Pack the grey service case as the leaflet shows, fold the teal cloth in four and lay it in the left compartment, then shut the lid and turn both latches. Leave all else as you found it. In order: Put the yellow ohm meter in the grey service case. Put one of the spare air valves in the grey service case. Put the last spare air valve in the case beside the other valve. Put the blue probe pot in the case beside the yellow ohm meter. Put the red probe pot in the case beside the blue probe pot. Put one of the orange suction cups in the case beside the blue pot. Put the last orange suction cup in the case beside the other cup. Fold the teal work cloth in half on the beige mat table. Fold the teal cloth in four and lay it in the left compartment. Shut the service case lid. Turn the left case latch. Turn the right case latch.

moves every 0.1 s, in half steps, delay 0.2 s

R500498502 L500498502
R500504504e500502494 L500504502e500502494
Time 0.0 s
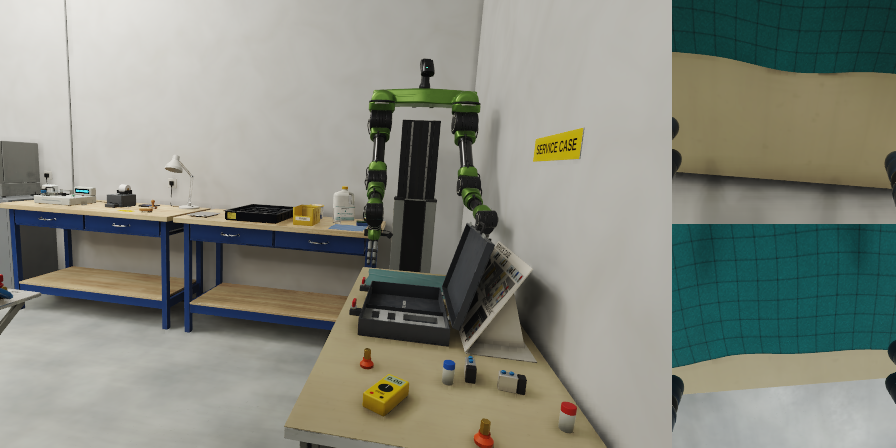C508 R545606697500600500481500402126t500425646i512574647m488574647e550519760 L659606677500600500519500598126t500575645i512426647m488426647e661520741

R500518502e500516494 L500518502e500516494
R500536504e500534494 L500534502e500534494
R500546502e500546494 L500546502e500546496
R500546502e500546496 L500544502e500546496
R500532502e500532496 L500532502e500532496
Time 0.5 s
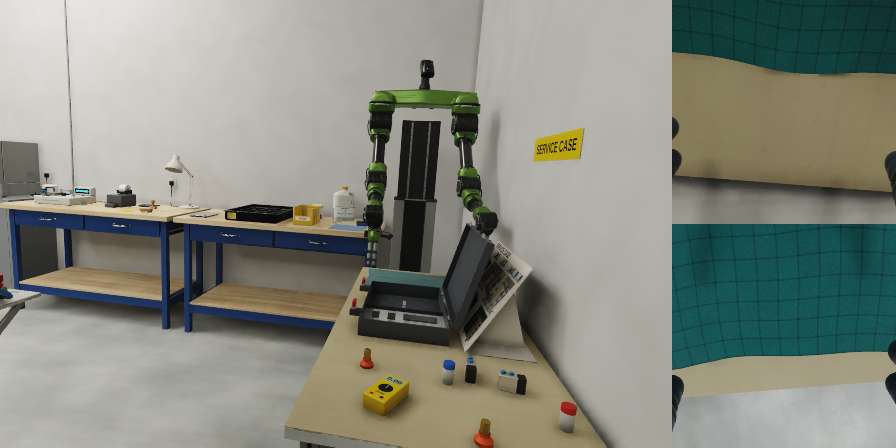C508 R545608697500600500481500402126t500425646i512574647m488574647e550521760 L659609677500600500519500598126t500575645i512426647m488426647e661522741

hold
hold
hold
hold
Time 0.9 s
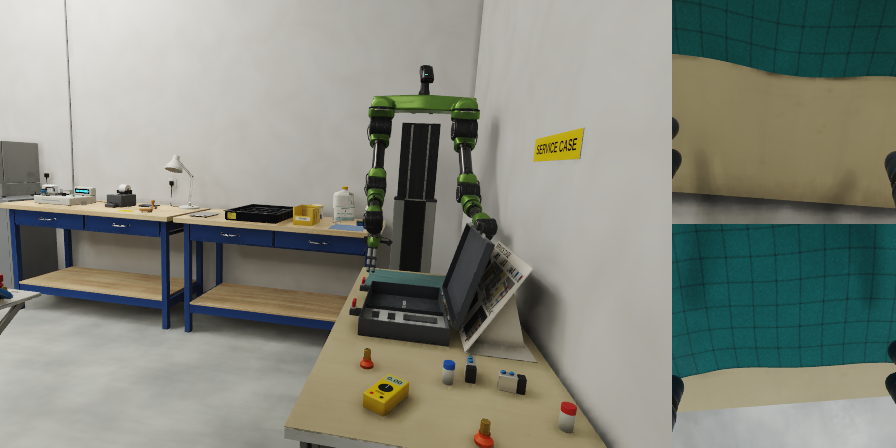C508 R545614697500600500481500402126t500425646i512574647m488574647e550527760 L659615677500600500519500598126t500575645i512426647m488426647e661528741

hold
hold
R486508496498514500500t500506500i500494500m500494500 L490506486496514502500t500494500i500506500m500506500
R472516490498528502500t500512500i500488500m500488500 L480510470494528504500t500488500i500512500m500512500
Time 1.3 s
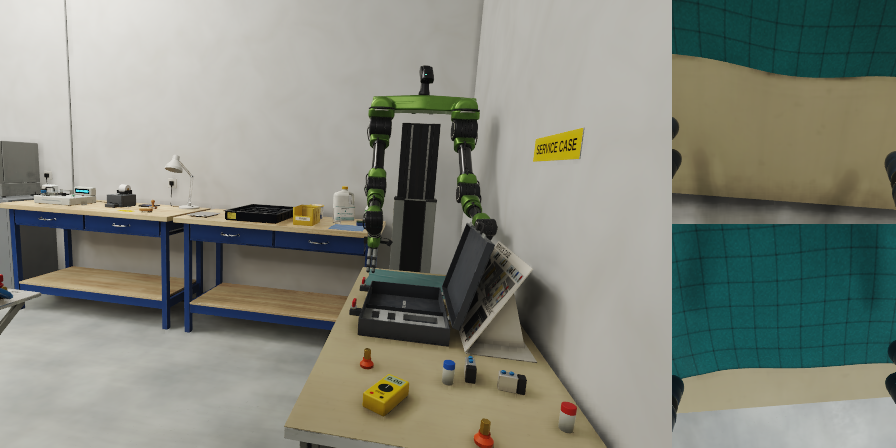C508 R545615697500600500481500402126t500425646i512574647m488574647e550527760 L659615677500600500519500598126t500575645i512426647m488426647e661529741

R454520486498548502500t500511500i500489500m500489500 L464508456492546504500t500488500i500512500m500512500
R440516488498560502500t500511499i500490499m500490499 L452496448490560504500t500489500i500511500m500511500
R430510496500572502500t500511499i500490499m500489499 L440478448492572504500t500489500i500511500m500511500
R422500506500578502500t500511500i500489500m500489500 L436458452494578504500t500489500i500511500m500511500
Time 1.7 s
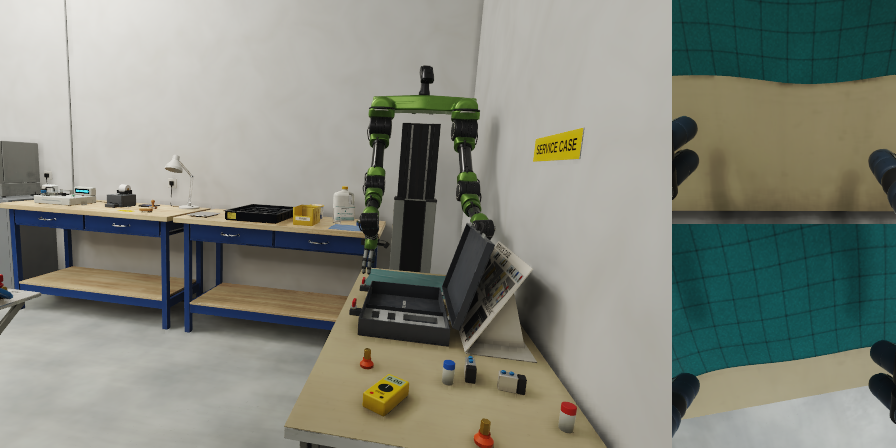C508 R540617695499600499466499406108t500437646i512562647m488562647e548525757 L656616672498600497533503594107t500563646i512439647m488439647e660526737

R420490518500582502500t500512500i500488500m500488500 L432438460496582502500t500489500i500511500m500511500
R418484526500584500500t500513500i500487500m500487500 L430424466498584502500t500494500i500503500m500503500
R418478532500584500500t500512500i500488500m500488500 L428416472500586500500t500492500i500506500m500506500
R418476534500584500500t500512500i500488500m500488500 L428410474500586500500t500498500i500503500m500503500
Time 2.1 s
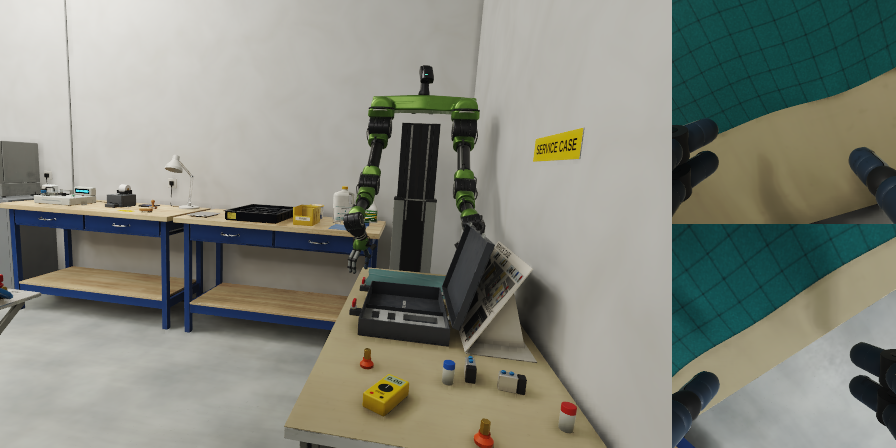C508 R527617696498600500427499432075t500453645i512546647m488546647e539526759 L645609663494600496573507568080t500549646i512452647m488452647e652523734

R420474536502584500500t500505500i500496500m500496500 L428406476500586500500t500497500i500504500m500504500
R420472536500584500500t500516497i500488498m500488498 L428404476500584500500t500491499i500507500m500507500
R420470538500586502500t500503500i500498500m500498500 L428402478498584500500t500478496i500516498m500516498
R420468542500586502500t500514497i500488498m500488498 L428402480498584500500t500495500i500505500m500505500
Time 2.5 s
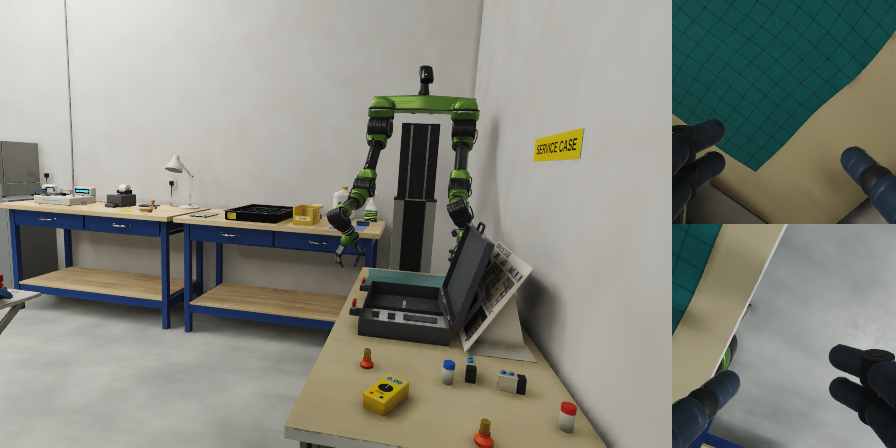C508 R515614700498600502406499466056t500463645i512537647m488536647e535529766 L634596660493600499594507534073t500545646i512455647m488455647e648523736

R420468544500584502500t500496501i500501501m500502501 L430400482498586500500t500508501i500496500m500496500
R420466544498584502500t500495501m500502501 L430400482498586498500
R422466542498584502500 L430400482498586498500
R422466542498584502500 L430400482498584498500
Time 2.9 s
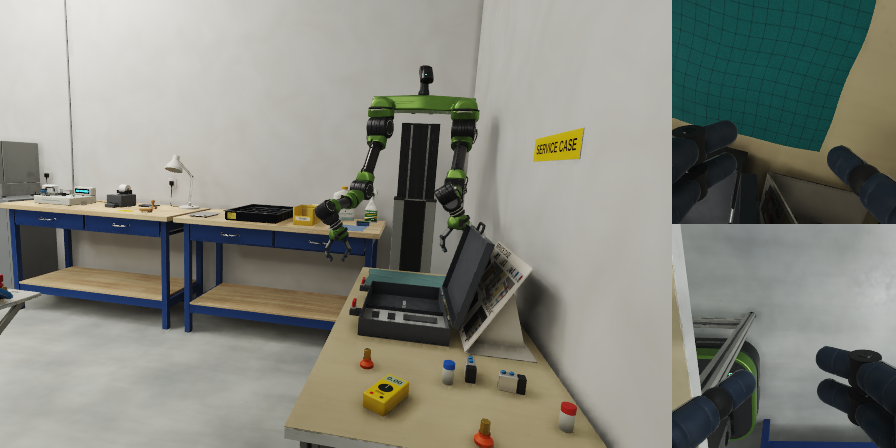C508 R501609707499600502401498517045t500469645i512531646m488531646e533534778 L622579656493600502598507483065t500541646i512459647m488459647e642523738

R422466542498584500500 L430398482498584500500
R422466544498584500500 L430398484498586500500i500499500m500499500
R424466544498584500500 L432398484496586500500
R424466544498584502500 L432398484496586498500
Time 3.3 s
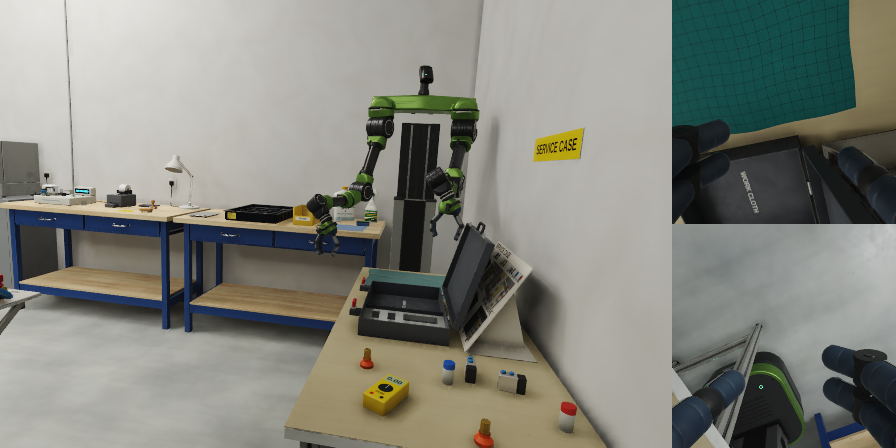C508 R490604712500600502416498554049t500466645i512532647m488532647e533536784 L612566653495600504584506446069t500544646i512458647m488458647e638522738

R428466542498580502500 L432398484494584498500
R434468540498574502500 L432400486494584498500
R442472534498566502500 L436404486494580500500
R450476530498556502500 L440410486496576500500
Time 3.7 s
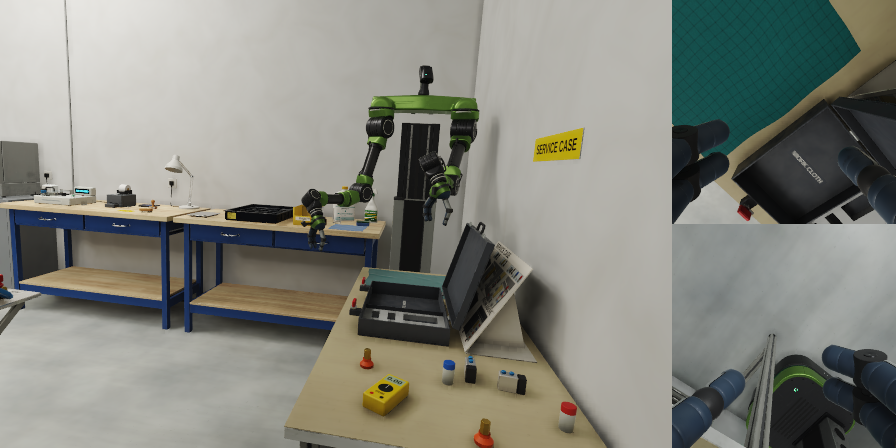C508 R478599719500600501448499585049t500466645i512533647m488532647e533538790 L600550650498600504550504414069t500544646i512457647m488457647e634519736

R460480524498546502500 L448422488496566500500
R468484520498536502500 L456432490496556500500
R480488514498524500500 L464444494496546500500
L472454496496538500500
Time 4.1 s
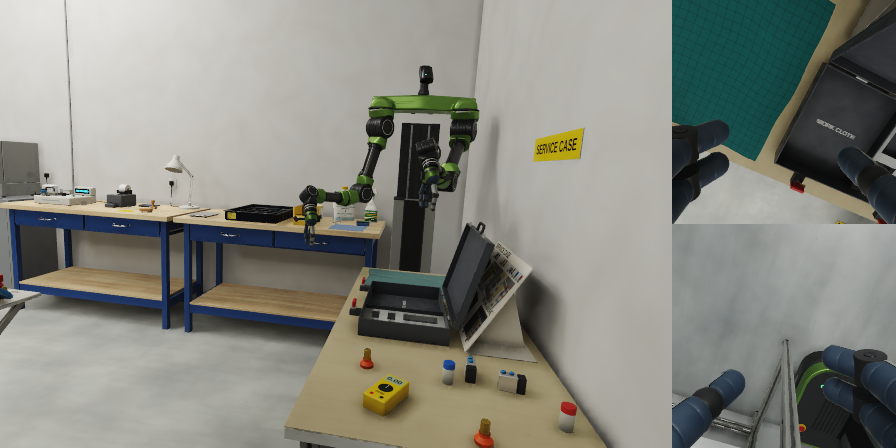C508 R469596724500600500478500598049t500466645i512533647m488532647e534538794 L590535647500600502509502400069t500544646i512457647m488457647e629514732

L484470498
hold
hold
R502498502 L502496502500502500500
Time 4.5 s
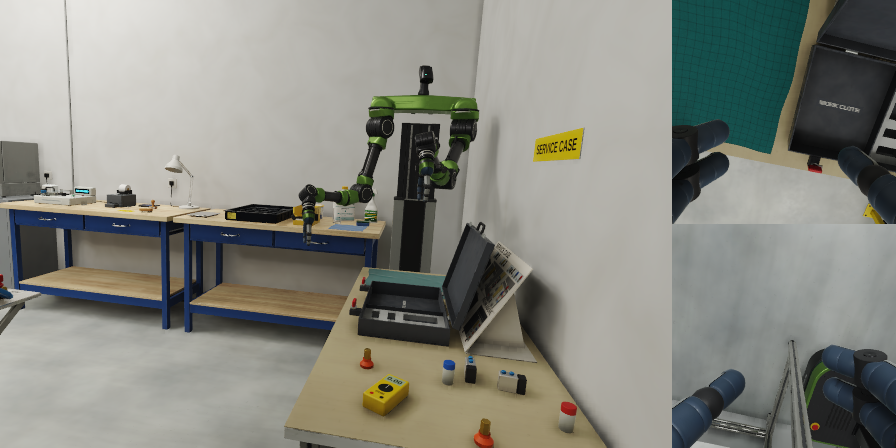C508 R467595724501600500484501599049t500466645i512533647m488532647e534539795 L586530647500600500493500400069t500544646i512457647m488457647e628512731

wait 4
R504496502 L504498502
L506498504
R504496504
hold
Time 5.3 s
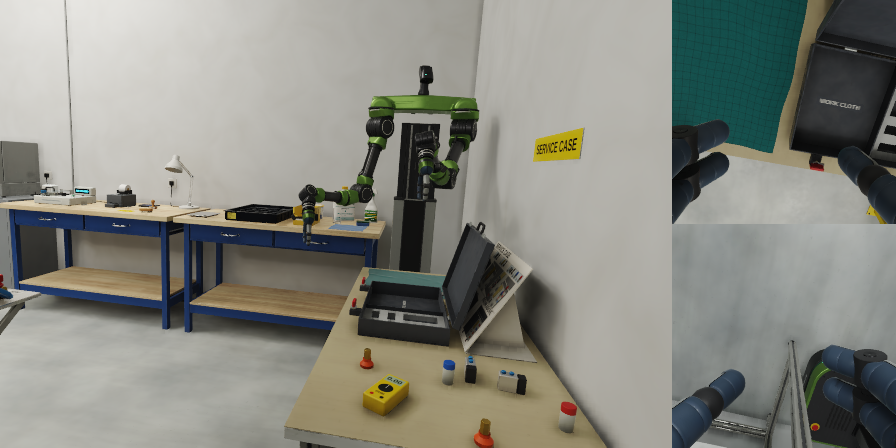C508 R467595725500600500484501599049t500466645i512533647m488532647e534539795 L586529647500600500492500400069t500544646i512457647m488457647e628512731

hold
hold
hold
E493495
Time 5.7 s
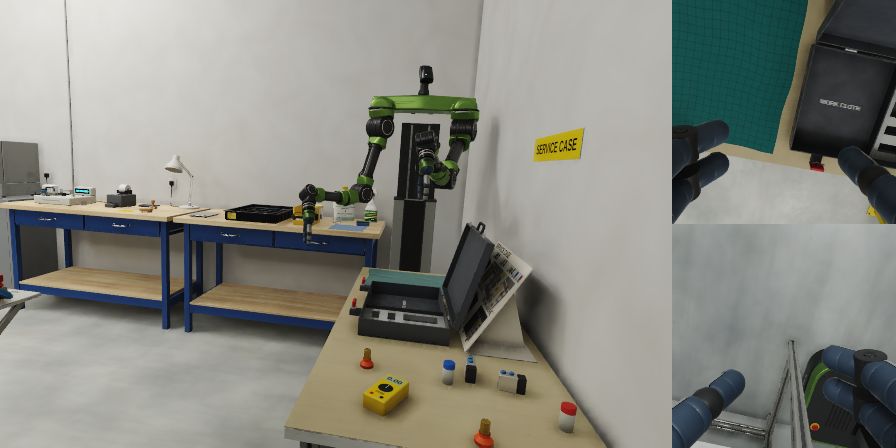C508 R468595725500600499484501599049t500466645i512533647m488532647e534539795 L586529647500600500492500400069t500544646i512457647m488457647e628512731

E476481
E458468
E454465
E467475
hold
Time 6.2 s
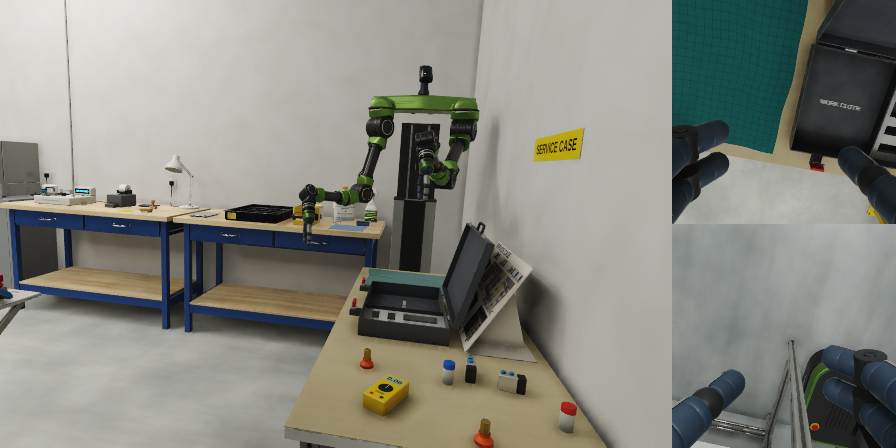C508 R468595725500600500484501599049t500466645i512533647m488532647e534539795 L586529647500600500492500400069t500544646i512457647m488457647e628512731

hold
hold
hold
hold
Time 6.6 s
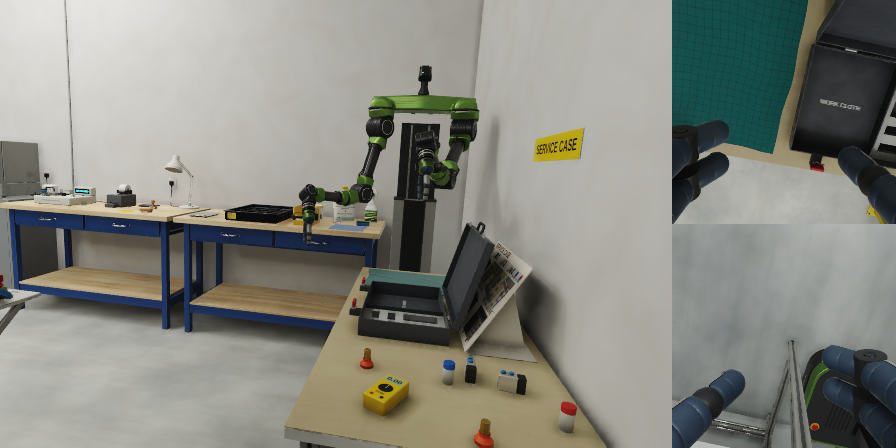C508 R468595725500600500484501599049t500466645i512533647m488532647e534539795 L586529647500600500492500400069t500544646i512457647m488457647e628512731

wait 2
B500496500
B501489500
B502481500
B502475500
R494502501 B502469500
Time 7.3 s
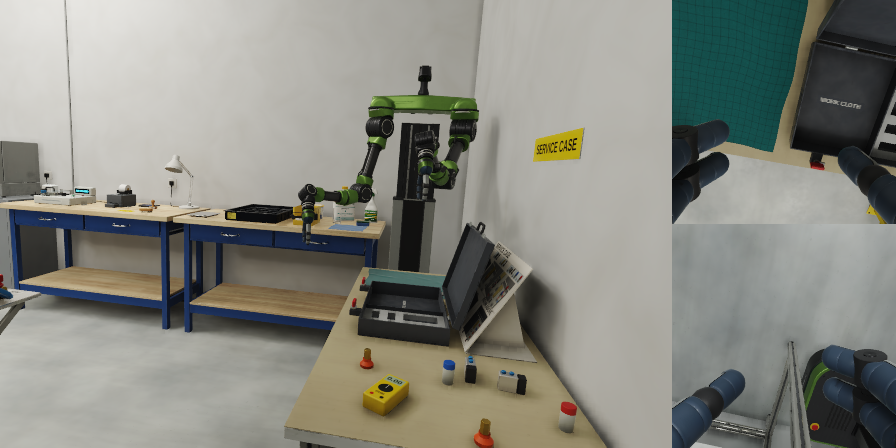C508 R465594725500600500484500599049t500466645i512533647m488532647e530539795 L584529647500600500492500400069t500544646i512457647m488457647e624512731

R496500503500500500500 B503462499
B504456499
B504452499
B505448500
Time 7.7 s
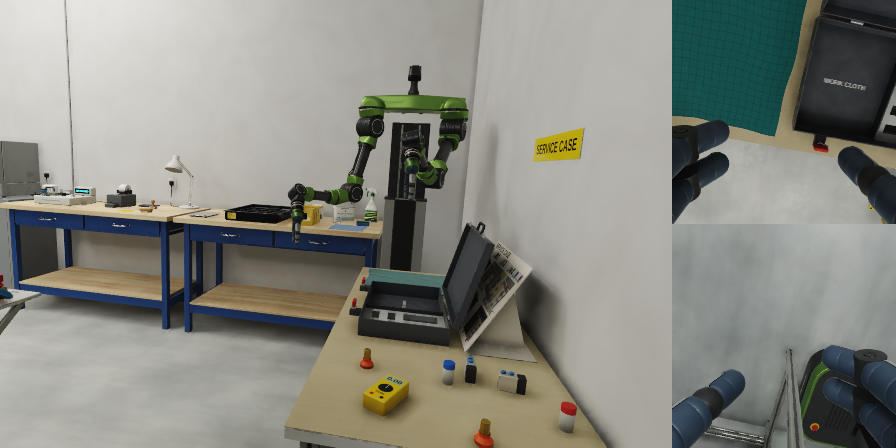C508 R451595727500600500484500599049t500466645i512533647m488532647e520539796 L570529649500600500492500400069t500544646i512457647m488457647e614512732

B505443500
B505440500
B505438499
B505436499
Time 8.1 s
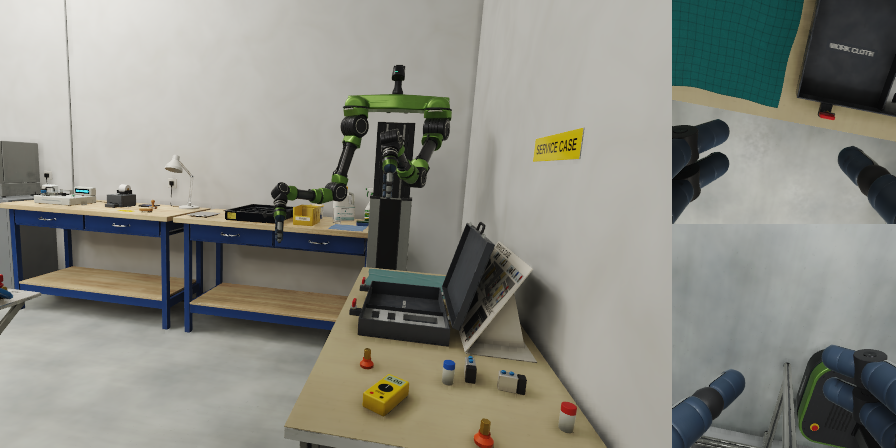C508 R426595729500600500484500599049t500466645i512533647m488532647e492539799 L544529651500600500492500400069t500544646i512457647m488457647e586512735

B505434499
B505434499
R502498502 B506435499
B506437500
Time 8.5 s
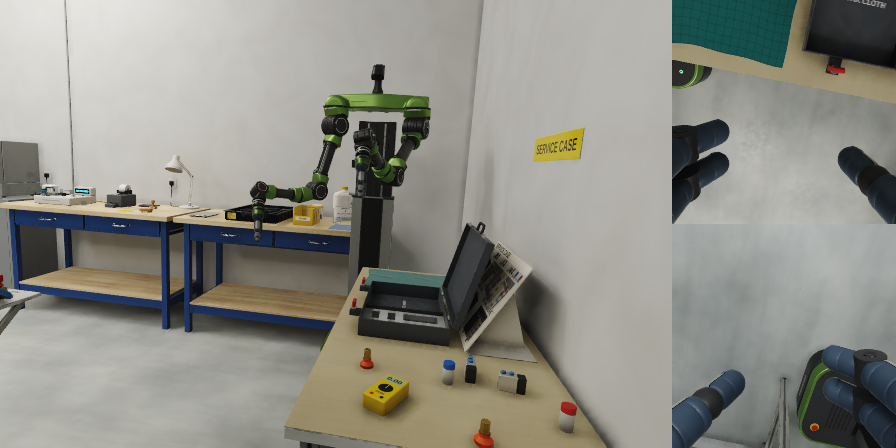C508 R402595733500600500484500599049t500466645i512533647m488532647e472539802 L520529654500600500491500400069t500544646i512457647m488457647e566512737

B505439500
B505442500
B505446499
B504450499
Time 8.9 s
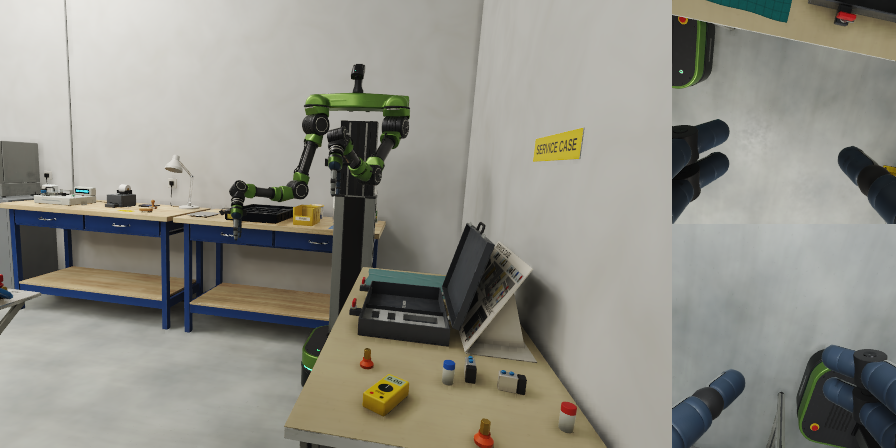C508 R376595735500600500484500599049t500466645i512533647m488532647e446539805 L494530657500600500491500400069t500544646i512457647m488457647e539512740

B503455499
B503460500
B503466500
L506498501 B503472500
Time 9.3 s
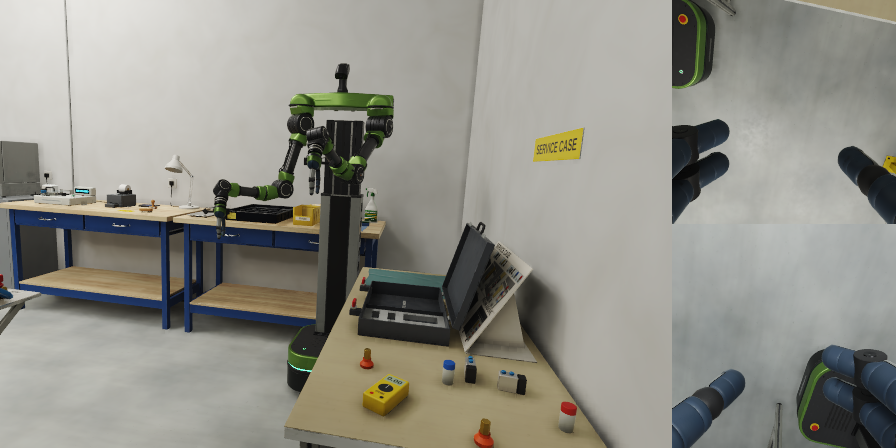C508 R355595738500600500484500599049t500466645i512533647m488532647e425539807 L473529659501600500491500400069t500544646i512457647m488457647e518512743

B502479500
B501486500
B500493500
B501497501
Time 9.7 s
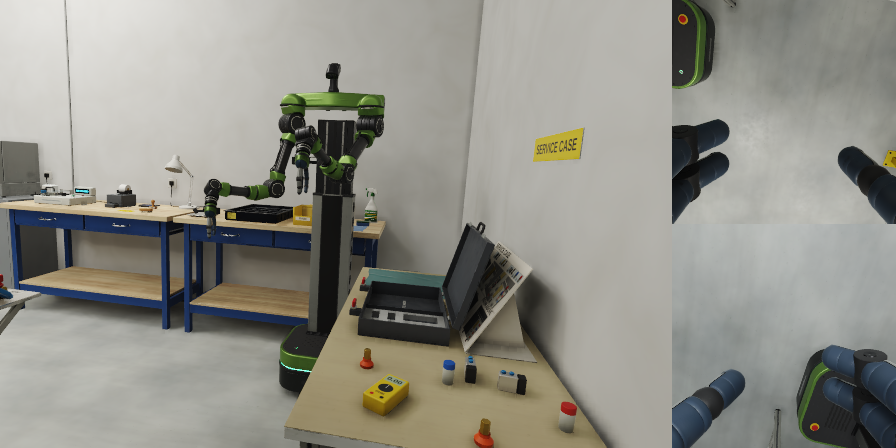C508 R344595739500600500484500599049t500466645i512533647m488532647e413539808 L462529660501600500491500400069t500544646i512457647m488457647e506512744

B504497505
B508493510
B512489515
B516486520
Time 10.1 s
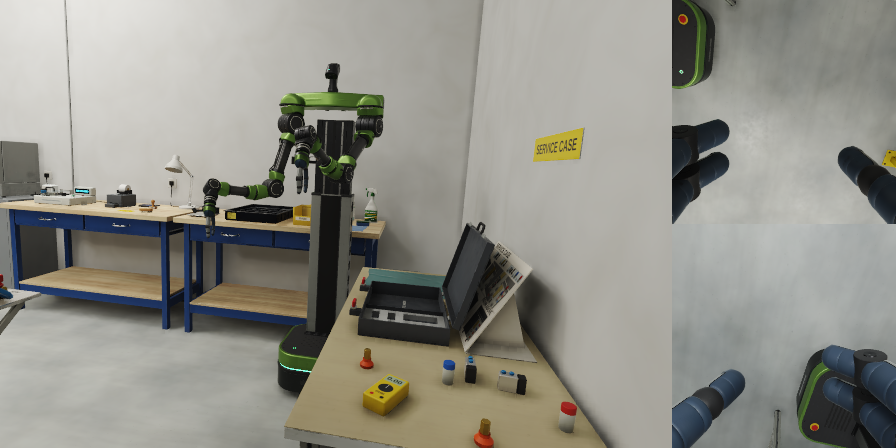C508 R344594737500600499483501599049t500466645i512533647m488532647e410539808 L463529660500600500492500400069t500544646i512457647m488457647e504512744

B521482525
B524479529
B528476534
B531474539
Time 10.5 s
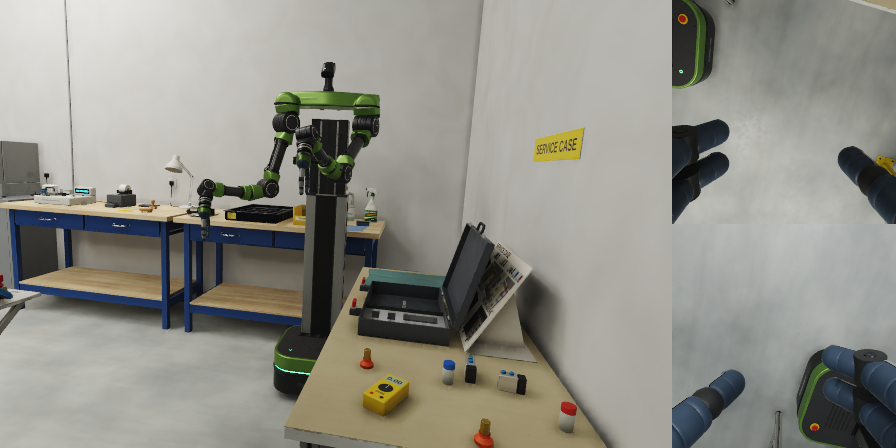C508 R342595722500600500477500597049t500466645i512533647m488532647e405539798 L465529652500600500498500400069t500544646i512457647m488457647e502511739

B535471543
B538468546
B541466550
B544463554
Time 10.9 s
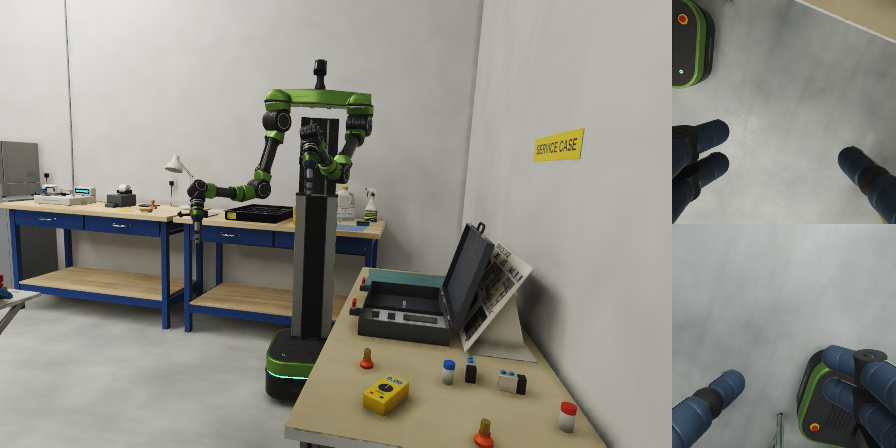C508 R343595691500600500465500594049t500466645i512533647m488532647e394539772 L474529637500600500511500401069t500544646i512457647m488457647e499512728

B547461558
B550459561
B552458563
B554456565
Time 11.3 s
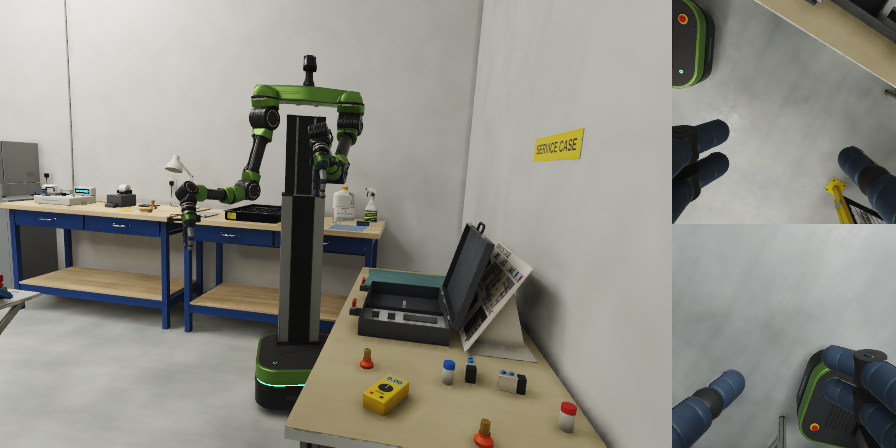C508 R348595657500600500452500588049t500466645i512533647m488532647e388539749 L485529623500600500525500403069t500544646i512457647m488457647e497512718

B556455568
B558454570
B559453571
B560452572
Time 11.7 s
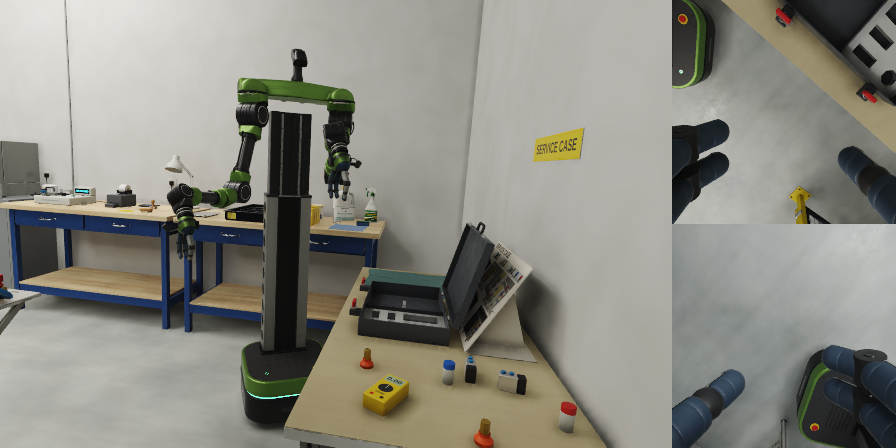C508 R365595609500600500434500575049t500466645i512533647m488532647e385539703 L507529605500600500546500411069t500544646i512457647m488457647e498512698

B561451573
B562451574
B562451574
B561451574
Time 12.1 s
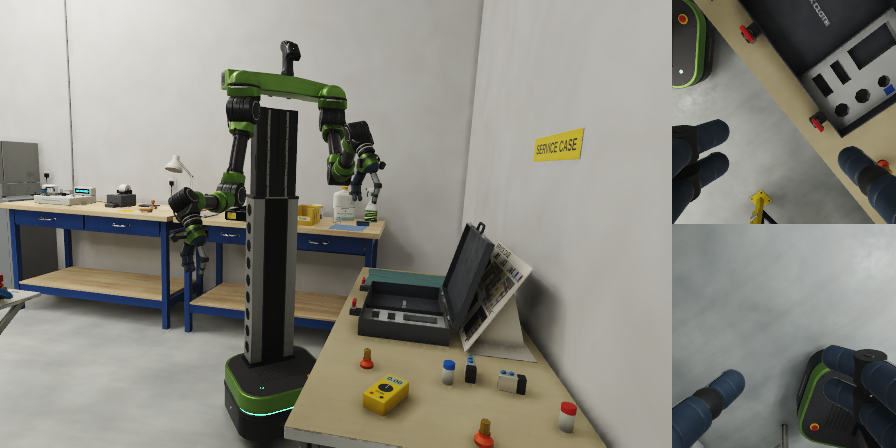C508 R387595571500600500421500562049t500466645i512533647m488532647e388539672 L527529593500600500561500421069t500544646i512457647m488457647e501512685

B561452573
B560452572
B559453571
B557454570
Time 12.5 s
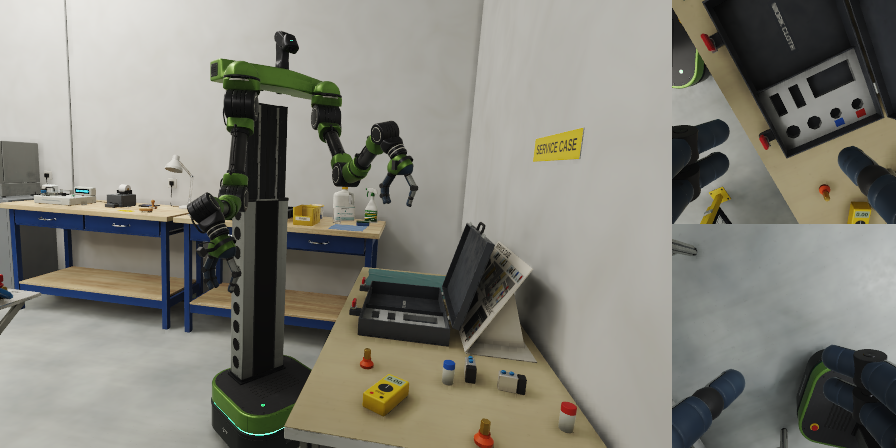C508 R422595533500600500410500544049t500466645i512533647m488532647e401539632 L554529584500600500576500436069t500544646i512457647m488457647e509512669

B556455568
B554456566
B552457563
B550459560
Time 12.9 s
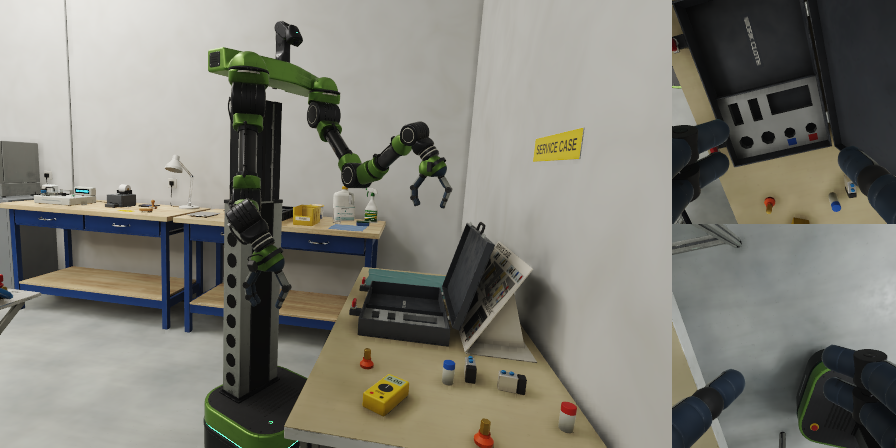C508 R460595505500600500403500525049t500466645i512533647m488532647e421539598 L580529581500600500588500452069t500544646i512457647m488457647e519512655

B548461557
B545464554
B541466551
B538468547
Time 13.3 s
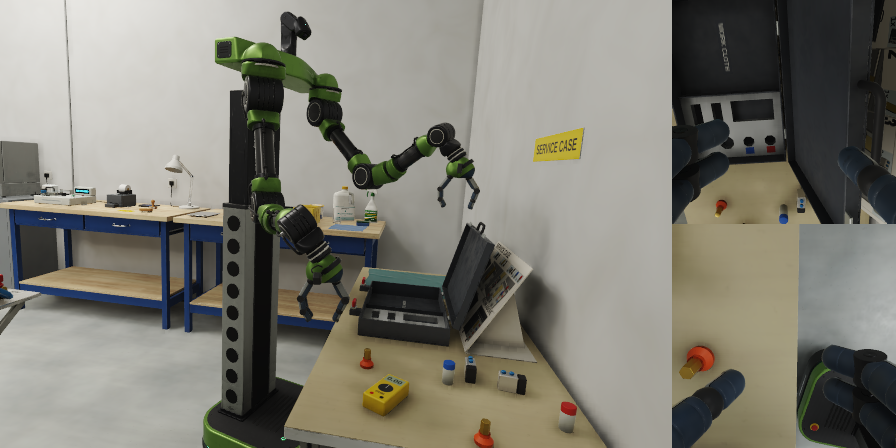C508 R498595487500600500400500508049t500466645i512533647m488532647e443539571 L602529583500600500595500468069t500544646i512457647m488457647e530512645

B535470543
B531473538
B527477534
B524480530
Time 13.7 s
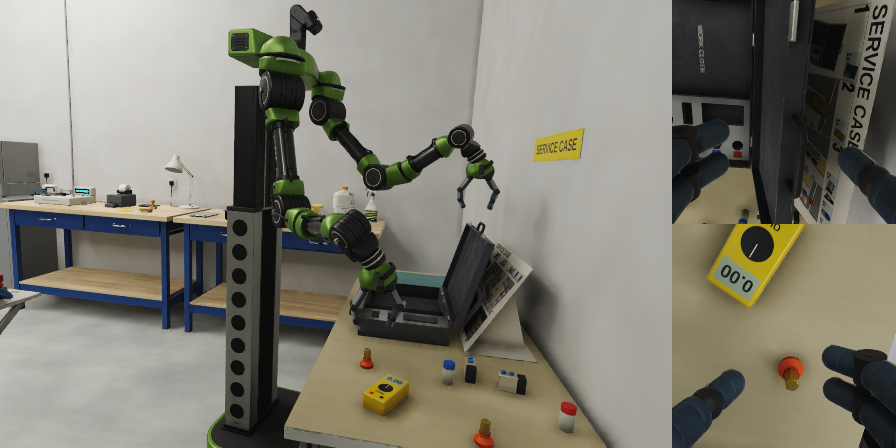C508 R528595478500600500400500495049t500466645i512533647m488532647e464539554 L619529587500600500598500481069t500544646i512457647m488457647e539512639

B520483525
B516485520
B512489515
B508493511
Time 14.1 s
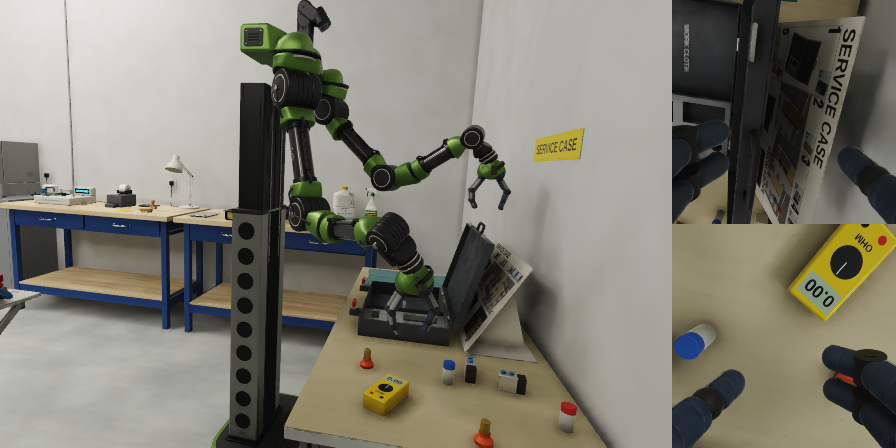C508 R548595474500600500401500487049t500466645i512533647m488532647e478539544 L629529590500600500599500489069t500544646i512457647m488457647e546512635

B504496506
hold
hold
R498498502
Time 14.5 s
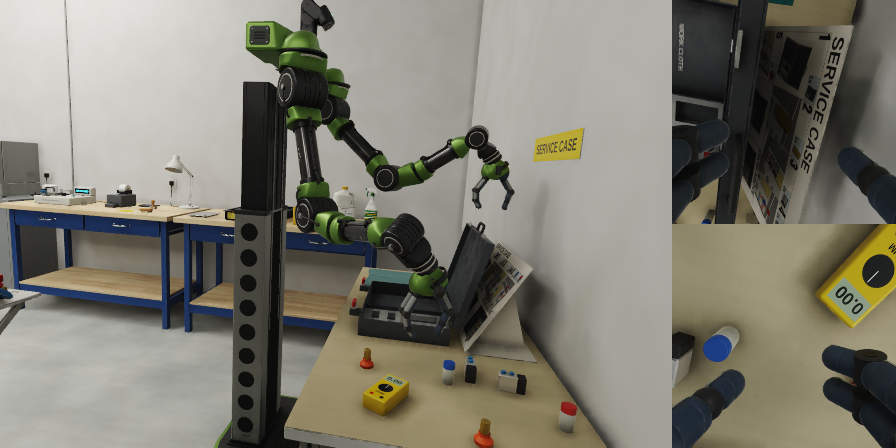C508 R554595473500600500401500484049t500466645i512533647m488532647e484539541 L632529592500600500600500491069t500544646i512457647m488457647e548512634

hold
hold
R486502492500514500500t500495500i500505500m500505500 L481508518500492500500t500495500i500505500m500505500
R472502481500528500500t500487500i500514500m500514500 L458514538500482500500t500497500i500502500m500502500
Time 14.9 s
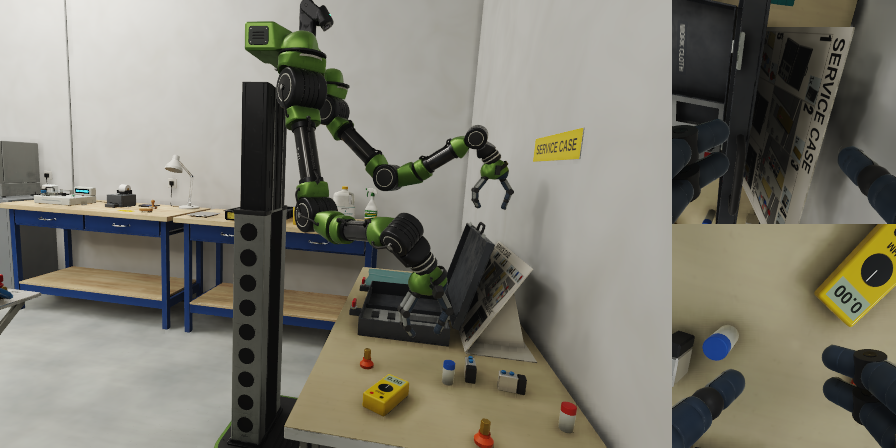C508 R554595474500600500401500484049t500466645i512533647m488532647e484539540 L632529592500600500600500491069t500544646i512457647m488457647e548512634

R454506470500546500500t500484500i500516500m500516500 L431526564500470500500t500491499i500507500m500507500
R440508461500560502500 L409532580498460500500t500497500i500503500m500503500
R430512452498570502500 L396540595498454500500t500495500i500505500m500505500
R425518447498578502500t500498500 L387546603498450500500t500496500i500505500m500505500
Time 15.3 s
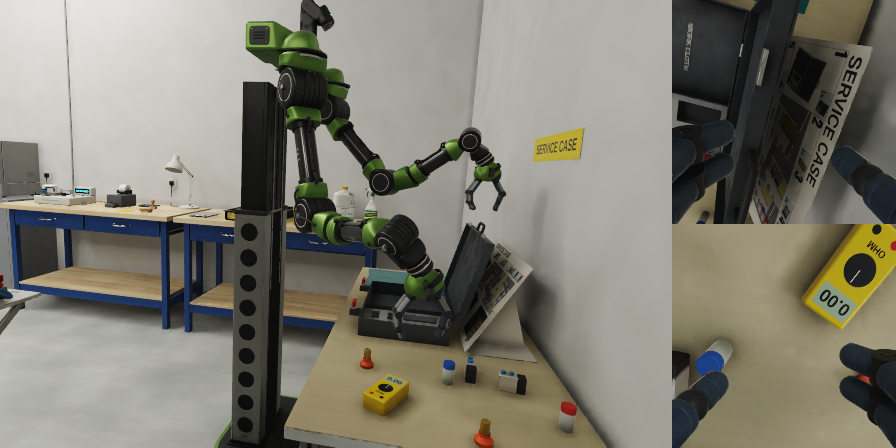C508 R548596469500600501400500504079t500451646i512547647m488547647e482539542 L624533599500600500600500504057t500537645i512462647m488462647e542519638

R427526447498576500500 L384552606500448500500t500499500i500501500m500501500
R431534450498572500500 L382554608500446502500t500485497i500511498m500511498
R441546458498560498500 L382556608500446502500t500499500i500502500m500502500
R453558468498548500500 L380556608498446502500t500490498i500508499m500508499
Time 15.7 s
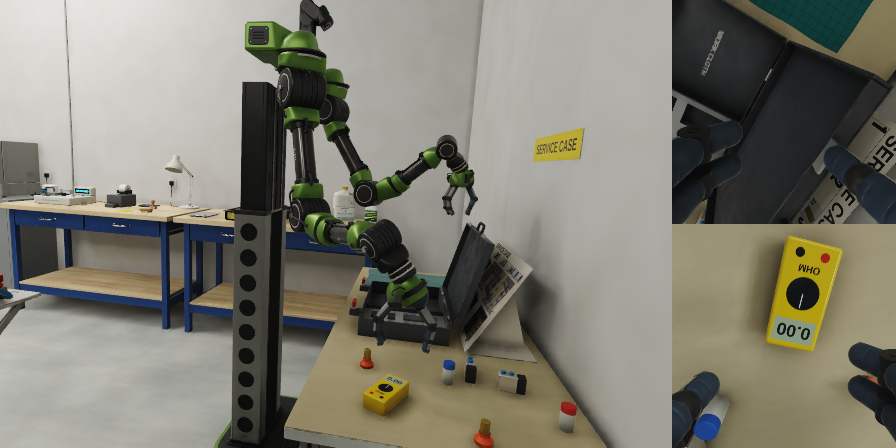C508 R538599462500600501408499539083t500449645i512549647m488549647e479540543 L609539613501600499596499527051t500534645i512466647m488466647e531529645

R470564481498532500500 L380558608498446502500t500506501i500498501m500498501
R484560491 L380560608498446502500
R491542498 L380560608499446504500i500496501
L382560608501446504500i500498500m500498500
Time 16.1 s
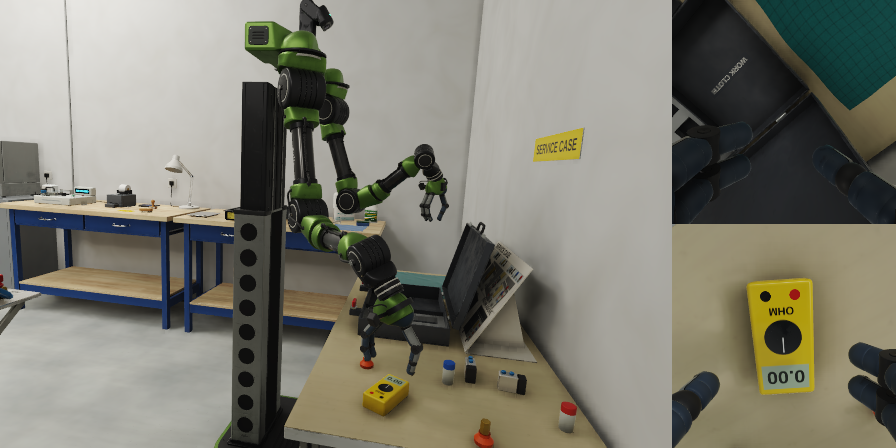C508 R532608457500600501421499561083t500449645i512549647m488549647e478540543 L591548629501600498584500554041t500529645i512471646m488471646e514538655

R498506502 L380558608501446504500
L380558608500446502500
L380558608500446502500
L380558606500444502500
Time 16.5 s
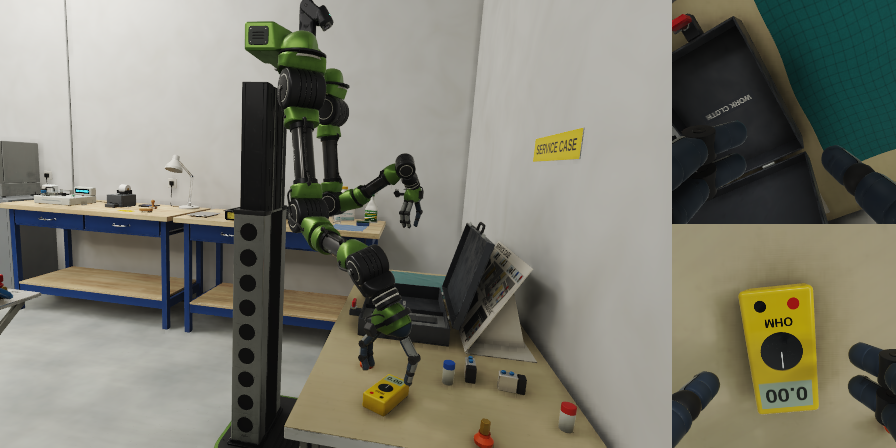C508 R531612456500600500422500562083t500449645i512549647m488549647e478540543 L573557645500600497565502576048t500533645i512468647m488468647e496542667

L380556606502444502500
L381556604502444502500
L386552597503448504500
L394548587503452504500
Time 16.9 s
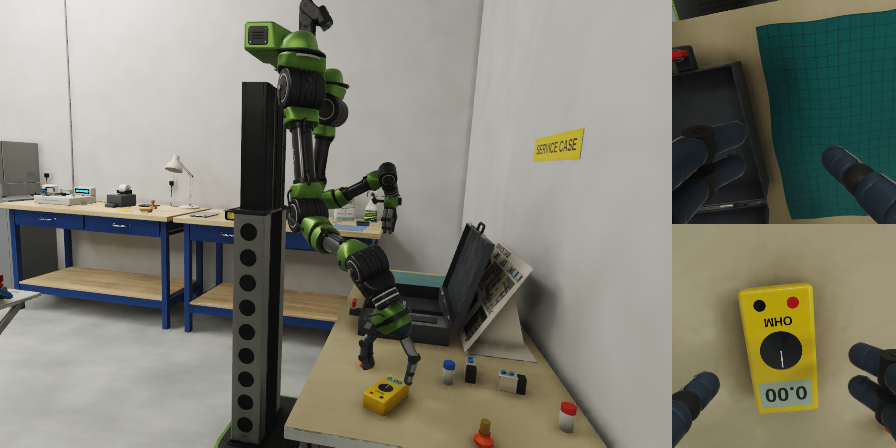C508 R531612457500600500422500562083t500449645i512549647m488549647e478540543 L554566662501600497540502592048t500533645i512468647m488468647e474541676

L407540577504458501500
L419536566504464501500
L433530555504468501500
L445524543502474502500
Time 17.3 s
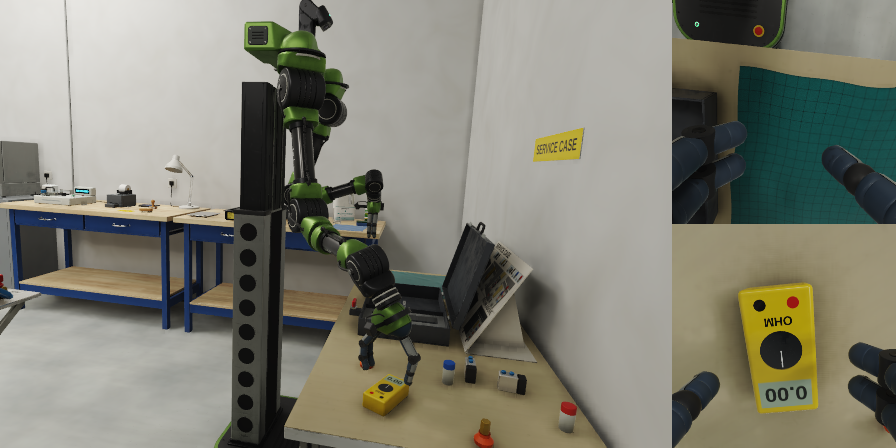C508 R531612457500600500422500562083t500449645i512549647m488549647e478540543 L538574675500600498515502599048t500533645i512468647m488468647e455536679

L465516529
hold
hold
L496500503
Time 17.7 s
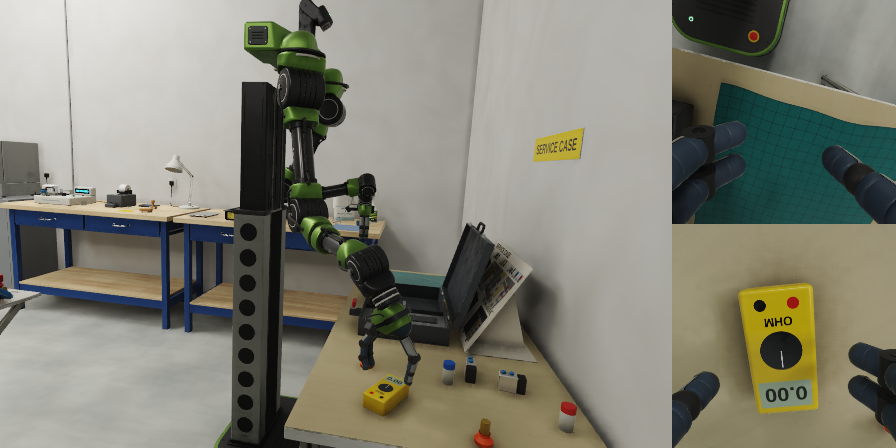C508 R531612457500600500422500562083t500449645i512549647m488549647e478540543 L530578682500600499502501600048t500533645i512468647m488468647e445532676

hold
hold
R500514500 L498500502
R502530500500498498500t500504500i500496500m500496500
R502544500t500505500i500495500m500495500
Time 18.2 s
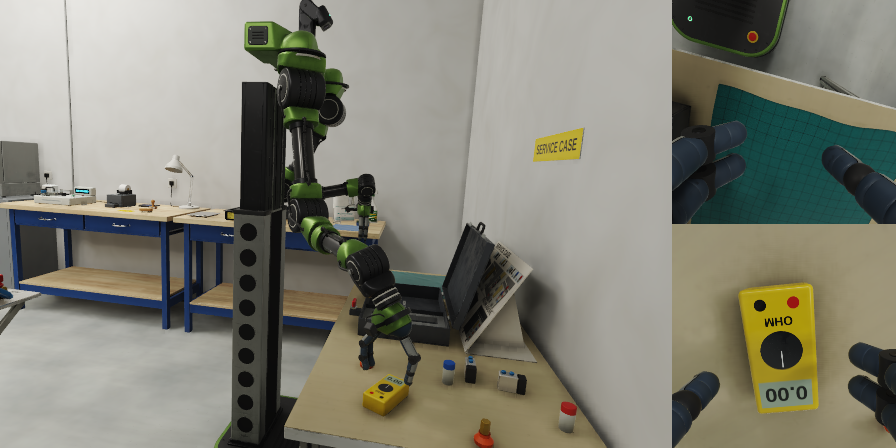C508 R531612457500600500422500562083t500449645i512549647m488549647e478540543 L530578682500600500502500600048t500533645i512468647m488468647e445532676

R502548500t500505500i500495500
R500544502t500501500i500499500m500499500
R500536502t500506500i500496500m500496500
R498524502t500503500i500498500m500497500
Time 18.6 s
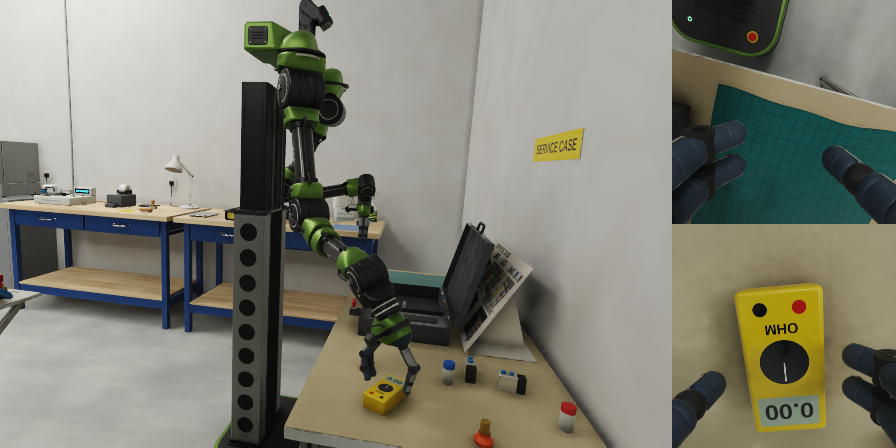C508 R532619456500600500421500561074t500454645i512545647m488545647e479540541 L530578682500600500502500600048t500533645i512468647m488468647e445532676

Rt500506500i500495500m500495500
Rt500499500i500499500m500499500
Rt500504500i500496500m500496500
Rt500511500i500489500m500489500
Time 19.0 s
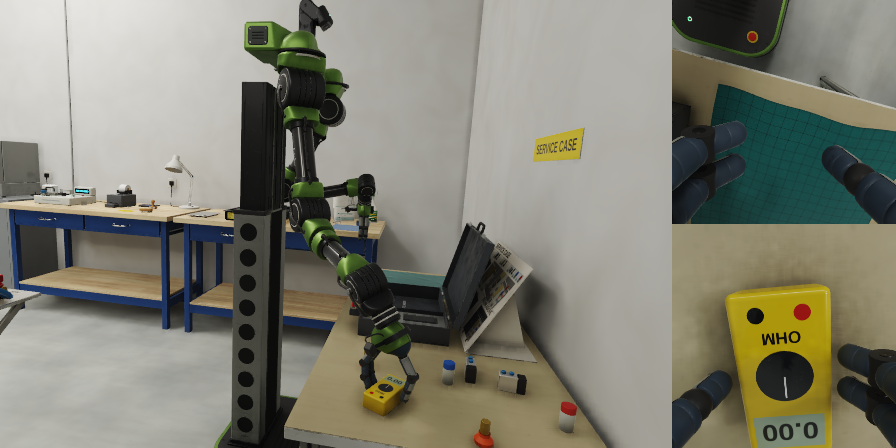C508 R532623456500600500421500561066t500459646i512541647m488541647e479539540 L530578682500600500502500600048t500533645i512468647m488468647e445532676

Rt500503500i500498500m500498500
Rt500509498i500493499m500493499
Rt500514497i500490498m500490498
Rt500518495i500485497m500485497
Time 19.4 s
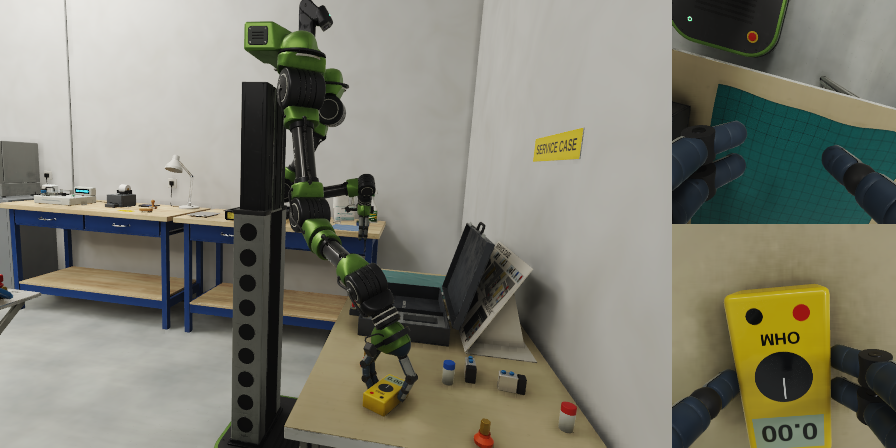C508 R532623456500600500421500561053t500465645i512535646m488535647e479539540 L530578682500600500502500600048t500533645i512468647m488468647e445532676

Rt500517496
Rt500517496i500485497m500485497
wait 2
R500474502
R501448504500498500500
R504420511498486502500
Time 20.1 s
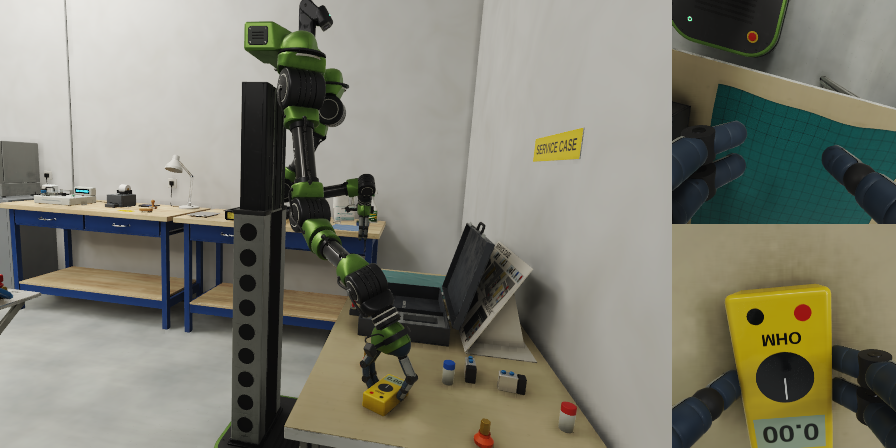C508 R532623456500600500421500561051t500467645i512535646m488535646e479539540 L530578682500600500502500600048t500533645i512468647m488468647e445532676

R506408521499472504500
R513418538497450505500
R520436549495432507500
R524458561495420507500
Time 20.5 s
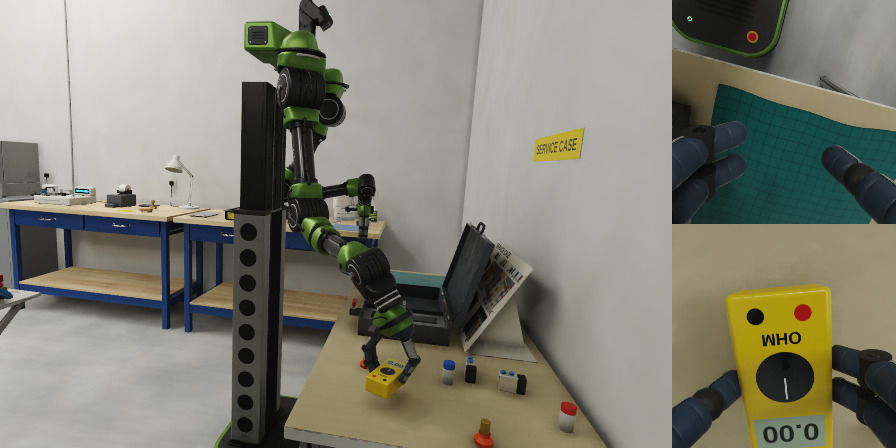C508 R532612458499600499416500555051t500467645i512535646m488535646e478540542 L530578682500600500502500600048t500533645i512468647m488468647e445532676

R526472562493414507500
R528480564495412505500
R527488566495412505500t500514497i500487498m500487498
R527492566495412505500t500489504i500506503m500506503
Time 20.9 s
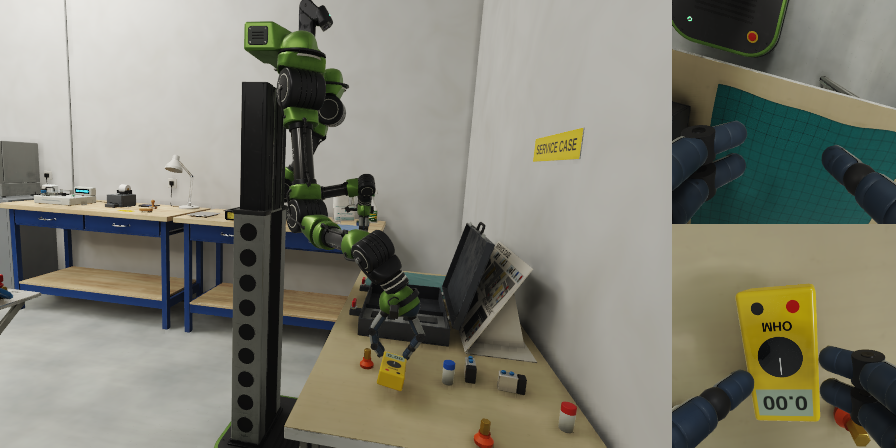C508 R536605467496600495401497516031t500478642i512526645m488526645e477541546 L530578682500600500502500600048t500533645i512468647m488468647e445532676

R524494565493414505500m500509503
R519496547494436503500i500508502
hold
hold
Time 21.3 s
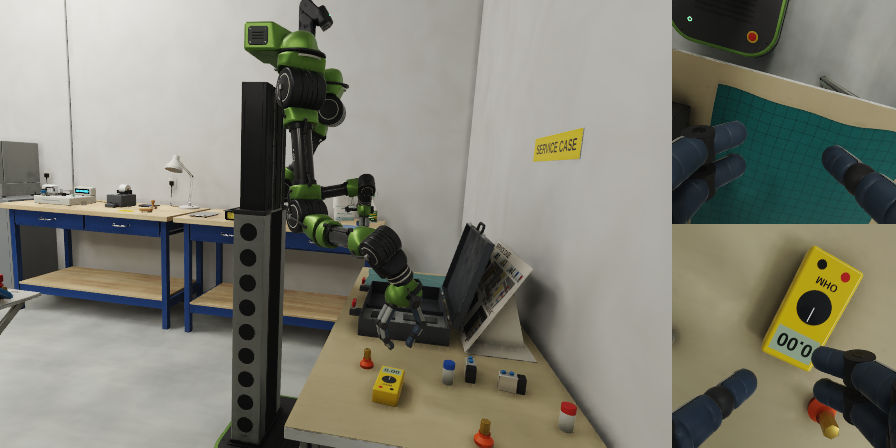C508 R540604476496599489405493469038t500472645i512527647m488527646e477541548 L530578682500600500502500600048t500533645i512468647m488468647e445532676

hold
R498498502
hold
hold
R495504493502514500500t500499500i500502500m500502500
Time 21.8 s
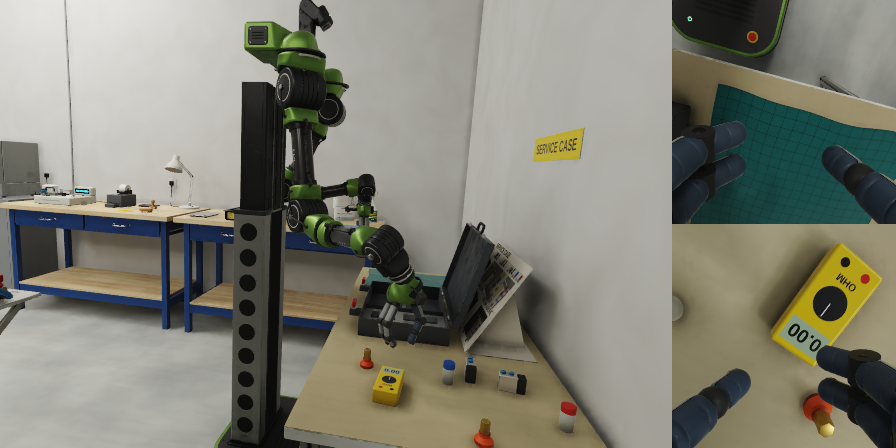C508 R541604479498599488409493459042t500470646i512529647m488529647e477541548 L530578682500600500502500600048t500533645i512468647m488468647e445532676

R489510484504528497500t500490500i500510500m500510500
R482518471506548497500t500482500i500518500m500518500
R476522462509560494500t500482500i500518500m500518500
R473526456509568494500
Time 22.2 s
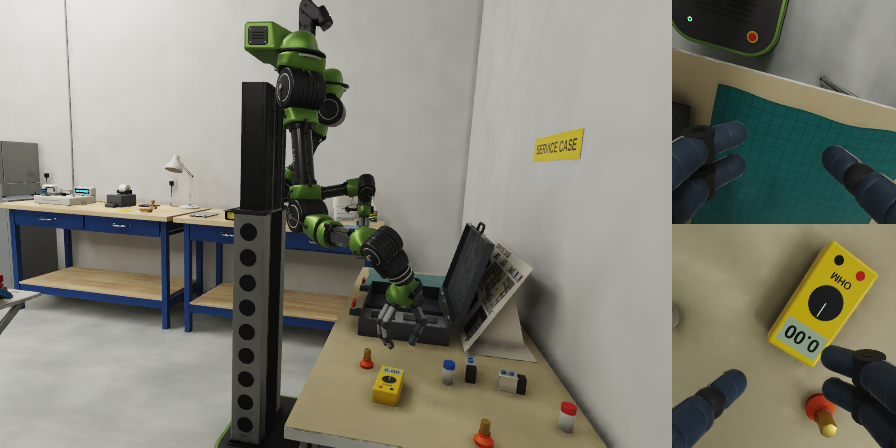C508 R541605477497599490406494467053t500464646i512534647m488534647e477541548 L530578682500600500502500600048t500533645i512468647m488468647e445532676

R473526456509568492500
R474524460507564495500
R477520466507556495500
R483516473505546495500
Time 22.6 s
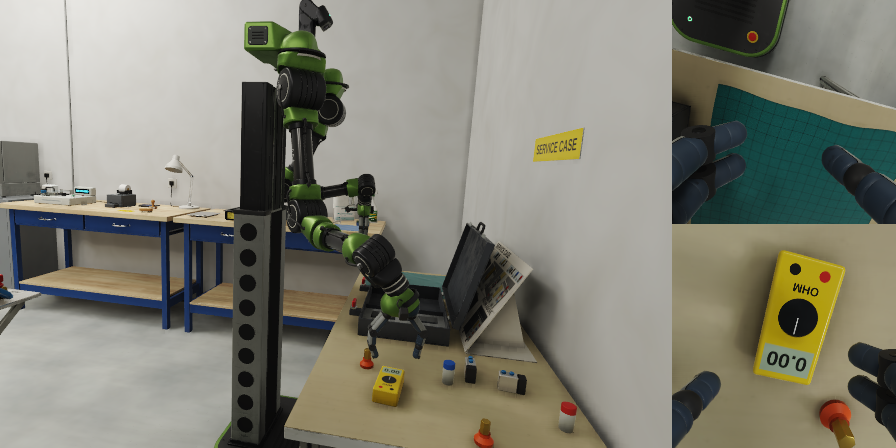C508 R537609471498600496400498502082t500450646i512549647m488549647e477541547 L530578682500600500502500600048t500533645i512468647m488468647e445532676

R486514478503538495500
R489510486
hold
R498500498500504500500
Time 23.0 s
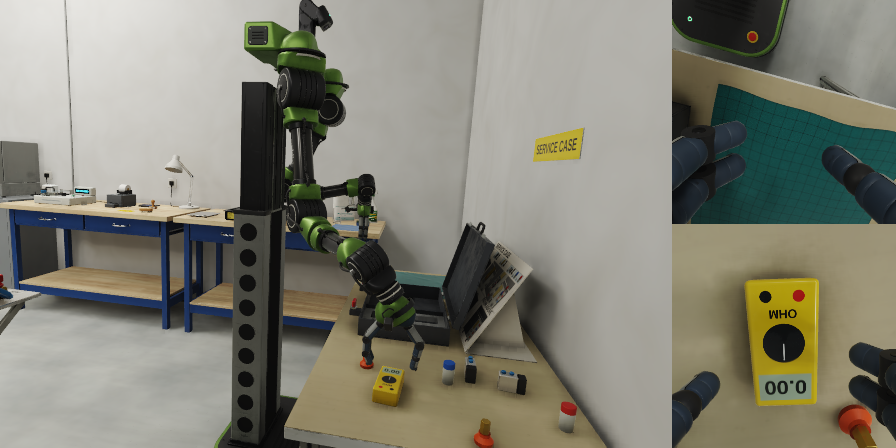C508 R534612466500600500404500527083t500449646i512549647m488549647e477541546 L530578682500600500502500600048t500533645i512468647m488468647e445532676

R498498500500502500500
R498498502
hold
R498502502
R500514502
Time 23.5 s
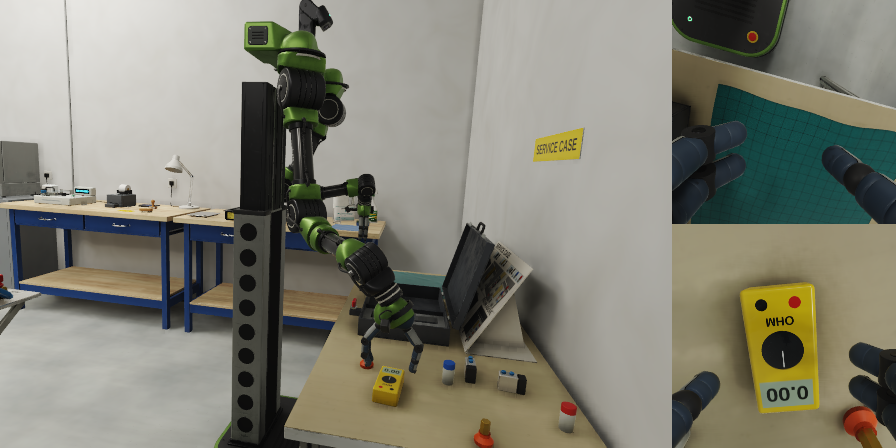C508 R534612465500600500405500530083t500449646i512549647m488549647e477541546 L530578682500600500502500600048t500533645i512468647m488468647e445532676

R502530502t500504500i500496500m500496500
R502542502i500495500m500495500
R502546500t500504500i500495500m500495500
R500542500t500505500i500496500m500495500
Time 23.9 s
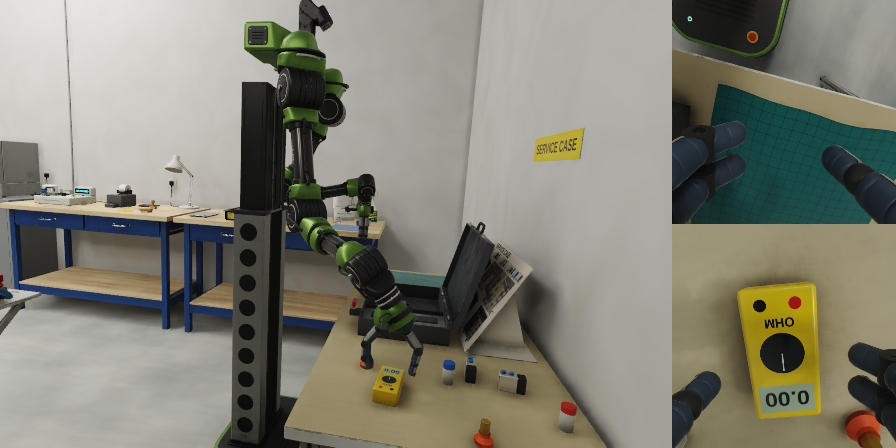C508 R534615466500600500405500530080t500451646i512548647m488548647e477541545 L530578682500600500502500600048t500533645i512468647m488468647e445532676

R498536502i500497500m500497500
R498524502
Rt500506500i500495500m500495500
Rt500500499i500499500m500499500
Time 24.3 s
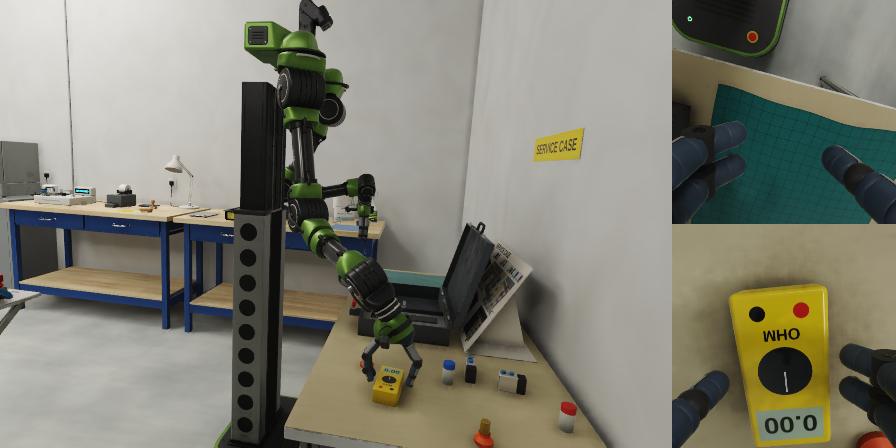C508 R534622465500600500405500530070t500456646i512543647m488543647e478540543 L530578682500600500502500600048t500533645i512468647m488468647e445532676

Rt500503500i500496500m500497500
Rt500510500i500489500m500489500
Rt500503500i500498500m500498500
Rt500509499i500494499m500493499
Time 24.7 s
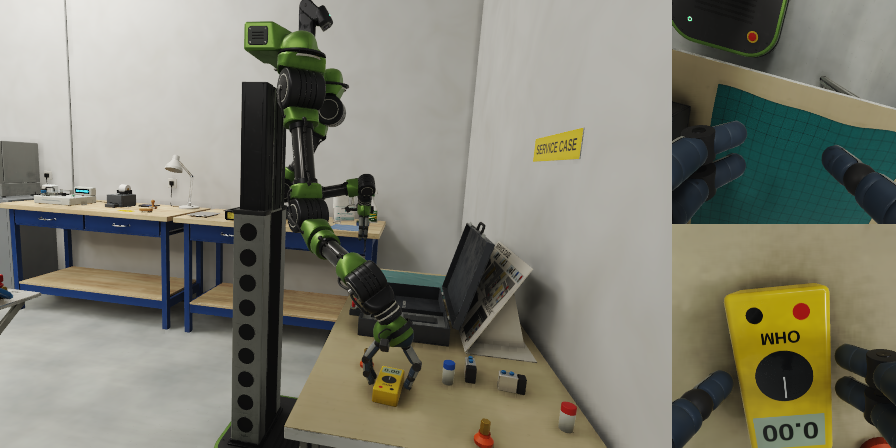C508 R534623466500600500405500530063t500460645i512540647m488540647e478540543 L530578682500600500502500600048t500533645i512468647m488468647e445532676

Rt500514497i500490498m500490498
Rt500517496i500487498m500487498
hold
Rt500517496i500485497m500485497
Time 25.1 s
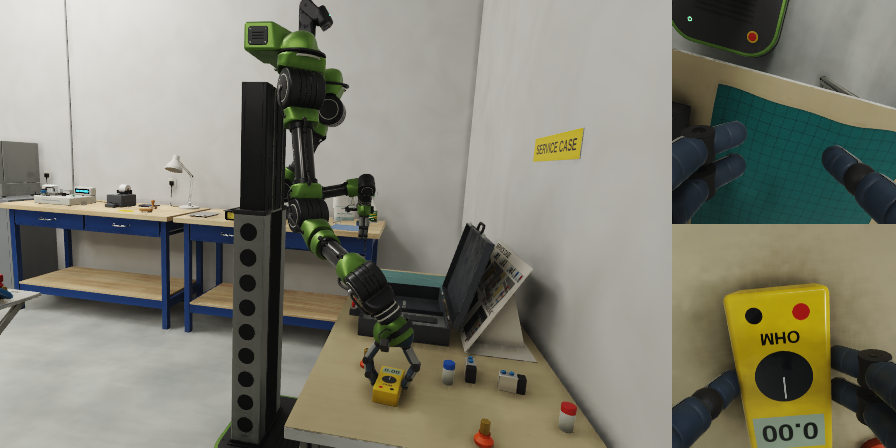C508 R534623466500600500405500530051t500466645i512535646m488535646e478540543 L530578682500600500502500600048t500533645i512468647m488468647e445532676

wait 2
R498474502
R498448502500498500500
R502422510498488500500
R506408519496472503500
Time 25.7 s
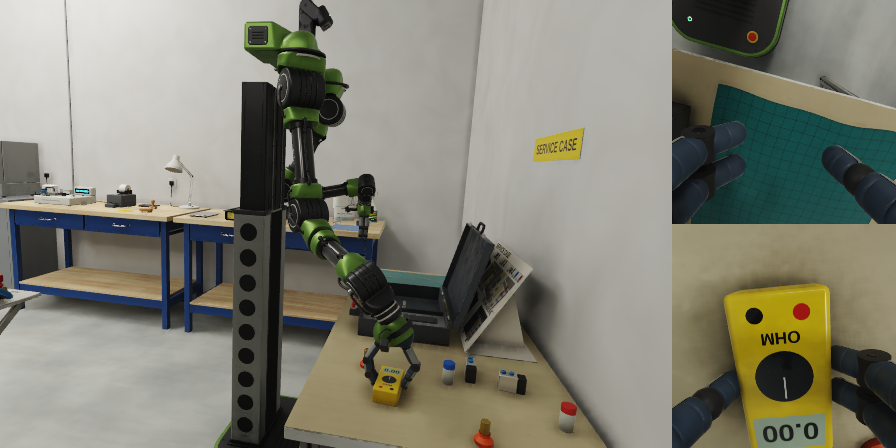C508 R534622466500600500405500530051t500467645i512534646m488534646e478540543 L530578682500600500502500600048t500533645i512468647m488468647e445532676

R513418534494452503500
R519436547495434505500
R523458557493422505500
R526472560493416505500
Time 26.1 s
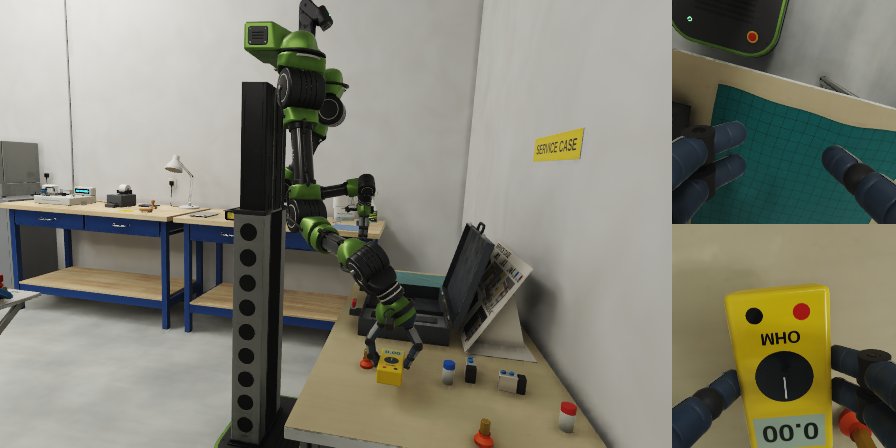C508 R535610468499600498402500519051t500467645i512534646m488534646e476541546 L530578682500600500502500600048t500533645i512468647m488468647e445532676

R526480562493414503500
R526486562493414503500
R524490563493414503500
R524492565491414504500
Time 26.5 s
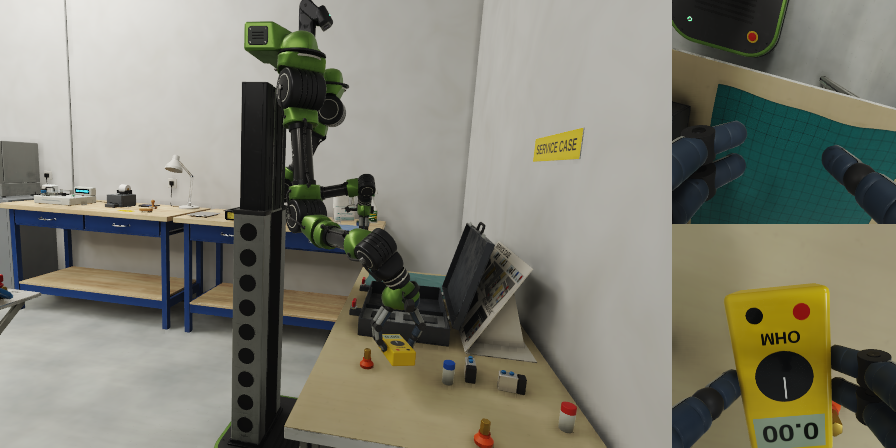C508 R539605476498600493403496476051t500467645i512534646m488534646e476541548 L530578682500600500502500600048t500533645i512468647m488468647e445532676

R524494565490414502500
R524494565488414502500
R524494565488414502500
R524494563488416502500
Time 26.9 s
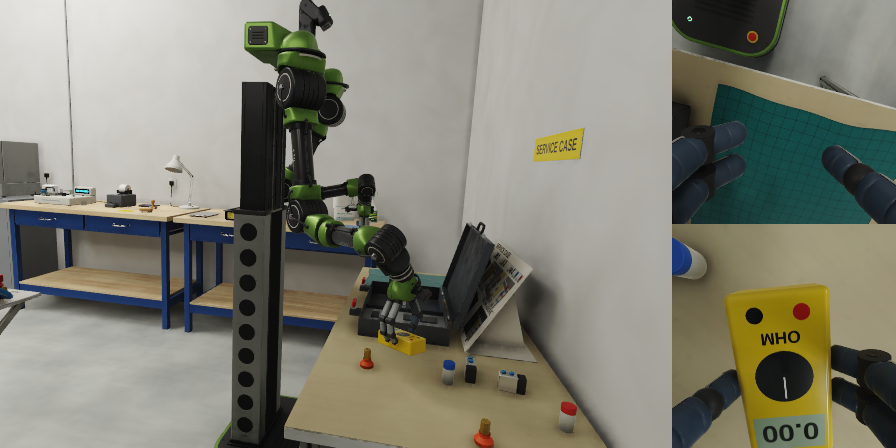C508 R543604486500599487424492435051t500467645i512534646m488534646e477541550 L530578682500600500502500600048t500533645i512468647m488468647e445532676

R524496563486416501500
R524496563486416501500
R524496565484416499500
R522496565484416499500
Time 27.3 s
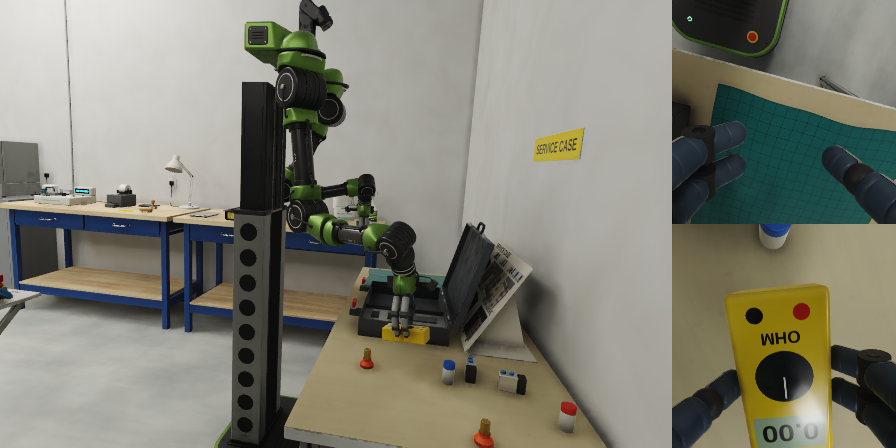C508 R547603495507598482461486409051t500467645i512534646m488534646e477542552 L530578682500600500502500600048t500533645i512468647m488468647e445532676

R522496563481416497500
R522496563481416497500
R522494563479416498500
R522494563479416496500
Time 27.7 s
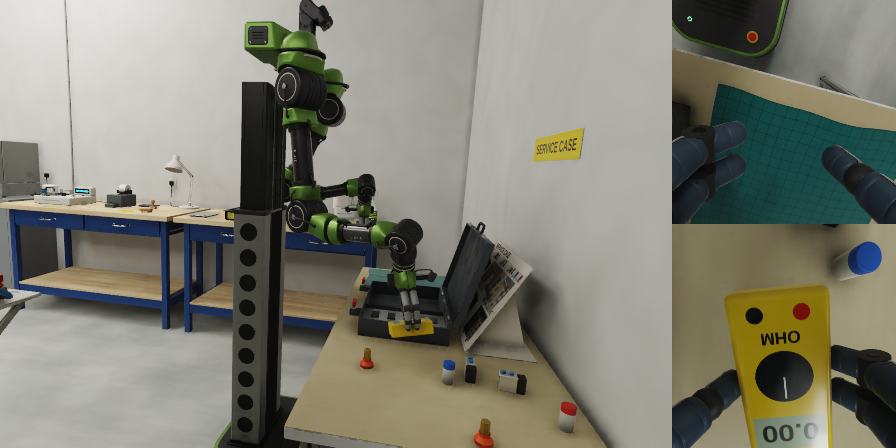C508 R552603505516596478505477403051t500467645i512534646m488534646e476542555 L530578682500600500502500600048t500533645i512468647m488468647e445532676

R522494561479416496500
R522494561479416496500
R521492559479416496500
R519494559479416498500
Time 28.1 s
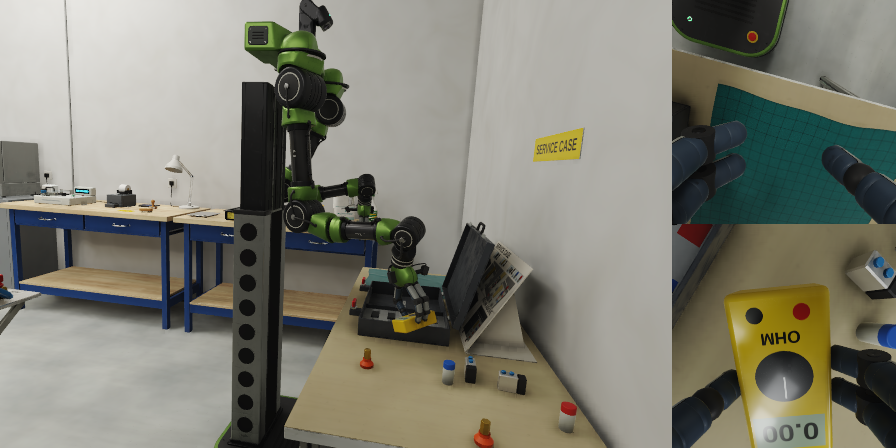C508 R556602516530593477551464421051t500467645i512534646m488534646e474542559 L530578682500600500502500600048t500533645i512468647m488468647e445532676

R519494559480416500500
R519494559480416502500
R519494559480416504500
R519494559481416508500
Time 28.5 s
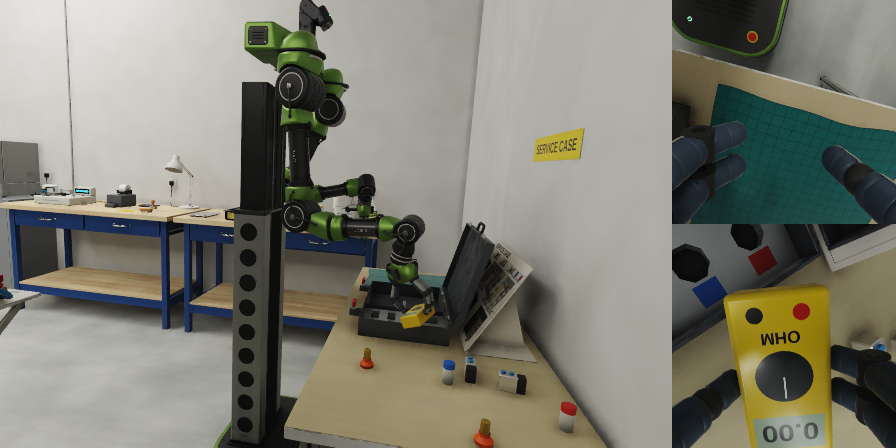C508 R560602524540590482576457451051t500467645i512534646m488534646e472543560 L530578682500600500502500600048t500533645i512468647m488468647e445532676

R520496561481416510500
R522498561482418512500
R520498561485418515500
R520498561485418517500
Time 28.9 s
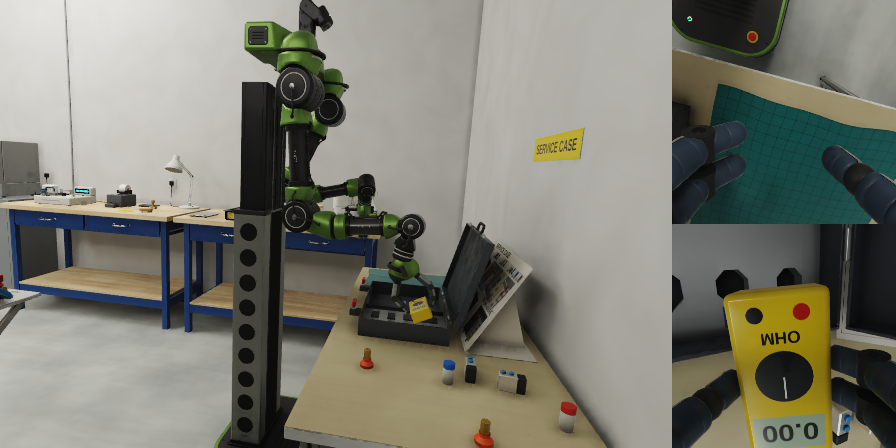C508 R563601533543590492590457495051t500467645i512534646m488534646e472543561 L530578682500600500502500600048t500533645i512468647m488468647e445532676

R520498563483418519500
R521496565484418521500
R521494567484418523500
R521494567484418525500
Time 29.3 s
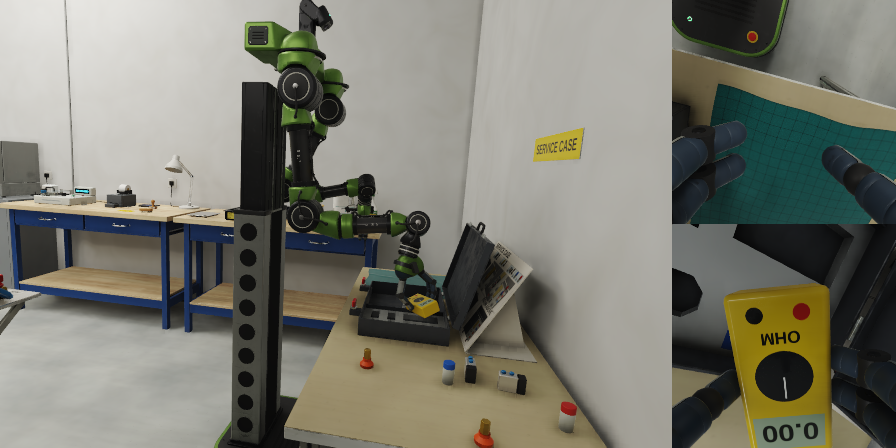C508 R566601543536593502586466538051t500467645i512534646m488534646e476542561 L530578682500600500502500600048t500533645i512468647m488468647e445532676

R519496568482420526500
R519498568483422528500
R516500562484428525500
R515506558486436523500
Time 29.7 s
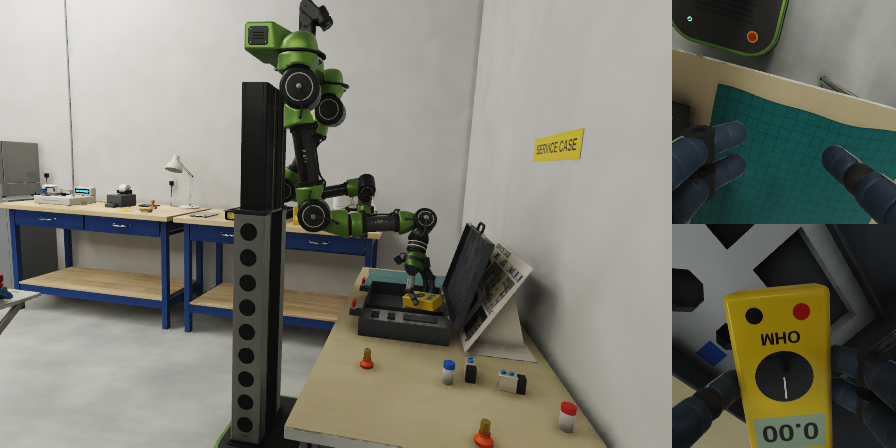C508 R570601554521598506564481575051t500467645i512534646m488534646e483541562 L530578682500600500502500600048t500533645i512468647m488468647e445532676

R511514549488444521500
R510524541489452516500
R506538529492466512500
R503548518495480507500
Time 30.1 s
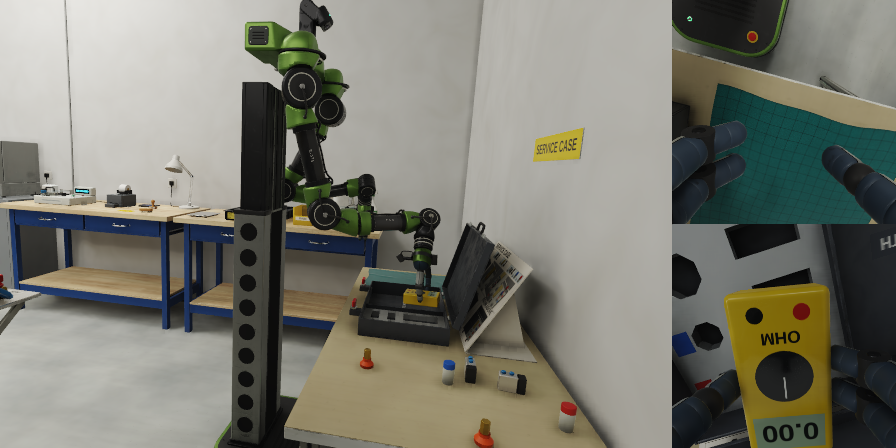C508 R572602563506600503534495594051t500467645i512534646m488534646e489540565 L530578683500600500502500600048t500533645i512468647m488468647e445532676

R500552508498490502500
R498550502
R498542500
R498534500
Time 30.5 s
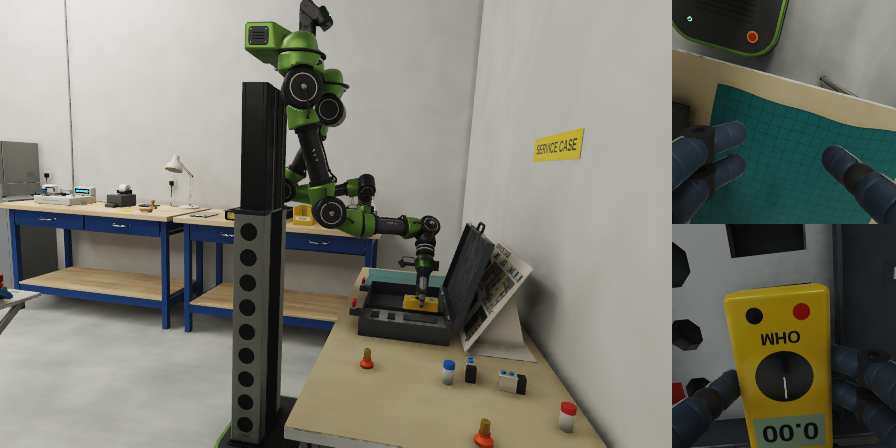C508 R573609567500600500520500598051t500467645i512534646m488534646e493539567 L530578683500600500502500600048t500533645i512468647m488468647e445532676

R498522500
hold
hold
R498498498500500500500
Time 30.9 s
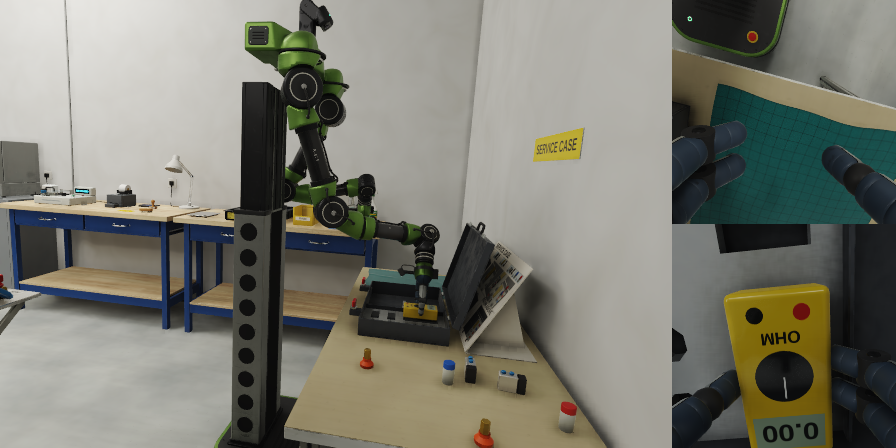C508 R573616567500600500519500598051t500467645i512534646m488534646e494539567 L530578683500600500502500600048t500533645i512468647m488468647e445532676

R498498498
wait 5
R500498498
hold
hold
hold
R500500498
R500502498
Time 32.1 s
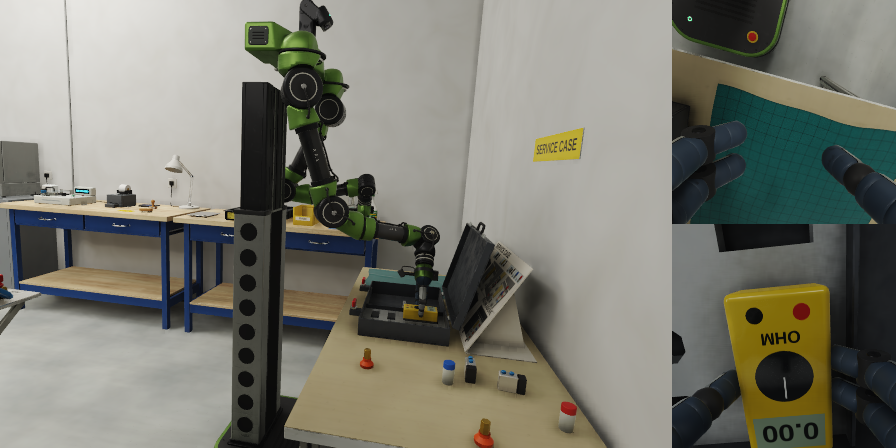C508 R573616566500600500519500598051t500467645i512534646m488534646e494539567 L530578683500600500502500600048t500533645i512468647m488468647e445532676

R502502498500498500500
R500502500
R500502500
R498504500
R498506500
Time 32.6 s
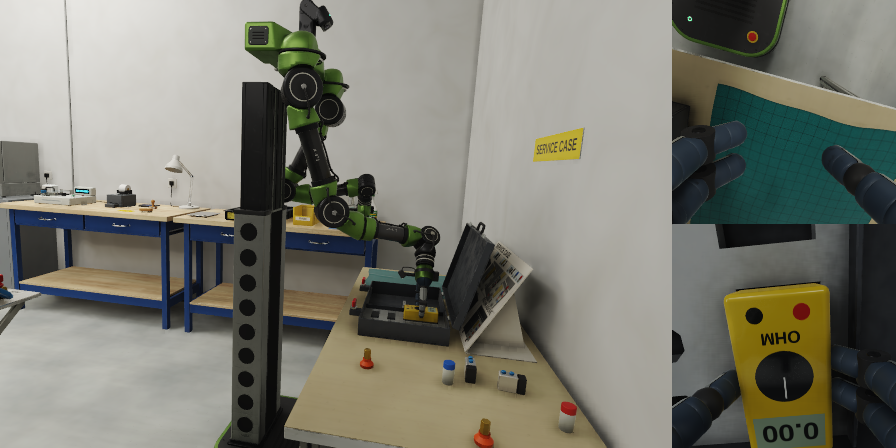C508 R574617566500600500518500598051t500467645i512534646m488534646e495539567 L530578683500600500502500600048t500533645i512468647m488468647e445532676

R498506500
hold
hold
hold
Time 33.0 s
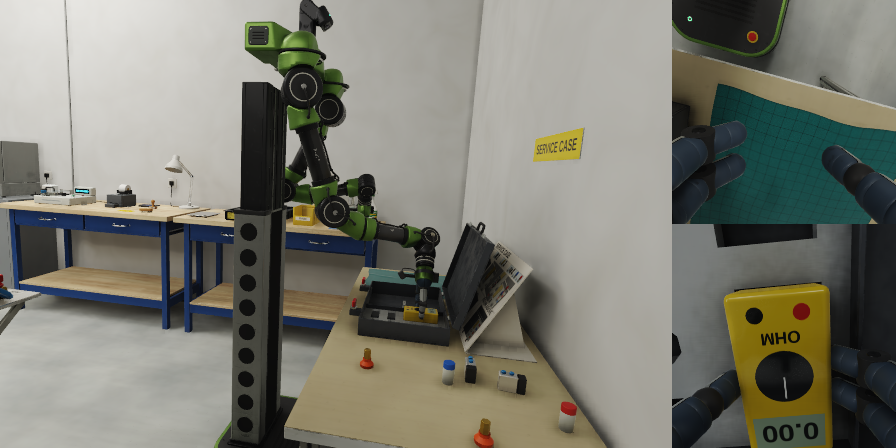C508 R574618566500600500518500598051t500467645i512534646m488534646e495538567 L530578683500600500502500600048t500533645i512468647m488468647e445532676

R498504498 L519502513509498504500
R498510498 L540506529518494511500
R498512498 L567512550526488518500
R500512500t500513497i500489498m500489498 L580514570528482521500
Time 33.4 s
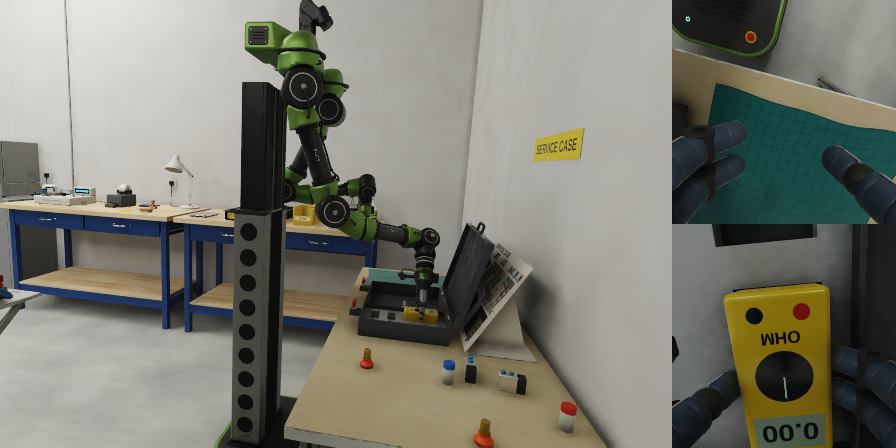C508 R573619566500600500518500598051t500467645i512534646m488534646e495538567 L531578683499600501501499600048t500533645i512468647m488468647e445532676

R500508500t500504500i500496500m500496500 L577510597522472518500
Rt500499500i500501500m500501500 L562504623513460514500
R496500499t500498500i500502500m500502500 L531498643502448502500
R495496497t500497500i500503500m500503500 L502492652496442491500
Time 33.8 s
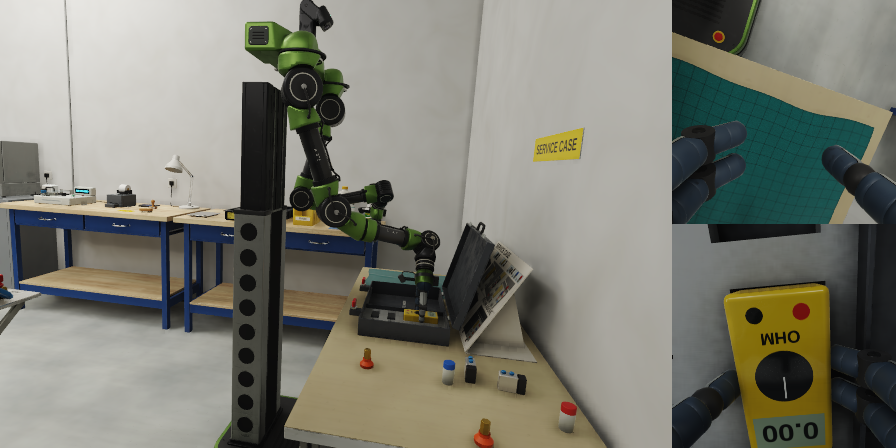C508 R574621566500600500518500598052t500466645i512535647m488535647e496538568 L543580695488598514492485599048t500533645i512468647m488468647e463539671

Rt500496500i500504500m500504500 L481490646492442481500
R495492495t500503500i500496500m500496500 L470488634492444479500
R497472496t500507499 L469490616492450479500
R493446495t500503500i500497500m500497500 L472490599494458481500
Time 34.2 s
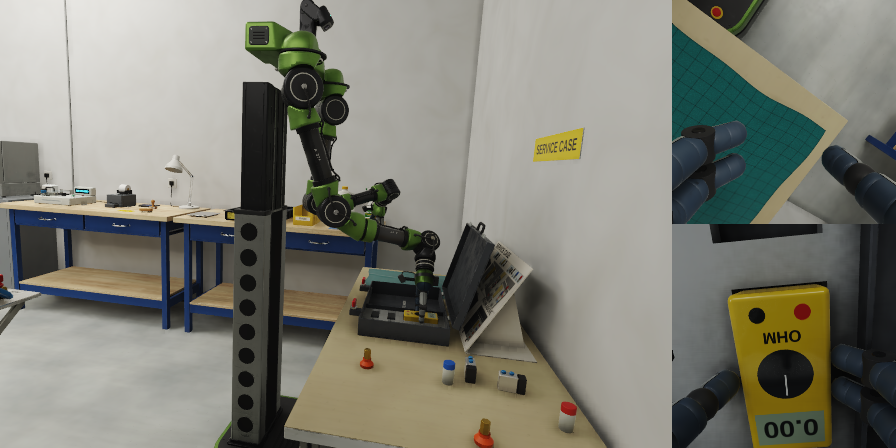C508 R574621566500600500518500598059t500462645i512538647m488538647e496538567 L545580717488599507462489592048t500533645i512468647m488468647e478542667

R473424487500502500500t500502500i500497500m500497500 L474492580495466483500
R447414476502504500500t500509499i500492499m500492499 L480492565495472487500
R409422460502508500500t500517496i500486497m500486497 L483494542
R380434449504508499500t500517496i500486497m500486497 L490494522499490496500
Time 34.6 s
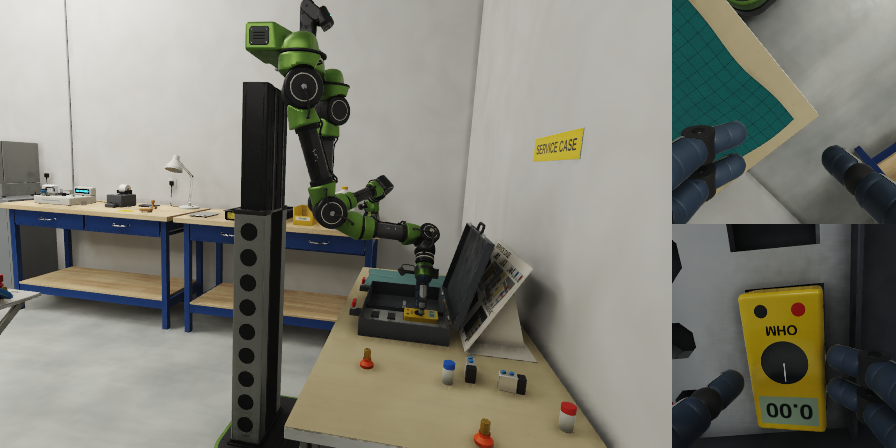C508 R572613565500600500518500598051t500466645i512534647m488534647e493539567 L541578733497600501442498581048t500533645i512468647m488468647e485543668

R363450441504510499500t500493502i500504501m500504501 L493496507502496498500
R360462439502510502500
R396476455
R438486475500504502500
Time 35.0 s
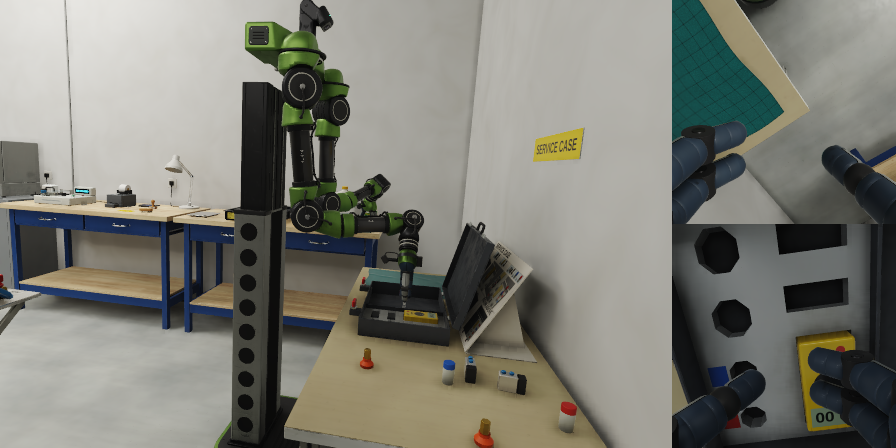C508 R555603557501600502523498597034t500475644i512526646m488526646e475542563 L540578737500600500437500578048t500533645i512468647m488468647e487543669

R476494490i500501500m500501500
hold
hold
hold
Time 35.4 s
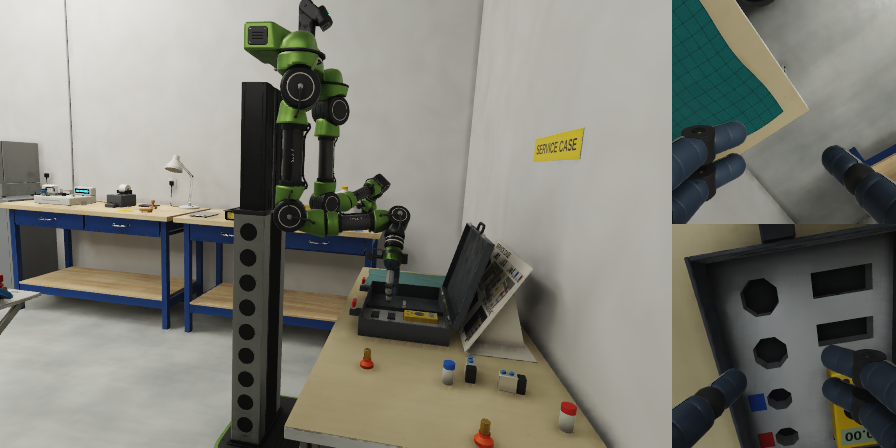C508 R545600553501600502525498597048t500467646i512532647m488532647e463543561 L540578737500600500437500577048t500533645i512468647m488468647e487543669

hold
B500499501
B501493503
B503483506
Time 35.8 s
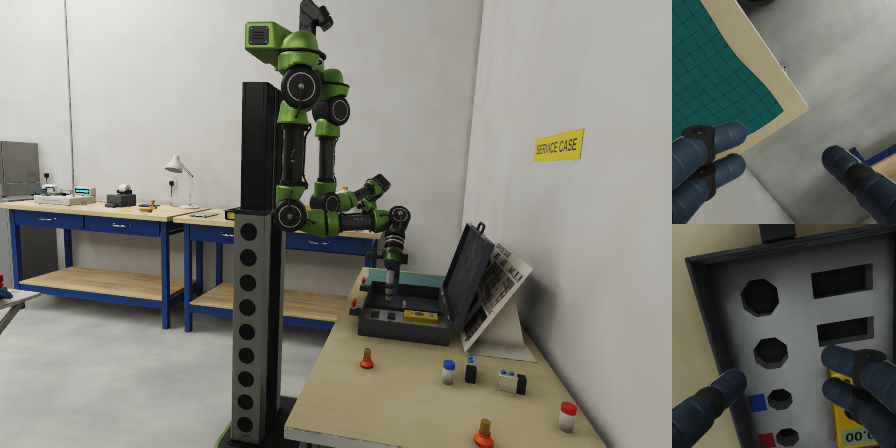C508 R545600553500600502525498597048t500467646i512532647m488532647e463543561 L540578737500600500437500578048t500533645i512468647m488468647e487543669

B504472509
B506462512
B507454515
B509446518
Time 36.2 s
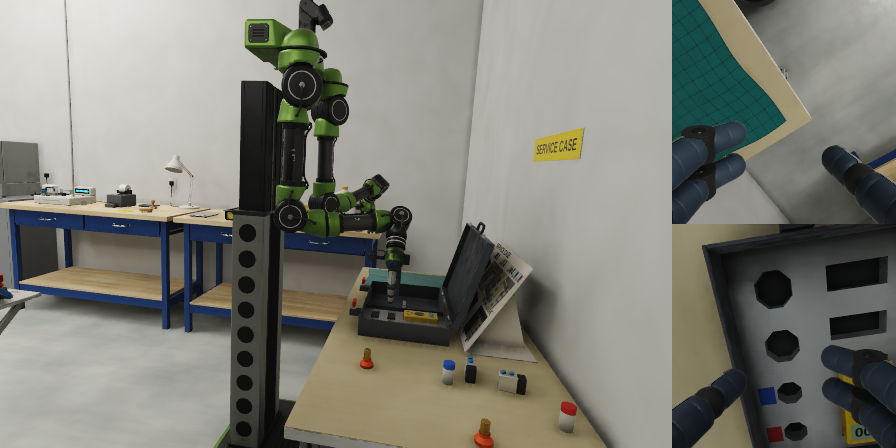C508 R546600548500600502523498597048t500467646i512532647m488532647e464543555 L537578732500600500435500576048t500533645i512468647m488468647e486543663

B510440520
B511435522
B512432523
B512430524
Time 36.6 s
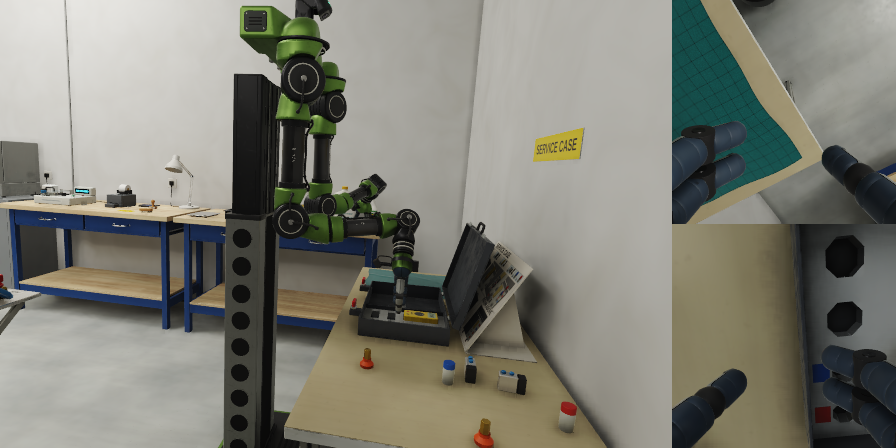C508 R549600528500600502518498598048t500467646i512532647m488532647e466543534 L531578711500600500431500573048t500533645i512468647m488468647e483543643

B512430524
B512431524
B511434522
B510439521
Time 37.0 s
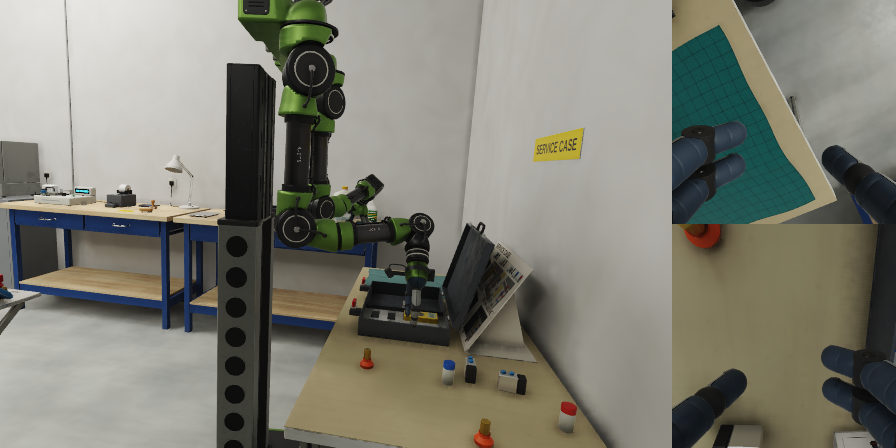C508 R555600505500600502511498599048t500467646i512532647m488532647e472543506 L524578687500600500427500568048t500533645i512468647m488468647e482543615

B509445519
B508453516
B507461513
B505470510
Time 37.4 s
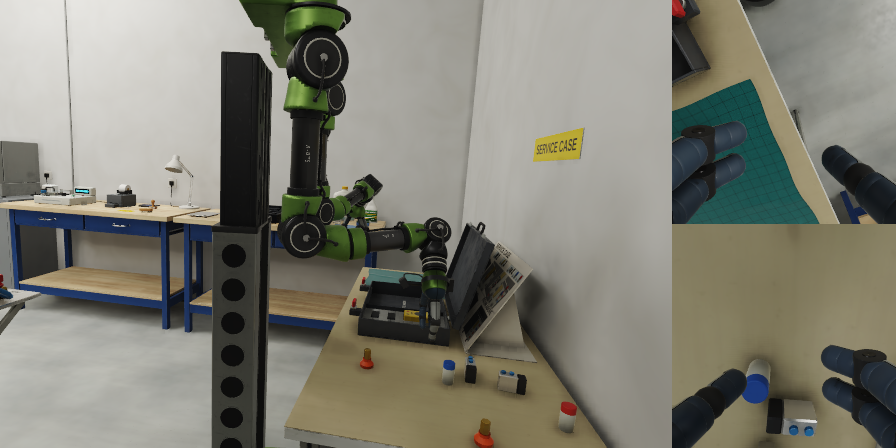C508 R561600485500600502505498600048t500467646i512532647m488532647e479543481 L520577665500600500423500563048t500533645i512468647m488468647e481543591

B503480507
B501491503
hold
hold
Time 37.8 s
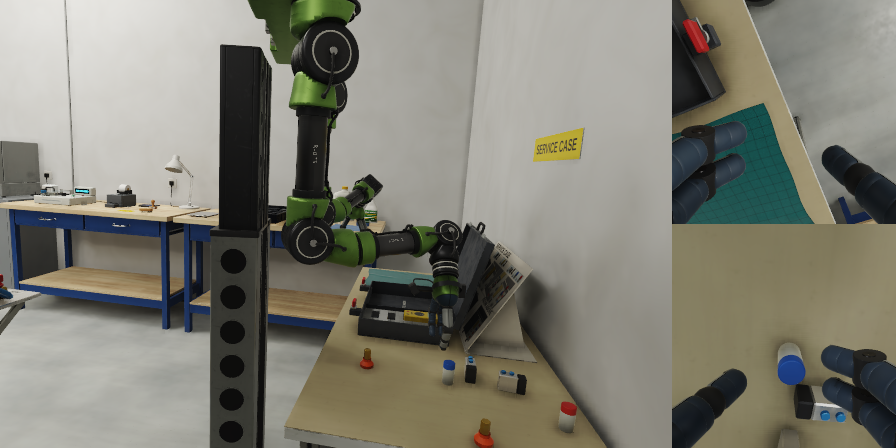C508 R565601477500600503503497600048t500467646i512532647m488532647e483543468 L518577655500600501421500561048t500533645i512468647m488468647e482543578

hold
hold
hold
hold
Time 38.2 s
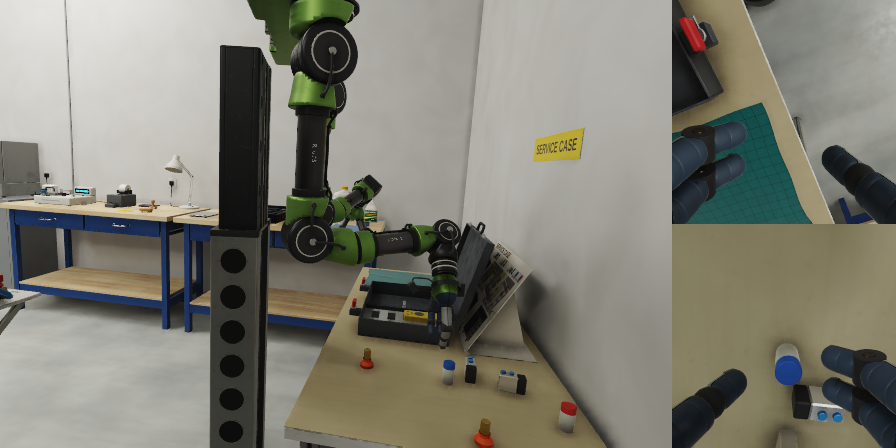C508 R564600478500600502503498600048t500467646i512532647m488532647e483543467 L518578656500600500421500561048t500533645i512468647m488468647e482543577

hold
hold
hold
R522496499500504500500
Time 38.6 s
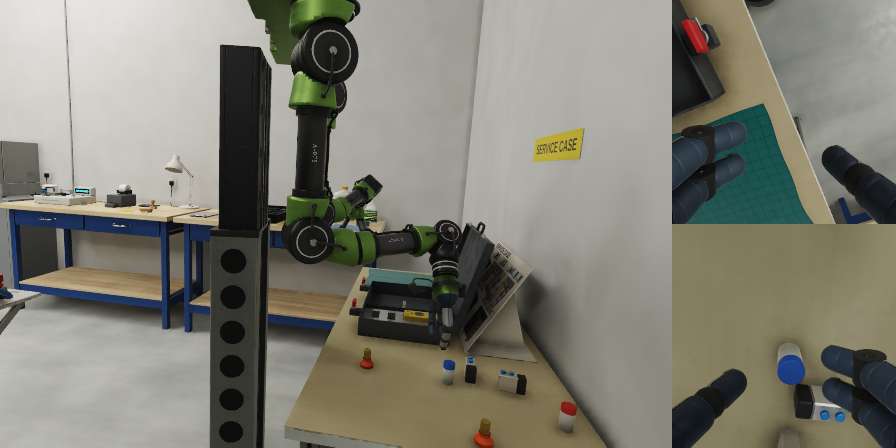C508 R564600477500600502503498600048t500467646i512532647m488532647e483543467 L518578655500600500421500561048t500533645i512468647m488468647e482543577

R552496494500510500500
R588492491498516500500
R613492488498522500500
R633490487498526500500
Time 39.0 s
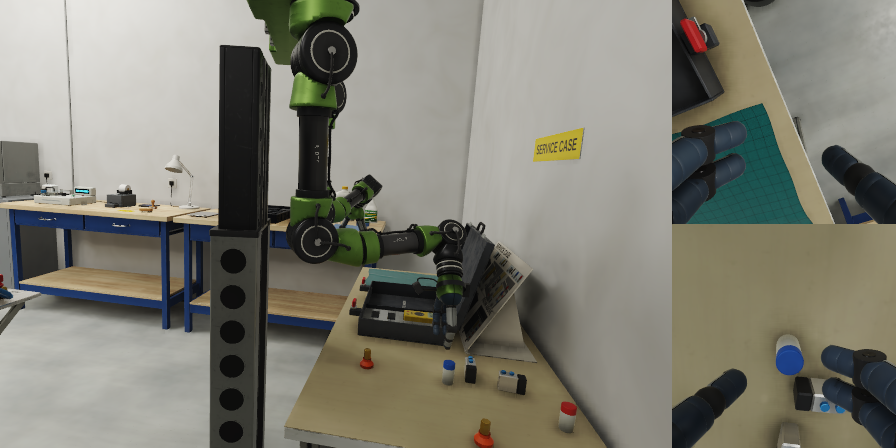C508 R569600477500600502505498600048t500467646i512532647m488532647e485543468 L518578656500600500421500561048t500533645i512468647m488468647e482543577

R645492486498528500500
R643498488498526500500
R631508487498524498500
R603528488498520498500
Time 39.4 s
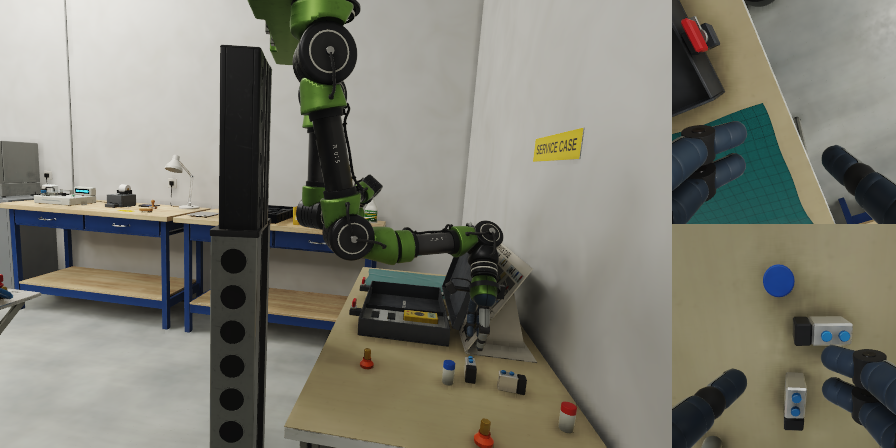C508 R589599475499600501519499598048t500467646i512532647m488532647e505541473 L518578656500600500421500561048t500533645i512468647m488468647e482543577

R574544491498514498500
R542554494
R520554497
R506538498500502498500
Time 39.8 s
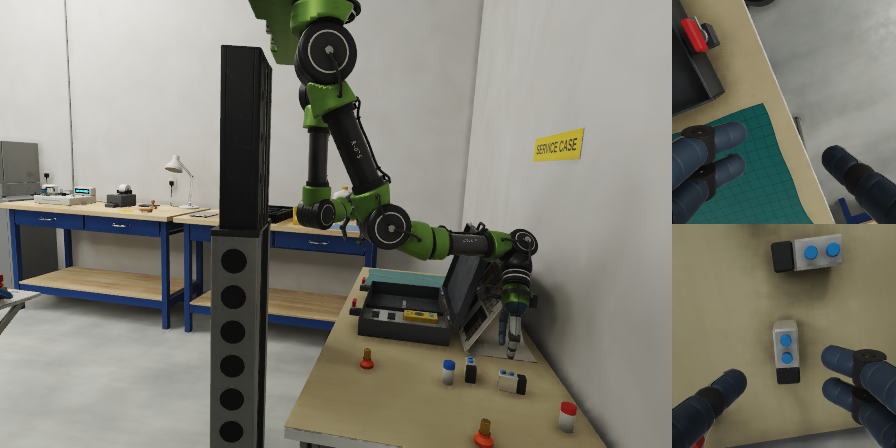C508 R606604474500600500529500596048t500467646i512532647m488532647e525534476 L518578656500600500421500561048t500533645i512468647m488468647e482543577

hold
hold
R496502498
hold
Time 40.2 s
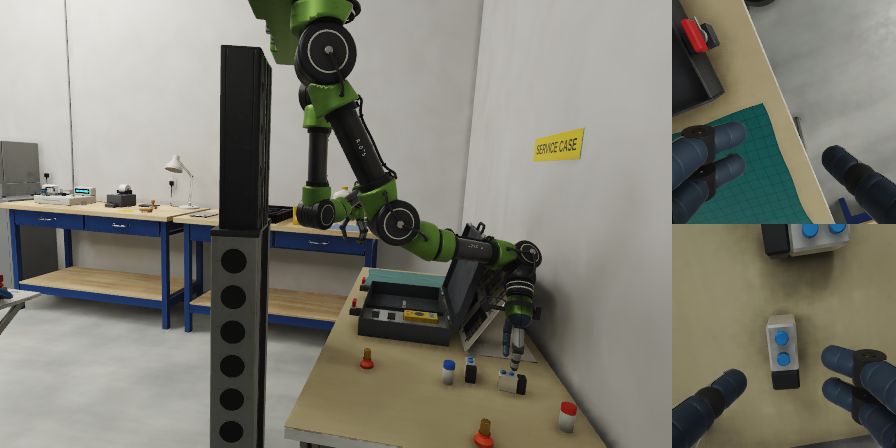C508 R608610474500600500530500595048t500467646i512532647m488532647e530532476 L518578656500600500421500561048t500533645i512468647m488468647e482543577

hold
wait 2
R500514498
R500530496500502502500t500505500i500496500m500496500
R500544496i500495500m500495500
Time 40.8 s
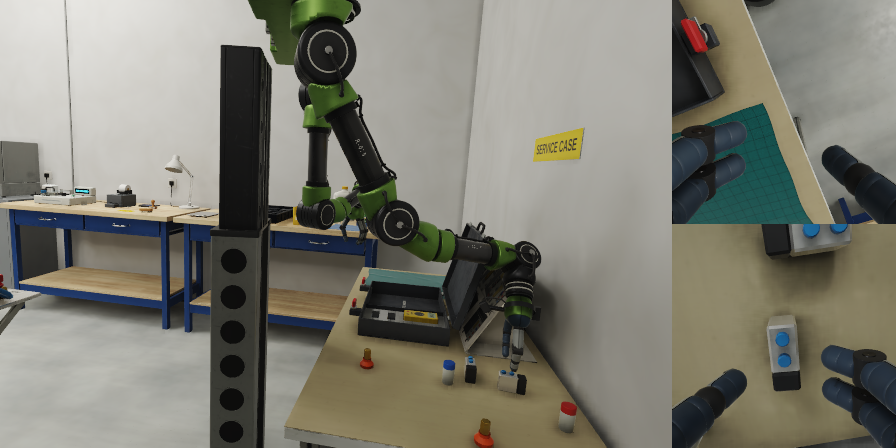C508 R607610473500600500530500595048t500467646i512532647m488532647e530532476 L518578656500600500421500561048t500533645i512468647m488468647e482543577

R500548496t500505500i500495500m500495500
R500542498t500503499i500498500m500498500
R496536498t500508498i500495499m500495499
R498522500t500501500i500499500m500499500
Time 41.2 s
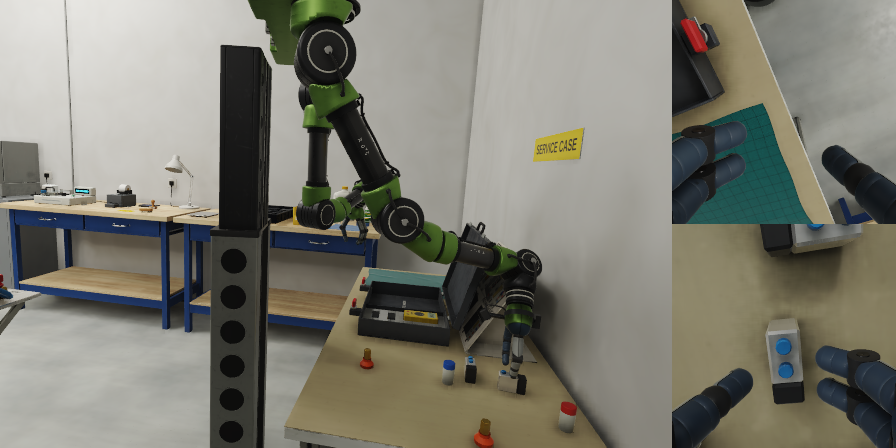C508 R608616473499600500531500595039t500472646i512528647m488528647e533530476 L518578656500600500421500561048t500533645i512468647m488468647e482543577

Rt500498500
hold
Rt500504500i500496500m500496500
Rt500511500i500488500m500488500
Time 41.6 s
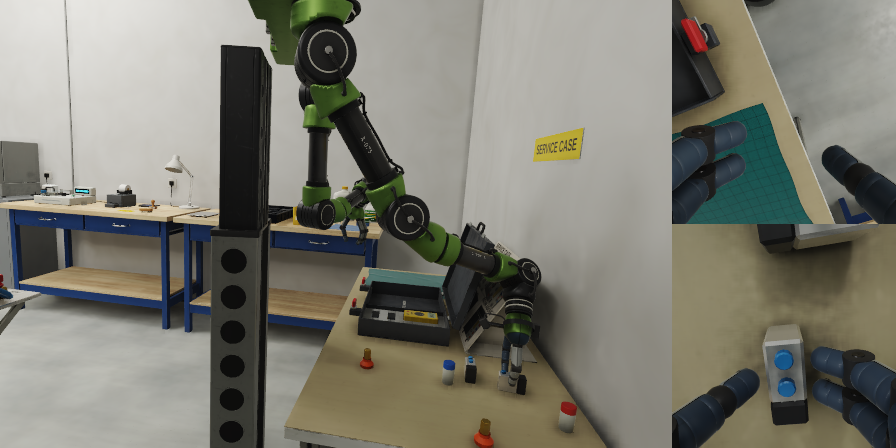C508 R608620473499600500531500595034t500475645i512526646m488525646e536529477 L518578656500600500421500561048t500533645i512468647m488468647e482543577

Rt500511500
Rt500501500i500499500m500498500
Rt500503498i500498498m500498498
Rt500509496i500494497m500494497
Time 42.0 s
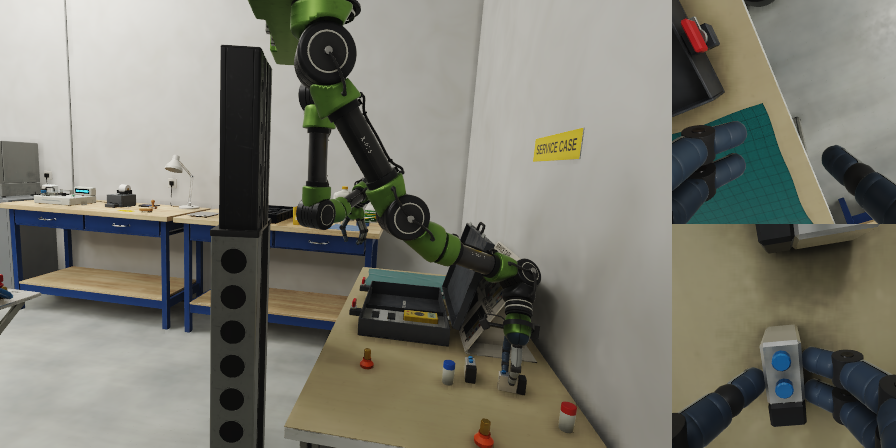C508 R608621473499600500531500595021t500481646i512519647m488519647e536529477 L518578656500600500421500561048t500533645i512468647m488468647e482543577

Rt500511496i500492497m500492497
Rt500510496
Rt500510496i500491497m500491497
hold
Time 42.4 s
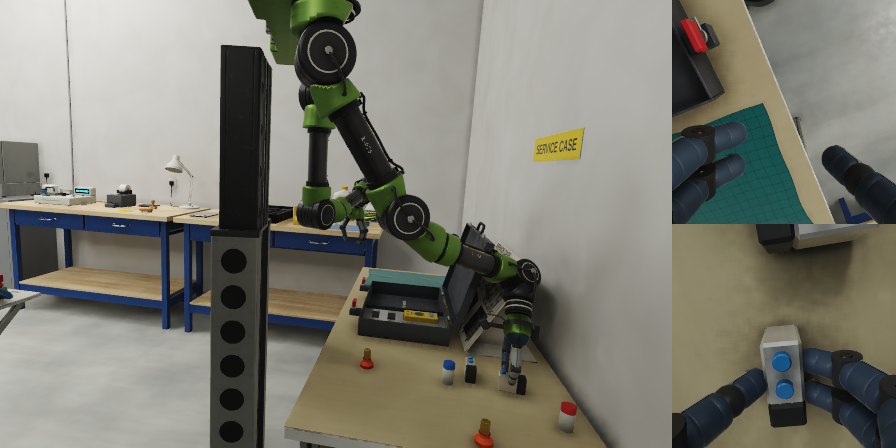C508 R608621473499600500531500595020t500482644i512519646m488519646e536529477 L518578656500600500421500561048t500533645i512468647m488468647e482543577

Rt500510497
hold
hold
R498476498
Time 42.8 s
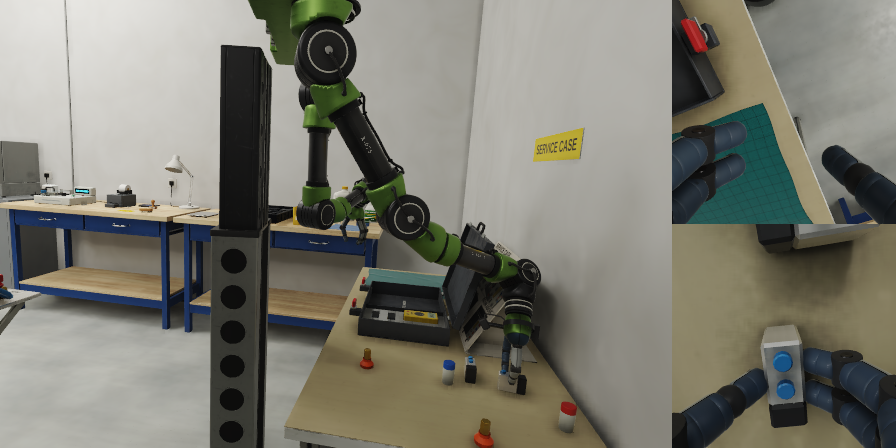C508 R608621473499600500531500595019t500482644i512519646m488519646e536529477 L518578656500600500421500561048t500533645i512468647m488468647e482543577

R496452500
R492422512504506496500
R483406529508514490500
R466414563519530481500
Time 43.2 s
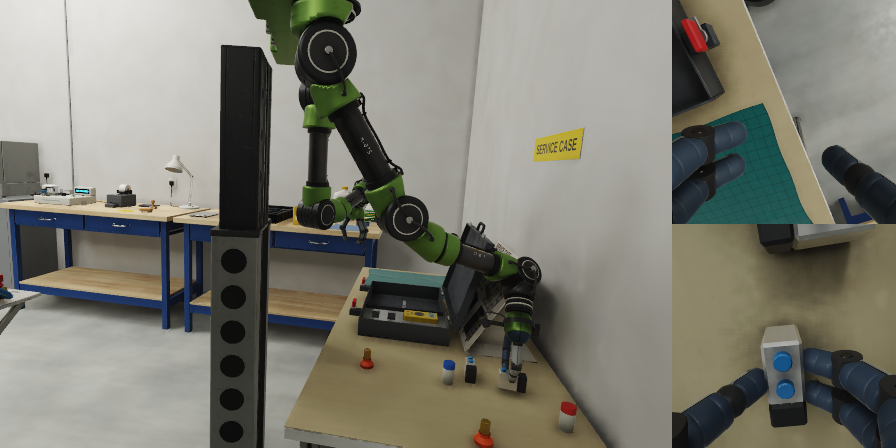C508 R608618473499600500531500595019t500482644i512519646m488519646e534530477 L518578656500600500421500561048t500533645i512468647m488468647e482543577

R448436594527546473500
R429466617533558467500
R415486629537564467500
R403496634537566471500
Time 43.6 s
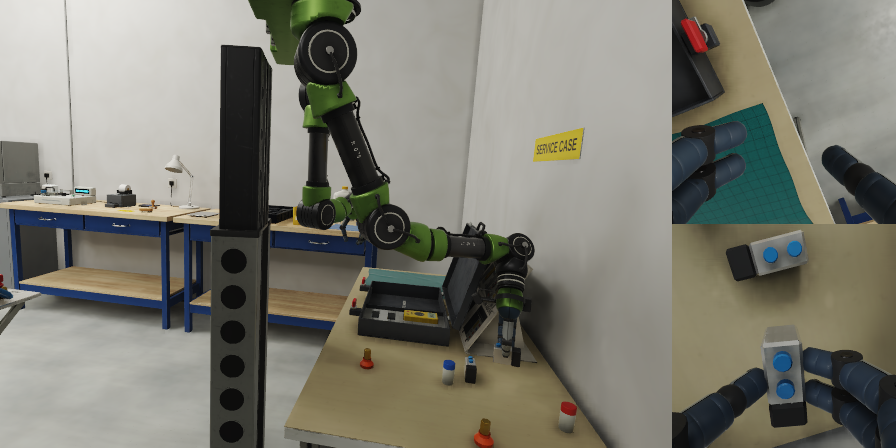C508 R604605481508599507542490590019t500482644i512519646m488519646e523535476 L518578656500600500421500561048t500533645i512468647m488468647e482543577

R395496634537570477500
R391492634535570485500
R389488632532570493500
R389484632528568501500
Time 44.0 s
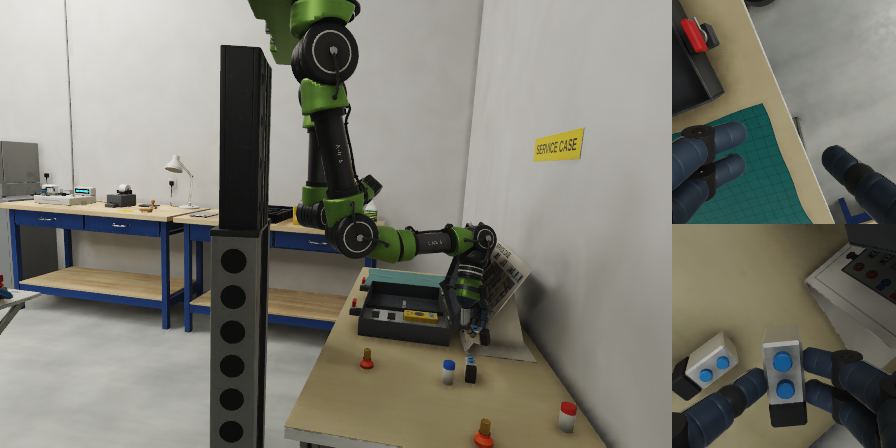C508 R591603502530594518566466567019t500482644i512518646m488518646e505541475 L518578656500600500421500561048t500533645i512468647m488468647e482543577

R391482632524566509500
R391484634517562519500
R393486636513558527500
R395490638507554534500
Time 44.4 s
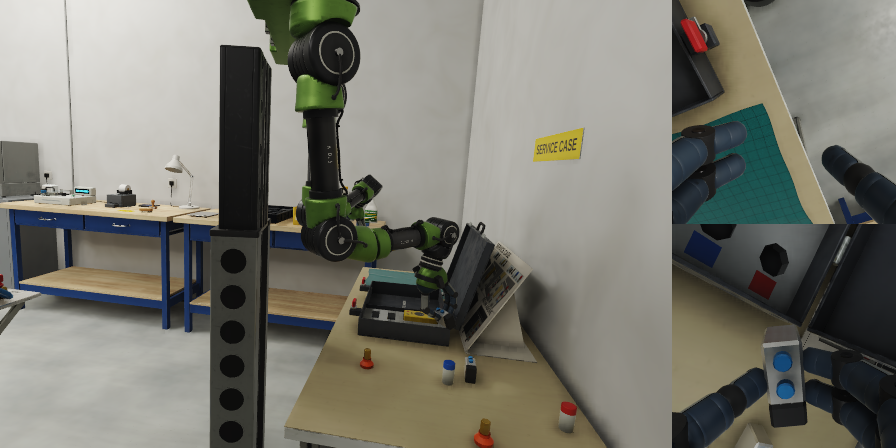C508 R575601523539590519584456533019t500482644i512518646m488518646e494542473 L518578656500600500421500561048t500533645i512468647m488468647e482543577

R397492638503548538500
R399492636496542542500
R401490632492534544500
R407494622490528542500
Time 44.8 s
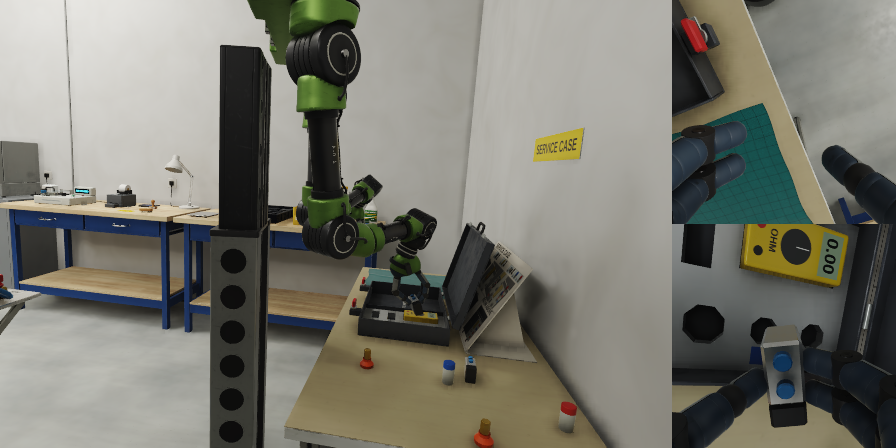C508 R559600544531594512595469504019t500482644i512518646m488518646e496542478 L518578656500600500421500561048t500533645i512468647m488468647e482543577

R416502609491524538500
R430516591493520530500
R445532572495516524500
R464546547497510516500
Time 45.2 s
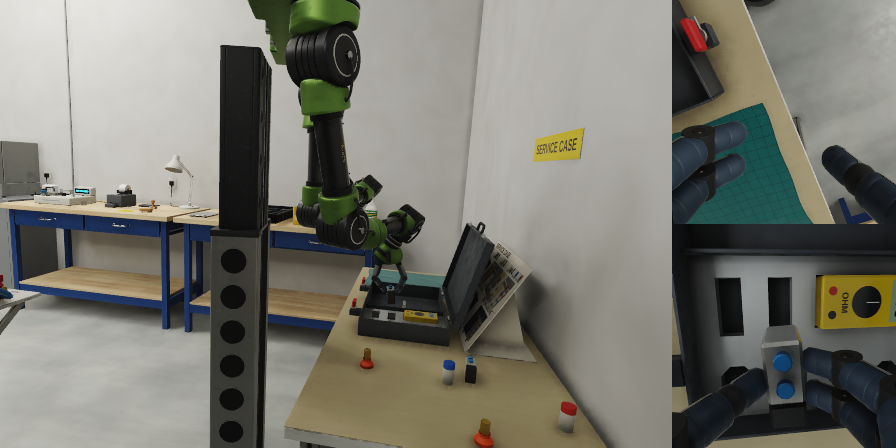C508 R544599563511599504599490488019t500482644i512518646m488519646e503539490 L518578656500600500421500561048t500533645i512468647m488468647e482543577

R479554525
R490554510
R496548502
R498542498
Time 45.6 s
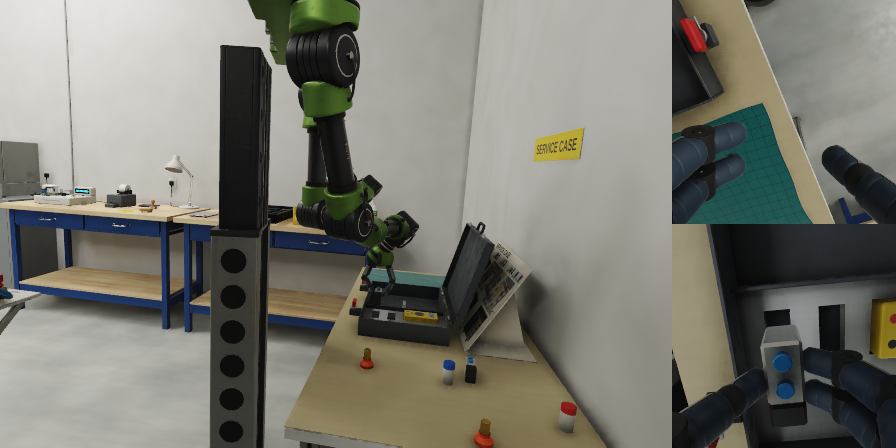C508 R537605573501600500598499482019t500482644i512518646m488519646e507536498 L518578656500600500421500561048t500533645i512468647m488468647e482543577

R498534498
R498522498
hold
hold
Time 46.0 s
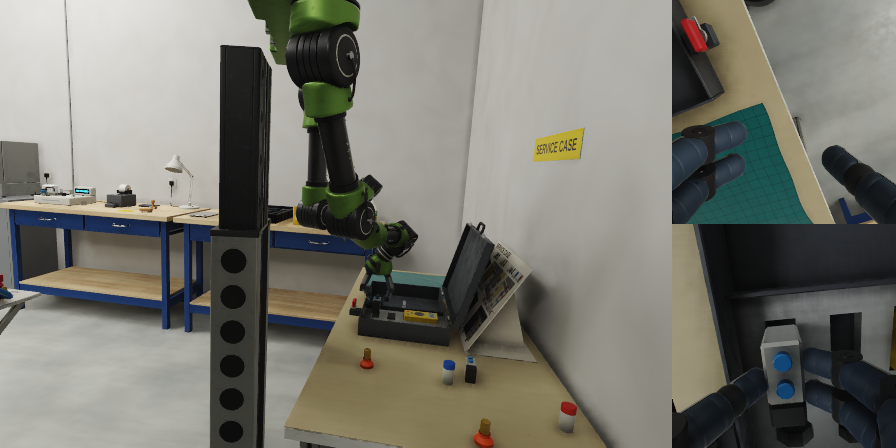C508 R537613573500600501598500481019t500482644i512518646m488519646e508535499 L518578656500600500421500561048t500533645i512468647m488468647e482543577

hold
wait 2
R498500500498500498500
R496502500496500498500
R496502500
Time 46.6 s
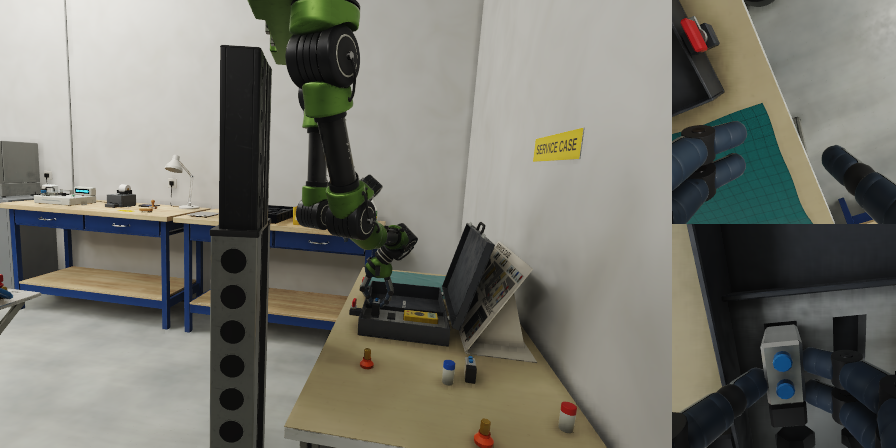C508 R537614573500600501598500481019t500482644i512518646m488519646e508535500 L518578656500600500421500561048t500533645i512468647m488468647e482543577

R496502498
R498504498
R498506498
R498506498
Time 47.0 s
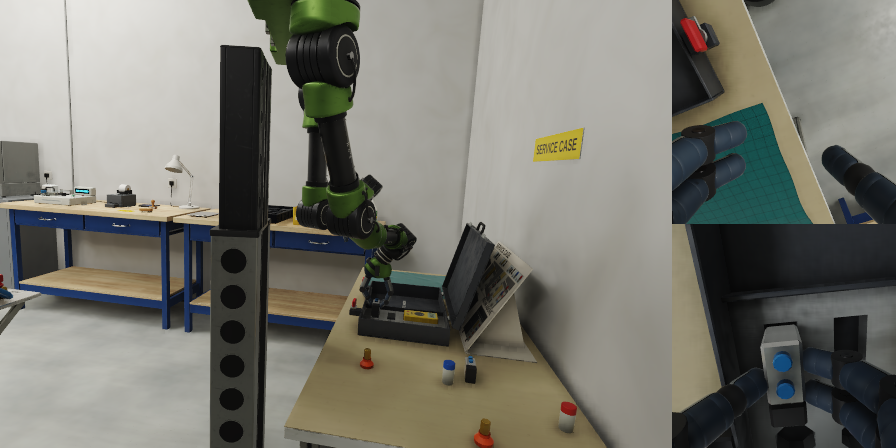C508 R537615573501600499598499481019t500482644i512518646m488519646e508535501 L518578656500600500421500561048t500533645i512468647m488468647e482543577

R498506498
hold
hold
hold
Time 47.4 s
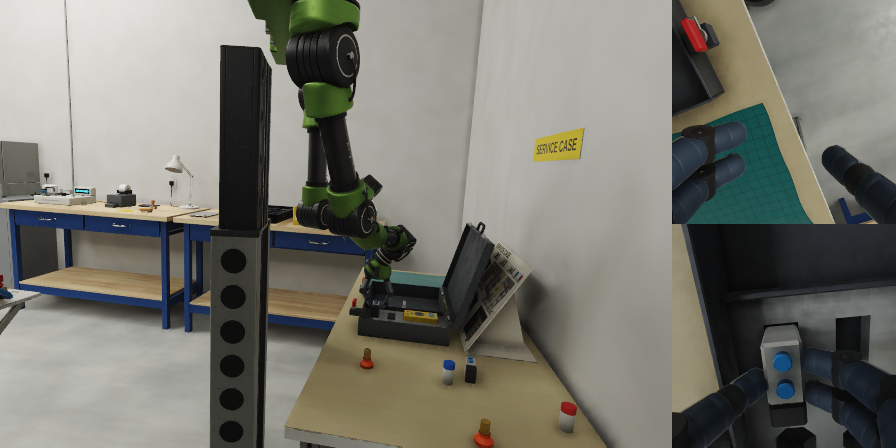C508 R537616573501600499598499481019t500482644i512518646m488519646e508535501 L518578656500600500421500561048t500533645i512468647m488468647e482543577

hold
R498502498
R498504498
R498506498
R498506498t500507498i500493498m500492498
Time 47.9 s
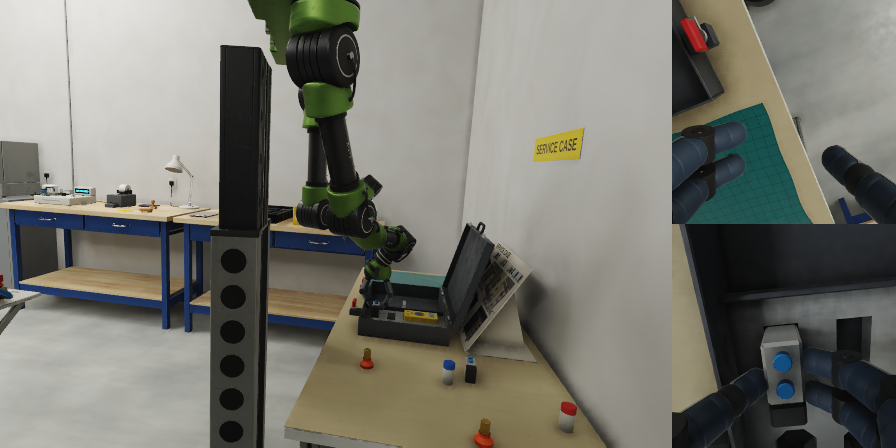C508 R537616573501600499598499481019t500482644i512518646m488519646e508535501 L518578656500600500421500561048t500533645i512468647m488468647e482543577

Rt500502499i500498499m500497499
Rt500499500i500501500m500501500
Rt500498500i500502500m500502500
Rt500497500i500503500m500504500
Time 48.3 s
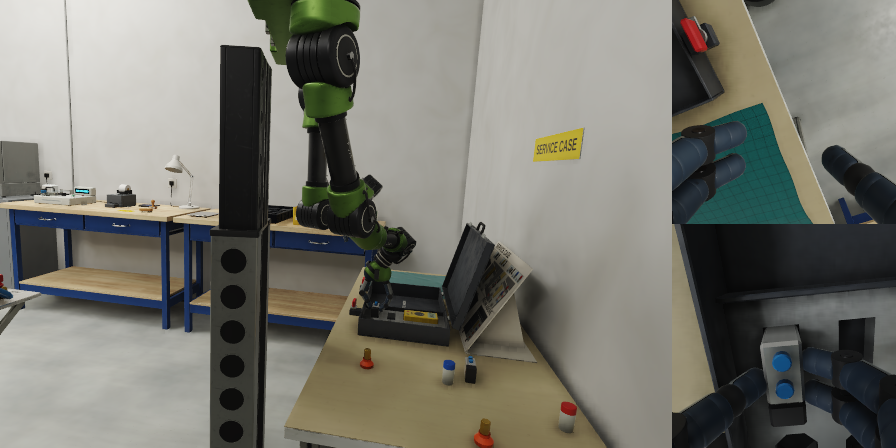C508 R537618573501600499598499481021t500481645i512519646m488519646e508534501 L518578656500600500421500561048t500533645i512468647m488468647e482543577

Rt500497500i500504500
Ri500503500m500503500
Rt500497500
hold
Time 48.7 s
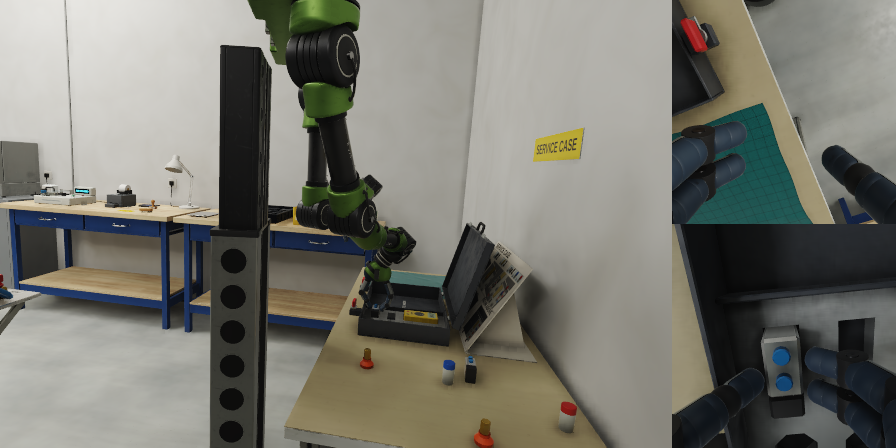C508 R537617573501600499598499481027t500478645i512522646m488522646e509534501 L518578656500600500421500561048t500533645i512468647m488468647e482543577

R500498498
hold
R502496498t500497501
R502492498t500493501i500504500m500504500
R502470498t500487501i500508500m500508500
R502444496500498498500t500487500
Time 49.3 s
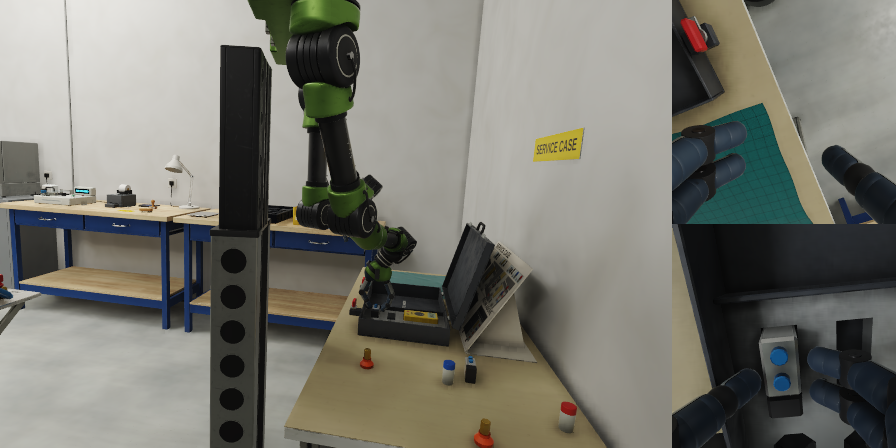C508 R537617573501600499598499481031t500476645i512524646m488524646e509534501 L518578656500600500421500561048t500533645i512468647m488468647e482543577

R513428486504484490500t500489500i500505500m500505500
R525426475509466482500t500495500
R538444459513448472500t500502500
R544466446515438467500t500504500
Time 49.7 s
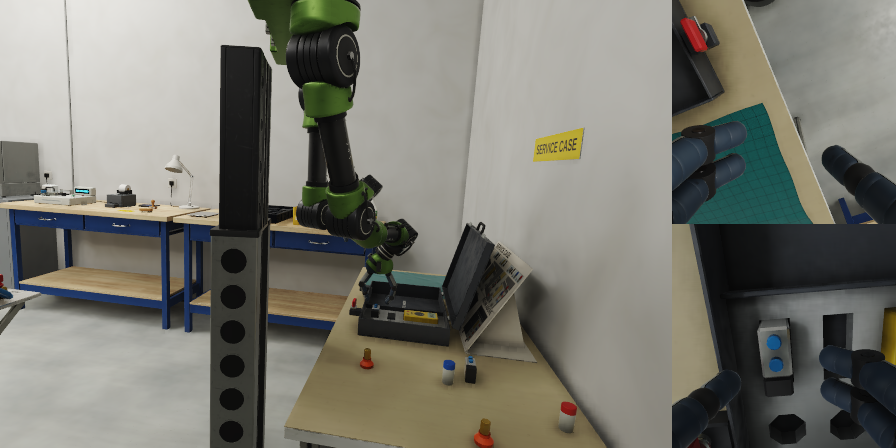C508 R538609572503600500599497485052t500462645i512531646m488531647e508535499 L518578656500600500421500561048t500533645i512468647m488468647e482543577

R547486436515432465500t500504500
R547498430513428464500
R545502426511426464500
R545502424509424466500
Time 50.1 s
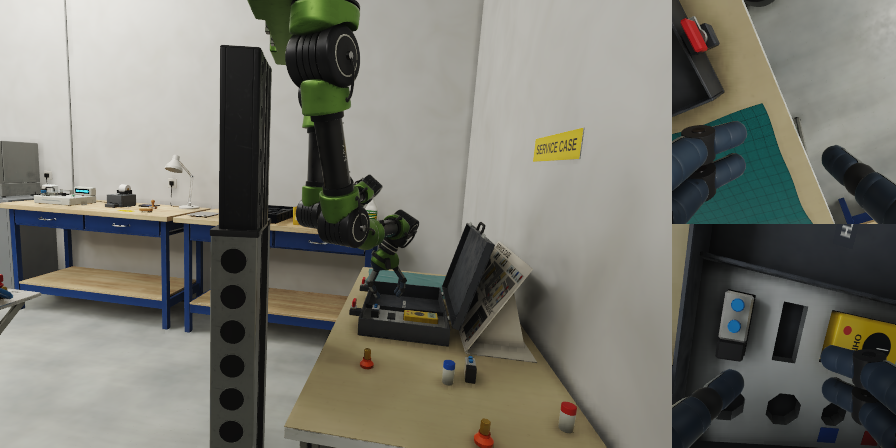C508 R546604565518597513597480516049t500466645i512532646m488532647e503538492 L518578656500600500421500561048t500533645i512468647m488468647e482543577

R543500422505422470500
R545498420501420474500
R545494418497420478500
R545492416493420482500
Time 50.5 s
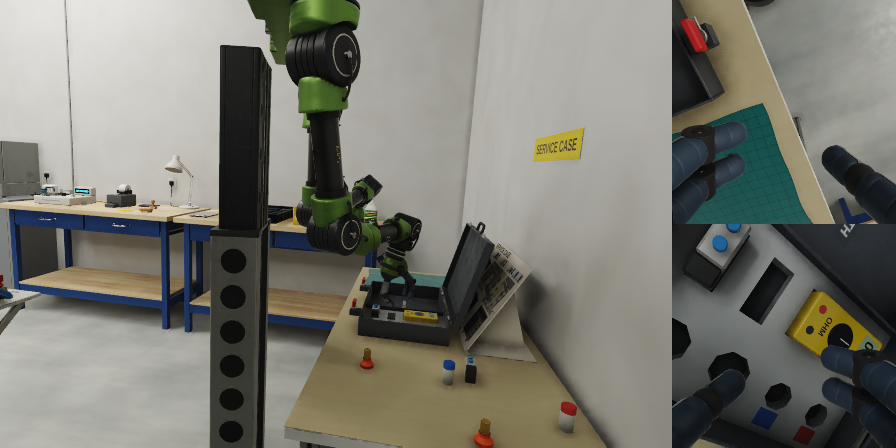C508 R554604554527592528577462551049t500466645i512532646m488532647e498541482 L518578656500600500421500561048t500533645i512468647m488468647e482543577

R543490416489418484500
R543488414484418487500
R543488414482418489500
R543488412480420489500
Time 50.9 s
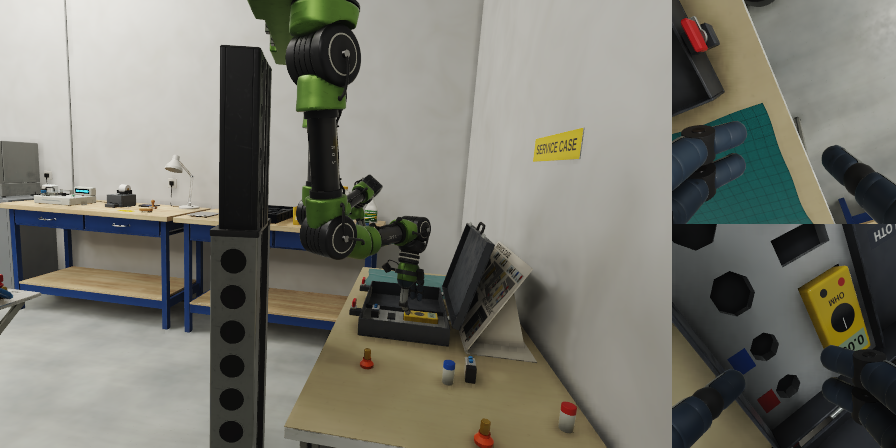C508 R561603541522591536544458580049t500466645i512532646m488532647e494542476 L518578656500600500421500561048t500533645i512468647m488468647e482543578

R543488414480420489500
R543488414478420489500
R543488414478420491500
R543488414478418491500
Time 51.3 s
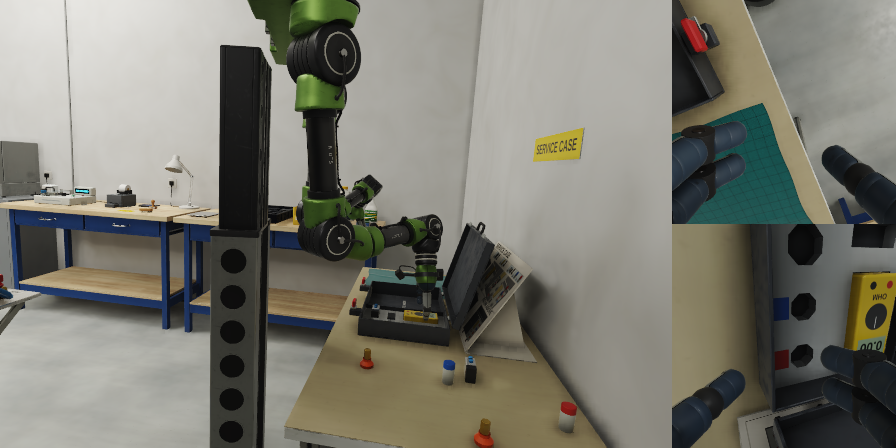C508 R568601528511593534503465594049t500466645i512532646m488532647e493542473 L518578656500600500421500561048t500533645i512468647m488468647e482543577

R543490412478418491500
R543490412478418491500
R543490414478420489500
R541492414478420489500
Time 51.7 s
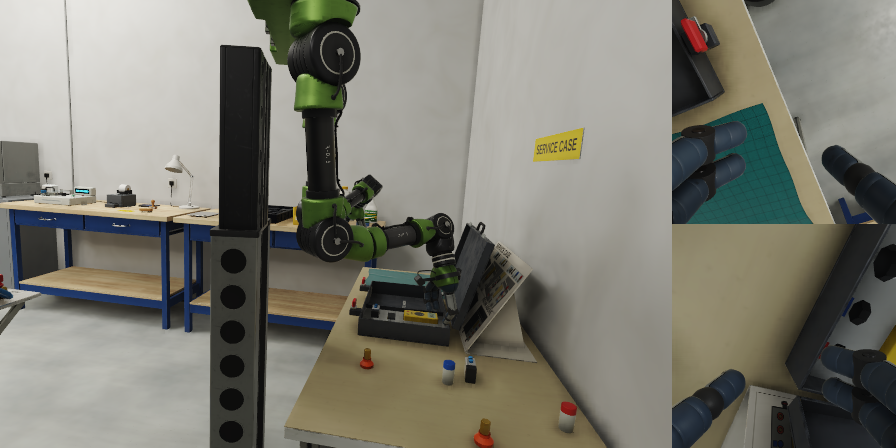C508 R575600514501596526461476589049t500466645i512532646m488532647e492542472 L518578656500600500421500561048t500533645i512468647m488468647e482543577

R541494416478420489500
R539498415476420489500
R537504421478424489500
R535514427478432489500
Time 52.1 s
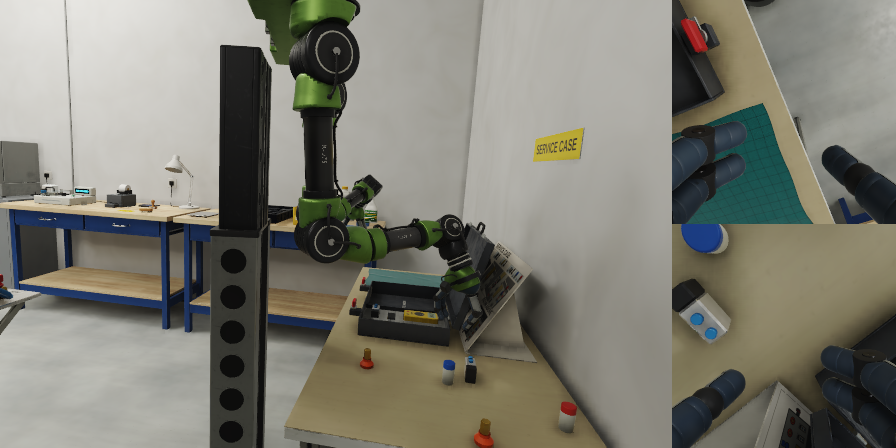C508 R581599501497599515426488566049t500466645i512532646m488532647e490543470 L518578656500600500421500561048t500533645i512468647m488468647e482543577

R528528439482442489500
R522544451484454491500
R513554468490470494500
R507556482
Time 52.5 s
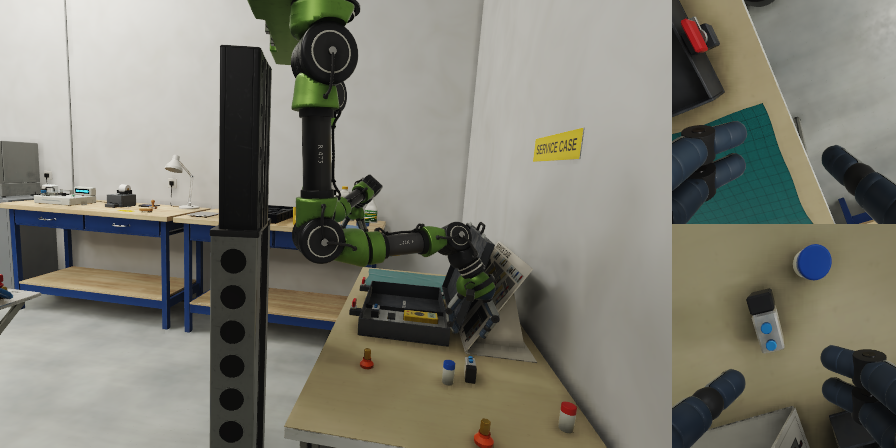C508 R587601490498600503407497535049t500466645i512532646m488532647e489543469 L518578656500600500421500561048t500533645i512468647m488468647e482543577

R500542492
hold
hold
hold
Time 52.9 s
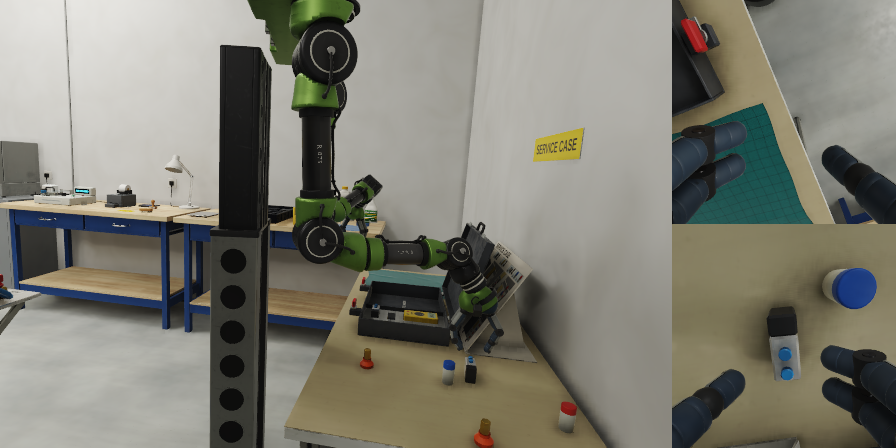C508 R588609487500600500403500526049t500466645i512532646m488532647e488543469 L518578656500600500421500561048t500533645i512468647m488468647e482543577

hold
R498514500500498500500
R500530502t500504500i500496500m500496500
R500544502t500505500m500495500
R500548500t500505500i500496500m500495500
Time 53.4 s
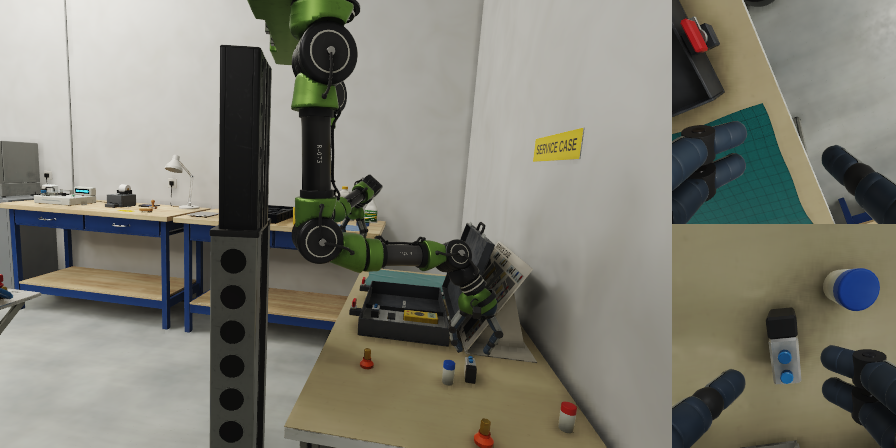C508 R588610487500600500403500526049t500466645i512532646m488532647e488543469 L518578656500600500421500561048t500533645i512468647m488468647e482543577

R498544500t500501500i500499500m500499500
R498536498t500506499i500496500m500496499
R498522498t500502500i500499500m500498500
R498512500t500507498i500495499m500495499
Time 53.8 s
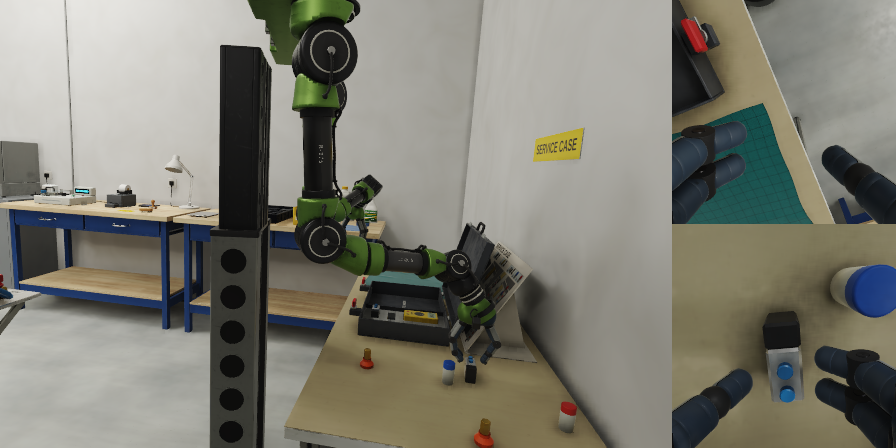C508 R588618487500600500403500525040t500471645i512528646m488527646e490543469 L518578656500600500421500561048t500533645i512468647m488468647e482543577

R498504500t500499501i500500501m500501501
Rt500502501i500497501m500497501
Rt500510501i500490501m500489501
Rt500509500i500491500m500491500
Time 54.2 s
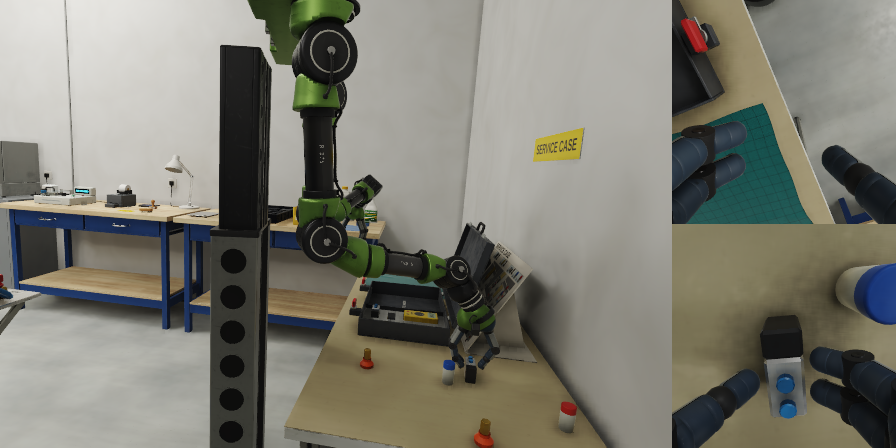C508 R588621487500600500403500525032t500476644i512525646m488524646e490543470 L518578656500600500421500561048t500533645i512468647m488468647e482543577

Rt500504499i500496499m500496499
Rt500506497i500495497m500495497
Rt500512495i500491496m500491496
hold
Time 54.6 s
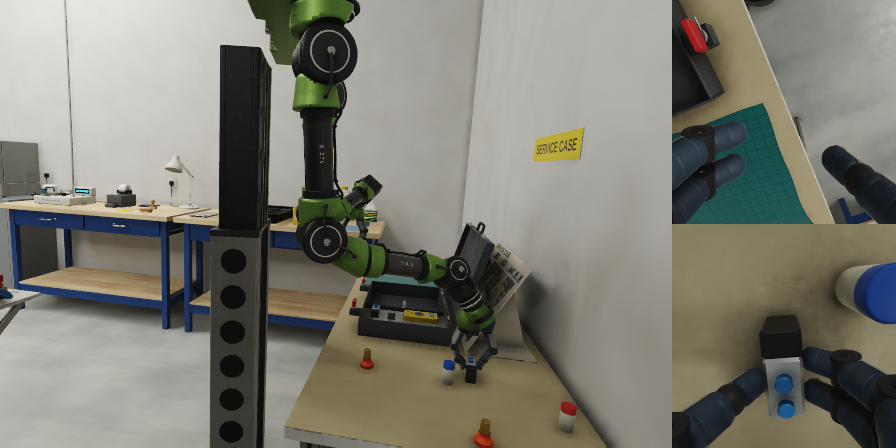C508 R588621487500600500403500525021t500481646i512519647m488519647e490543470 L518578656500600500421500561048t500533645i512468647m488468647e482543577

Rt500512496i500491497m500490497
hold
hold
R498476498t500511496
R498452500
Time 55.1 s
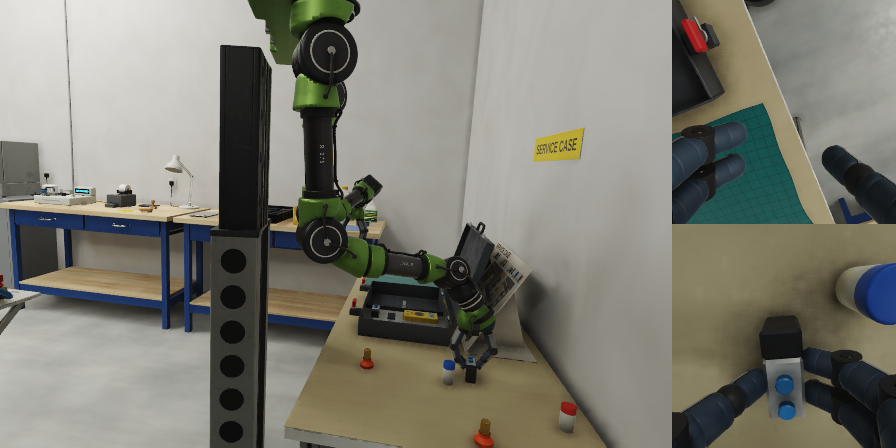C508 R588621487500600500403500525019t500482645i512518646m488518646e490543470 L518578656500600500421500561048t500533645i512468647m488468647e482543577

R494424510
R487408528
R472412563500498502500
R454424598500496502500
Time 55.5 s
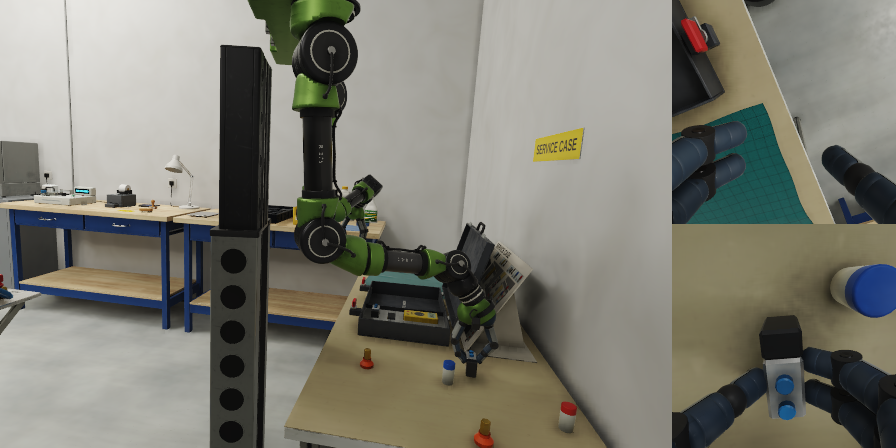C508 R588615487500600500403500525019t500482645i512518646m488518646e489543469 L518578656500600500421500561048t500533645i512468647m488468647e482543577

R441446626
R434460642500496502500
R432472647500496502500
R432478649500494502500
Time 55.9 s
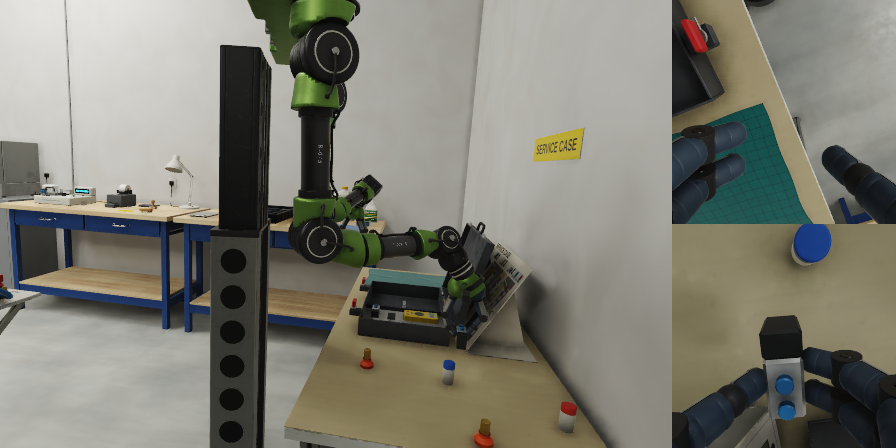C508 R583603500500600500403500524019t500482645i512518646m488518646e487543469 L518578656500600500421500561048t500533645i512468647m488468647e482543577

R430484649
R428486649502496502500
R428488649502496502500
R428490649502496500500
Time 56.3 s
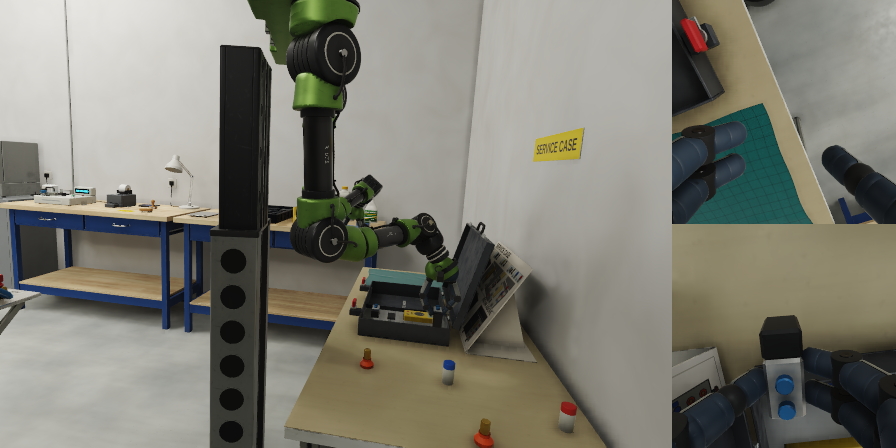C508 R573599523500600499402500522019t500482645i512518646m488518646e490543471 L518578656500600500421500561048t500533645i512468647m488468647e482543577

R428494645
R430498639
R437504628502498500500
R444512612
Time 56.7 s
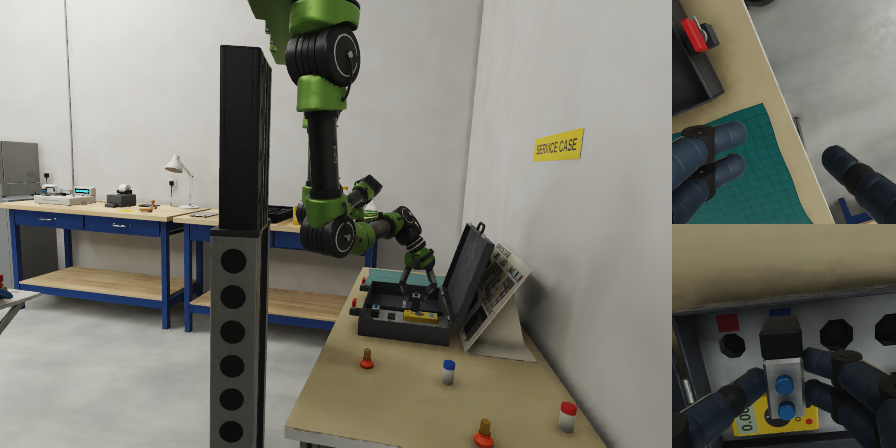C508 R562598546500600499402500520019t500482645i512518646m488518646e495542479 L518578656500600500421500561048t500533645i512468647m488468647e482543577

R452524590502498500500
R463536569
R476546543
R487552522
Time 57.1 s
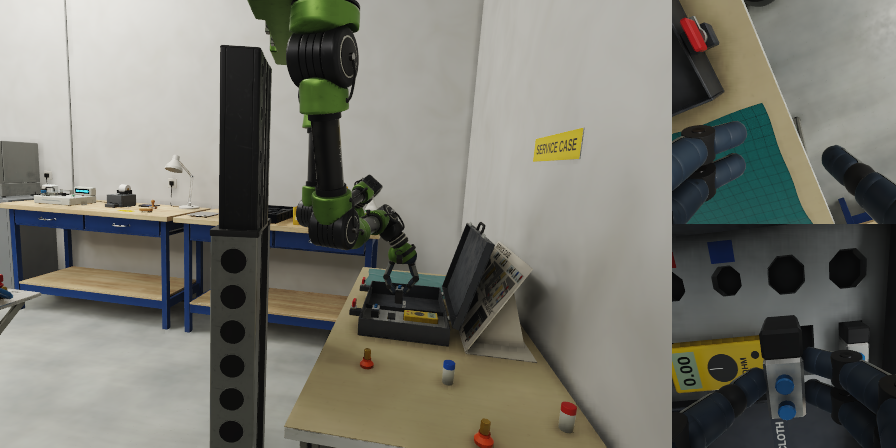C508 R553600565500600500402500519019t500482645i512518646m488518646e498539491 L518578656500600500421500561048t500533645i512468647m488468647e482543577

R494552506
R496546502
R496540500
R498532498
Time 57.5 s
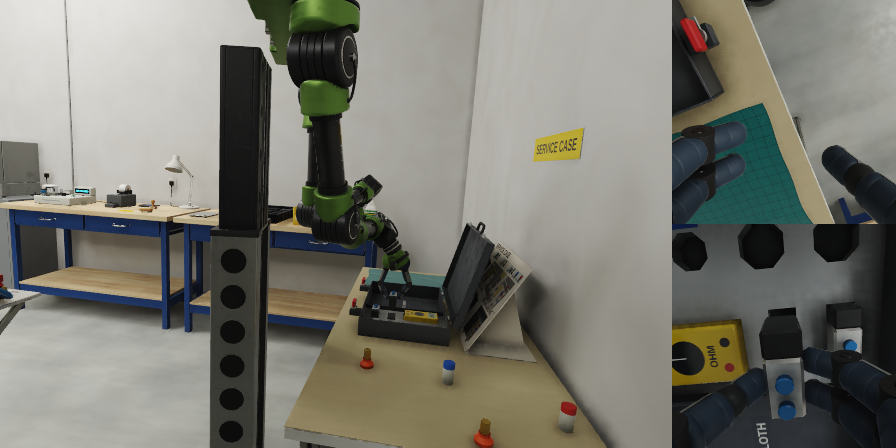C508 R550607571500600500402500519019t500482645i512518646m488518646e499538495 L518578656500600500421500561048t500533645i512468647m488468647e482543577

R498522498
hold
R498502498
hold
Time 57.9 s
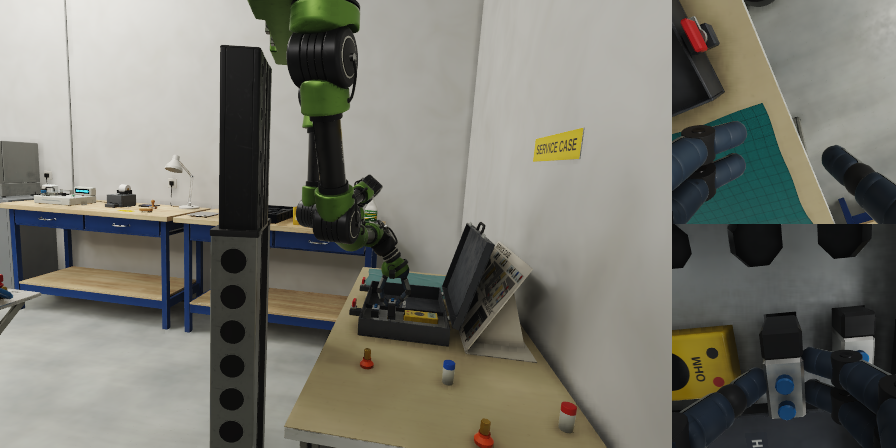C508 R550613571500600500402500518019t500482645i512518646m488518646e499538497 L518578656500600500421500561048t500533645i512468647m488468647e482543577

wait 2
R498502498500498500500
R500504500500496500500
R500504500
R500502500
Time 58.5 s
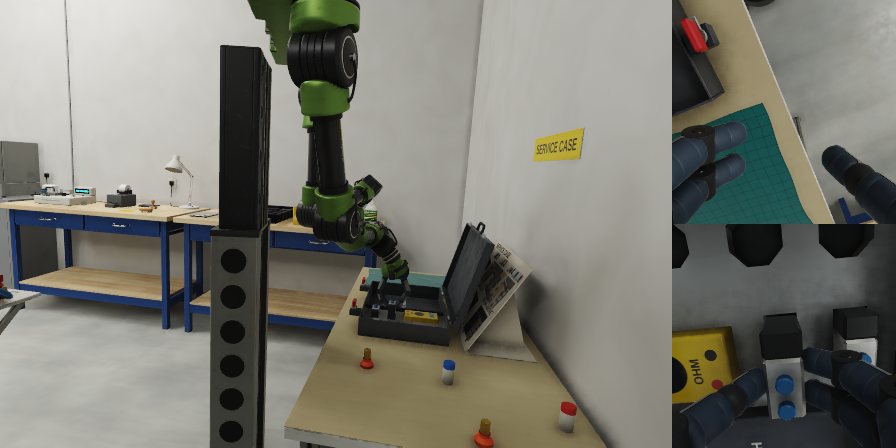C508 R550614571500600500402500518019t500482645i512518646m488518646e499538497 L518578656500600500421500561048t500533645i512468647m488468647e482543577

R498502498
R498504498
R498506498
R498506498
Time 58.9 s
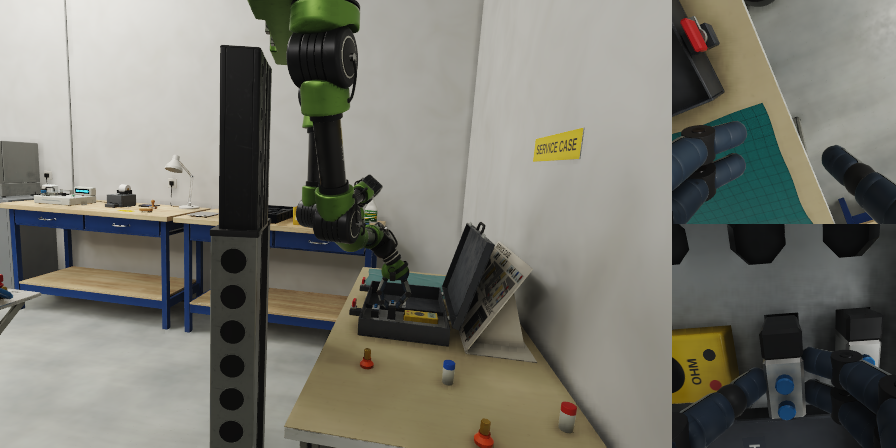C508 R550615571500600500401500517019t500482645i512518646m488518646e500538497 L518578656500600500421500561048t500533645i512468647m488468647e482543577

hold
hold
hold
hold
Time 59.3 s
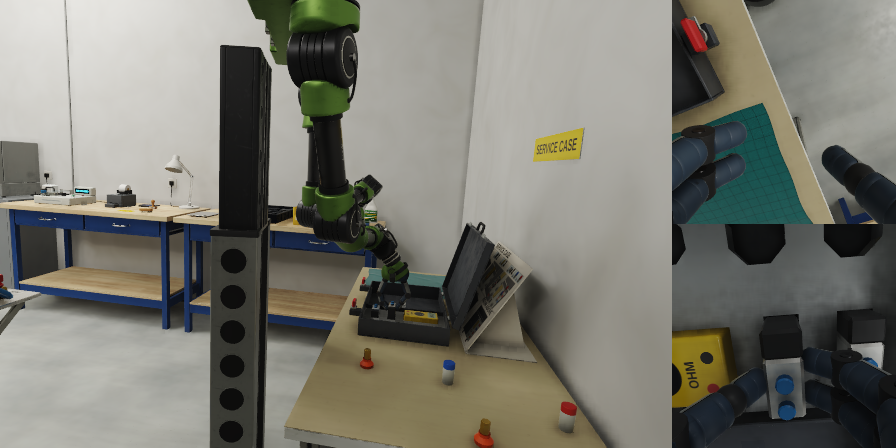C508 R550616571500600500401500517019t500482645i512518646m488518646e500537497 L518578656500600500421500561048t500533645i512468647m488468647e482543577

R498504498
R498510498
R498512498
R498512500t500508497i500493498m500492497
Rt500503499i500498499m500497499
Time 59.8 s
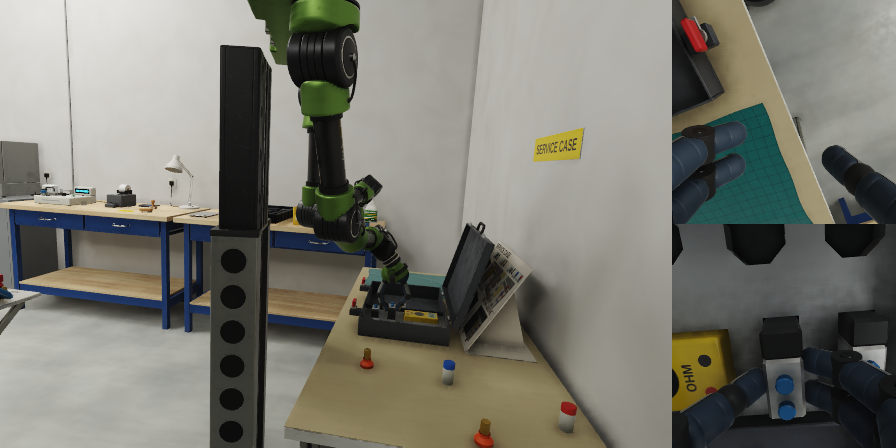C508 R550617571500600500401500517019t500482645i512518646m488518646e500537497 L518578656500600500421500561048t500533645i512468647m488468647e482543577

R498504498t500499500i500501500m500501500
Rt500498500i500502500m500502500
Rt500497500i500503500m500503500
Rt500496500i500504500m500504500
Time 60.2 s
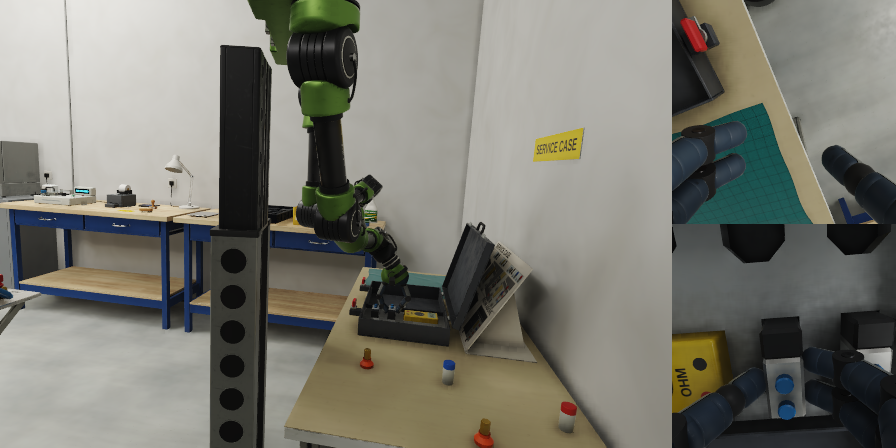C508 R550619571500600500401500517023t500480645i512520646m488520647e500537498 L518578656500600500421500561048t500533645i512468647m488468647e482543577

Ri500503500m500504500
Rt500497500
Ri500501500
Rt500498500
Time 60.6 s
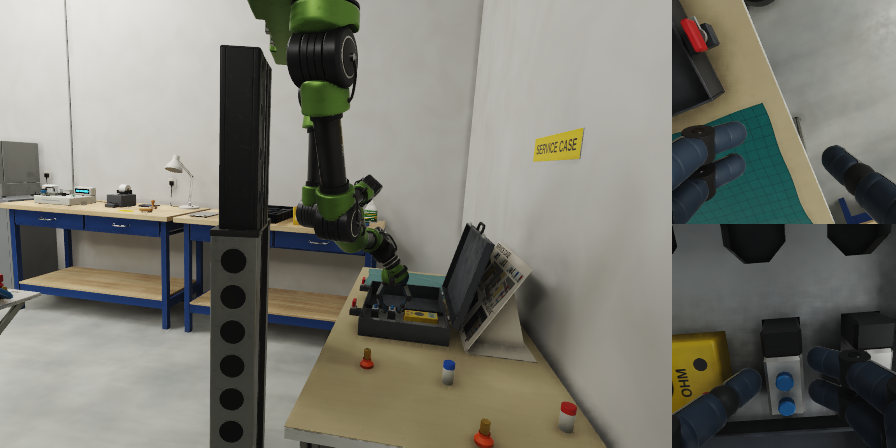C508 R550619571500600500401500517030t500476645i512524646m488524647e500537498 L518578656500600500421500561048t500533645i512468647m488468647e482543577

R500498498
R500496498
R500490498t500495500i500505500m500505500
R500466498t500491500i500509500m500509500
R500442492500502500500
R507422462500512502500
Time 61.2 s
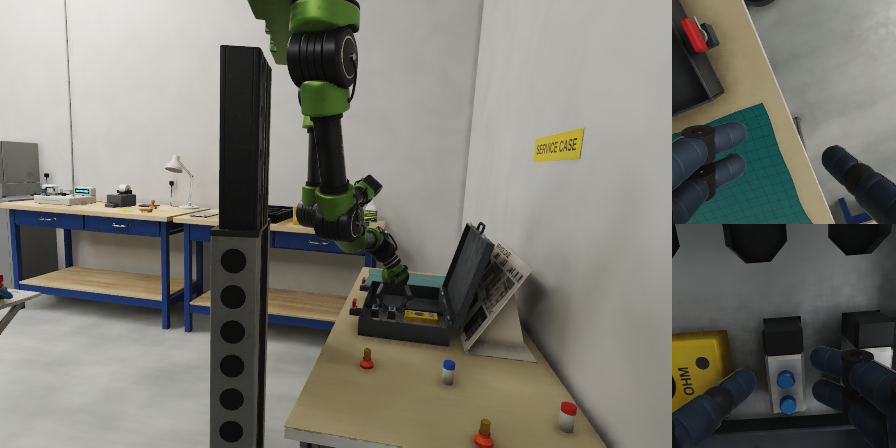C508 R550618571500600500401500517038t500472645i512526646m488527647e500537498 L518578656500600500421500561048t500533645i512468647m488468647e482543577

R517418425500524502500
R527430381500538502500
R534444353500546502500
R536460335498552502500
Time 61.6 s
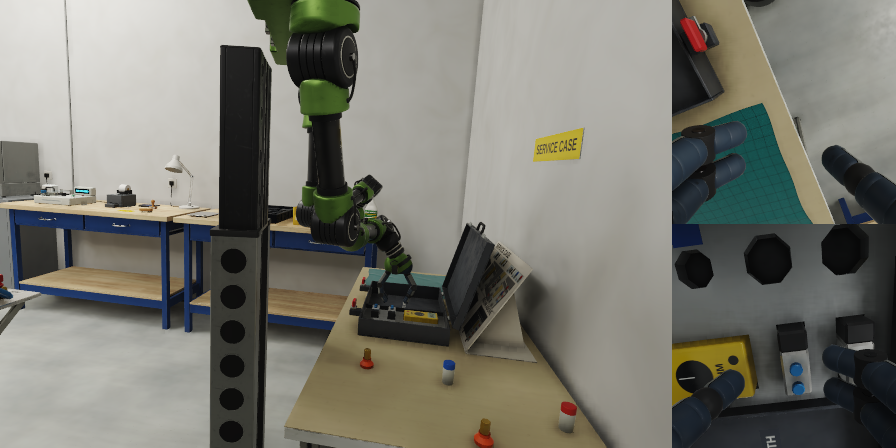C508 R552607565499600500403499524050t500466645i512533646m488533647e499539493 L518578656500600500421500561048t500533645i512468647m488468647e482543577

R539470329498554502500
R539478327498556500500
R539480325498558500500
R539484325496558500500
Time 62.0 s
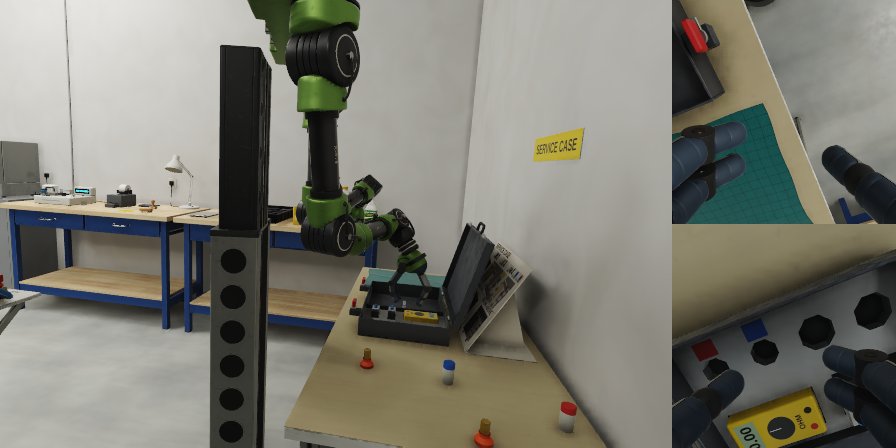C508 R558600540498600501413498549050t500466645i512533646m488533647e494542479 L518578656500600500421500561048t500533645i512468647m488468647e482543577

R539484323496558500500
R537488323496558500500
R537492325498556498500
R533498331498554498500
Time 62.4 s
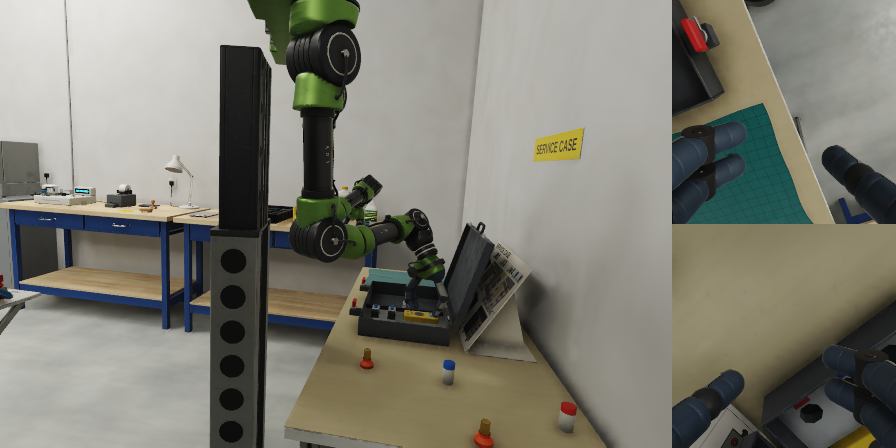C508 R565598514498600501432498573050t500466645i512533646m488533647e489543470 L518578656500600500421500561048t500533645i512468647m488468647e482543578

R530508343498552498500
R525524367496544498500
R520542397496536498500
R513554434
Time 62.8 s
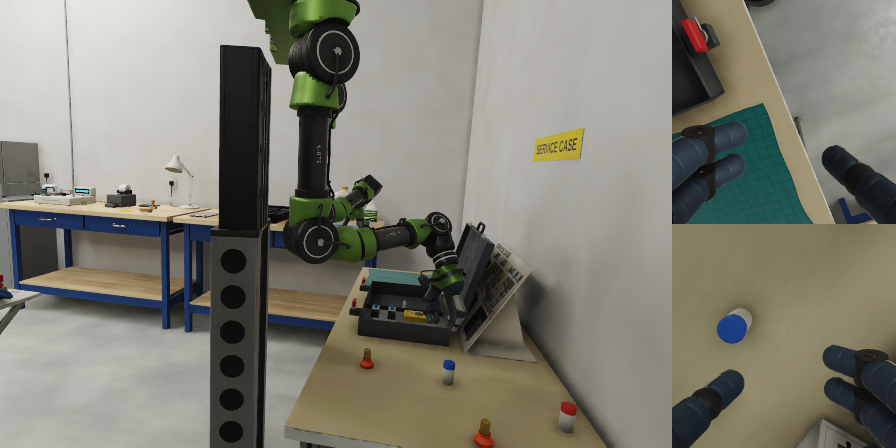C508 R570597488498600502455498589050t500466645i512533646m488533647e485543467 L518578656500600500421500561048t500533645i512468647m488468647e482543578

R505558464
R501544484
hold
hold
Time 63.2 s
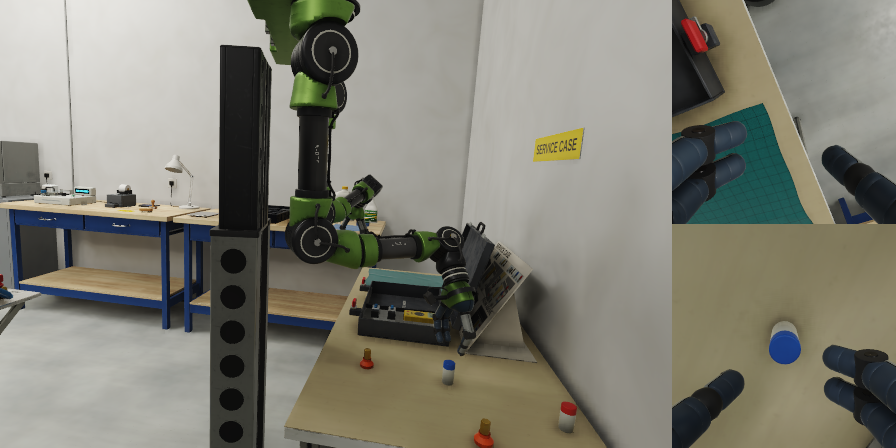C508 R572605478499600501466499594050t500466645i512533646m488533647e485543468 L518578656500600500421500561048t500533645i512468647m488468647e482543577

hold
hold
R498514500
R498530502500502498500t500503500i500496500m500496500
R496542502t500504500i500495500m500495500
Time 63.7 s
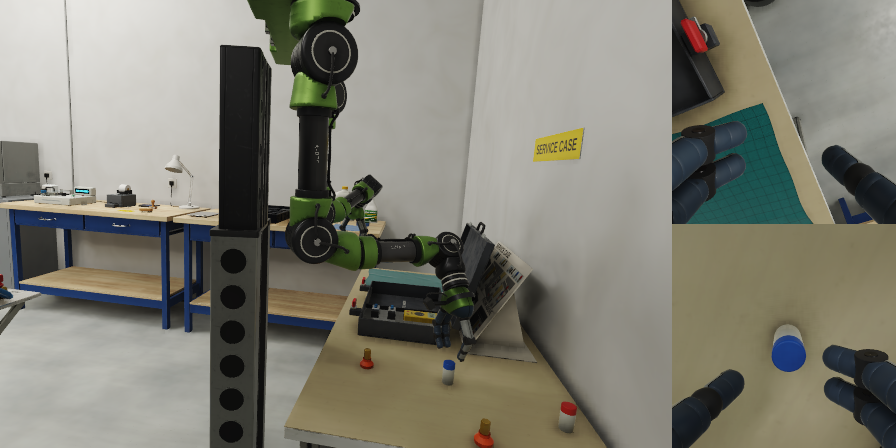C508 R572608478499600500467500594050t500466645i512533646m488533647e485543468 L518578656500600500421500561048t500533645i512468647m488468647e482543577

R496546500t500504500i500495500m500495500
R498542500t500504500i500496500m500496500
R498536498t500502500i500498500
R498524498t500505499i500496499m500495499
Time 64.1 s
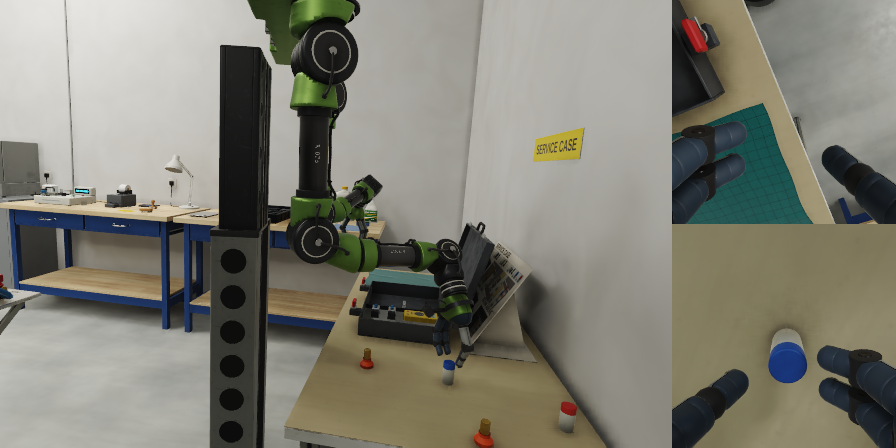C508 R572613478500600500467500595043t500469645i512529647m488529647e485543468 L518578656500600500421500561048t500533645i512468647m488468647e482543577

Rt500501500i500499500m500499500
Rt500505499i500496499m500496499
R498500500t500502501i500497501m500497501
Rt500510501i500489501m500489501
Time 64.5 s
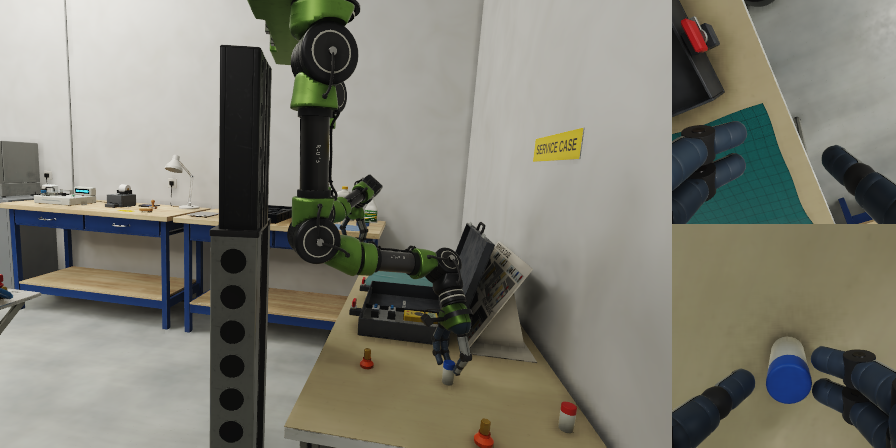C508 R572618478500600500467500595035t500473645i512525646m488525646e486543468 L518578656500600500421500561048t500533645i512468647m488468647e482543577

Rt500510501i500490501
Rt500502499i500498499m500497499
Rt500505498i500496498m500496498
Rt500509496i500493497m500493497
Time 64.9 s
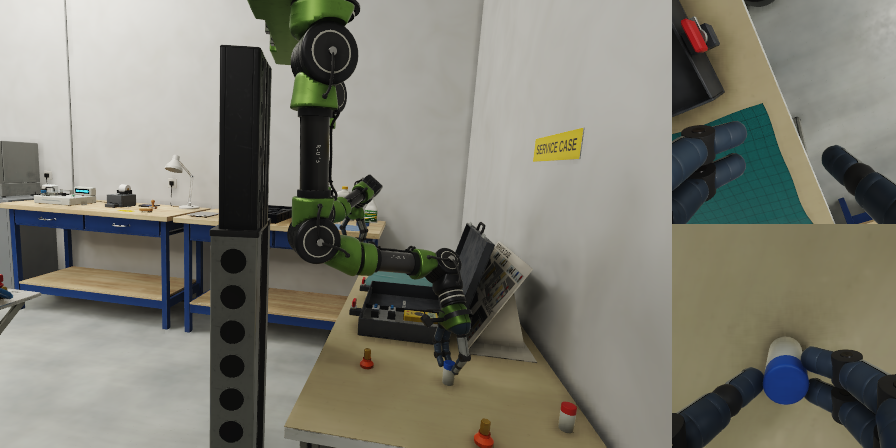C508 R572618478500600500467500595021t500480646i512518647m488518648e486543468 L518578656500600500421500561048t500533645i512468647m488468647e482543577

Rt500511496i500492497m500492497
Rm500491497
Rt500509497i500492497
hold
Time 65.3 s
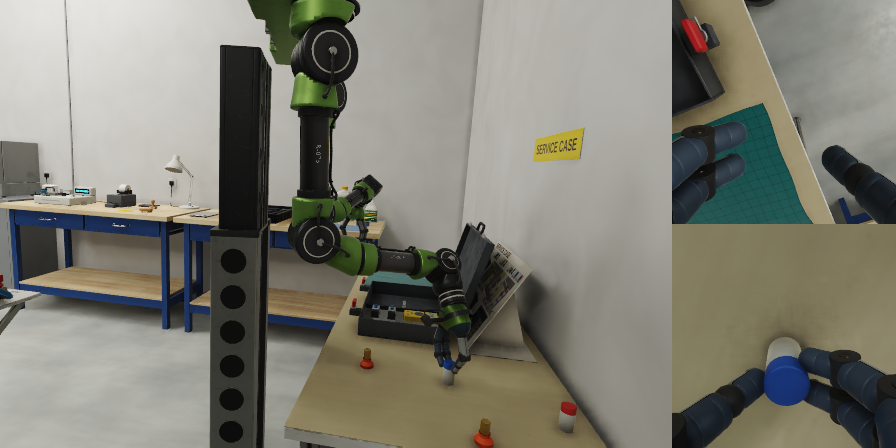C508 R572618478500600500467500595019t500481644i512518646m488517647e486543468 L518578656500600500421500561048t500533645i512468647m488468647e482543577

hold
R498476498
R498452502
R498424512500496500500
R495410532500490500500
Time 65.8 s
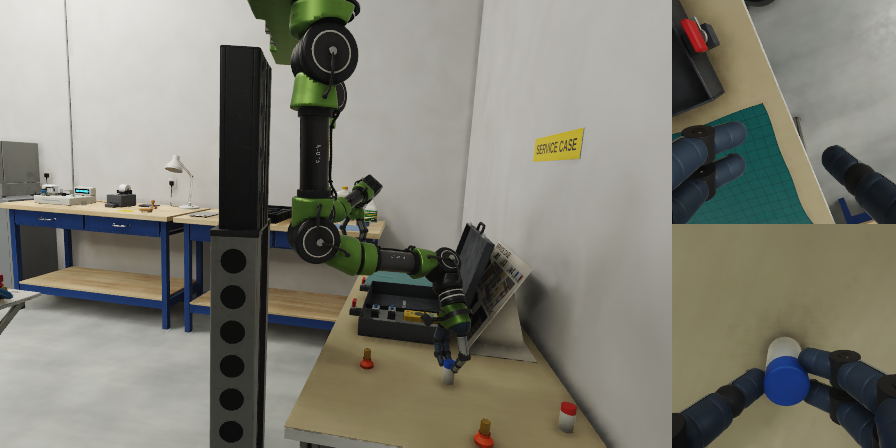C508 R572616478500600500467500595019t500481644i512518646m488517646e486543468 L518578656500600500421500561048t500533645i512468647m488468647e482543577

R491412570500478500500
R486424606500466502500
R483444637500458502500
R480458653500452502500
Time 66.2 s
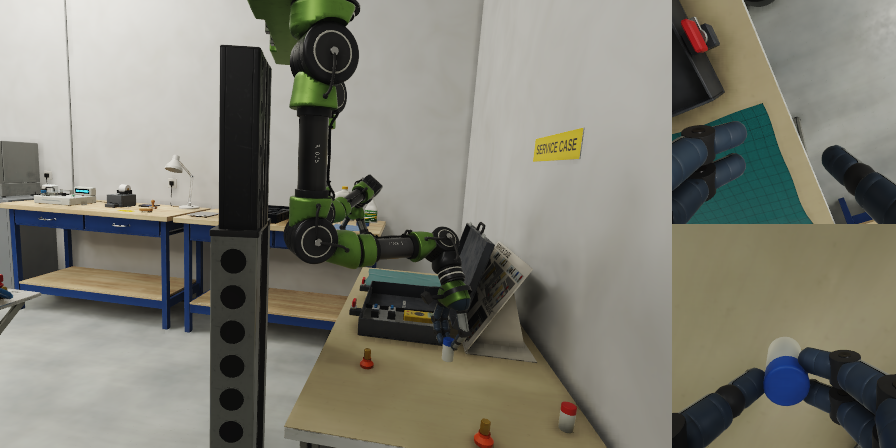C508 R572603484501600500461500592019t500481644i512518646m488517646e485543468 L518578656500600500421500561048t500533645i512468647m488468647e482543577

R478472661502450500500
R478478663502450500500
R476486659502452500500
R478492655502454500500
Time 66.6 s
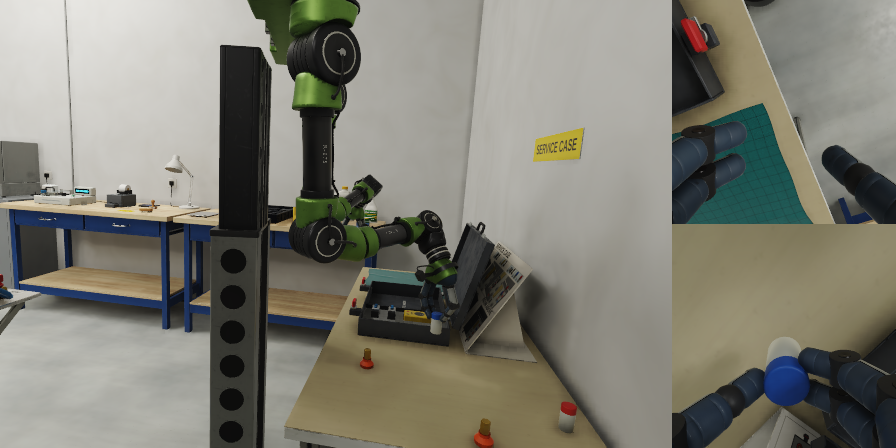C508 R569597507500600499440501580019t500481644i512518646m488517646e488543470 L518578656500600500421500561048t500533645i512468647m488468647e482543577

R478500641502458500500
R481508627502462500500
R484522603502468500500
R487534582502474500500
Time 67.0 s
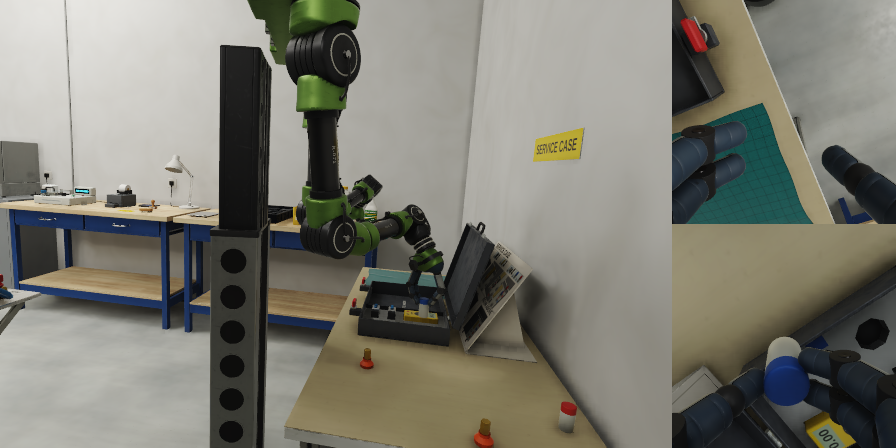C508 R566596531500600499422501563019t500481644i512518646m488517646e494542477 L518578656500600500421500561048t500533645i512468647m488468647e482543577

R490546552
R493552526502490500500
R496552510
R498548500
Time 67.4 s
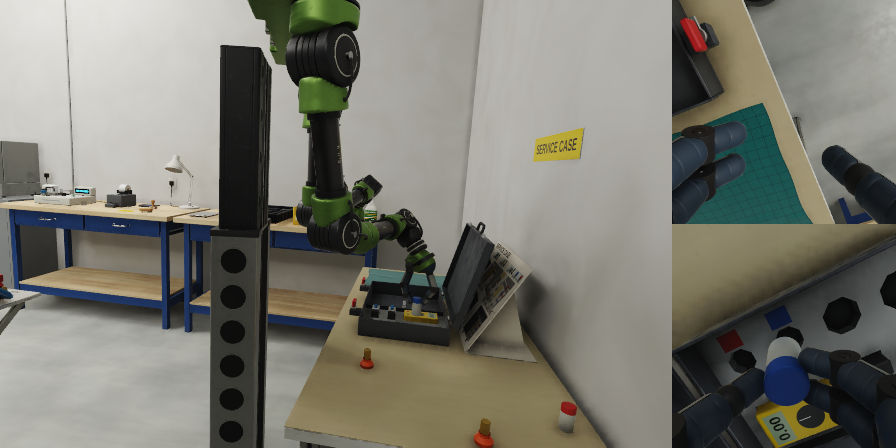C508 R564601544500600499414501552019t500481644i512518646m488517646e498541483 L518578656500600500421500561048t500533645i512468647m488468647e482543577

R498540498
R498534498
R498522498
hold
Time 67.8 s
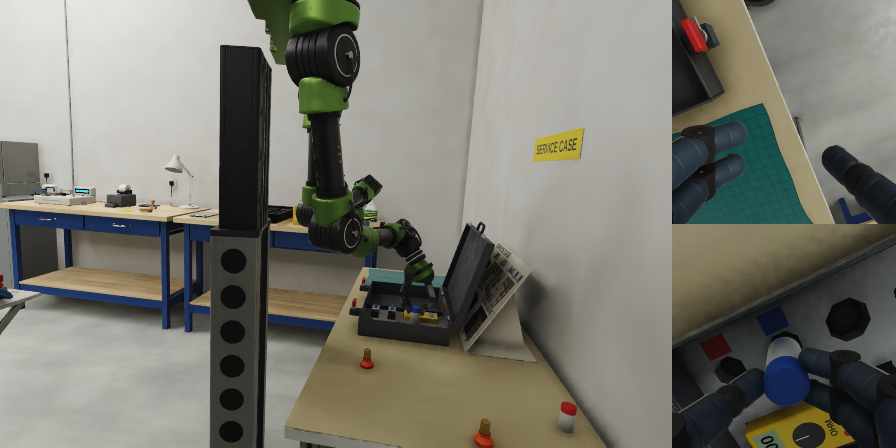C508 R564609545500600500414500551019t500481644i512518646m488517646e499541484 L518578656500600500421500561048t500533645i512468647m488468647e482543577

hold
hold
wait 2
R500502500502502502500
R500504502504502502500
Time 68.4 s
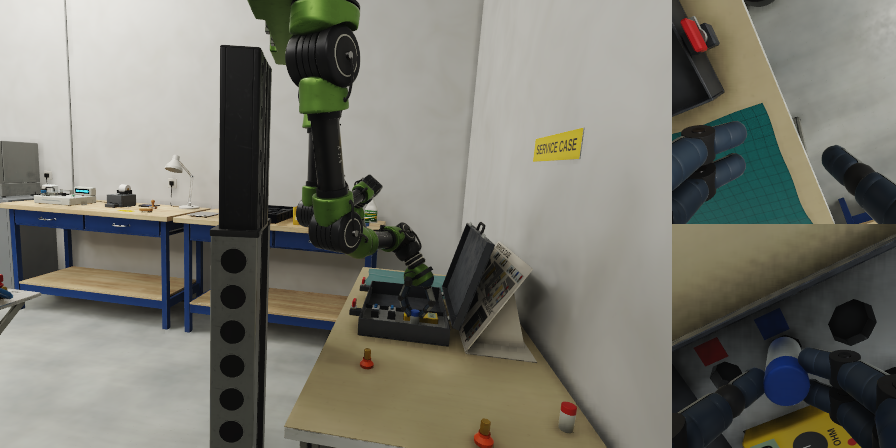C508 R564611545500600500414500551019t500481644i512518646m488517646e499541484 L518578656500600500421500561048t500533645i512468647m488468647e482543577

hold
R500502500
R500502500
R500504498
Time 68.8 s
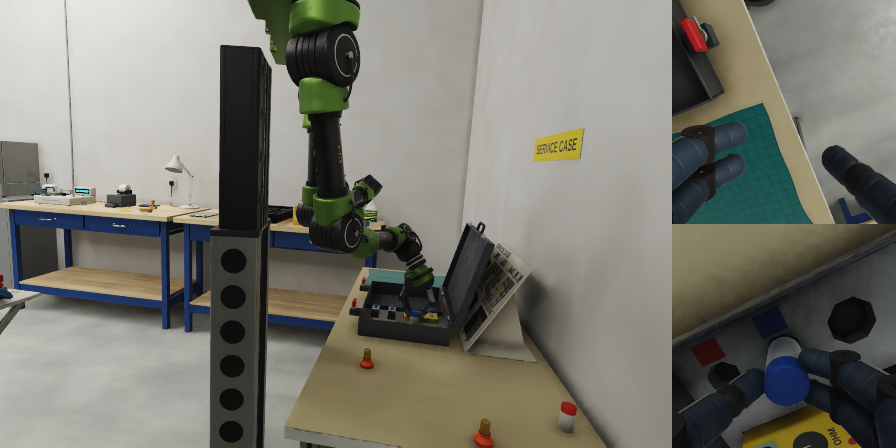C508 R564612545499600502414498551019t500481644i512518646m488517646e499541485 L518578656500600500421500561048t500533645i512468647m488468647e482543577

R498506498
R498506498
hold
hold
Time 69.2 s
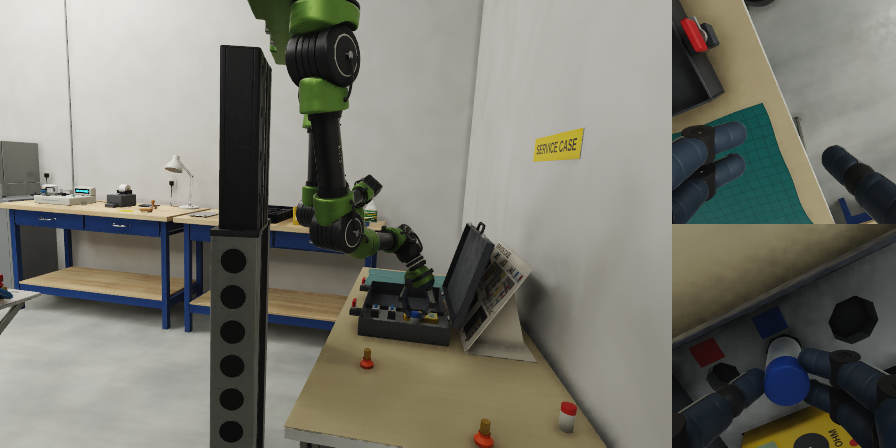C508 R564613545499600502414498551019t500481644i512518646m488517646e499541485 L518578656500600500421500561048t500533645i512468647m488468647e482543577

hold
R498500498
hold
R498502498
R498508498
R498512498
R498514498
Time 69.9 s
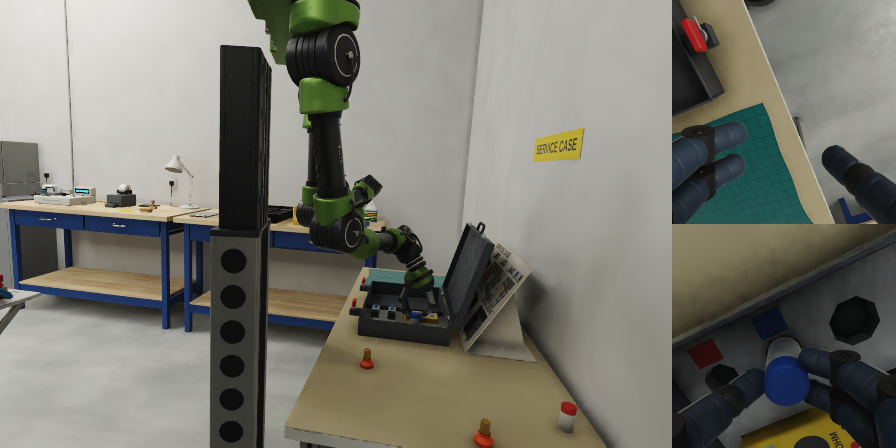C508 R564613545499600502414498551019t500481644i512518646m488517646e499541485 L518578656500600500421500561048t500533645i512468647m488468647e482543577

R498512498
R498510498
R498508498t500504499i500496499m500496499
Rt500500501i500499500m500499500
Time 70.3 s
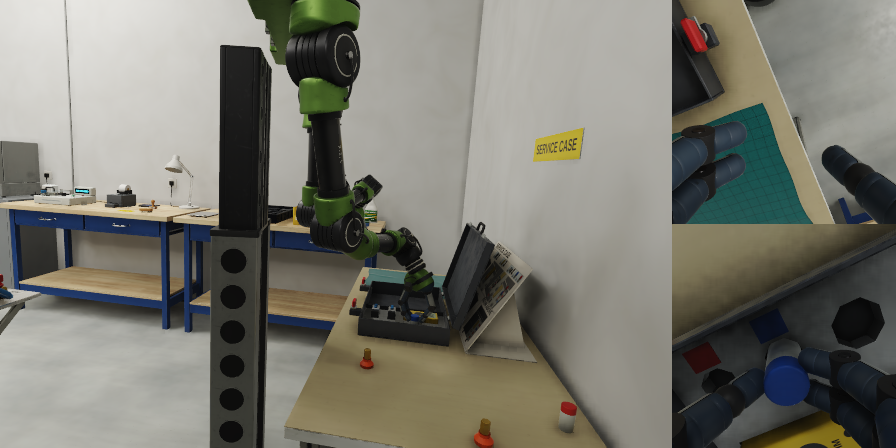C508 R564615545499600502414498551019t500481644i512518646m488517646e500540485 L518578656500600500421500561048t500533645i512468647m488468647e482543577

Rt500499500i500502500m500502500
Rt500498500i500503500m500503500
Rt500497499i500504500m500504500
Rt500495500i500505500m500506500
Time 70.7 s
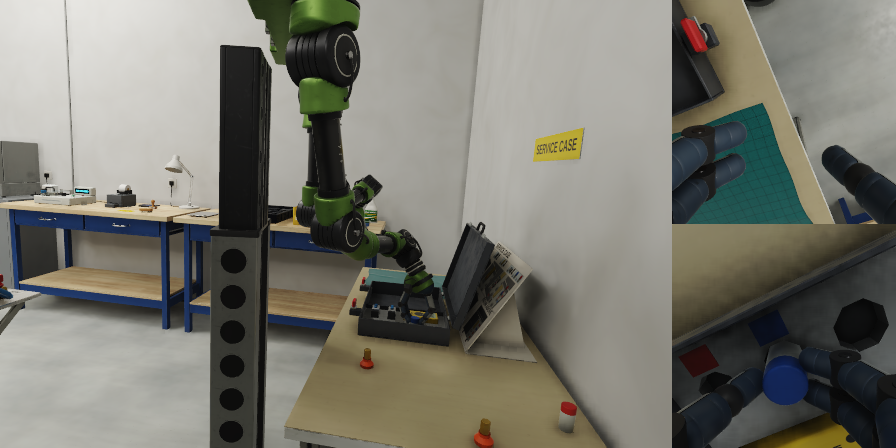C508 R564617545499600502414498551022t500479645i512518646m488518647e500540486 L518578656500600500421500561048t500533645i512468647m488468647e482543577

R498500498
Ri500503500
hold
hold
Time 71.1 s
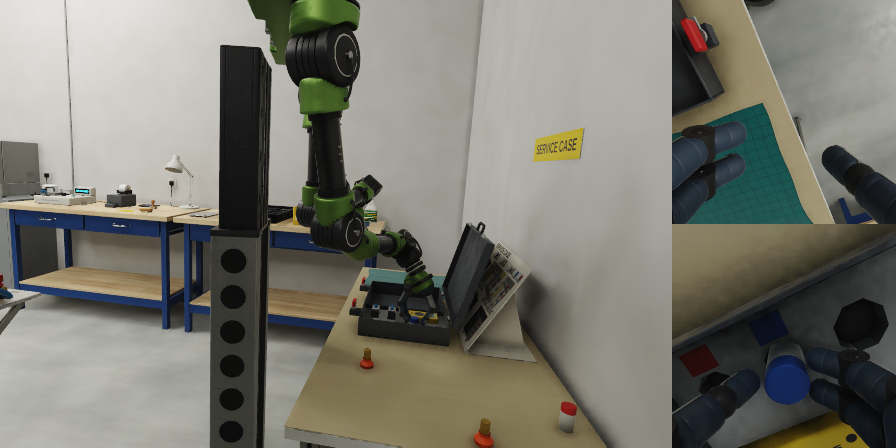C508 R564617545499600502414498551031t500475645i512523646m488524647e500540486 L518578656500600500421500561048t500533645i512468647m488468647e482543577

hold
R498496498
hold
R498496498
R498482498t500491500i500508500m500508500
R498456498
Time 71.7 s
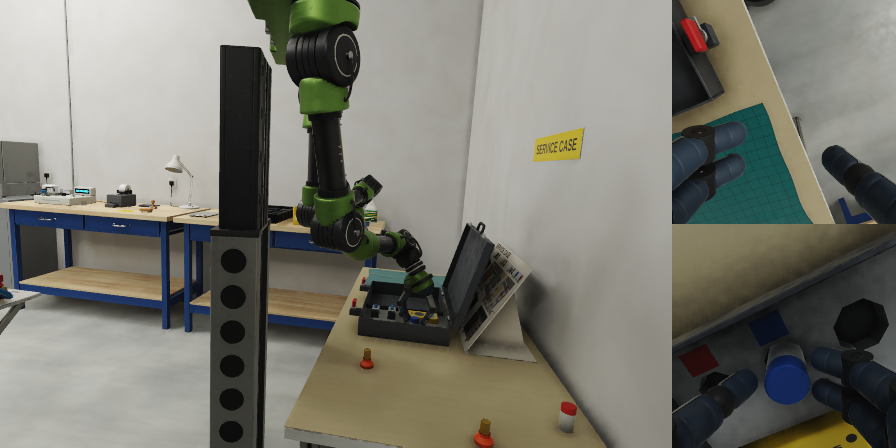C508 R564616545499600502414498551034t500474645i512525647m488525647e500540485 L518578656500600500421500561048t500533645i512468647m488468647e482543577

R507430482500502500500
R524416453500506502500
R543422414500512502500
R561440380498518502500
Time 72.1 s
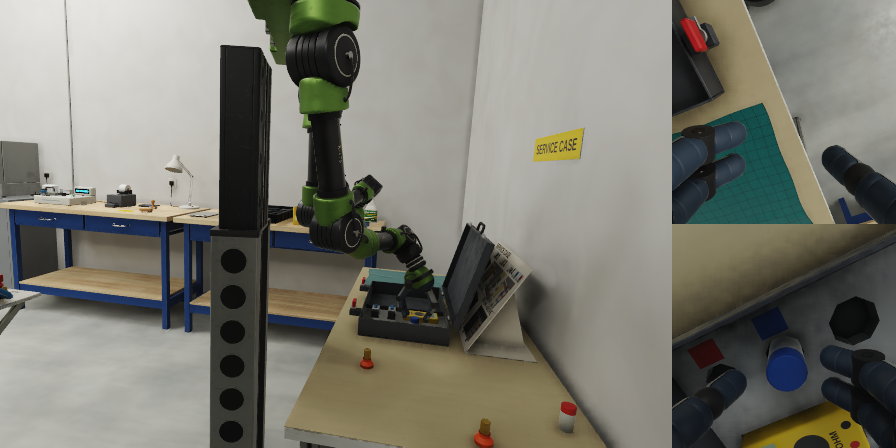C508 R565612545499600502414498551049t500466645i512532647m488532647e499541484 L518578656500600500421500561048t500533645i512468647m488468647e482543577

R572458361498522502500
R578472351496522500500
R582480347496522500500
R582484345496522500500
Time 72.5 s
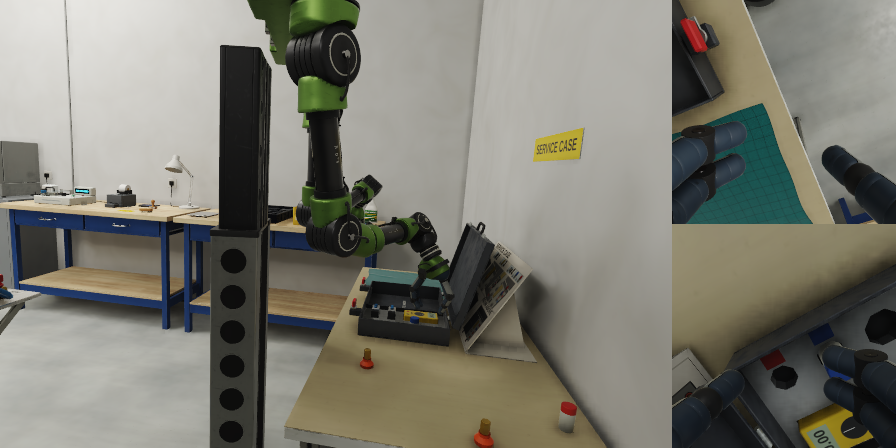C508 R573601529498600502419497558050t500466645i512533647m488533647e497542479 L518578656500600500421500561048t500533645i512468647m488468647e482543577

R582488345496522500500
R584488345496522498500
R584490345498522498500
R584490345498522498500
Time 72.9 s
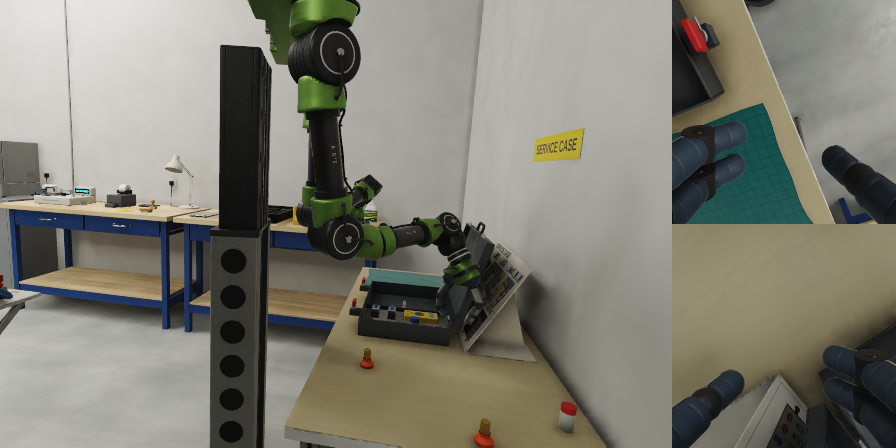C508 R586598506497600501426497567050t500466645i512533647m488533647e499542475 L518578656500600500421500561048t500533645i512468647m488468647e482543577

R582492345498522498500
R582492343498522498500
R582492343498520498500
R582494343498520498500
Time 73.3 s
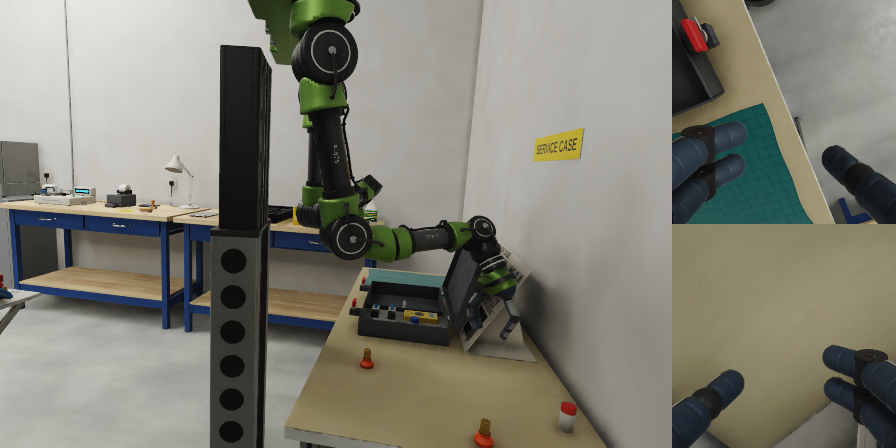C508 R599597482498600501435498576050t500466645i512533647m488533647e505541473 L518578656500600500421500561048t500533645i512468647m488468647e482543577

R580500347498520496500
R576508355498518496500
R565522372498516496500
R552536396498512498500
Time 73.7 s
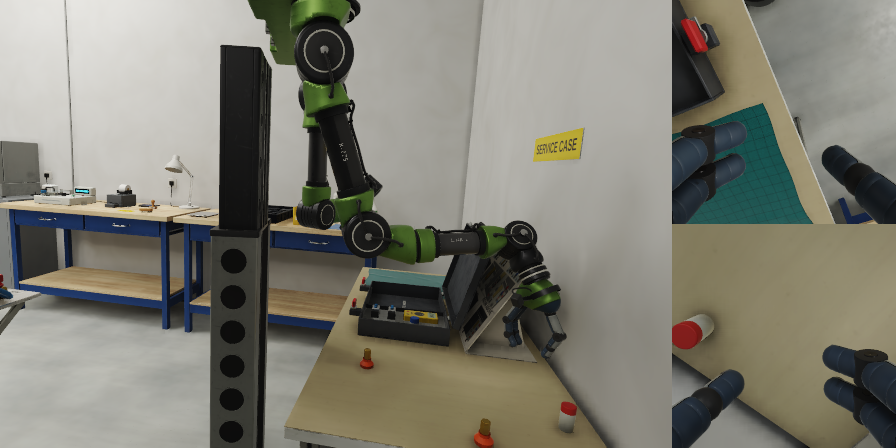C508 R612596458498600501443498582050t500466645i512533647m488533647e516538470 L518578656500600500421500561048t500533645i512468647m488468647e482543577

R535550427498510498500
R520556459
R509550482
R500532496
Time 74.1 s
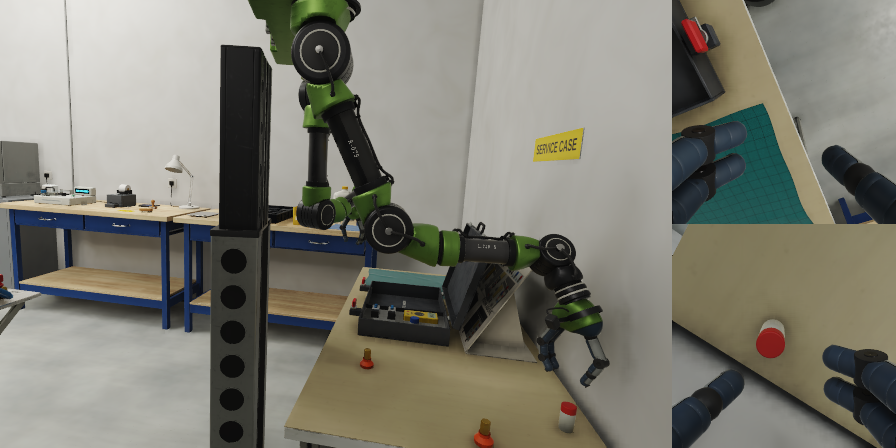C508 R621601440499600501450499586050t500466645i512533647m488533647e527534464 L518578656500600500421500561048t500533645i512468647m488468647e482543577

hold
hold
hold
R498500500
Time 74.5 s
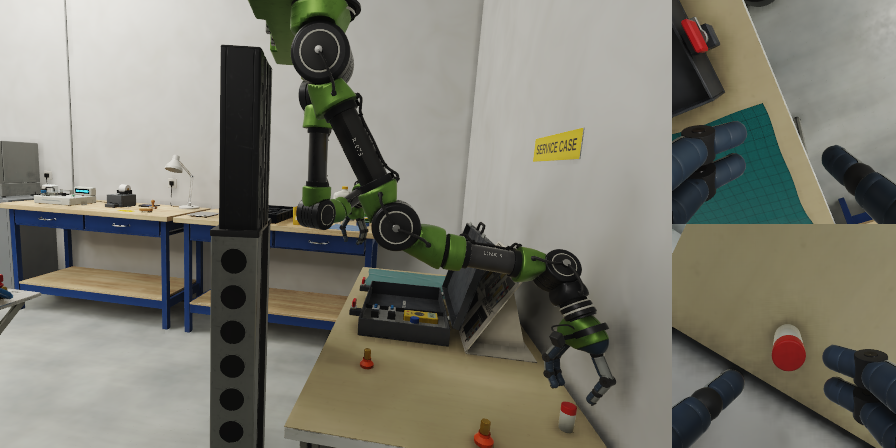C508 R622607438500600500451500587050t500466645i512533647m488533647e530532464 L518578656500600500421500561048t500533645i512468647m488468647e482543577

hold
R498508500
R498522500
R498534500t500504501i500495500m500495500
R500542500
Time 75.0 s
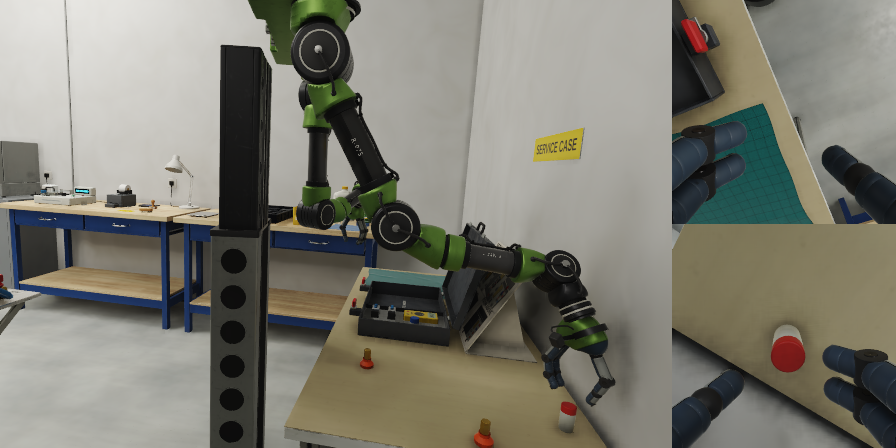C508 R622608438500600500451500587050t500466645i512533647m488533647e530532464 L518578656500600500421500561048t500533645i512468647m488468647e482543577

R498542500t500505500i500495500m500494500
R498538500t500502500i500499500m500498500
R498528500t500506499i500496499m500495499
R498518500t500502499i500498499m500498499
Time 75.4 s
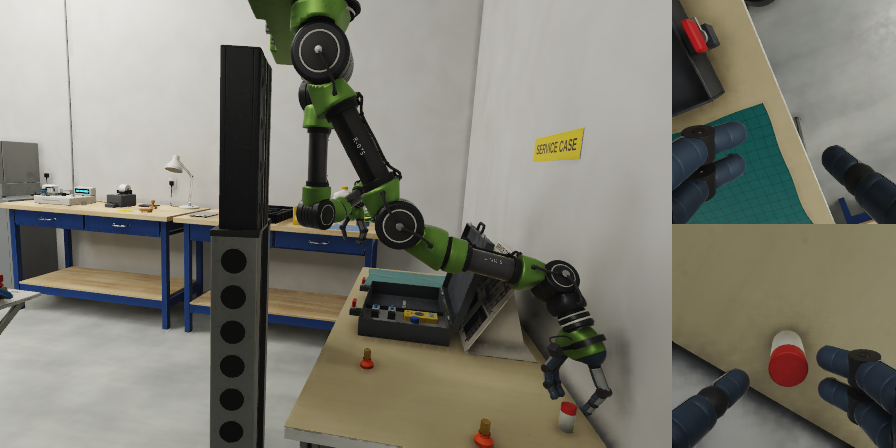C508 R622614438499600500451500587042t500469646i512528647m488528647e532531463 L518578656500600500421500561048t500533645i512468647m488468647e482543577

Rt500506498i500495499m500495499
Rt500499500i500500501m500501500
Rt500507501i500494501m500493501
Rt500509501i500489500m500489500
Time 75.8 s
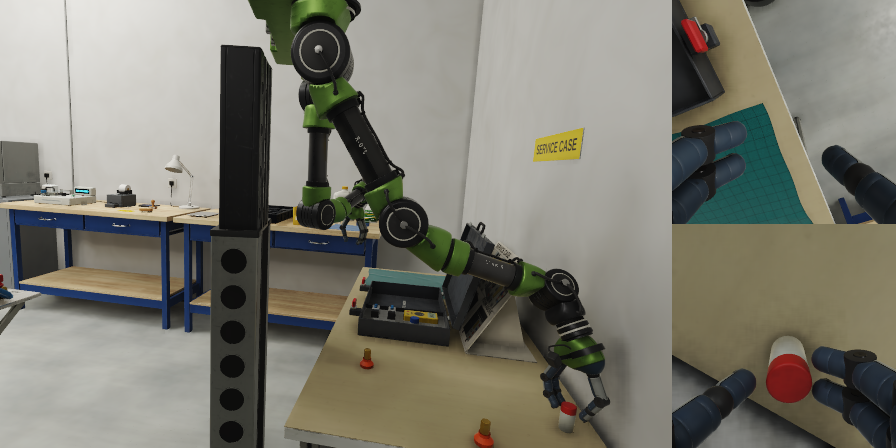C508 R622618438500600500451500587034t500474645i512525646m488525646e534530463 L518578656500600500421500561048t500533645i512468647m488468647e482543577

Rt500510500i500489500m500490500
Rt500503499i500497499m500497499
Rt500506497i500496498m500496498
Rt500510496i500493497m500493497
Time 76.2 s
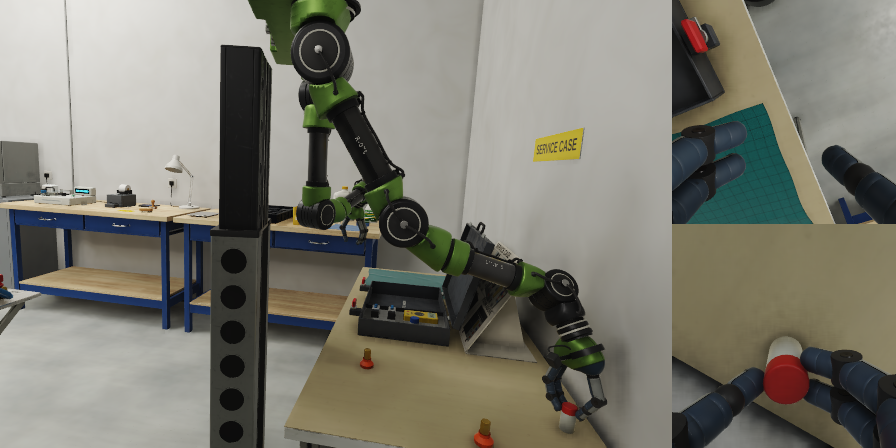C508 R622618438500600500451500587021t500480646i512518647m488518647e534530463 L518578656500600500421500561048t500533645i512468647m488468647e482543577

hold
Ri500491498m500492498
Rt500509497i500491497
hold
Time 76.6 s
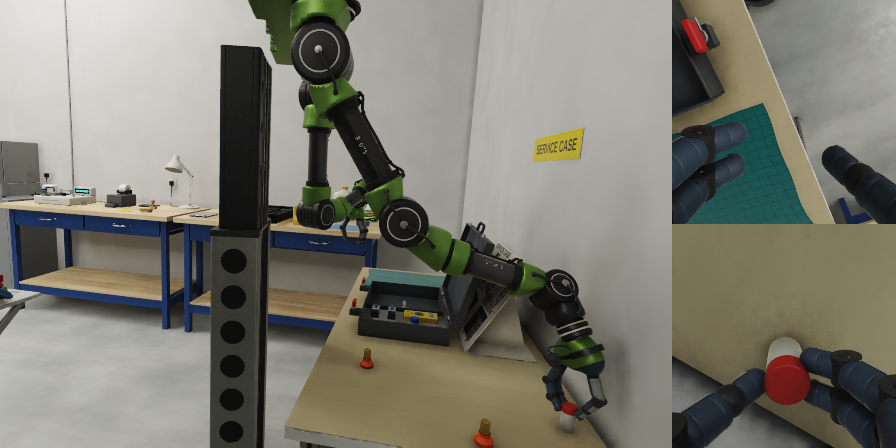C508 R622618438500600500451500587020t500482645i512518646m488518646e534530463 L518578656500600500421500561048t500533645i512468647m488468647e482543577

Rm500492497
hold
hold
R498474500
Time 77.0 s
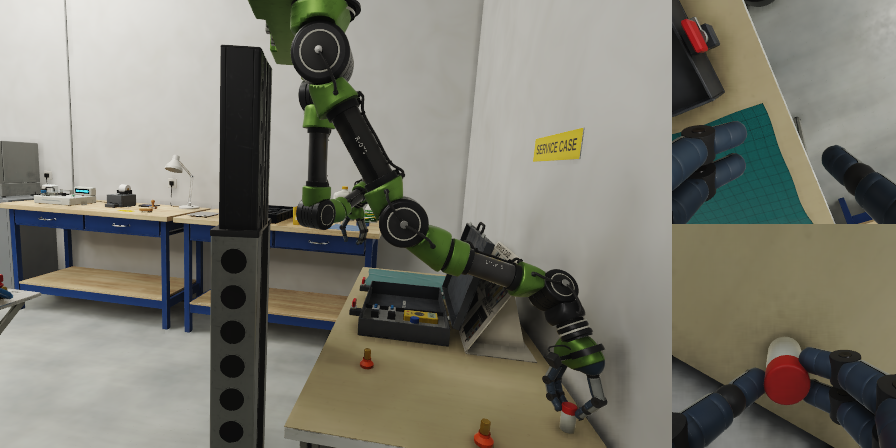C508 R622618438500600500451500587019t500481645i512518646m488517647e534530463 L518578656500600500421500561048t500533645i512468647m488468647e482543577

R496450502
R489420514
R479408535
R463410573500504500500
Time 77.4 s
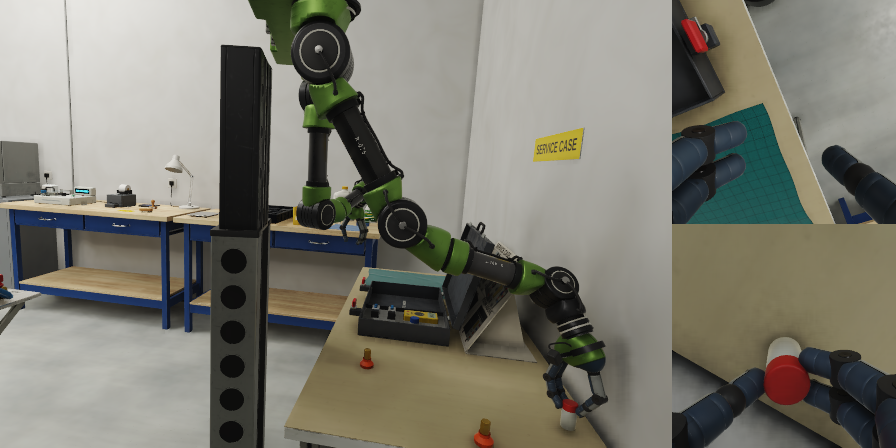C508 R622615438500600500451500587019t500481645i512518646m488517646e532531463 L518578656500600500421500561048t500533645i512468647m488468647e482543577

R444426606500506502500
R431448633500508502500
R424462647500508504500
R420474653502508504500
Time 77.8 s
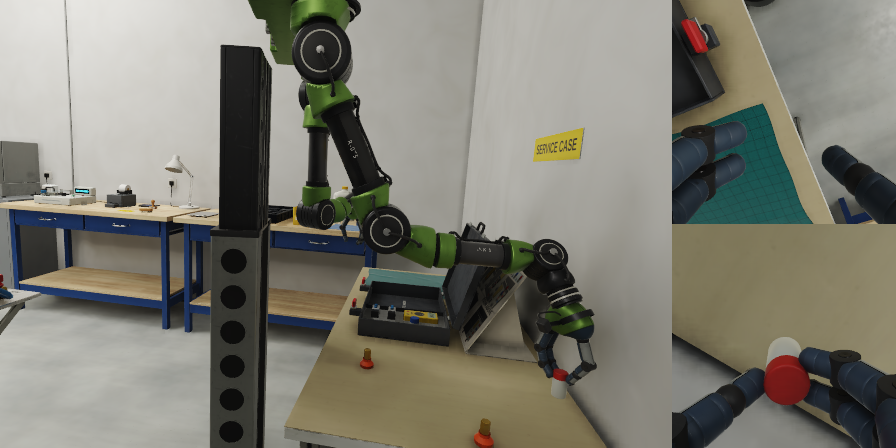C508 R618602447500600500452500588019t500481645i512518646m488517646e524535467 L518578655500600500421500561048t500533645i512468647m488468647e482543577

R420480655502508504500
R418484655502508502500
R420484653500508502500
R420486653500508502500
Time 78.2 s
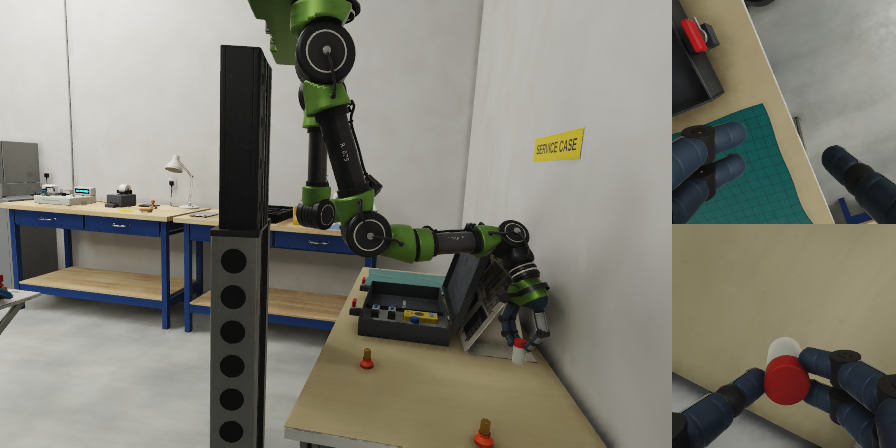C508 R607597470499600500456500590019t500481645i512518646m488517646e514539473 L518578656500600500421500561048t500533645i512468647m488468647e482543577

R420488655500508504500
R420490655
R422490657502506502500
R428494657502506502500
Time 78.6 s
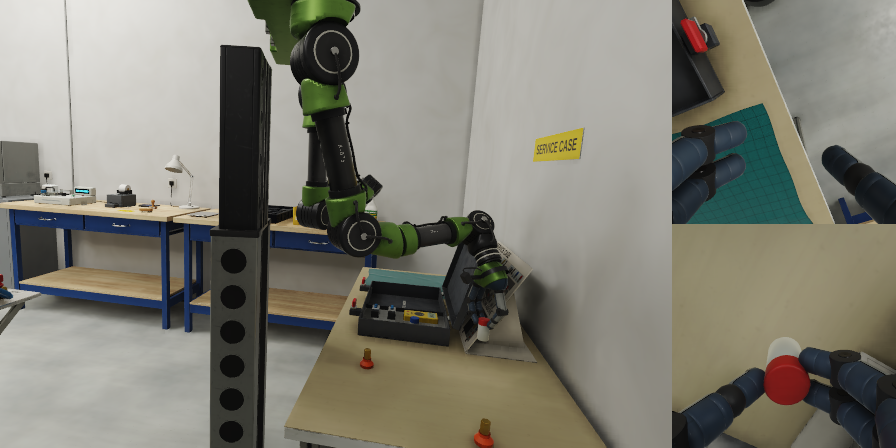C508 R594594494498600499460500592019t500481645i512518646m488517646e508540477 L518578656500600500421500561048t500533645i512468647m488468647e482543577

R436498656502508500500
R450508644
R465516633502506498500
R478530611502506498500
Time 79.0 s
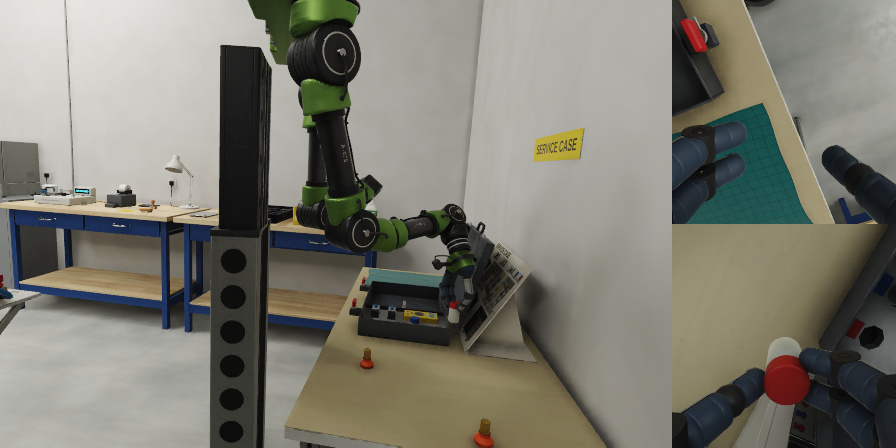C508 R583593518498600499463500593019t500481645i512518646m488517646e508539484 L518578656500600500421500561048t500533645i512468647m488468647e482543577

R486540590502504496500
R492550558
R495556532502502498500
R496556512
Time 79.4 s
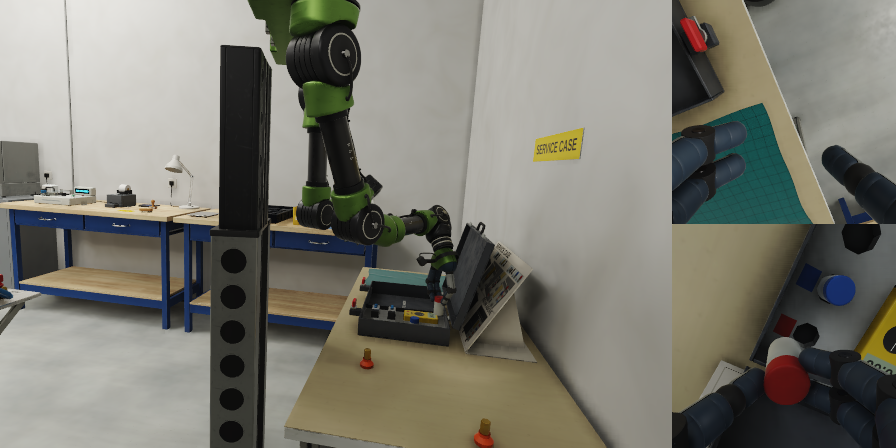C508 R579597537499600500466500594019t500481645i512518646m488517646e512536493 L518578656500600500421500561048t500533645i512468647m488468647e482543577

R498550502
R498544500
R498534498
R498522498
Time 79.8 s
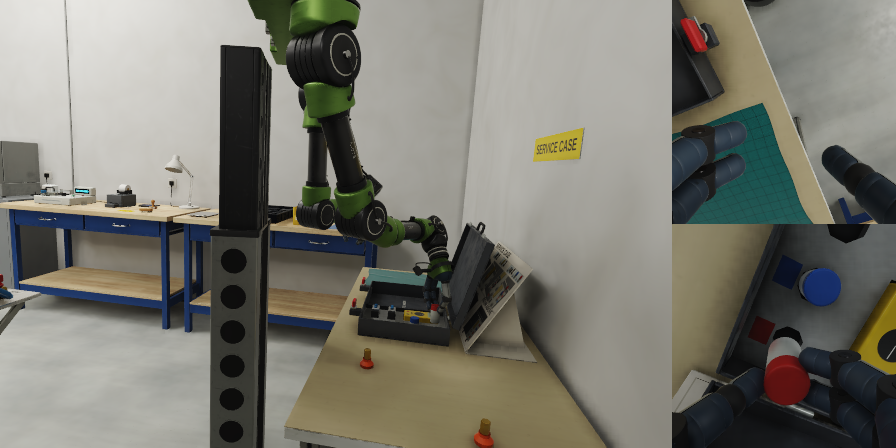C508 R579606542500600500467500594019t500481645i512518646m488517646e514534497 L518578656500600500421500561048t500533645i512468647m488468647e482543577

hold
R498504498
hold
hold
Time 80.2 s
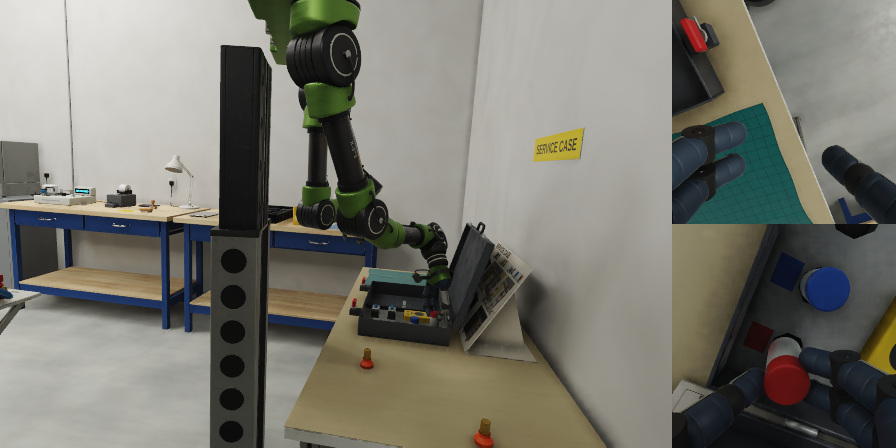C508 R579611542500600500467500594019t500481645i512518646m488517646e515534497 L518578656500600500421500561048t500533645i512468647m488468647e482543577

hold
R500502500502500500500
R502504502502500502500
R502506502
hold
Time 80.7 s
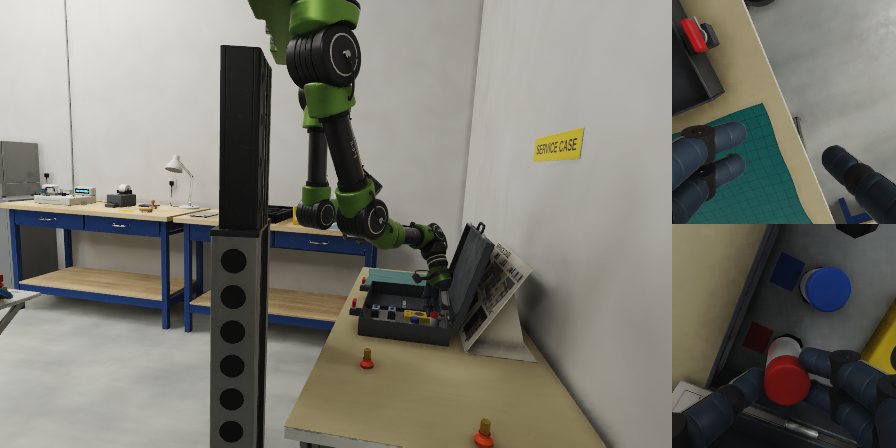C508 R579611542500600501467499594019t500481645i512518646m488517646e515534497 L518578656500600500421500561048t500533645i512468647m488468647e482543577

R498506498
R498506498
R498506496
R498506498
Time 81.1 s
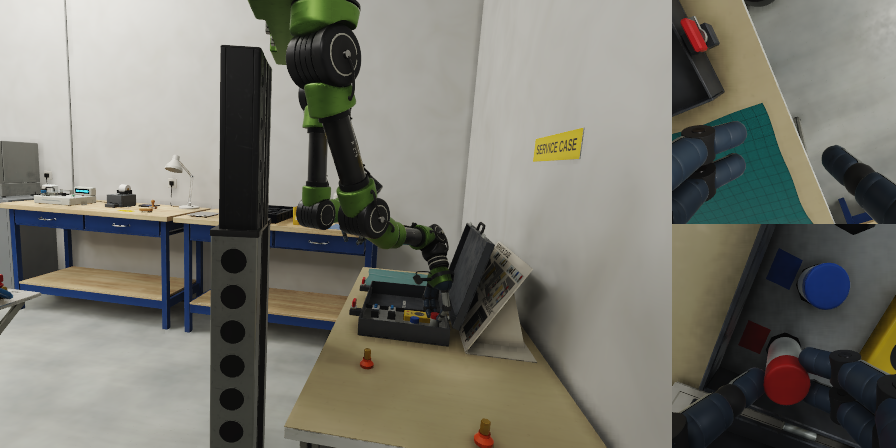C508 R579612542499600501467499594019t500481645i512518646m488517646e516533498 L518578656500600500421500561048t500533645i512468647m488468647e482543577

hold
R498502498
hold
hold
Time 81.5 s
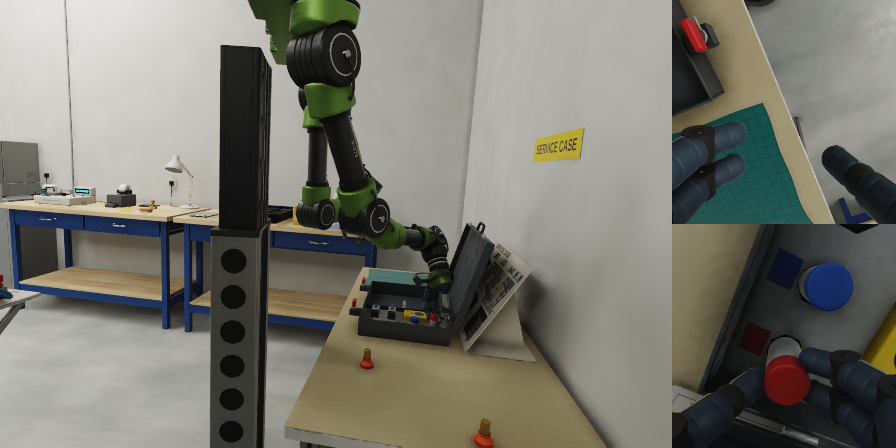C508 R579613542499600501467499594019t500481645i512518646m488517646e516533498 L518578656500600500421500561048t500533645i512468647m488468647e482543577

hold
hold
hold
R498498496
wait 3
R498504498
R498510498
R498514498
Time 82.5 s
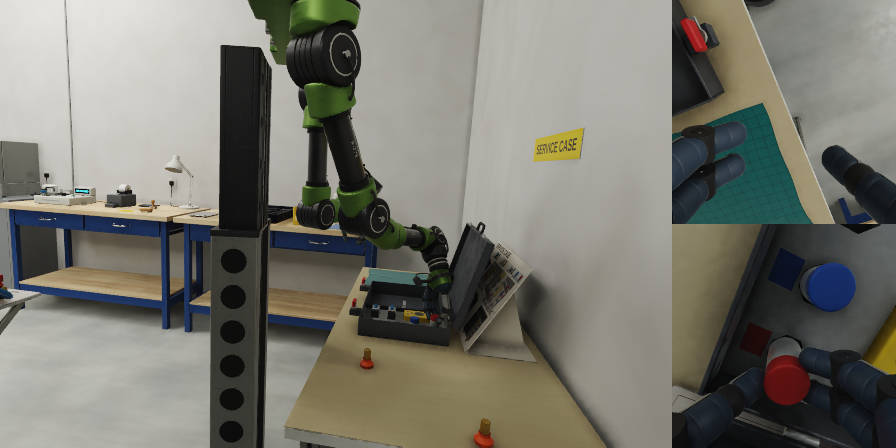C508 R579613542499600501467499594019t500481645i512518646m488517646e516533498 L518578656500600500421500561048t500533645i512468647m488468647e482543577

R498514498
R498512498
R498508498t500506498i500493498m500494498
R498504498t500502499i500498499m500498499
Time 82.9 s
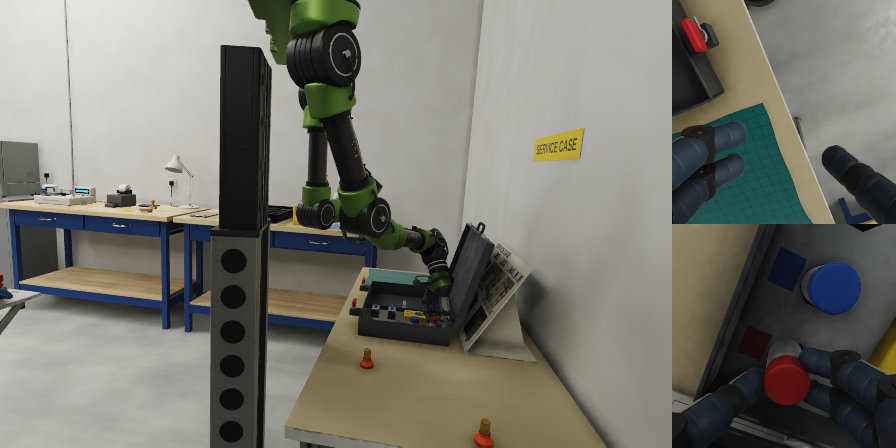C508 R579615542499600501467499594019t500481645i512518646m488517646e516533499 L518578656500600500421500561048t500533645i512468647m488468647e482543577

R498502498t500499500i500501500m500501500
Rt500498500i500502500m500502500
Rt500497500i500503500m500503500
Rt500496500i500504500m500504500
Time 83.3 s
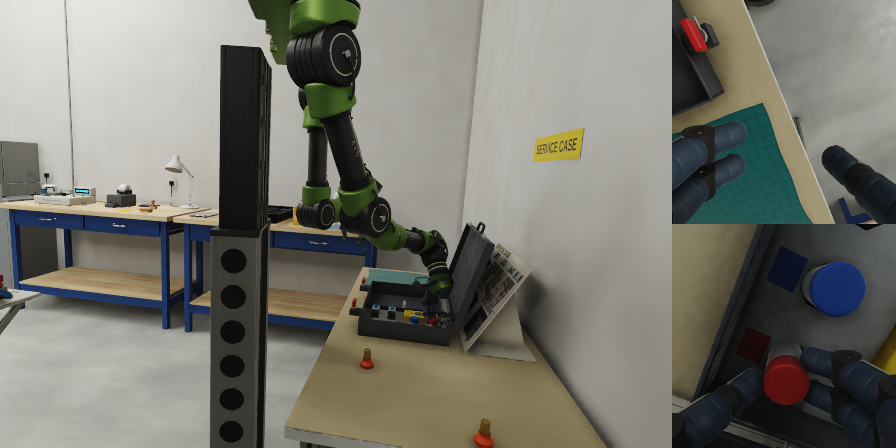C508 R579617542499600501467499594022t500480645i512519647m488518646e517533499 L518578656500600500421500561048t500533645i512468647m488468647e482543577

Rt500496500i500505500m500506500
hold
hold
hold
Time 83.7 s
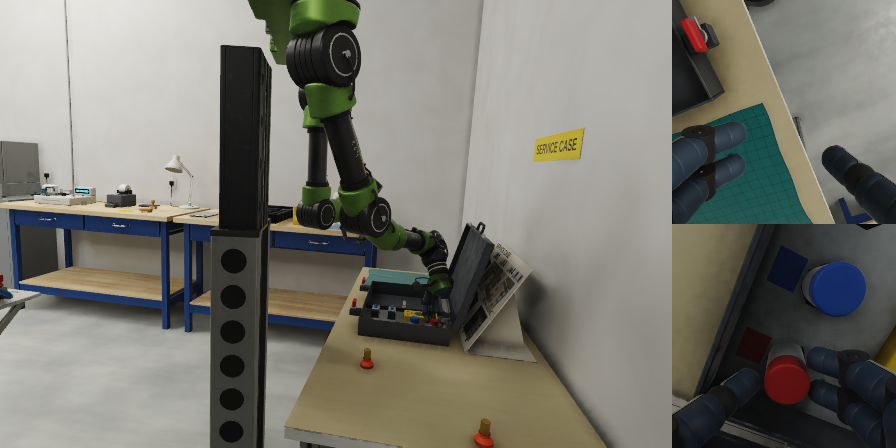C508 R579617542499600501467499594031t500475645i512524647m488523646e517533499 L518578656500600500421500561048t500533645i512468647m488468647e482543577

Rt500499500
R498498498
R498496498
hold
R498490498t500497500i500503500m500503500
R498470498
R496444494
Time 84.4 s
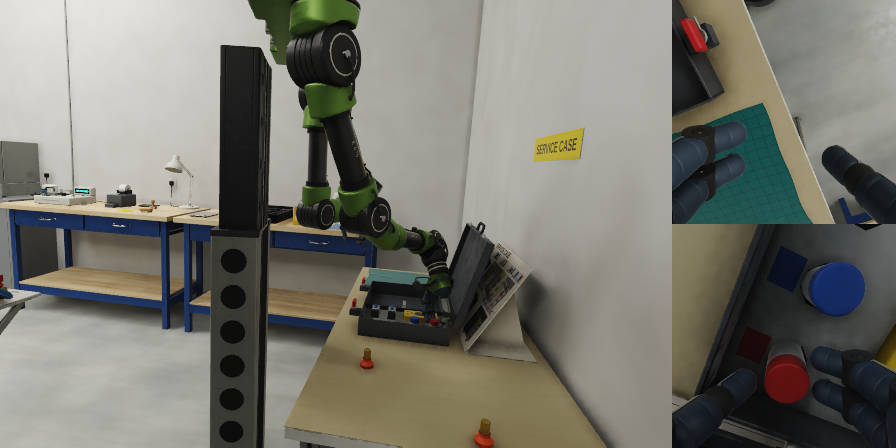C508 R579616542499600501467499594035t500474645i512525647m488525647e517533499 L518578656500600500421500561048t500533645i512468647m488468647e482543577

R489424468500506500500
R481418431500512500500
R478432389500518500500
R482450359498522500500
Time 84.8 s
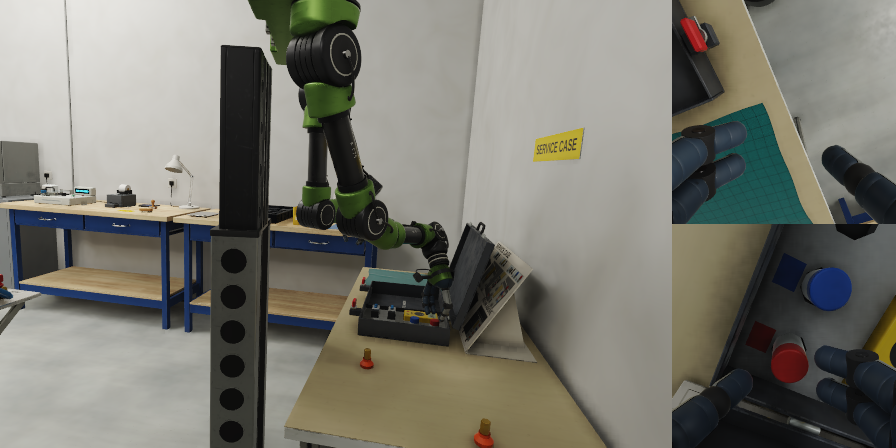C508 R579608540499600501468499595040t500471645i512528647m488528647e514534497 L518578656500600500421500561048t500533645i512468647m488468647e482543577

R486468339498522500500
R491478332498522502500
R495486328498522502500
R495490328498522502500
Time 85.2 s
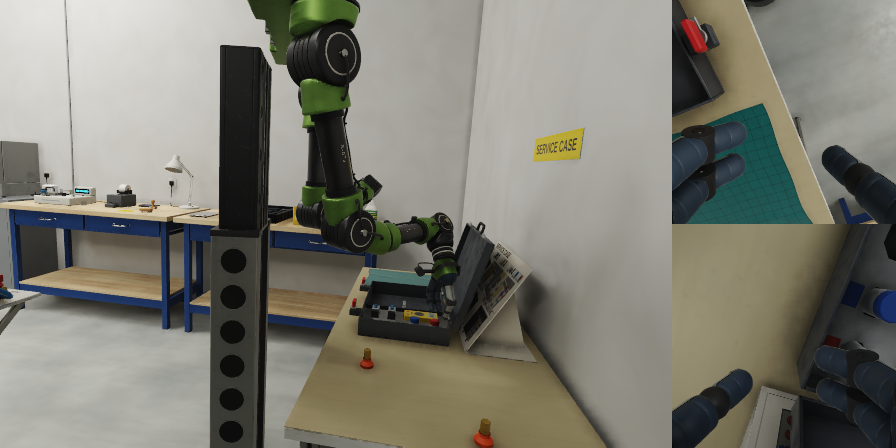C508 R576600519499600501478499598040t500471645i512528647m488528647e506540484 L518578656500600500421500561048t500533645i512468647m488468647e482543577

R495492328498522502500
R495494328498522500500
R495494328498522500500
R495496326498522500500
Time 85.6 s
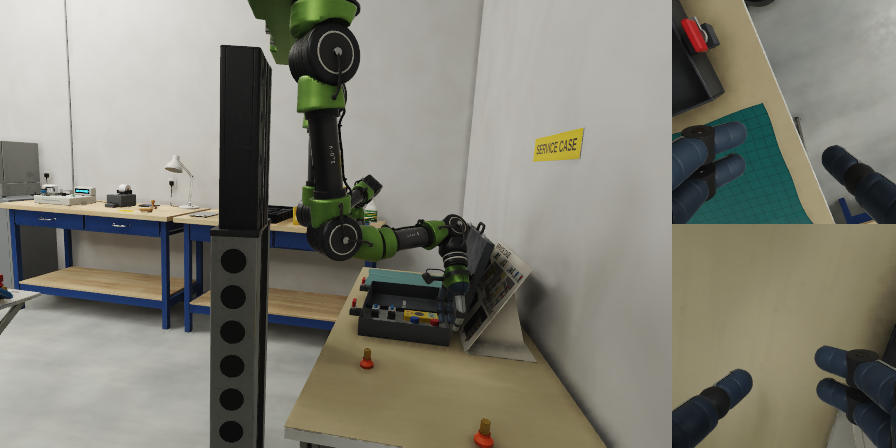C508 R576599493498600501490498599040t500471645i512528647m488528647e498542474 L518578656500600500421500561048t500533645i512468647m488468647e482543577

R495496326498520498500
R495498328498520498500
R495500328496520498500
R495504330496520498500
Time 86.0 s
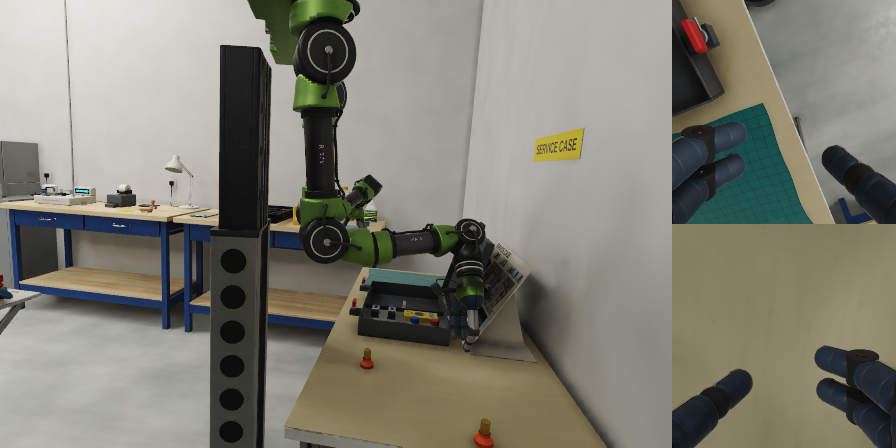C508 R575598466498600502501498600040t500471645i512528647m488528647e492543470 L518578656500600500421500561048t500533645i512468647m488468647e482543577

R494510338496520498500
R494520352498518498500
R493534378498516498500
R496546406
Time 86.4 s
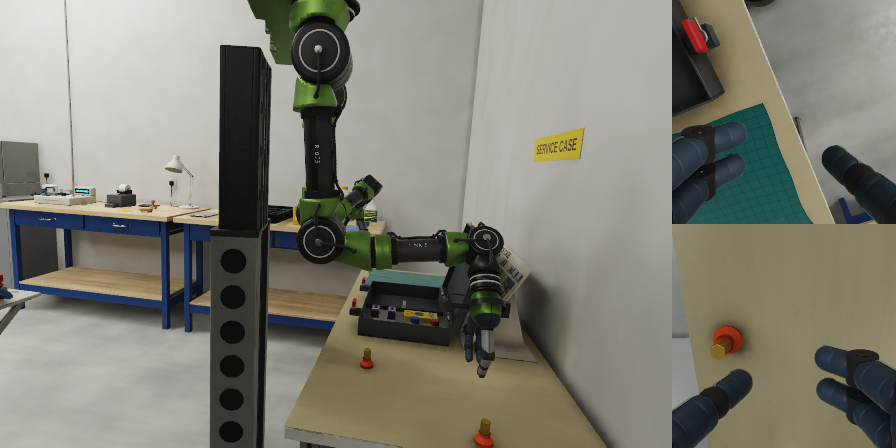C508 R575599440499600501512499599040t500471645i512528647m488528647e491543468 L518578656500600500421500561048t500533645i512468647m488468647e482543577

R496556440
R497556468498504500500
R498542488
hold
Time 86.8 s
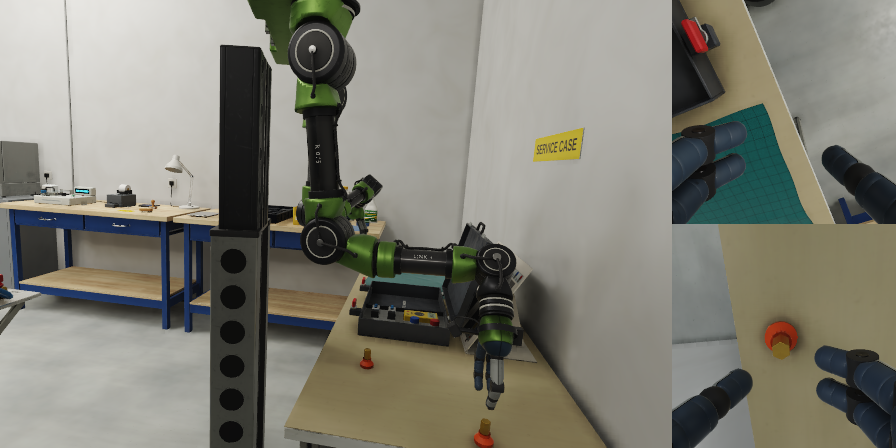C508 R574606426500600501518499598040t500471645i512528647m488528647e495542467 L518578656500600500421500561048t500533645i512468647m488468647e482543577

hold
hold
hold
hold
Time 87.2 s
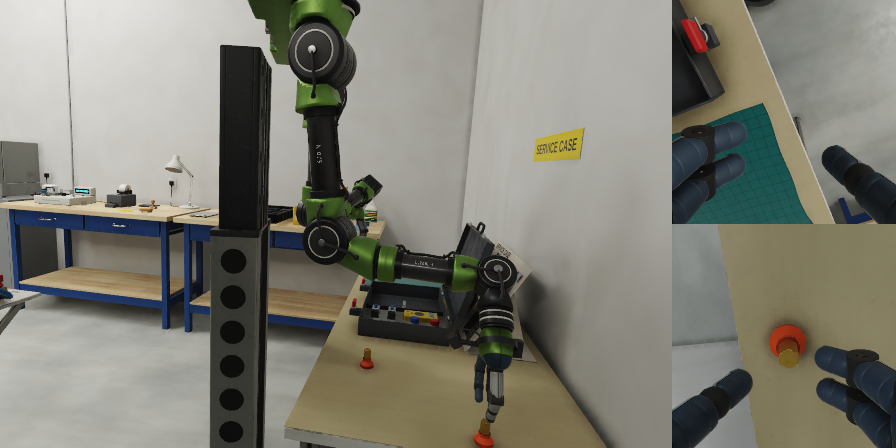C508 R574610425500600501519499598040t500471645i512528647m488528647e496542466 L518578656500600500421500561048t500533645i512468647m488468647e482543577

hold
R498500500
R498500502
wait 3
R500514500498498500500
R500528498t500503500i500496500m500496500
R500540498t500504500i500495500m500495500
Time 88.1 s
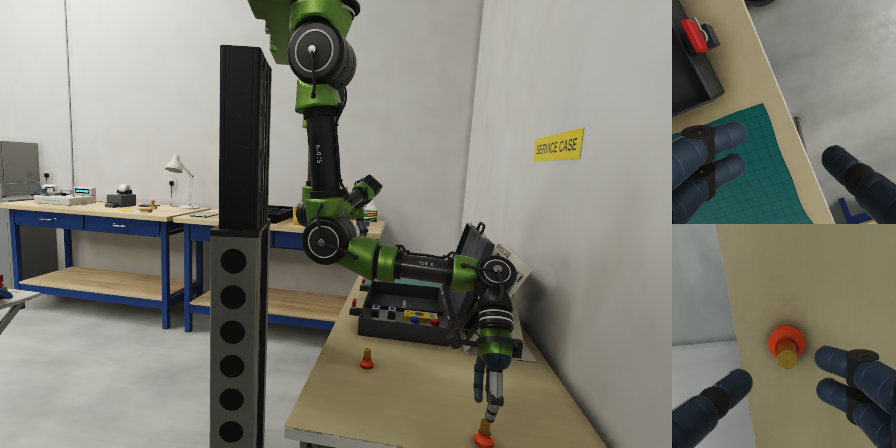C508 R574610425500600501519499598040t500471645i512528647m488528647e496542466 L518578656500600500421500561048t500533645i512468647m488468647e482543577

R500544498t500504500i500495500m500495500
R500540500500500498500t500504500i500495500m500495500
R498534500t500504500i500495500m500495500
R498522500t500504500
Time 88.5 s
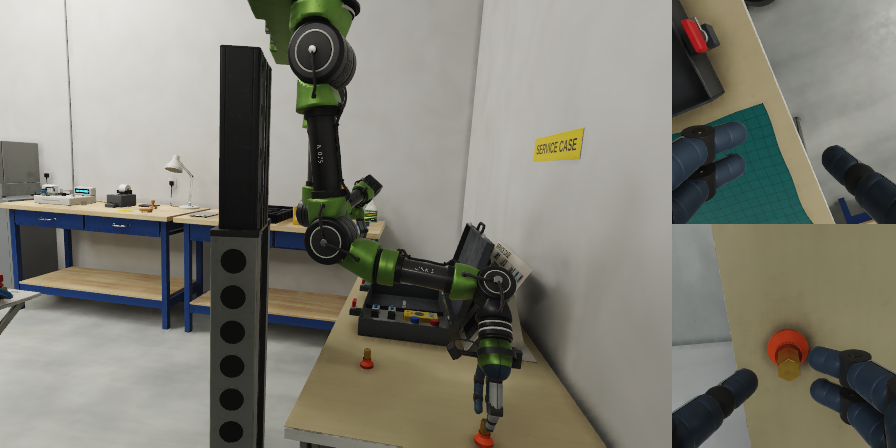C508 R574616425499600500518500598031t500475645i512523647m488523647e497542466 L518578656500600500421500561048t500533645i512468647m488468647e482543577

Rt500501500m500498500
Rt500503499i500497499m500497499
Rt500501500i500499500m500499500
Rt500503499i500497499m500497499
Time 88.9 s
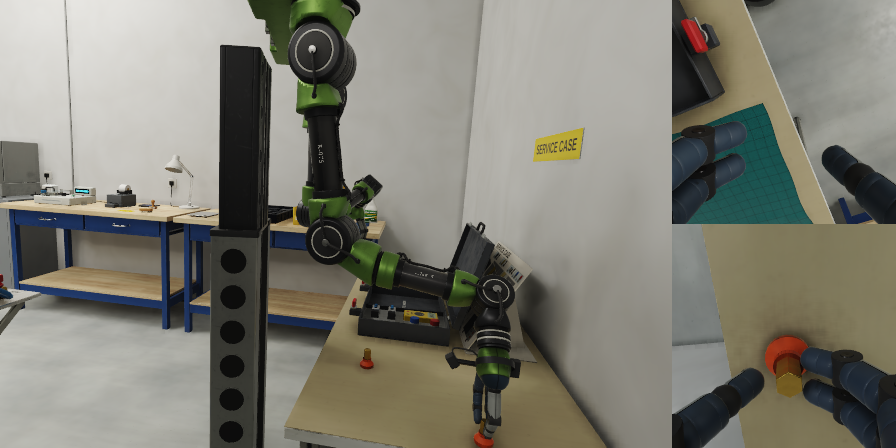C508 R574620425500600500518500598024t500479645i512519647m488519646e497542466 L518578656500600500421500561048t500533645i512468647m488468647e482543577

Rt500503501i500496501m500496501
hold
Rt500503501i500496500m500496500
Rt500504501i500494500m500494500
Rt500505500i500494500m500494500
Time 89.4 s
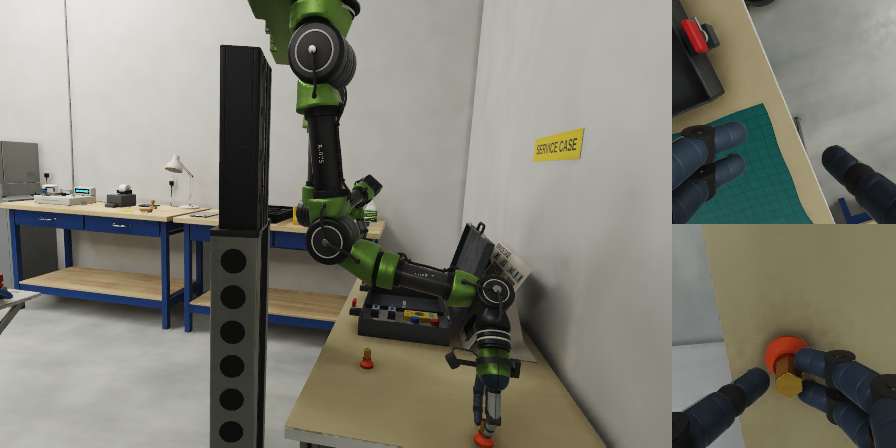C508 R574620425500600500518500598016t500482645i512515647m488515647e497542466 L518578656500600500421500561048t500533645i512468647m488468647e482543577

Rt500503500i500497500m500495500
Rt500503499i500497499m500498499
Rt500505498i500496498m500497498
hold
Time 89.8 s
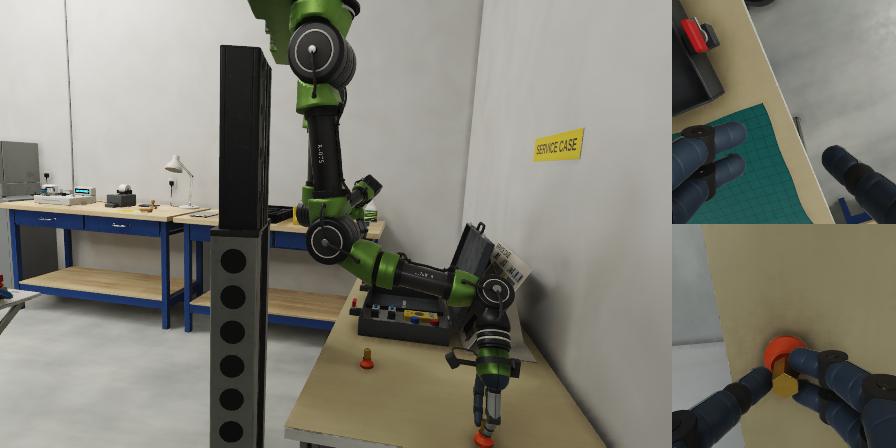C508 R574620425500600500518500598010t500485646i512512648m488511648e497542466 L518578656500600500421500561048t500533645i512468647m488468647e482543577

Rt500507498i500495498m500495498
Rt500506498
hold
hold
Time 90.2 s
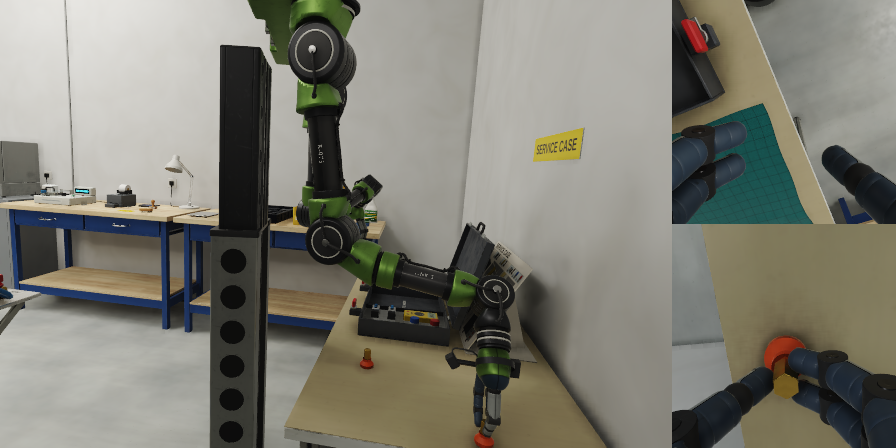C508 R574620425500600500518500598008t500486646i512511647m488511647e497542466 L518578656500600500421500561048t500533645i512468647m488468647e482543577

R498476500
R498450502500498500500
R495420518500490500500
R490406542500478500500
R483414581500456502500
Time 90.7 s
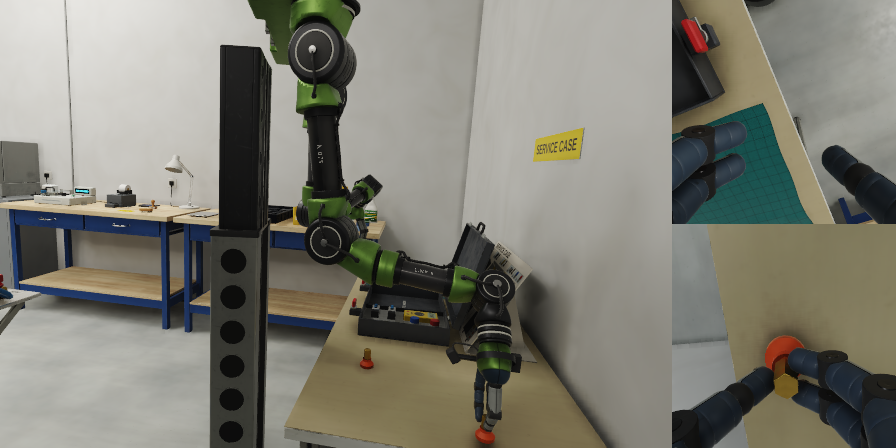C508 R575616425500600500518500598008t500486646i512511647m488511647e497542466 L518578656500600500421500561048t500533645i512468647m488468647e482543577

R475430619500438502500
R470452645500422502500
R468468659502416502500
R466478663502412502500
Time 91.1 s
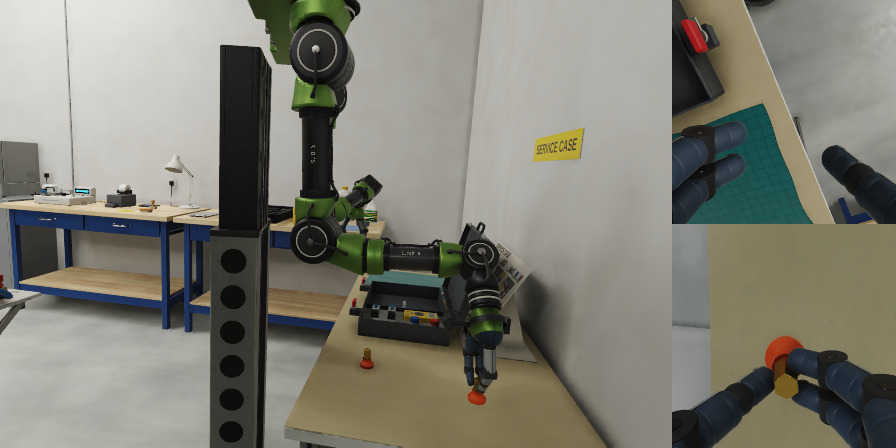C508 R572603438500600499495501600008t500486646i512511647m488511647e488543469 L518578656500600500421500561048t500533645i512468647m488468647e482543577

R466486663502412502500
R466488663504412500500
R464490663504412500500
R464492665504412502500
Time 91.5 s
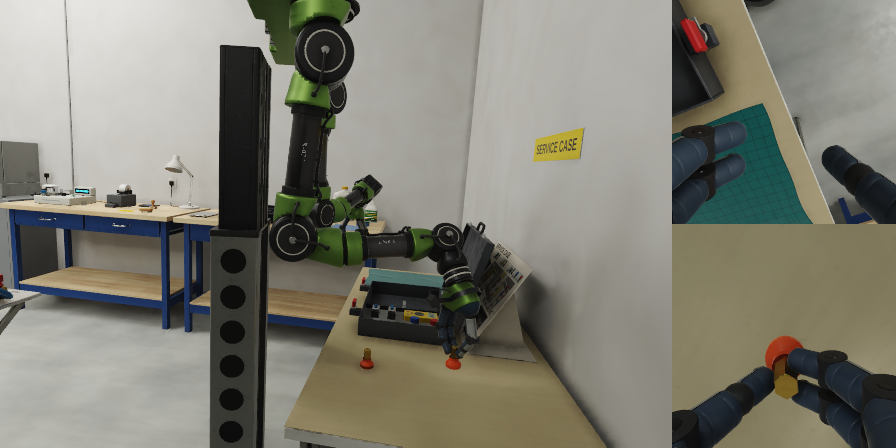C508 R568599463499600498450501587008t500486646i512511647m488511647e475542468 L518578656500600500421500561048t500533645i512468647m488468647e482543578

R464492665504412502500
R464492665504412502500
R461492667506412502500
R461494667506412500500
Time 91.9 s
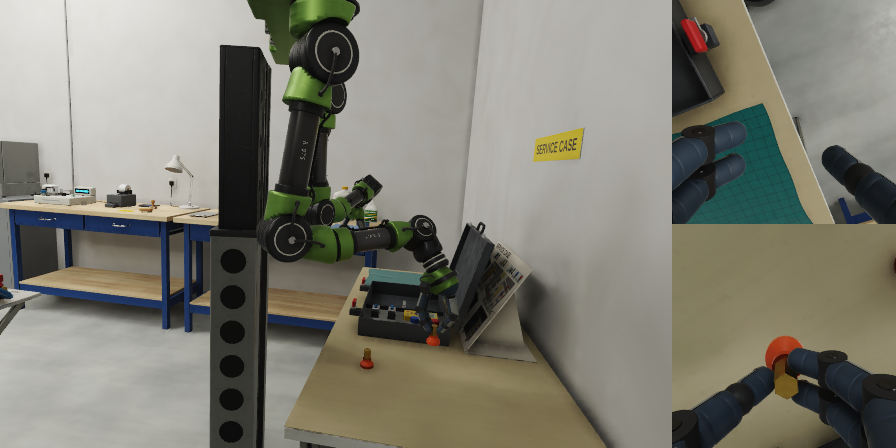C508 R563598488499600499416500555008t500486646i512511647m488511647e471541461 L518578656500600500421500561048t500533645i512468647m488468647e482543577

R461494667504412500500
R459498667504412500500
R462500663504414500500
R462506653504420500500
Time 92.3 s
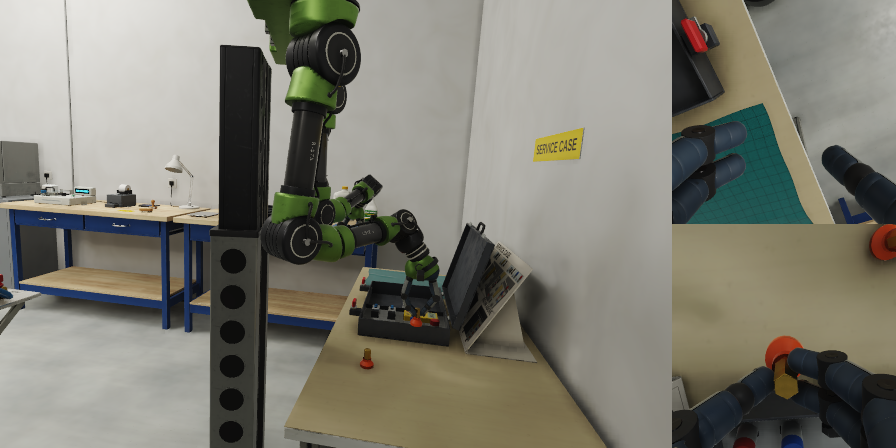C508 R556597517499600499400499505008t500486646i512511647m488511647e477542459 L518578656500600500421500561048t500533645i512468647m488468647e482543577

R465512639504428500500
R469524617502440500500
R474536595502450498500
R483550565502466498500
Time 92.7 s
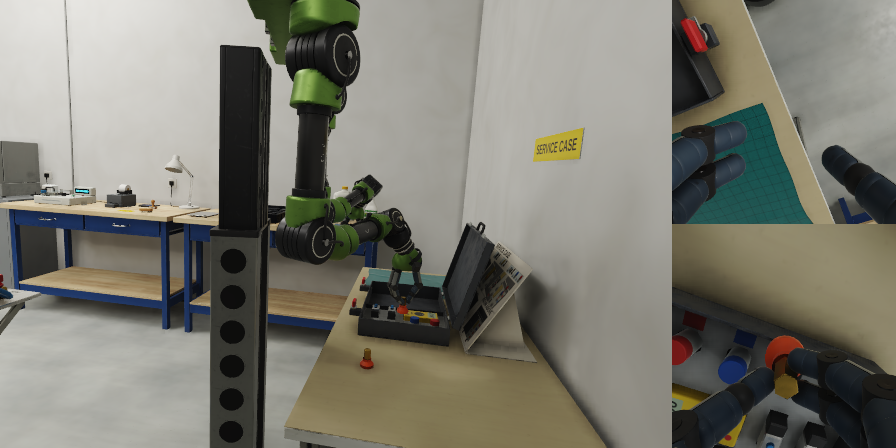C508 R552598537499600499405499469008t500486646i512511647m488511647e483542463 L518578656500600500421500561048t500533645i512468647m488468647e482543577

R489558538504480500500
R493558516
R496552504502496500500
R498544500
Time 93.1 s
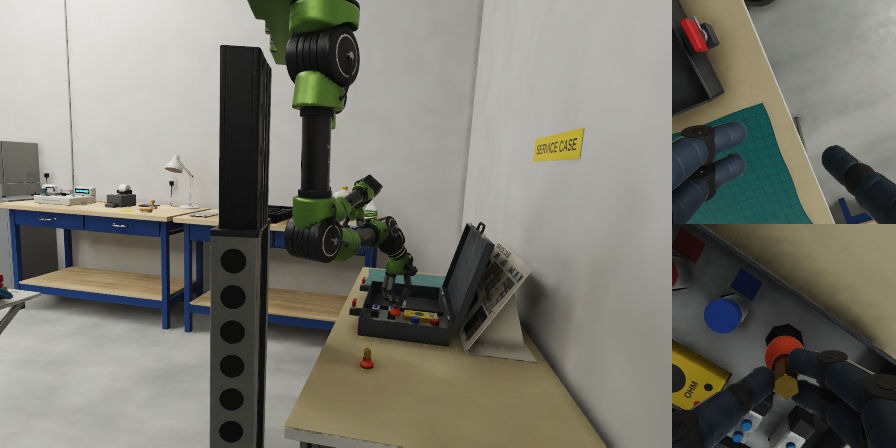C508 R549605548500600499412499452008t500486646i512511647m488511647e487543467 L518578656500600500421500561048t500533645i512468647m488468647e482543577

R498536498
R498524498
hold
hold
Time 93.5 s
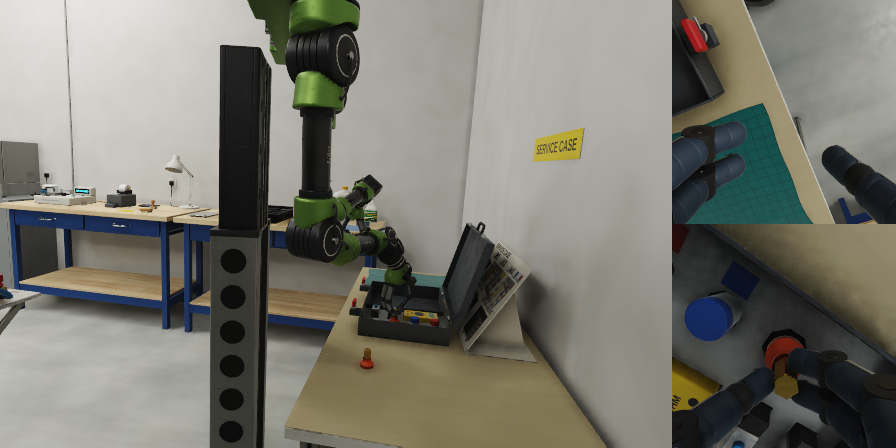C508 R549612548500600499413500451008t500486646i512511647m488511647e487543468 L518578656500600500421500561048t500533645i512468647m488468647e482543578

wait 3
R500500498502500500500
hold
R500502498502502502500i500494498
hold
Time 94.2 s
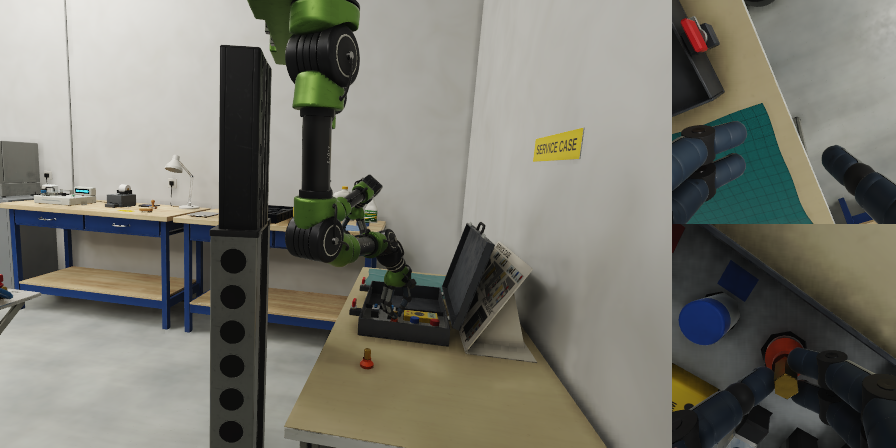C508 R549614548500600500413500451008t500486646i512511647m488511647e487543468 L518578656500600500421500561048t500533645i512468647m488468647e482543577

R498502500
R498504500
R498506500
R498508498
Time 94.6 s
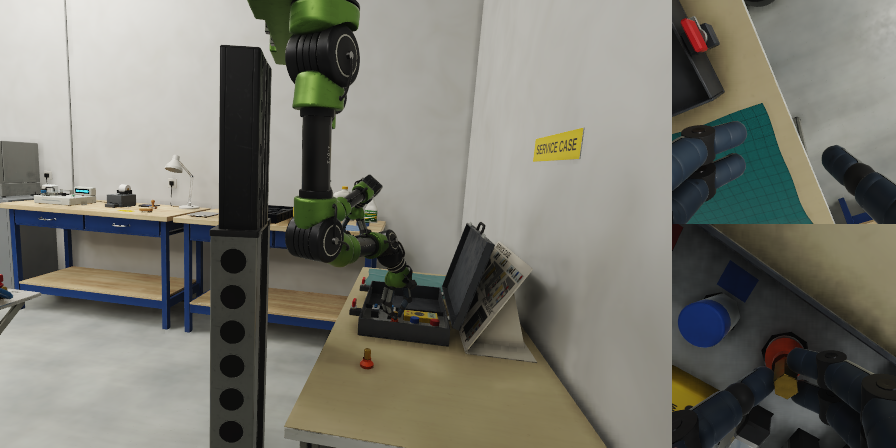C508 R549614548499600501413500451007t500486646i512511647m488511647e487543469 L518578656500600500421500561048t500533645i512468647m488468647e482543577

hold
hold
hold
hold
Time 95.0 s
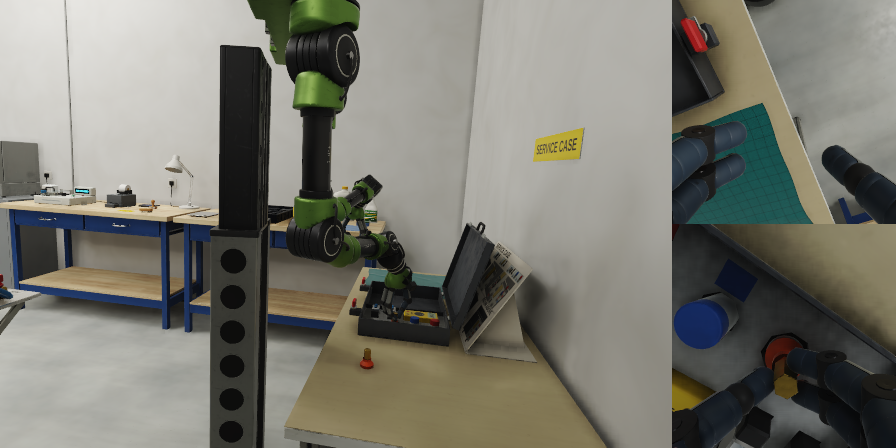C508 R549615548499600501413499452007t500486646i512511647m488511647e487543469 L518578656500600500421500561048t500533645i512468647m488468647e482543577

hold
R498504498
R498508498
R498512498
R498512500
R498512500
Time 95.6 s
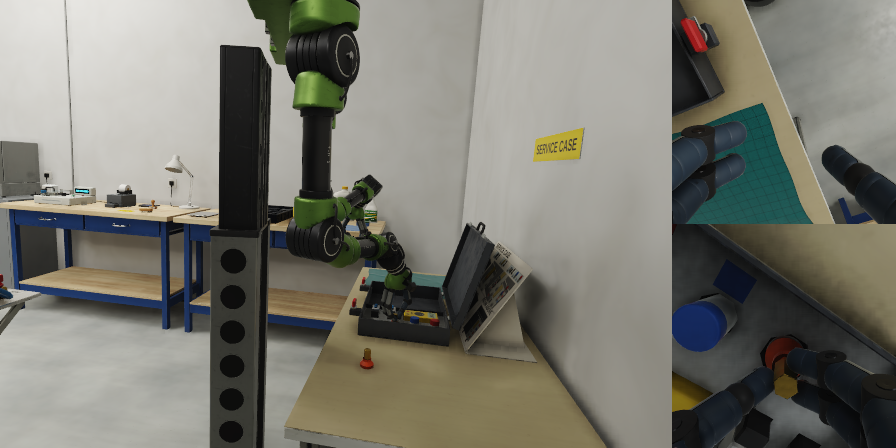C508 R549616548499600501413499451007t500486646i512511647m488511647e487543469 L518578656500600500421500561048t500533645i512468647m488468647e482543577

R498510498t500504499i500496498m500497499
R498506498t500501500i500499500m500499500
Rt500499500i500501500m500501500
Rt500498500i500502500m500502500
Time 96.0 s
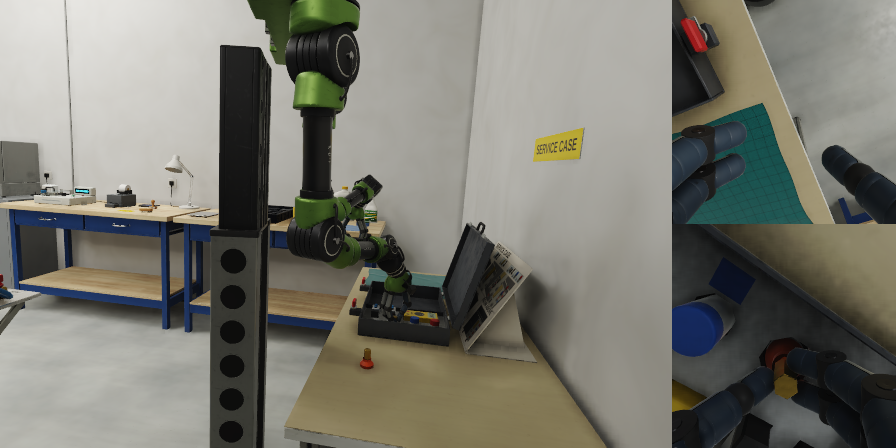C508 R549618548499600500413499451007t500486646i512511647m488511647e488543469 L518578656500600500421500561048t500533645i512468647m488468647e482543577

Rt500497500i500503500m500504500
Rt500496500i500504500m500505500
Ri500505500m500505500
hold
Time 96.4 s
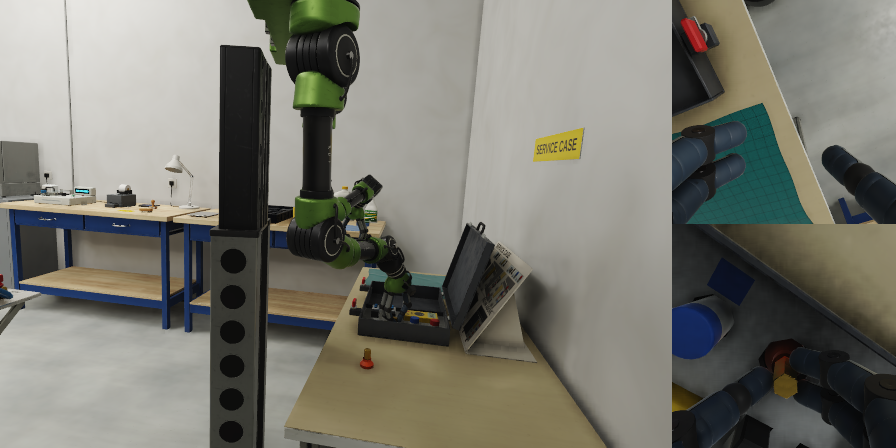C508 R549618548499600501413499451012t500484646i512513647m488513647e488543469 L518578656500600500421500561048t500533645i512468647m488468647e482543577

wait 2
Rt500501500
hold
R498498498
R498496498
R498492498t500497500i500503500m500503500
R498470498t500489500i500511500m500510500
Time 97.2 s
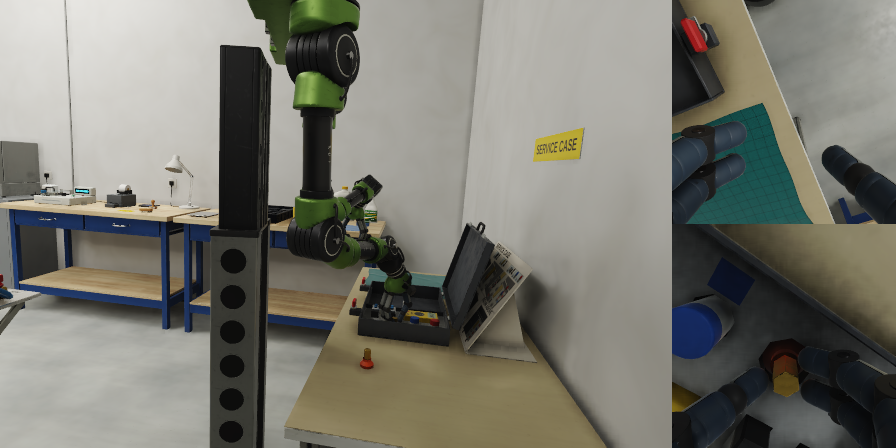C508 R549618548499600501413499451019t500482646i512518647m488518647e488543469 L518578656500600500421500561048t500533645i512468647m488468647e482543577

R496446494
R487426471500506500500
R472418443500514500500i500503499
R456428408500524500500
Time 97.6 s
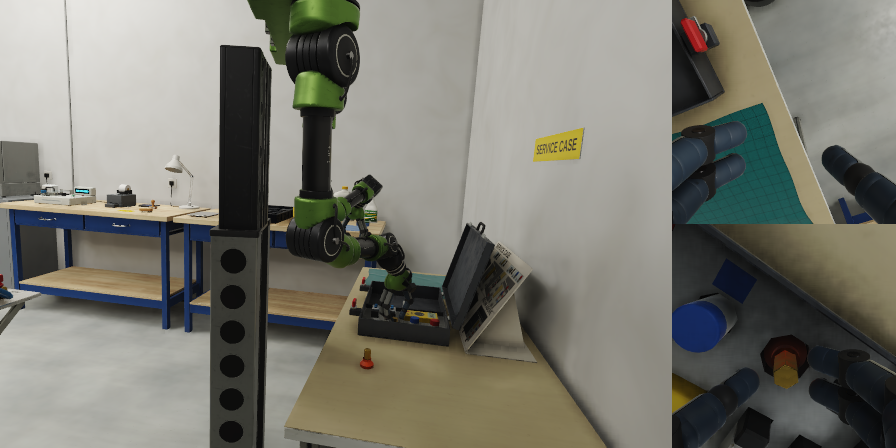C508 R549615548499600501413500452035t500473646i512525647m488525647e487543469 L518578656500600500421500561048t500533645i512468647m488468647e482543577

R443442380500532500500
R435458361500536500500
R432470353500540500500
R432480351498540500500
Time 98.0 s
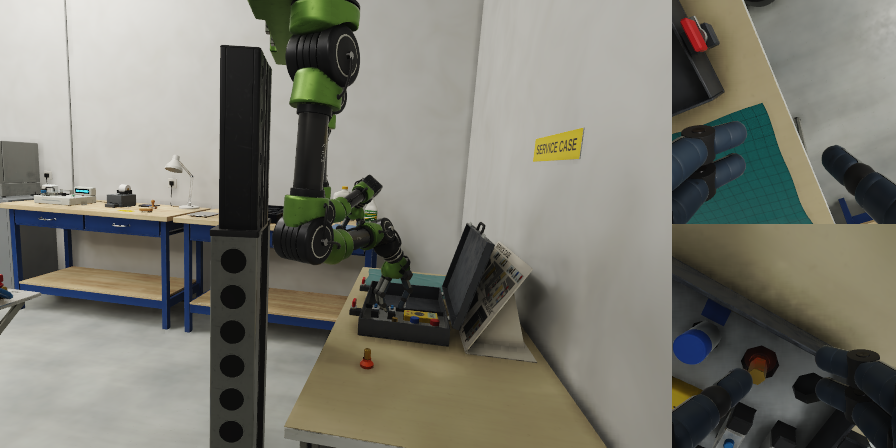C508 R543603534499600501407500463040t500471646i512528646m488528647e477541453 L518578656500600500421500561048t500533645i512468647m488468647e482543578

R432488353498540500500
R435498361498538500500
R441508376498534500500
R452526398498528500500
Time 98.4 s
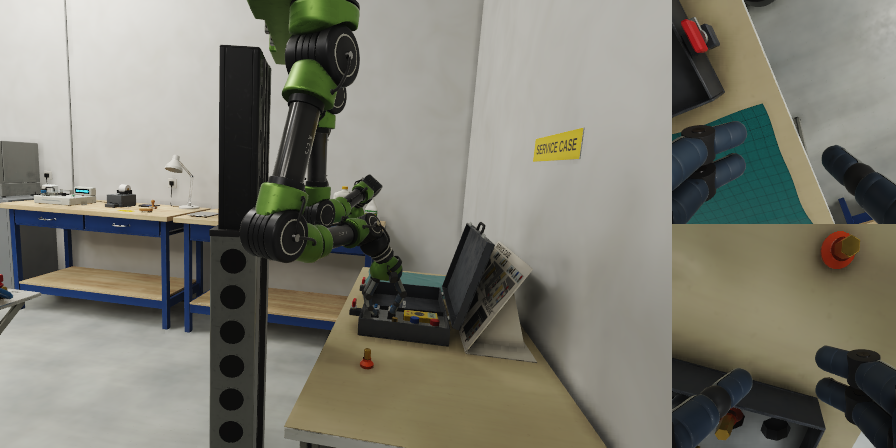C508 R534600514500600501402500481040t500471646i512528646m488528647e467536440 L518578656500600500421500561048t500533645i512468647m488468647e482543578

R463540422498522500500
R476552451
R487554475
R494540492
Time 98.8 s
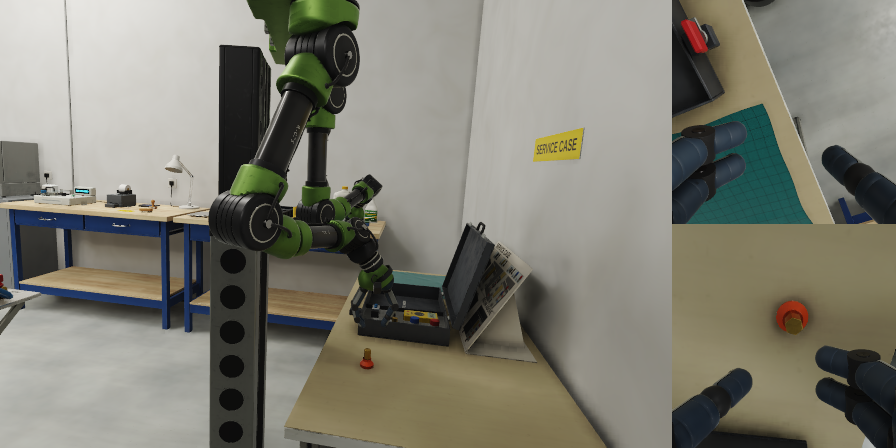C508 R526602497500600501400500497040t500471646i512528646m488528647e457528429 L518578656500600500421500561048t500533645i512468647m488468647e482543578

hold
hold
R500502500
hold
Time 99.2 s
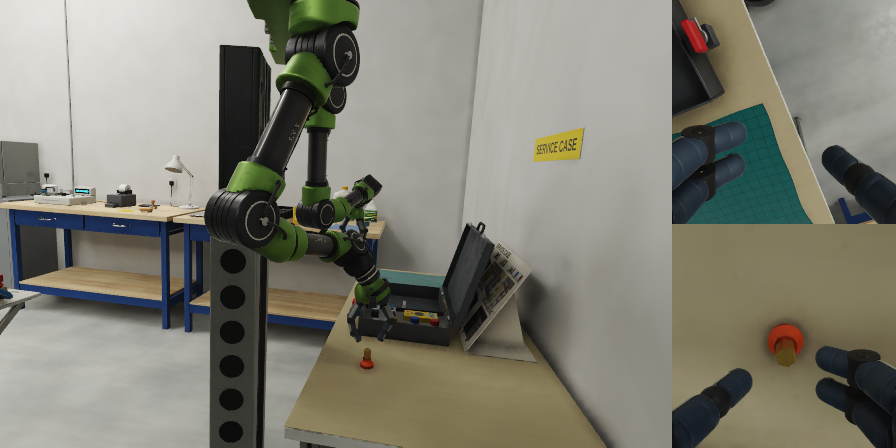C508 R524609494500600500400500500040t500471646i512528646m488528647e457528428 L518578656500600500421500561048t500533645i512468647m488468647e482543577

hold
R500514500500502498500
R500530500t500505499i500496500m500495499
R500544500t500506499m500494499
R498548500t500506500i500496501m500495500
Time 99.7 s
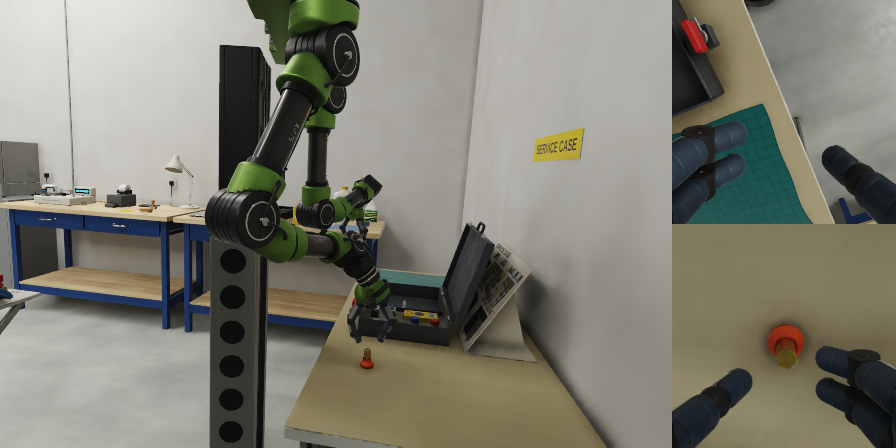C508 R524610494500600500400500500040t500471646i512528646m488528647e457528428 L518578656500600500421500561048t500533645i512468647m488468647e482543577

R498544500t500505500i500496500m500496500
R498536500t500504500i500495500m500496500
R500522500t500502500i500498500m500499500
Rt500504499i500496499m500497499
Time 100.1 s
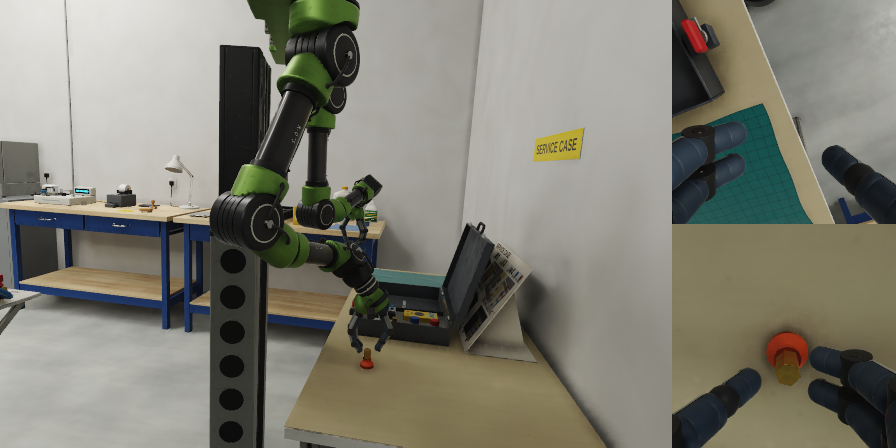C508 R524617494501600500400501501029t500477646i512524647m488522646e459529430 L518578656500600500421500561048t500533645i512468647m488468647e482543577

R500504500t500501500i500499500m500499500
Rt500503499i500497499m500497499
Rt500504501i500496501m500497501
Rm500496501
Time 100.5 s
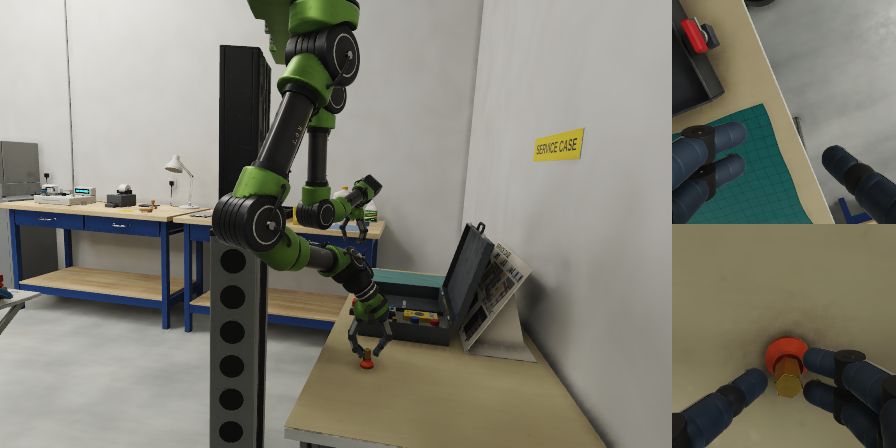C508 R524620494501600500400501501022t500481645i512520646m488519646e459530431 L518578656500600500421500561048t500533645i512468647m488468647e482543577

Rt500504501i500496501
Rt500505500i500494500m500495500
Rt500506500i500494500m500494500
Rt500501499i500494499m500499499
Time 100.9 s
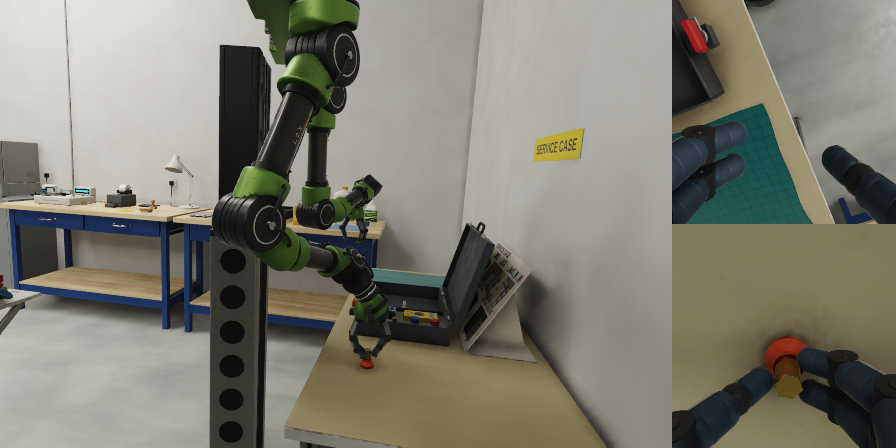C508 R524620494501600500400501501014t500485646i512516647m488516647e459530431 L518578656500600500421500561048t500533645i512468647m488468647e482543577

Rt500503499i500498499m500498499
Rt500506497i500496498m500495498
Ri500498499m500496499
Rt500505498
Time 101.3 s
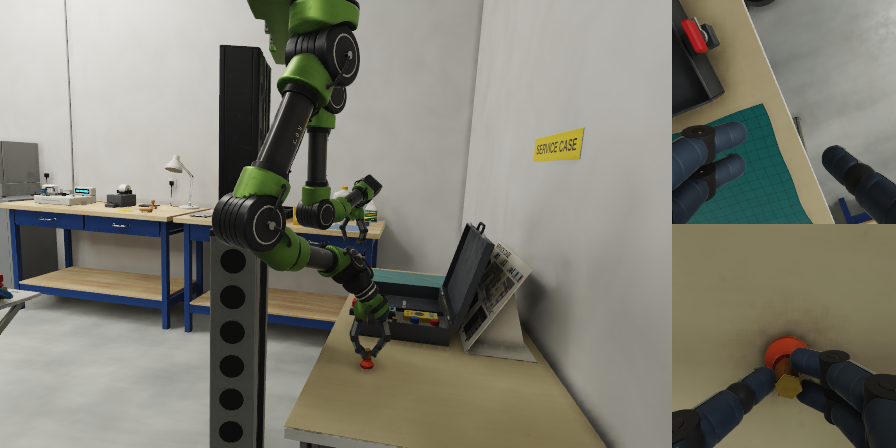C508 R524620494501600500400501501010t500486646i512512647m488514647e459530431 L518578656500600500421500561048t500533645i512468647m488468647e482543577

Ri500497499
Rt500504499
hold
hold
R498476500
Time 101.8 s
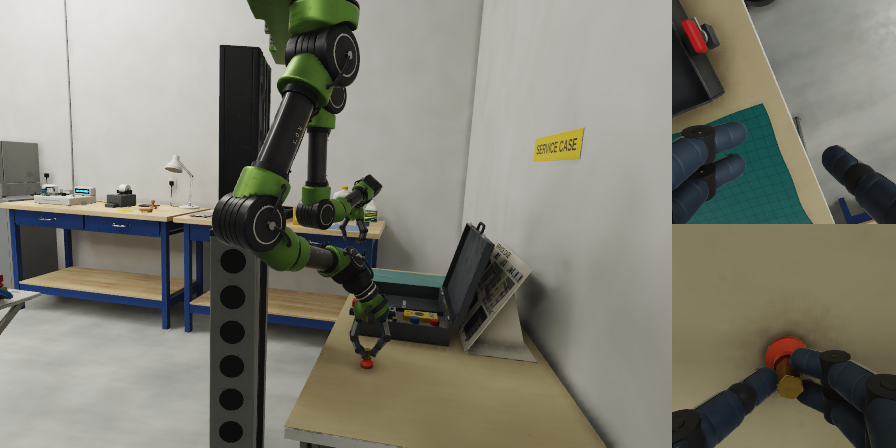C508 R524620494501600500400501501009t500488646i512513647m488514647e459530431 L518578656500600500421500561048t500533645i512468647m488468647e482543577

R500452502
R501422514500496500500
R507408534500488502500
R513410575500472502500
R520424613500458502500
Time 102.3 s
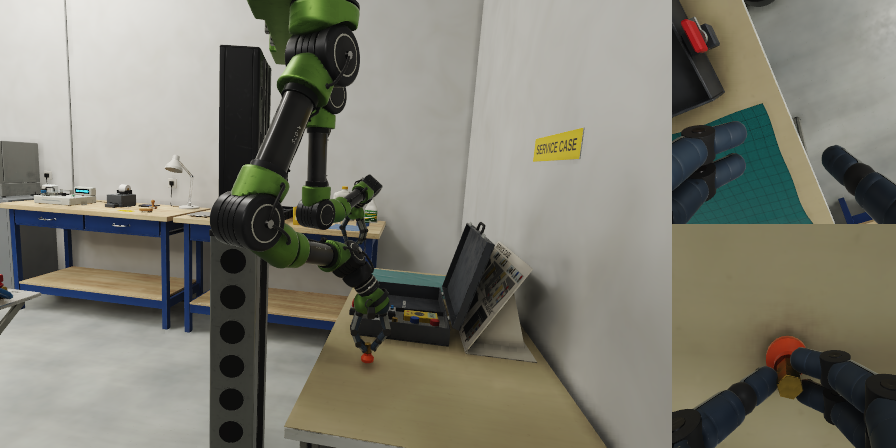C508 R524614495501600500400501501009t500488646i512513647m488514647e458529429 L518578656500600500421500561048t500533645i512468647m488468647e482543577

R526442643500448502500i500496498m500496498
R528458659500444502500
R528472663500444500500
R526482661500444500500t500505498i500497499m500496499
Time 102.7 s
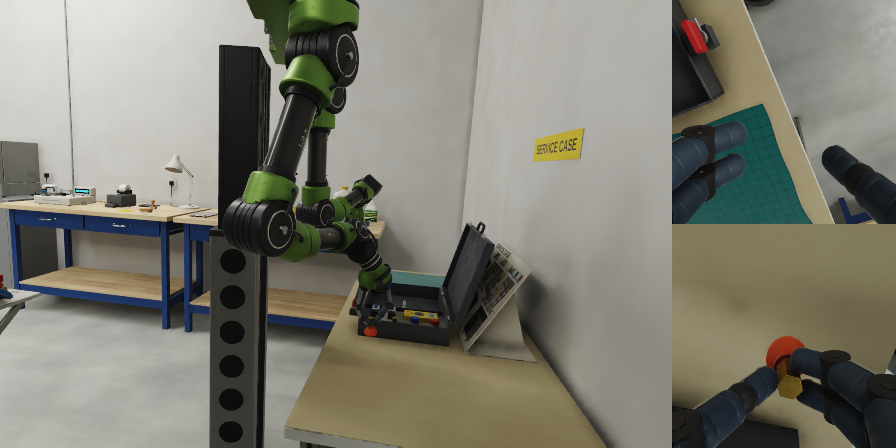C508 R527602509500600500401500483008t500488646i512513647m488514647e466533433 L518578655500600500421500561048t500533645i512468647m488468647e482543578

R522492649502448500500
R519502633502454500500
R516516611502462498500
R513530589502470498500
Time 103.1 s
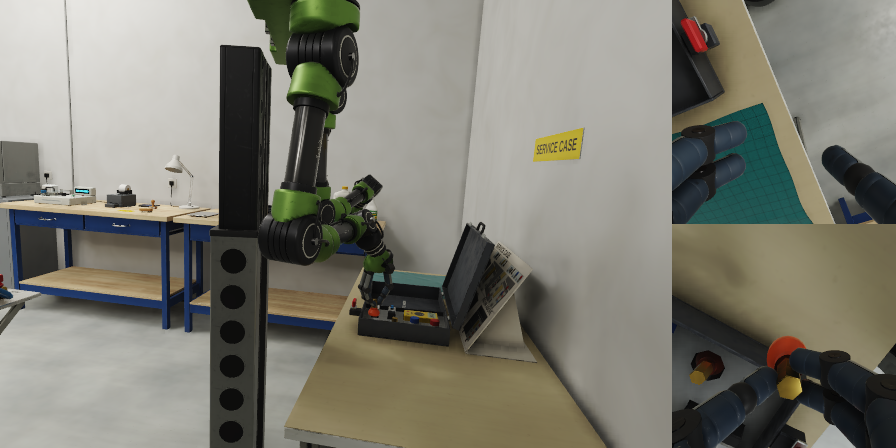C508 R532598534499600499411499454008t500488646i512512647m488514647e478540449 L518578656500600500421500561048t500533645i512468647m488468647e482543577

R508544558502480498500
R503552532502488500500
R500554512
R498550502
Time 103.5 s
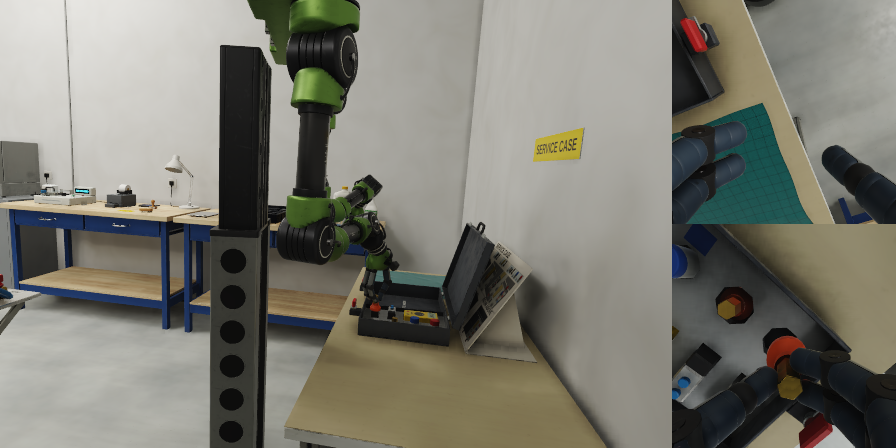C508 R534602550500600500421500439008t500488645i512512647m488514647e484542461 L518578656500600500421500561048t500533645i512468647m488468647e482543577

R498542498
R498534498
R498522498
hold
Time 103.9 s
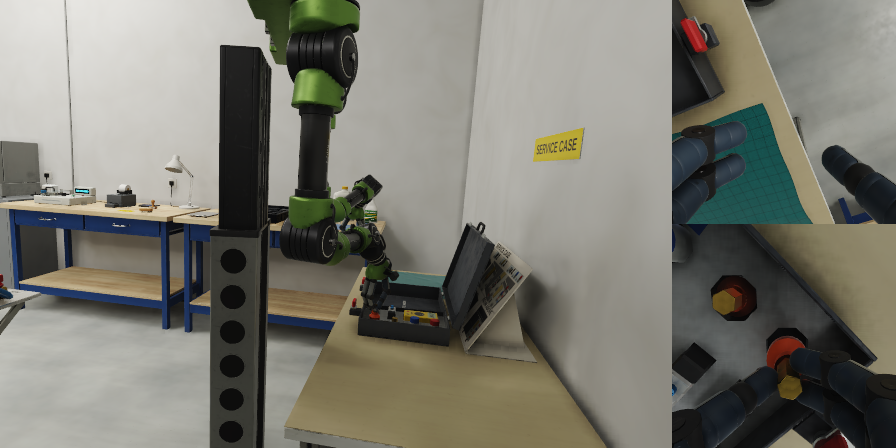C508 R534610551500600500422500437008t500488645i512512647m488514647e485542463 L518578656500600500421500561048t500533645i512468647m488468647e482543577

R498504498
hold
hold
hold
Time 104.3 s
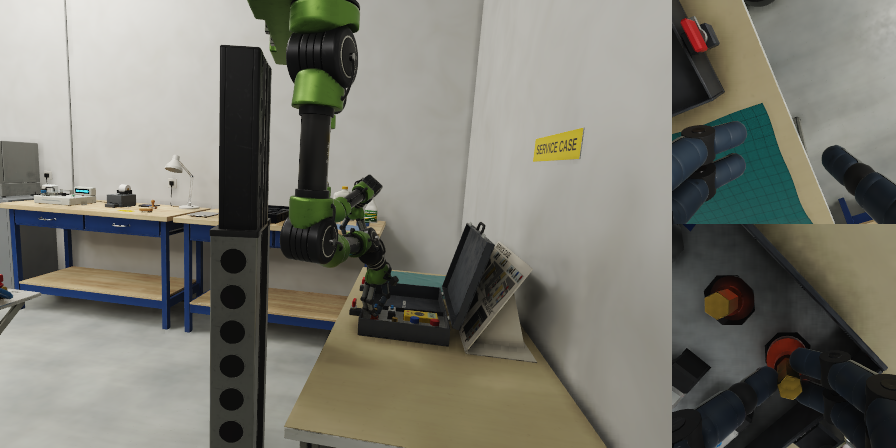C508 R534613551500600500422500437008t500488645i512512647m488514647e485542463 L518578656500600500421500561048t500533645i512468647m488468647e482543577

R500500498502500504500
R500502498502500506500
hold
R500502498
R500504498
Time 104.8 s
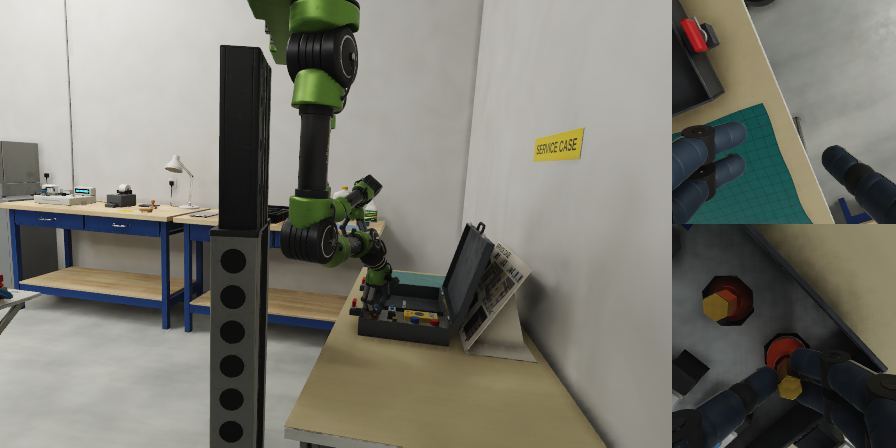C508 R534614551498600501422499437008t500488645i512512647m488514647e485542463 L518578656500600500421500561048t500533645i512468647m488468647e482543577

R498506498
R498506498
R498506498
hold
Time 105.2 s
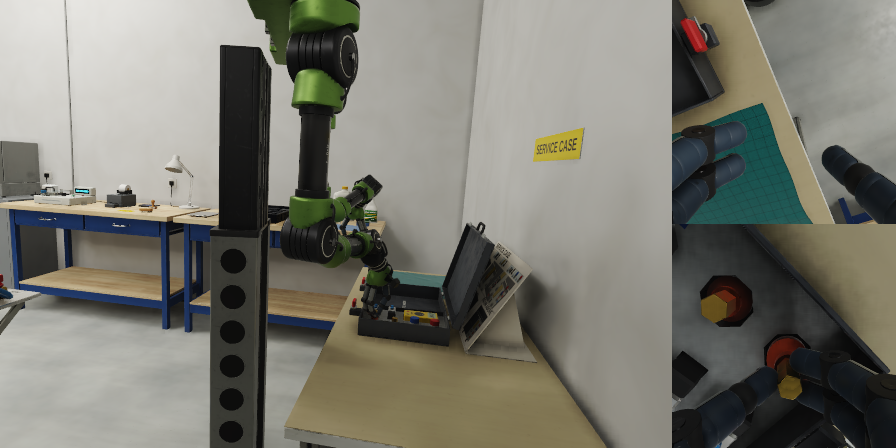C508 R534615551497600501422498437008t500488645i512512647m488514647e485542463 L518578656500600500421500561048t500533645i512468647m488468647e482543577

hold
hold
R498500498
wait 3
R498504498
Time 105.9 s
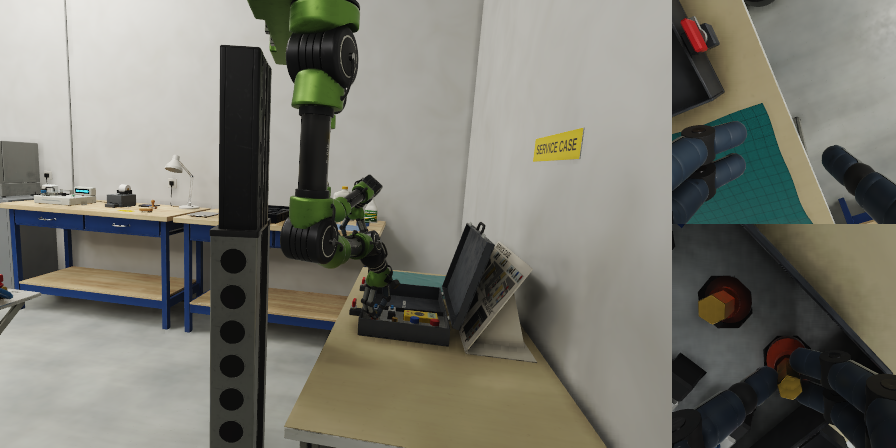C508 R534615551497600501422498437008t500488645i512512647m488514647e485542463 L518578656500600500421500561048t500533645i512468647m488468647e482543577

R498510498
R498514500
R498514500
R498512500
R498510498t500503499i500498499
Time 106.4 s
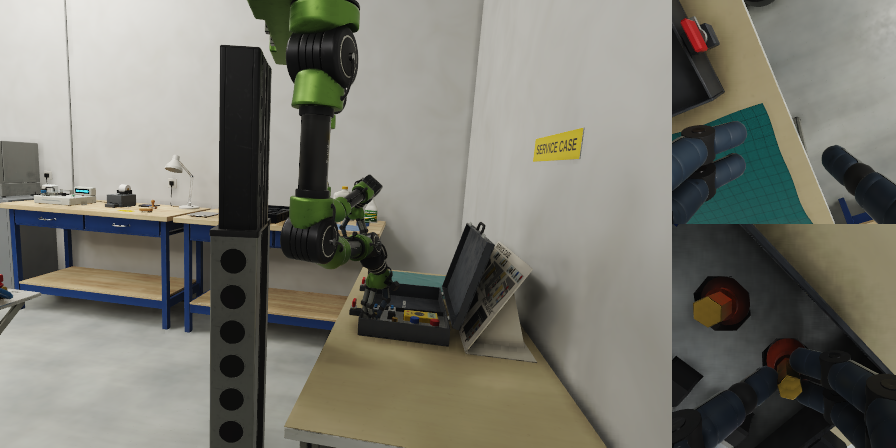C508 R534617551497600501422498437008t500488645i512512647m488514647e485542464 L518578656500600500421500561048t500533645i512468647m488468647e482543577

Rt500501500i500499500m500499500
Rt500499500i500501500m500501500
Rt500498500i500502500m500502500
Rt500497500i500504500m500504500
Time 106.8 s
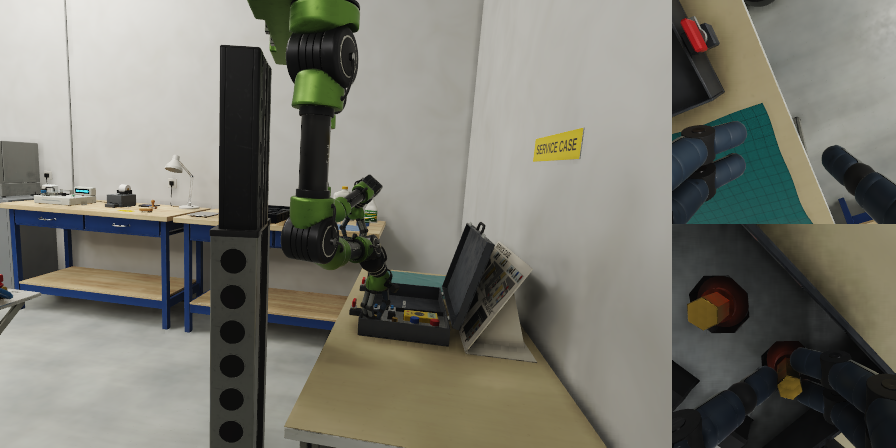C508 R534619551497600501422498437009t500488646i512513647m488514647e485543464 L518578656500600500421500561048t500533645i512468647m488468647e482543577

Rt500496500i500505500m500504500
Rt500496500i500503500
Rt500497500m500501500
hold
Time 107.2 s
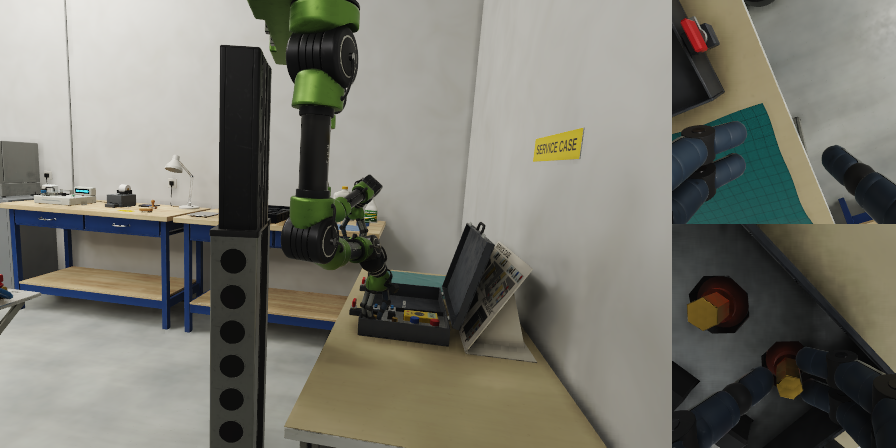C508 R534619551497600501422498437017t500484646i512517647m488518647e485543464 L518578656500600500421500561048t500533645i512468647m488468647e482543577

Rm500499500
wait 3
R500496498
R500492498t500496500i500503500m500503500
R498472498t500488500i500512500m500512500
R502448496t500486500i500514500m500514500
R517428485500510500500
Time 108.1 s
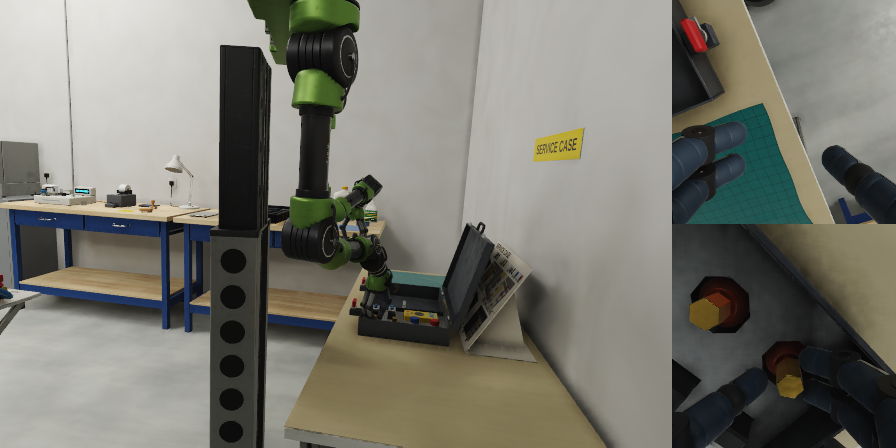C508 R534618551497600501422498437023t500480646i512519647m488519647e485543464 L518578656500600500421500561048t500533645i512468647m488468647e482543577

R539418468498524500500
R566422445498542500500
R585430429498556498500
R593444424498562498500
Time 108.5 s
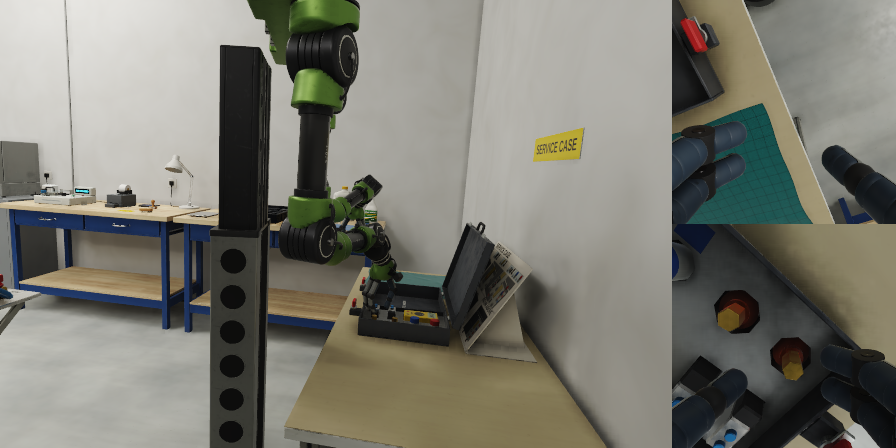C508 R538607549497600501418498442047t500467646i512532647m488531647e484542462 L518578656500600500421500561048t500533645i512468647m488468647e482543577

R589456425496562498500
R579468435496556496500
R568474445496550496500
R556480454498542496500
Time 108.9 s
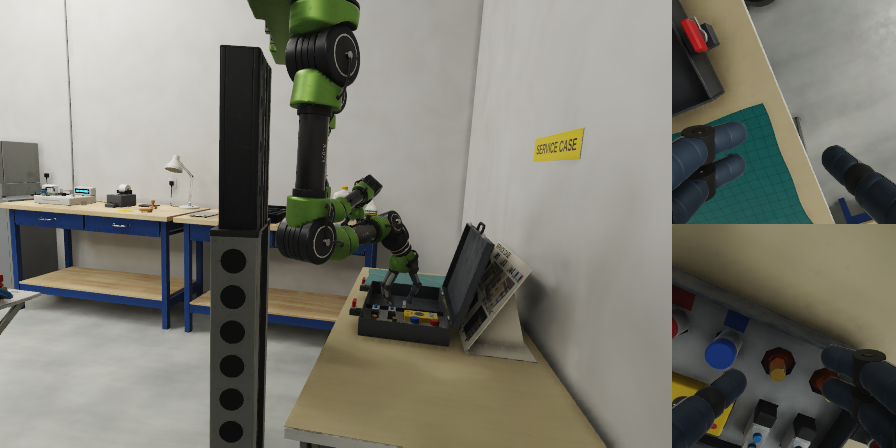C508 R552599537498600501404498471048t500467646i512532647m488532647e483542463 L518578656500600500421500561048t500533645i512468647m488468647e482543577

R544482462498534498500
R527488473498522498500
hold
R504498494
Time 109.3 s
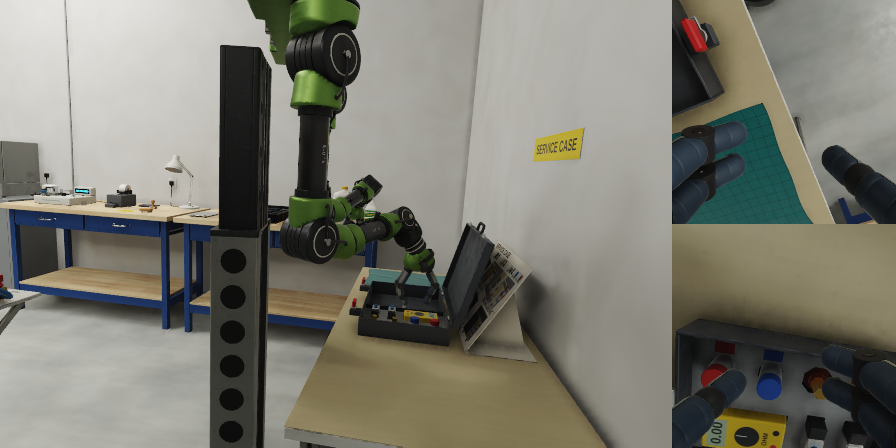C508 R561596530499600500400499493048t500467646i512532647m488532647e484543465 L518578656500600500421500561048t500533645i512468647m488468647e482543577

hold
hold
hold
hold
B501504501
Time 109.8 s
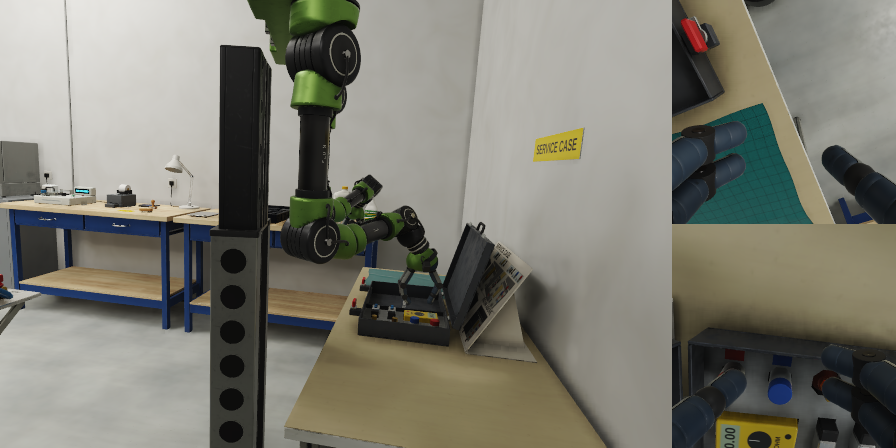C508 R562595529500600500400500496048t500467646i512532647m488532647e485543466 L518578656500600500421500561048t500533645i512468647m488468647e482543577

R498498498 B502510503
B504519505
B505527507
B507534509
B508540512
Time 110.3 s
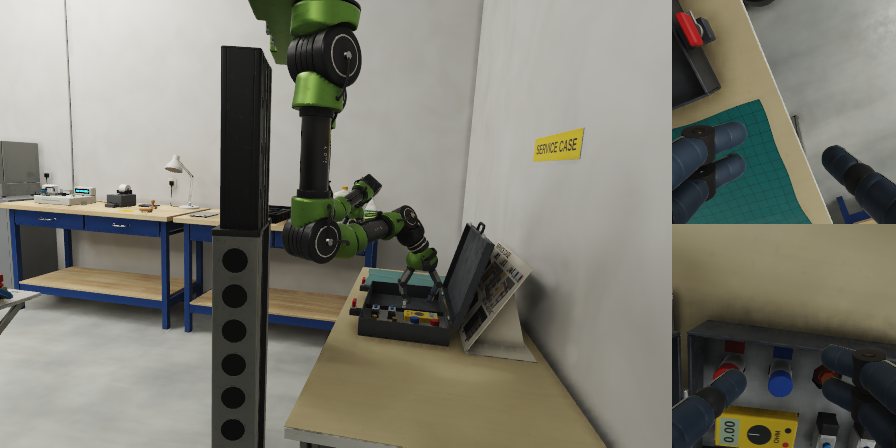C508 R562595533500600500400500495048t500467646i512532647m488532647e486543470 L518577659500600501421500561048t500533645i512468647m488468647e482543581

B509547514
B510553515
B511557516
B511560517
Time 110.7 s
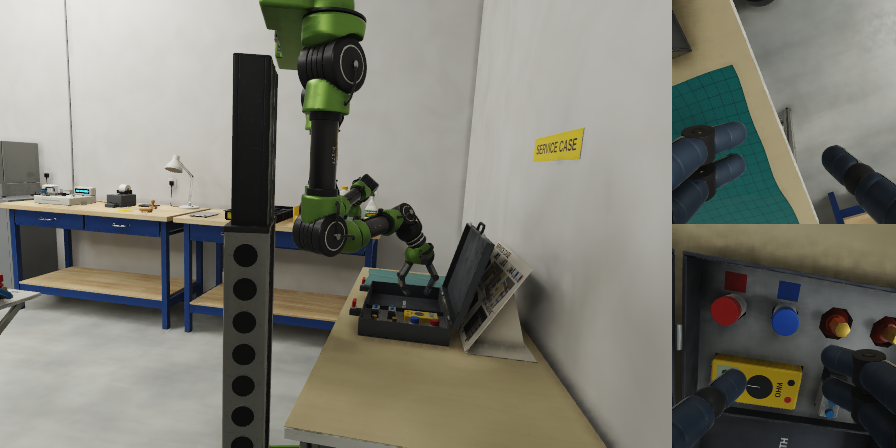C508 R565595553500600500400500492048t500467646i512532647m488532647e490543487 L516578678500600500419500558048t500533645i512468647m488468647e483543598

B512564518
B512566518
B513567519
B512567519
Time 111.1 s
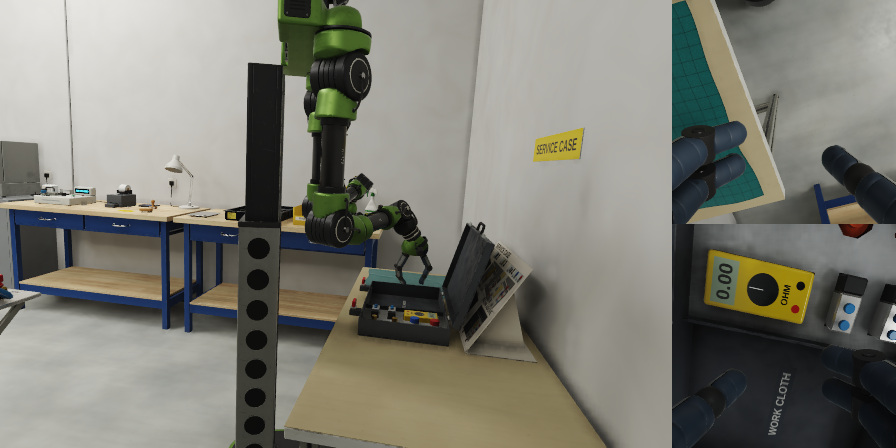C508 R567595583500600500401500487048t500467646i512532647m488532647e495543513 L512578705500600500416500554048t500533645i512468647m488468647e483543624

B513567519
B512565518
B512562518
B511558516
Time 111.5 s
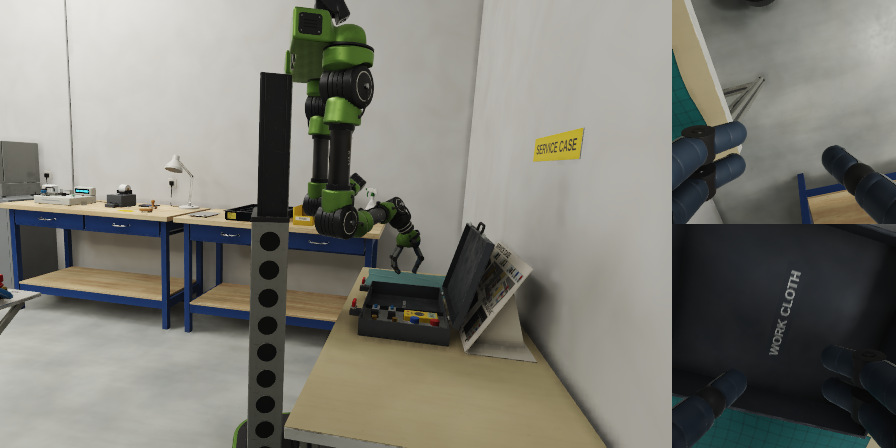C508 R567595621500600500402500481048t500467646i512532647m488532647e501543550 L505578739500600500413500549048t500533645i512468647m488468647e481543660

B510554515
B509549514
B508543512
B507536510
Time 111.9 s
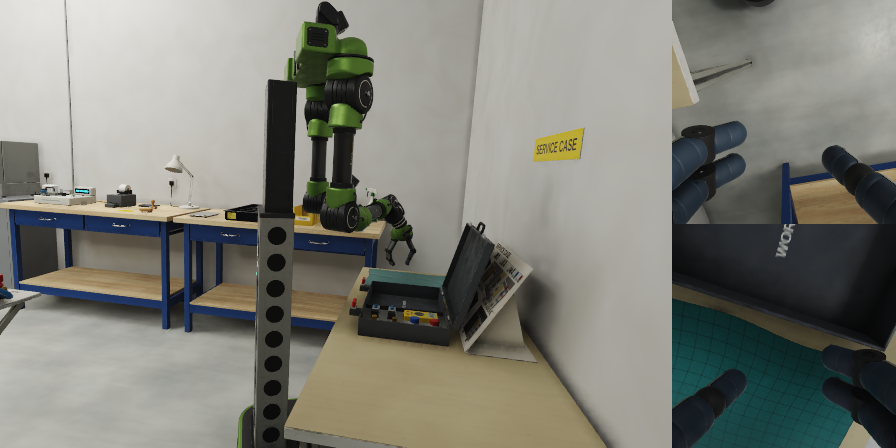C508 R566595646500600499403500477048t500467646i512532647m488532647e502543569 L499578762500600500411500545048t500533645i512468647m488468647e479543678

B506528508
B504521506
B503513504
hold
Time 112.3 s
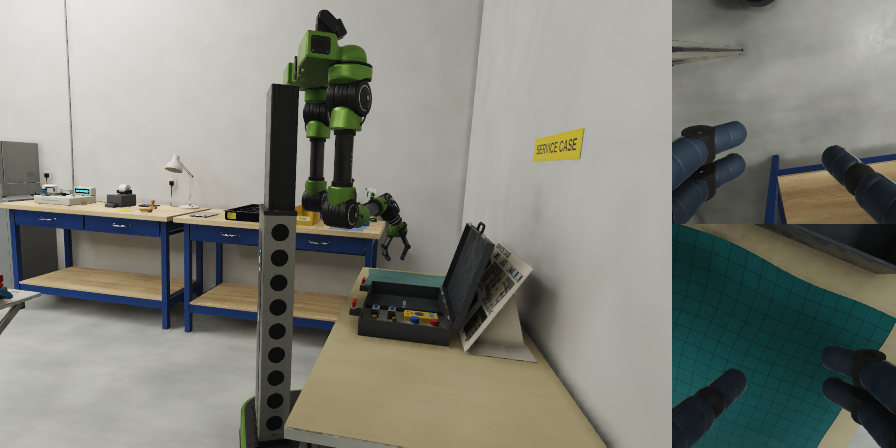C508 R565595665500600499403500474048t500467646i512532647m488532647e503543586 L494578779500600500409500542048t500533645i512468647m488468647e476543694

hold
hold
R516508480500512500500 L511506489504488493500
R535520464500524500500 L525518484507476483500
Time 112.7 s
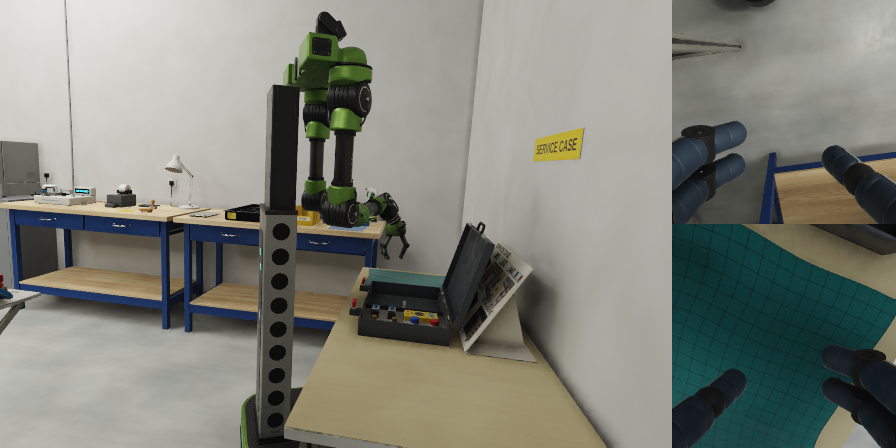C508 R564595669500600500404500474048t500467646i512532647m488532647e503543589 L493578782500600500409500542048t500533645i512468647m488468647e475543697

R558536441500540500500 L545532473509460474500
R571548424500550500500 L558540464511448466500
R577560415500554500500 L570544455513438460500
R575566417501554498500 L577546446514430458500
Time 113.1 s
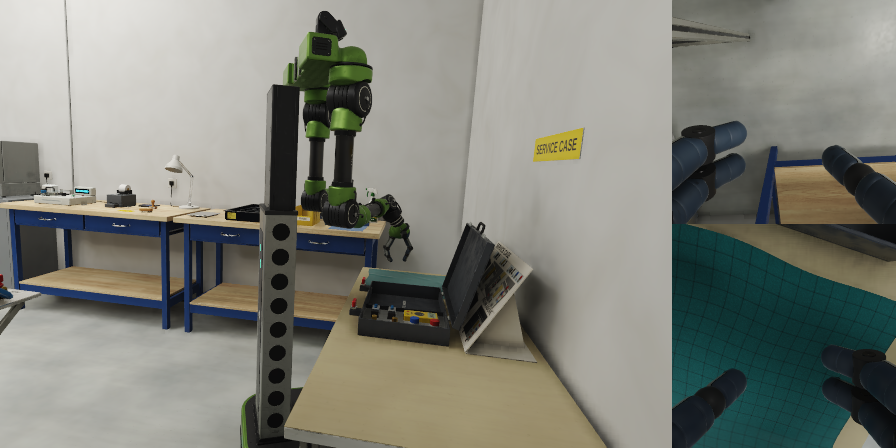C508 R569598664500600500401500483048t500467646i512532647m488532647e503543590 L496580780507600503406505533048t500533645i512468647m488468647e475543696

R561574430501544498500 L582546444512426458500
R543576450501532498500 L584546444509424459500
R525572470 L586544445506422462500
R512562487 L587540447502420463500
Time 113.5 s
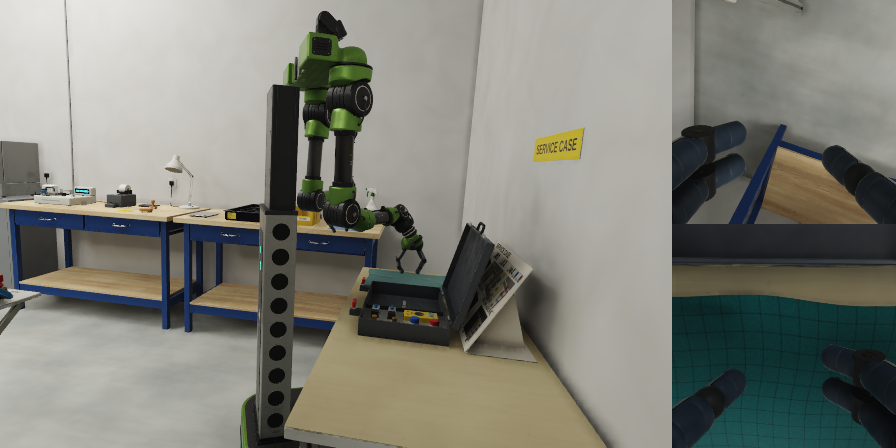C508 R580608652499600500401499511048t500467646i512532647m488532647e504543592 L509587773524596516403525500048t500533645i512468647m488468647e471542689

R504544495499504498500 L588536445496418468500
L590532446491416471500
L592526444488416476500
L594522445485416479500
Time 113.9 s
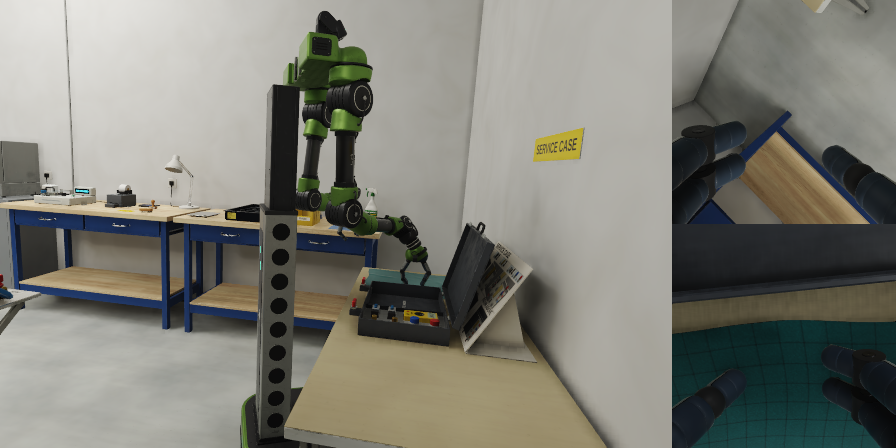C508 R584618648500600500402499519048t500467646i512532647m488532647e506543593 L523594765532589531418543462048t500533645i512468647m488468647e466541687

L595518447482416483500
L595516447477416485500
L595514447477416487500
L595512447475416487500
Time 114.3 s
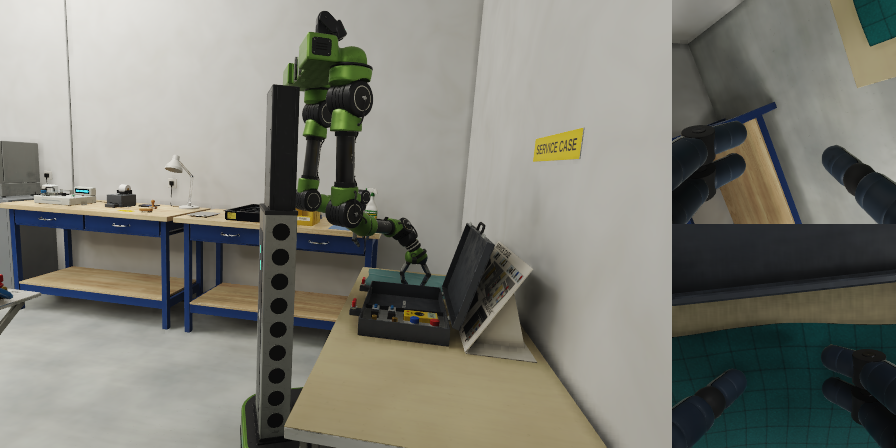C508 R584619648500600500402500520048t500467646i512532647m488532647e506543594 L537598757526588540449547428048t500533645i512468647m488468647e467542691

L595510447477416487500
L595508447477416487500
L595508447477416487500
L597508448477416487500
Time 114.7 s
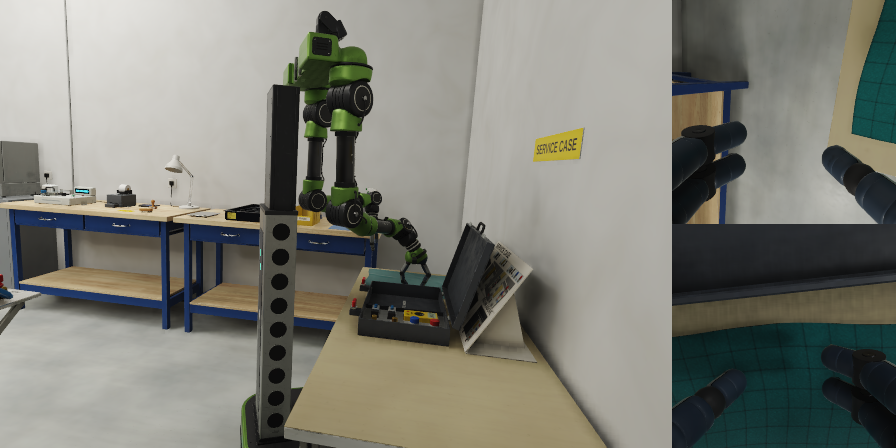C508 R584619648500600500402500520048t500467646i512532647m488532647e506543594 L552600749514591538490539409048t500533645i512468647m488468647e473543697

L597508450477416487500
L597508450477416487500
L596508452477416487500
L594510451477416487500
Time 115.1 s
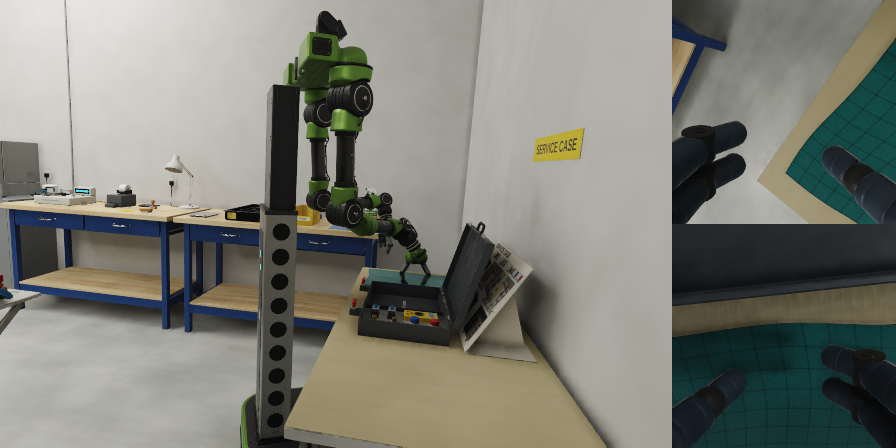C508 R584619648500600500402500520048t500467646i512532647m488532647e506543594 L566602741503595531534528410048t500533645i512468647m488468647e481543702

L594512453477416487500
L592516453477416487500
L589522456477420487500
L582528458478426488500
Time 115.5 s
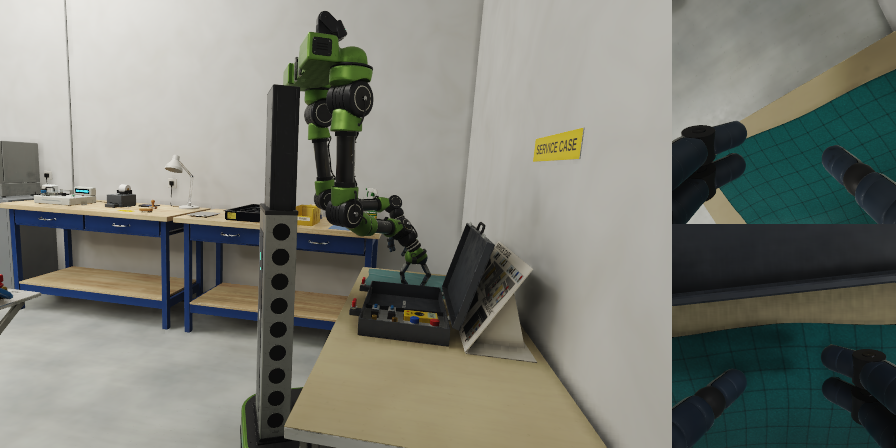C508 R584619648500600500402500520048t500467646i512532647m488532647e506543594 L581604733497598518572515432048t500533645i512468647m488468647e489542704

L570540465480436488500
L555554472484448489500
L536560483490466491500
L519560491495482495500
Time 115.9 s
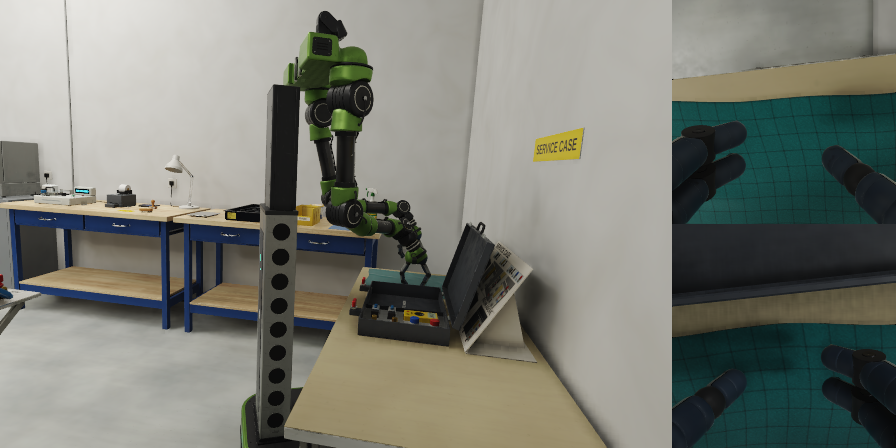C508 R584619648500600500402500520048t500467646i512532647m488532647e506543594 L594609726497600505594505466048t500533645i512468647m488468647e497540705

L507542496
L501524498
hold
hold
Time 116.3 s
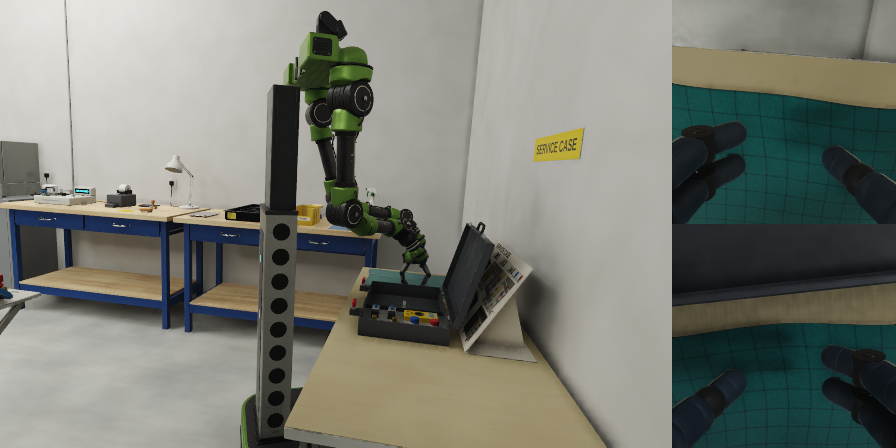C508 R584619648500600500402500520048t500467646i512532647m488532647e506543593 L599618724499600500598500480048t500533645i512468647m488468647e501539706

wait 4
L500498500
hold
hold
hold
R498512501 L498512501
R497524503 L497526503
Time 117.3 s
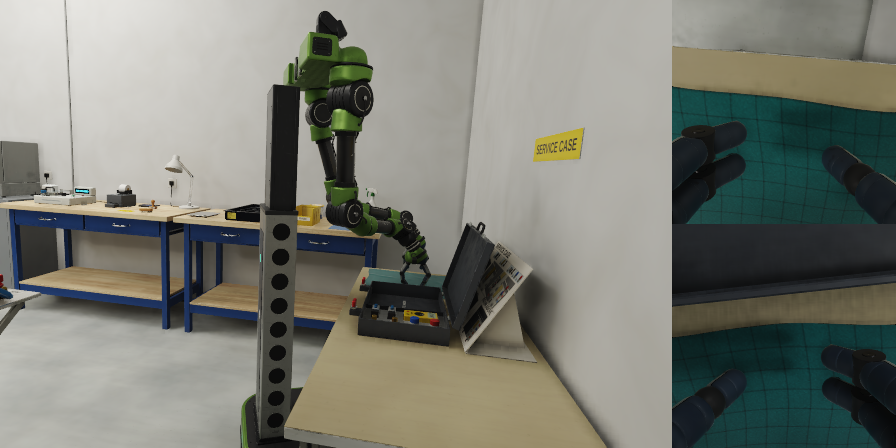C508 R584619648500600500402500520048t500467646i512532647m488532647e506543594 L599619724500600500598500480048t500533645i512468647m488468647e501539706

R498534506 L497536503
R499534504 L498534501
R499530502 L498532501
R498524499 L498526499
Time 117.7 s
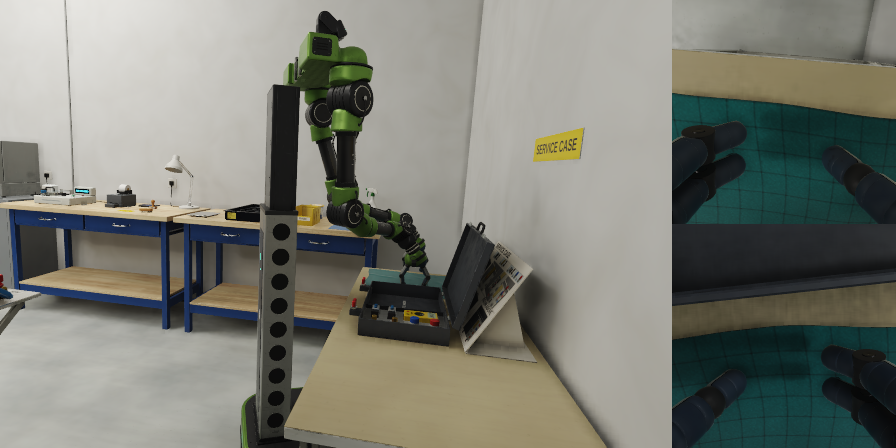C508 R584623649500600500402500520048t500467646i512532647m488532647e507543594 L599623725500600500598500480048t500533645i512468647m488468647e503539707

R498516499
hold
hold
Rt500505500i500496500m500495500 Lt500496500i500504500m500504500
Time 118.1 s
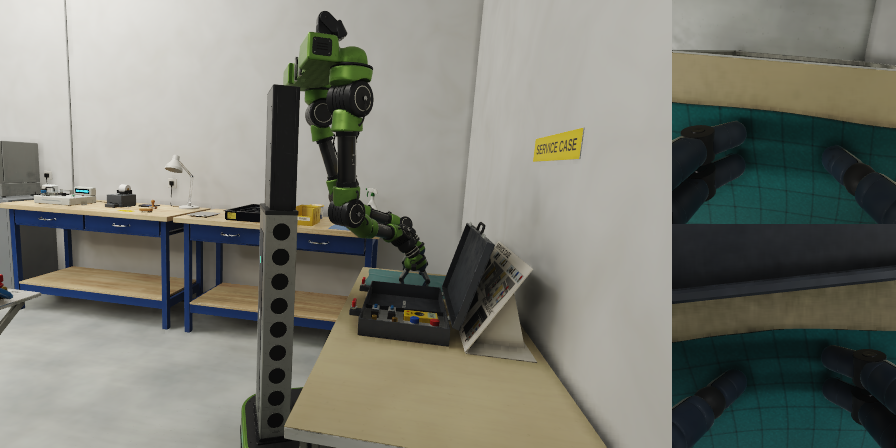C508 R584626649500600500402500520048t500467646i512532647m488532647e508543595 L599627725500600500598500480048t500533645i512468646m488468646e504538707

Ri500495500 Lt500495500m500505500
Rt500506500m500495500 Li500504500
Rt500506500i500495500m500495500 Lt500495500i500504500m500505500
Rt500506500i500495500m500495500 Lt500495500i500504500m500505500
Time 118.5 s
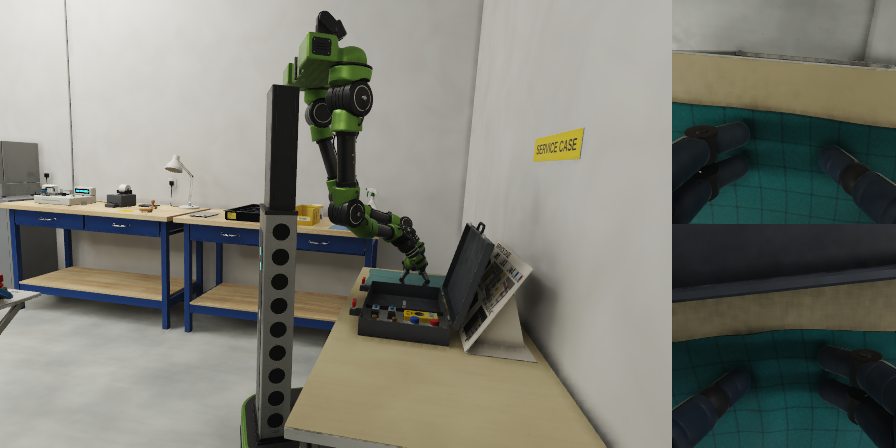C508 R584626649500600500402500520042t500470646i512529646m488529647e508543596 L599627725500600500598500480042t500530645i512470646m488471646e505538707

Rt500506500i500495500m500495500 Lt500495500i500504500
Rt500506500i500495500m500495500 Lt500495500i500504500m500505500
Rt500506500i500496500m500495500 Lt500496500i500504500
Rt500505500i500496500m500495500 Lt500496500i500504500m500504500
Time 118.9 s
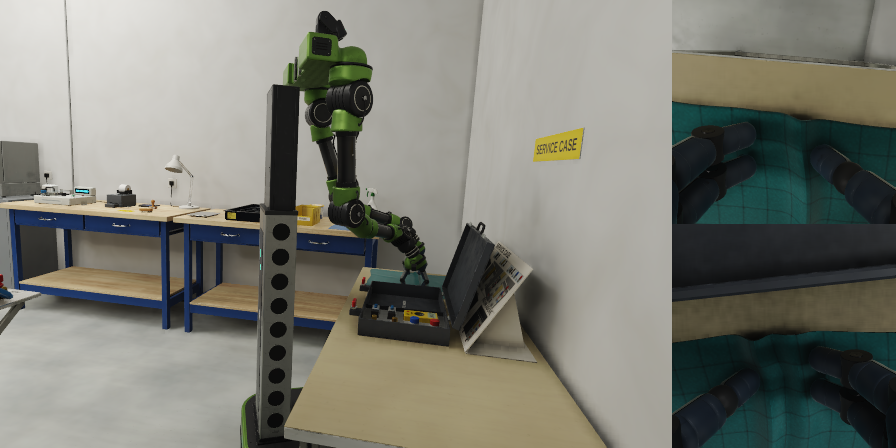C508 R584626649501600500402501520030t500477646i512524646m488523647e508543596 L599627725500600500598500480033t500525645i512474646m488476646e505538707

Rt500505500i500496500m500495500 Lt500496500m500504500
Rt500505500i500496500m500495500 Lt500496500i500504500m500504500
Rt500505500i500496500m500495500 Lt500496500m500504500
Rt500505500i500496500m500495500 L496504499t500496500i500504500m500504500
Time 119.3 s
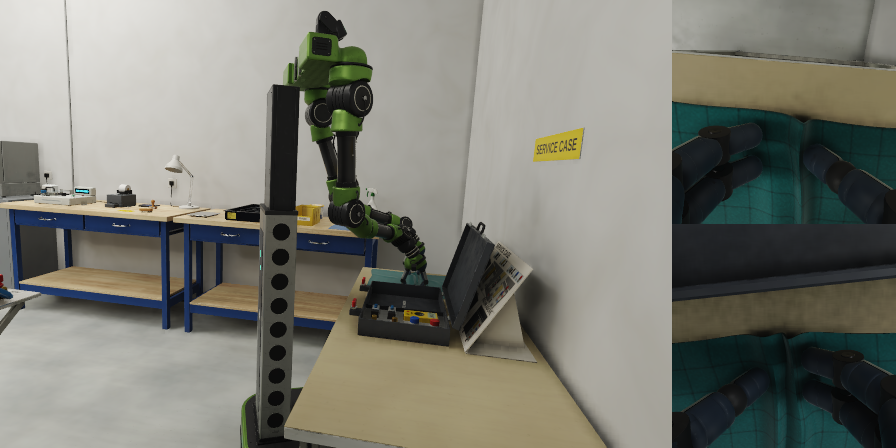C508 R584626649501600500402501520019t500483645i512519646m488518647e508543596 L599627725500600500598500480024t500520645i512478646m488480646e505538707

R497504497499500502500t500504500i500496500m500495500 Lt500496501i500503501m500504501
R497504497t500504500i500496500m500495500 Li500503501m500504501
Rt500503501 Lt500496500i500504500m500505500
Rt500504501i500497501m500495500 Lt500495500i500505500m500506500
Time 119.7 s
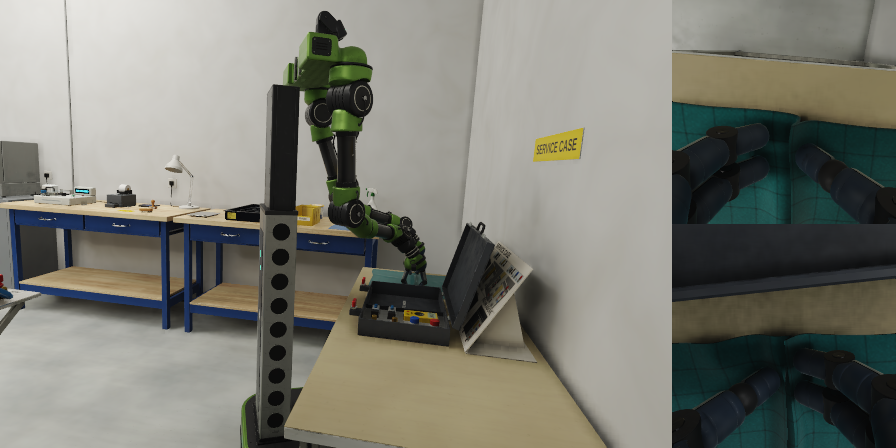C508 R584627649500600500402500520007t500489645i512514646m488513646e508543596 L599627725500600500598500480015t500516645i512482646m488484647e505538707

Rt500505500i500496501m500495500 Lt500495500i500505500m500506500
Rt500499500m500494500 Lt500495500i500504500m500505500
Ri500494499m500498499 Lt500495500i500504500m500506500
Ri500493499 Lt500495500i500504501m500506500
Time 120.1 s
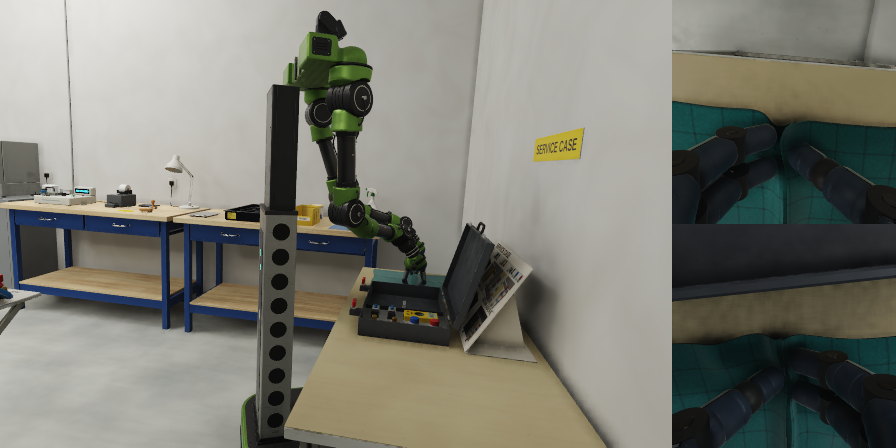C508 R584626649500600500402500520003t500491646i512511647m488511648e508543596 L599626725500600500598500480005t500511646i512487646m488490647e505538707

Lt500499499i500504500m500507499
Ri500494500 Lt500500499i500505500m500508499
Rt500502499i500499499m500499499 Li500506500m500503499
Rt500509496i500493497m500493497
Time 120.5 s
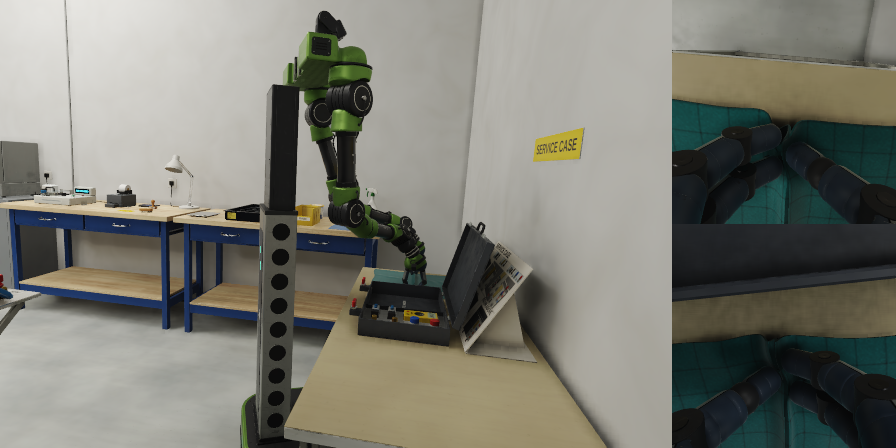C508 R584626649500600500402500520002t500489646i512507647m488510647e508543596 L599626725500600500598500480002t500511646i512490647m488493648e505538707

Rt500517492i500488494m500487495 Li500506500
Rt500520489i500484492m500484493 Lt500491496i500505497m500508496
Lt500483492i500510494m500514493
R497500497 L496504499t500477488i500515492m500519491
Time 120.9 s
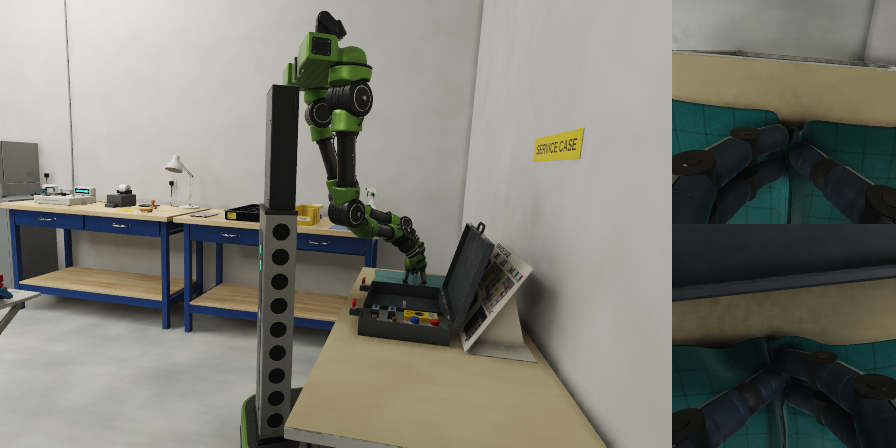C508 R584627649500600500402500520000t500492644i512505646m488507645e508543596 L599626725500600500598500480001t500512646i512495647m488494647e505538707

R499486496 L496488499i500515493
R501468496 L499470498
R504450495 L501452498500498500500
R503444497 L504444499
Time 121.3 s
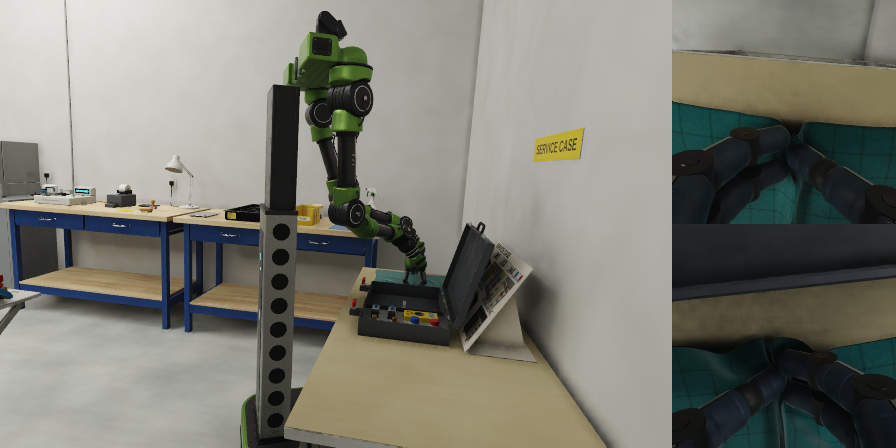C508 R584626649500600500402500520000t500492644i512505646m488506645e508543596 L599626725500600500598500480000t500511645i512495646m488497646e504538707

R501458496 L501456498
hold
hold
hold
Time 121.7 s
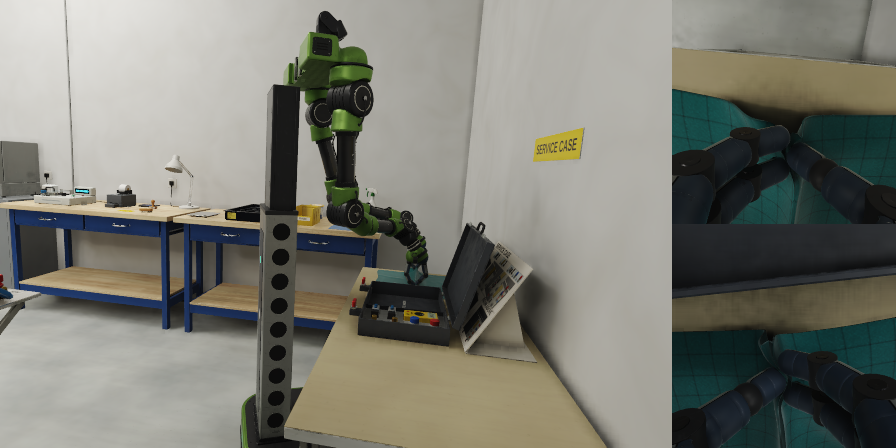C508 R585618649500600500402500520000t500493644i512505646m488506645e507543594 L600619724500600500598500481000t500511645i512495646m488497646e502539706

hold
L500498500
hold
hold
hold
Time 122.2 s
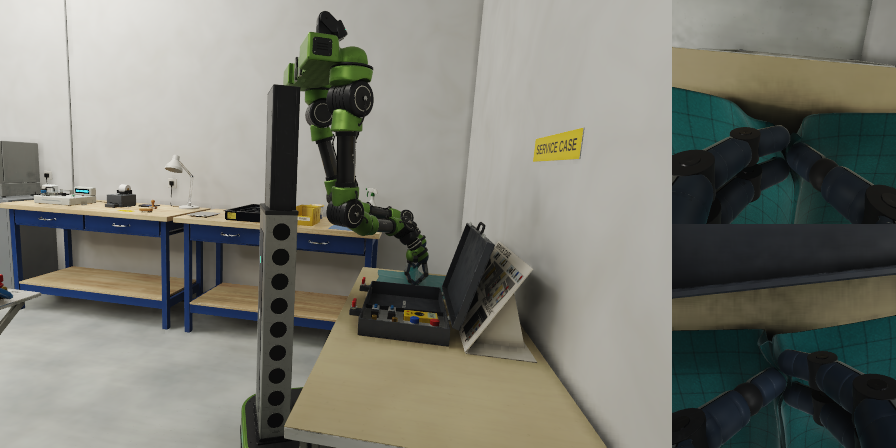C508 R585618649500600500402500520000t500493644i512505646m488506645e507543594 L600618724500600500598500481000t500511645i512495646m488497646e502539706

hold
hold
hold
hold
hold
R499498498
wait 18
R501474498 L502474501
R505446497501498498500 L504446499502500501500
R509410496 L511408499
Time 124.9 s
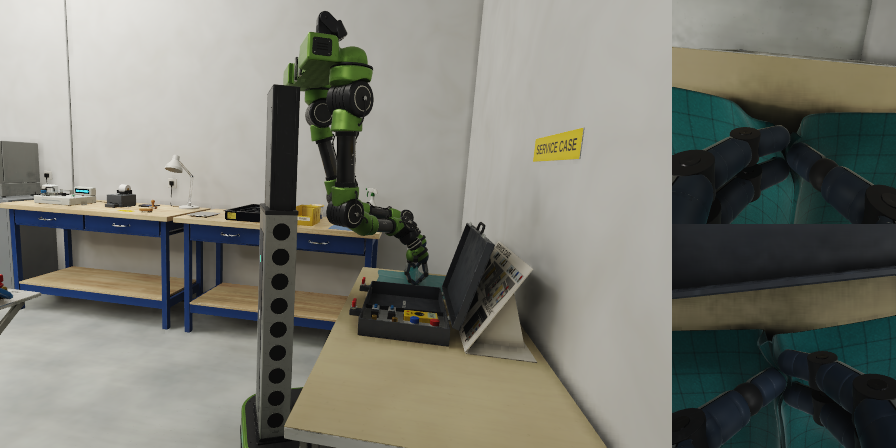C508 R585618649500600500402500520000t500493644i512505646m488506645e507543594 L600618724500600500598500481000t500511645i512495646m488497646e502539706

R514386494 L514384495
R530370490 L529368493
R547366486 L546364490
R567368483 L566366487
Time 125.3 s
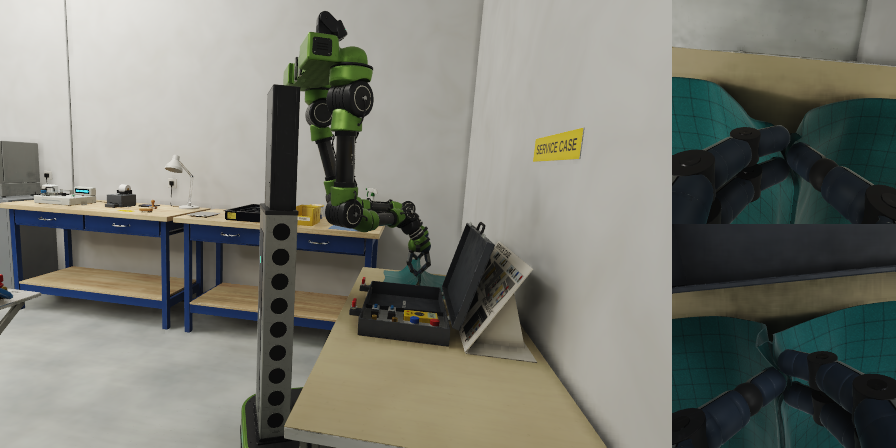C508 R587604649501600500402501519000t500493644i512505646m488506645e506543593 L602605724500600501598500481000t500511645i512495646m488497646e501539706

R579374482 L579370482
R586376480 L588374483
R584382480 L584380482
R556410484 L556408486
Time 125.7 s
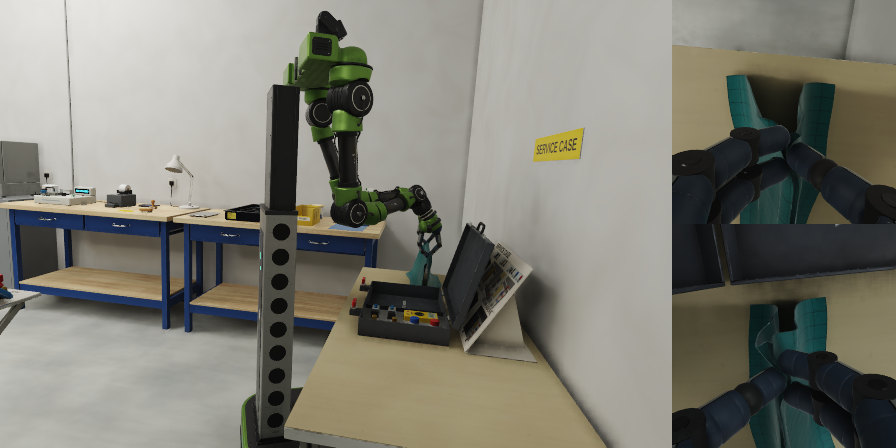C508 R597584646500600500402500519000t500493644i512505646m488506645e510542597 L612585722500600501598500481000t500511645i512495646m488497646e508537707

R519448491 L519444493
R466504501 L466498503
R425548510 L426544513
R398580516 L397580519
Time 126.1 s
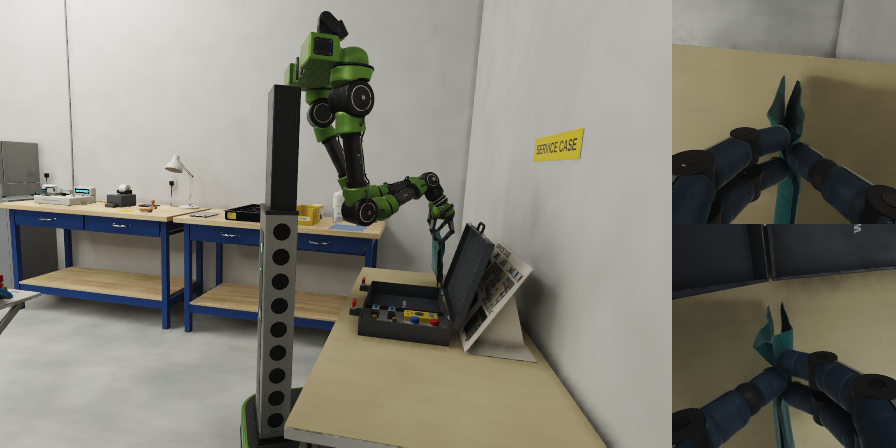C508 R606571644500600500402500519000t500493644i512505646m488506645e519541602 L620572720500600501598500481000t500511645i512495646m488497646e519532707

R387596519500498500500 L388596521
R387606519 L386604521
R389610519 L390608522
R389610519 L390610522
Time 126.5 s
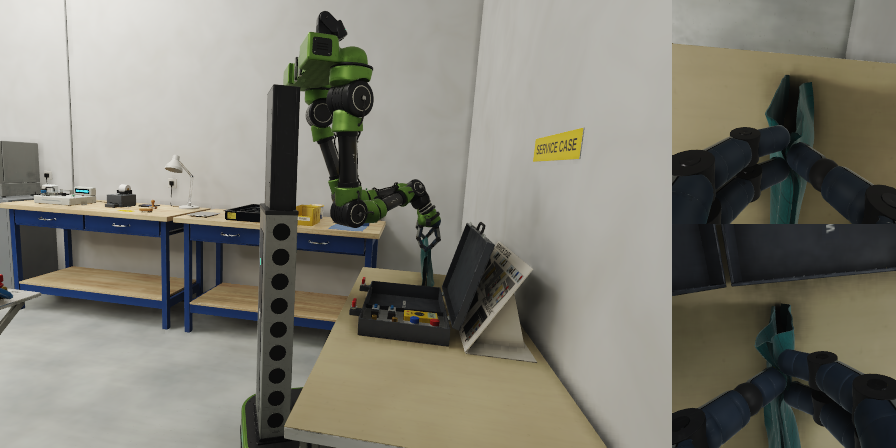C508 R591583647501600500402501518000t500493644i512505646m488506645e510542597 L606583723500600501598500481000t500511645i512495646m488497646e507537706

R388610517 L390608522
R388610517 L388606521
R388610517 L388604521
R390606515 L391602520
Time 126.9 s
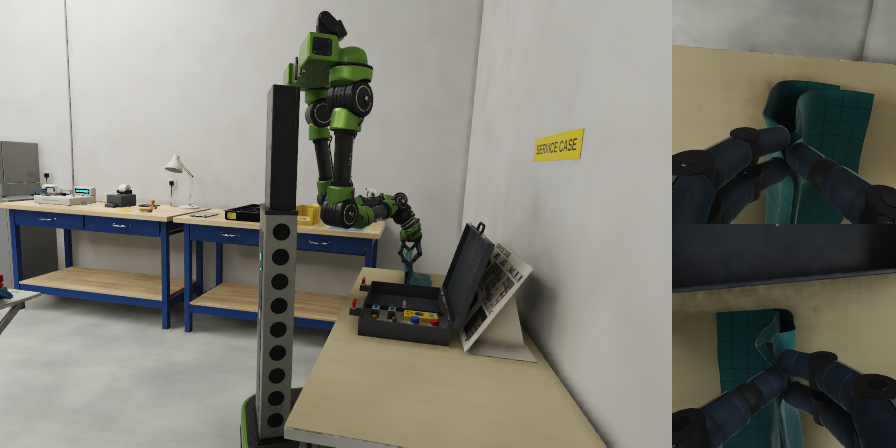C508 R575599650500600500402500518000t500493644i512505646m488506645e502543589 L589600726500600500598500481000t500511645i512495646m488497646e491541704

R394598515 L398594518
R403582515 L406580518
R412566511 L415562516
R425548508 L428544513
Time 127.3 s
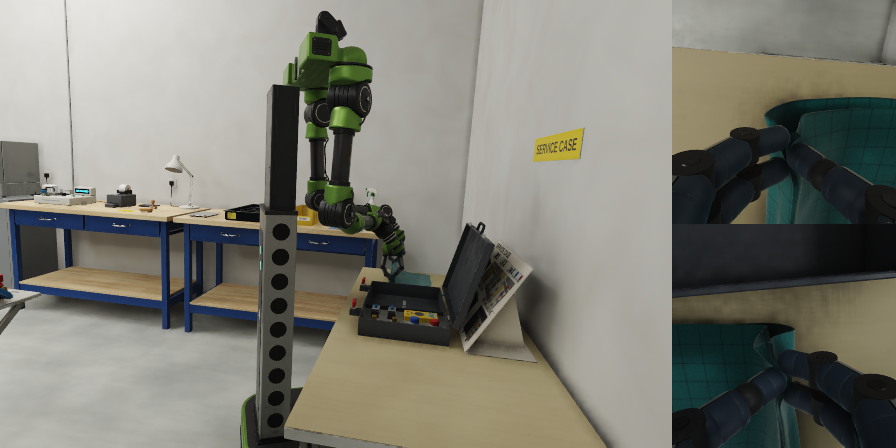C508 R559615654501600500402501518000t500493644i512505646m488506645e500542583 L573616729500600500598500481000t500511645i512495646m488497646e479543700

R438534506 L441530511
R458520503 L461516506
hold
hold
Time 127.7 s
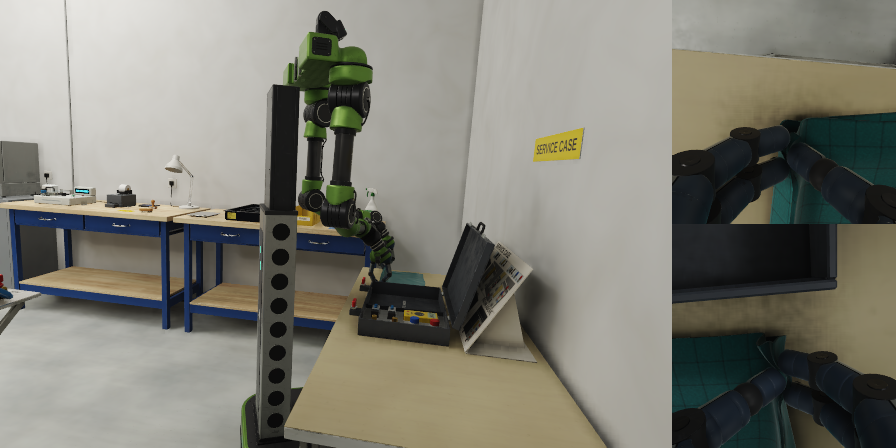C508 R548623656501600500402501518000t500493644i512505646m488506645e501542581 L562623732500600500598500481000t500511645i512495646m488497646e471542697

hold
hold
hold
hold
Rt500516492i500487494m500489495 Lt500481490i500512494m500514493
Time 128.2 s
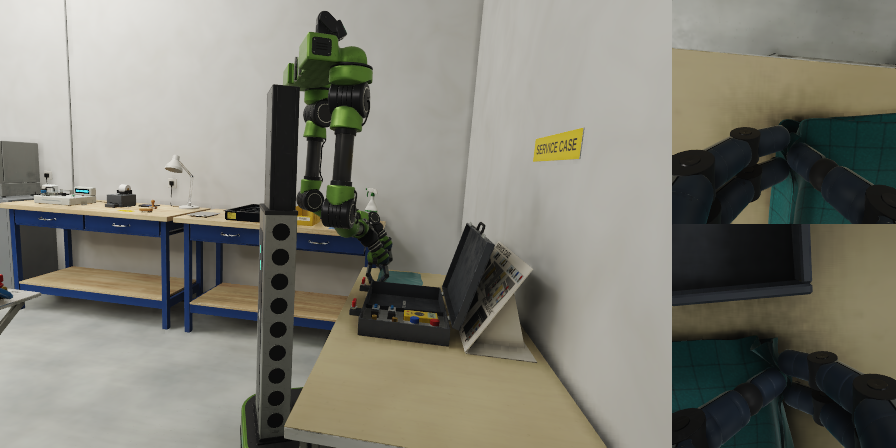C508 R546623656500600500402500518000t500492644i512505646m488506645e501542581 L560624732500600501598500481000t500511645i512495646m488497646e470542696

Rt500505497i500498498m500498498 Lt500492495i500502497m500503496
Rt500491500i500511500m500510500 Lt500506499i500489500m500488499
Rt500486502i500516501m500515502 Lt500512500i500484501m500483500
Rt500484502i500516501m500515502 Lt500514502i500484502m500482502
Rt500491501i500509501m500508501 Lt500508501i500492501m500490501
Rt500497500i500503500 Lt500502501
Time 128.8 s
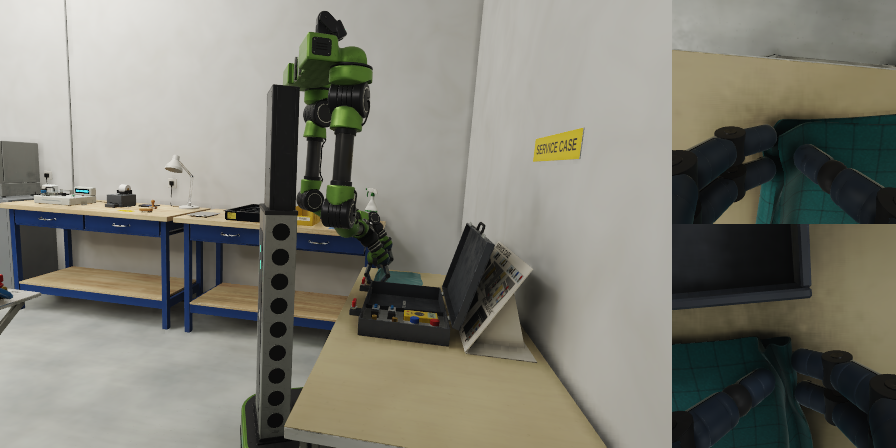C508 R546623655500600500402500518016t500483645i512516646m488516646e501542581 L560624732500600501598500481016t500518644i512484646m488485646e470542696

hold
R498494499t500498500i500503500m500503500 L498492499t500502500i500497500m500498500
R498484499 L498482499
R498464499t500493500i500507500m500508500 L498476499
R496442499t500491500i500509500m500509500
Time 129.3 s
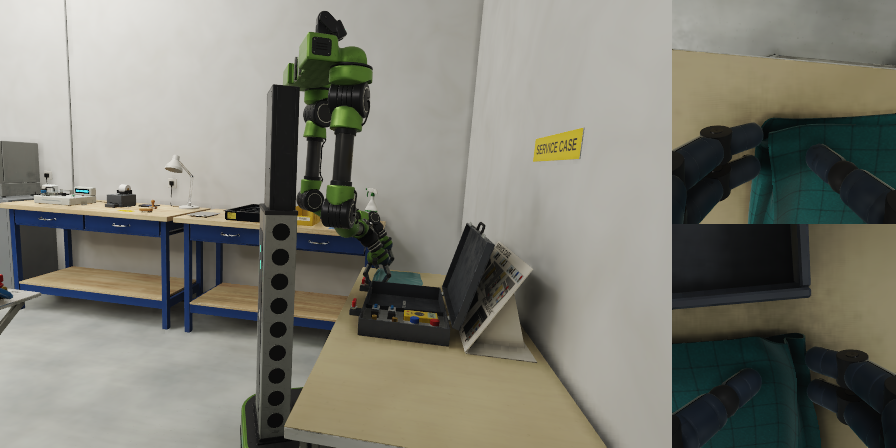C508 R546623656500600500402500518030t500476645i512523647m488523647e501542581 L560623732500600501598500481029t500523645i512478647m488477646e470542696

R495426511503506505500i500507500
R487420538508516517500
R481426563514530531500
R476440574519544543500 L498498499
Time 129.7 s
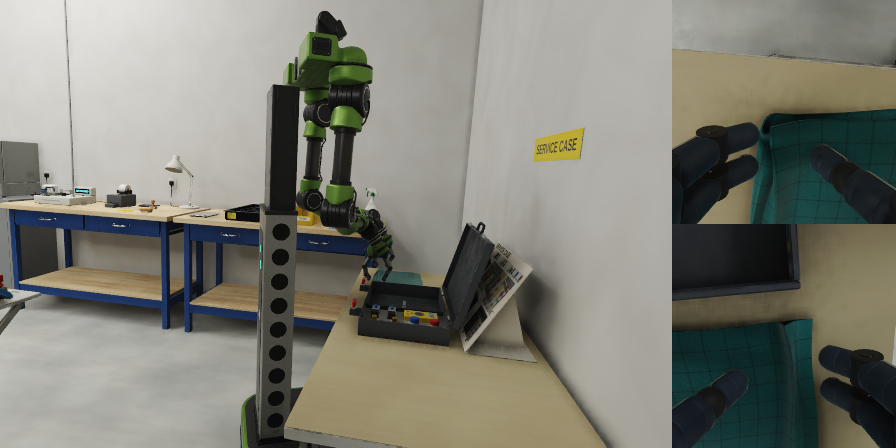C508 R545615656499600501402499519047t500468645i512531647m488531647e501542579 L560621732500600501598500481031t500525645i512476647m488476646e469542696

R477454562523556546500
R485462533525564546500
R498464501524570542500
R513462475523574537500
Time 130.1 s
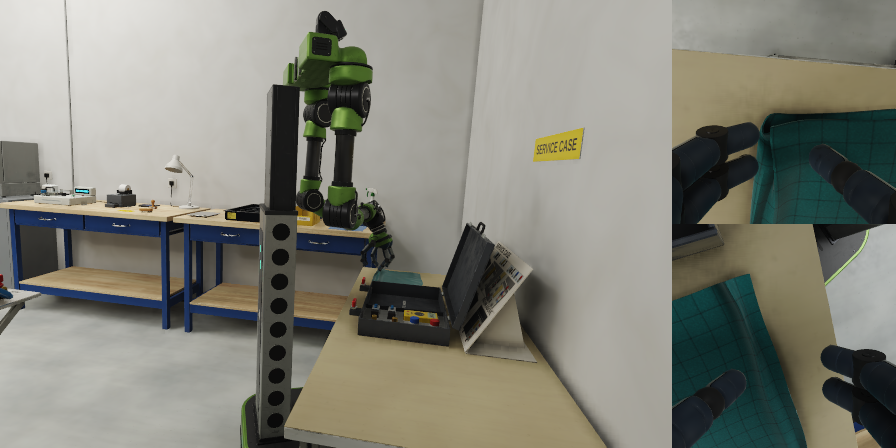C508 R541606667480597514412476540048t500467645i512532647m488532647e503542586 L560620732500600501598500481031t500525645i512476647m488476646e469542696

R527460462520576532500
R542456460517578528500
R553454467516578525500
R560454477514580525500
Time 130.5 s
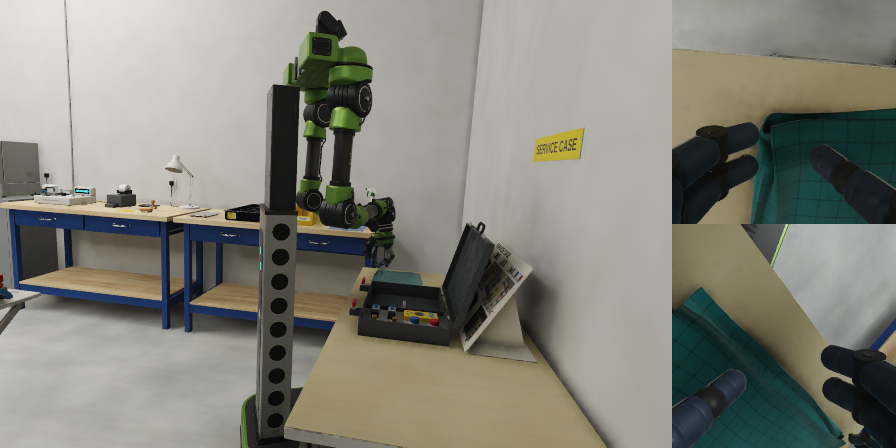C508 R543599665471589536440454566048t500467645i512532647m488532647e501542585 L560620732500600501598500481031t500525645i512476647m488476646e469542696

R563458490512580524500
R563466503510582524500
R562472515509582521500
R562478525507582521500
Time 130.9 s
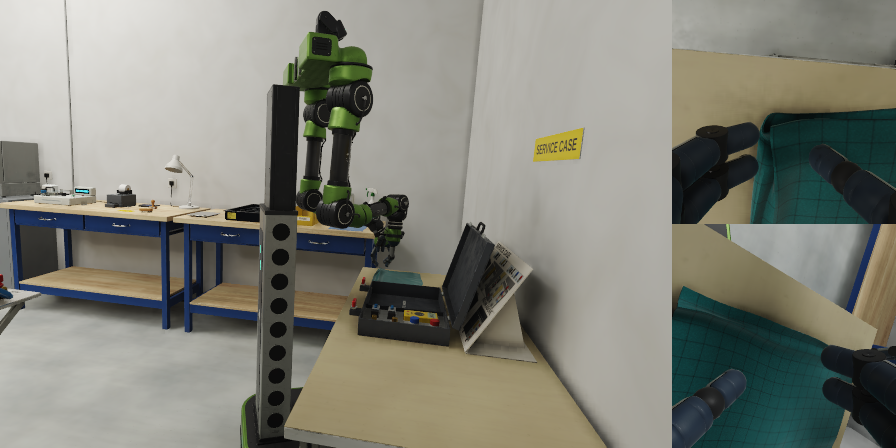C508 R553593662479582554479443579048t500467645i512532647m488532647e498542586 L560620732500600501598500481031t500525645i512476647m488476646e469542696

R559482533506582522500
R561486542506582522500
R561490544506582522500
R560492546507582521500
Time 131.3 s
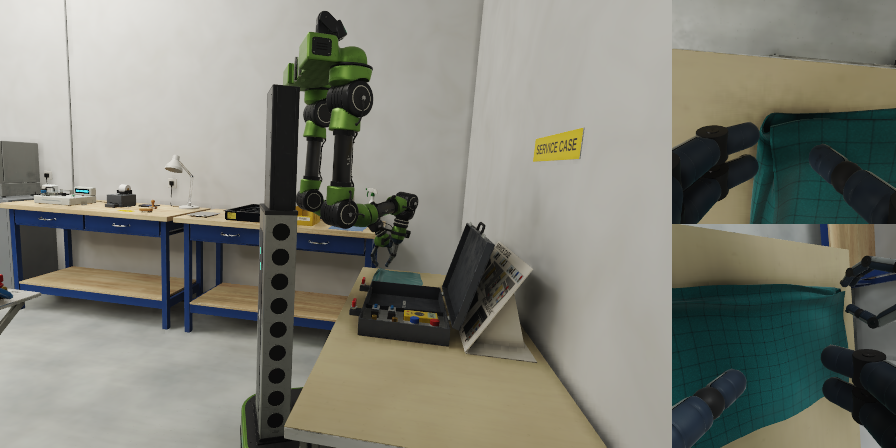C508 R563589666496578563522440577048t500467645i512532647m488532647e502543590 L560620732500600501598500481031t500525645i512476647m488476646e469542696

R558494545505582520500
R556494538504584522500
R555494534502584523500 L498486499t500508500i500492500m500492500
R555496526499584525500 L498462499
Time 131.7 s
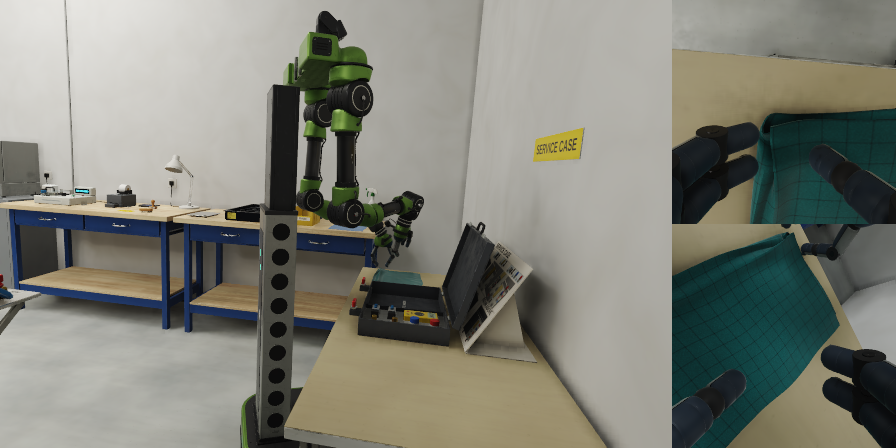C508 R573588673516577562559442556048t500467645i512532647m488532647e507543594 L560620732500600501598500481031t500525645i512476647m488476646e469542696

R555496519499582525500 L498438493500508500500t500507500m500493500
R552498514499582527500 L496424478500524500500
R551500510499580527500 L492426462501544502500
R548500505498580529500 L488444447501562502500
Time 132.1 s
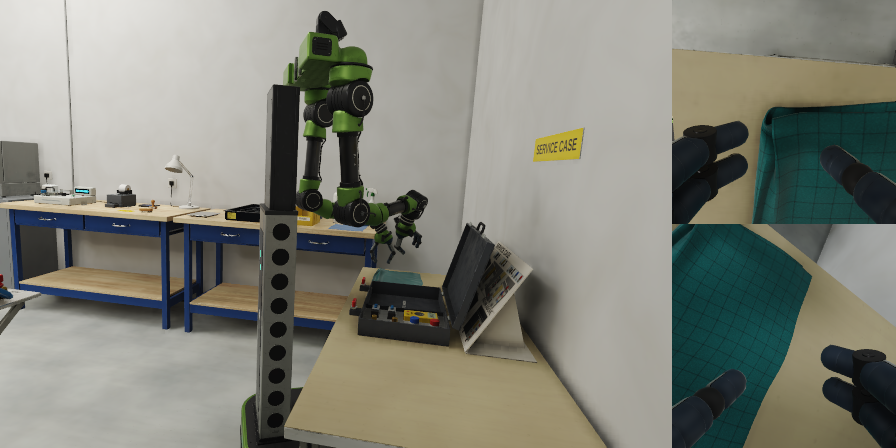C508 R583587678531580551584452523048t500467645i512532647m488532647e512542599 L560615732500600501598500479046t500533645i512469647m488469646e468542695

R545502504500580531500 L486464438501574502500
R539504502500580531500 L485480434500580500500
R532508505500580531500 L486488432498582499500
R525512507500580531500 L484494431498584499500
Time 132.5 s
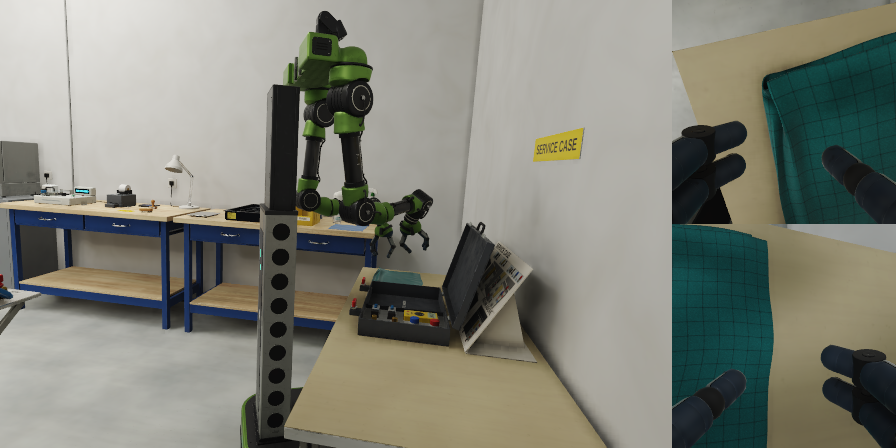C508 R591588678537586535593466484048t500467645i512532647m488532647e518541603 L558606724499600502586502449048t500533645i512468647m488468646e466542694

R518514509502580532500 L484498431498584499500
R511518511502580530500 L486502432498584499500
R505524514502580530500 L486506432498584499500
R498528514503580528500 L486510432496582499500
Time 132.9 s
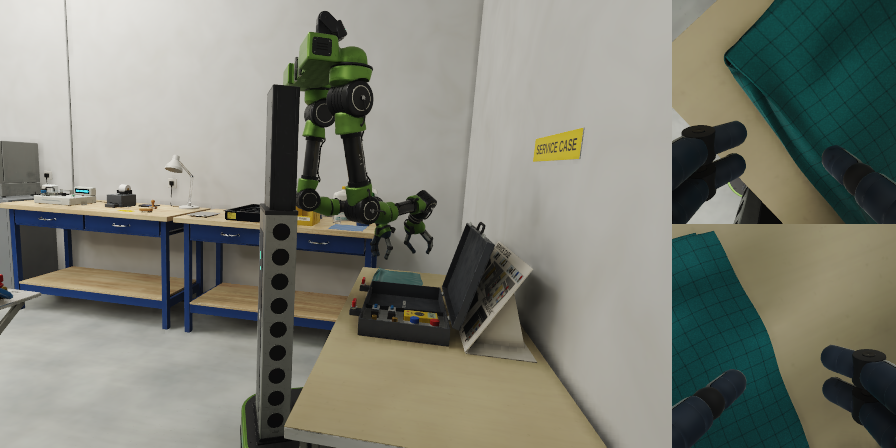C508 R595590679534592520582481446048t500467645i512532647m488532647e522540606 L556605714501600502555502417048t500533645i512468647m488468646e466542695

R493534517503580528500 L485516434496580501500
R491538516503580528500 L488522437498576501500
R488546515503582528500 L493530442498568501500
R486552515503582528500 L497540449499558502500
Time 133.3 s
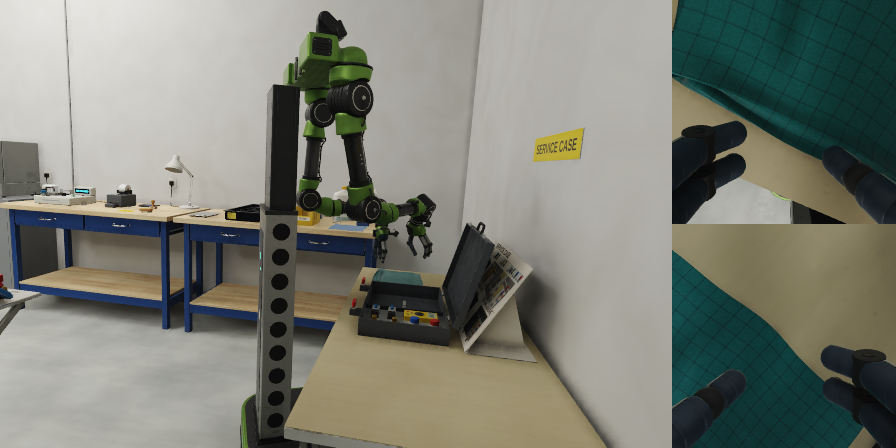C508 R595595682525597507553492416048t500467645i512532647m488532647e523540608 L554607703501600501514501401048t500533645i512468647m488468646e468542697

R486556515503580528500 L498550462499544502500
R488558515503574526500 L500556477499528502500
R490560514504568522500 L499550487
R491566512503558518500 L499532496
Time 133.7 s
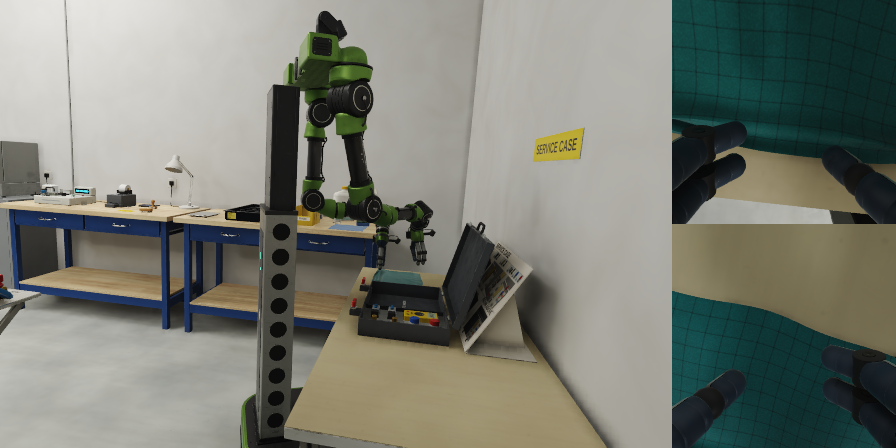C508 R593603684511599500513498401048t500467645i512532647m488532647e524539609 L554614696501600500483501401048t500533645i512468647m488468646e472543699

R492568508505544514500
R495568505502526509500
R496556501
R498536499
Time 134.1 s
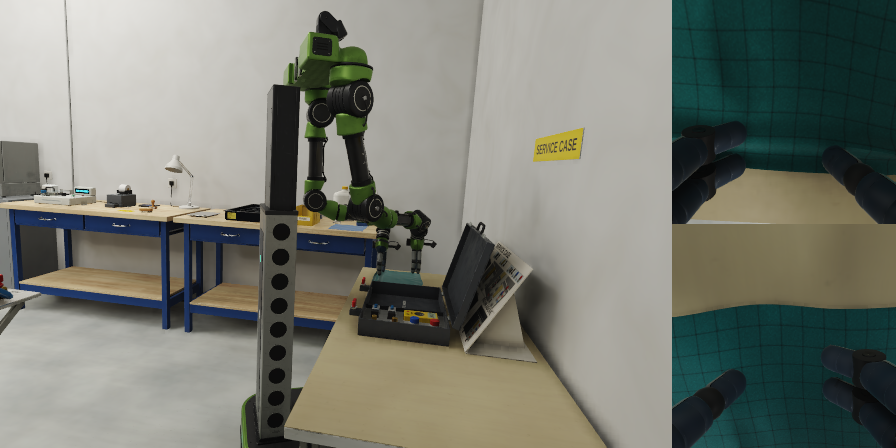C508 R592614686501600500482500402048t500467645i512532647m488532647e526539612 L554619695500600500479500402048t500533645i512468647m488468646e474543699

hold
hold
hold
hold
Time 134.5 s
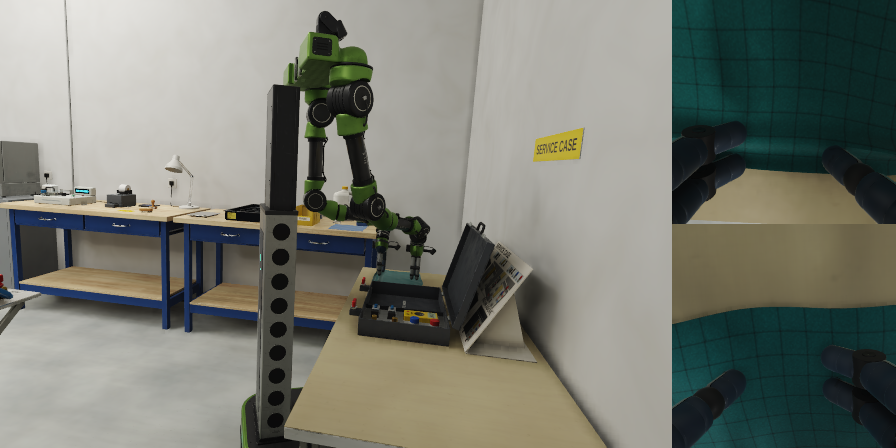C508 R592620686499600500479500402048t500467645i512532647m488532647e527538613 L554619695500600500480500402048t500533645i512468647m488468646e474543699

R500510500 L491512493
R502520499501500498500 L486524490
R504530499 L482534489
R502532499 L486534492
R502530501 L491532495
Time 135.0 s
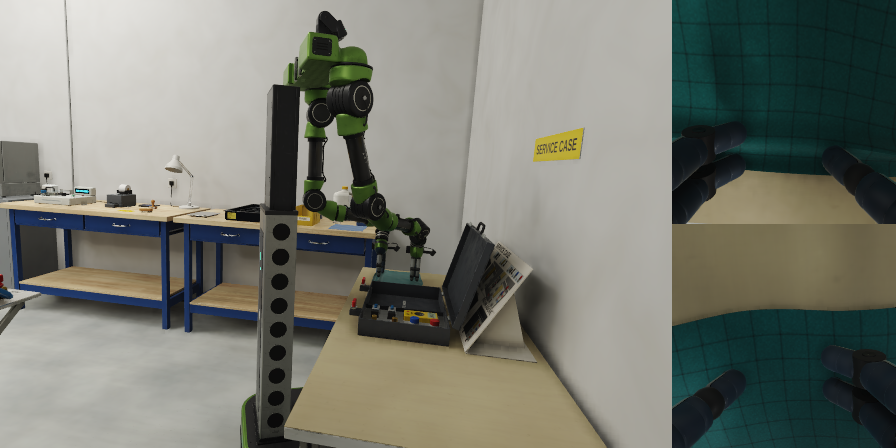C508 R592622686500600500479500402048t500467645i512532647m488532647e528538614 L553621694500600500480500402048t500533645i512468647m488468646e474543699

R500524500 L496528499
R498516499 L498518499
R498508499
hold
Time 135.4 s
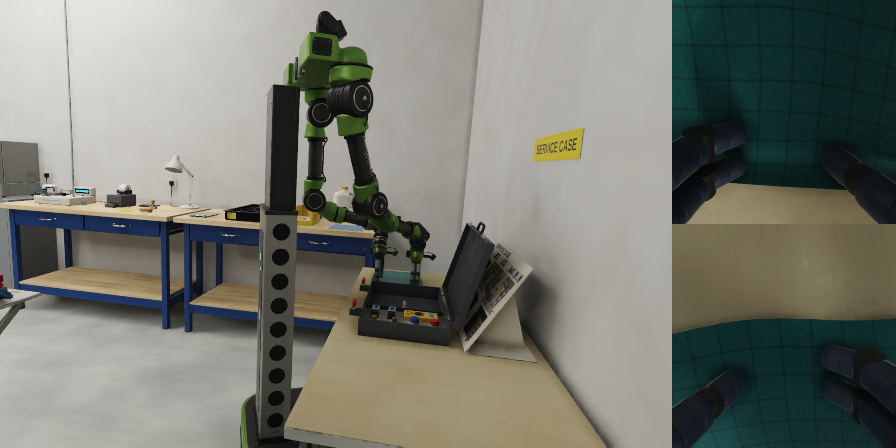C508 R593626686500600500479500402048t500467645i512532647m488532647e530537615 L552626693500600500480500402048t500533645i512468646m488468646e474543699

Rt500504500i500496500m500496500 Lt500496500i500504500m500504500
Rt500505500i500495500m500495500 L498506499499500502500t500495500
Li500505500
Rt500505500i500495500m500496500 Lt500495500i500504500m500504500
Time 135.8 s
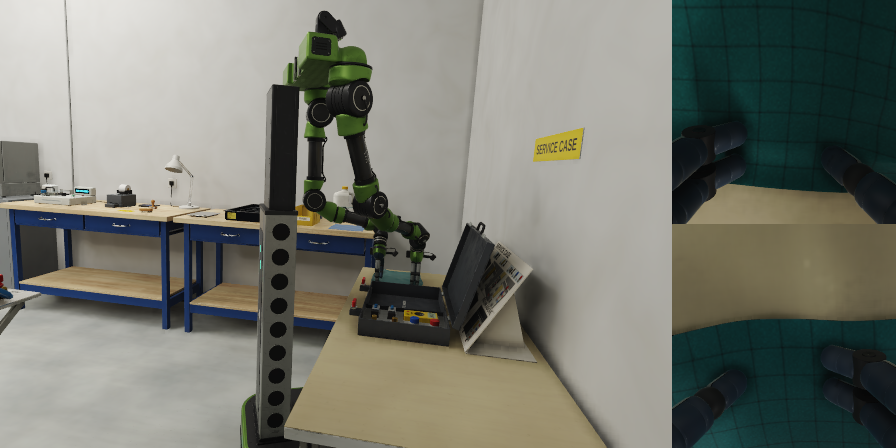C508 R593626686500600500479500402046t500468645i512531646m488531646e530536616 L552627693501600500480500402045t500532645i512469646m488469646e474543699

Rt500505500i500495500m500496500 Li500504500m500504500
Rt500505500m500496500 Lt500496500i500504500m500504500
Rt500505500i500496500m500496500 Lt500496500i500504500m500504500
Rt500504500i500496500m500496500 Lt500496500i500504500m500504500
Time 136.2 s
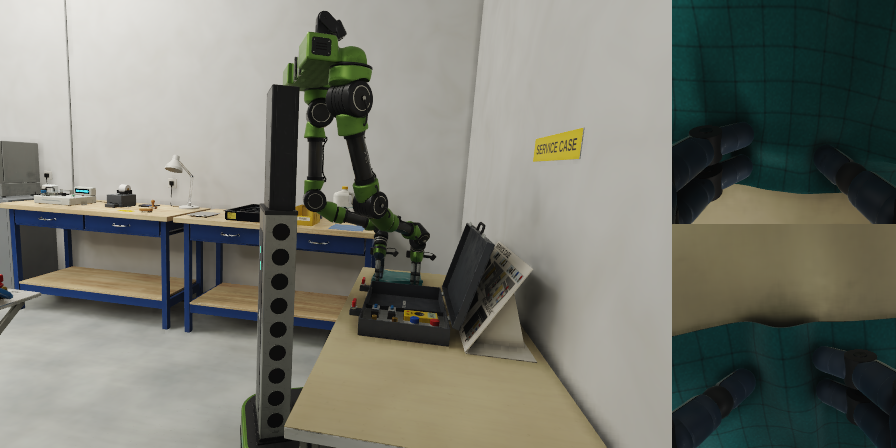C508 R593626686500600500479500402036t500474645i512526646m488527646e530536616 L552627693500600500480500402037t500528645i512473646m488473646e475543699

Rt500504500i500496500 Lt500496500i500504500
Rt500504500i500496500m500496500 Lt500496501i500504501m500504501
Rt500504501i500496501m500497501 Lt500496501i500504501
Rt500504501i500496501m500497501 Lt500496500i500504500m500504500
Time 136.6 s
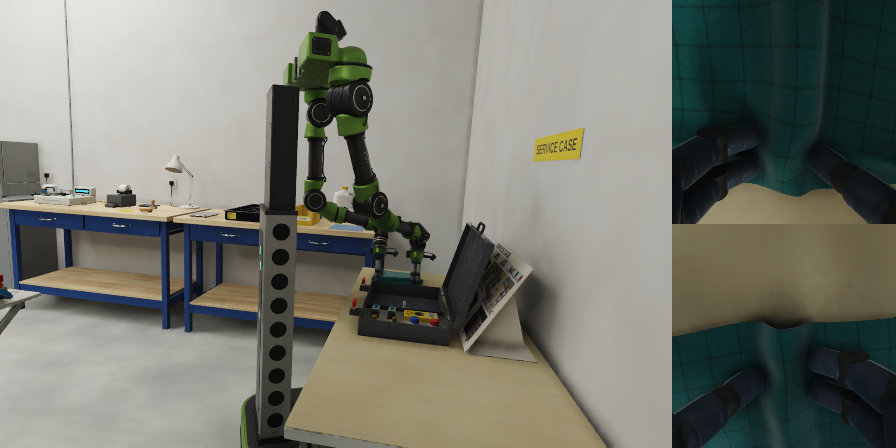C508 R593626686500600500479500402027t500478645i512522646m488523646e530536616 L552627693500600500480500402029t500523645i512477646m488477646e475543699

Rt500504500i500496500m500497500 L496506499t500495500i500505500m500505500
Rt500505500i500495500m500496500 Lt500495500i500505500m500505500
Rt500505500i500495500m500496500 Lt500495500i500504500m500504500
Rt500505500i500495500m500496500 Lt500495500i500504500m500504500
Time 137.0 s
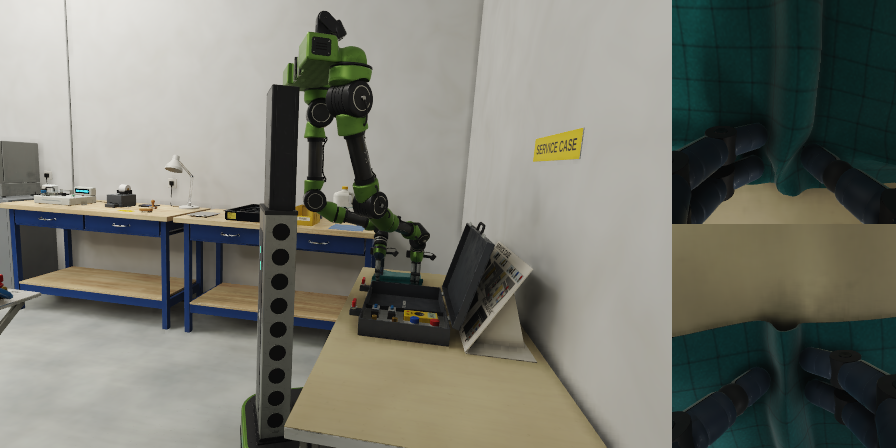C508 R593626686500600500479500402019t500483645i512518647m488520646e530536616 L552626693500600500480500402020t500519645i512482646m488481646e475543699

Rt500505500i500495500m500496500 Lt500495500i500504500m500504500
Rt500505500i500495500m500496500 Lt500495500i500504500m500504500
Rt500505500i500495500 Lt500495500i500504500m500504500
Rt500505500i500495500m500496500 Lt500495500i500504500m500504500
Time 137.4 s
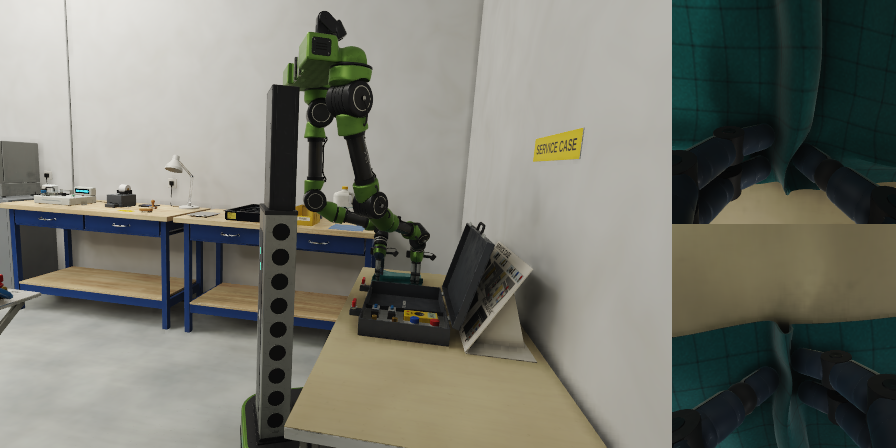C508 R593626687501600500479500402008t500489645i512512646m488515646e530536616 L552626693500600500480500402010t500513645i512486646m488485646e475543699

Rt500499500i500495500 Lt500500501i500504500m500504500
Rt500499500i500494500m500496501 Lt500501500i500505500m500505500
Ri500499500m500496501 Li500505500m500505500
Rm500495500 Li500505500m500505500
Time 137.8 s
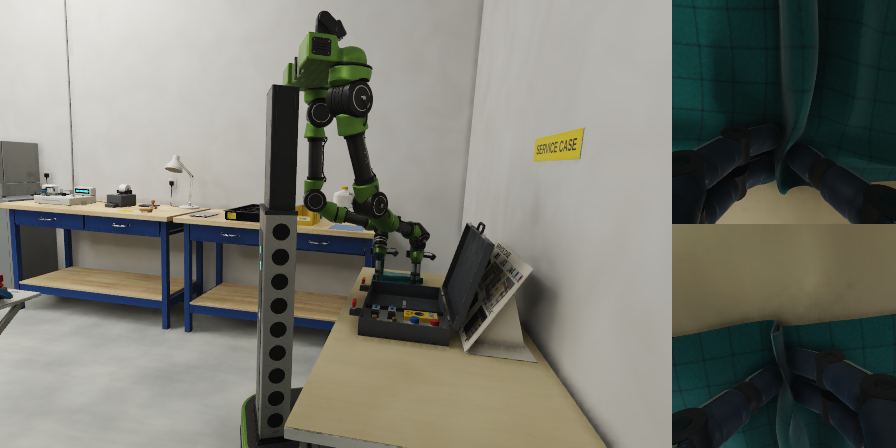C508 R593626686501600500479500402003t500490646i512510647m488512646e530536616 L552626693500600500480500402004t500511646i512490647m488488647e475543699

Rm500494500 Li500505500m500506500
Rm500494500 Li500506500m500506500
Rt500506498i500495498m500496498 Li500506500m500501500
Rt500514493i500489495m500491495 Lt500496498i500504498m500504498
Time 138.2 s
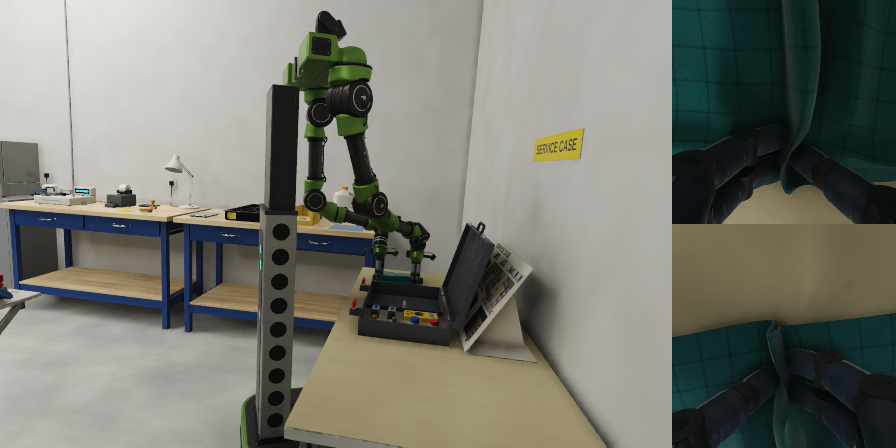C508 R593626686500600500479500402003t500489646i512509647m488508647e530536616 L552626694500600500480500402002t500513646i512494647m488492647e475543699

Rt500521489i500483492m500486492 Lt500487494i500509495m500510495
Rt500521489i500483493m500484493 Lt500480490i500514492m500516492
R499500498t500519490i500485493m500485493 L494502498t500478489i500515492m500516492
R497486497 L494486498
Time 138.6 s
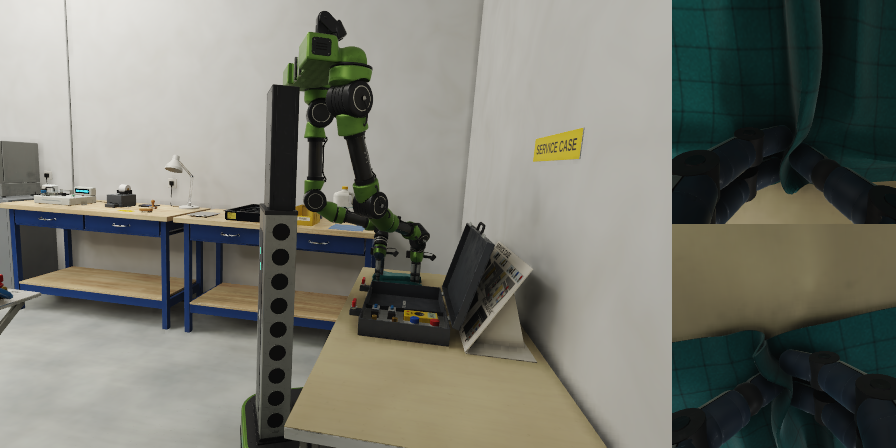C508 R593627686500600500479500402000t500493644i512505645m488507645e530536616 L552627693500600500480500402000t500511645i512497646m488495646e475543699

R497468497 L494468498t500480490
R499450498 L495450496501500498500
R497444495 L495446496501500496500
R499456496 L495458496
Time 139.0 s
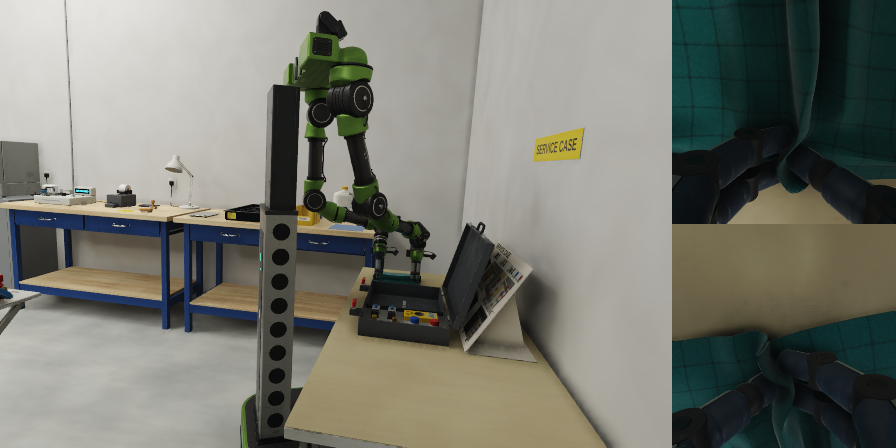C508 R592624686500600500479500402000t500493644i512505645m488507645e529537615 L552624693500600500480500402000t500510644i512497646m488496645e474543699

hold
L498490499
hold
hold
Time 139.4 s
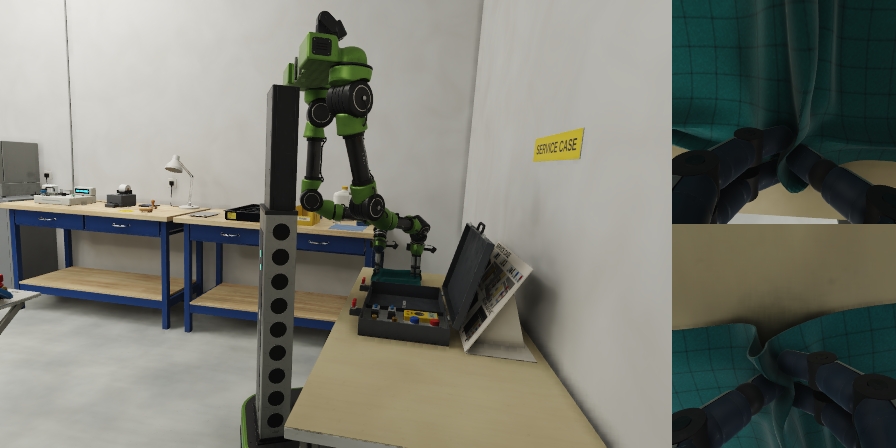C508 R592618686500600500479500402000t500493644i512505645m488507645e527538613 L551618693502600500480501402000t500510644i512497646m488496645e471543699

hold
hold
R497474497 L495476496499500496500
R497448495 L495450496499502489500
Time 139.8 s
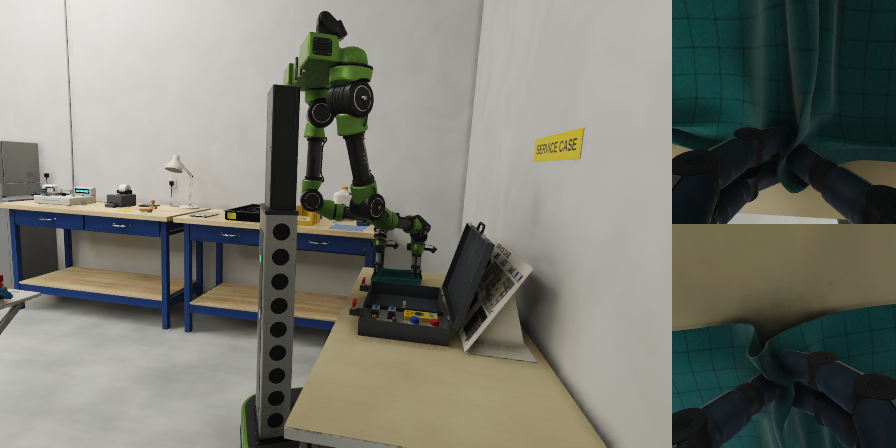C508 R592618686500600500479500402000t500493644i512505645m488507645e527538613 L552618693502600500480501402000t500510644i512497646m488496645e471542699

R498414493 L495416495498502483500
R501390490 L496390493497502481500
R506374479500502500500 L499374481496502478500
R512368464 L505368466496500478500
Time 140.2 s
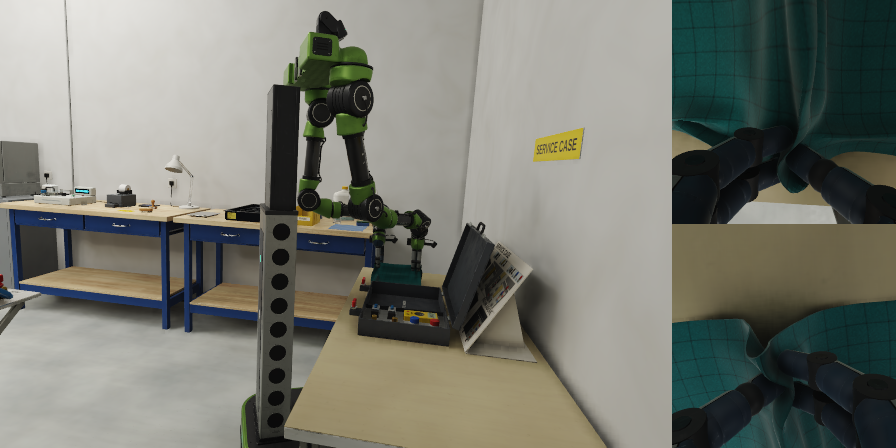C508 R592610685500600500479500402000t500493644i512505645m488507645e525539611 L551610693507600500479501402000t500510644i512497646m488496645e467542698

R519370445 L514372448493502479500
R522382427 L517384430493502481500
R521422402 L518424405491502489500
R516464380 L513466383491502495500
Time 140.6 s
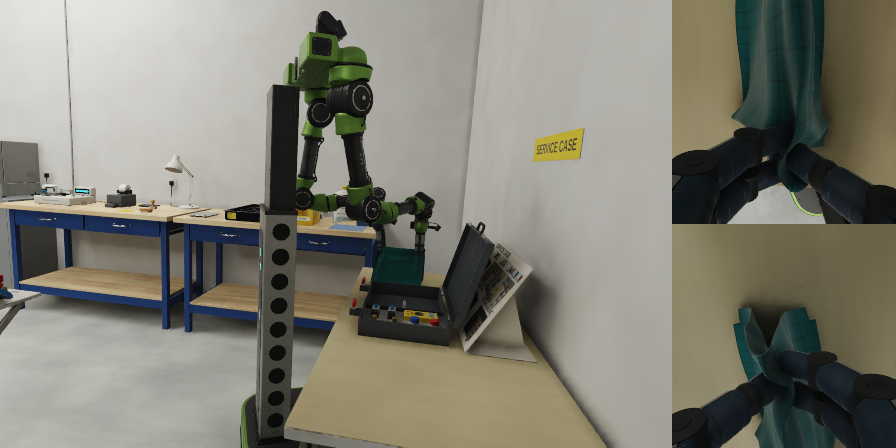C508 R594590680501600501479501402000t500493644i512505645m488507645e523540608 L553590688519598497479501402000t500509644i512497646m488496645e461541698

R508500363 L508502365491502502500
R502518355 L502520357492502506500
R492528355 L492526355492502508500
R484532355 L481530356493500509500
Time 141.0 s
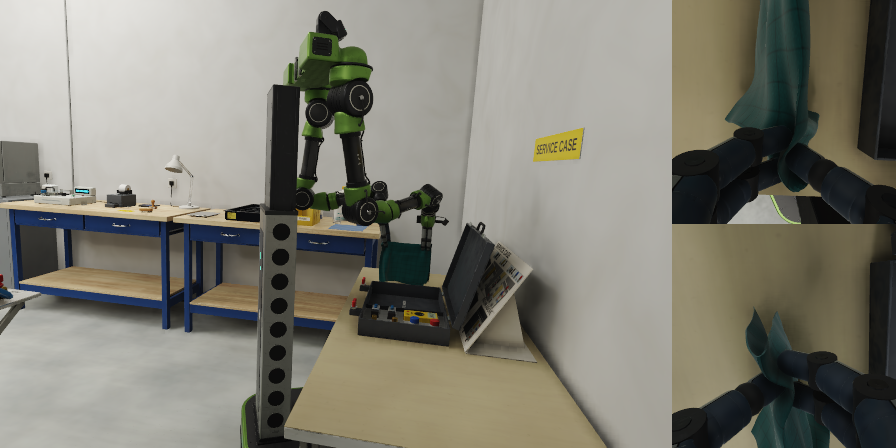C508 R597584662500600500479501402000t500493644i512505645m488507645e520541602 L556584670521597493478498402000t500509644i512497646m488496645e462542701

R477532357 L475532356493500509500
R473534358 L471534357495500509500
R470536359 L471538357495502509500
R472540360 L470542359497502510500
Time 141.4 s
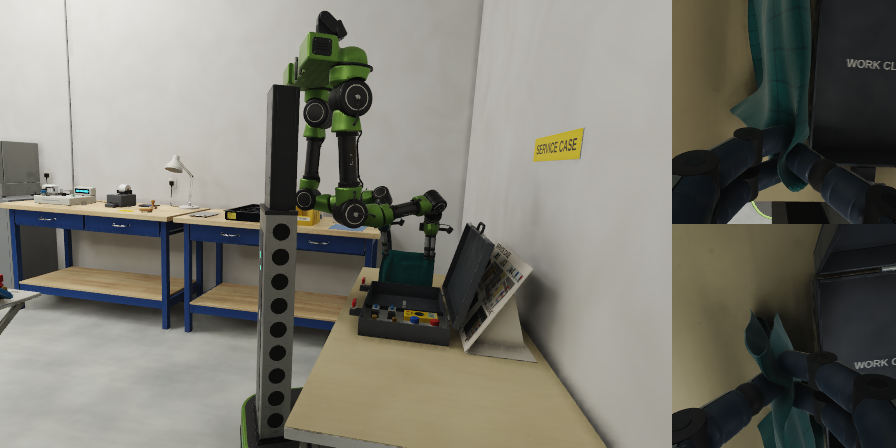C508 R594589640500600501479501402000t500493644i512505645m488507645e511542595 L553588648517598490478494403000t500509644i512496646m488496645e467542703

R472546362 L472546362497502510500
R472554366 L472554366501500511500
R474572377 L474570375505500512500
R476588390 L477588386507500512500
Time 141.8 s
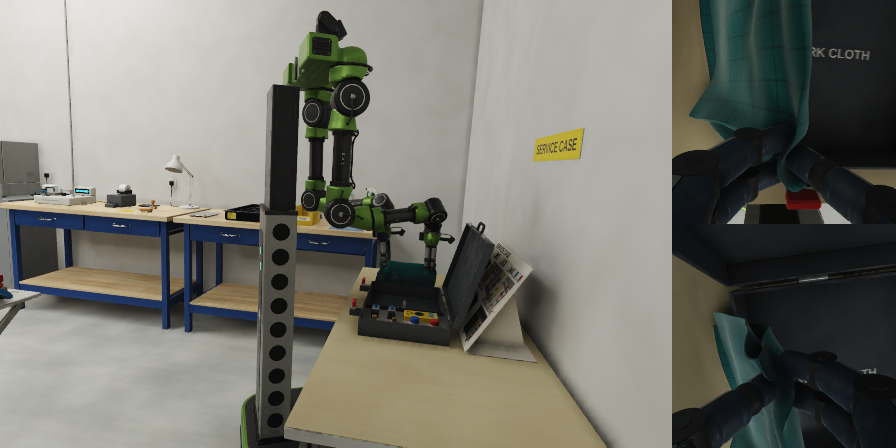C508 R590595618500600501479501402000t500493644i512505645m488507645e501543592 L549595626511599490478492403000t500509644i512496646m488496645e475543700

R481598403 L480598399509500513500
R482596414 L483598412509500511500
R485586427 L484588423510500509500
R486574438 L484574436509500507500
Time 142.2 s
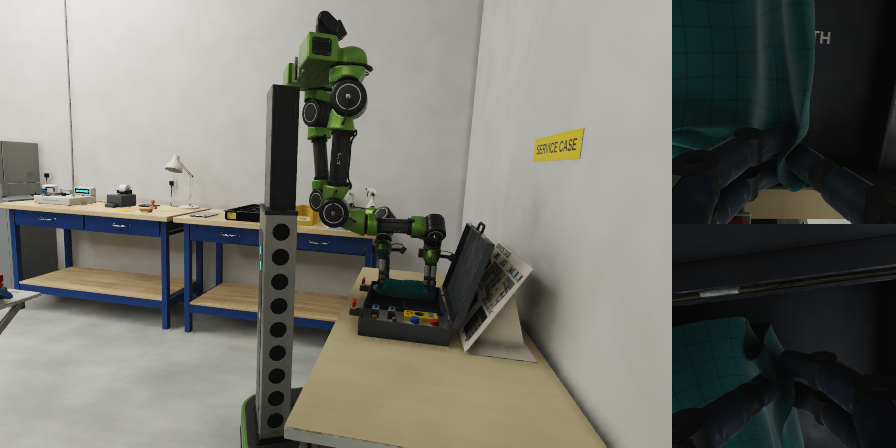C508 R587609601500600501479501402000t500493644i512505645m488507645e498542594 L546608609505600494479495402000t500509644i512496646m488496645e485542691

R487558449 L488560447507500506500
R488544459 L488546459
R493526473 L491530473
R495514486
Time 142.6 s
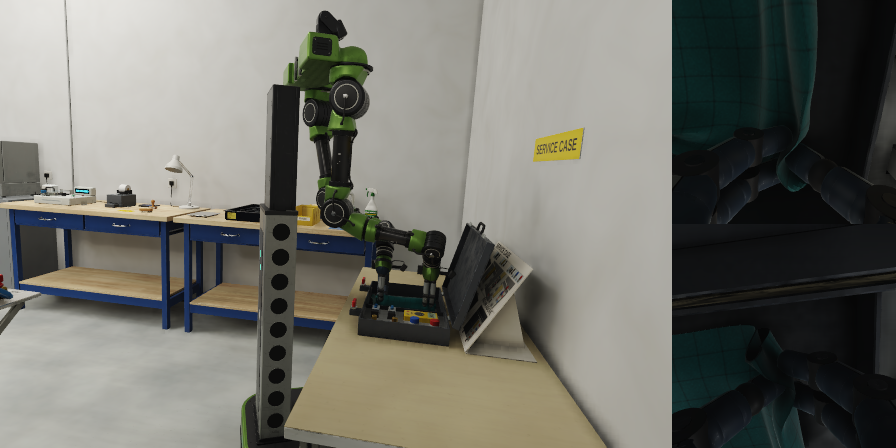C508 R585620591500600501479501402000t500493644i512505645m488507645e500542594 L545620599501600499479499402000t500509644i512496646m488496645e493539680

hold
hold
hold
Ri500487494 L498500501m500514493
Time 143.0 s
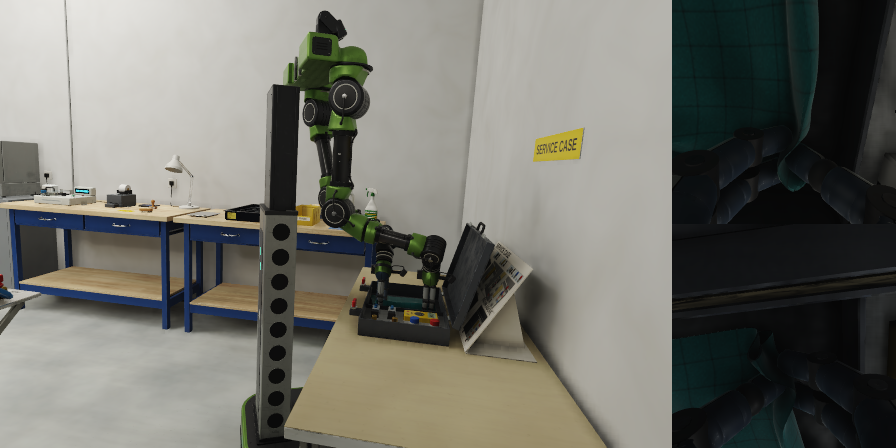C508 R584623588500600500479500402000t500493644i512505645m488507645e501543594 L544622596500600499479499402000t500509644i512496646m488496645e496538676

Rt500511494i500493496m500491496 Lt500487494i500509495m500508496
Rt500499499i500503499m500501499 Lt500499499i500497499m500497500
Rt500491501i500510501m500508501 Lt500507501i500489500m500489501
Rt500489502i500512501m500509501 Lt500508502i500488501m500489501
Rt500490502i500510502m500509502 Lt500508502i500489501m500490501
Rt500496501i500504501m500504501 Lt500503501i500495501m500496501
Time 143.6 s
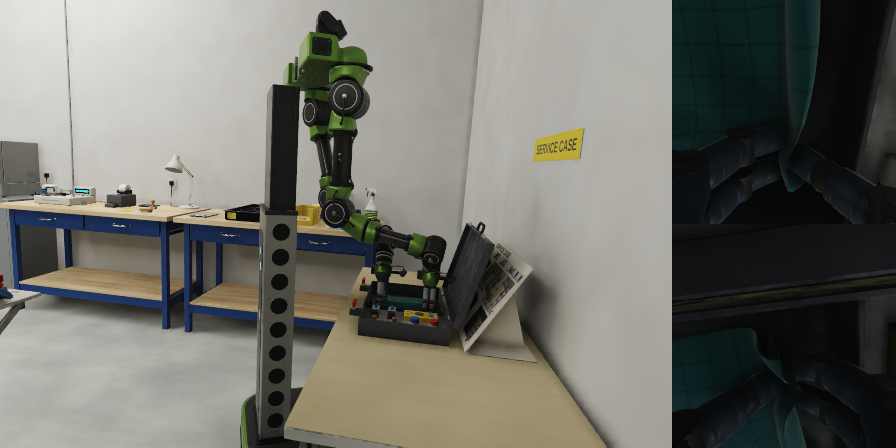C508 R585623588500600500479500402005t500489644i512510646m488511646e501543594 L544623596500600499479499402005t500513644i512490646m488490646e496538676

Rm500501500 Li500499500m500499500
R498496501t500497500i500503500m500502500 L498496501t500503500i500498500m500497500
R498486501 L498488501
R498472501t500496500i500504500m500504500 L498474501i500498500m500498500
R498450501t500494500i500507500m500507500 L498450501
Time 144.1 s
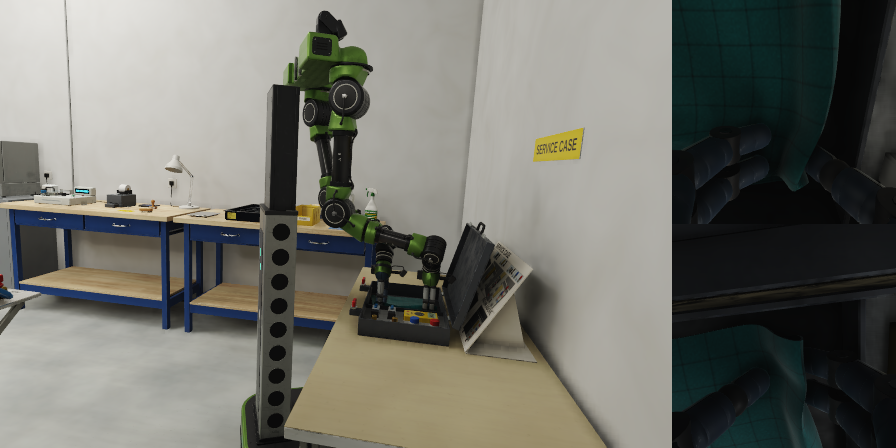C508 R585623588500600500479500402018t500482646i512517647m488517647e501543594 L544622596500600499479499402018t500518646i512483647m488483647e495538676

R495432503498498499500 L500430506
R492424506492486492500t500496500 L510428538498496501500
R487428509484470483500 L520436578493490504500
R486448513475452477500 L529450622492482508500
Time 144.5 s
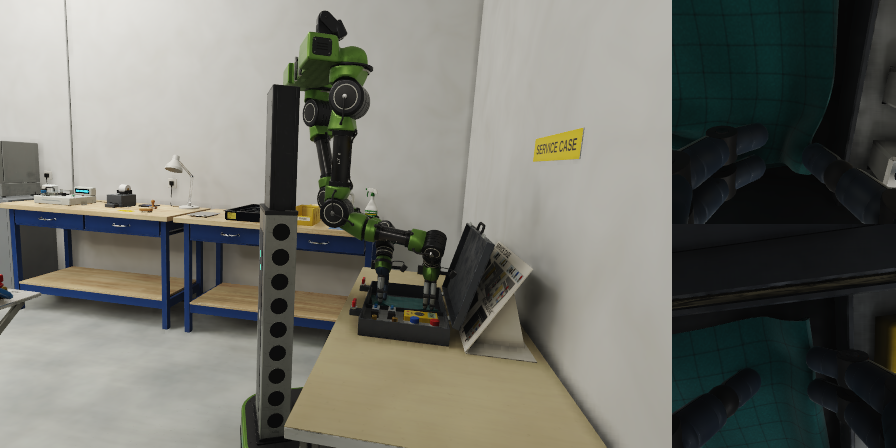C508 R584616588500600500479500402032t500475646i512524647m488524647e498542595 L544615596500600499479499402022t500520646i512481647m488481647e493539679

R485468517470438475500 L532460650491476512500
R491486518466430474500 L523468664494472513500
R493496517465428476500 L513474672496468515500
R498504514465426478500 L497480671500466516500
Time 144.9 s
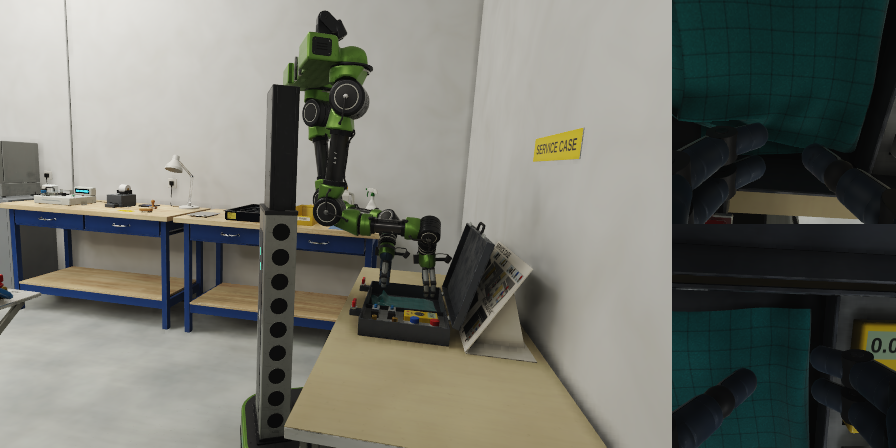C508 R583608590512599490499491400034t500474646i512525647m488525647e492542596 L548608611497600495486494401022t500520646i512481647m488481647e488541689

R501506513466424480500 L485484674500466516500
R503508513466422487500 L473488673502466515500
R506508514465422492500 L467490673502464515500
R508506515466422497500 L463492672504462516500
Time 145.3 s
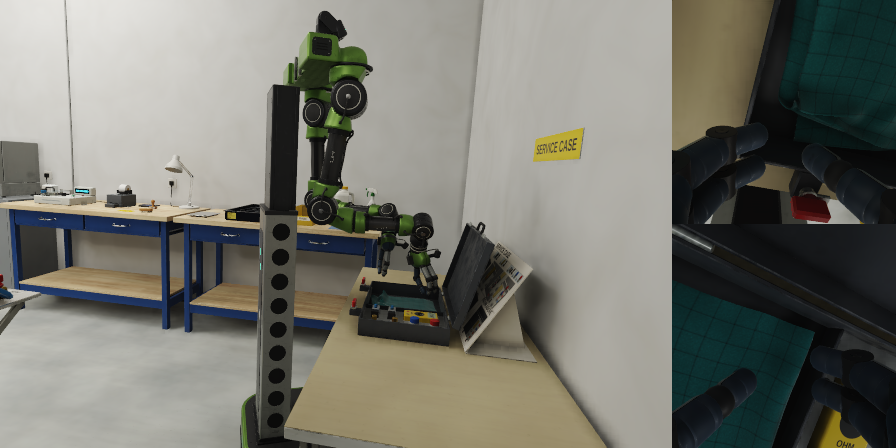C508 R583608592532593480539468414034t500474646i512525647m488525647e487541594 L549604641489599491506491401022t500520646i512481647m488481647e474543700

R509502513466422501500 L459492671503462518500
R507500512465422505500 L457494671503462518500
R506496510467422507500 L455494670504460516500
R502494509468422510500 L453494670504460516500
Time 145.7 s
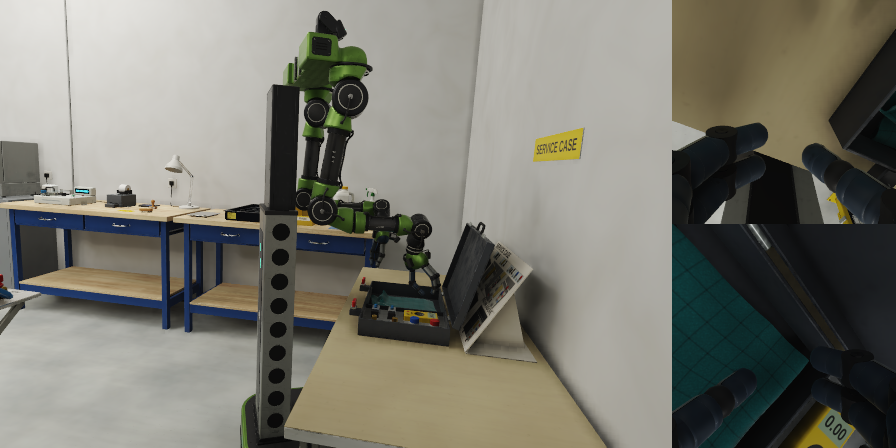C508 R585609594542588479566454440034t500474646i512525647m488525647e488541592 L544602664483598489524493403022t500520646i512481647m488481647e464542701

R502490507470422512500 L452494669505458514500
R499486504471422515500 L448494668505458512500
R500484500475422516500 L444494667508456510500
R499482496478420519500 L438492665509454507500
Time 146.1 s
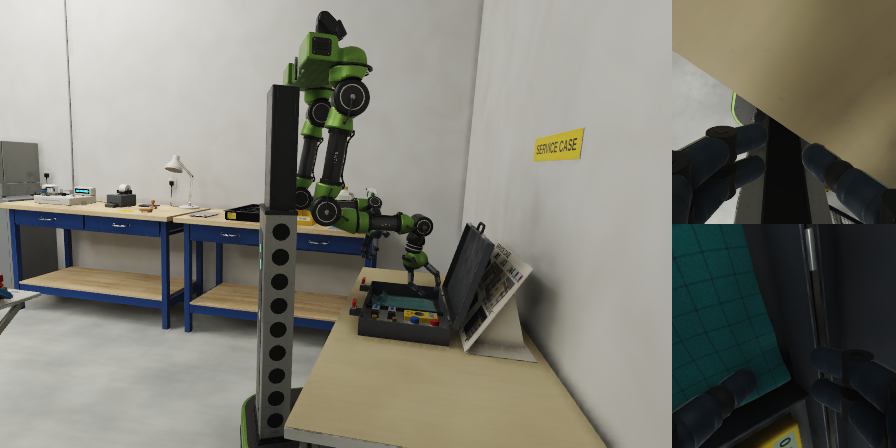C508 R586608595546587482585451481034t500474646i512525647m488525647e490541591 L537601691478596485545496411022t500520646i512481647m488481647e458541695

R498480491480420519500 L432490664512454503500
R497478489482420520500 L427490660515452500500
R497478487483420522500 L421490659517450498500
R498478485483420522500 L416490655518448495500
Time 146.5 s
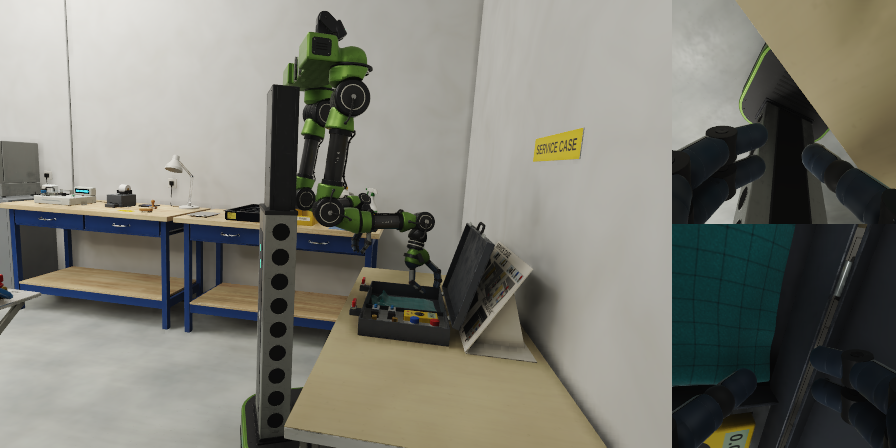C508 R586606595544589491588459525034t500474646i512525647m488525647e492542591 L529600716479596482565500424022t500520646i512481647m488481647e461541687

R498478485483420524500 L414488655521448493500
R498478485485420525500 L412488654521448491500
R496478484484420527500 L412486654521448491500
R496478484484420527500 L414488647521450491500
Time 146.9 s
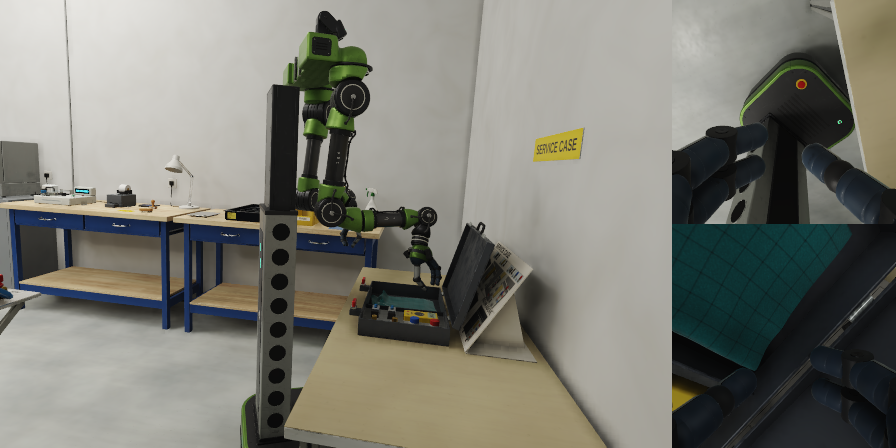C508 R586603593535594501572472564034t500474646i512525647m488525647e494542591 L517598741487598485584503445022t500520646i512481647m488481647e468541684

R496478484484420527500 L419488637519452493500
R495478486485424525500 L426490619517458492500
R495478486485430525500 L436490605516464494500
R495480488488438522500 L448492585514472495500
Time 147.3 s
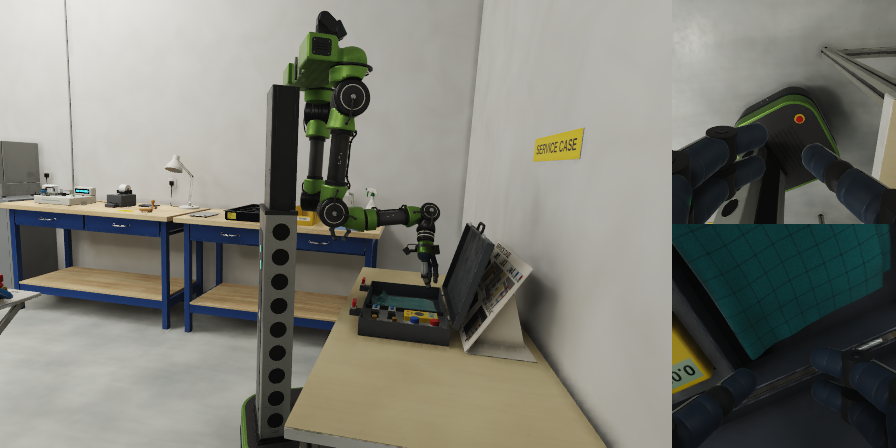C508 R585599591520598505541487590034t500474646i512525647m488525647e496542591 L505596764495600492595502470022t500520646i512481647m488481647e474542689

R497484489488446520500 L459494567511476497500
R498488491491456516500 L472496542
R498490493492466512500
R499492496496478507500
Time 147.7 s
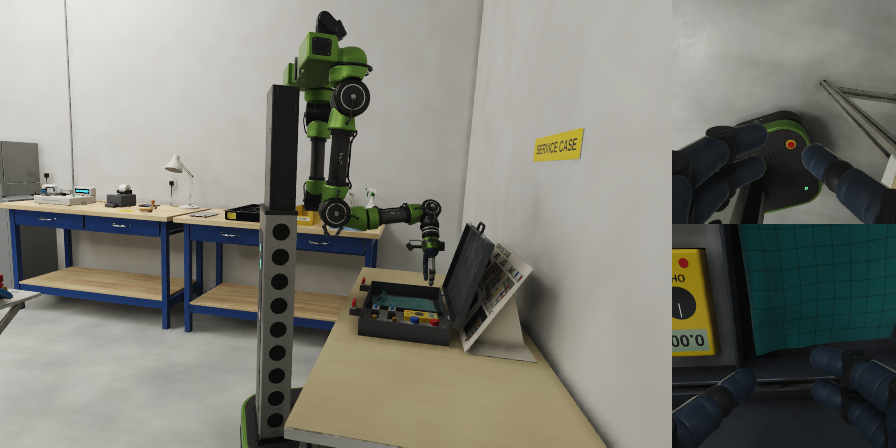C508 R585596589505600502504497600034t500474646i512525647m488525647e498542592 L495595780500600499599500489022t500520646i512481647m488481647e476543696

hold
R499498498
R499500498500498500500 L498498499
hold
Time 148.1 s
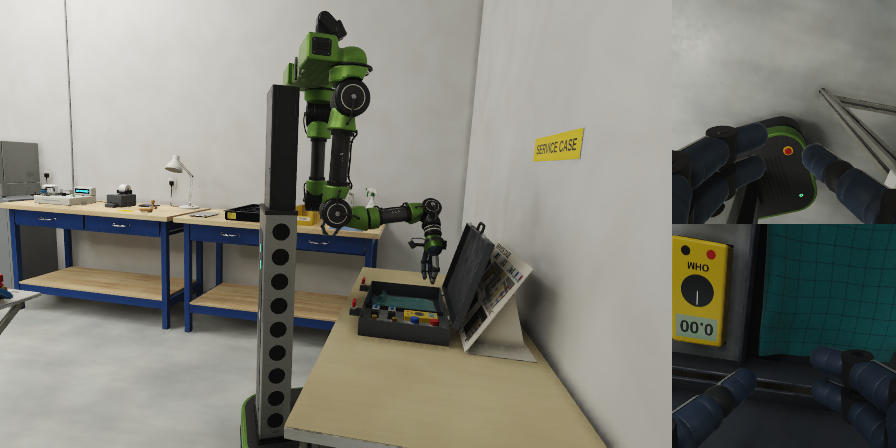C508 R584595589500600500492500600034t500474646i512525647m488525647e498542592 L494595781500600500600500491022t500520646i512481647m488481647e476543697

hold
hold
B495496498
R498498499 B487488494
B477479490
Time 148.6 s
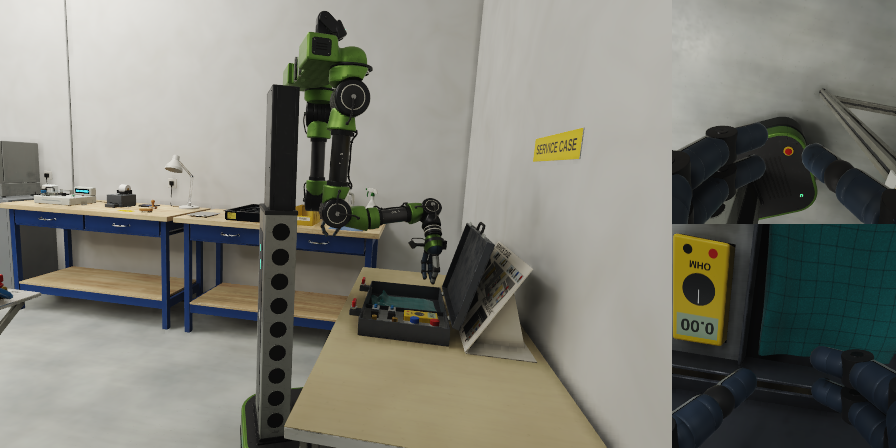C508 R584595589500600500491500600034t500474646i512525647m488525647e498542592 L494595782500600500600500491022t500520646i512481647m488481647e476543697

B468470486
B460463483
B454458480
B451456479
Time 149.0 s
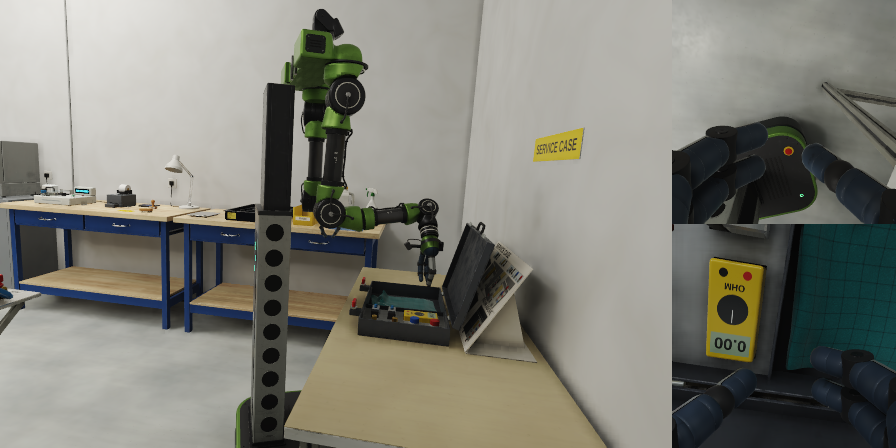C508 R575595574500600500495500600034t500474646i512525647m488525647e486542576 L491595769500600500599500488022t500520646i512481647m488481647e469543682

R500500502 B451456478
B452457479
B456460480
B462465483
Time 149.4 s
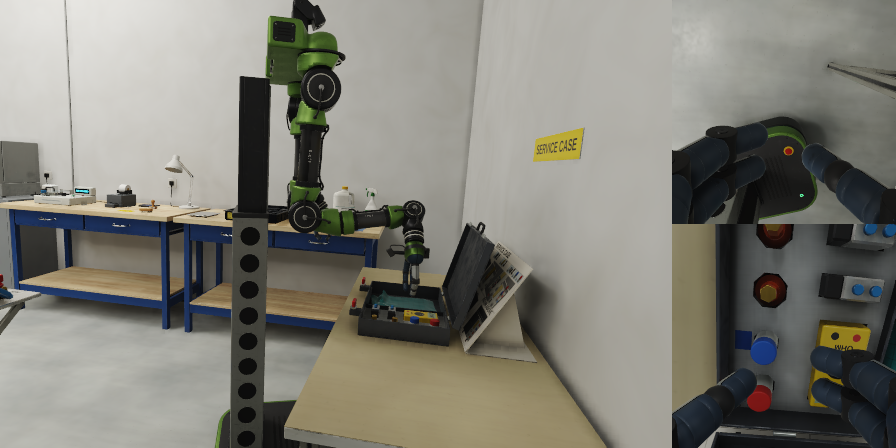C508 R558595547500600500500500600034t500474646i512525647m488525647e472542558 L485594747500600500598500483022t500520646i512481647m488481647e460543665

B469472486
B478480490
B488489495
hold
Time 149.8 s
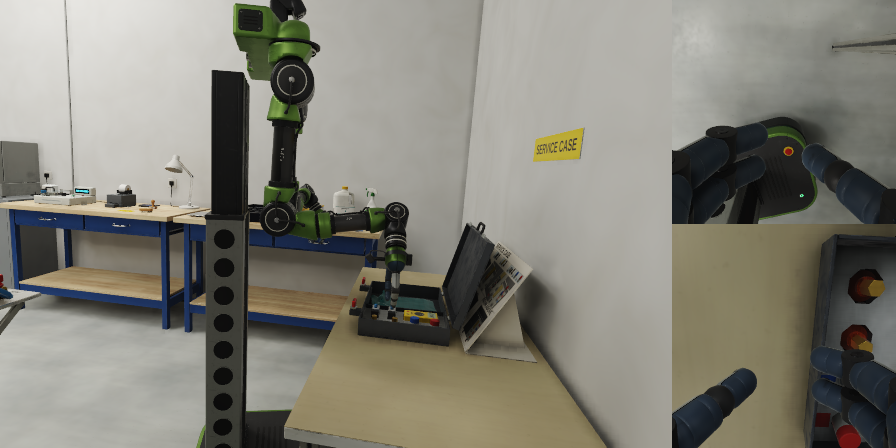C508 R541595524500600501505499600034t500474646i512525647m488525647e456542540 L478594728500600500597500478022t500520646i512481647m488481647e449543647

hold
hold
hold
hold
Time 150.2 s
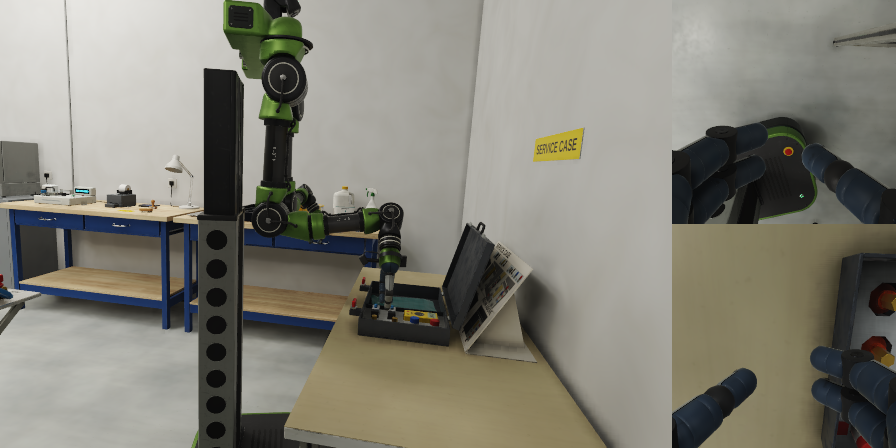C508 R538595521500600500506500600034t500474646i512525647m488525647e453542536 L477595725500600500597500477022t500520646i512481647m488481647e447543644

hold
hold
hold
hold
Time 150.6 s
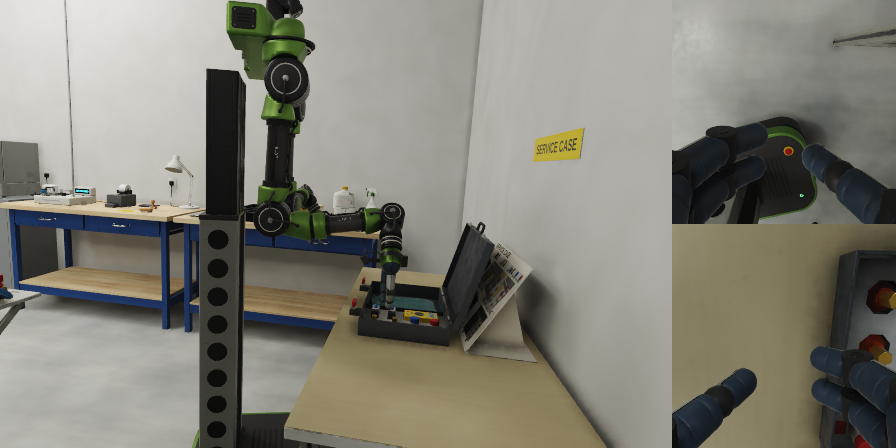C508 R538595521500600500506500600034t500474646i512525647m488525647e453542537 L477595725500600500597500477022t500520646i512481647m488481647e447543644

hold
hold
hold
hold
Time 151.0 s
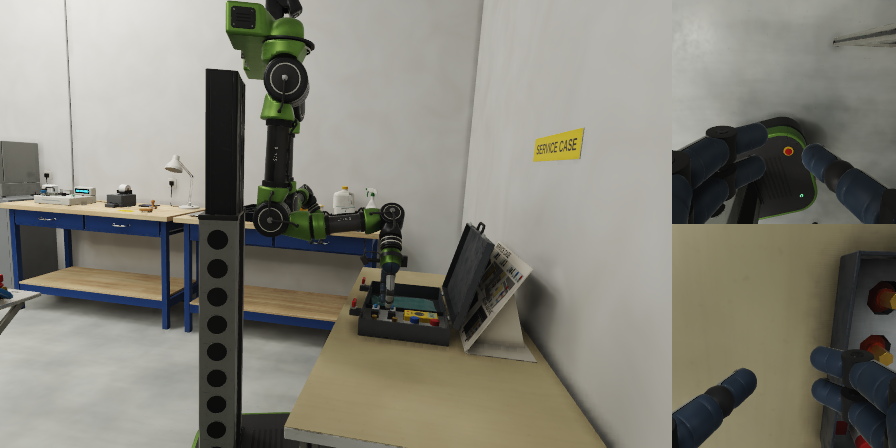C508 R538595521500600500506500600034t500474646i512525647m488525647e453542537 L477595725500600500597500477022t500520646i512481647m488481647e447543644

L515500478500508500500t500506500i500494500m500494500
L533502458500518500500
L557506430498530500500
L574506410498540500500
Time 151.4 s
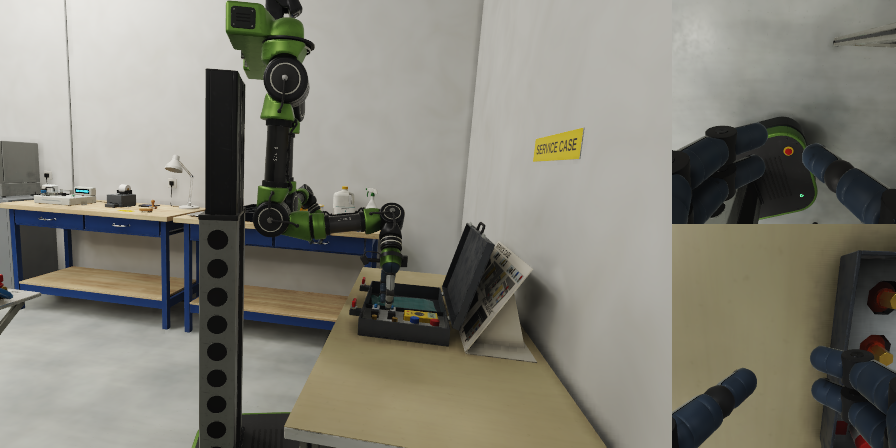C508 R538595521500600500506500600034t500474646i512525647m488525647e453542537 L477595725500600500597500476024t500522646i512480647m488480647e447543644

L588508392496548500500
L595508381496552500500
L600510375496554500500
L602510374496556500500
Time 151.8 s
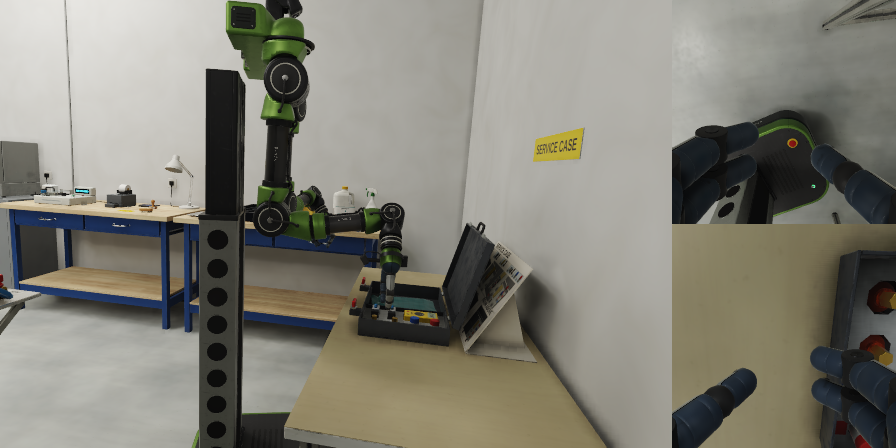C508 R538595521500600500506500600034t500474646i512525647m488525647e453542537 L488596713499600499591501459034t500526646i512475647m488475647e445542638

L603510372496556498500
L603510370496556498500
L603510370497556496500
L603510370497556496500
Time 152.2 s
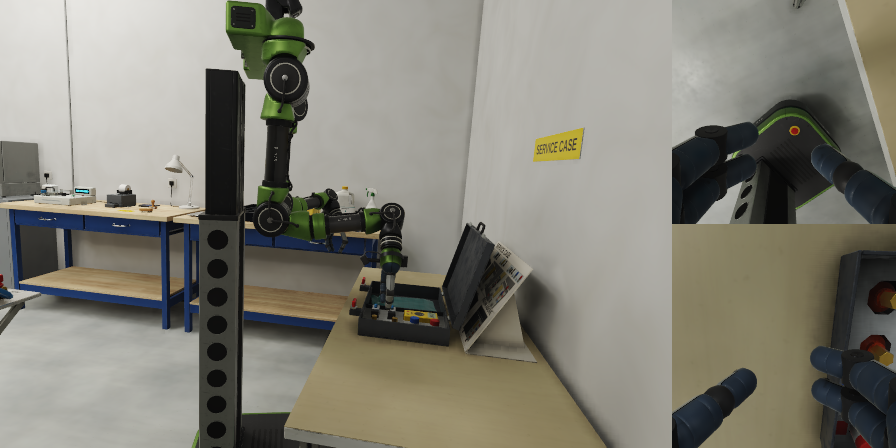C508 R538595521500600500506500600034t500474646i512525647m488525647e453542537 L504597693498600498575501434034t500526646i512475647m488475647e440542637

L601508369499556496500
L601508369498556498500
L601508369498556498500
L601510367498554498500
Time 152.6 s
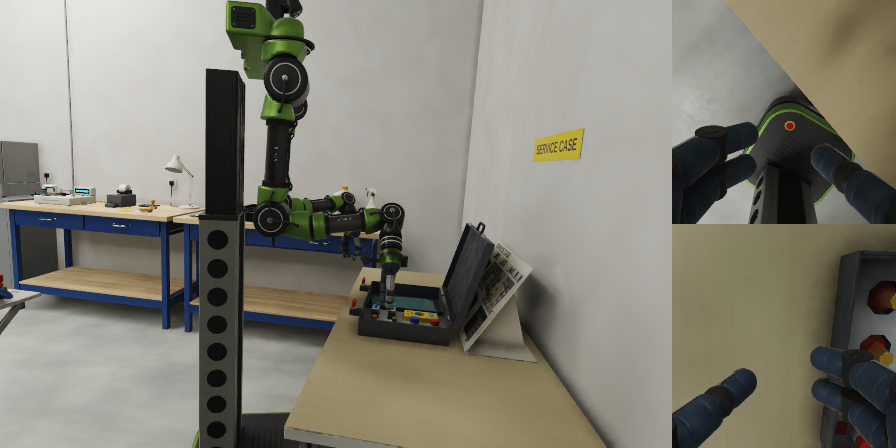C508 R538595521500600500506500600034t500474646i512525647m488525647e453542537 L520599673498600498552500414034t500526646i512475647m488475647e440542641

L599512365499554496500
L599512365499554496500
L595516365499554496500
L593522366499552496500
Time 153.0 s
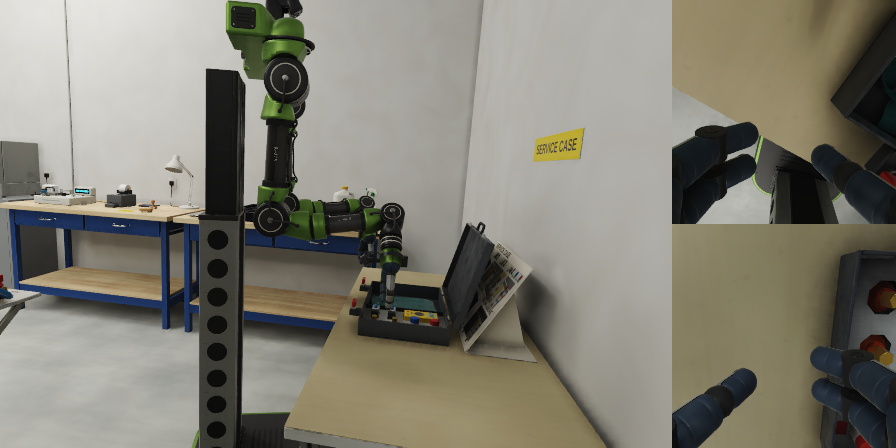C508 R538595521500600500506500600034t500474646i512525647m488525647e453542537 L536601653498600499524500403034t500526646i512475647m488475647e449543647

L584532375500548498500
L572542390500542498500
L552556420500532498500
L533568448498520498500
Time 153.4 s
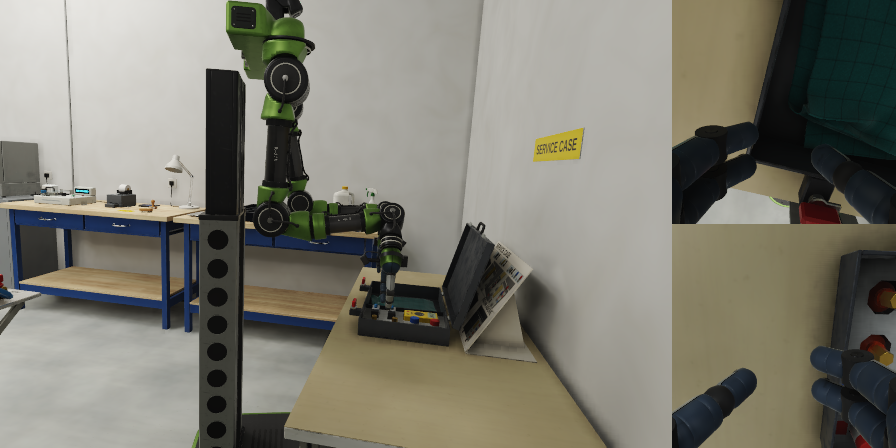C508 R538595521500600500506500600034t500474646i512525647m488525647e453542537 L550605632499600500496500400034t500526646i512475647m488475647e465541647

L515570476
L503564490
L492552499
L479540503
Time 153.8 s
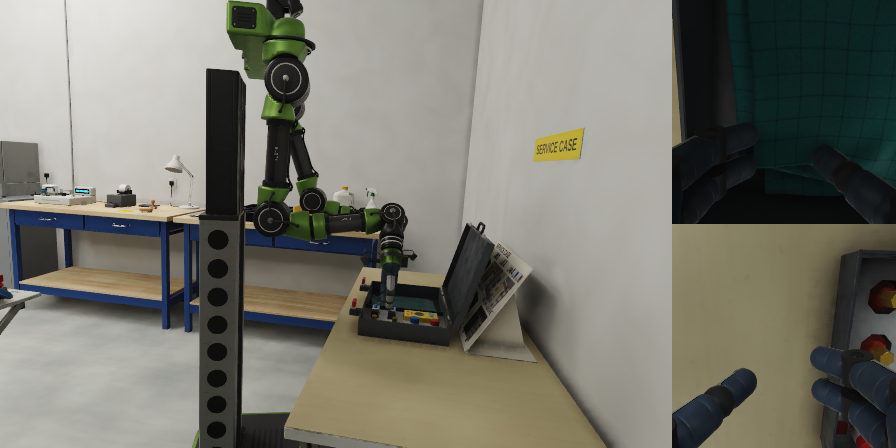C508 R538595521500600500506500600034t500474646i512525647m488525647e453542537 L557616622499600501482500402034t500526646i512475647m488475647e478538644

L469526506
L461516507
L457508507
L457506509
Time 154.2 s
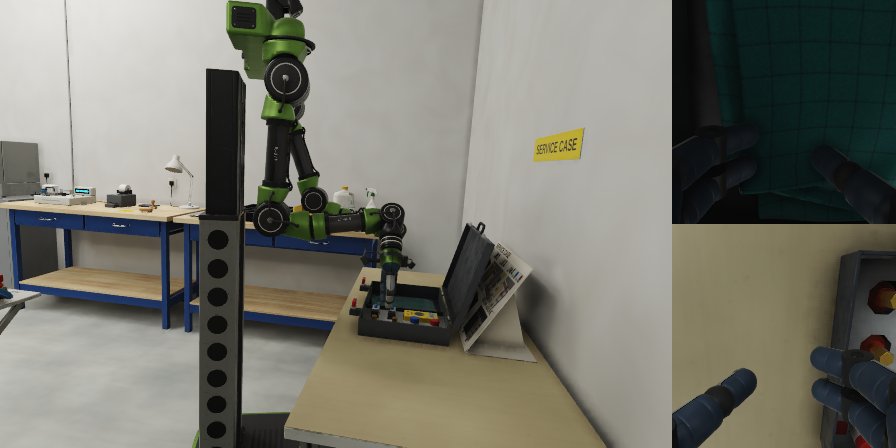C508 R538595521500600500506500600034t500474646i512525647m488525647e453542537 L555622622500600500482500402034t500526646i512475647m488475647e475538645

L455504508
L459504509
L469502506
hold
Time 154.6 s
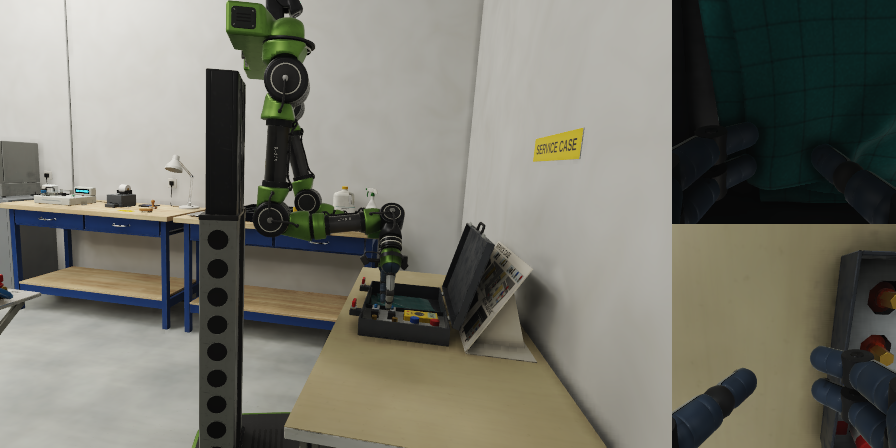C508 R538595521500600500506500600034t500474646i512525647m488525647e453542537 L549623623500600500482500402034t500526646i512475647m488475647e470540645

hold
L496498500
hold
hold
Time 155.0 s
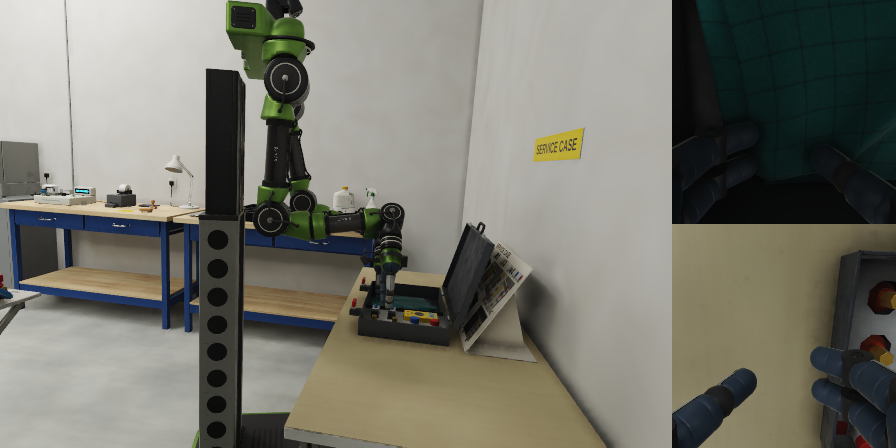C508 R538595521500600500506500600034t500474646i512525647m488525647e453542537 L545624624500600500482500402034t500526646i512475647m488475647e466541645

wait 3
L498500500
hold
hold
R516482514498490498500 L498488500
R537462531495478495500 L496472500
R562436550493462493500 L496448500
R579420564489452491500 L498426502
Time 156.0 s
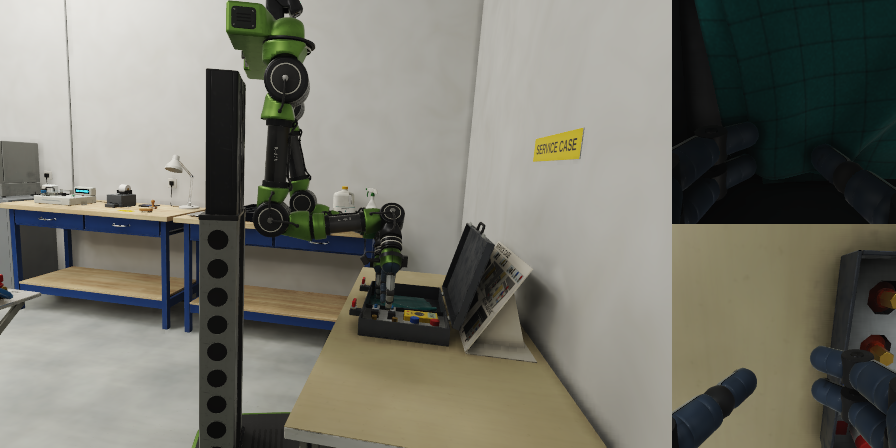C508 R539595521500600500505500600034t500474646i512525647m488525647e453542537 L545623624500600500482500402034t500526646i512475647m488475647e466541645

R593406576489444489500 L501398512500496500500
R601398583488440486500 L496380530500490500500
R604392585486436486500 L478386566500478500500
R606390588484436484500 L455404601500464500500
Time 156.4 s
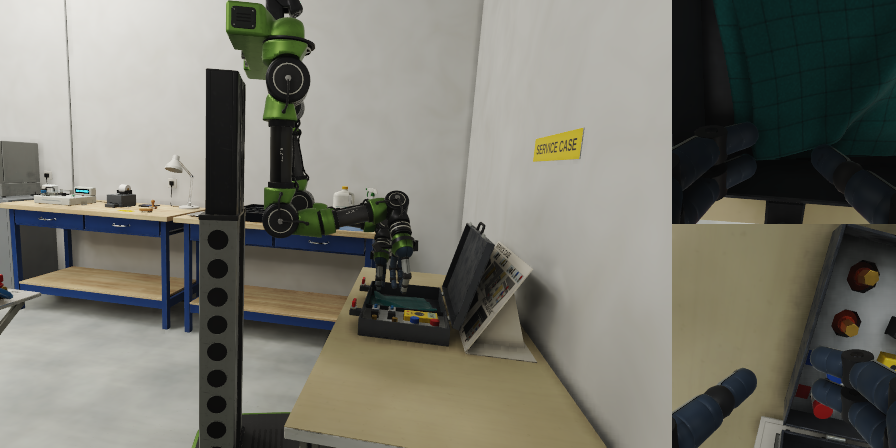C508 R550584530505600495483505598034t500474646i512525647m488525647e460543537 L545613624500600500482500402034t500526646i512475647m488475647e463541646

R606390588484436484500 L430434628500450502500
R606390590484436484500 L414460642500442502500
R606390590482436482500 L401480645500438504500
R606392588482436482500 L397490646500438502500
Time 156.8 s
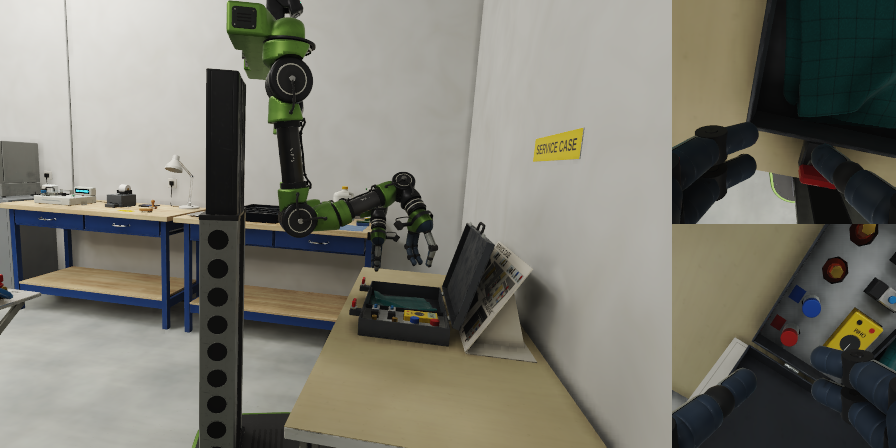C508 R567568543514599491451515586034t500474646i512525647m488525647e472542540 L541598636500600500498500400034t500526646i512475647m488475647e454542647

R606392588480436479500 L395496644500436502500
R608394586480438479500 L394498644502436502500
R610398588481438477500 L394500644502436502500
R614408585479438477500 L392502644502436502500
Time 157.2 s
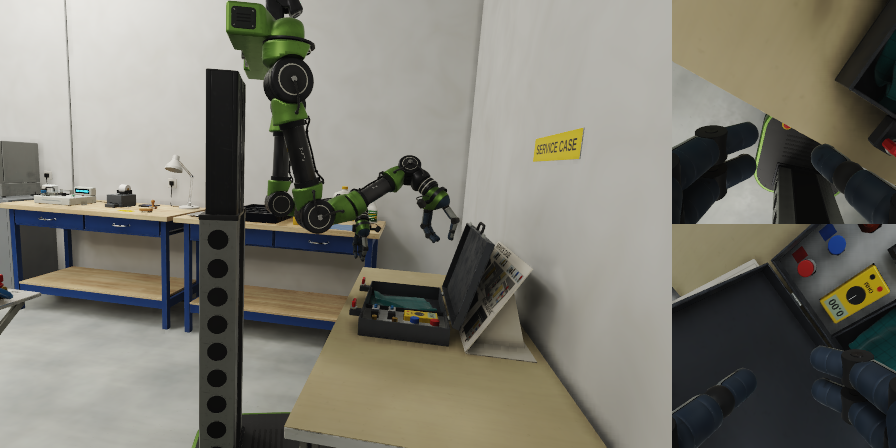C508 R585551557527596488427528562034t500474646i512525647m488525647e484539546 L526595659500600498530498405034t500526646i512475647m488475647e441542644

R619436577481442477500 L392504642502434502500
R619470565483450478500 L390502642504434502500
R600514539488466482500 L390502642504434502500
R577550516493480489500t500504500i500496500m500495500 L390502642504436502500
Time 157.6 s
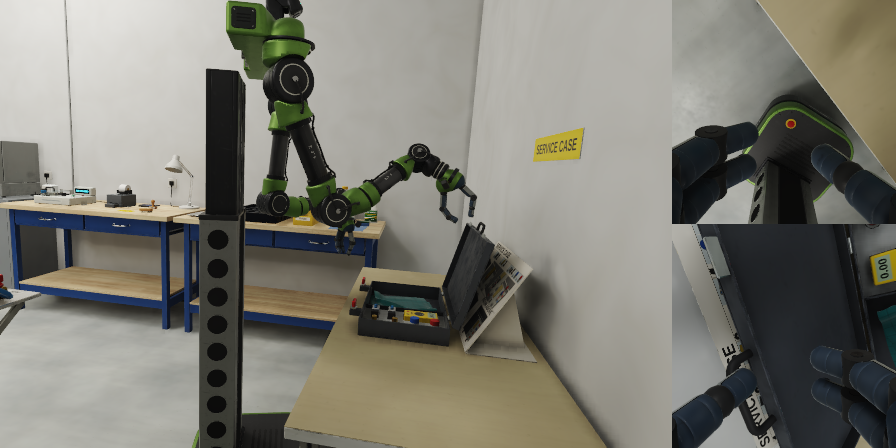C508 R603536570541590489415542532034t500474646i512525647m488525647e495535552 L510595682500600497561498421034t500526646i512475647m488475647e437542636

R555566499t500503499i500498499m500497499 L393502636504438502500
R537564494t500506499i500495499m500495499 L398500626504442502500
R523546493t500507500i500493500m500493500 L408500611504448500500
Rt500511501i500489501m500489501 L420500595504456500500
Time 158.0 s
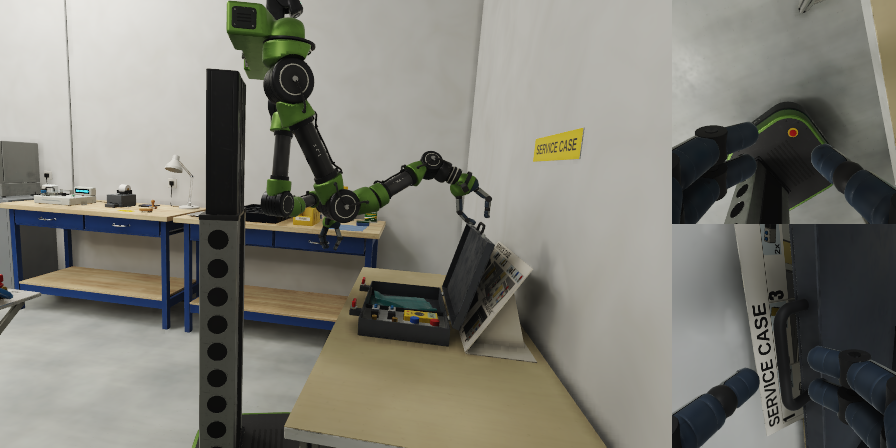C508 R618540576549587490415550516030t500476645i512523647m488522647e501532553 L493595704500600498584499446034t500526646i512475647m488475647e443542635

Rt500507501i500493501m500494501 L434500578504464500500
Rt500504499i500498499m500497499 L448500562502472500500
Rt500508497i500494498m500493498 L467500542502480500500
Rt500509496i500493497m500492497 L481500522
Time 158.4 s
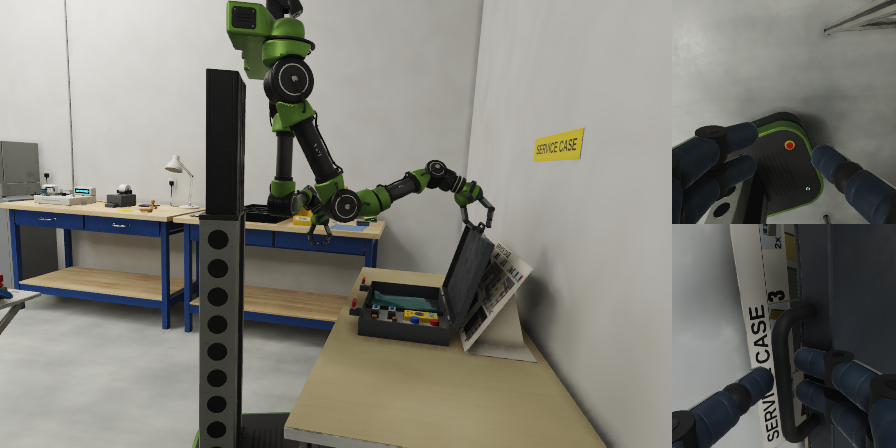C508 R621546575549587490415550516011t500486646i512514647m488513647e501532553 L481595720501600499595499469034t500526646i512475647m488475647e446542641

hold
Ri500496499
hold
Rm500499500
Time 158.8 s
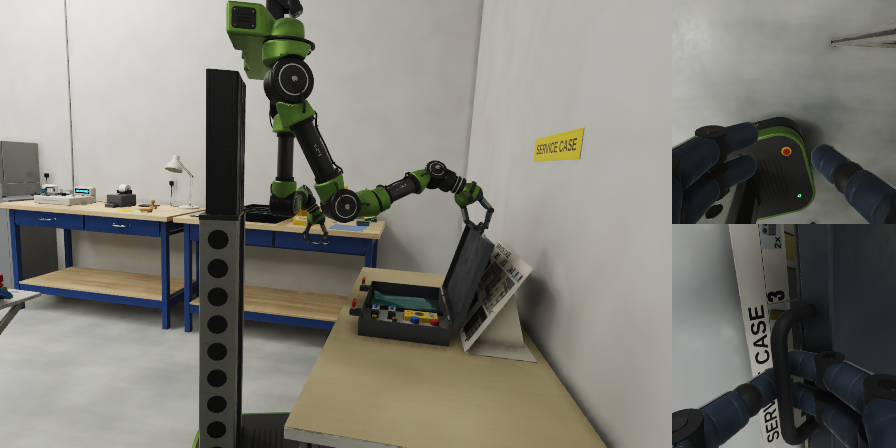C508 R621546575549587490415550516000t500493643i512508644m488506644e501532553 L477595725501600500597499477034t500526646i512475647m488475647e447543644

Rt500502500
hold
R495498495m500499500
Rt500503499i500499500 L499498496
Rt500502499
Rt500501500i500500501
Rt500494503i500504502m500505502
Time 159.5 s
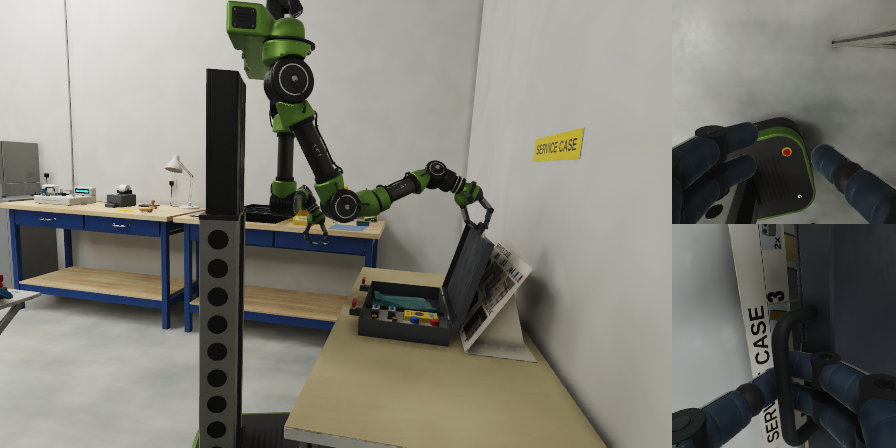C508 R621546575549587491415550516000t500494643i512506644m488505644e501532552 L477595725501600500597499477034t500526646i512475647m488475647e447543643

Rt500493503
Rt500493503
Rt500498501
R484494500
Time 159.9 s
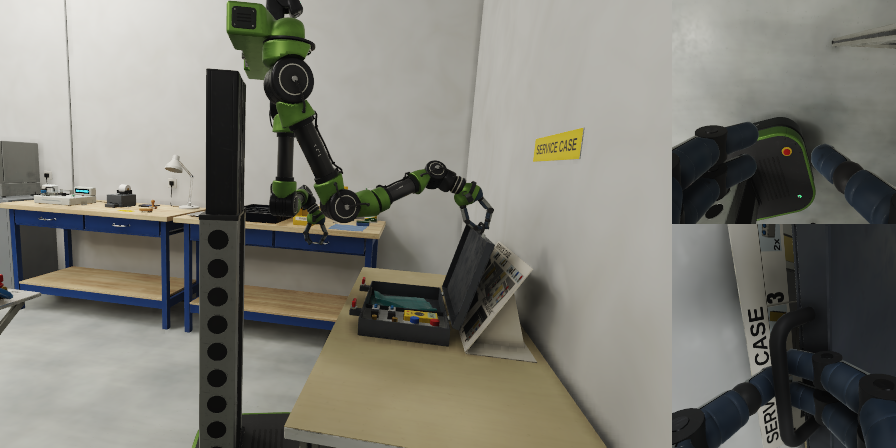C508 R620546575549587491415550516001t500490645i512508646m488508646e501532552 L477595725501600500597499477034t500526646i512475647m488475647e447543643

R457486505500500496500t500502499
R422480512501500494500
R389478518499500492500
R366482522499500490500
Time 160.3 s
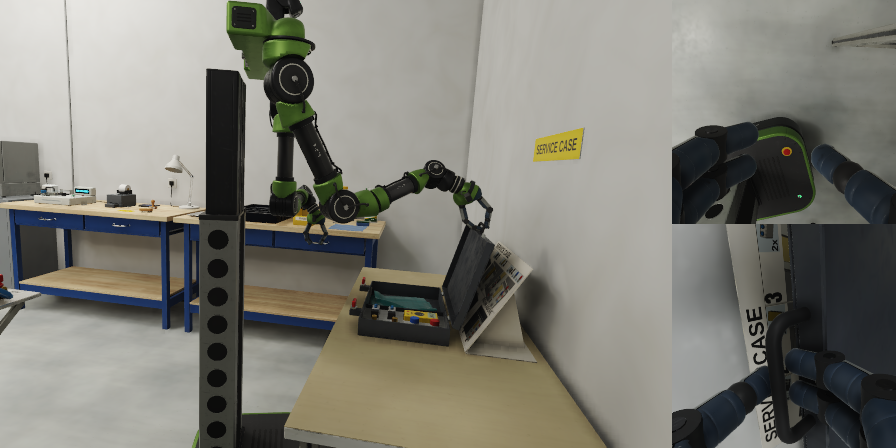C508 R619546575549586491415550516005t500487646i512509646m488510646e500533552 L477595725501600500597499477034t500526646i512475647m488475647e447543643

R352490524497500490500
R348500525497500490500t500502499
R348512525497500490500
R350526526499500490500
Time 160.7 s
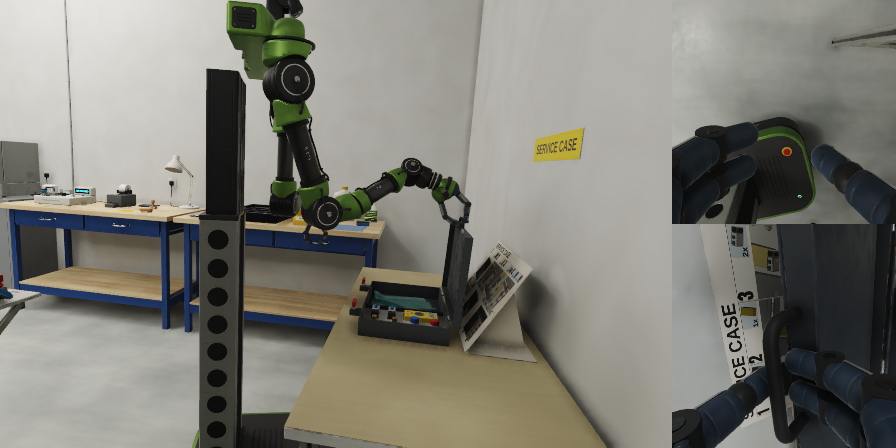C508 R600543578554584490418555515005t500488646i512509646m488510646e485539549 L476595725501600500597499477034t500526646i512475647m488475647e447543643

R352538524499500490500
R354550524499500490500t500500501
R358562523497500490500
R364574521497500490500t500499500
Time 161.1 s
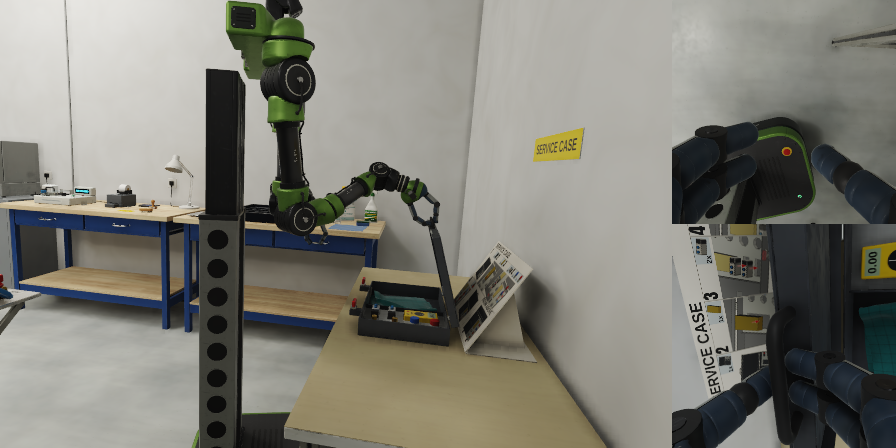C508 R577546583559580490421560515003t500489645i512509646m488510646e467542542 L477595725501600500597499477034t500526646i512475647m488475647e447543643

R371584520497500490500
R378592521498500488500
R385602520498500488500i500499500m500499500
R393610517499500490500
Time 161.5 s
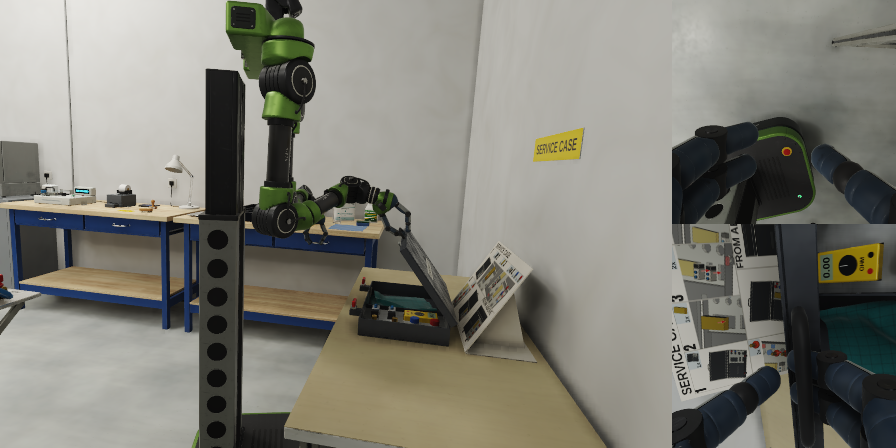C508 R556556587563576488425564514005t500489645i512511647m488511647e455542529 L477595725501600500597499477034t500526646i512475647m488475647e447543643

R401618516499500490500
R412624513499500490500i500497499m500498499
R420632512499500490500m500497499
R432634510499500492500
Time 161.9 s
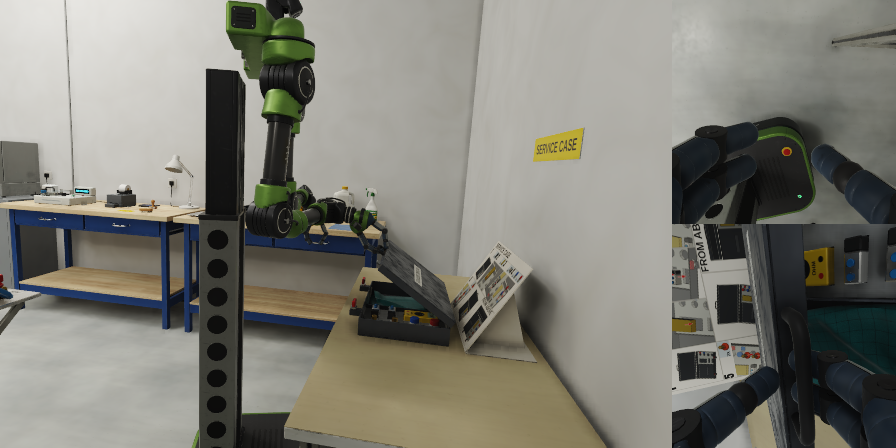C508 R539573590568572487429569513006t500489645i512512647m488511647e454541520 L477595725501600500597499477034t500526646i512475647m488475647e447543643

R444630509499500492500
R459620505499500494500
R469604504499500494500t500501500i500497498m500497498
R480586502499500496500i500495497m500495497
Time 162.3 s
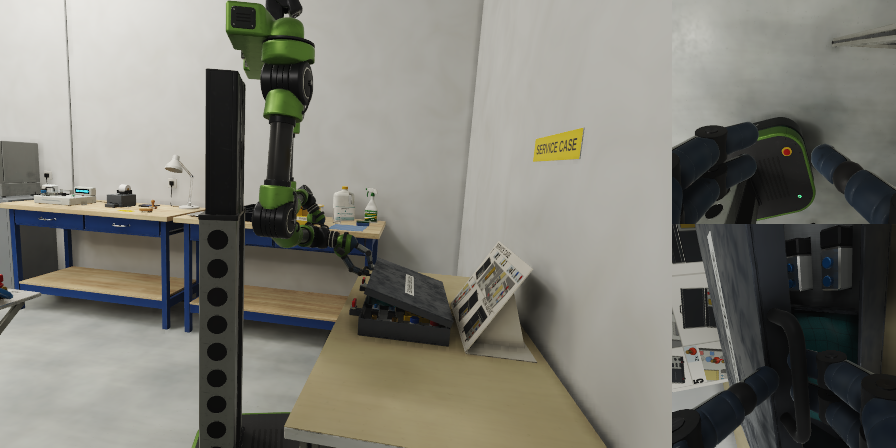C508 R528594592573567487434574513007t500488645i512512648m488511648e457541522 L477595725501600500597499477034t500526646i512475647m488475647e447543643

R486570500t500502501i500493497m500493497
R490550501i500491496m500491496
R492530499t500503500i500490495m500490495
Rt500504500i500488494m500488494
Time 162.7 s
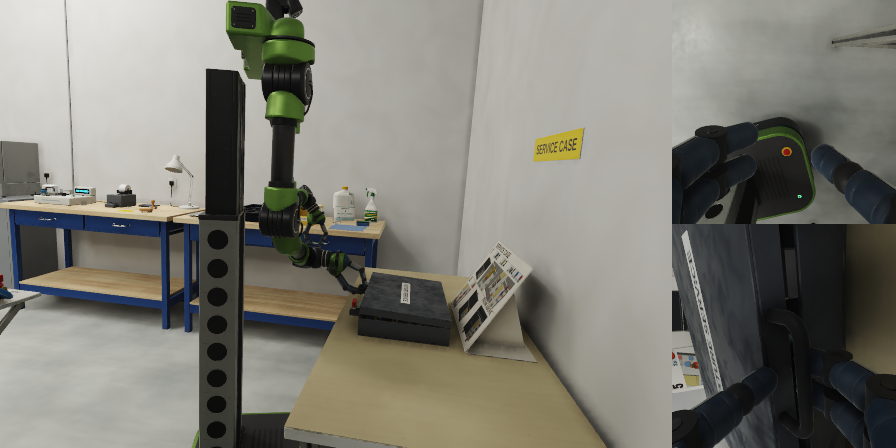C508 R525609593576563486438578512012t500487645i512516649m488516649e460542530 L477595725501600500597499477034t500526646i512475647m488475647e447543643

R500510498501500506500t500507499i500488494m500488494
Rt500509498i500488494m500488494
Rt500511498i500487494m500487494
hold
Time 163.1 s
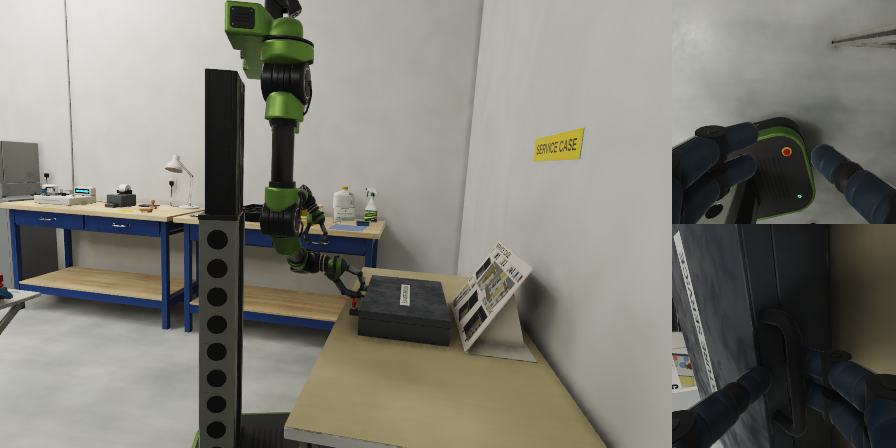C508 R524612593577562486439578512014t500483647i512514648m488514648e460542532 L476595725501600500597499477034t500526646i512475647m488475647e447543643

Rt500503498i500496495m500496495
Rt500502497i500497494m500497494
Rt500502497i500498494m500498494
Rt500502498i500499496m500498496
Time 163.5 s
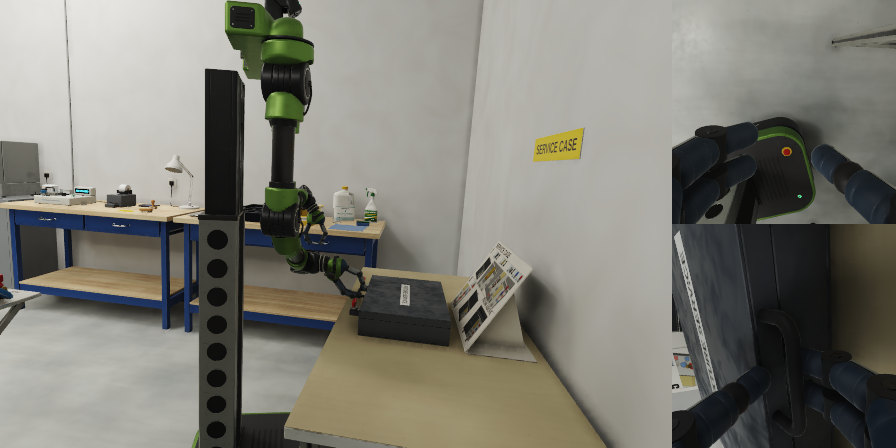C508 R524612593577562486439579512015t500482646i512514647m488514647e460543532 L476595725501600500597499477034t500526646i512475647m488475647e447543643

Ri500499498m500499498
Rt500502500i500503501m500502501
Rt500503499i500502502m500502502
Rt500505499i500501502m500501502
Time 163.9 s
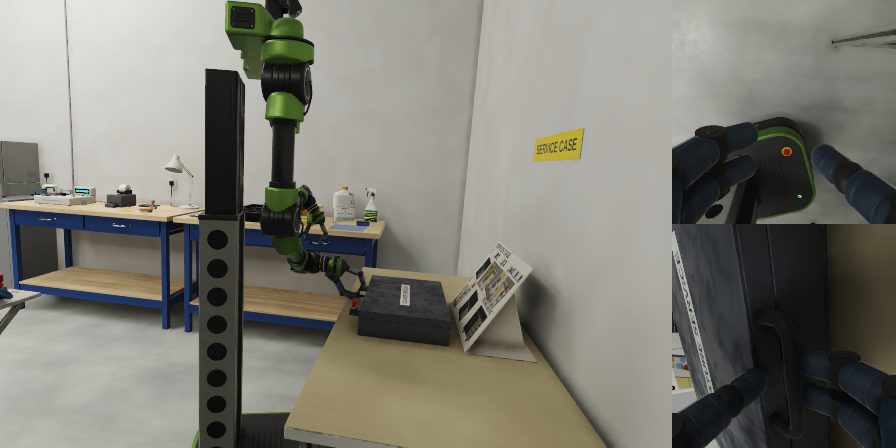C508 R524612593576563486438577512019t500480645i512516643m488516644e460543532 L476595725501600500597499477034t500526646i512475647m488475647e447543643

R490492501500500500500
R467472504500500498500t500504499
R449452520500498498500t500502499i500501500m500501500
R440440545503496504500t500494501i500506501m500506501
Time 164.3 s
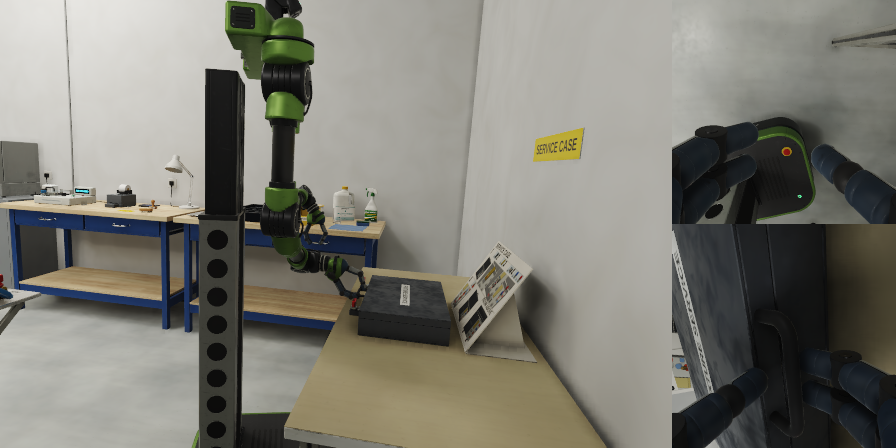C508 R523612593576563486438577512018t500482644i512517645m488517646e460543532 L476595725501600500597499477034t500526646i512475647m488475647e447543643

R456450577506494515500t500487502i500511501m500511501
R484470611509494527500t500486501i500511501m500511501
R508492628508494533500
R518506629505500537500m500504500
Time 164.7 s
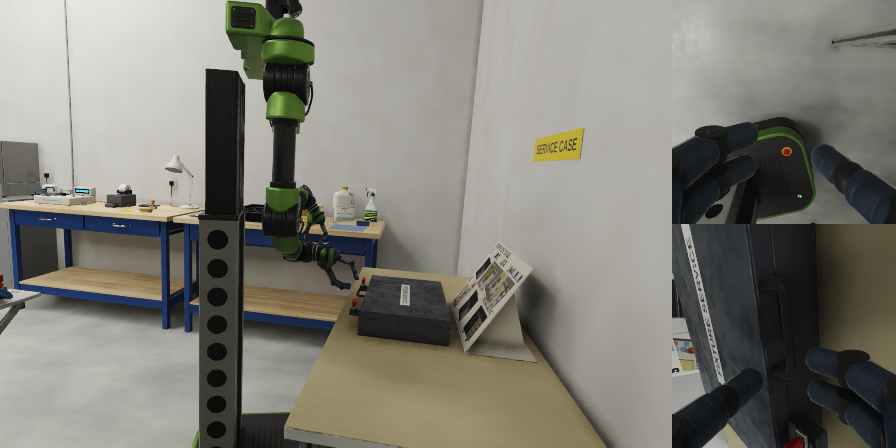C508 R515604603573568490433574512036t500473645i512526646m488526647e461543533 L476595725501600500597499477034t500526646i512475647m488475647e447543643

R513520608502504532500i500502500
R504534579501506526500
R498544546
R495548522
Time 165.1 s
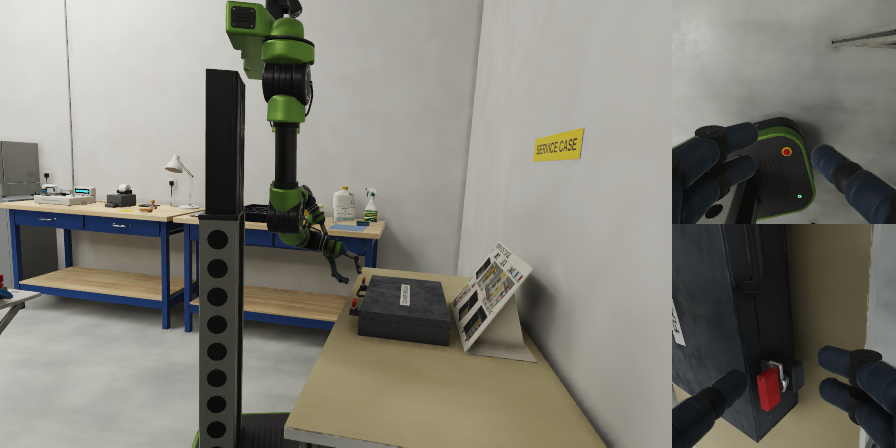C508 R517606620561579491423562514044t500469645i512530646m488530647e461542545 L477595725501600500597499477034t500526646i512475647m488475647e447543643

R497540506500500504500
hold
hold
hold
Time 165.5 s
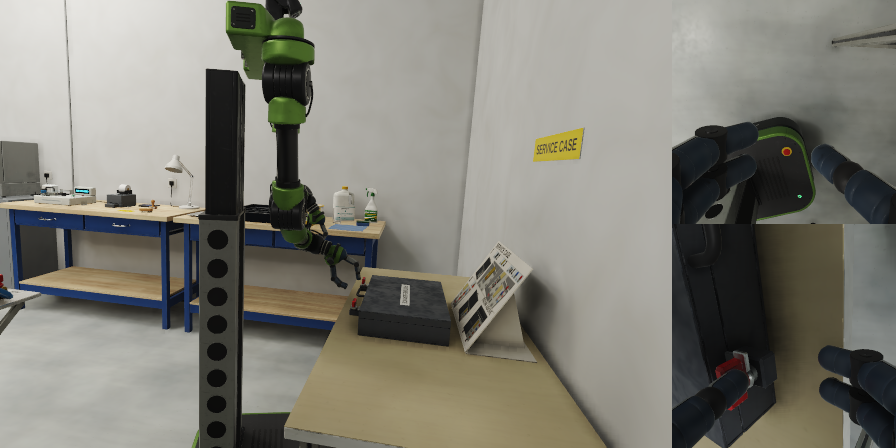C508 R517613624557582490420558515045t500468645i512530646m488530647e463541555 L476595725501600500597499477034t500526646i512475647m488475647e447543643

R498500500
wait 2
R505500495
R511502491
R516502488
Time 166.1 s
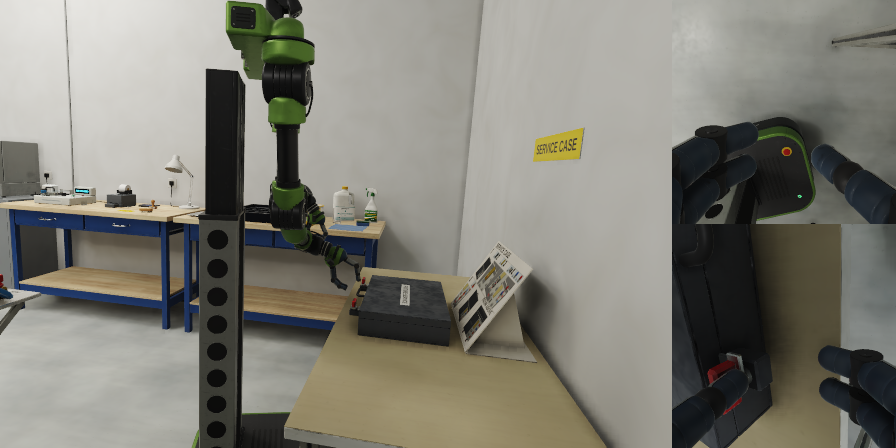C508 R517614624556582490419557515045t500468645i512530646m488530647e463541555 L476595725501600500597499477034t500526646i512475647m488475647e447543643

R516502486
R518500486
R520500486t500498501
R524500489
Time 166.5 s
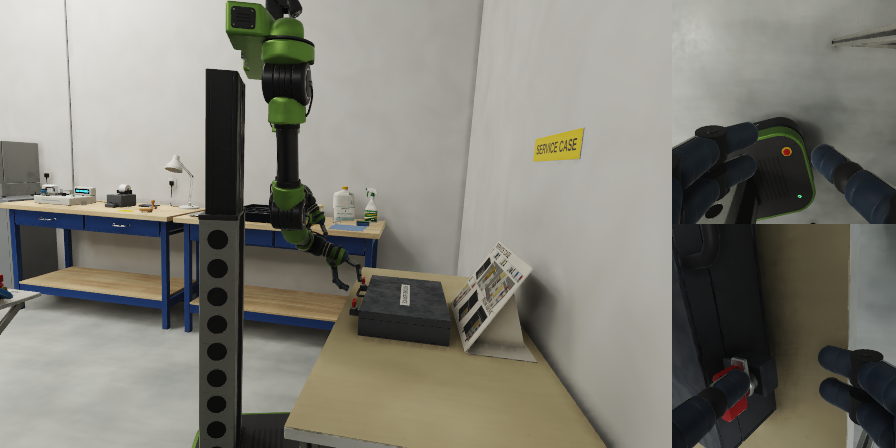C508 R519614623556582490419557515043t500470645i512530646m488530647e463541554 L476595725501600500597499477034t500526646i512475647m488475647e447543643

R525502493502502500500t500493502
R524502499t500492502
R520500504t500493501
R513498506500500500500
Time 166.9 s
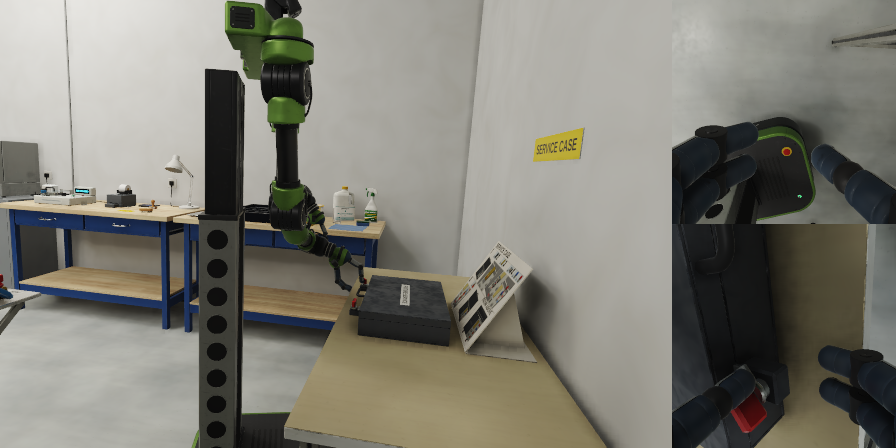C508 R522614622557582490420558515041t500472645i512530646m488530647e463541553 L476595725501600500597499477034t500526646i512475647m488475647e447543643

R506498503
Rt500502500
hold
Rt500503500
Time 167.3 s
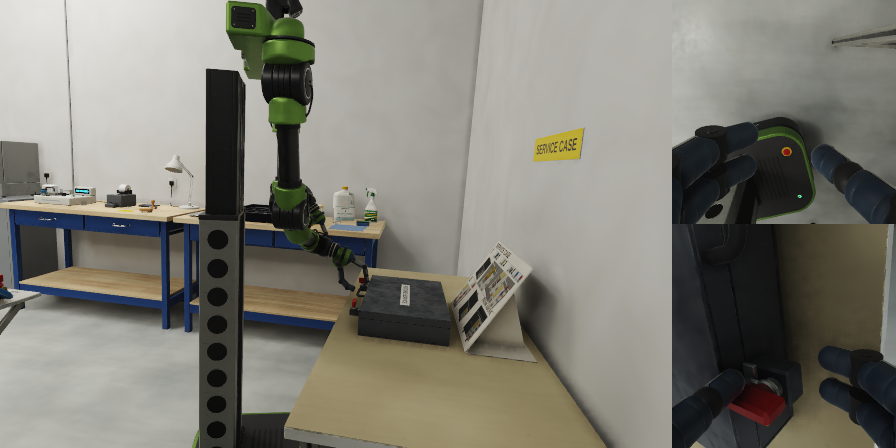C508 R525614623556582490420557515048t500466646i512530646m488530647e464541555 L477595725501600500597499477034t500526646i512475647m488475647e447543643

Rt500503499
hold
hold
Rt500501500
R500500498
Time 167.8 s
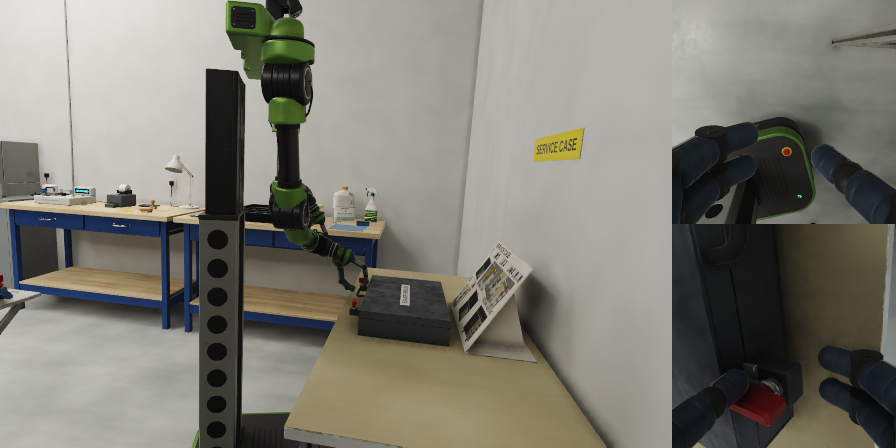C508 R525614623556582490420557515044t500469645i512530646m488530647e464541555 L477595725501600500597499477034t500526646i512475647m488475647e447543643

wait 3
R499498496
R497492492
R497468492
R494442485
R477432457504498500500t500499500
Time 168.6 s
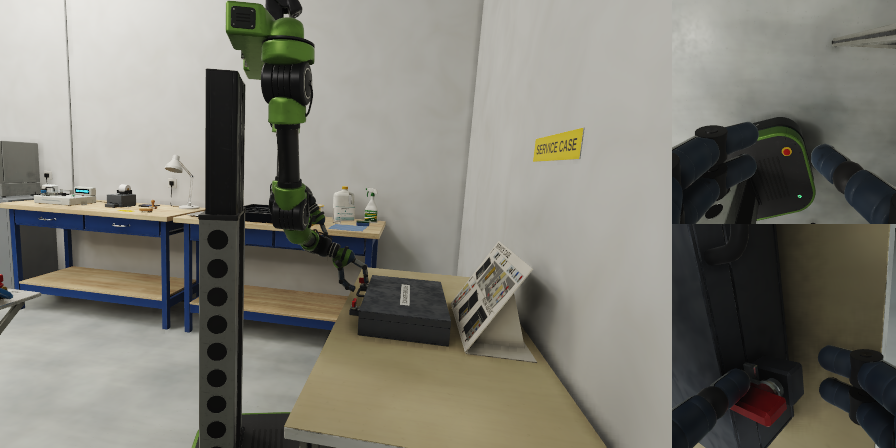C508 R525614622556582490420557515044t500469645i512530646m488530647e464541554 L476595725501600500597499477034t500526646i512475647m488475647e447543643

R458438418506498503500
R445452378506502503500
R442464352504510502500
R446476336502518502500
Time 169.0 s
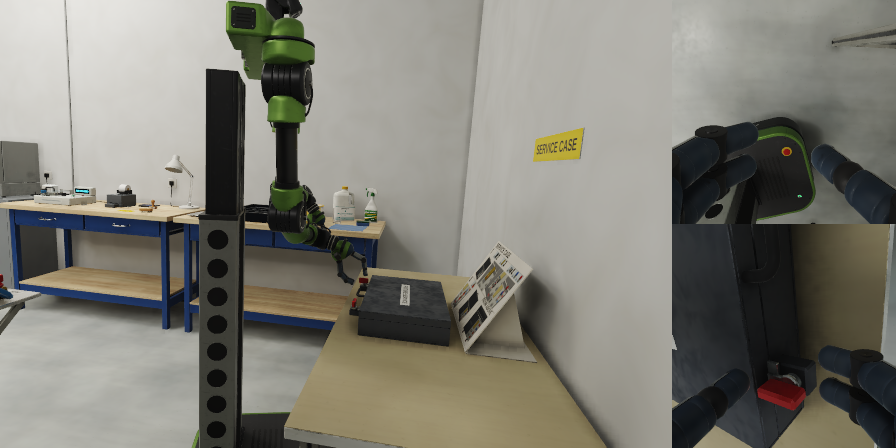C508 R522605618556582491419556516044t500469645i512530646m488530647e462542544 L477595725501600500597499477034t500526646i512475647m488475647e447543643

R450484331498524502500
R456492331496528500500
R460500334494530497500
R464518348494528497500
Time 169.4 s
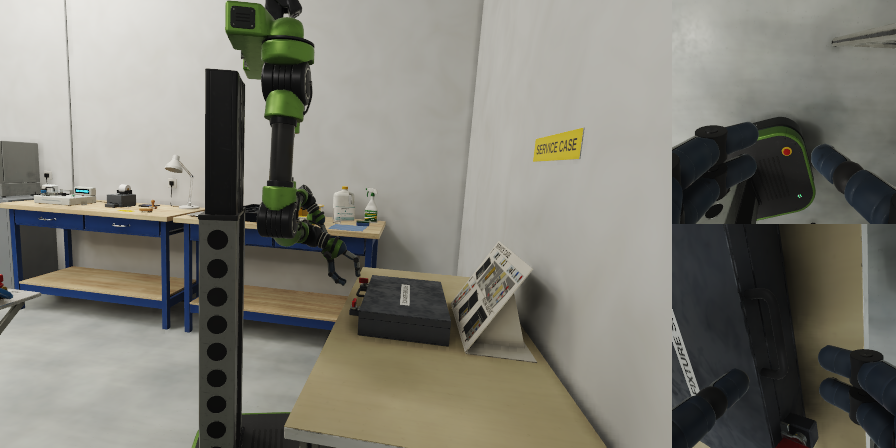C508 R513601594554584489419555522044t500469645i512530646m488530647e459541521 L476595725501600500597499477034t500526646i512475647m488475647e447543643

R468534367494524497500
R478550405494518497500
R486562438496512500500
R492562469
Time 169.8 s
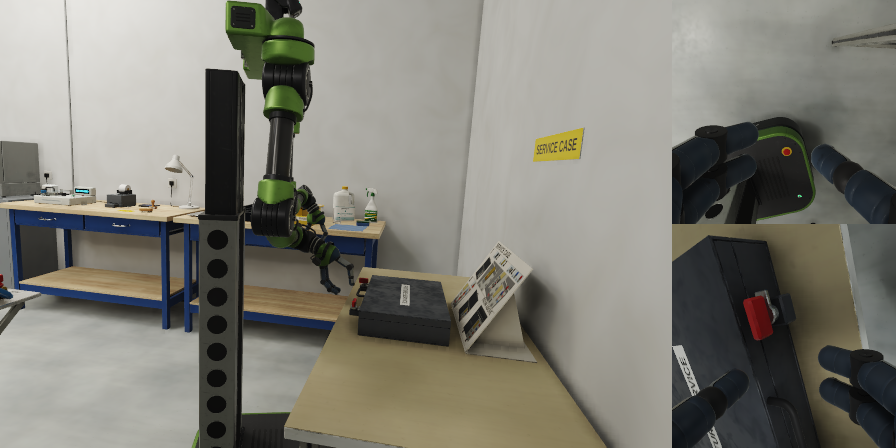C508 R507603568552583479424556533044t500469645i512530646m488530647e458537504 L476595725501600500597499477034t500526646i512475647m488475647e447543643

R496556487
R497538496500502500500
R498520498
hold
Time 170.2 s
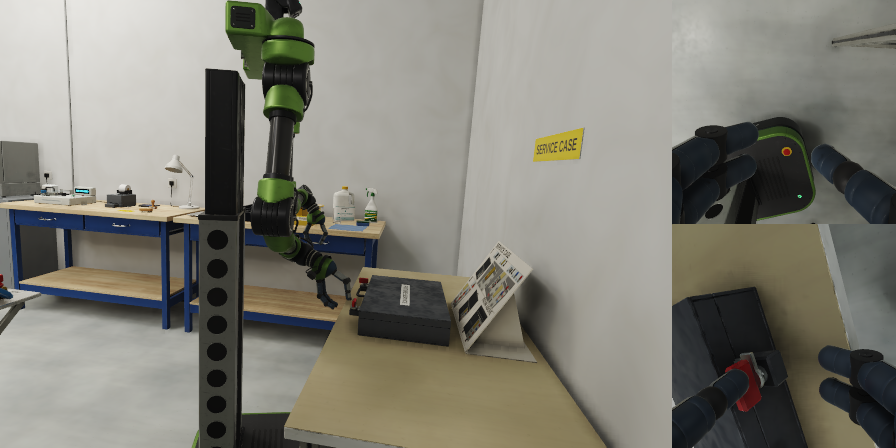C508 R506612562552582476426557535044t500469645i512530646m488530647e459537505 L476595725501600500597499477034t500526646i512475647m488475647e447543643

hold
hold
R504498497
R511498493
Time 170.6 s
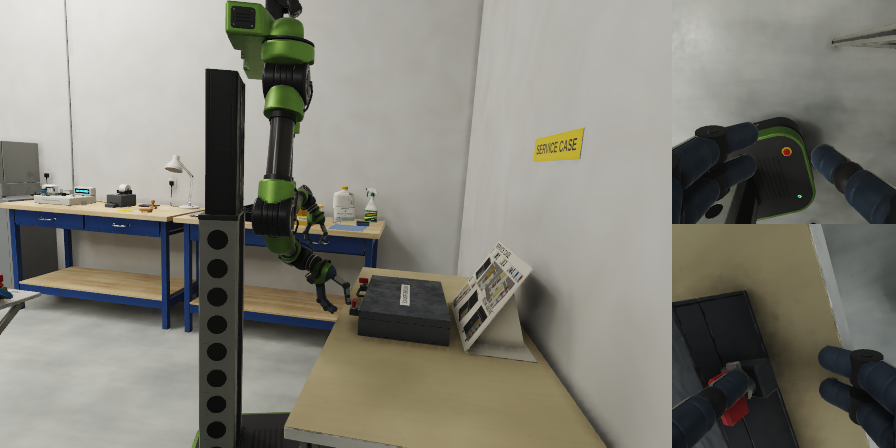C508 R506614562552582475426557536044t500469645i512530646m488530647e459538506 L476595725501600500597499477034t500526646i512475647m488475647e447543643

R515498490
R518498488
R518500488
R520502488t500496501
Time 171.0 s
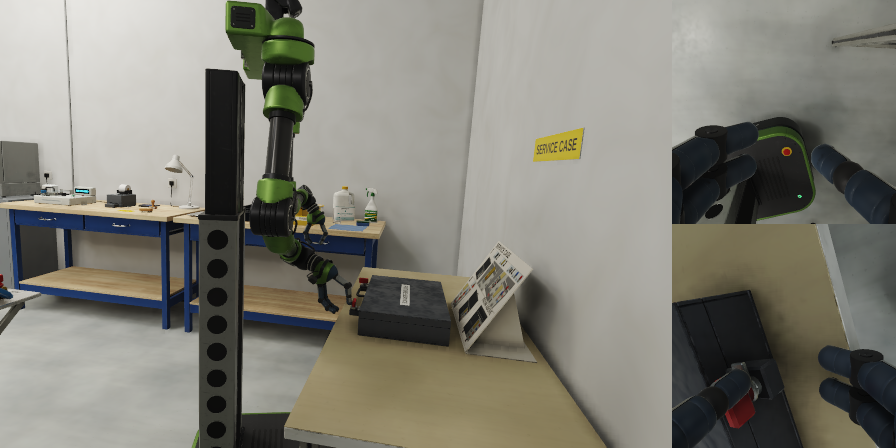C508 R507614561552582475426557536042t500471645i512530646m488530647e458537506 L476595725501600500597499477034t500526646i512475647m488475647e447543643

R523502491t500493502
R525502493t500492502
R524500499
R520500504t500495500
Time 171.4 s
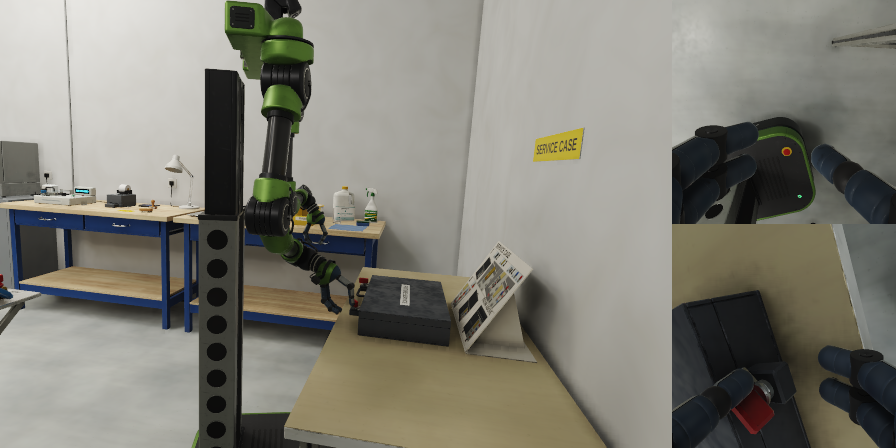C508 R510614560552582475426557536043t500470645i512530646m488530647e456537505 L476595725501600500597499477034t500526646i512475647m488475647e447543643

Rt500497500
hold
Rt500502500
Rt500503500
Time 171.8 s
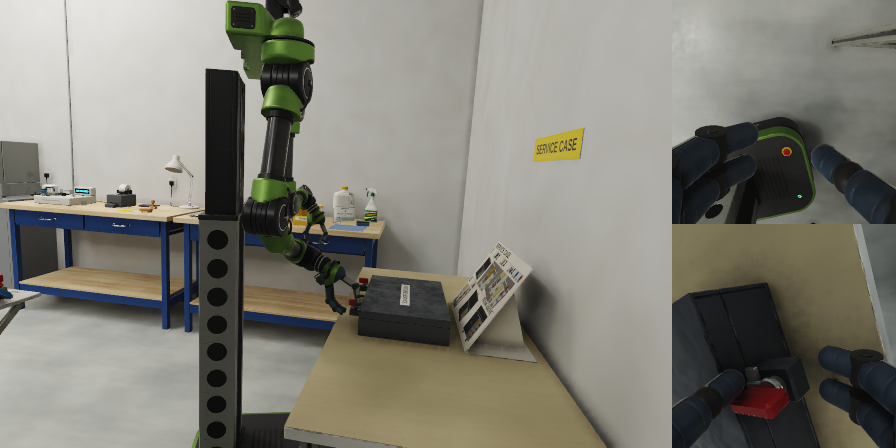C508 R513614560552582475426557536048t500465646i512530646m488530647e454537507 L476595725501600500597499477034t500526646i512475647m488475647e447543643

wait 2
R499498496
R497492492t500497500i500504500m500505500
R497468492t500493500i500508500m500508500
R497440494500500502500
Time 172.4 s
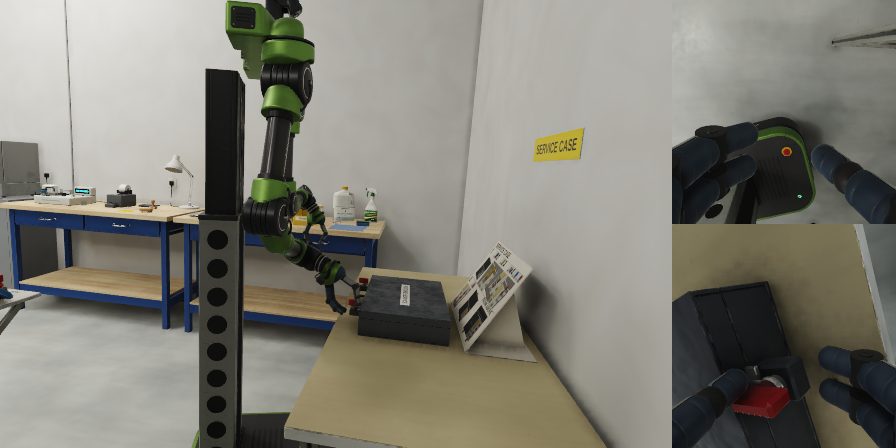C508 R513614560552582475426557536045t500468646i512530646m488530647e453537507 L476595725501600500597499477034t500526646i512475647m488475647e447543643

R486410500507508511500
R475390505515518524500
R479384505526530535500
R491388507533540544500
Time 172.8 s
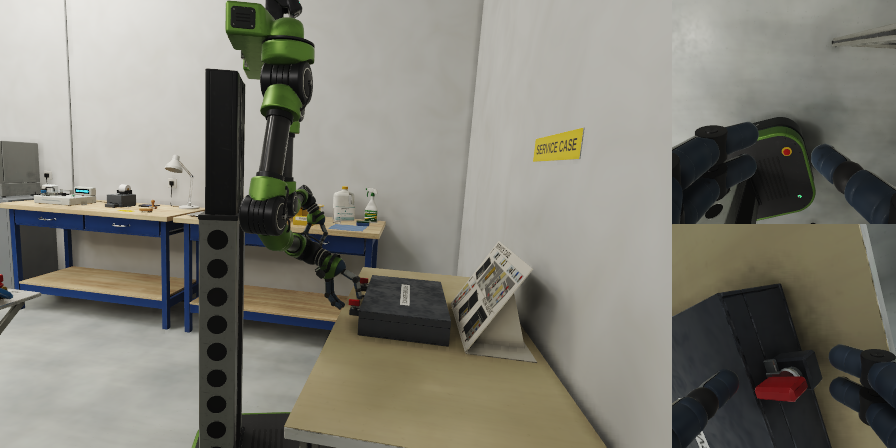C508 R513607560550583476426556536059t500462646i512537646m488537647e452536503 L476595725501600500597499477034t500526646i512475647m488475647e447543643

R506402503537544545500
R516416500535546543500
R521432497532540538500
R521444497526536531500
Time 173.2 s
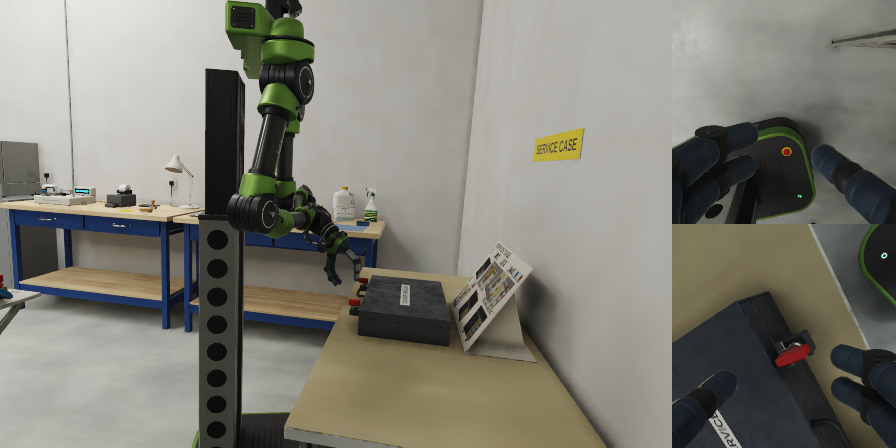C508 R510590561527595482425532558060t500461646i512538646m488538647e445535503 L476595725501600500597499477034t500526646i512475647m488475647e447543643

R519456496523528527500
R515464496518524520500
R508476497512516514500
hold
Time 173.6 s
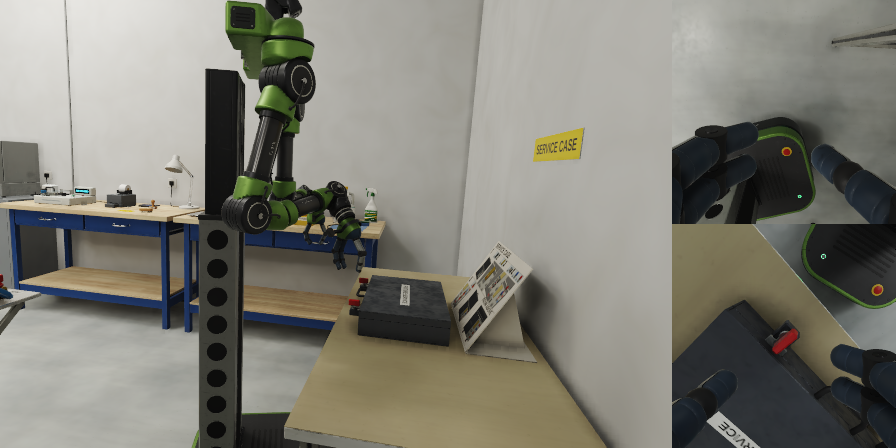C508 R513580561506600495435508575060t500461646i512538646m488538647e440537514 L476595725501600500597499477034t500526646i512475647m488475647e447543643

R500496498
hold
hold
hold
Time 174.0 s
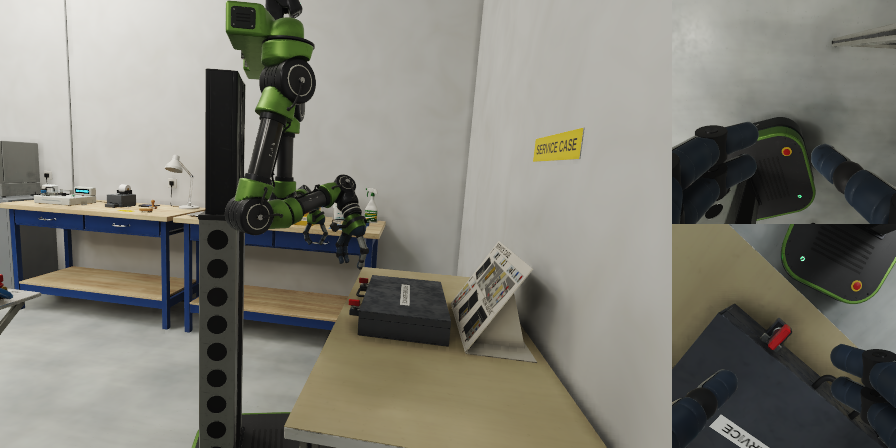C508 R514578561500600500440500580060t500461646i512538646m488538647e440538518 L477595725501600500597499477034t500526646i512475647m488475647e447543643

hold
hold
hold
hold
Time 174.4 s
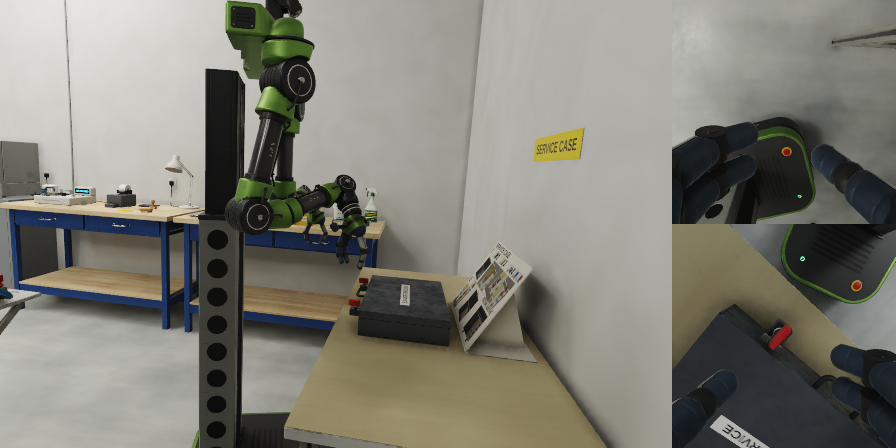C508 R514578560500600500440500580060t500461646i512538646m488538647e440538518 L476595725501600500597499477034t500526646i512475647m488475647e447543643

hold
hold
hold
hold
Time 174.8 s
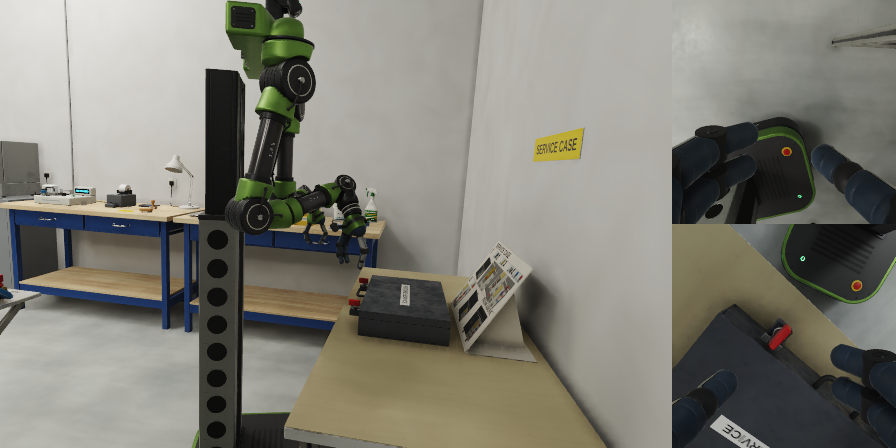C508 R514578560500600500440500580060t500461646i512538646m488538647e440538518 L476595725501600500597499477034t500526646i512475647m488475647e447543643

done
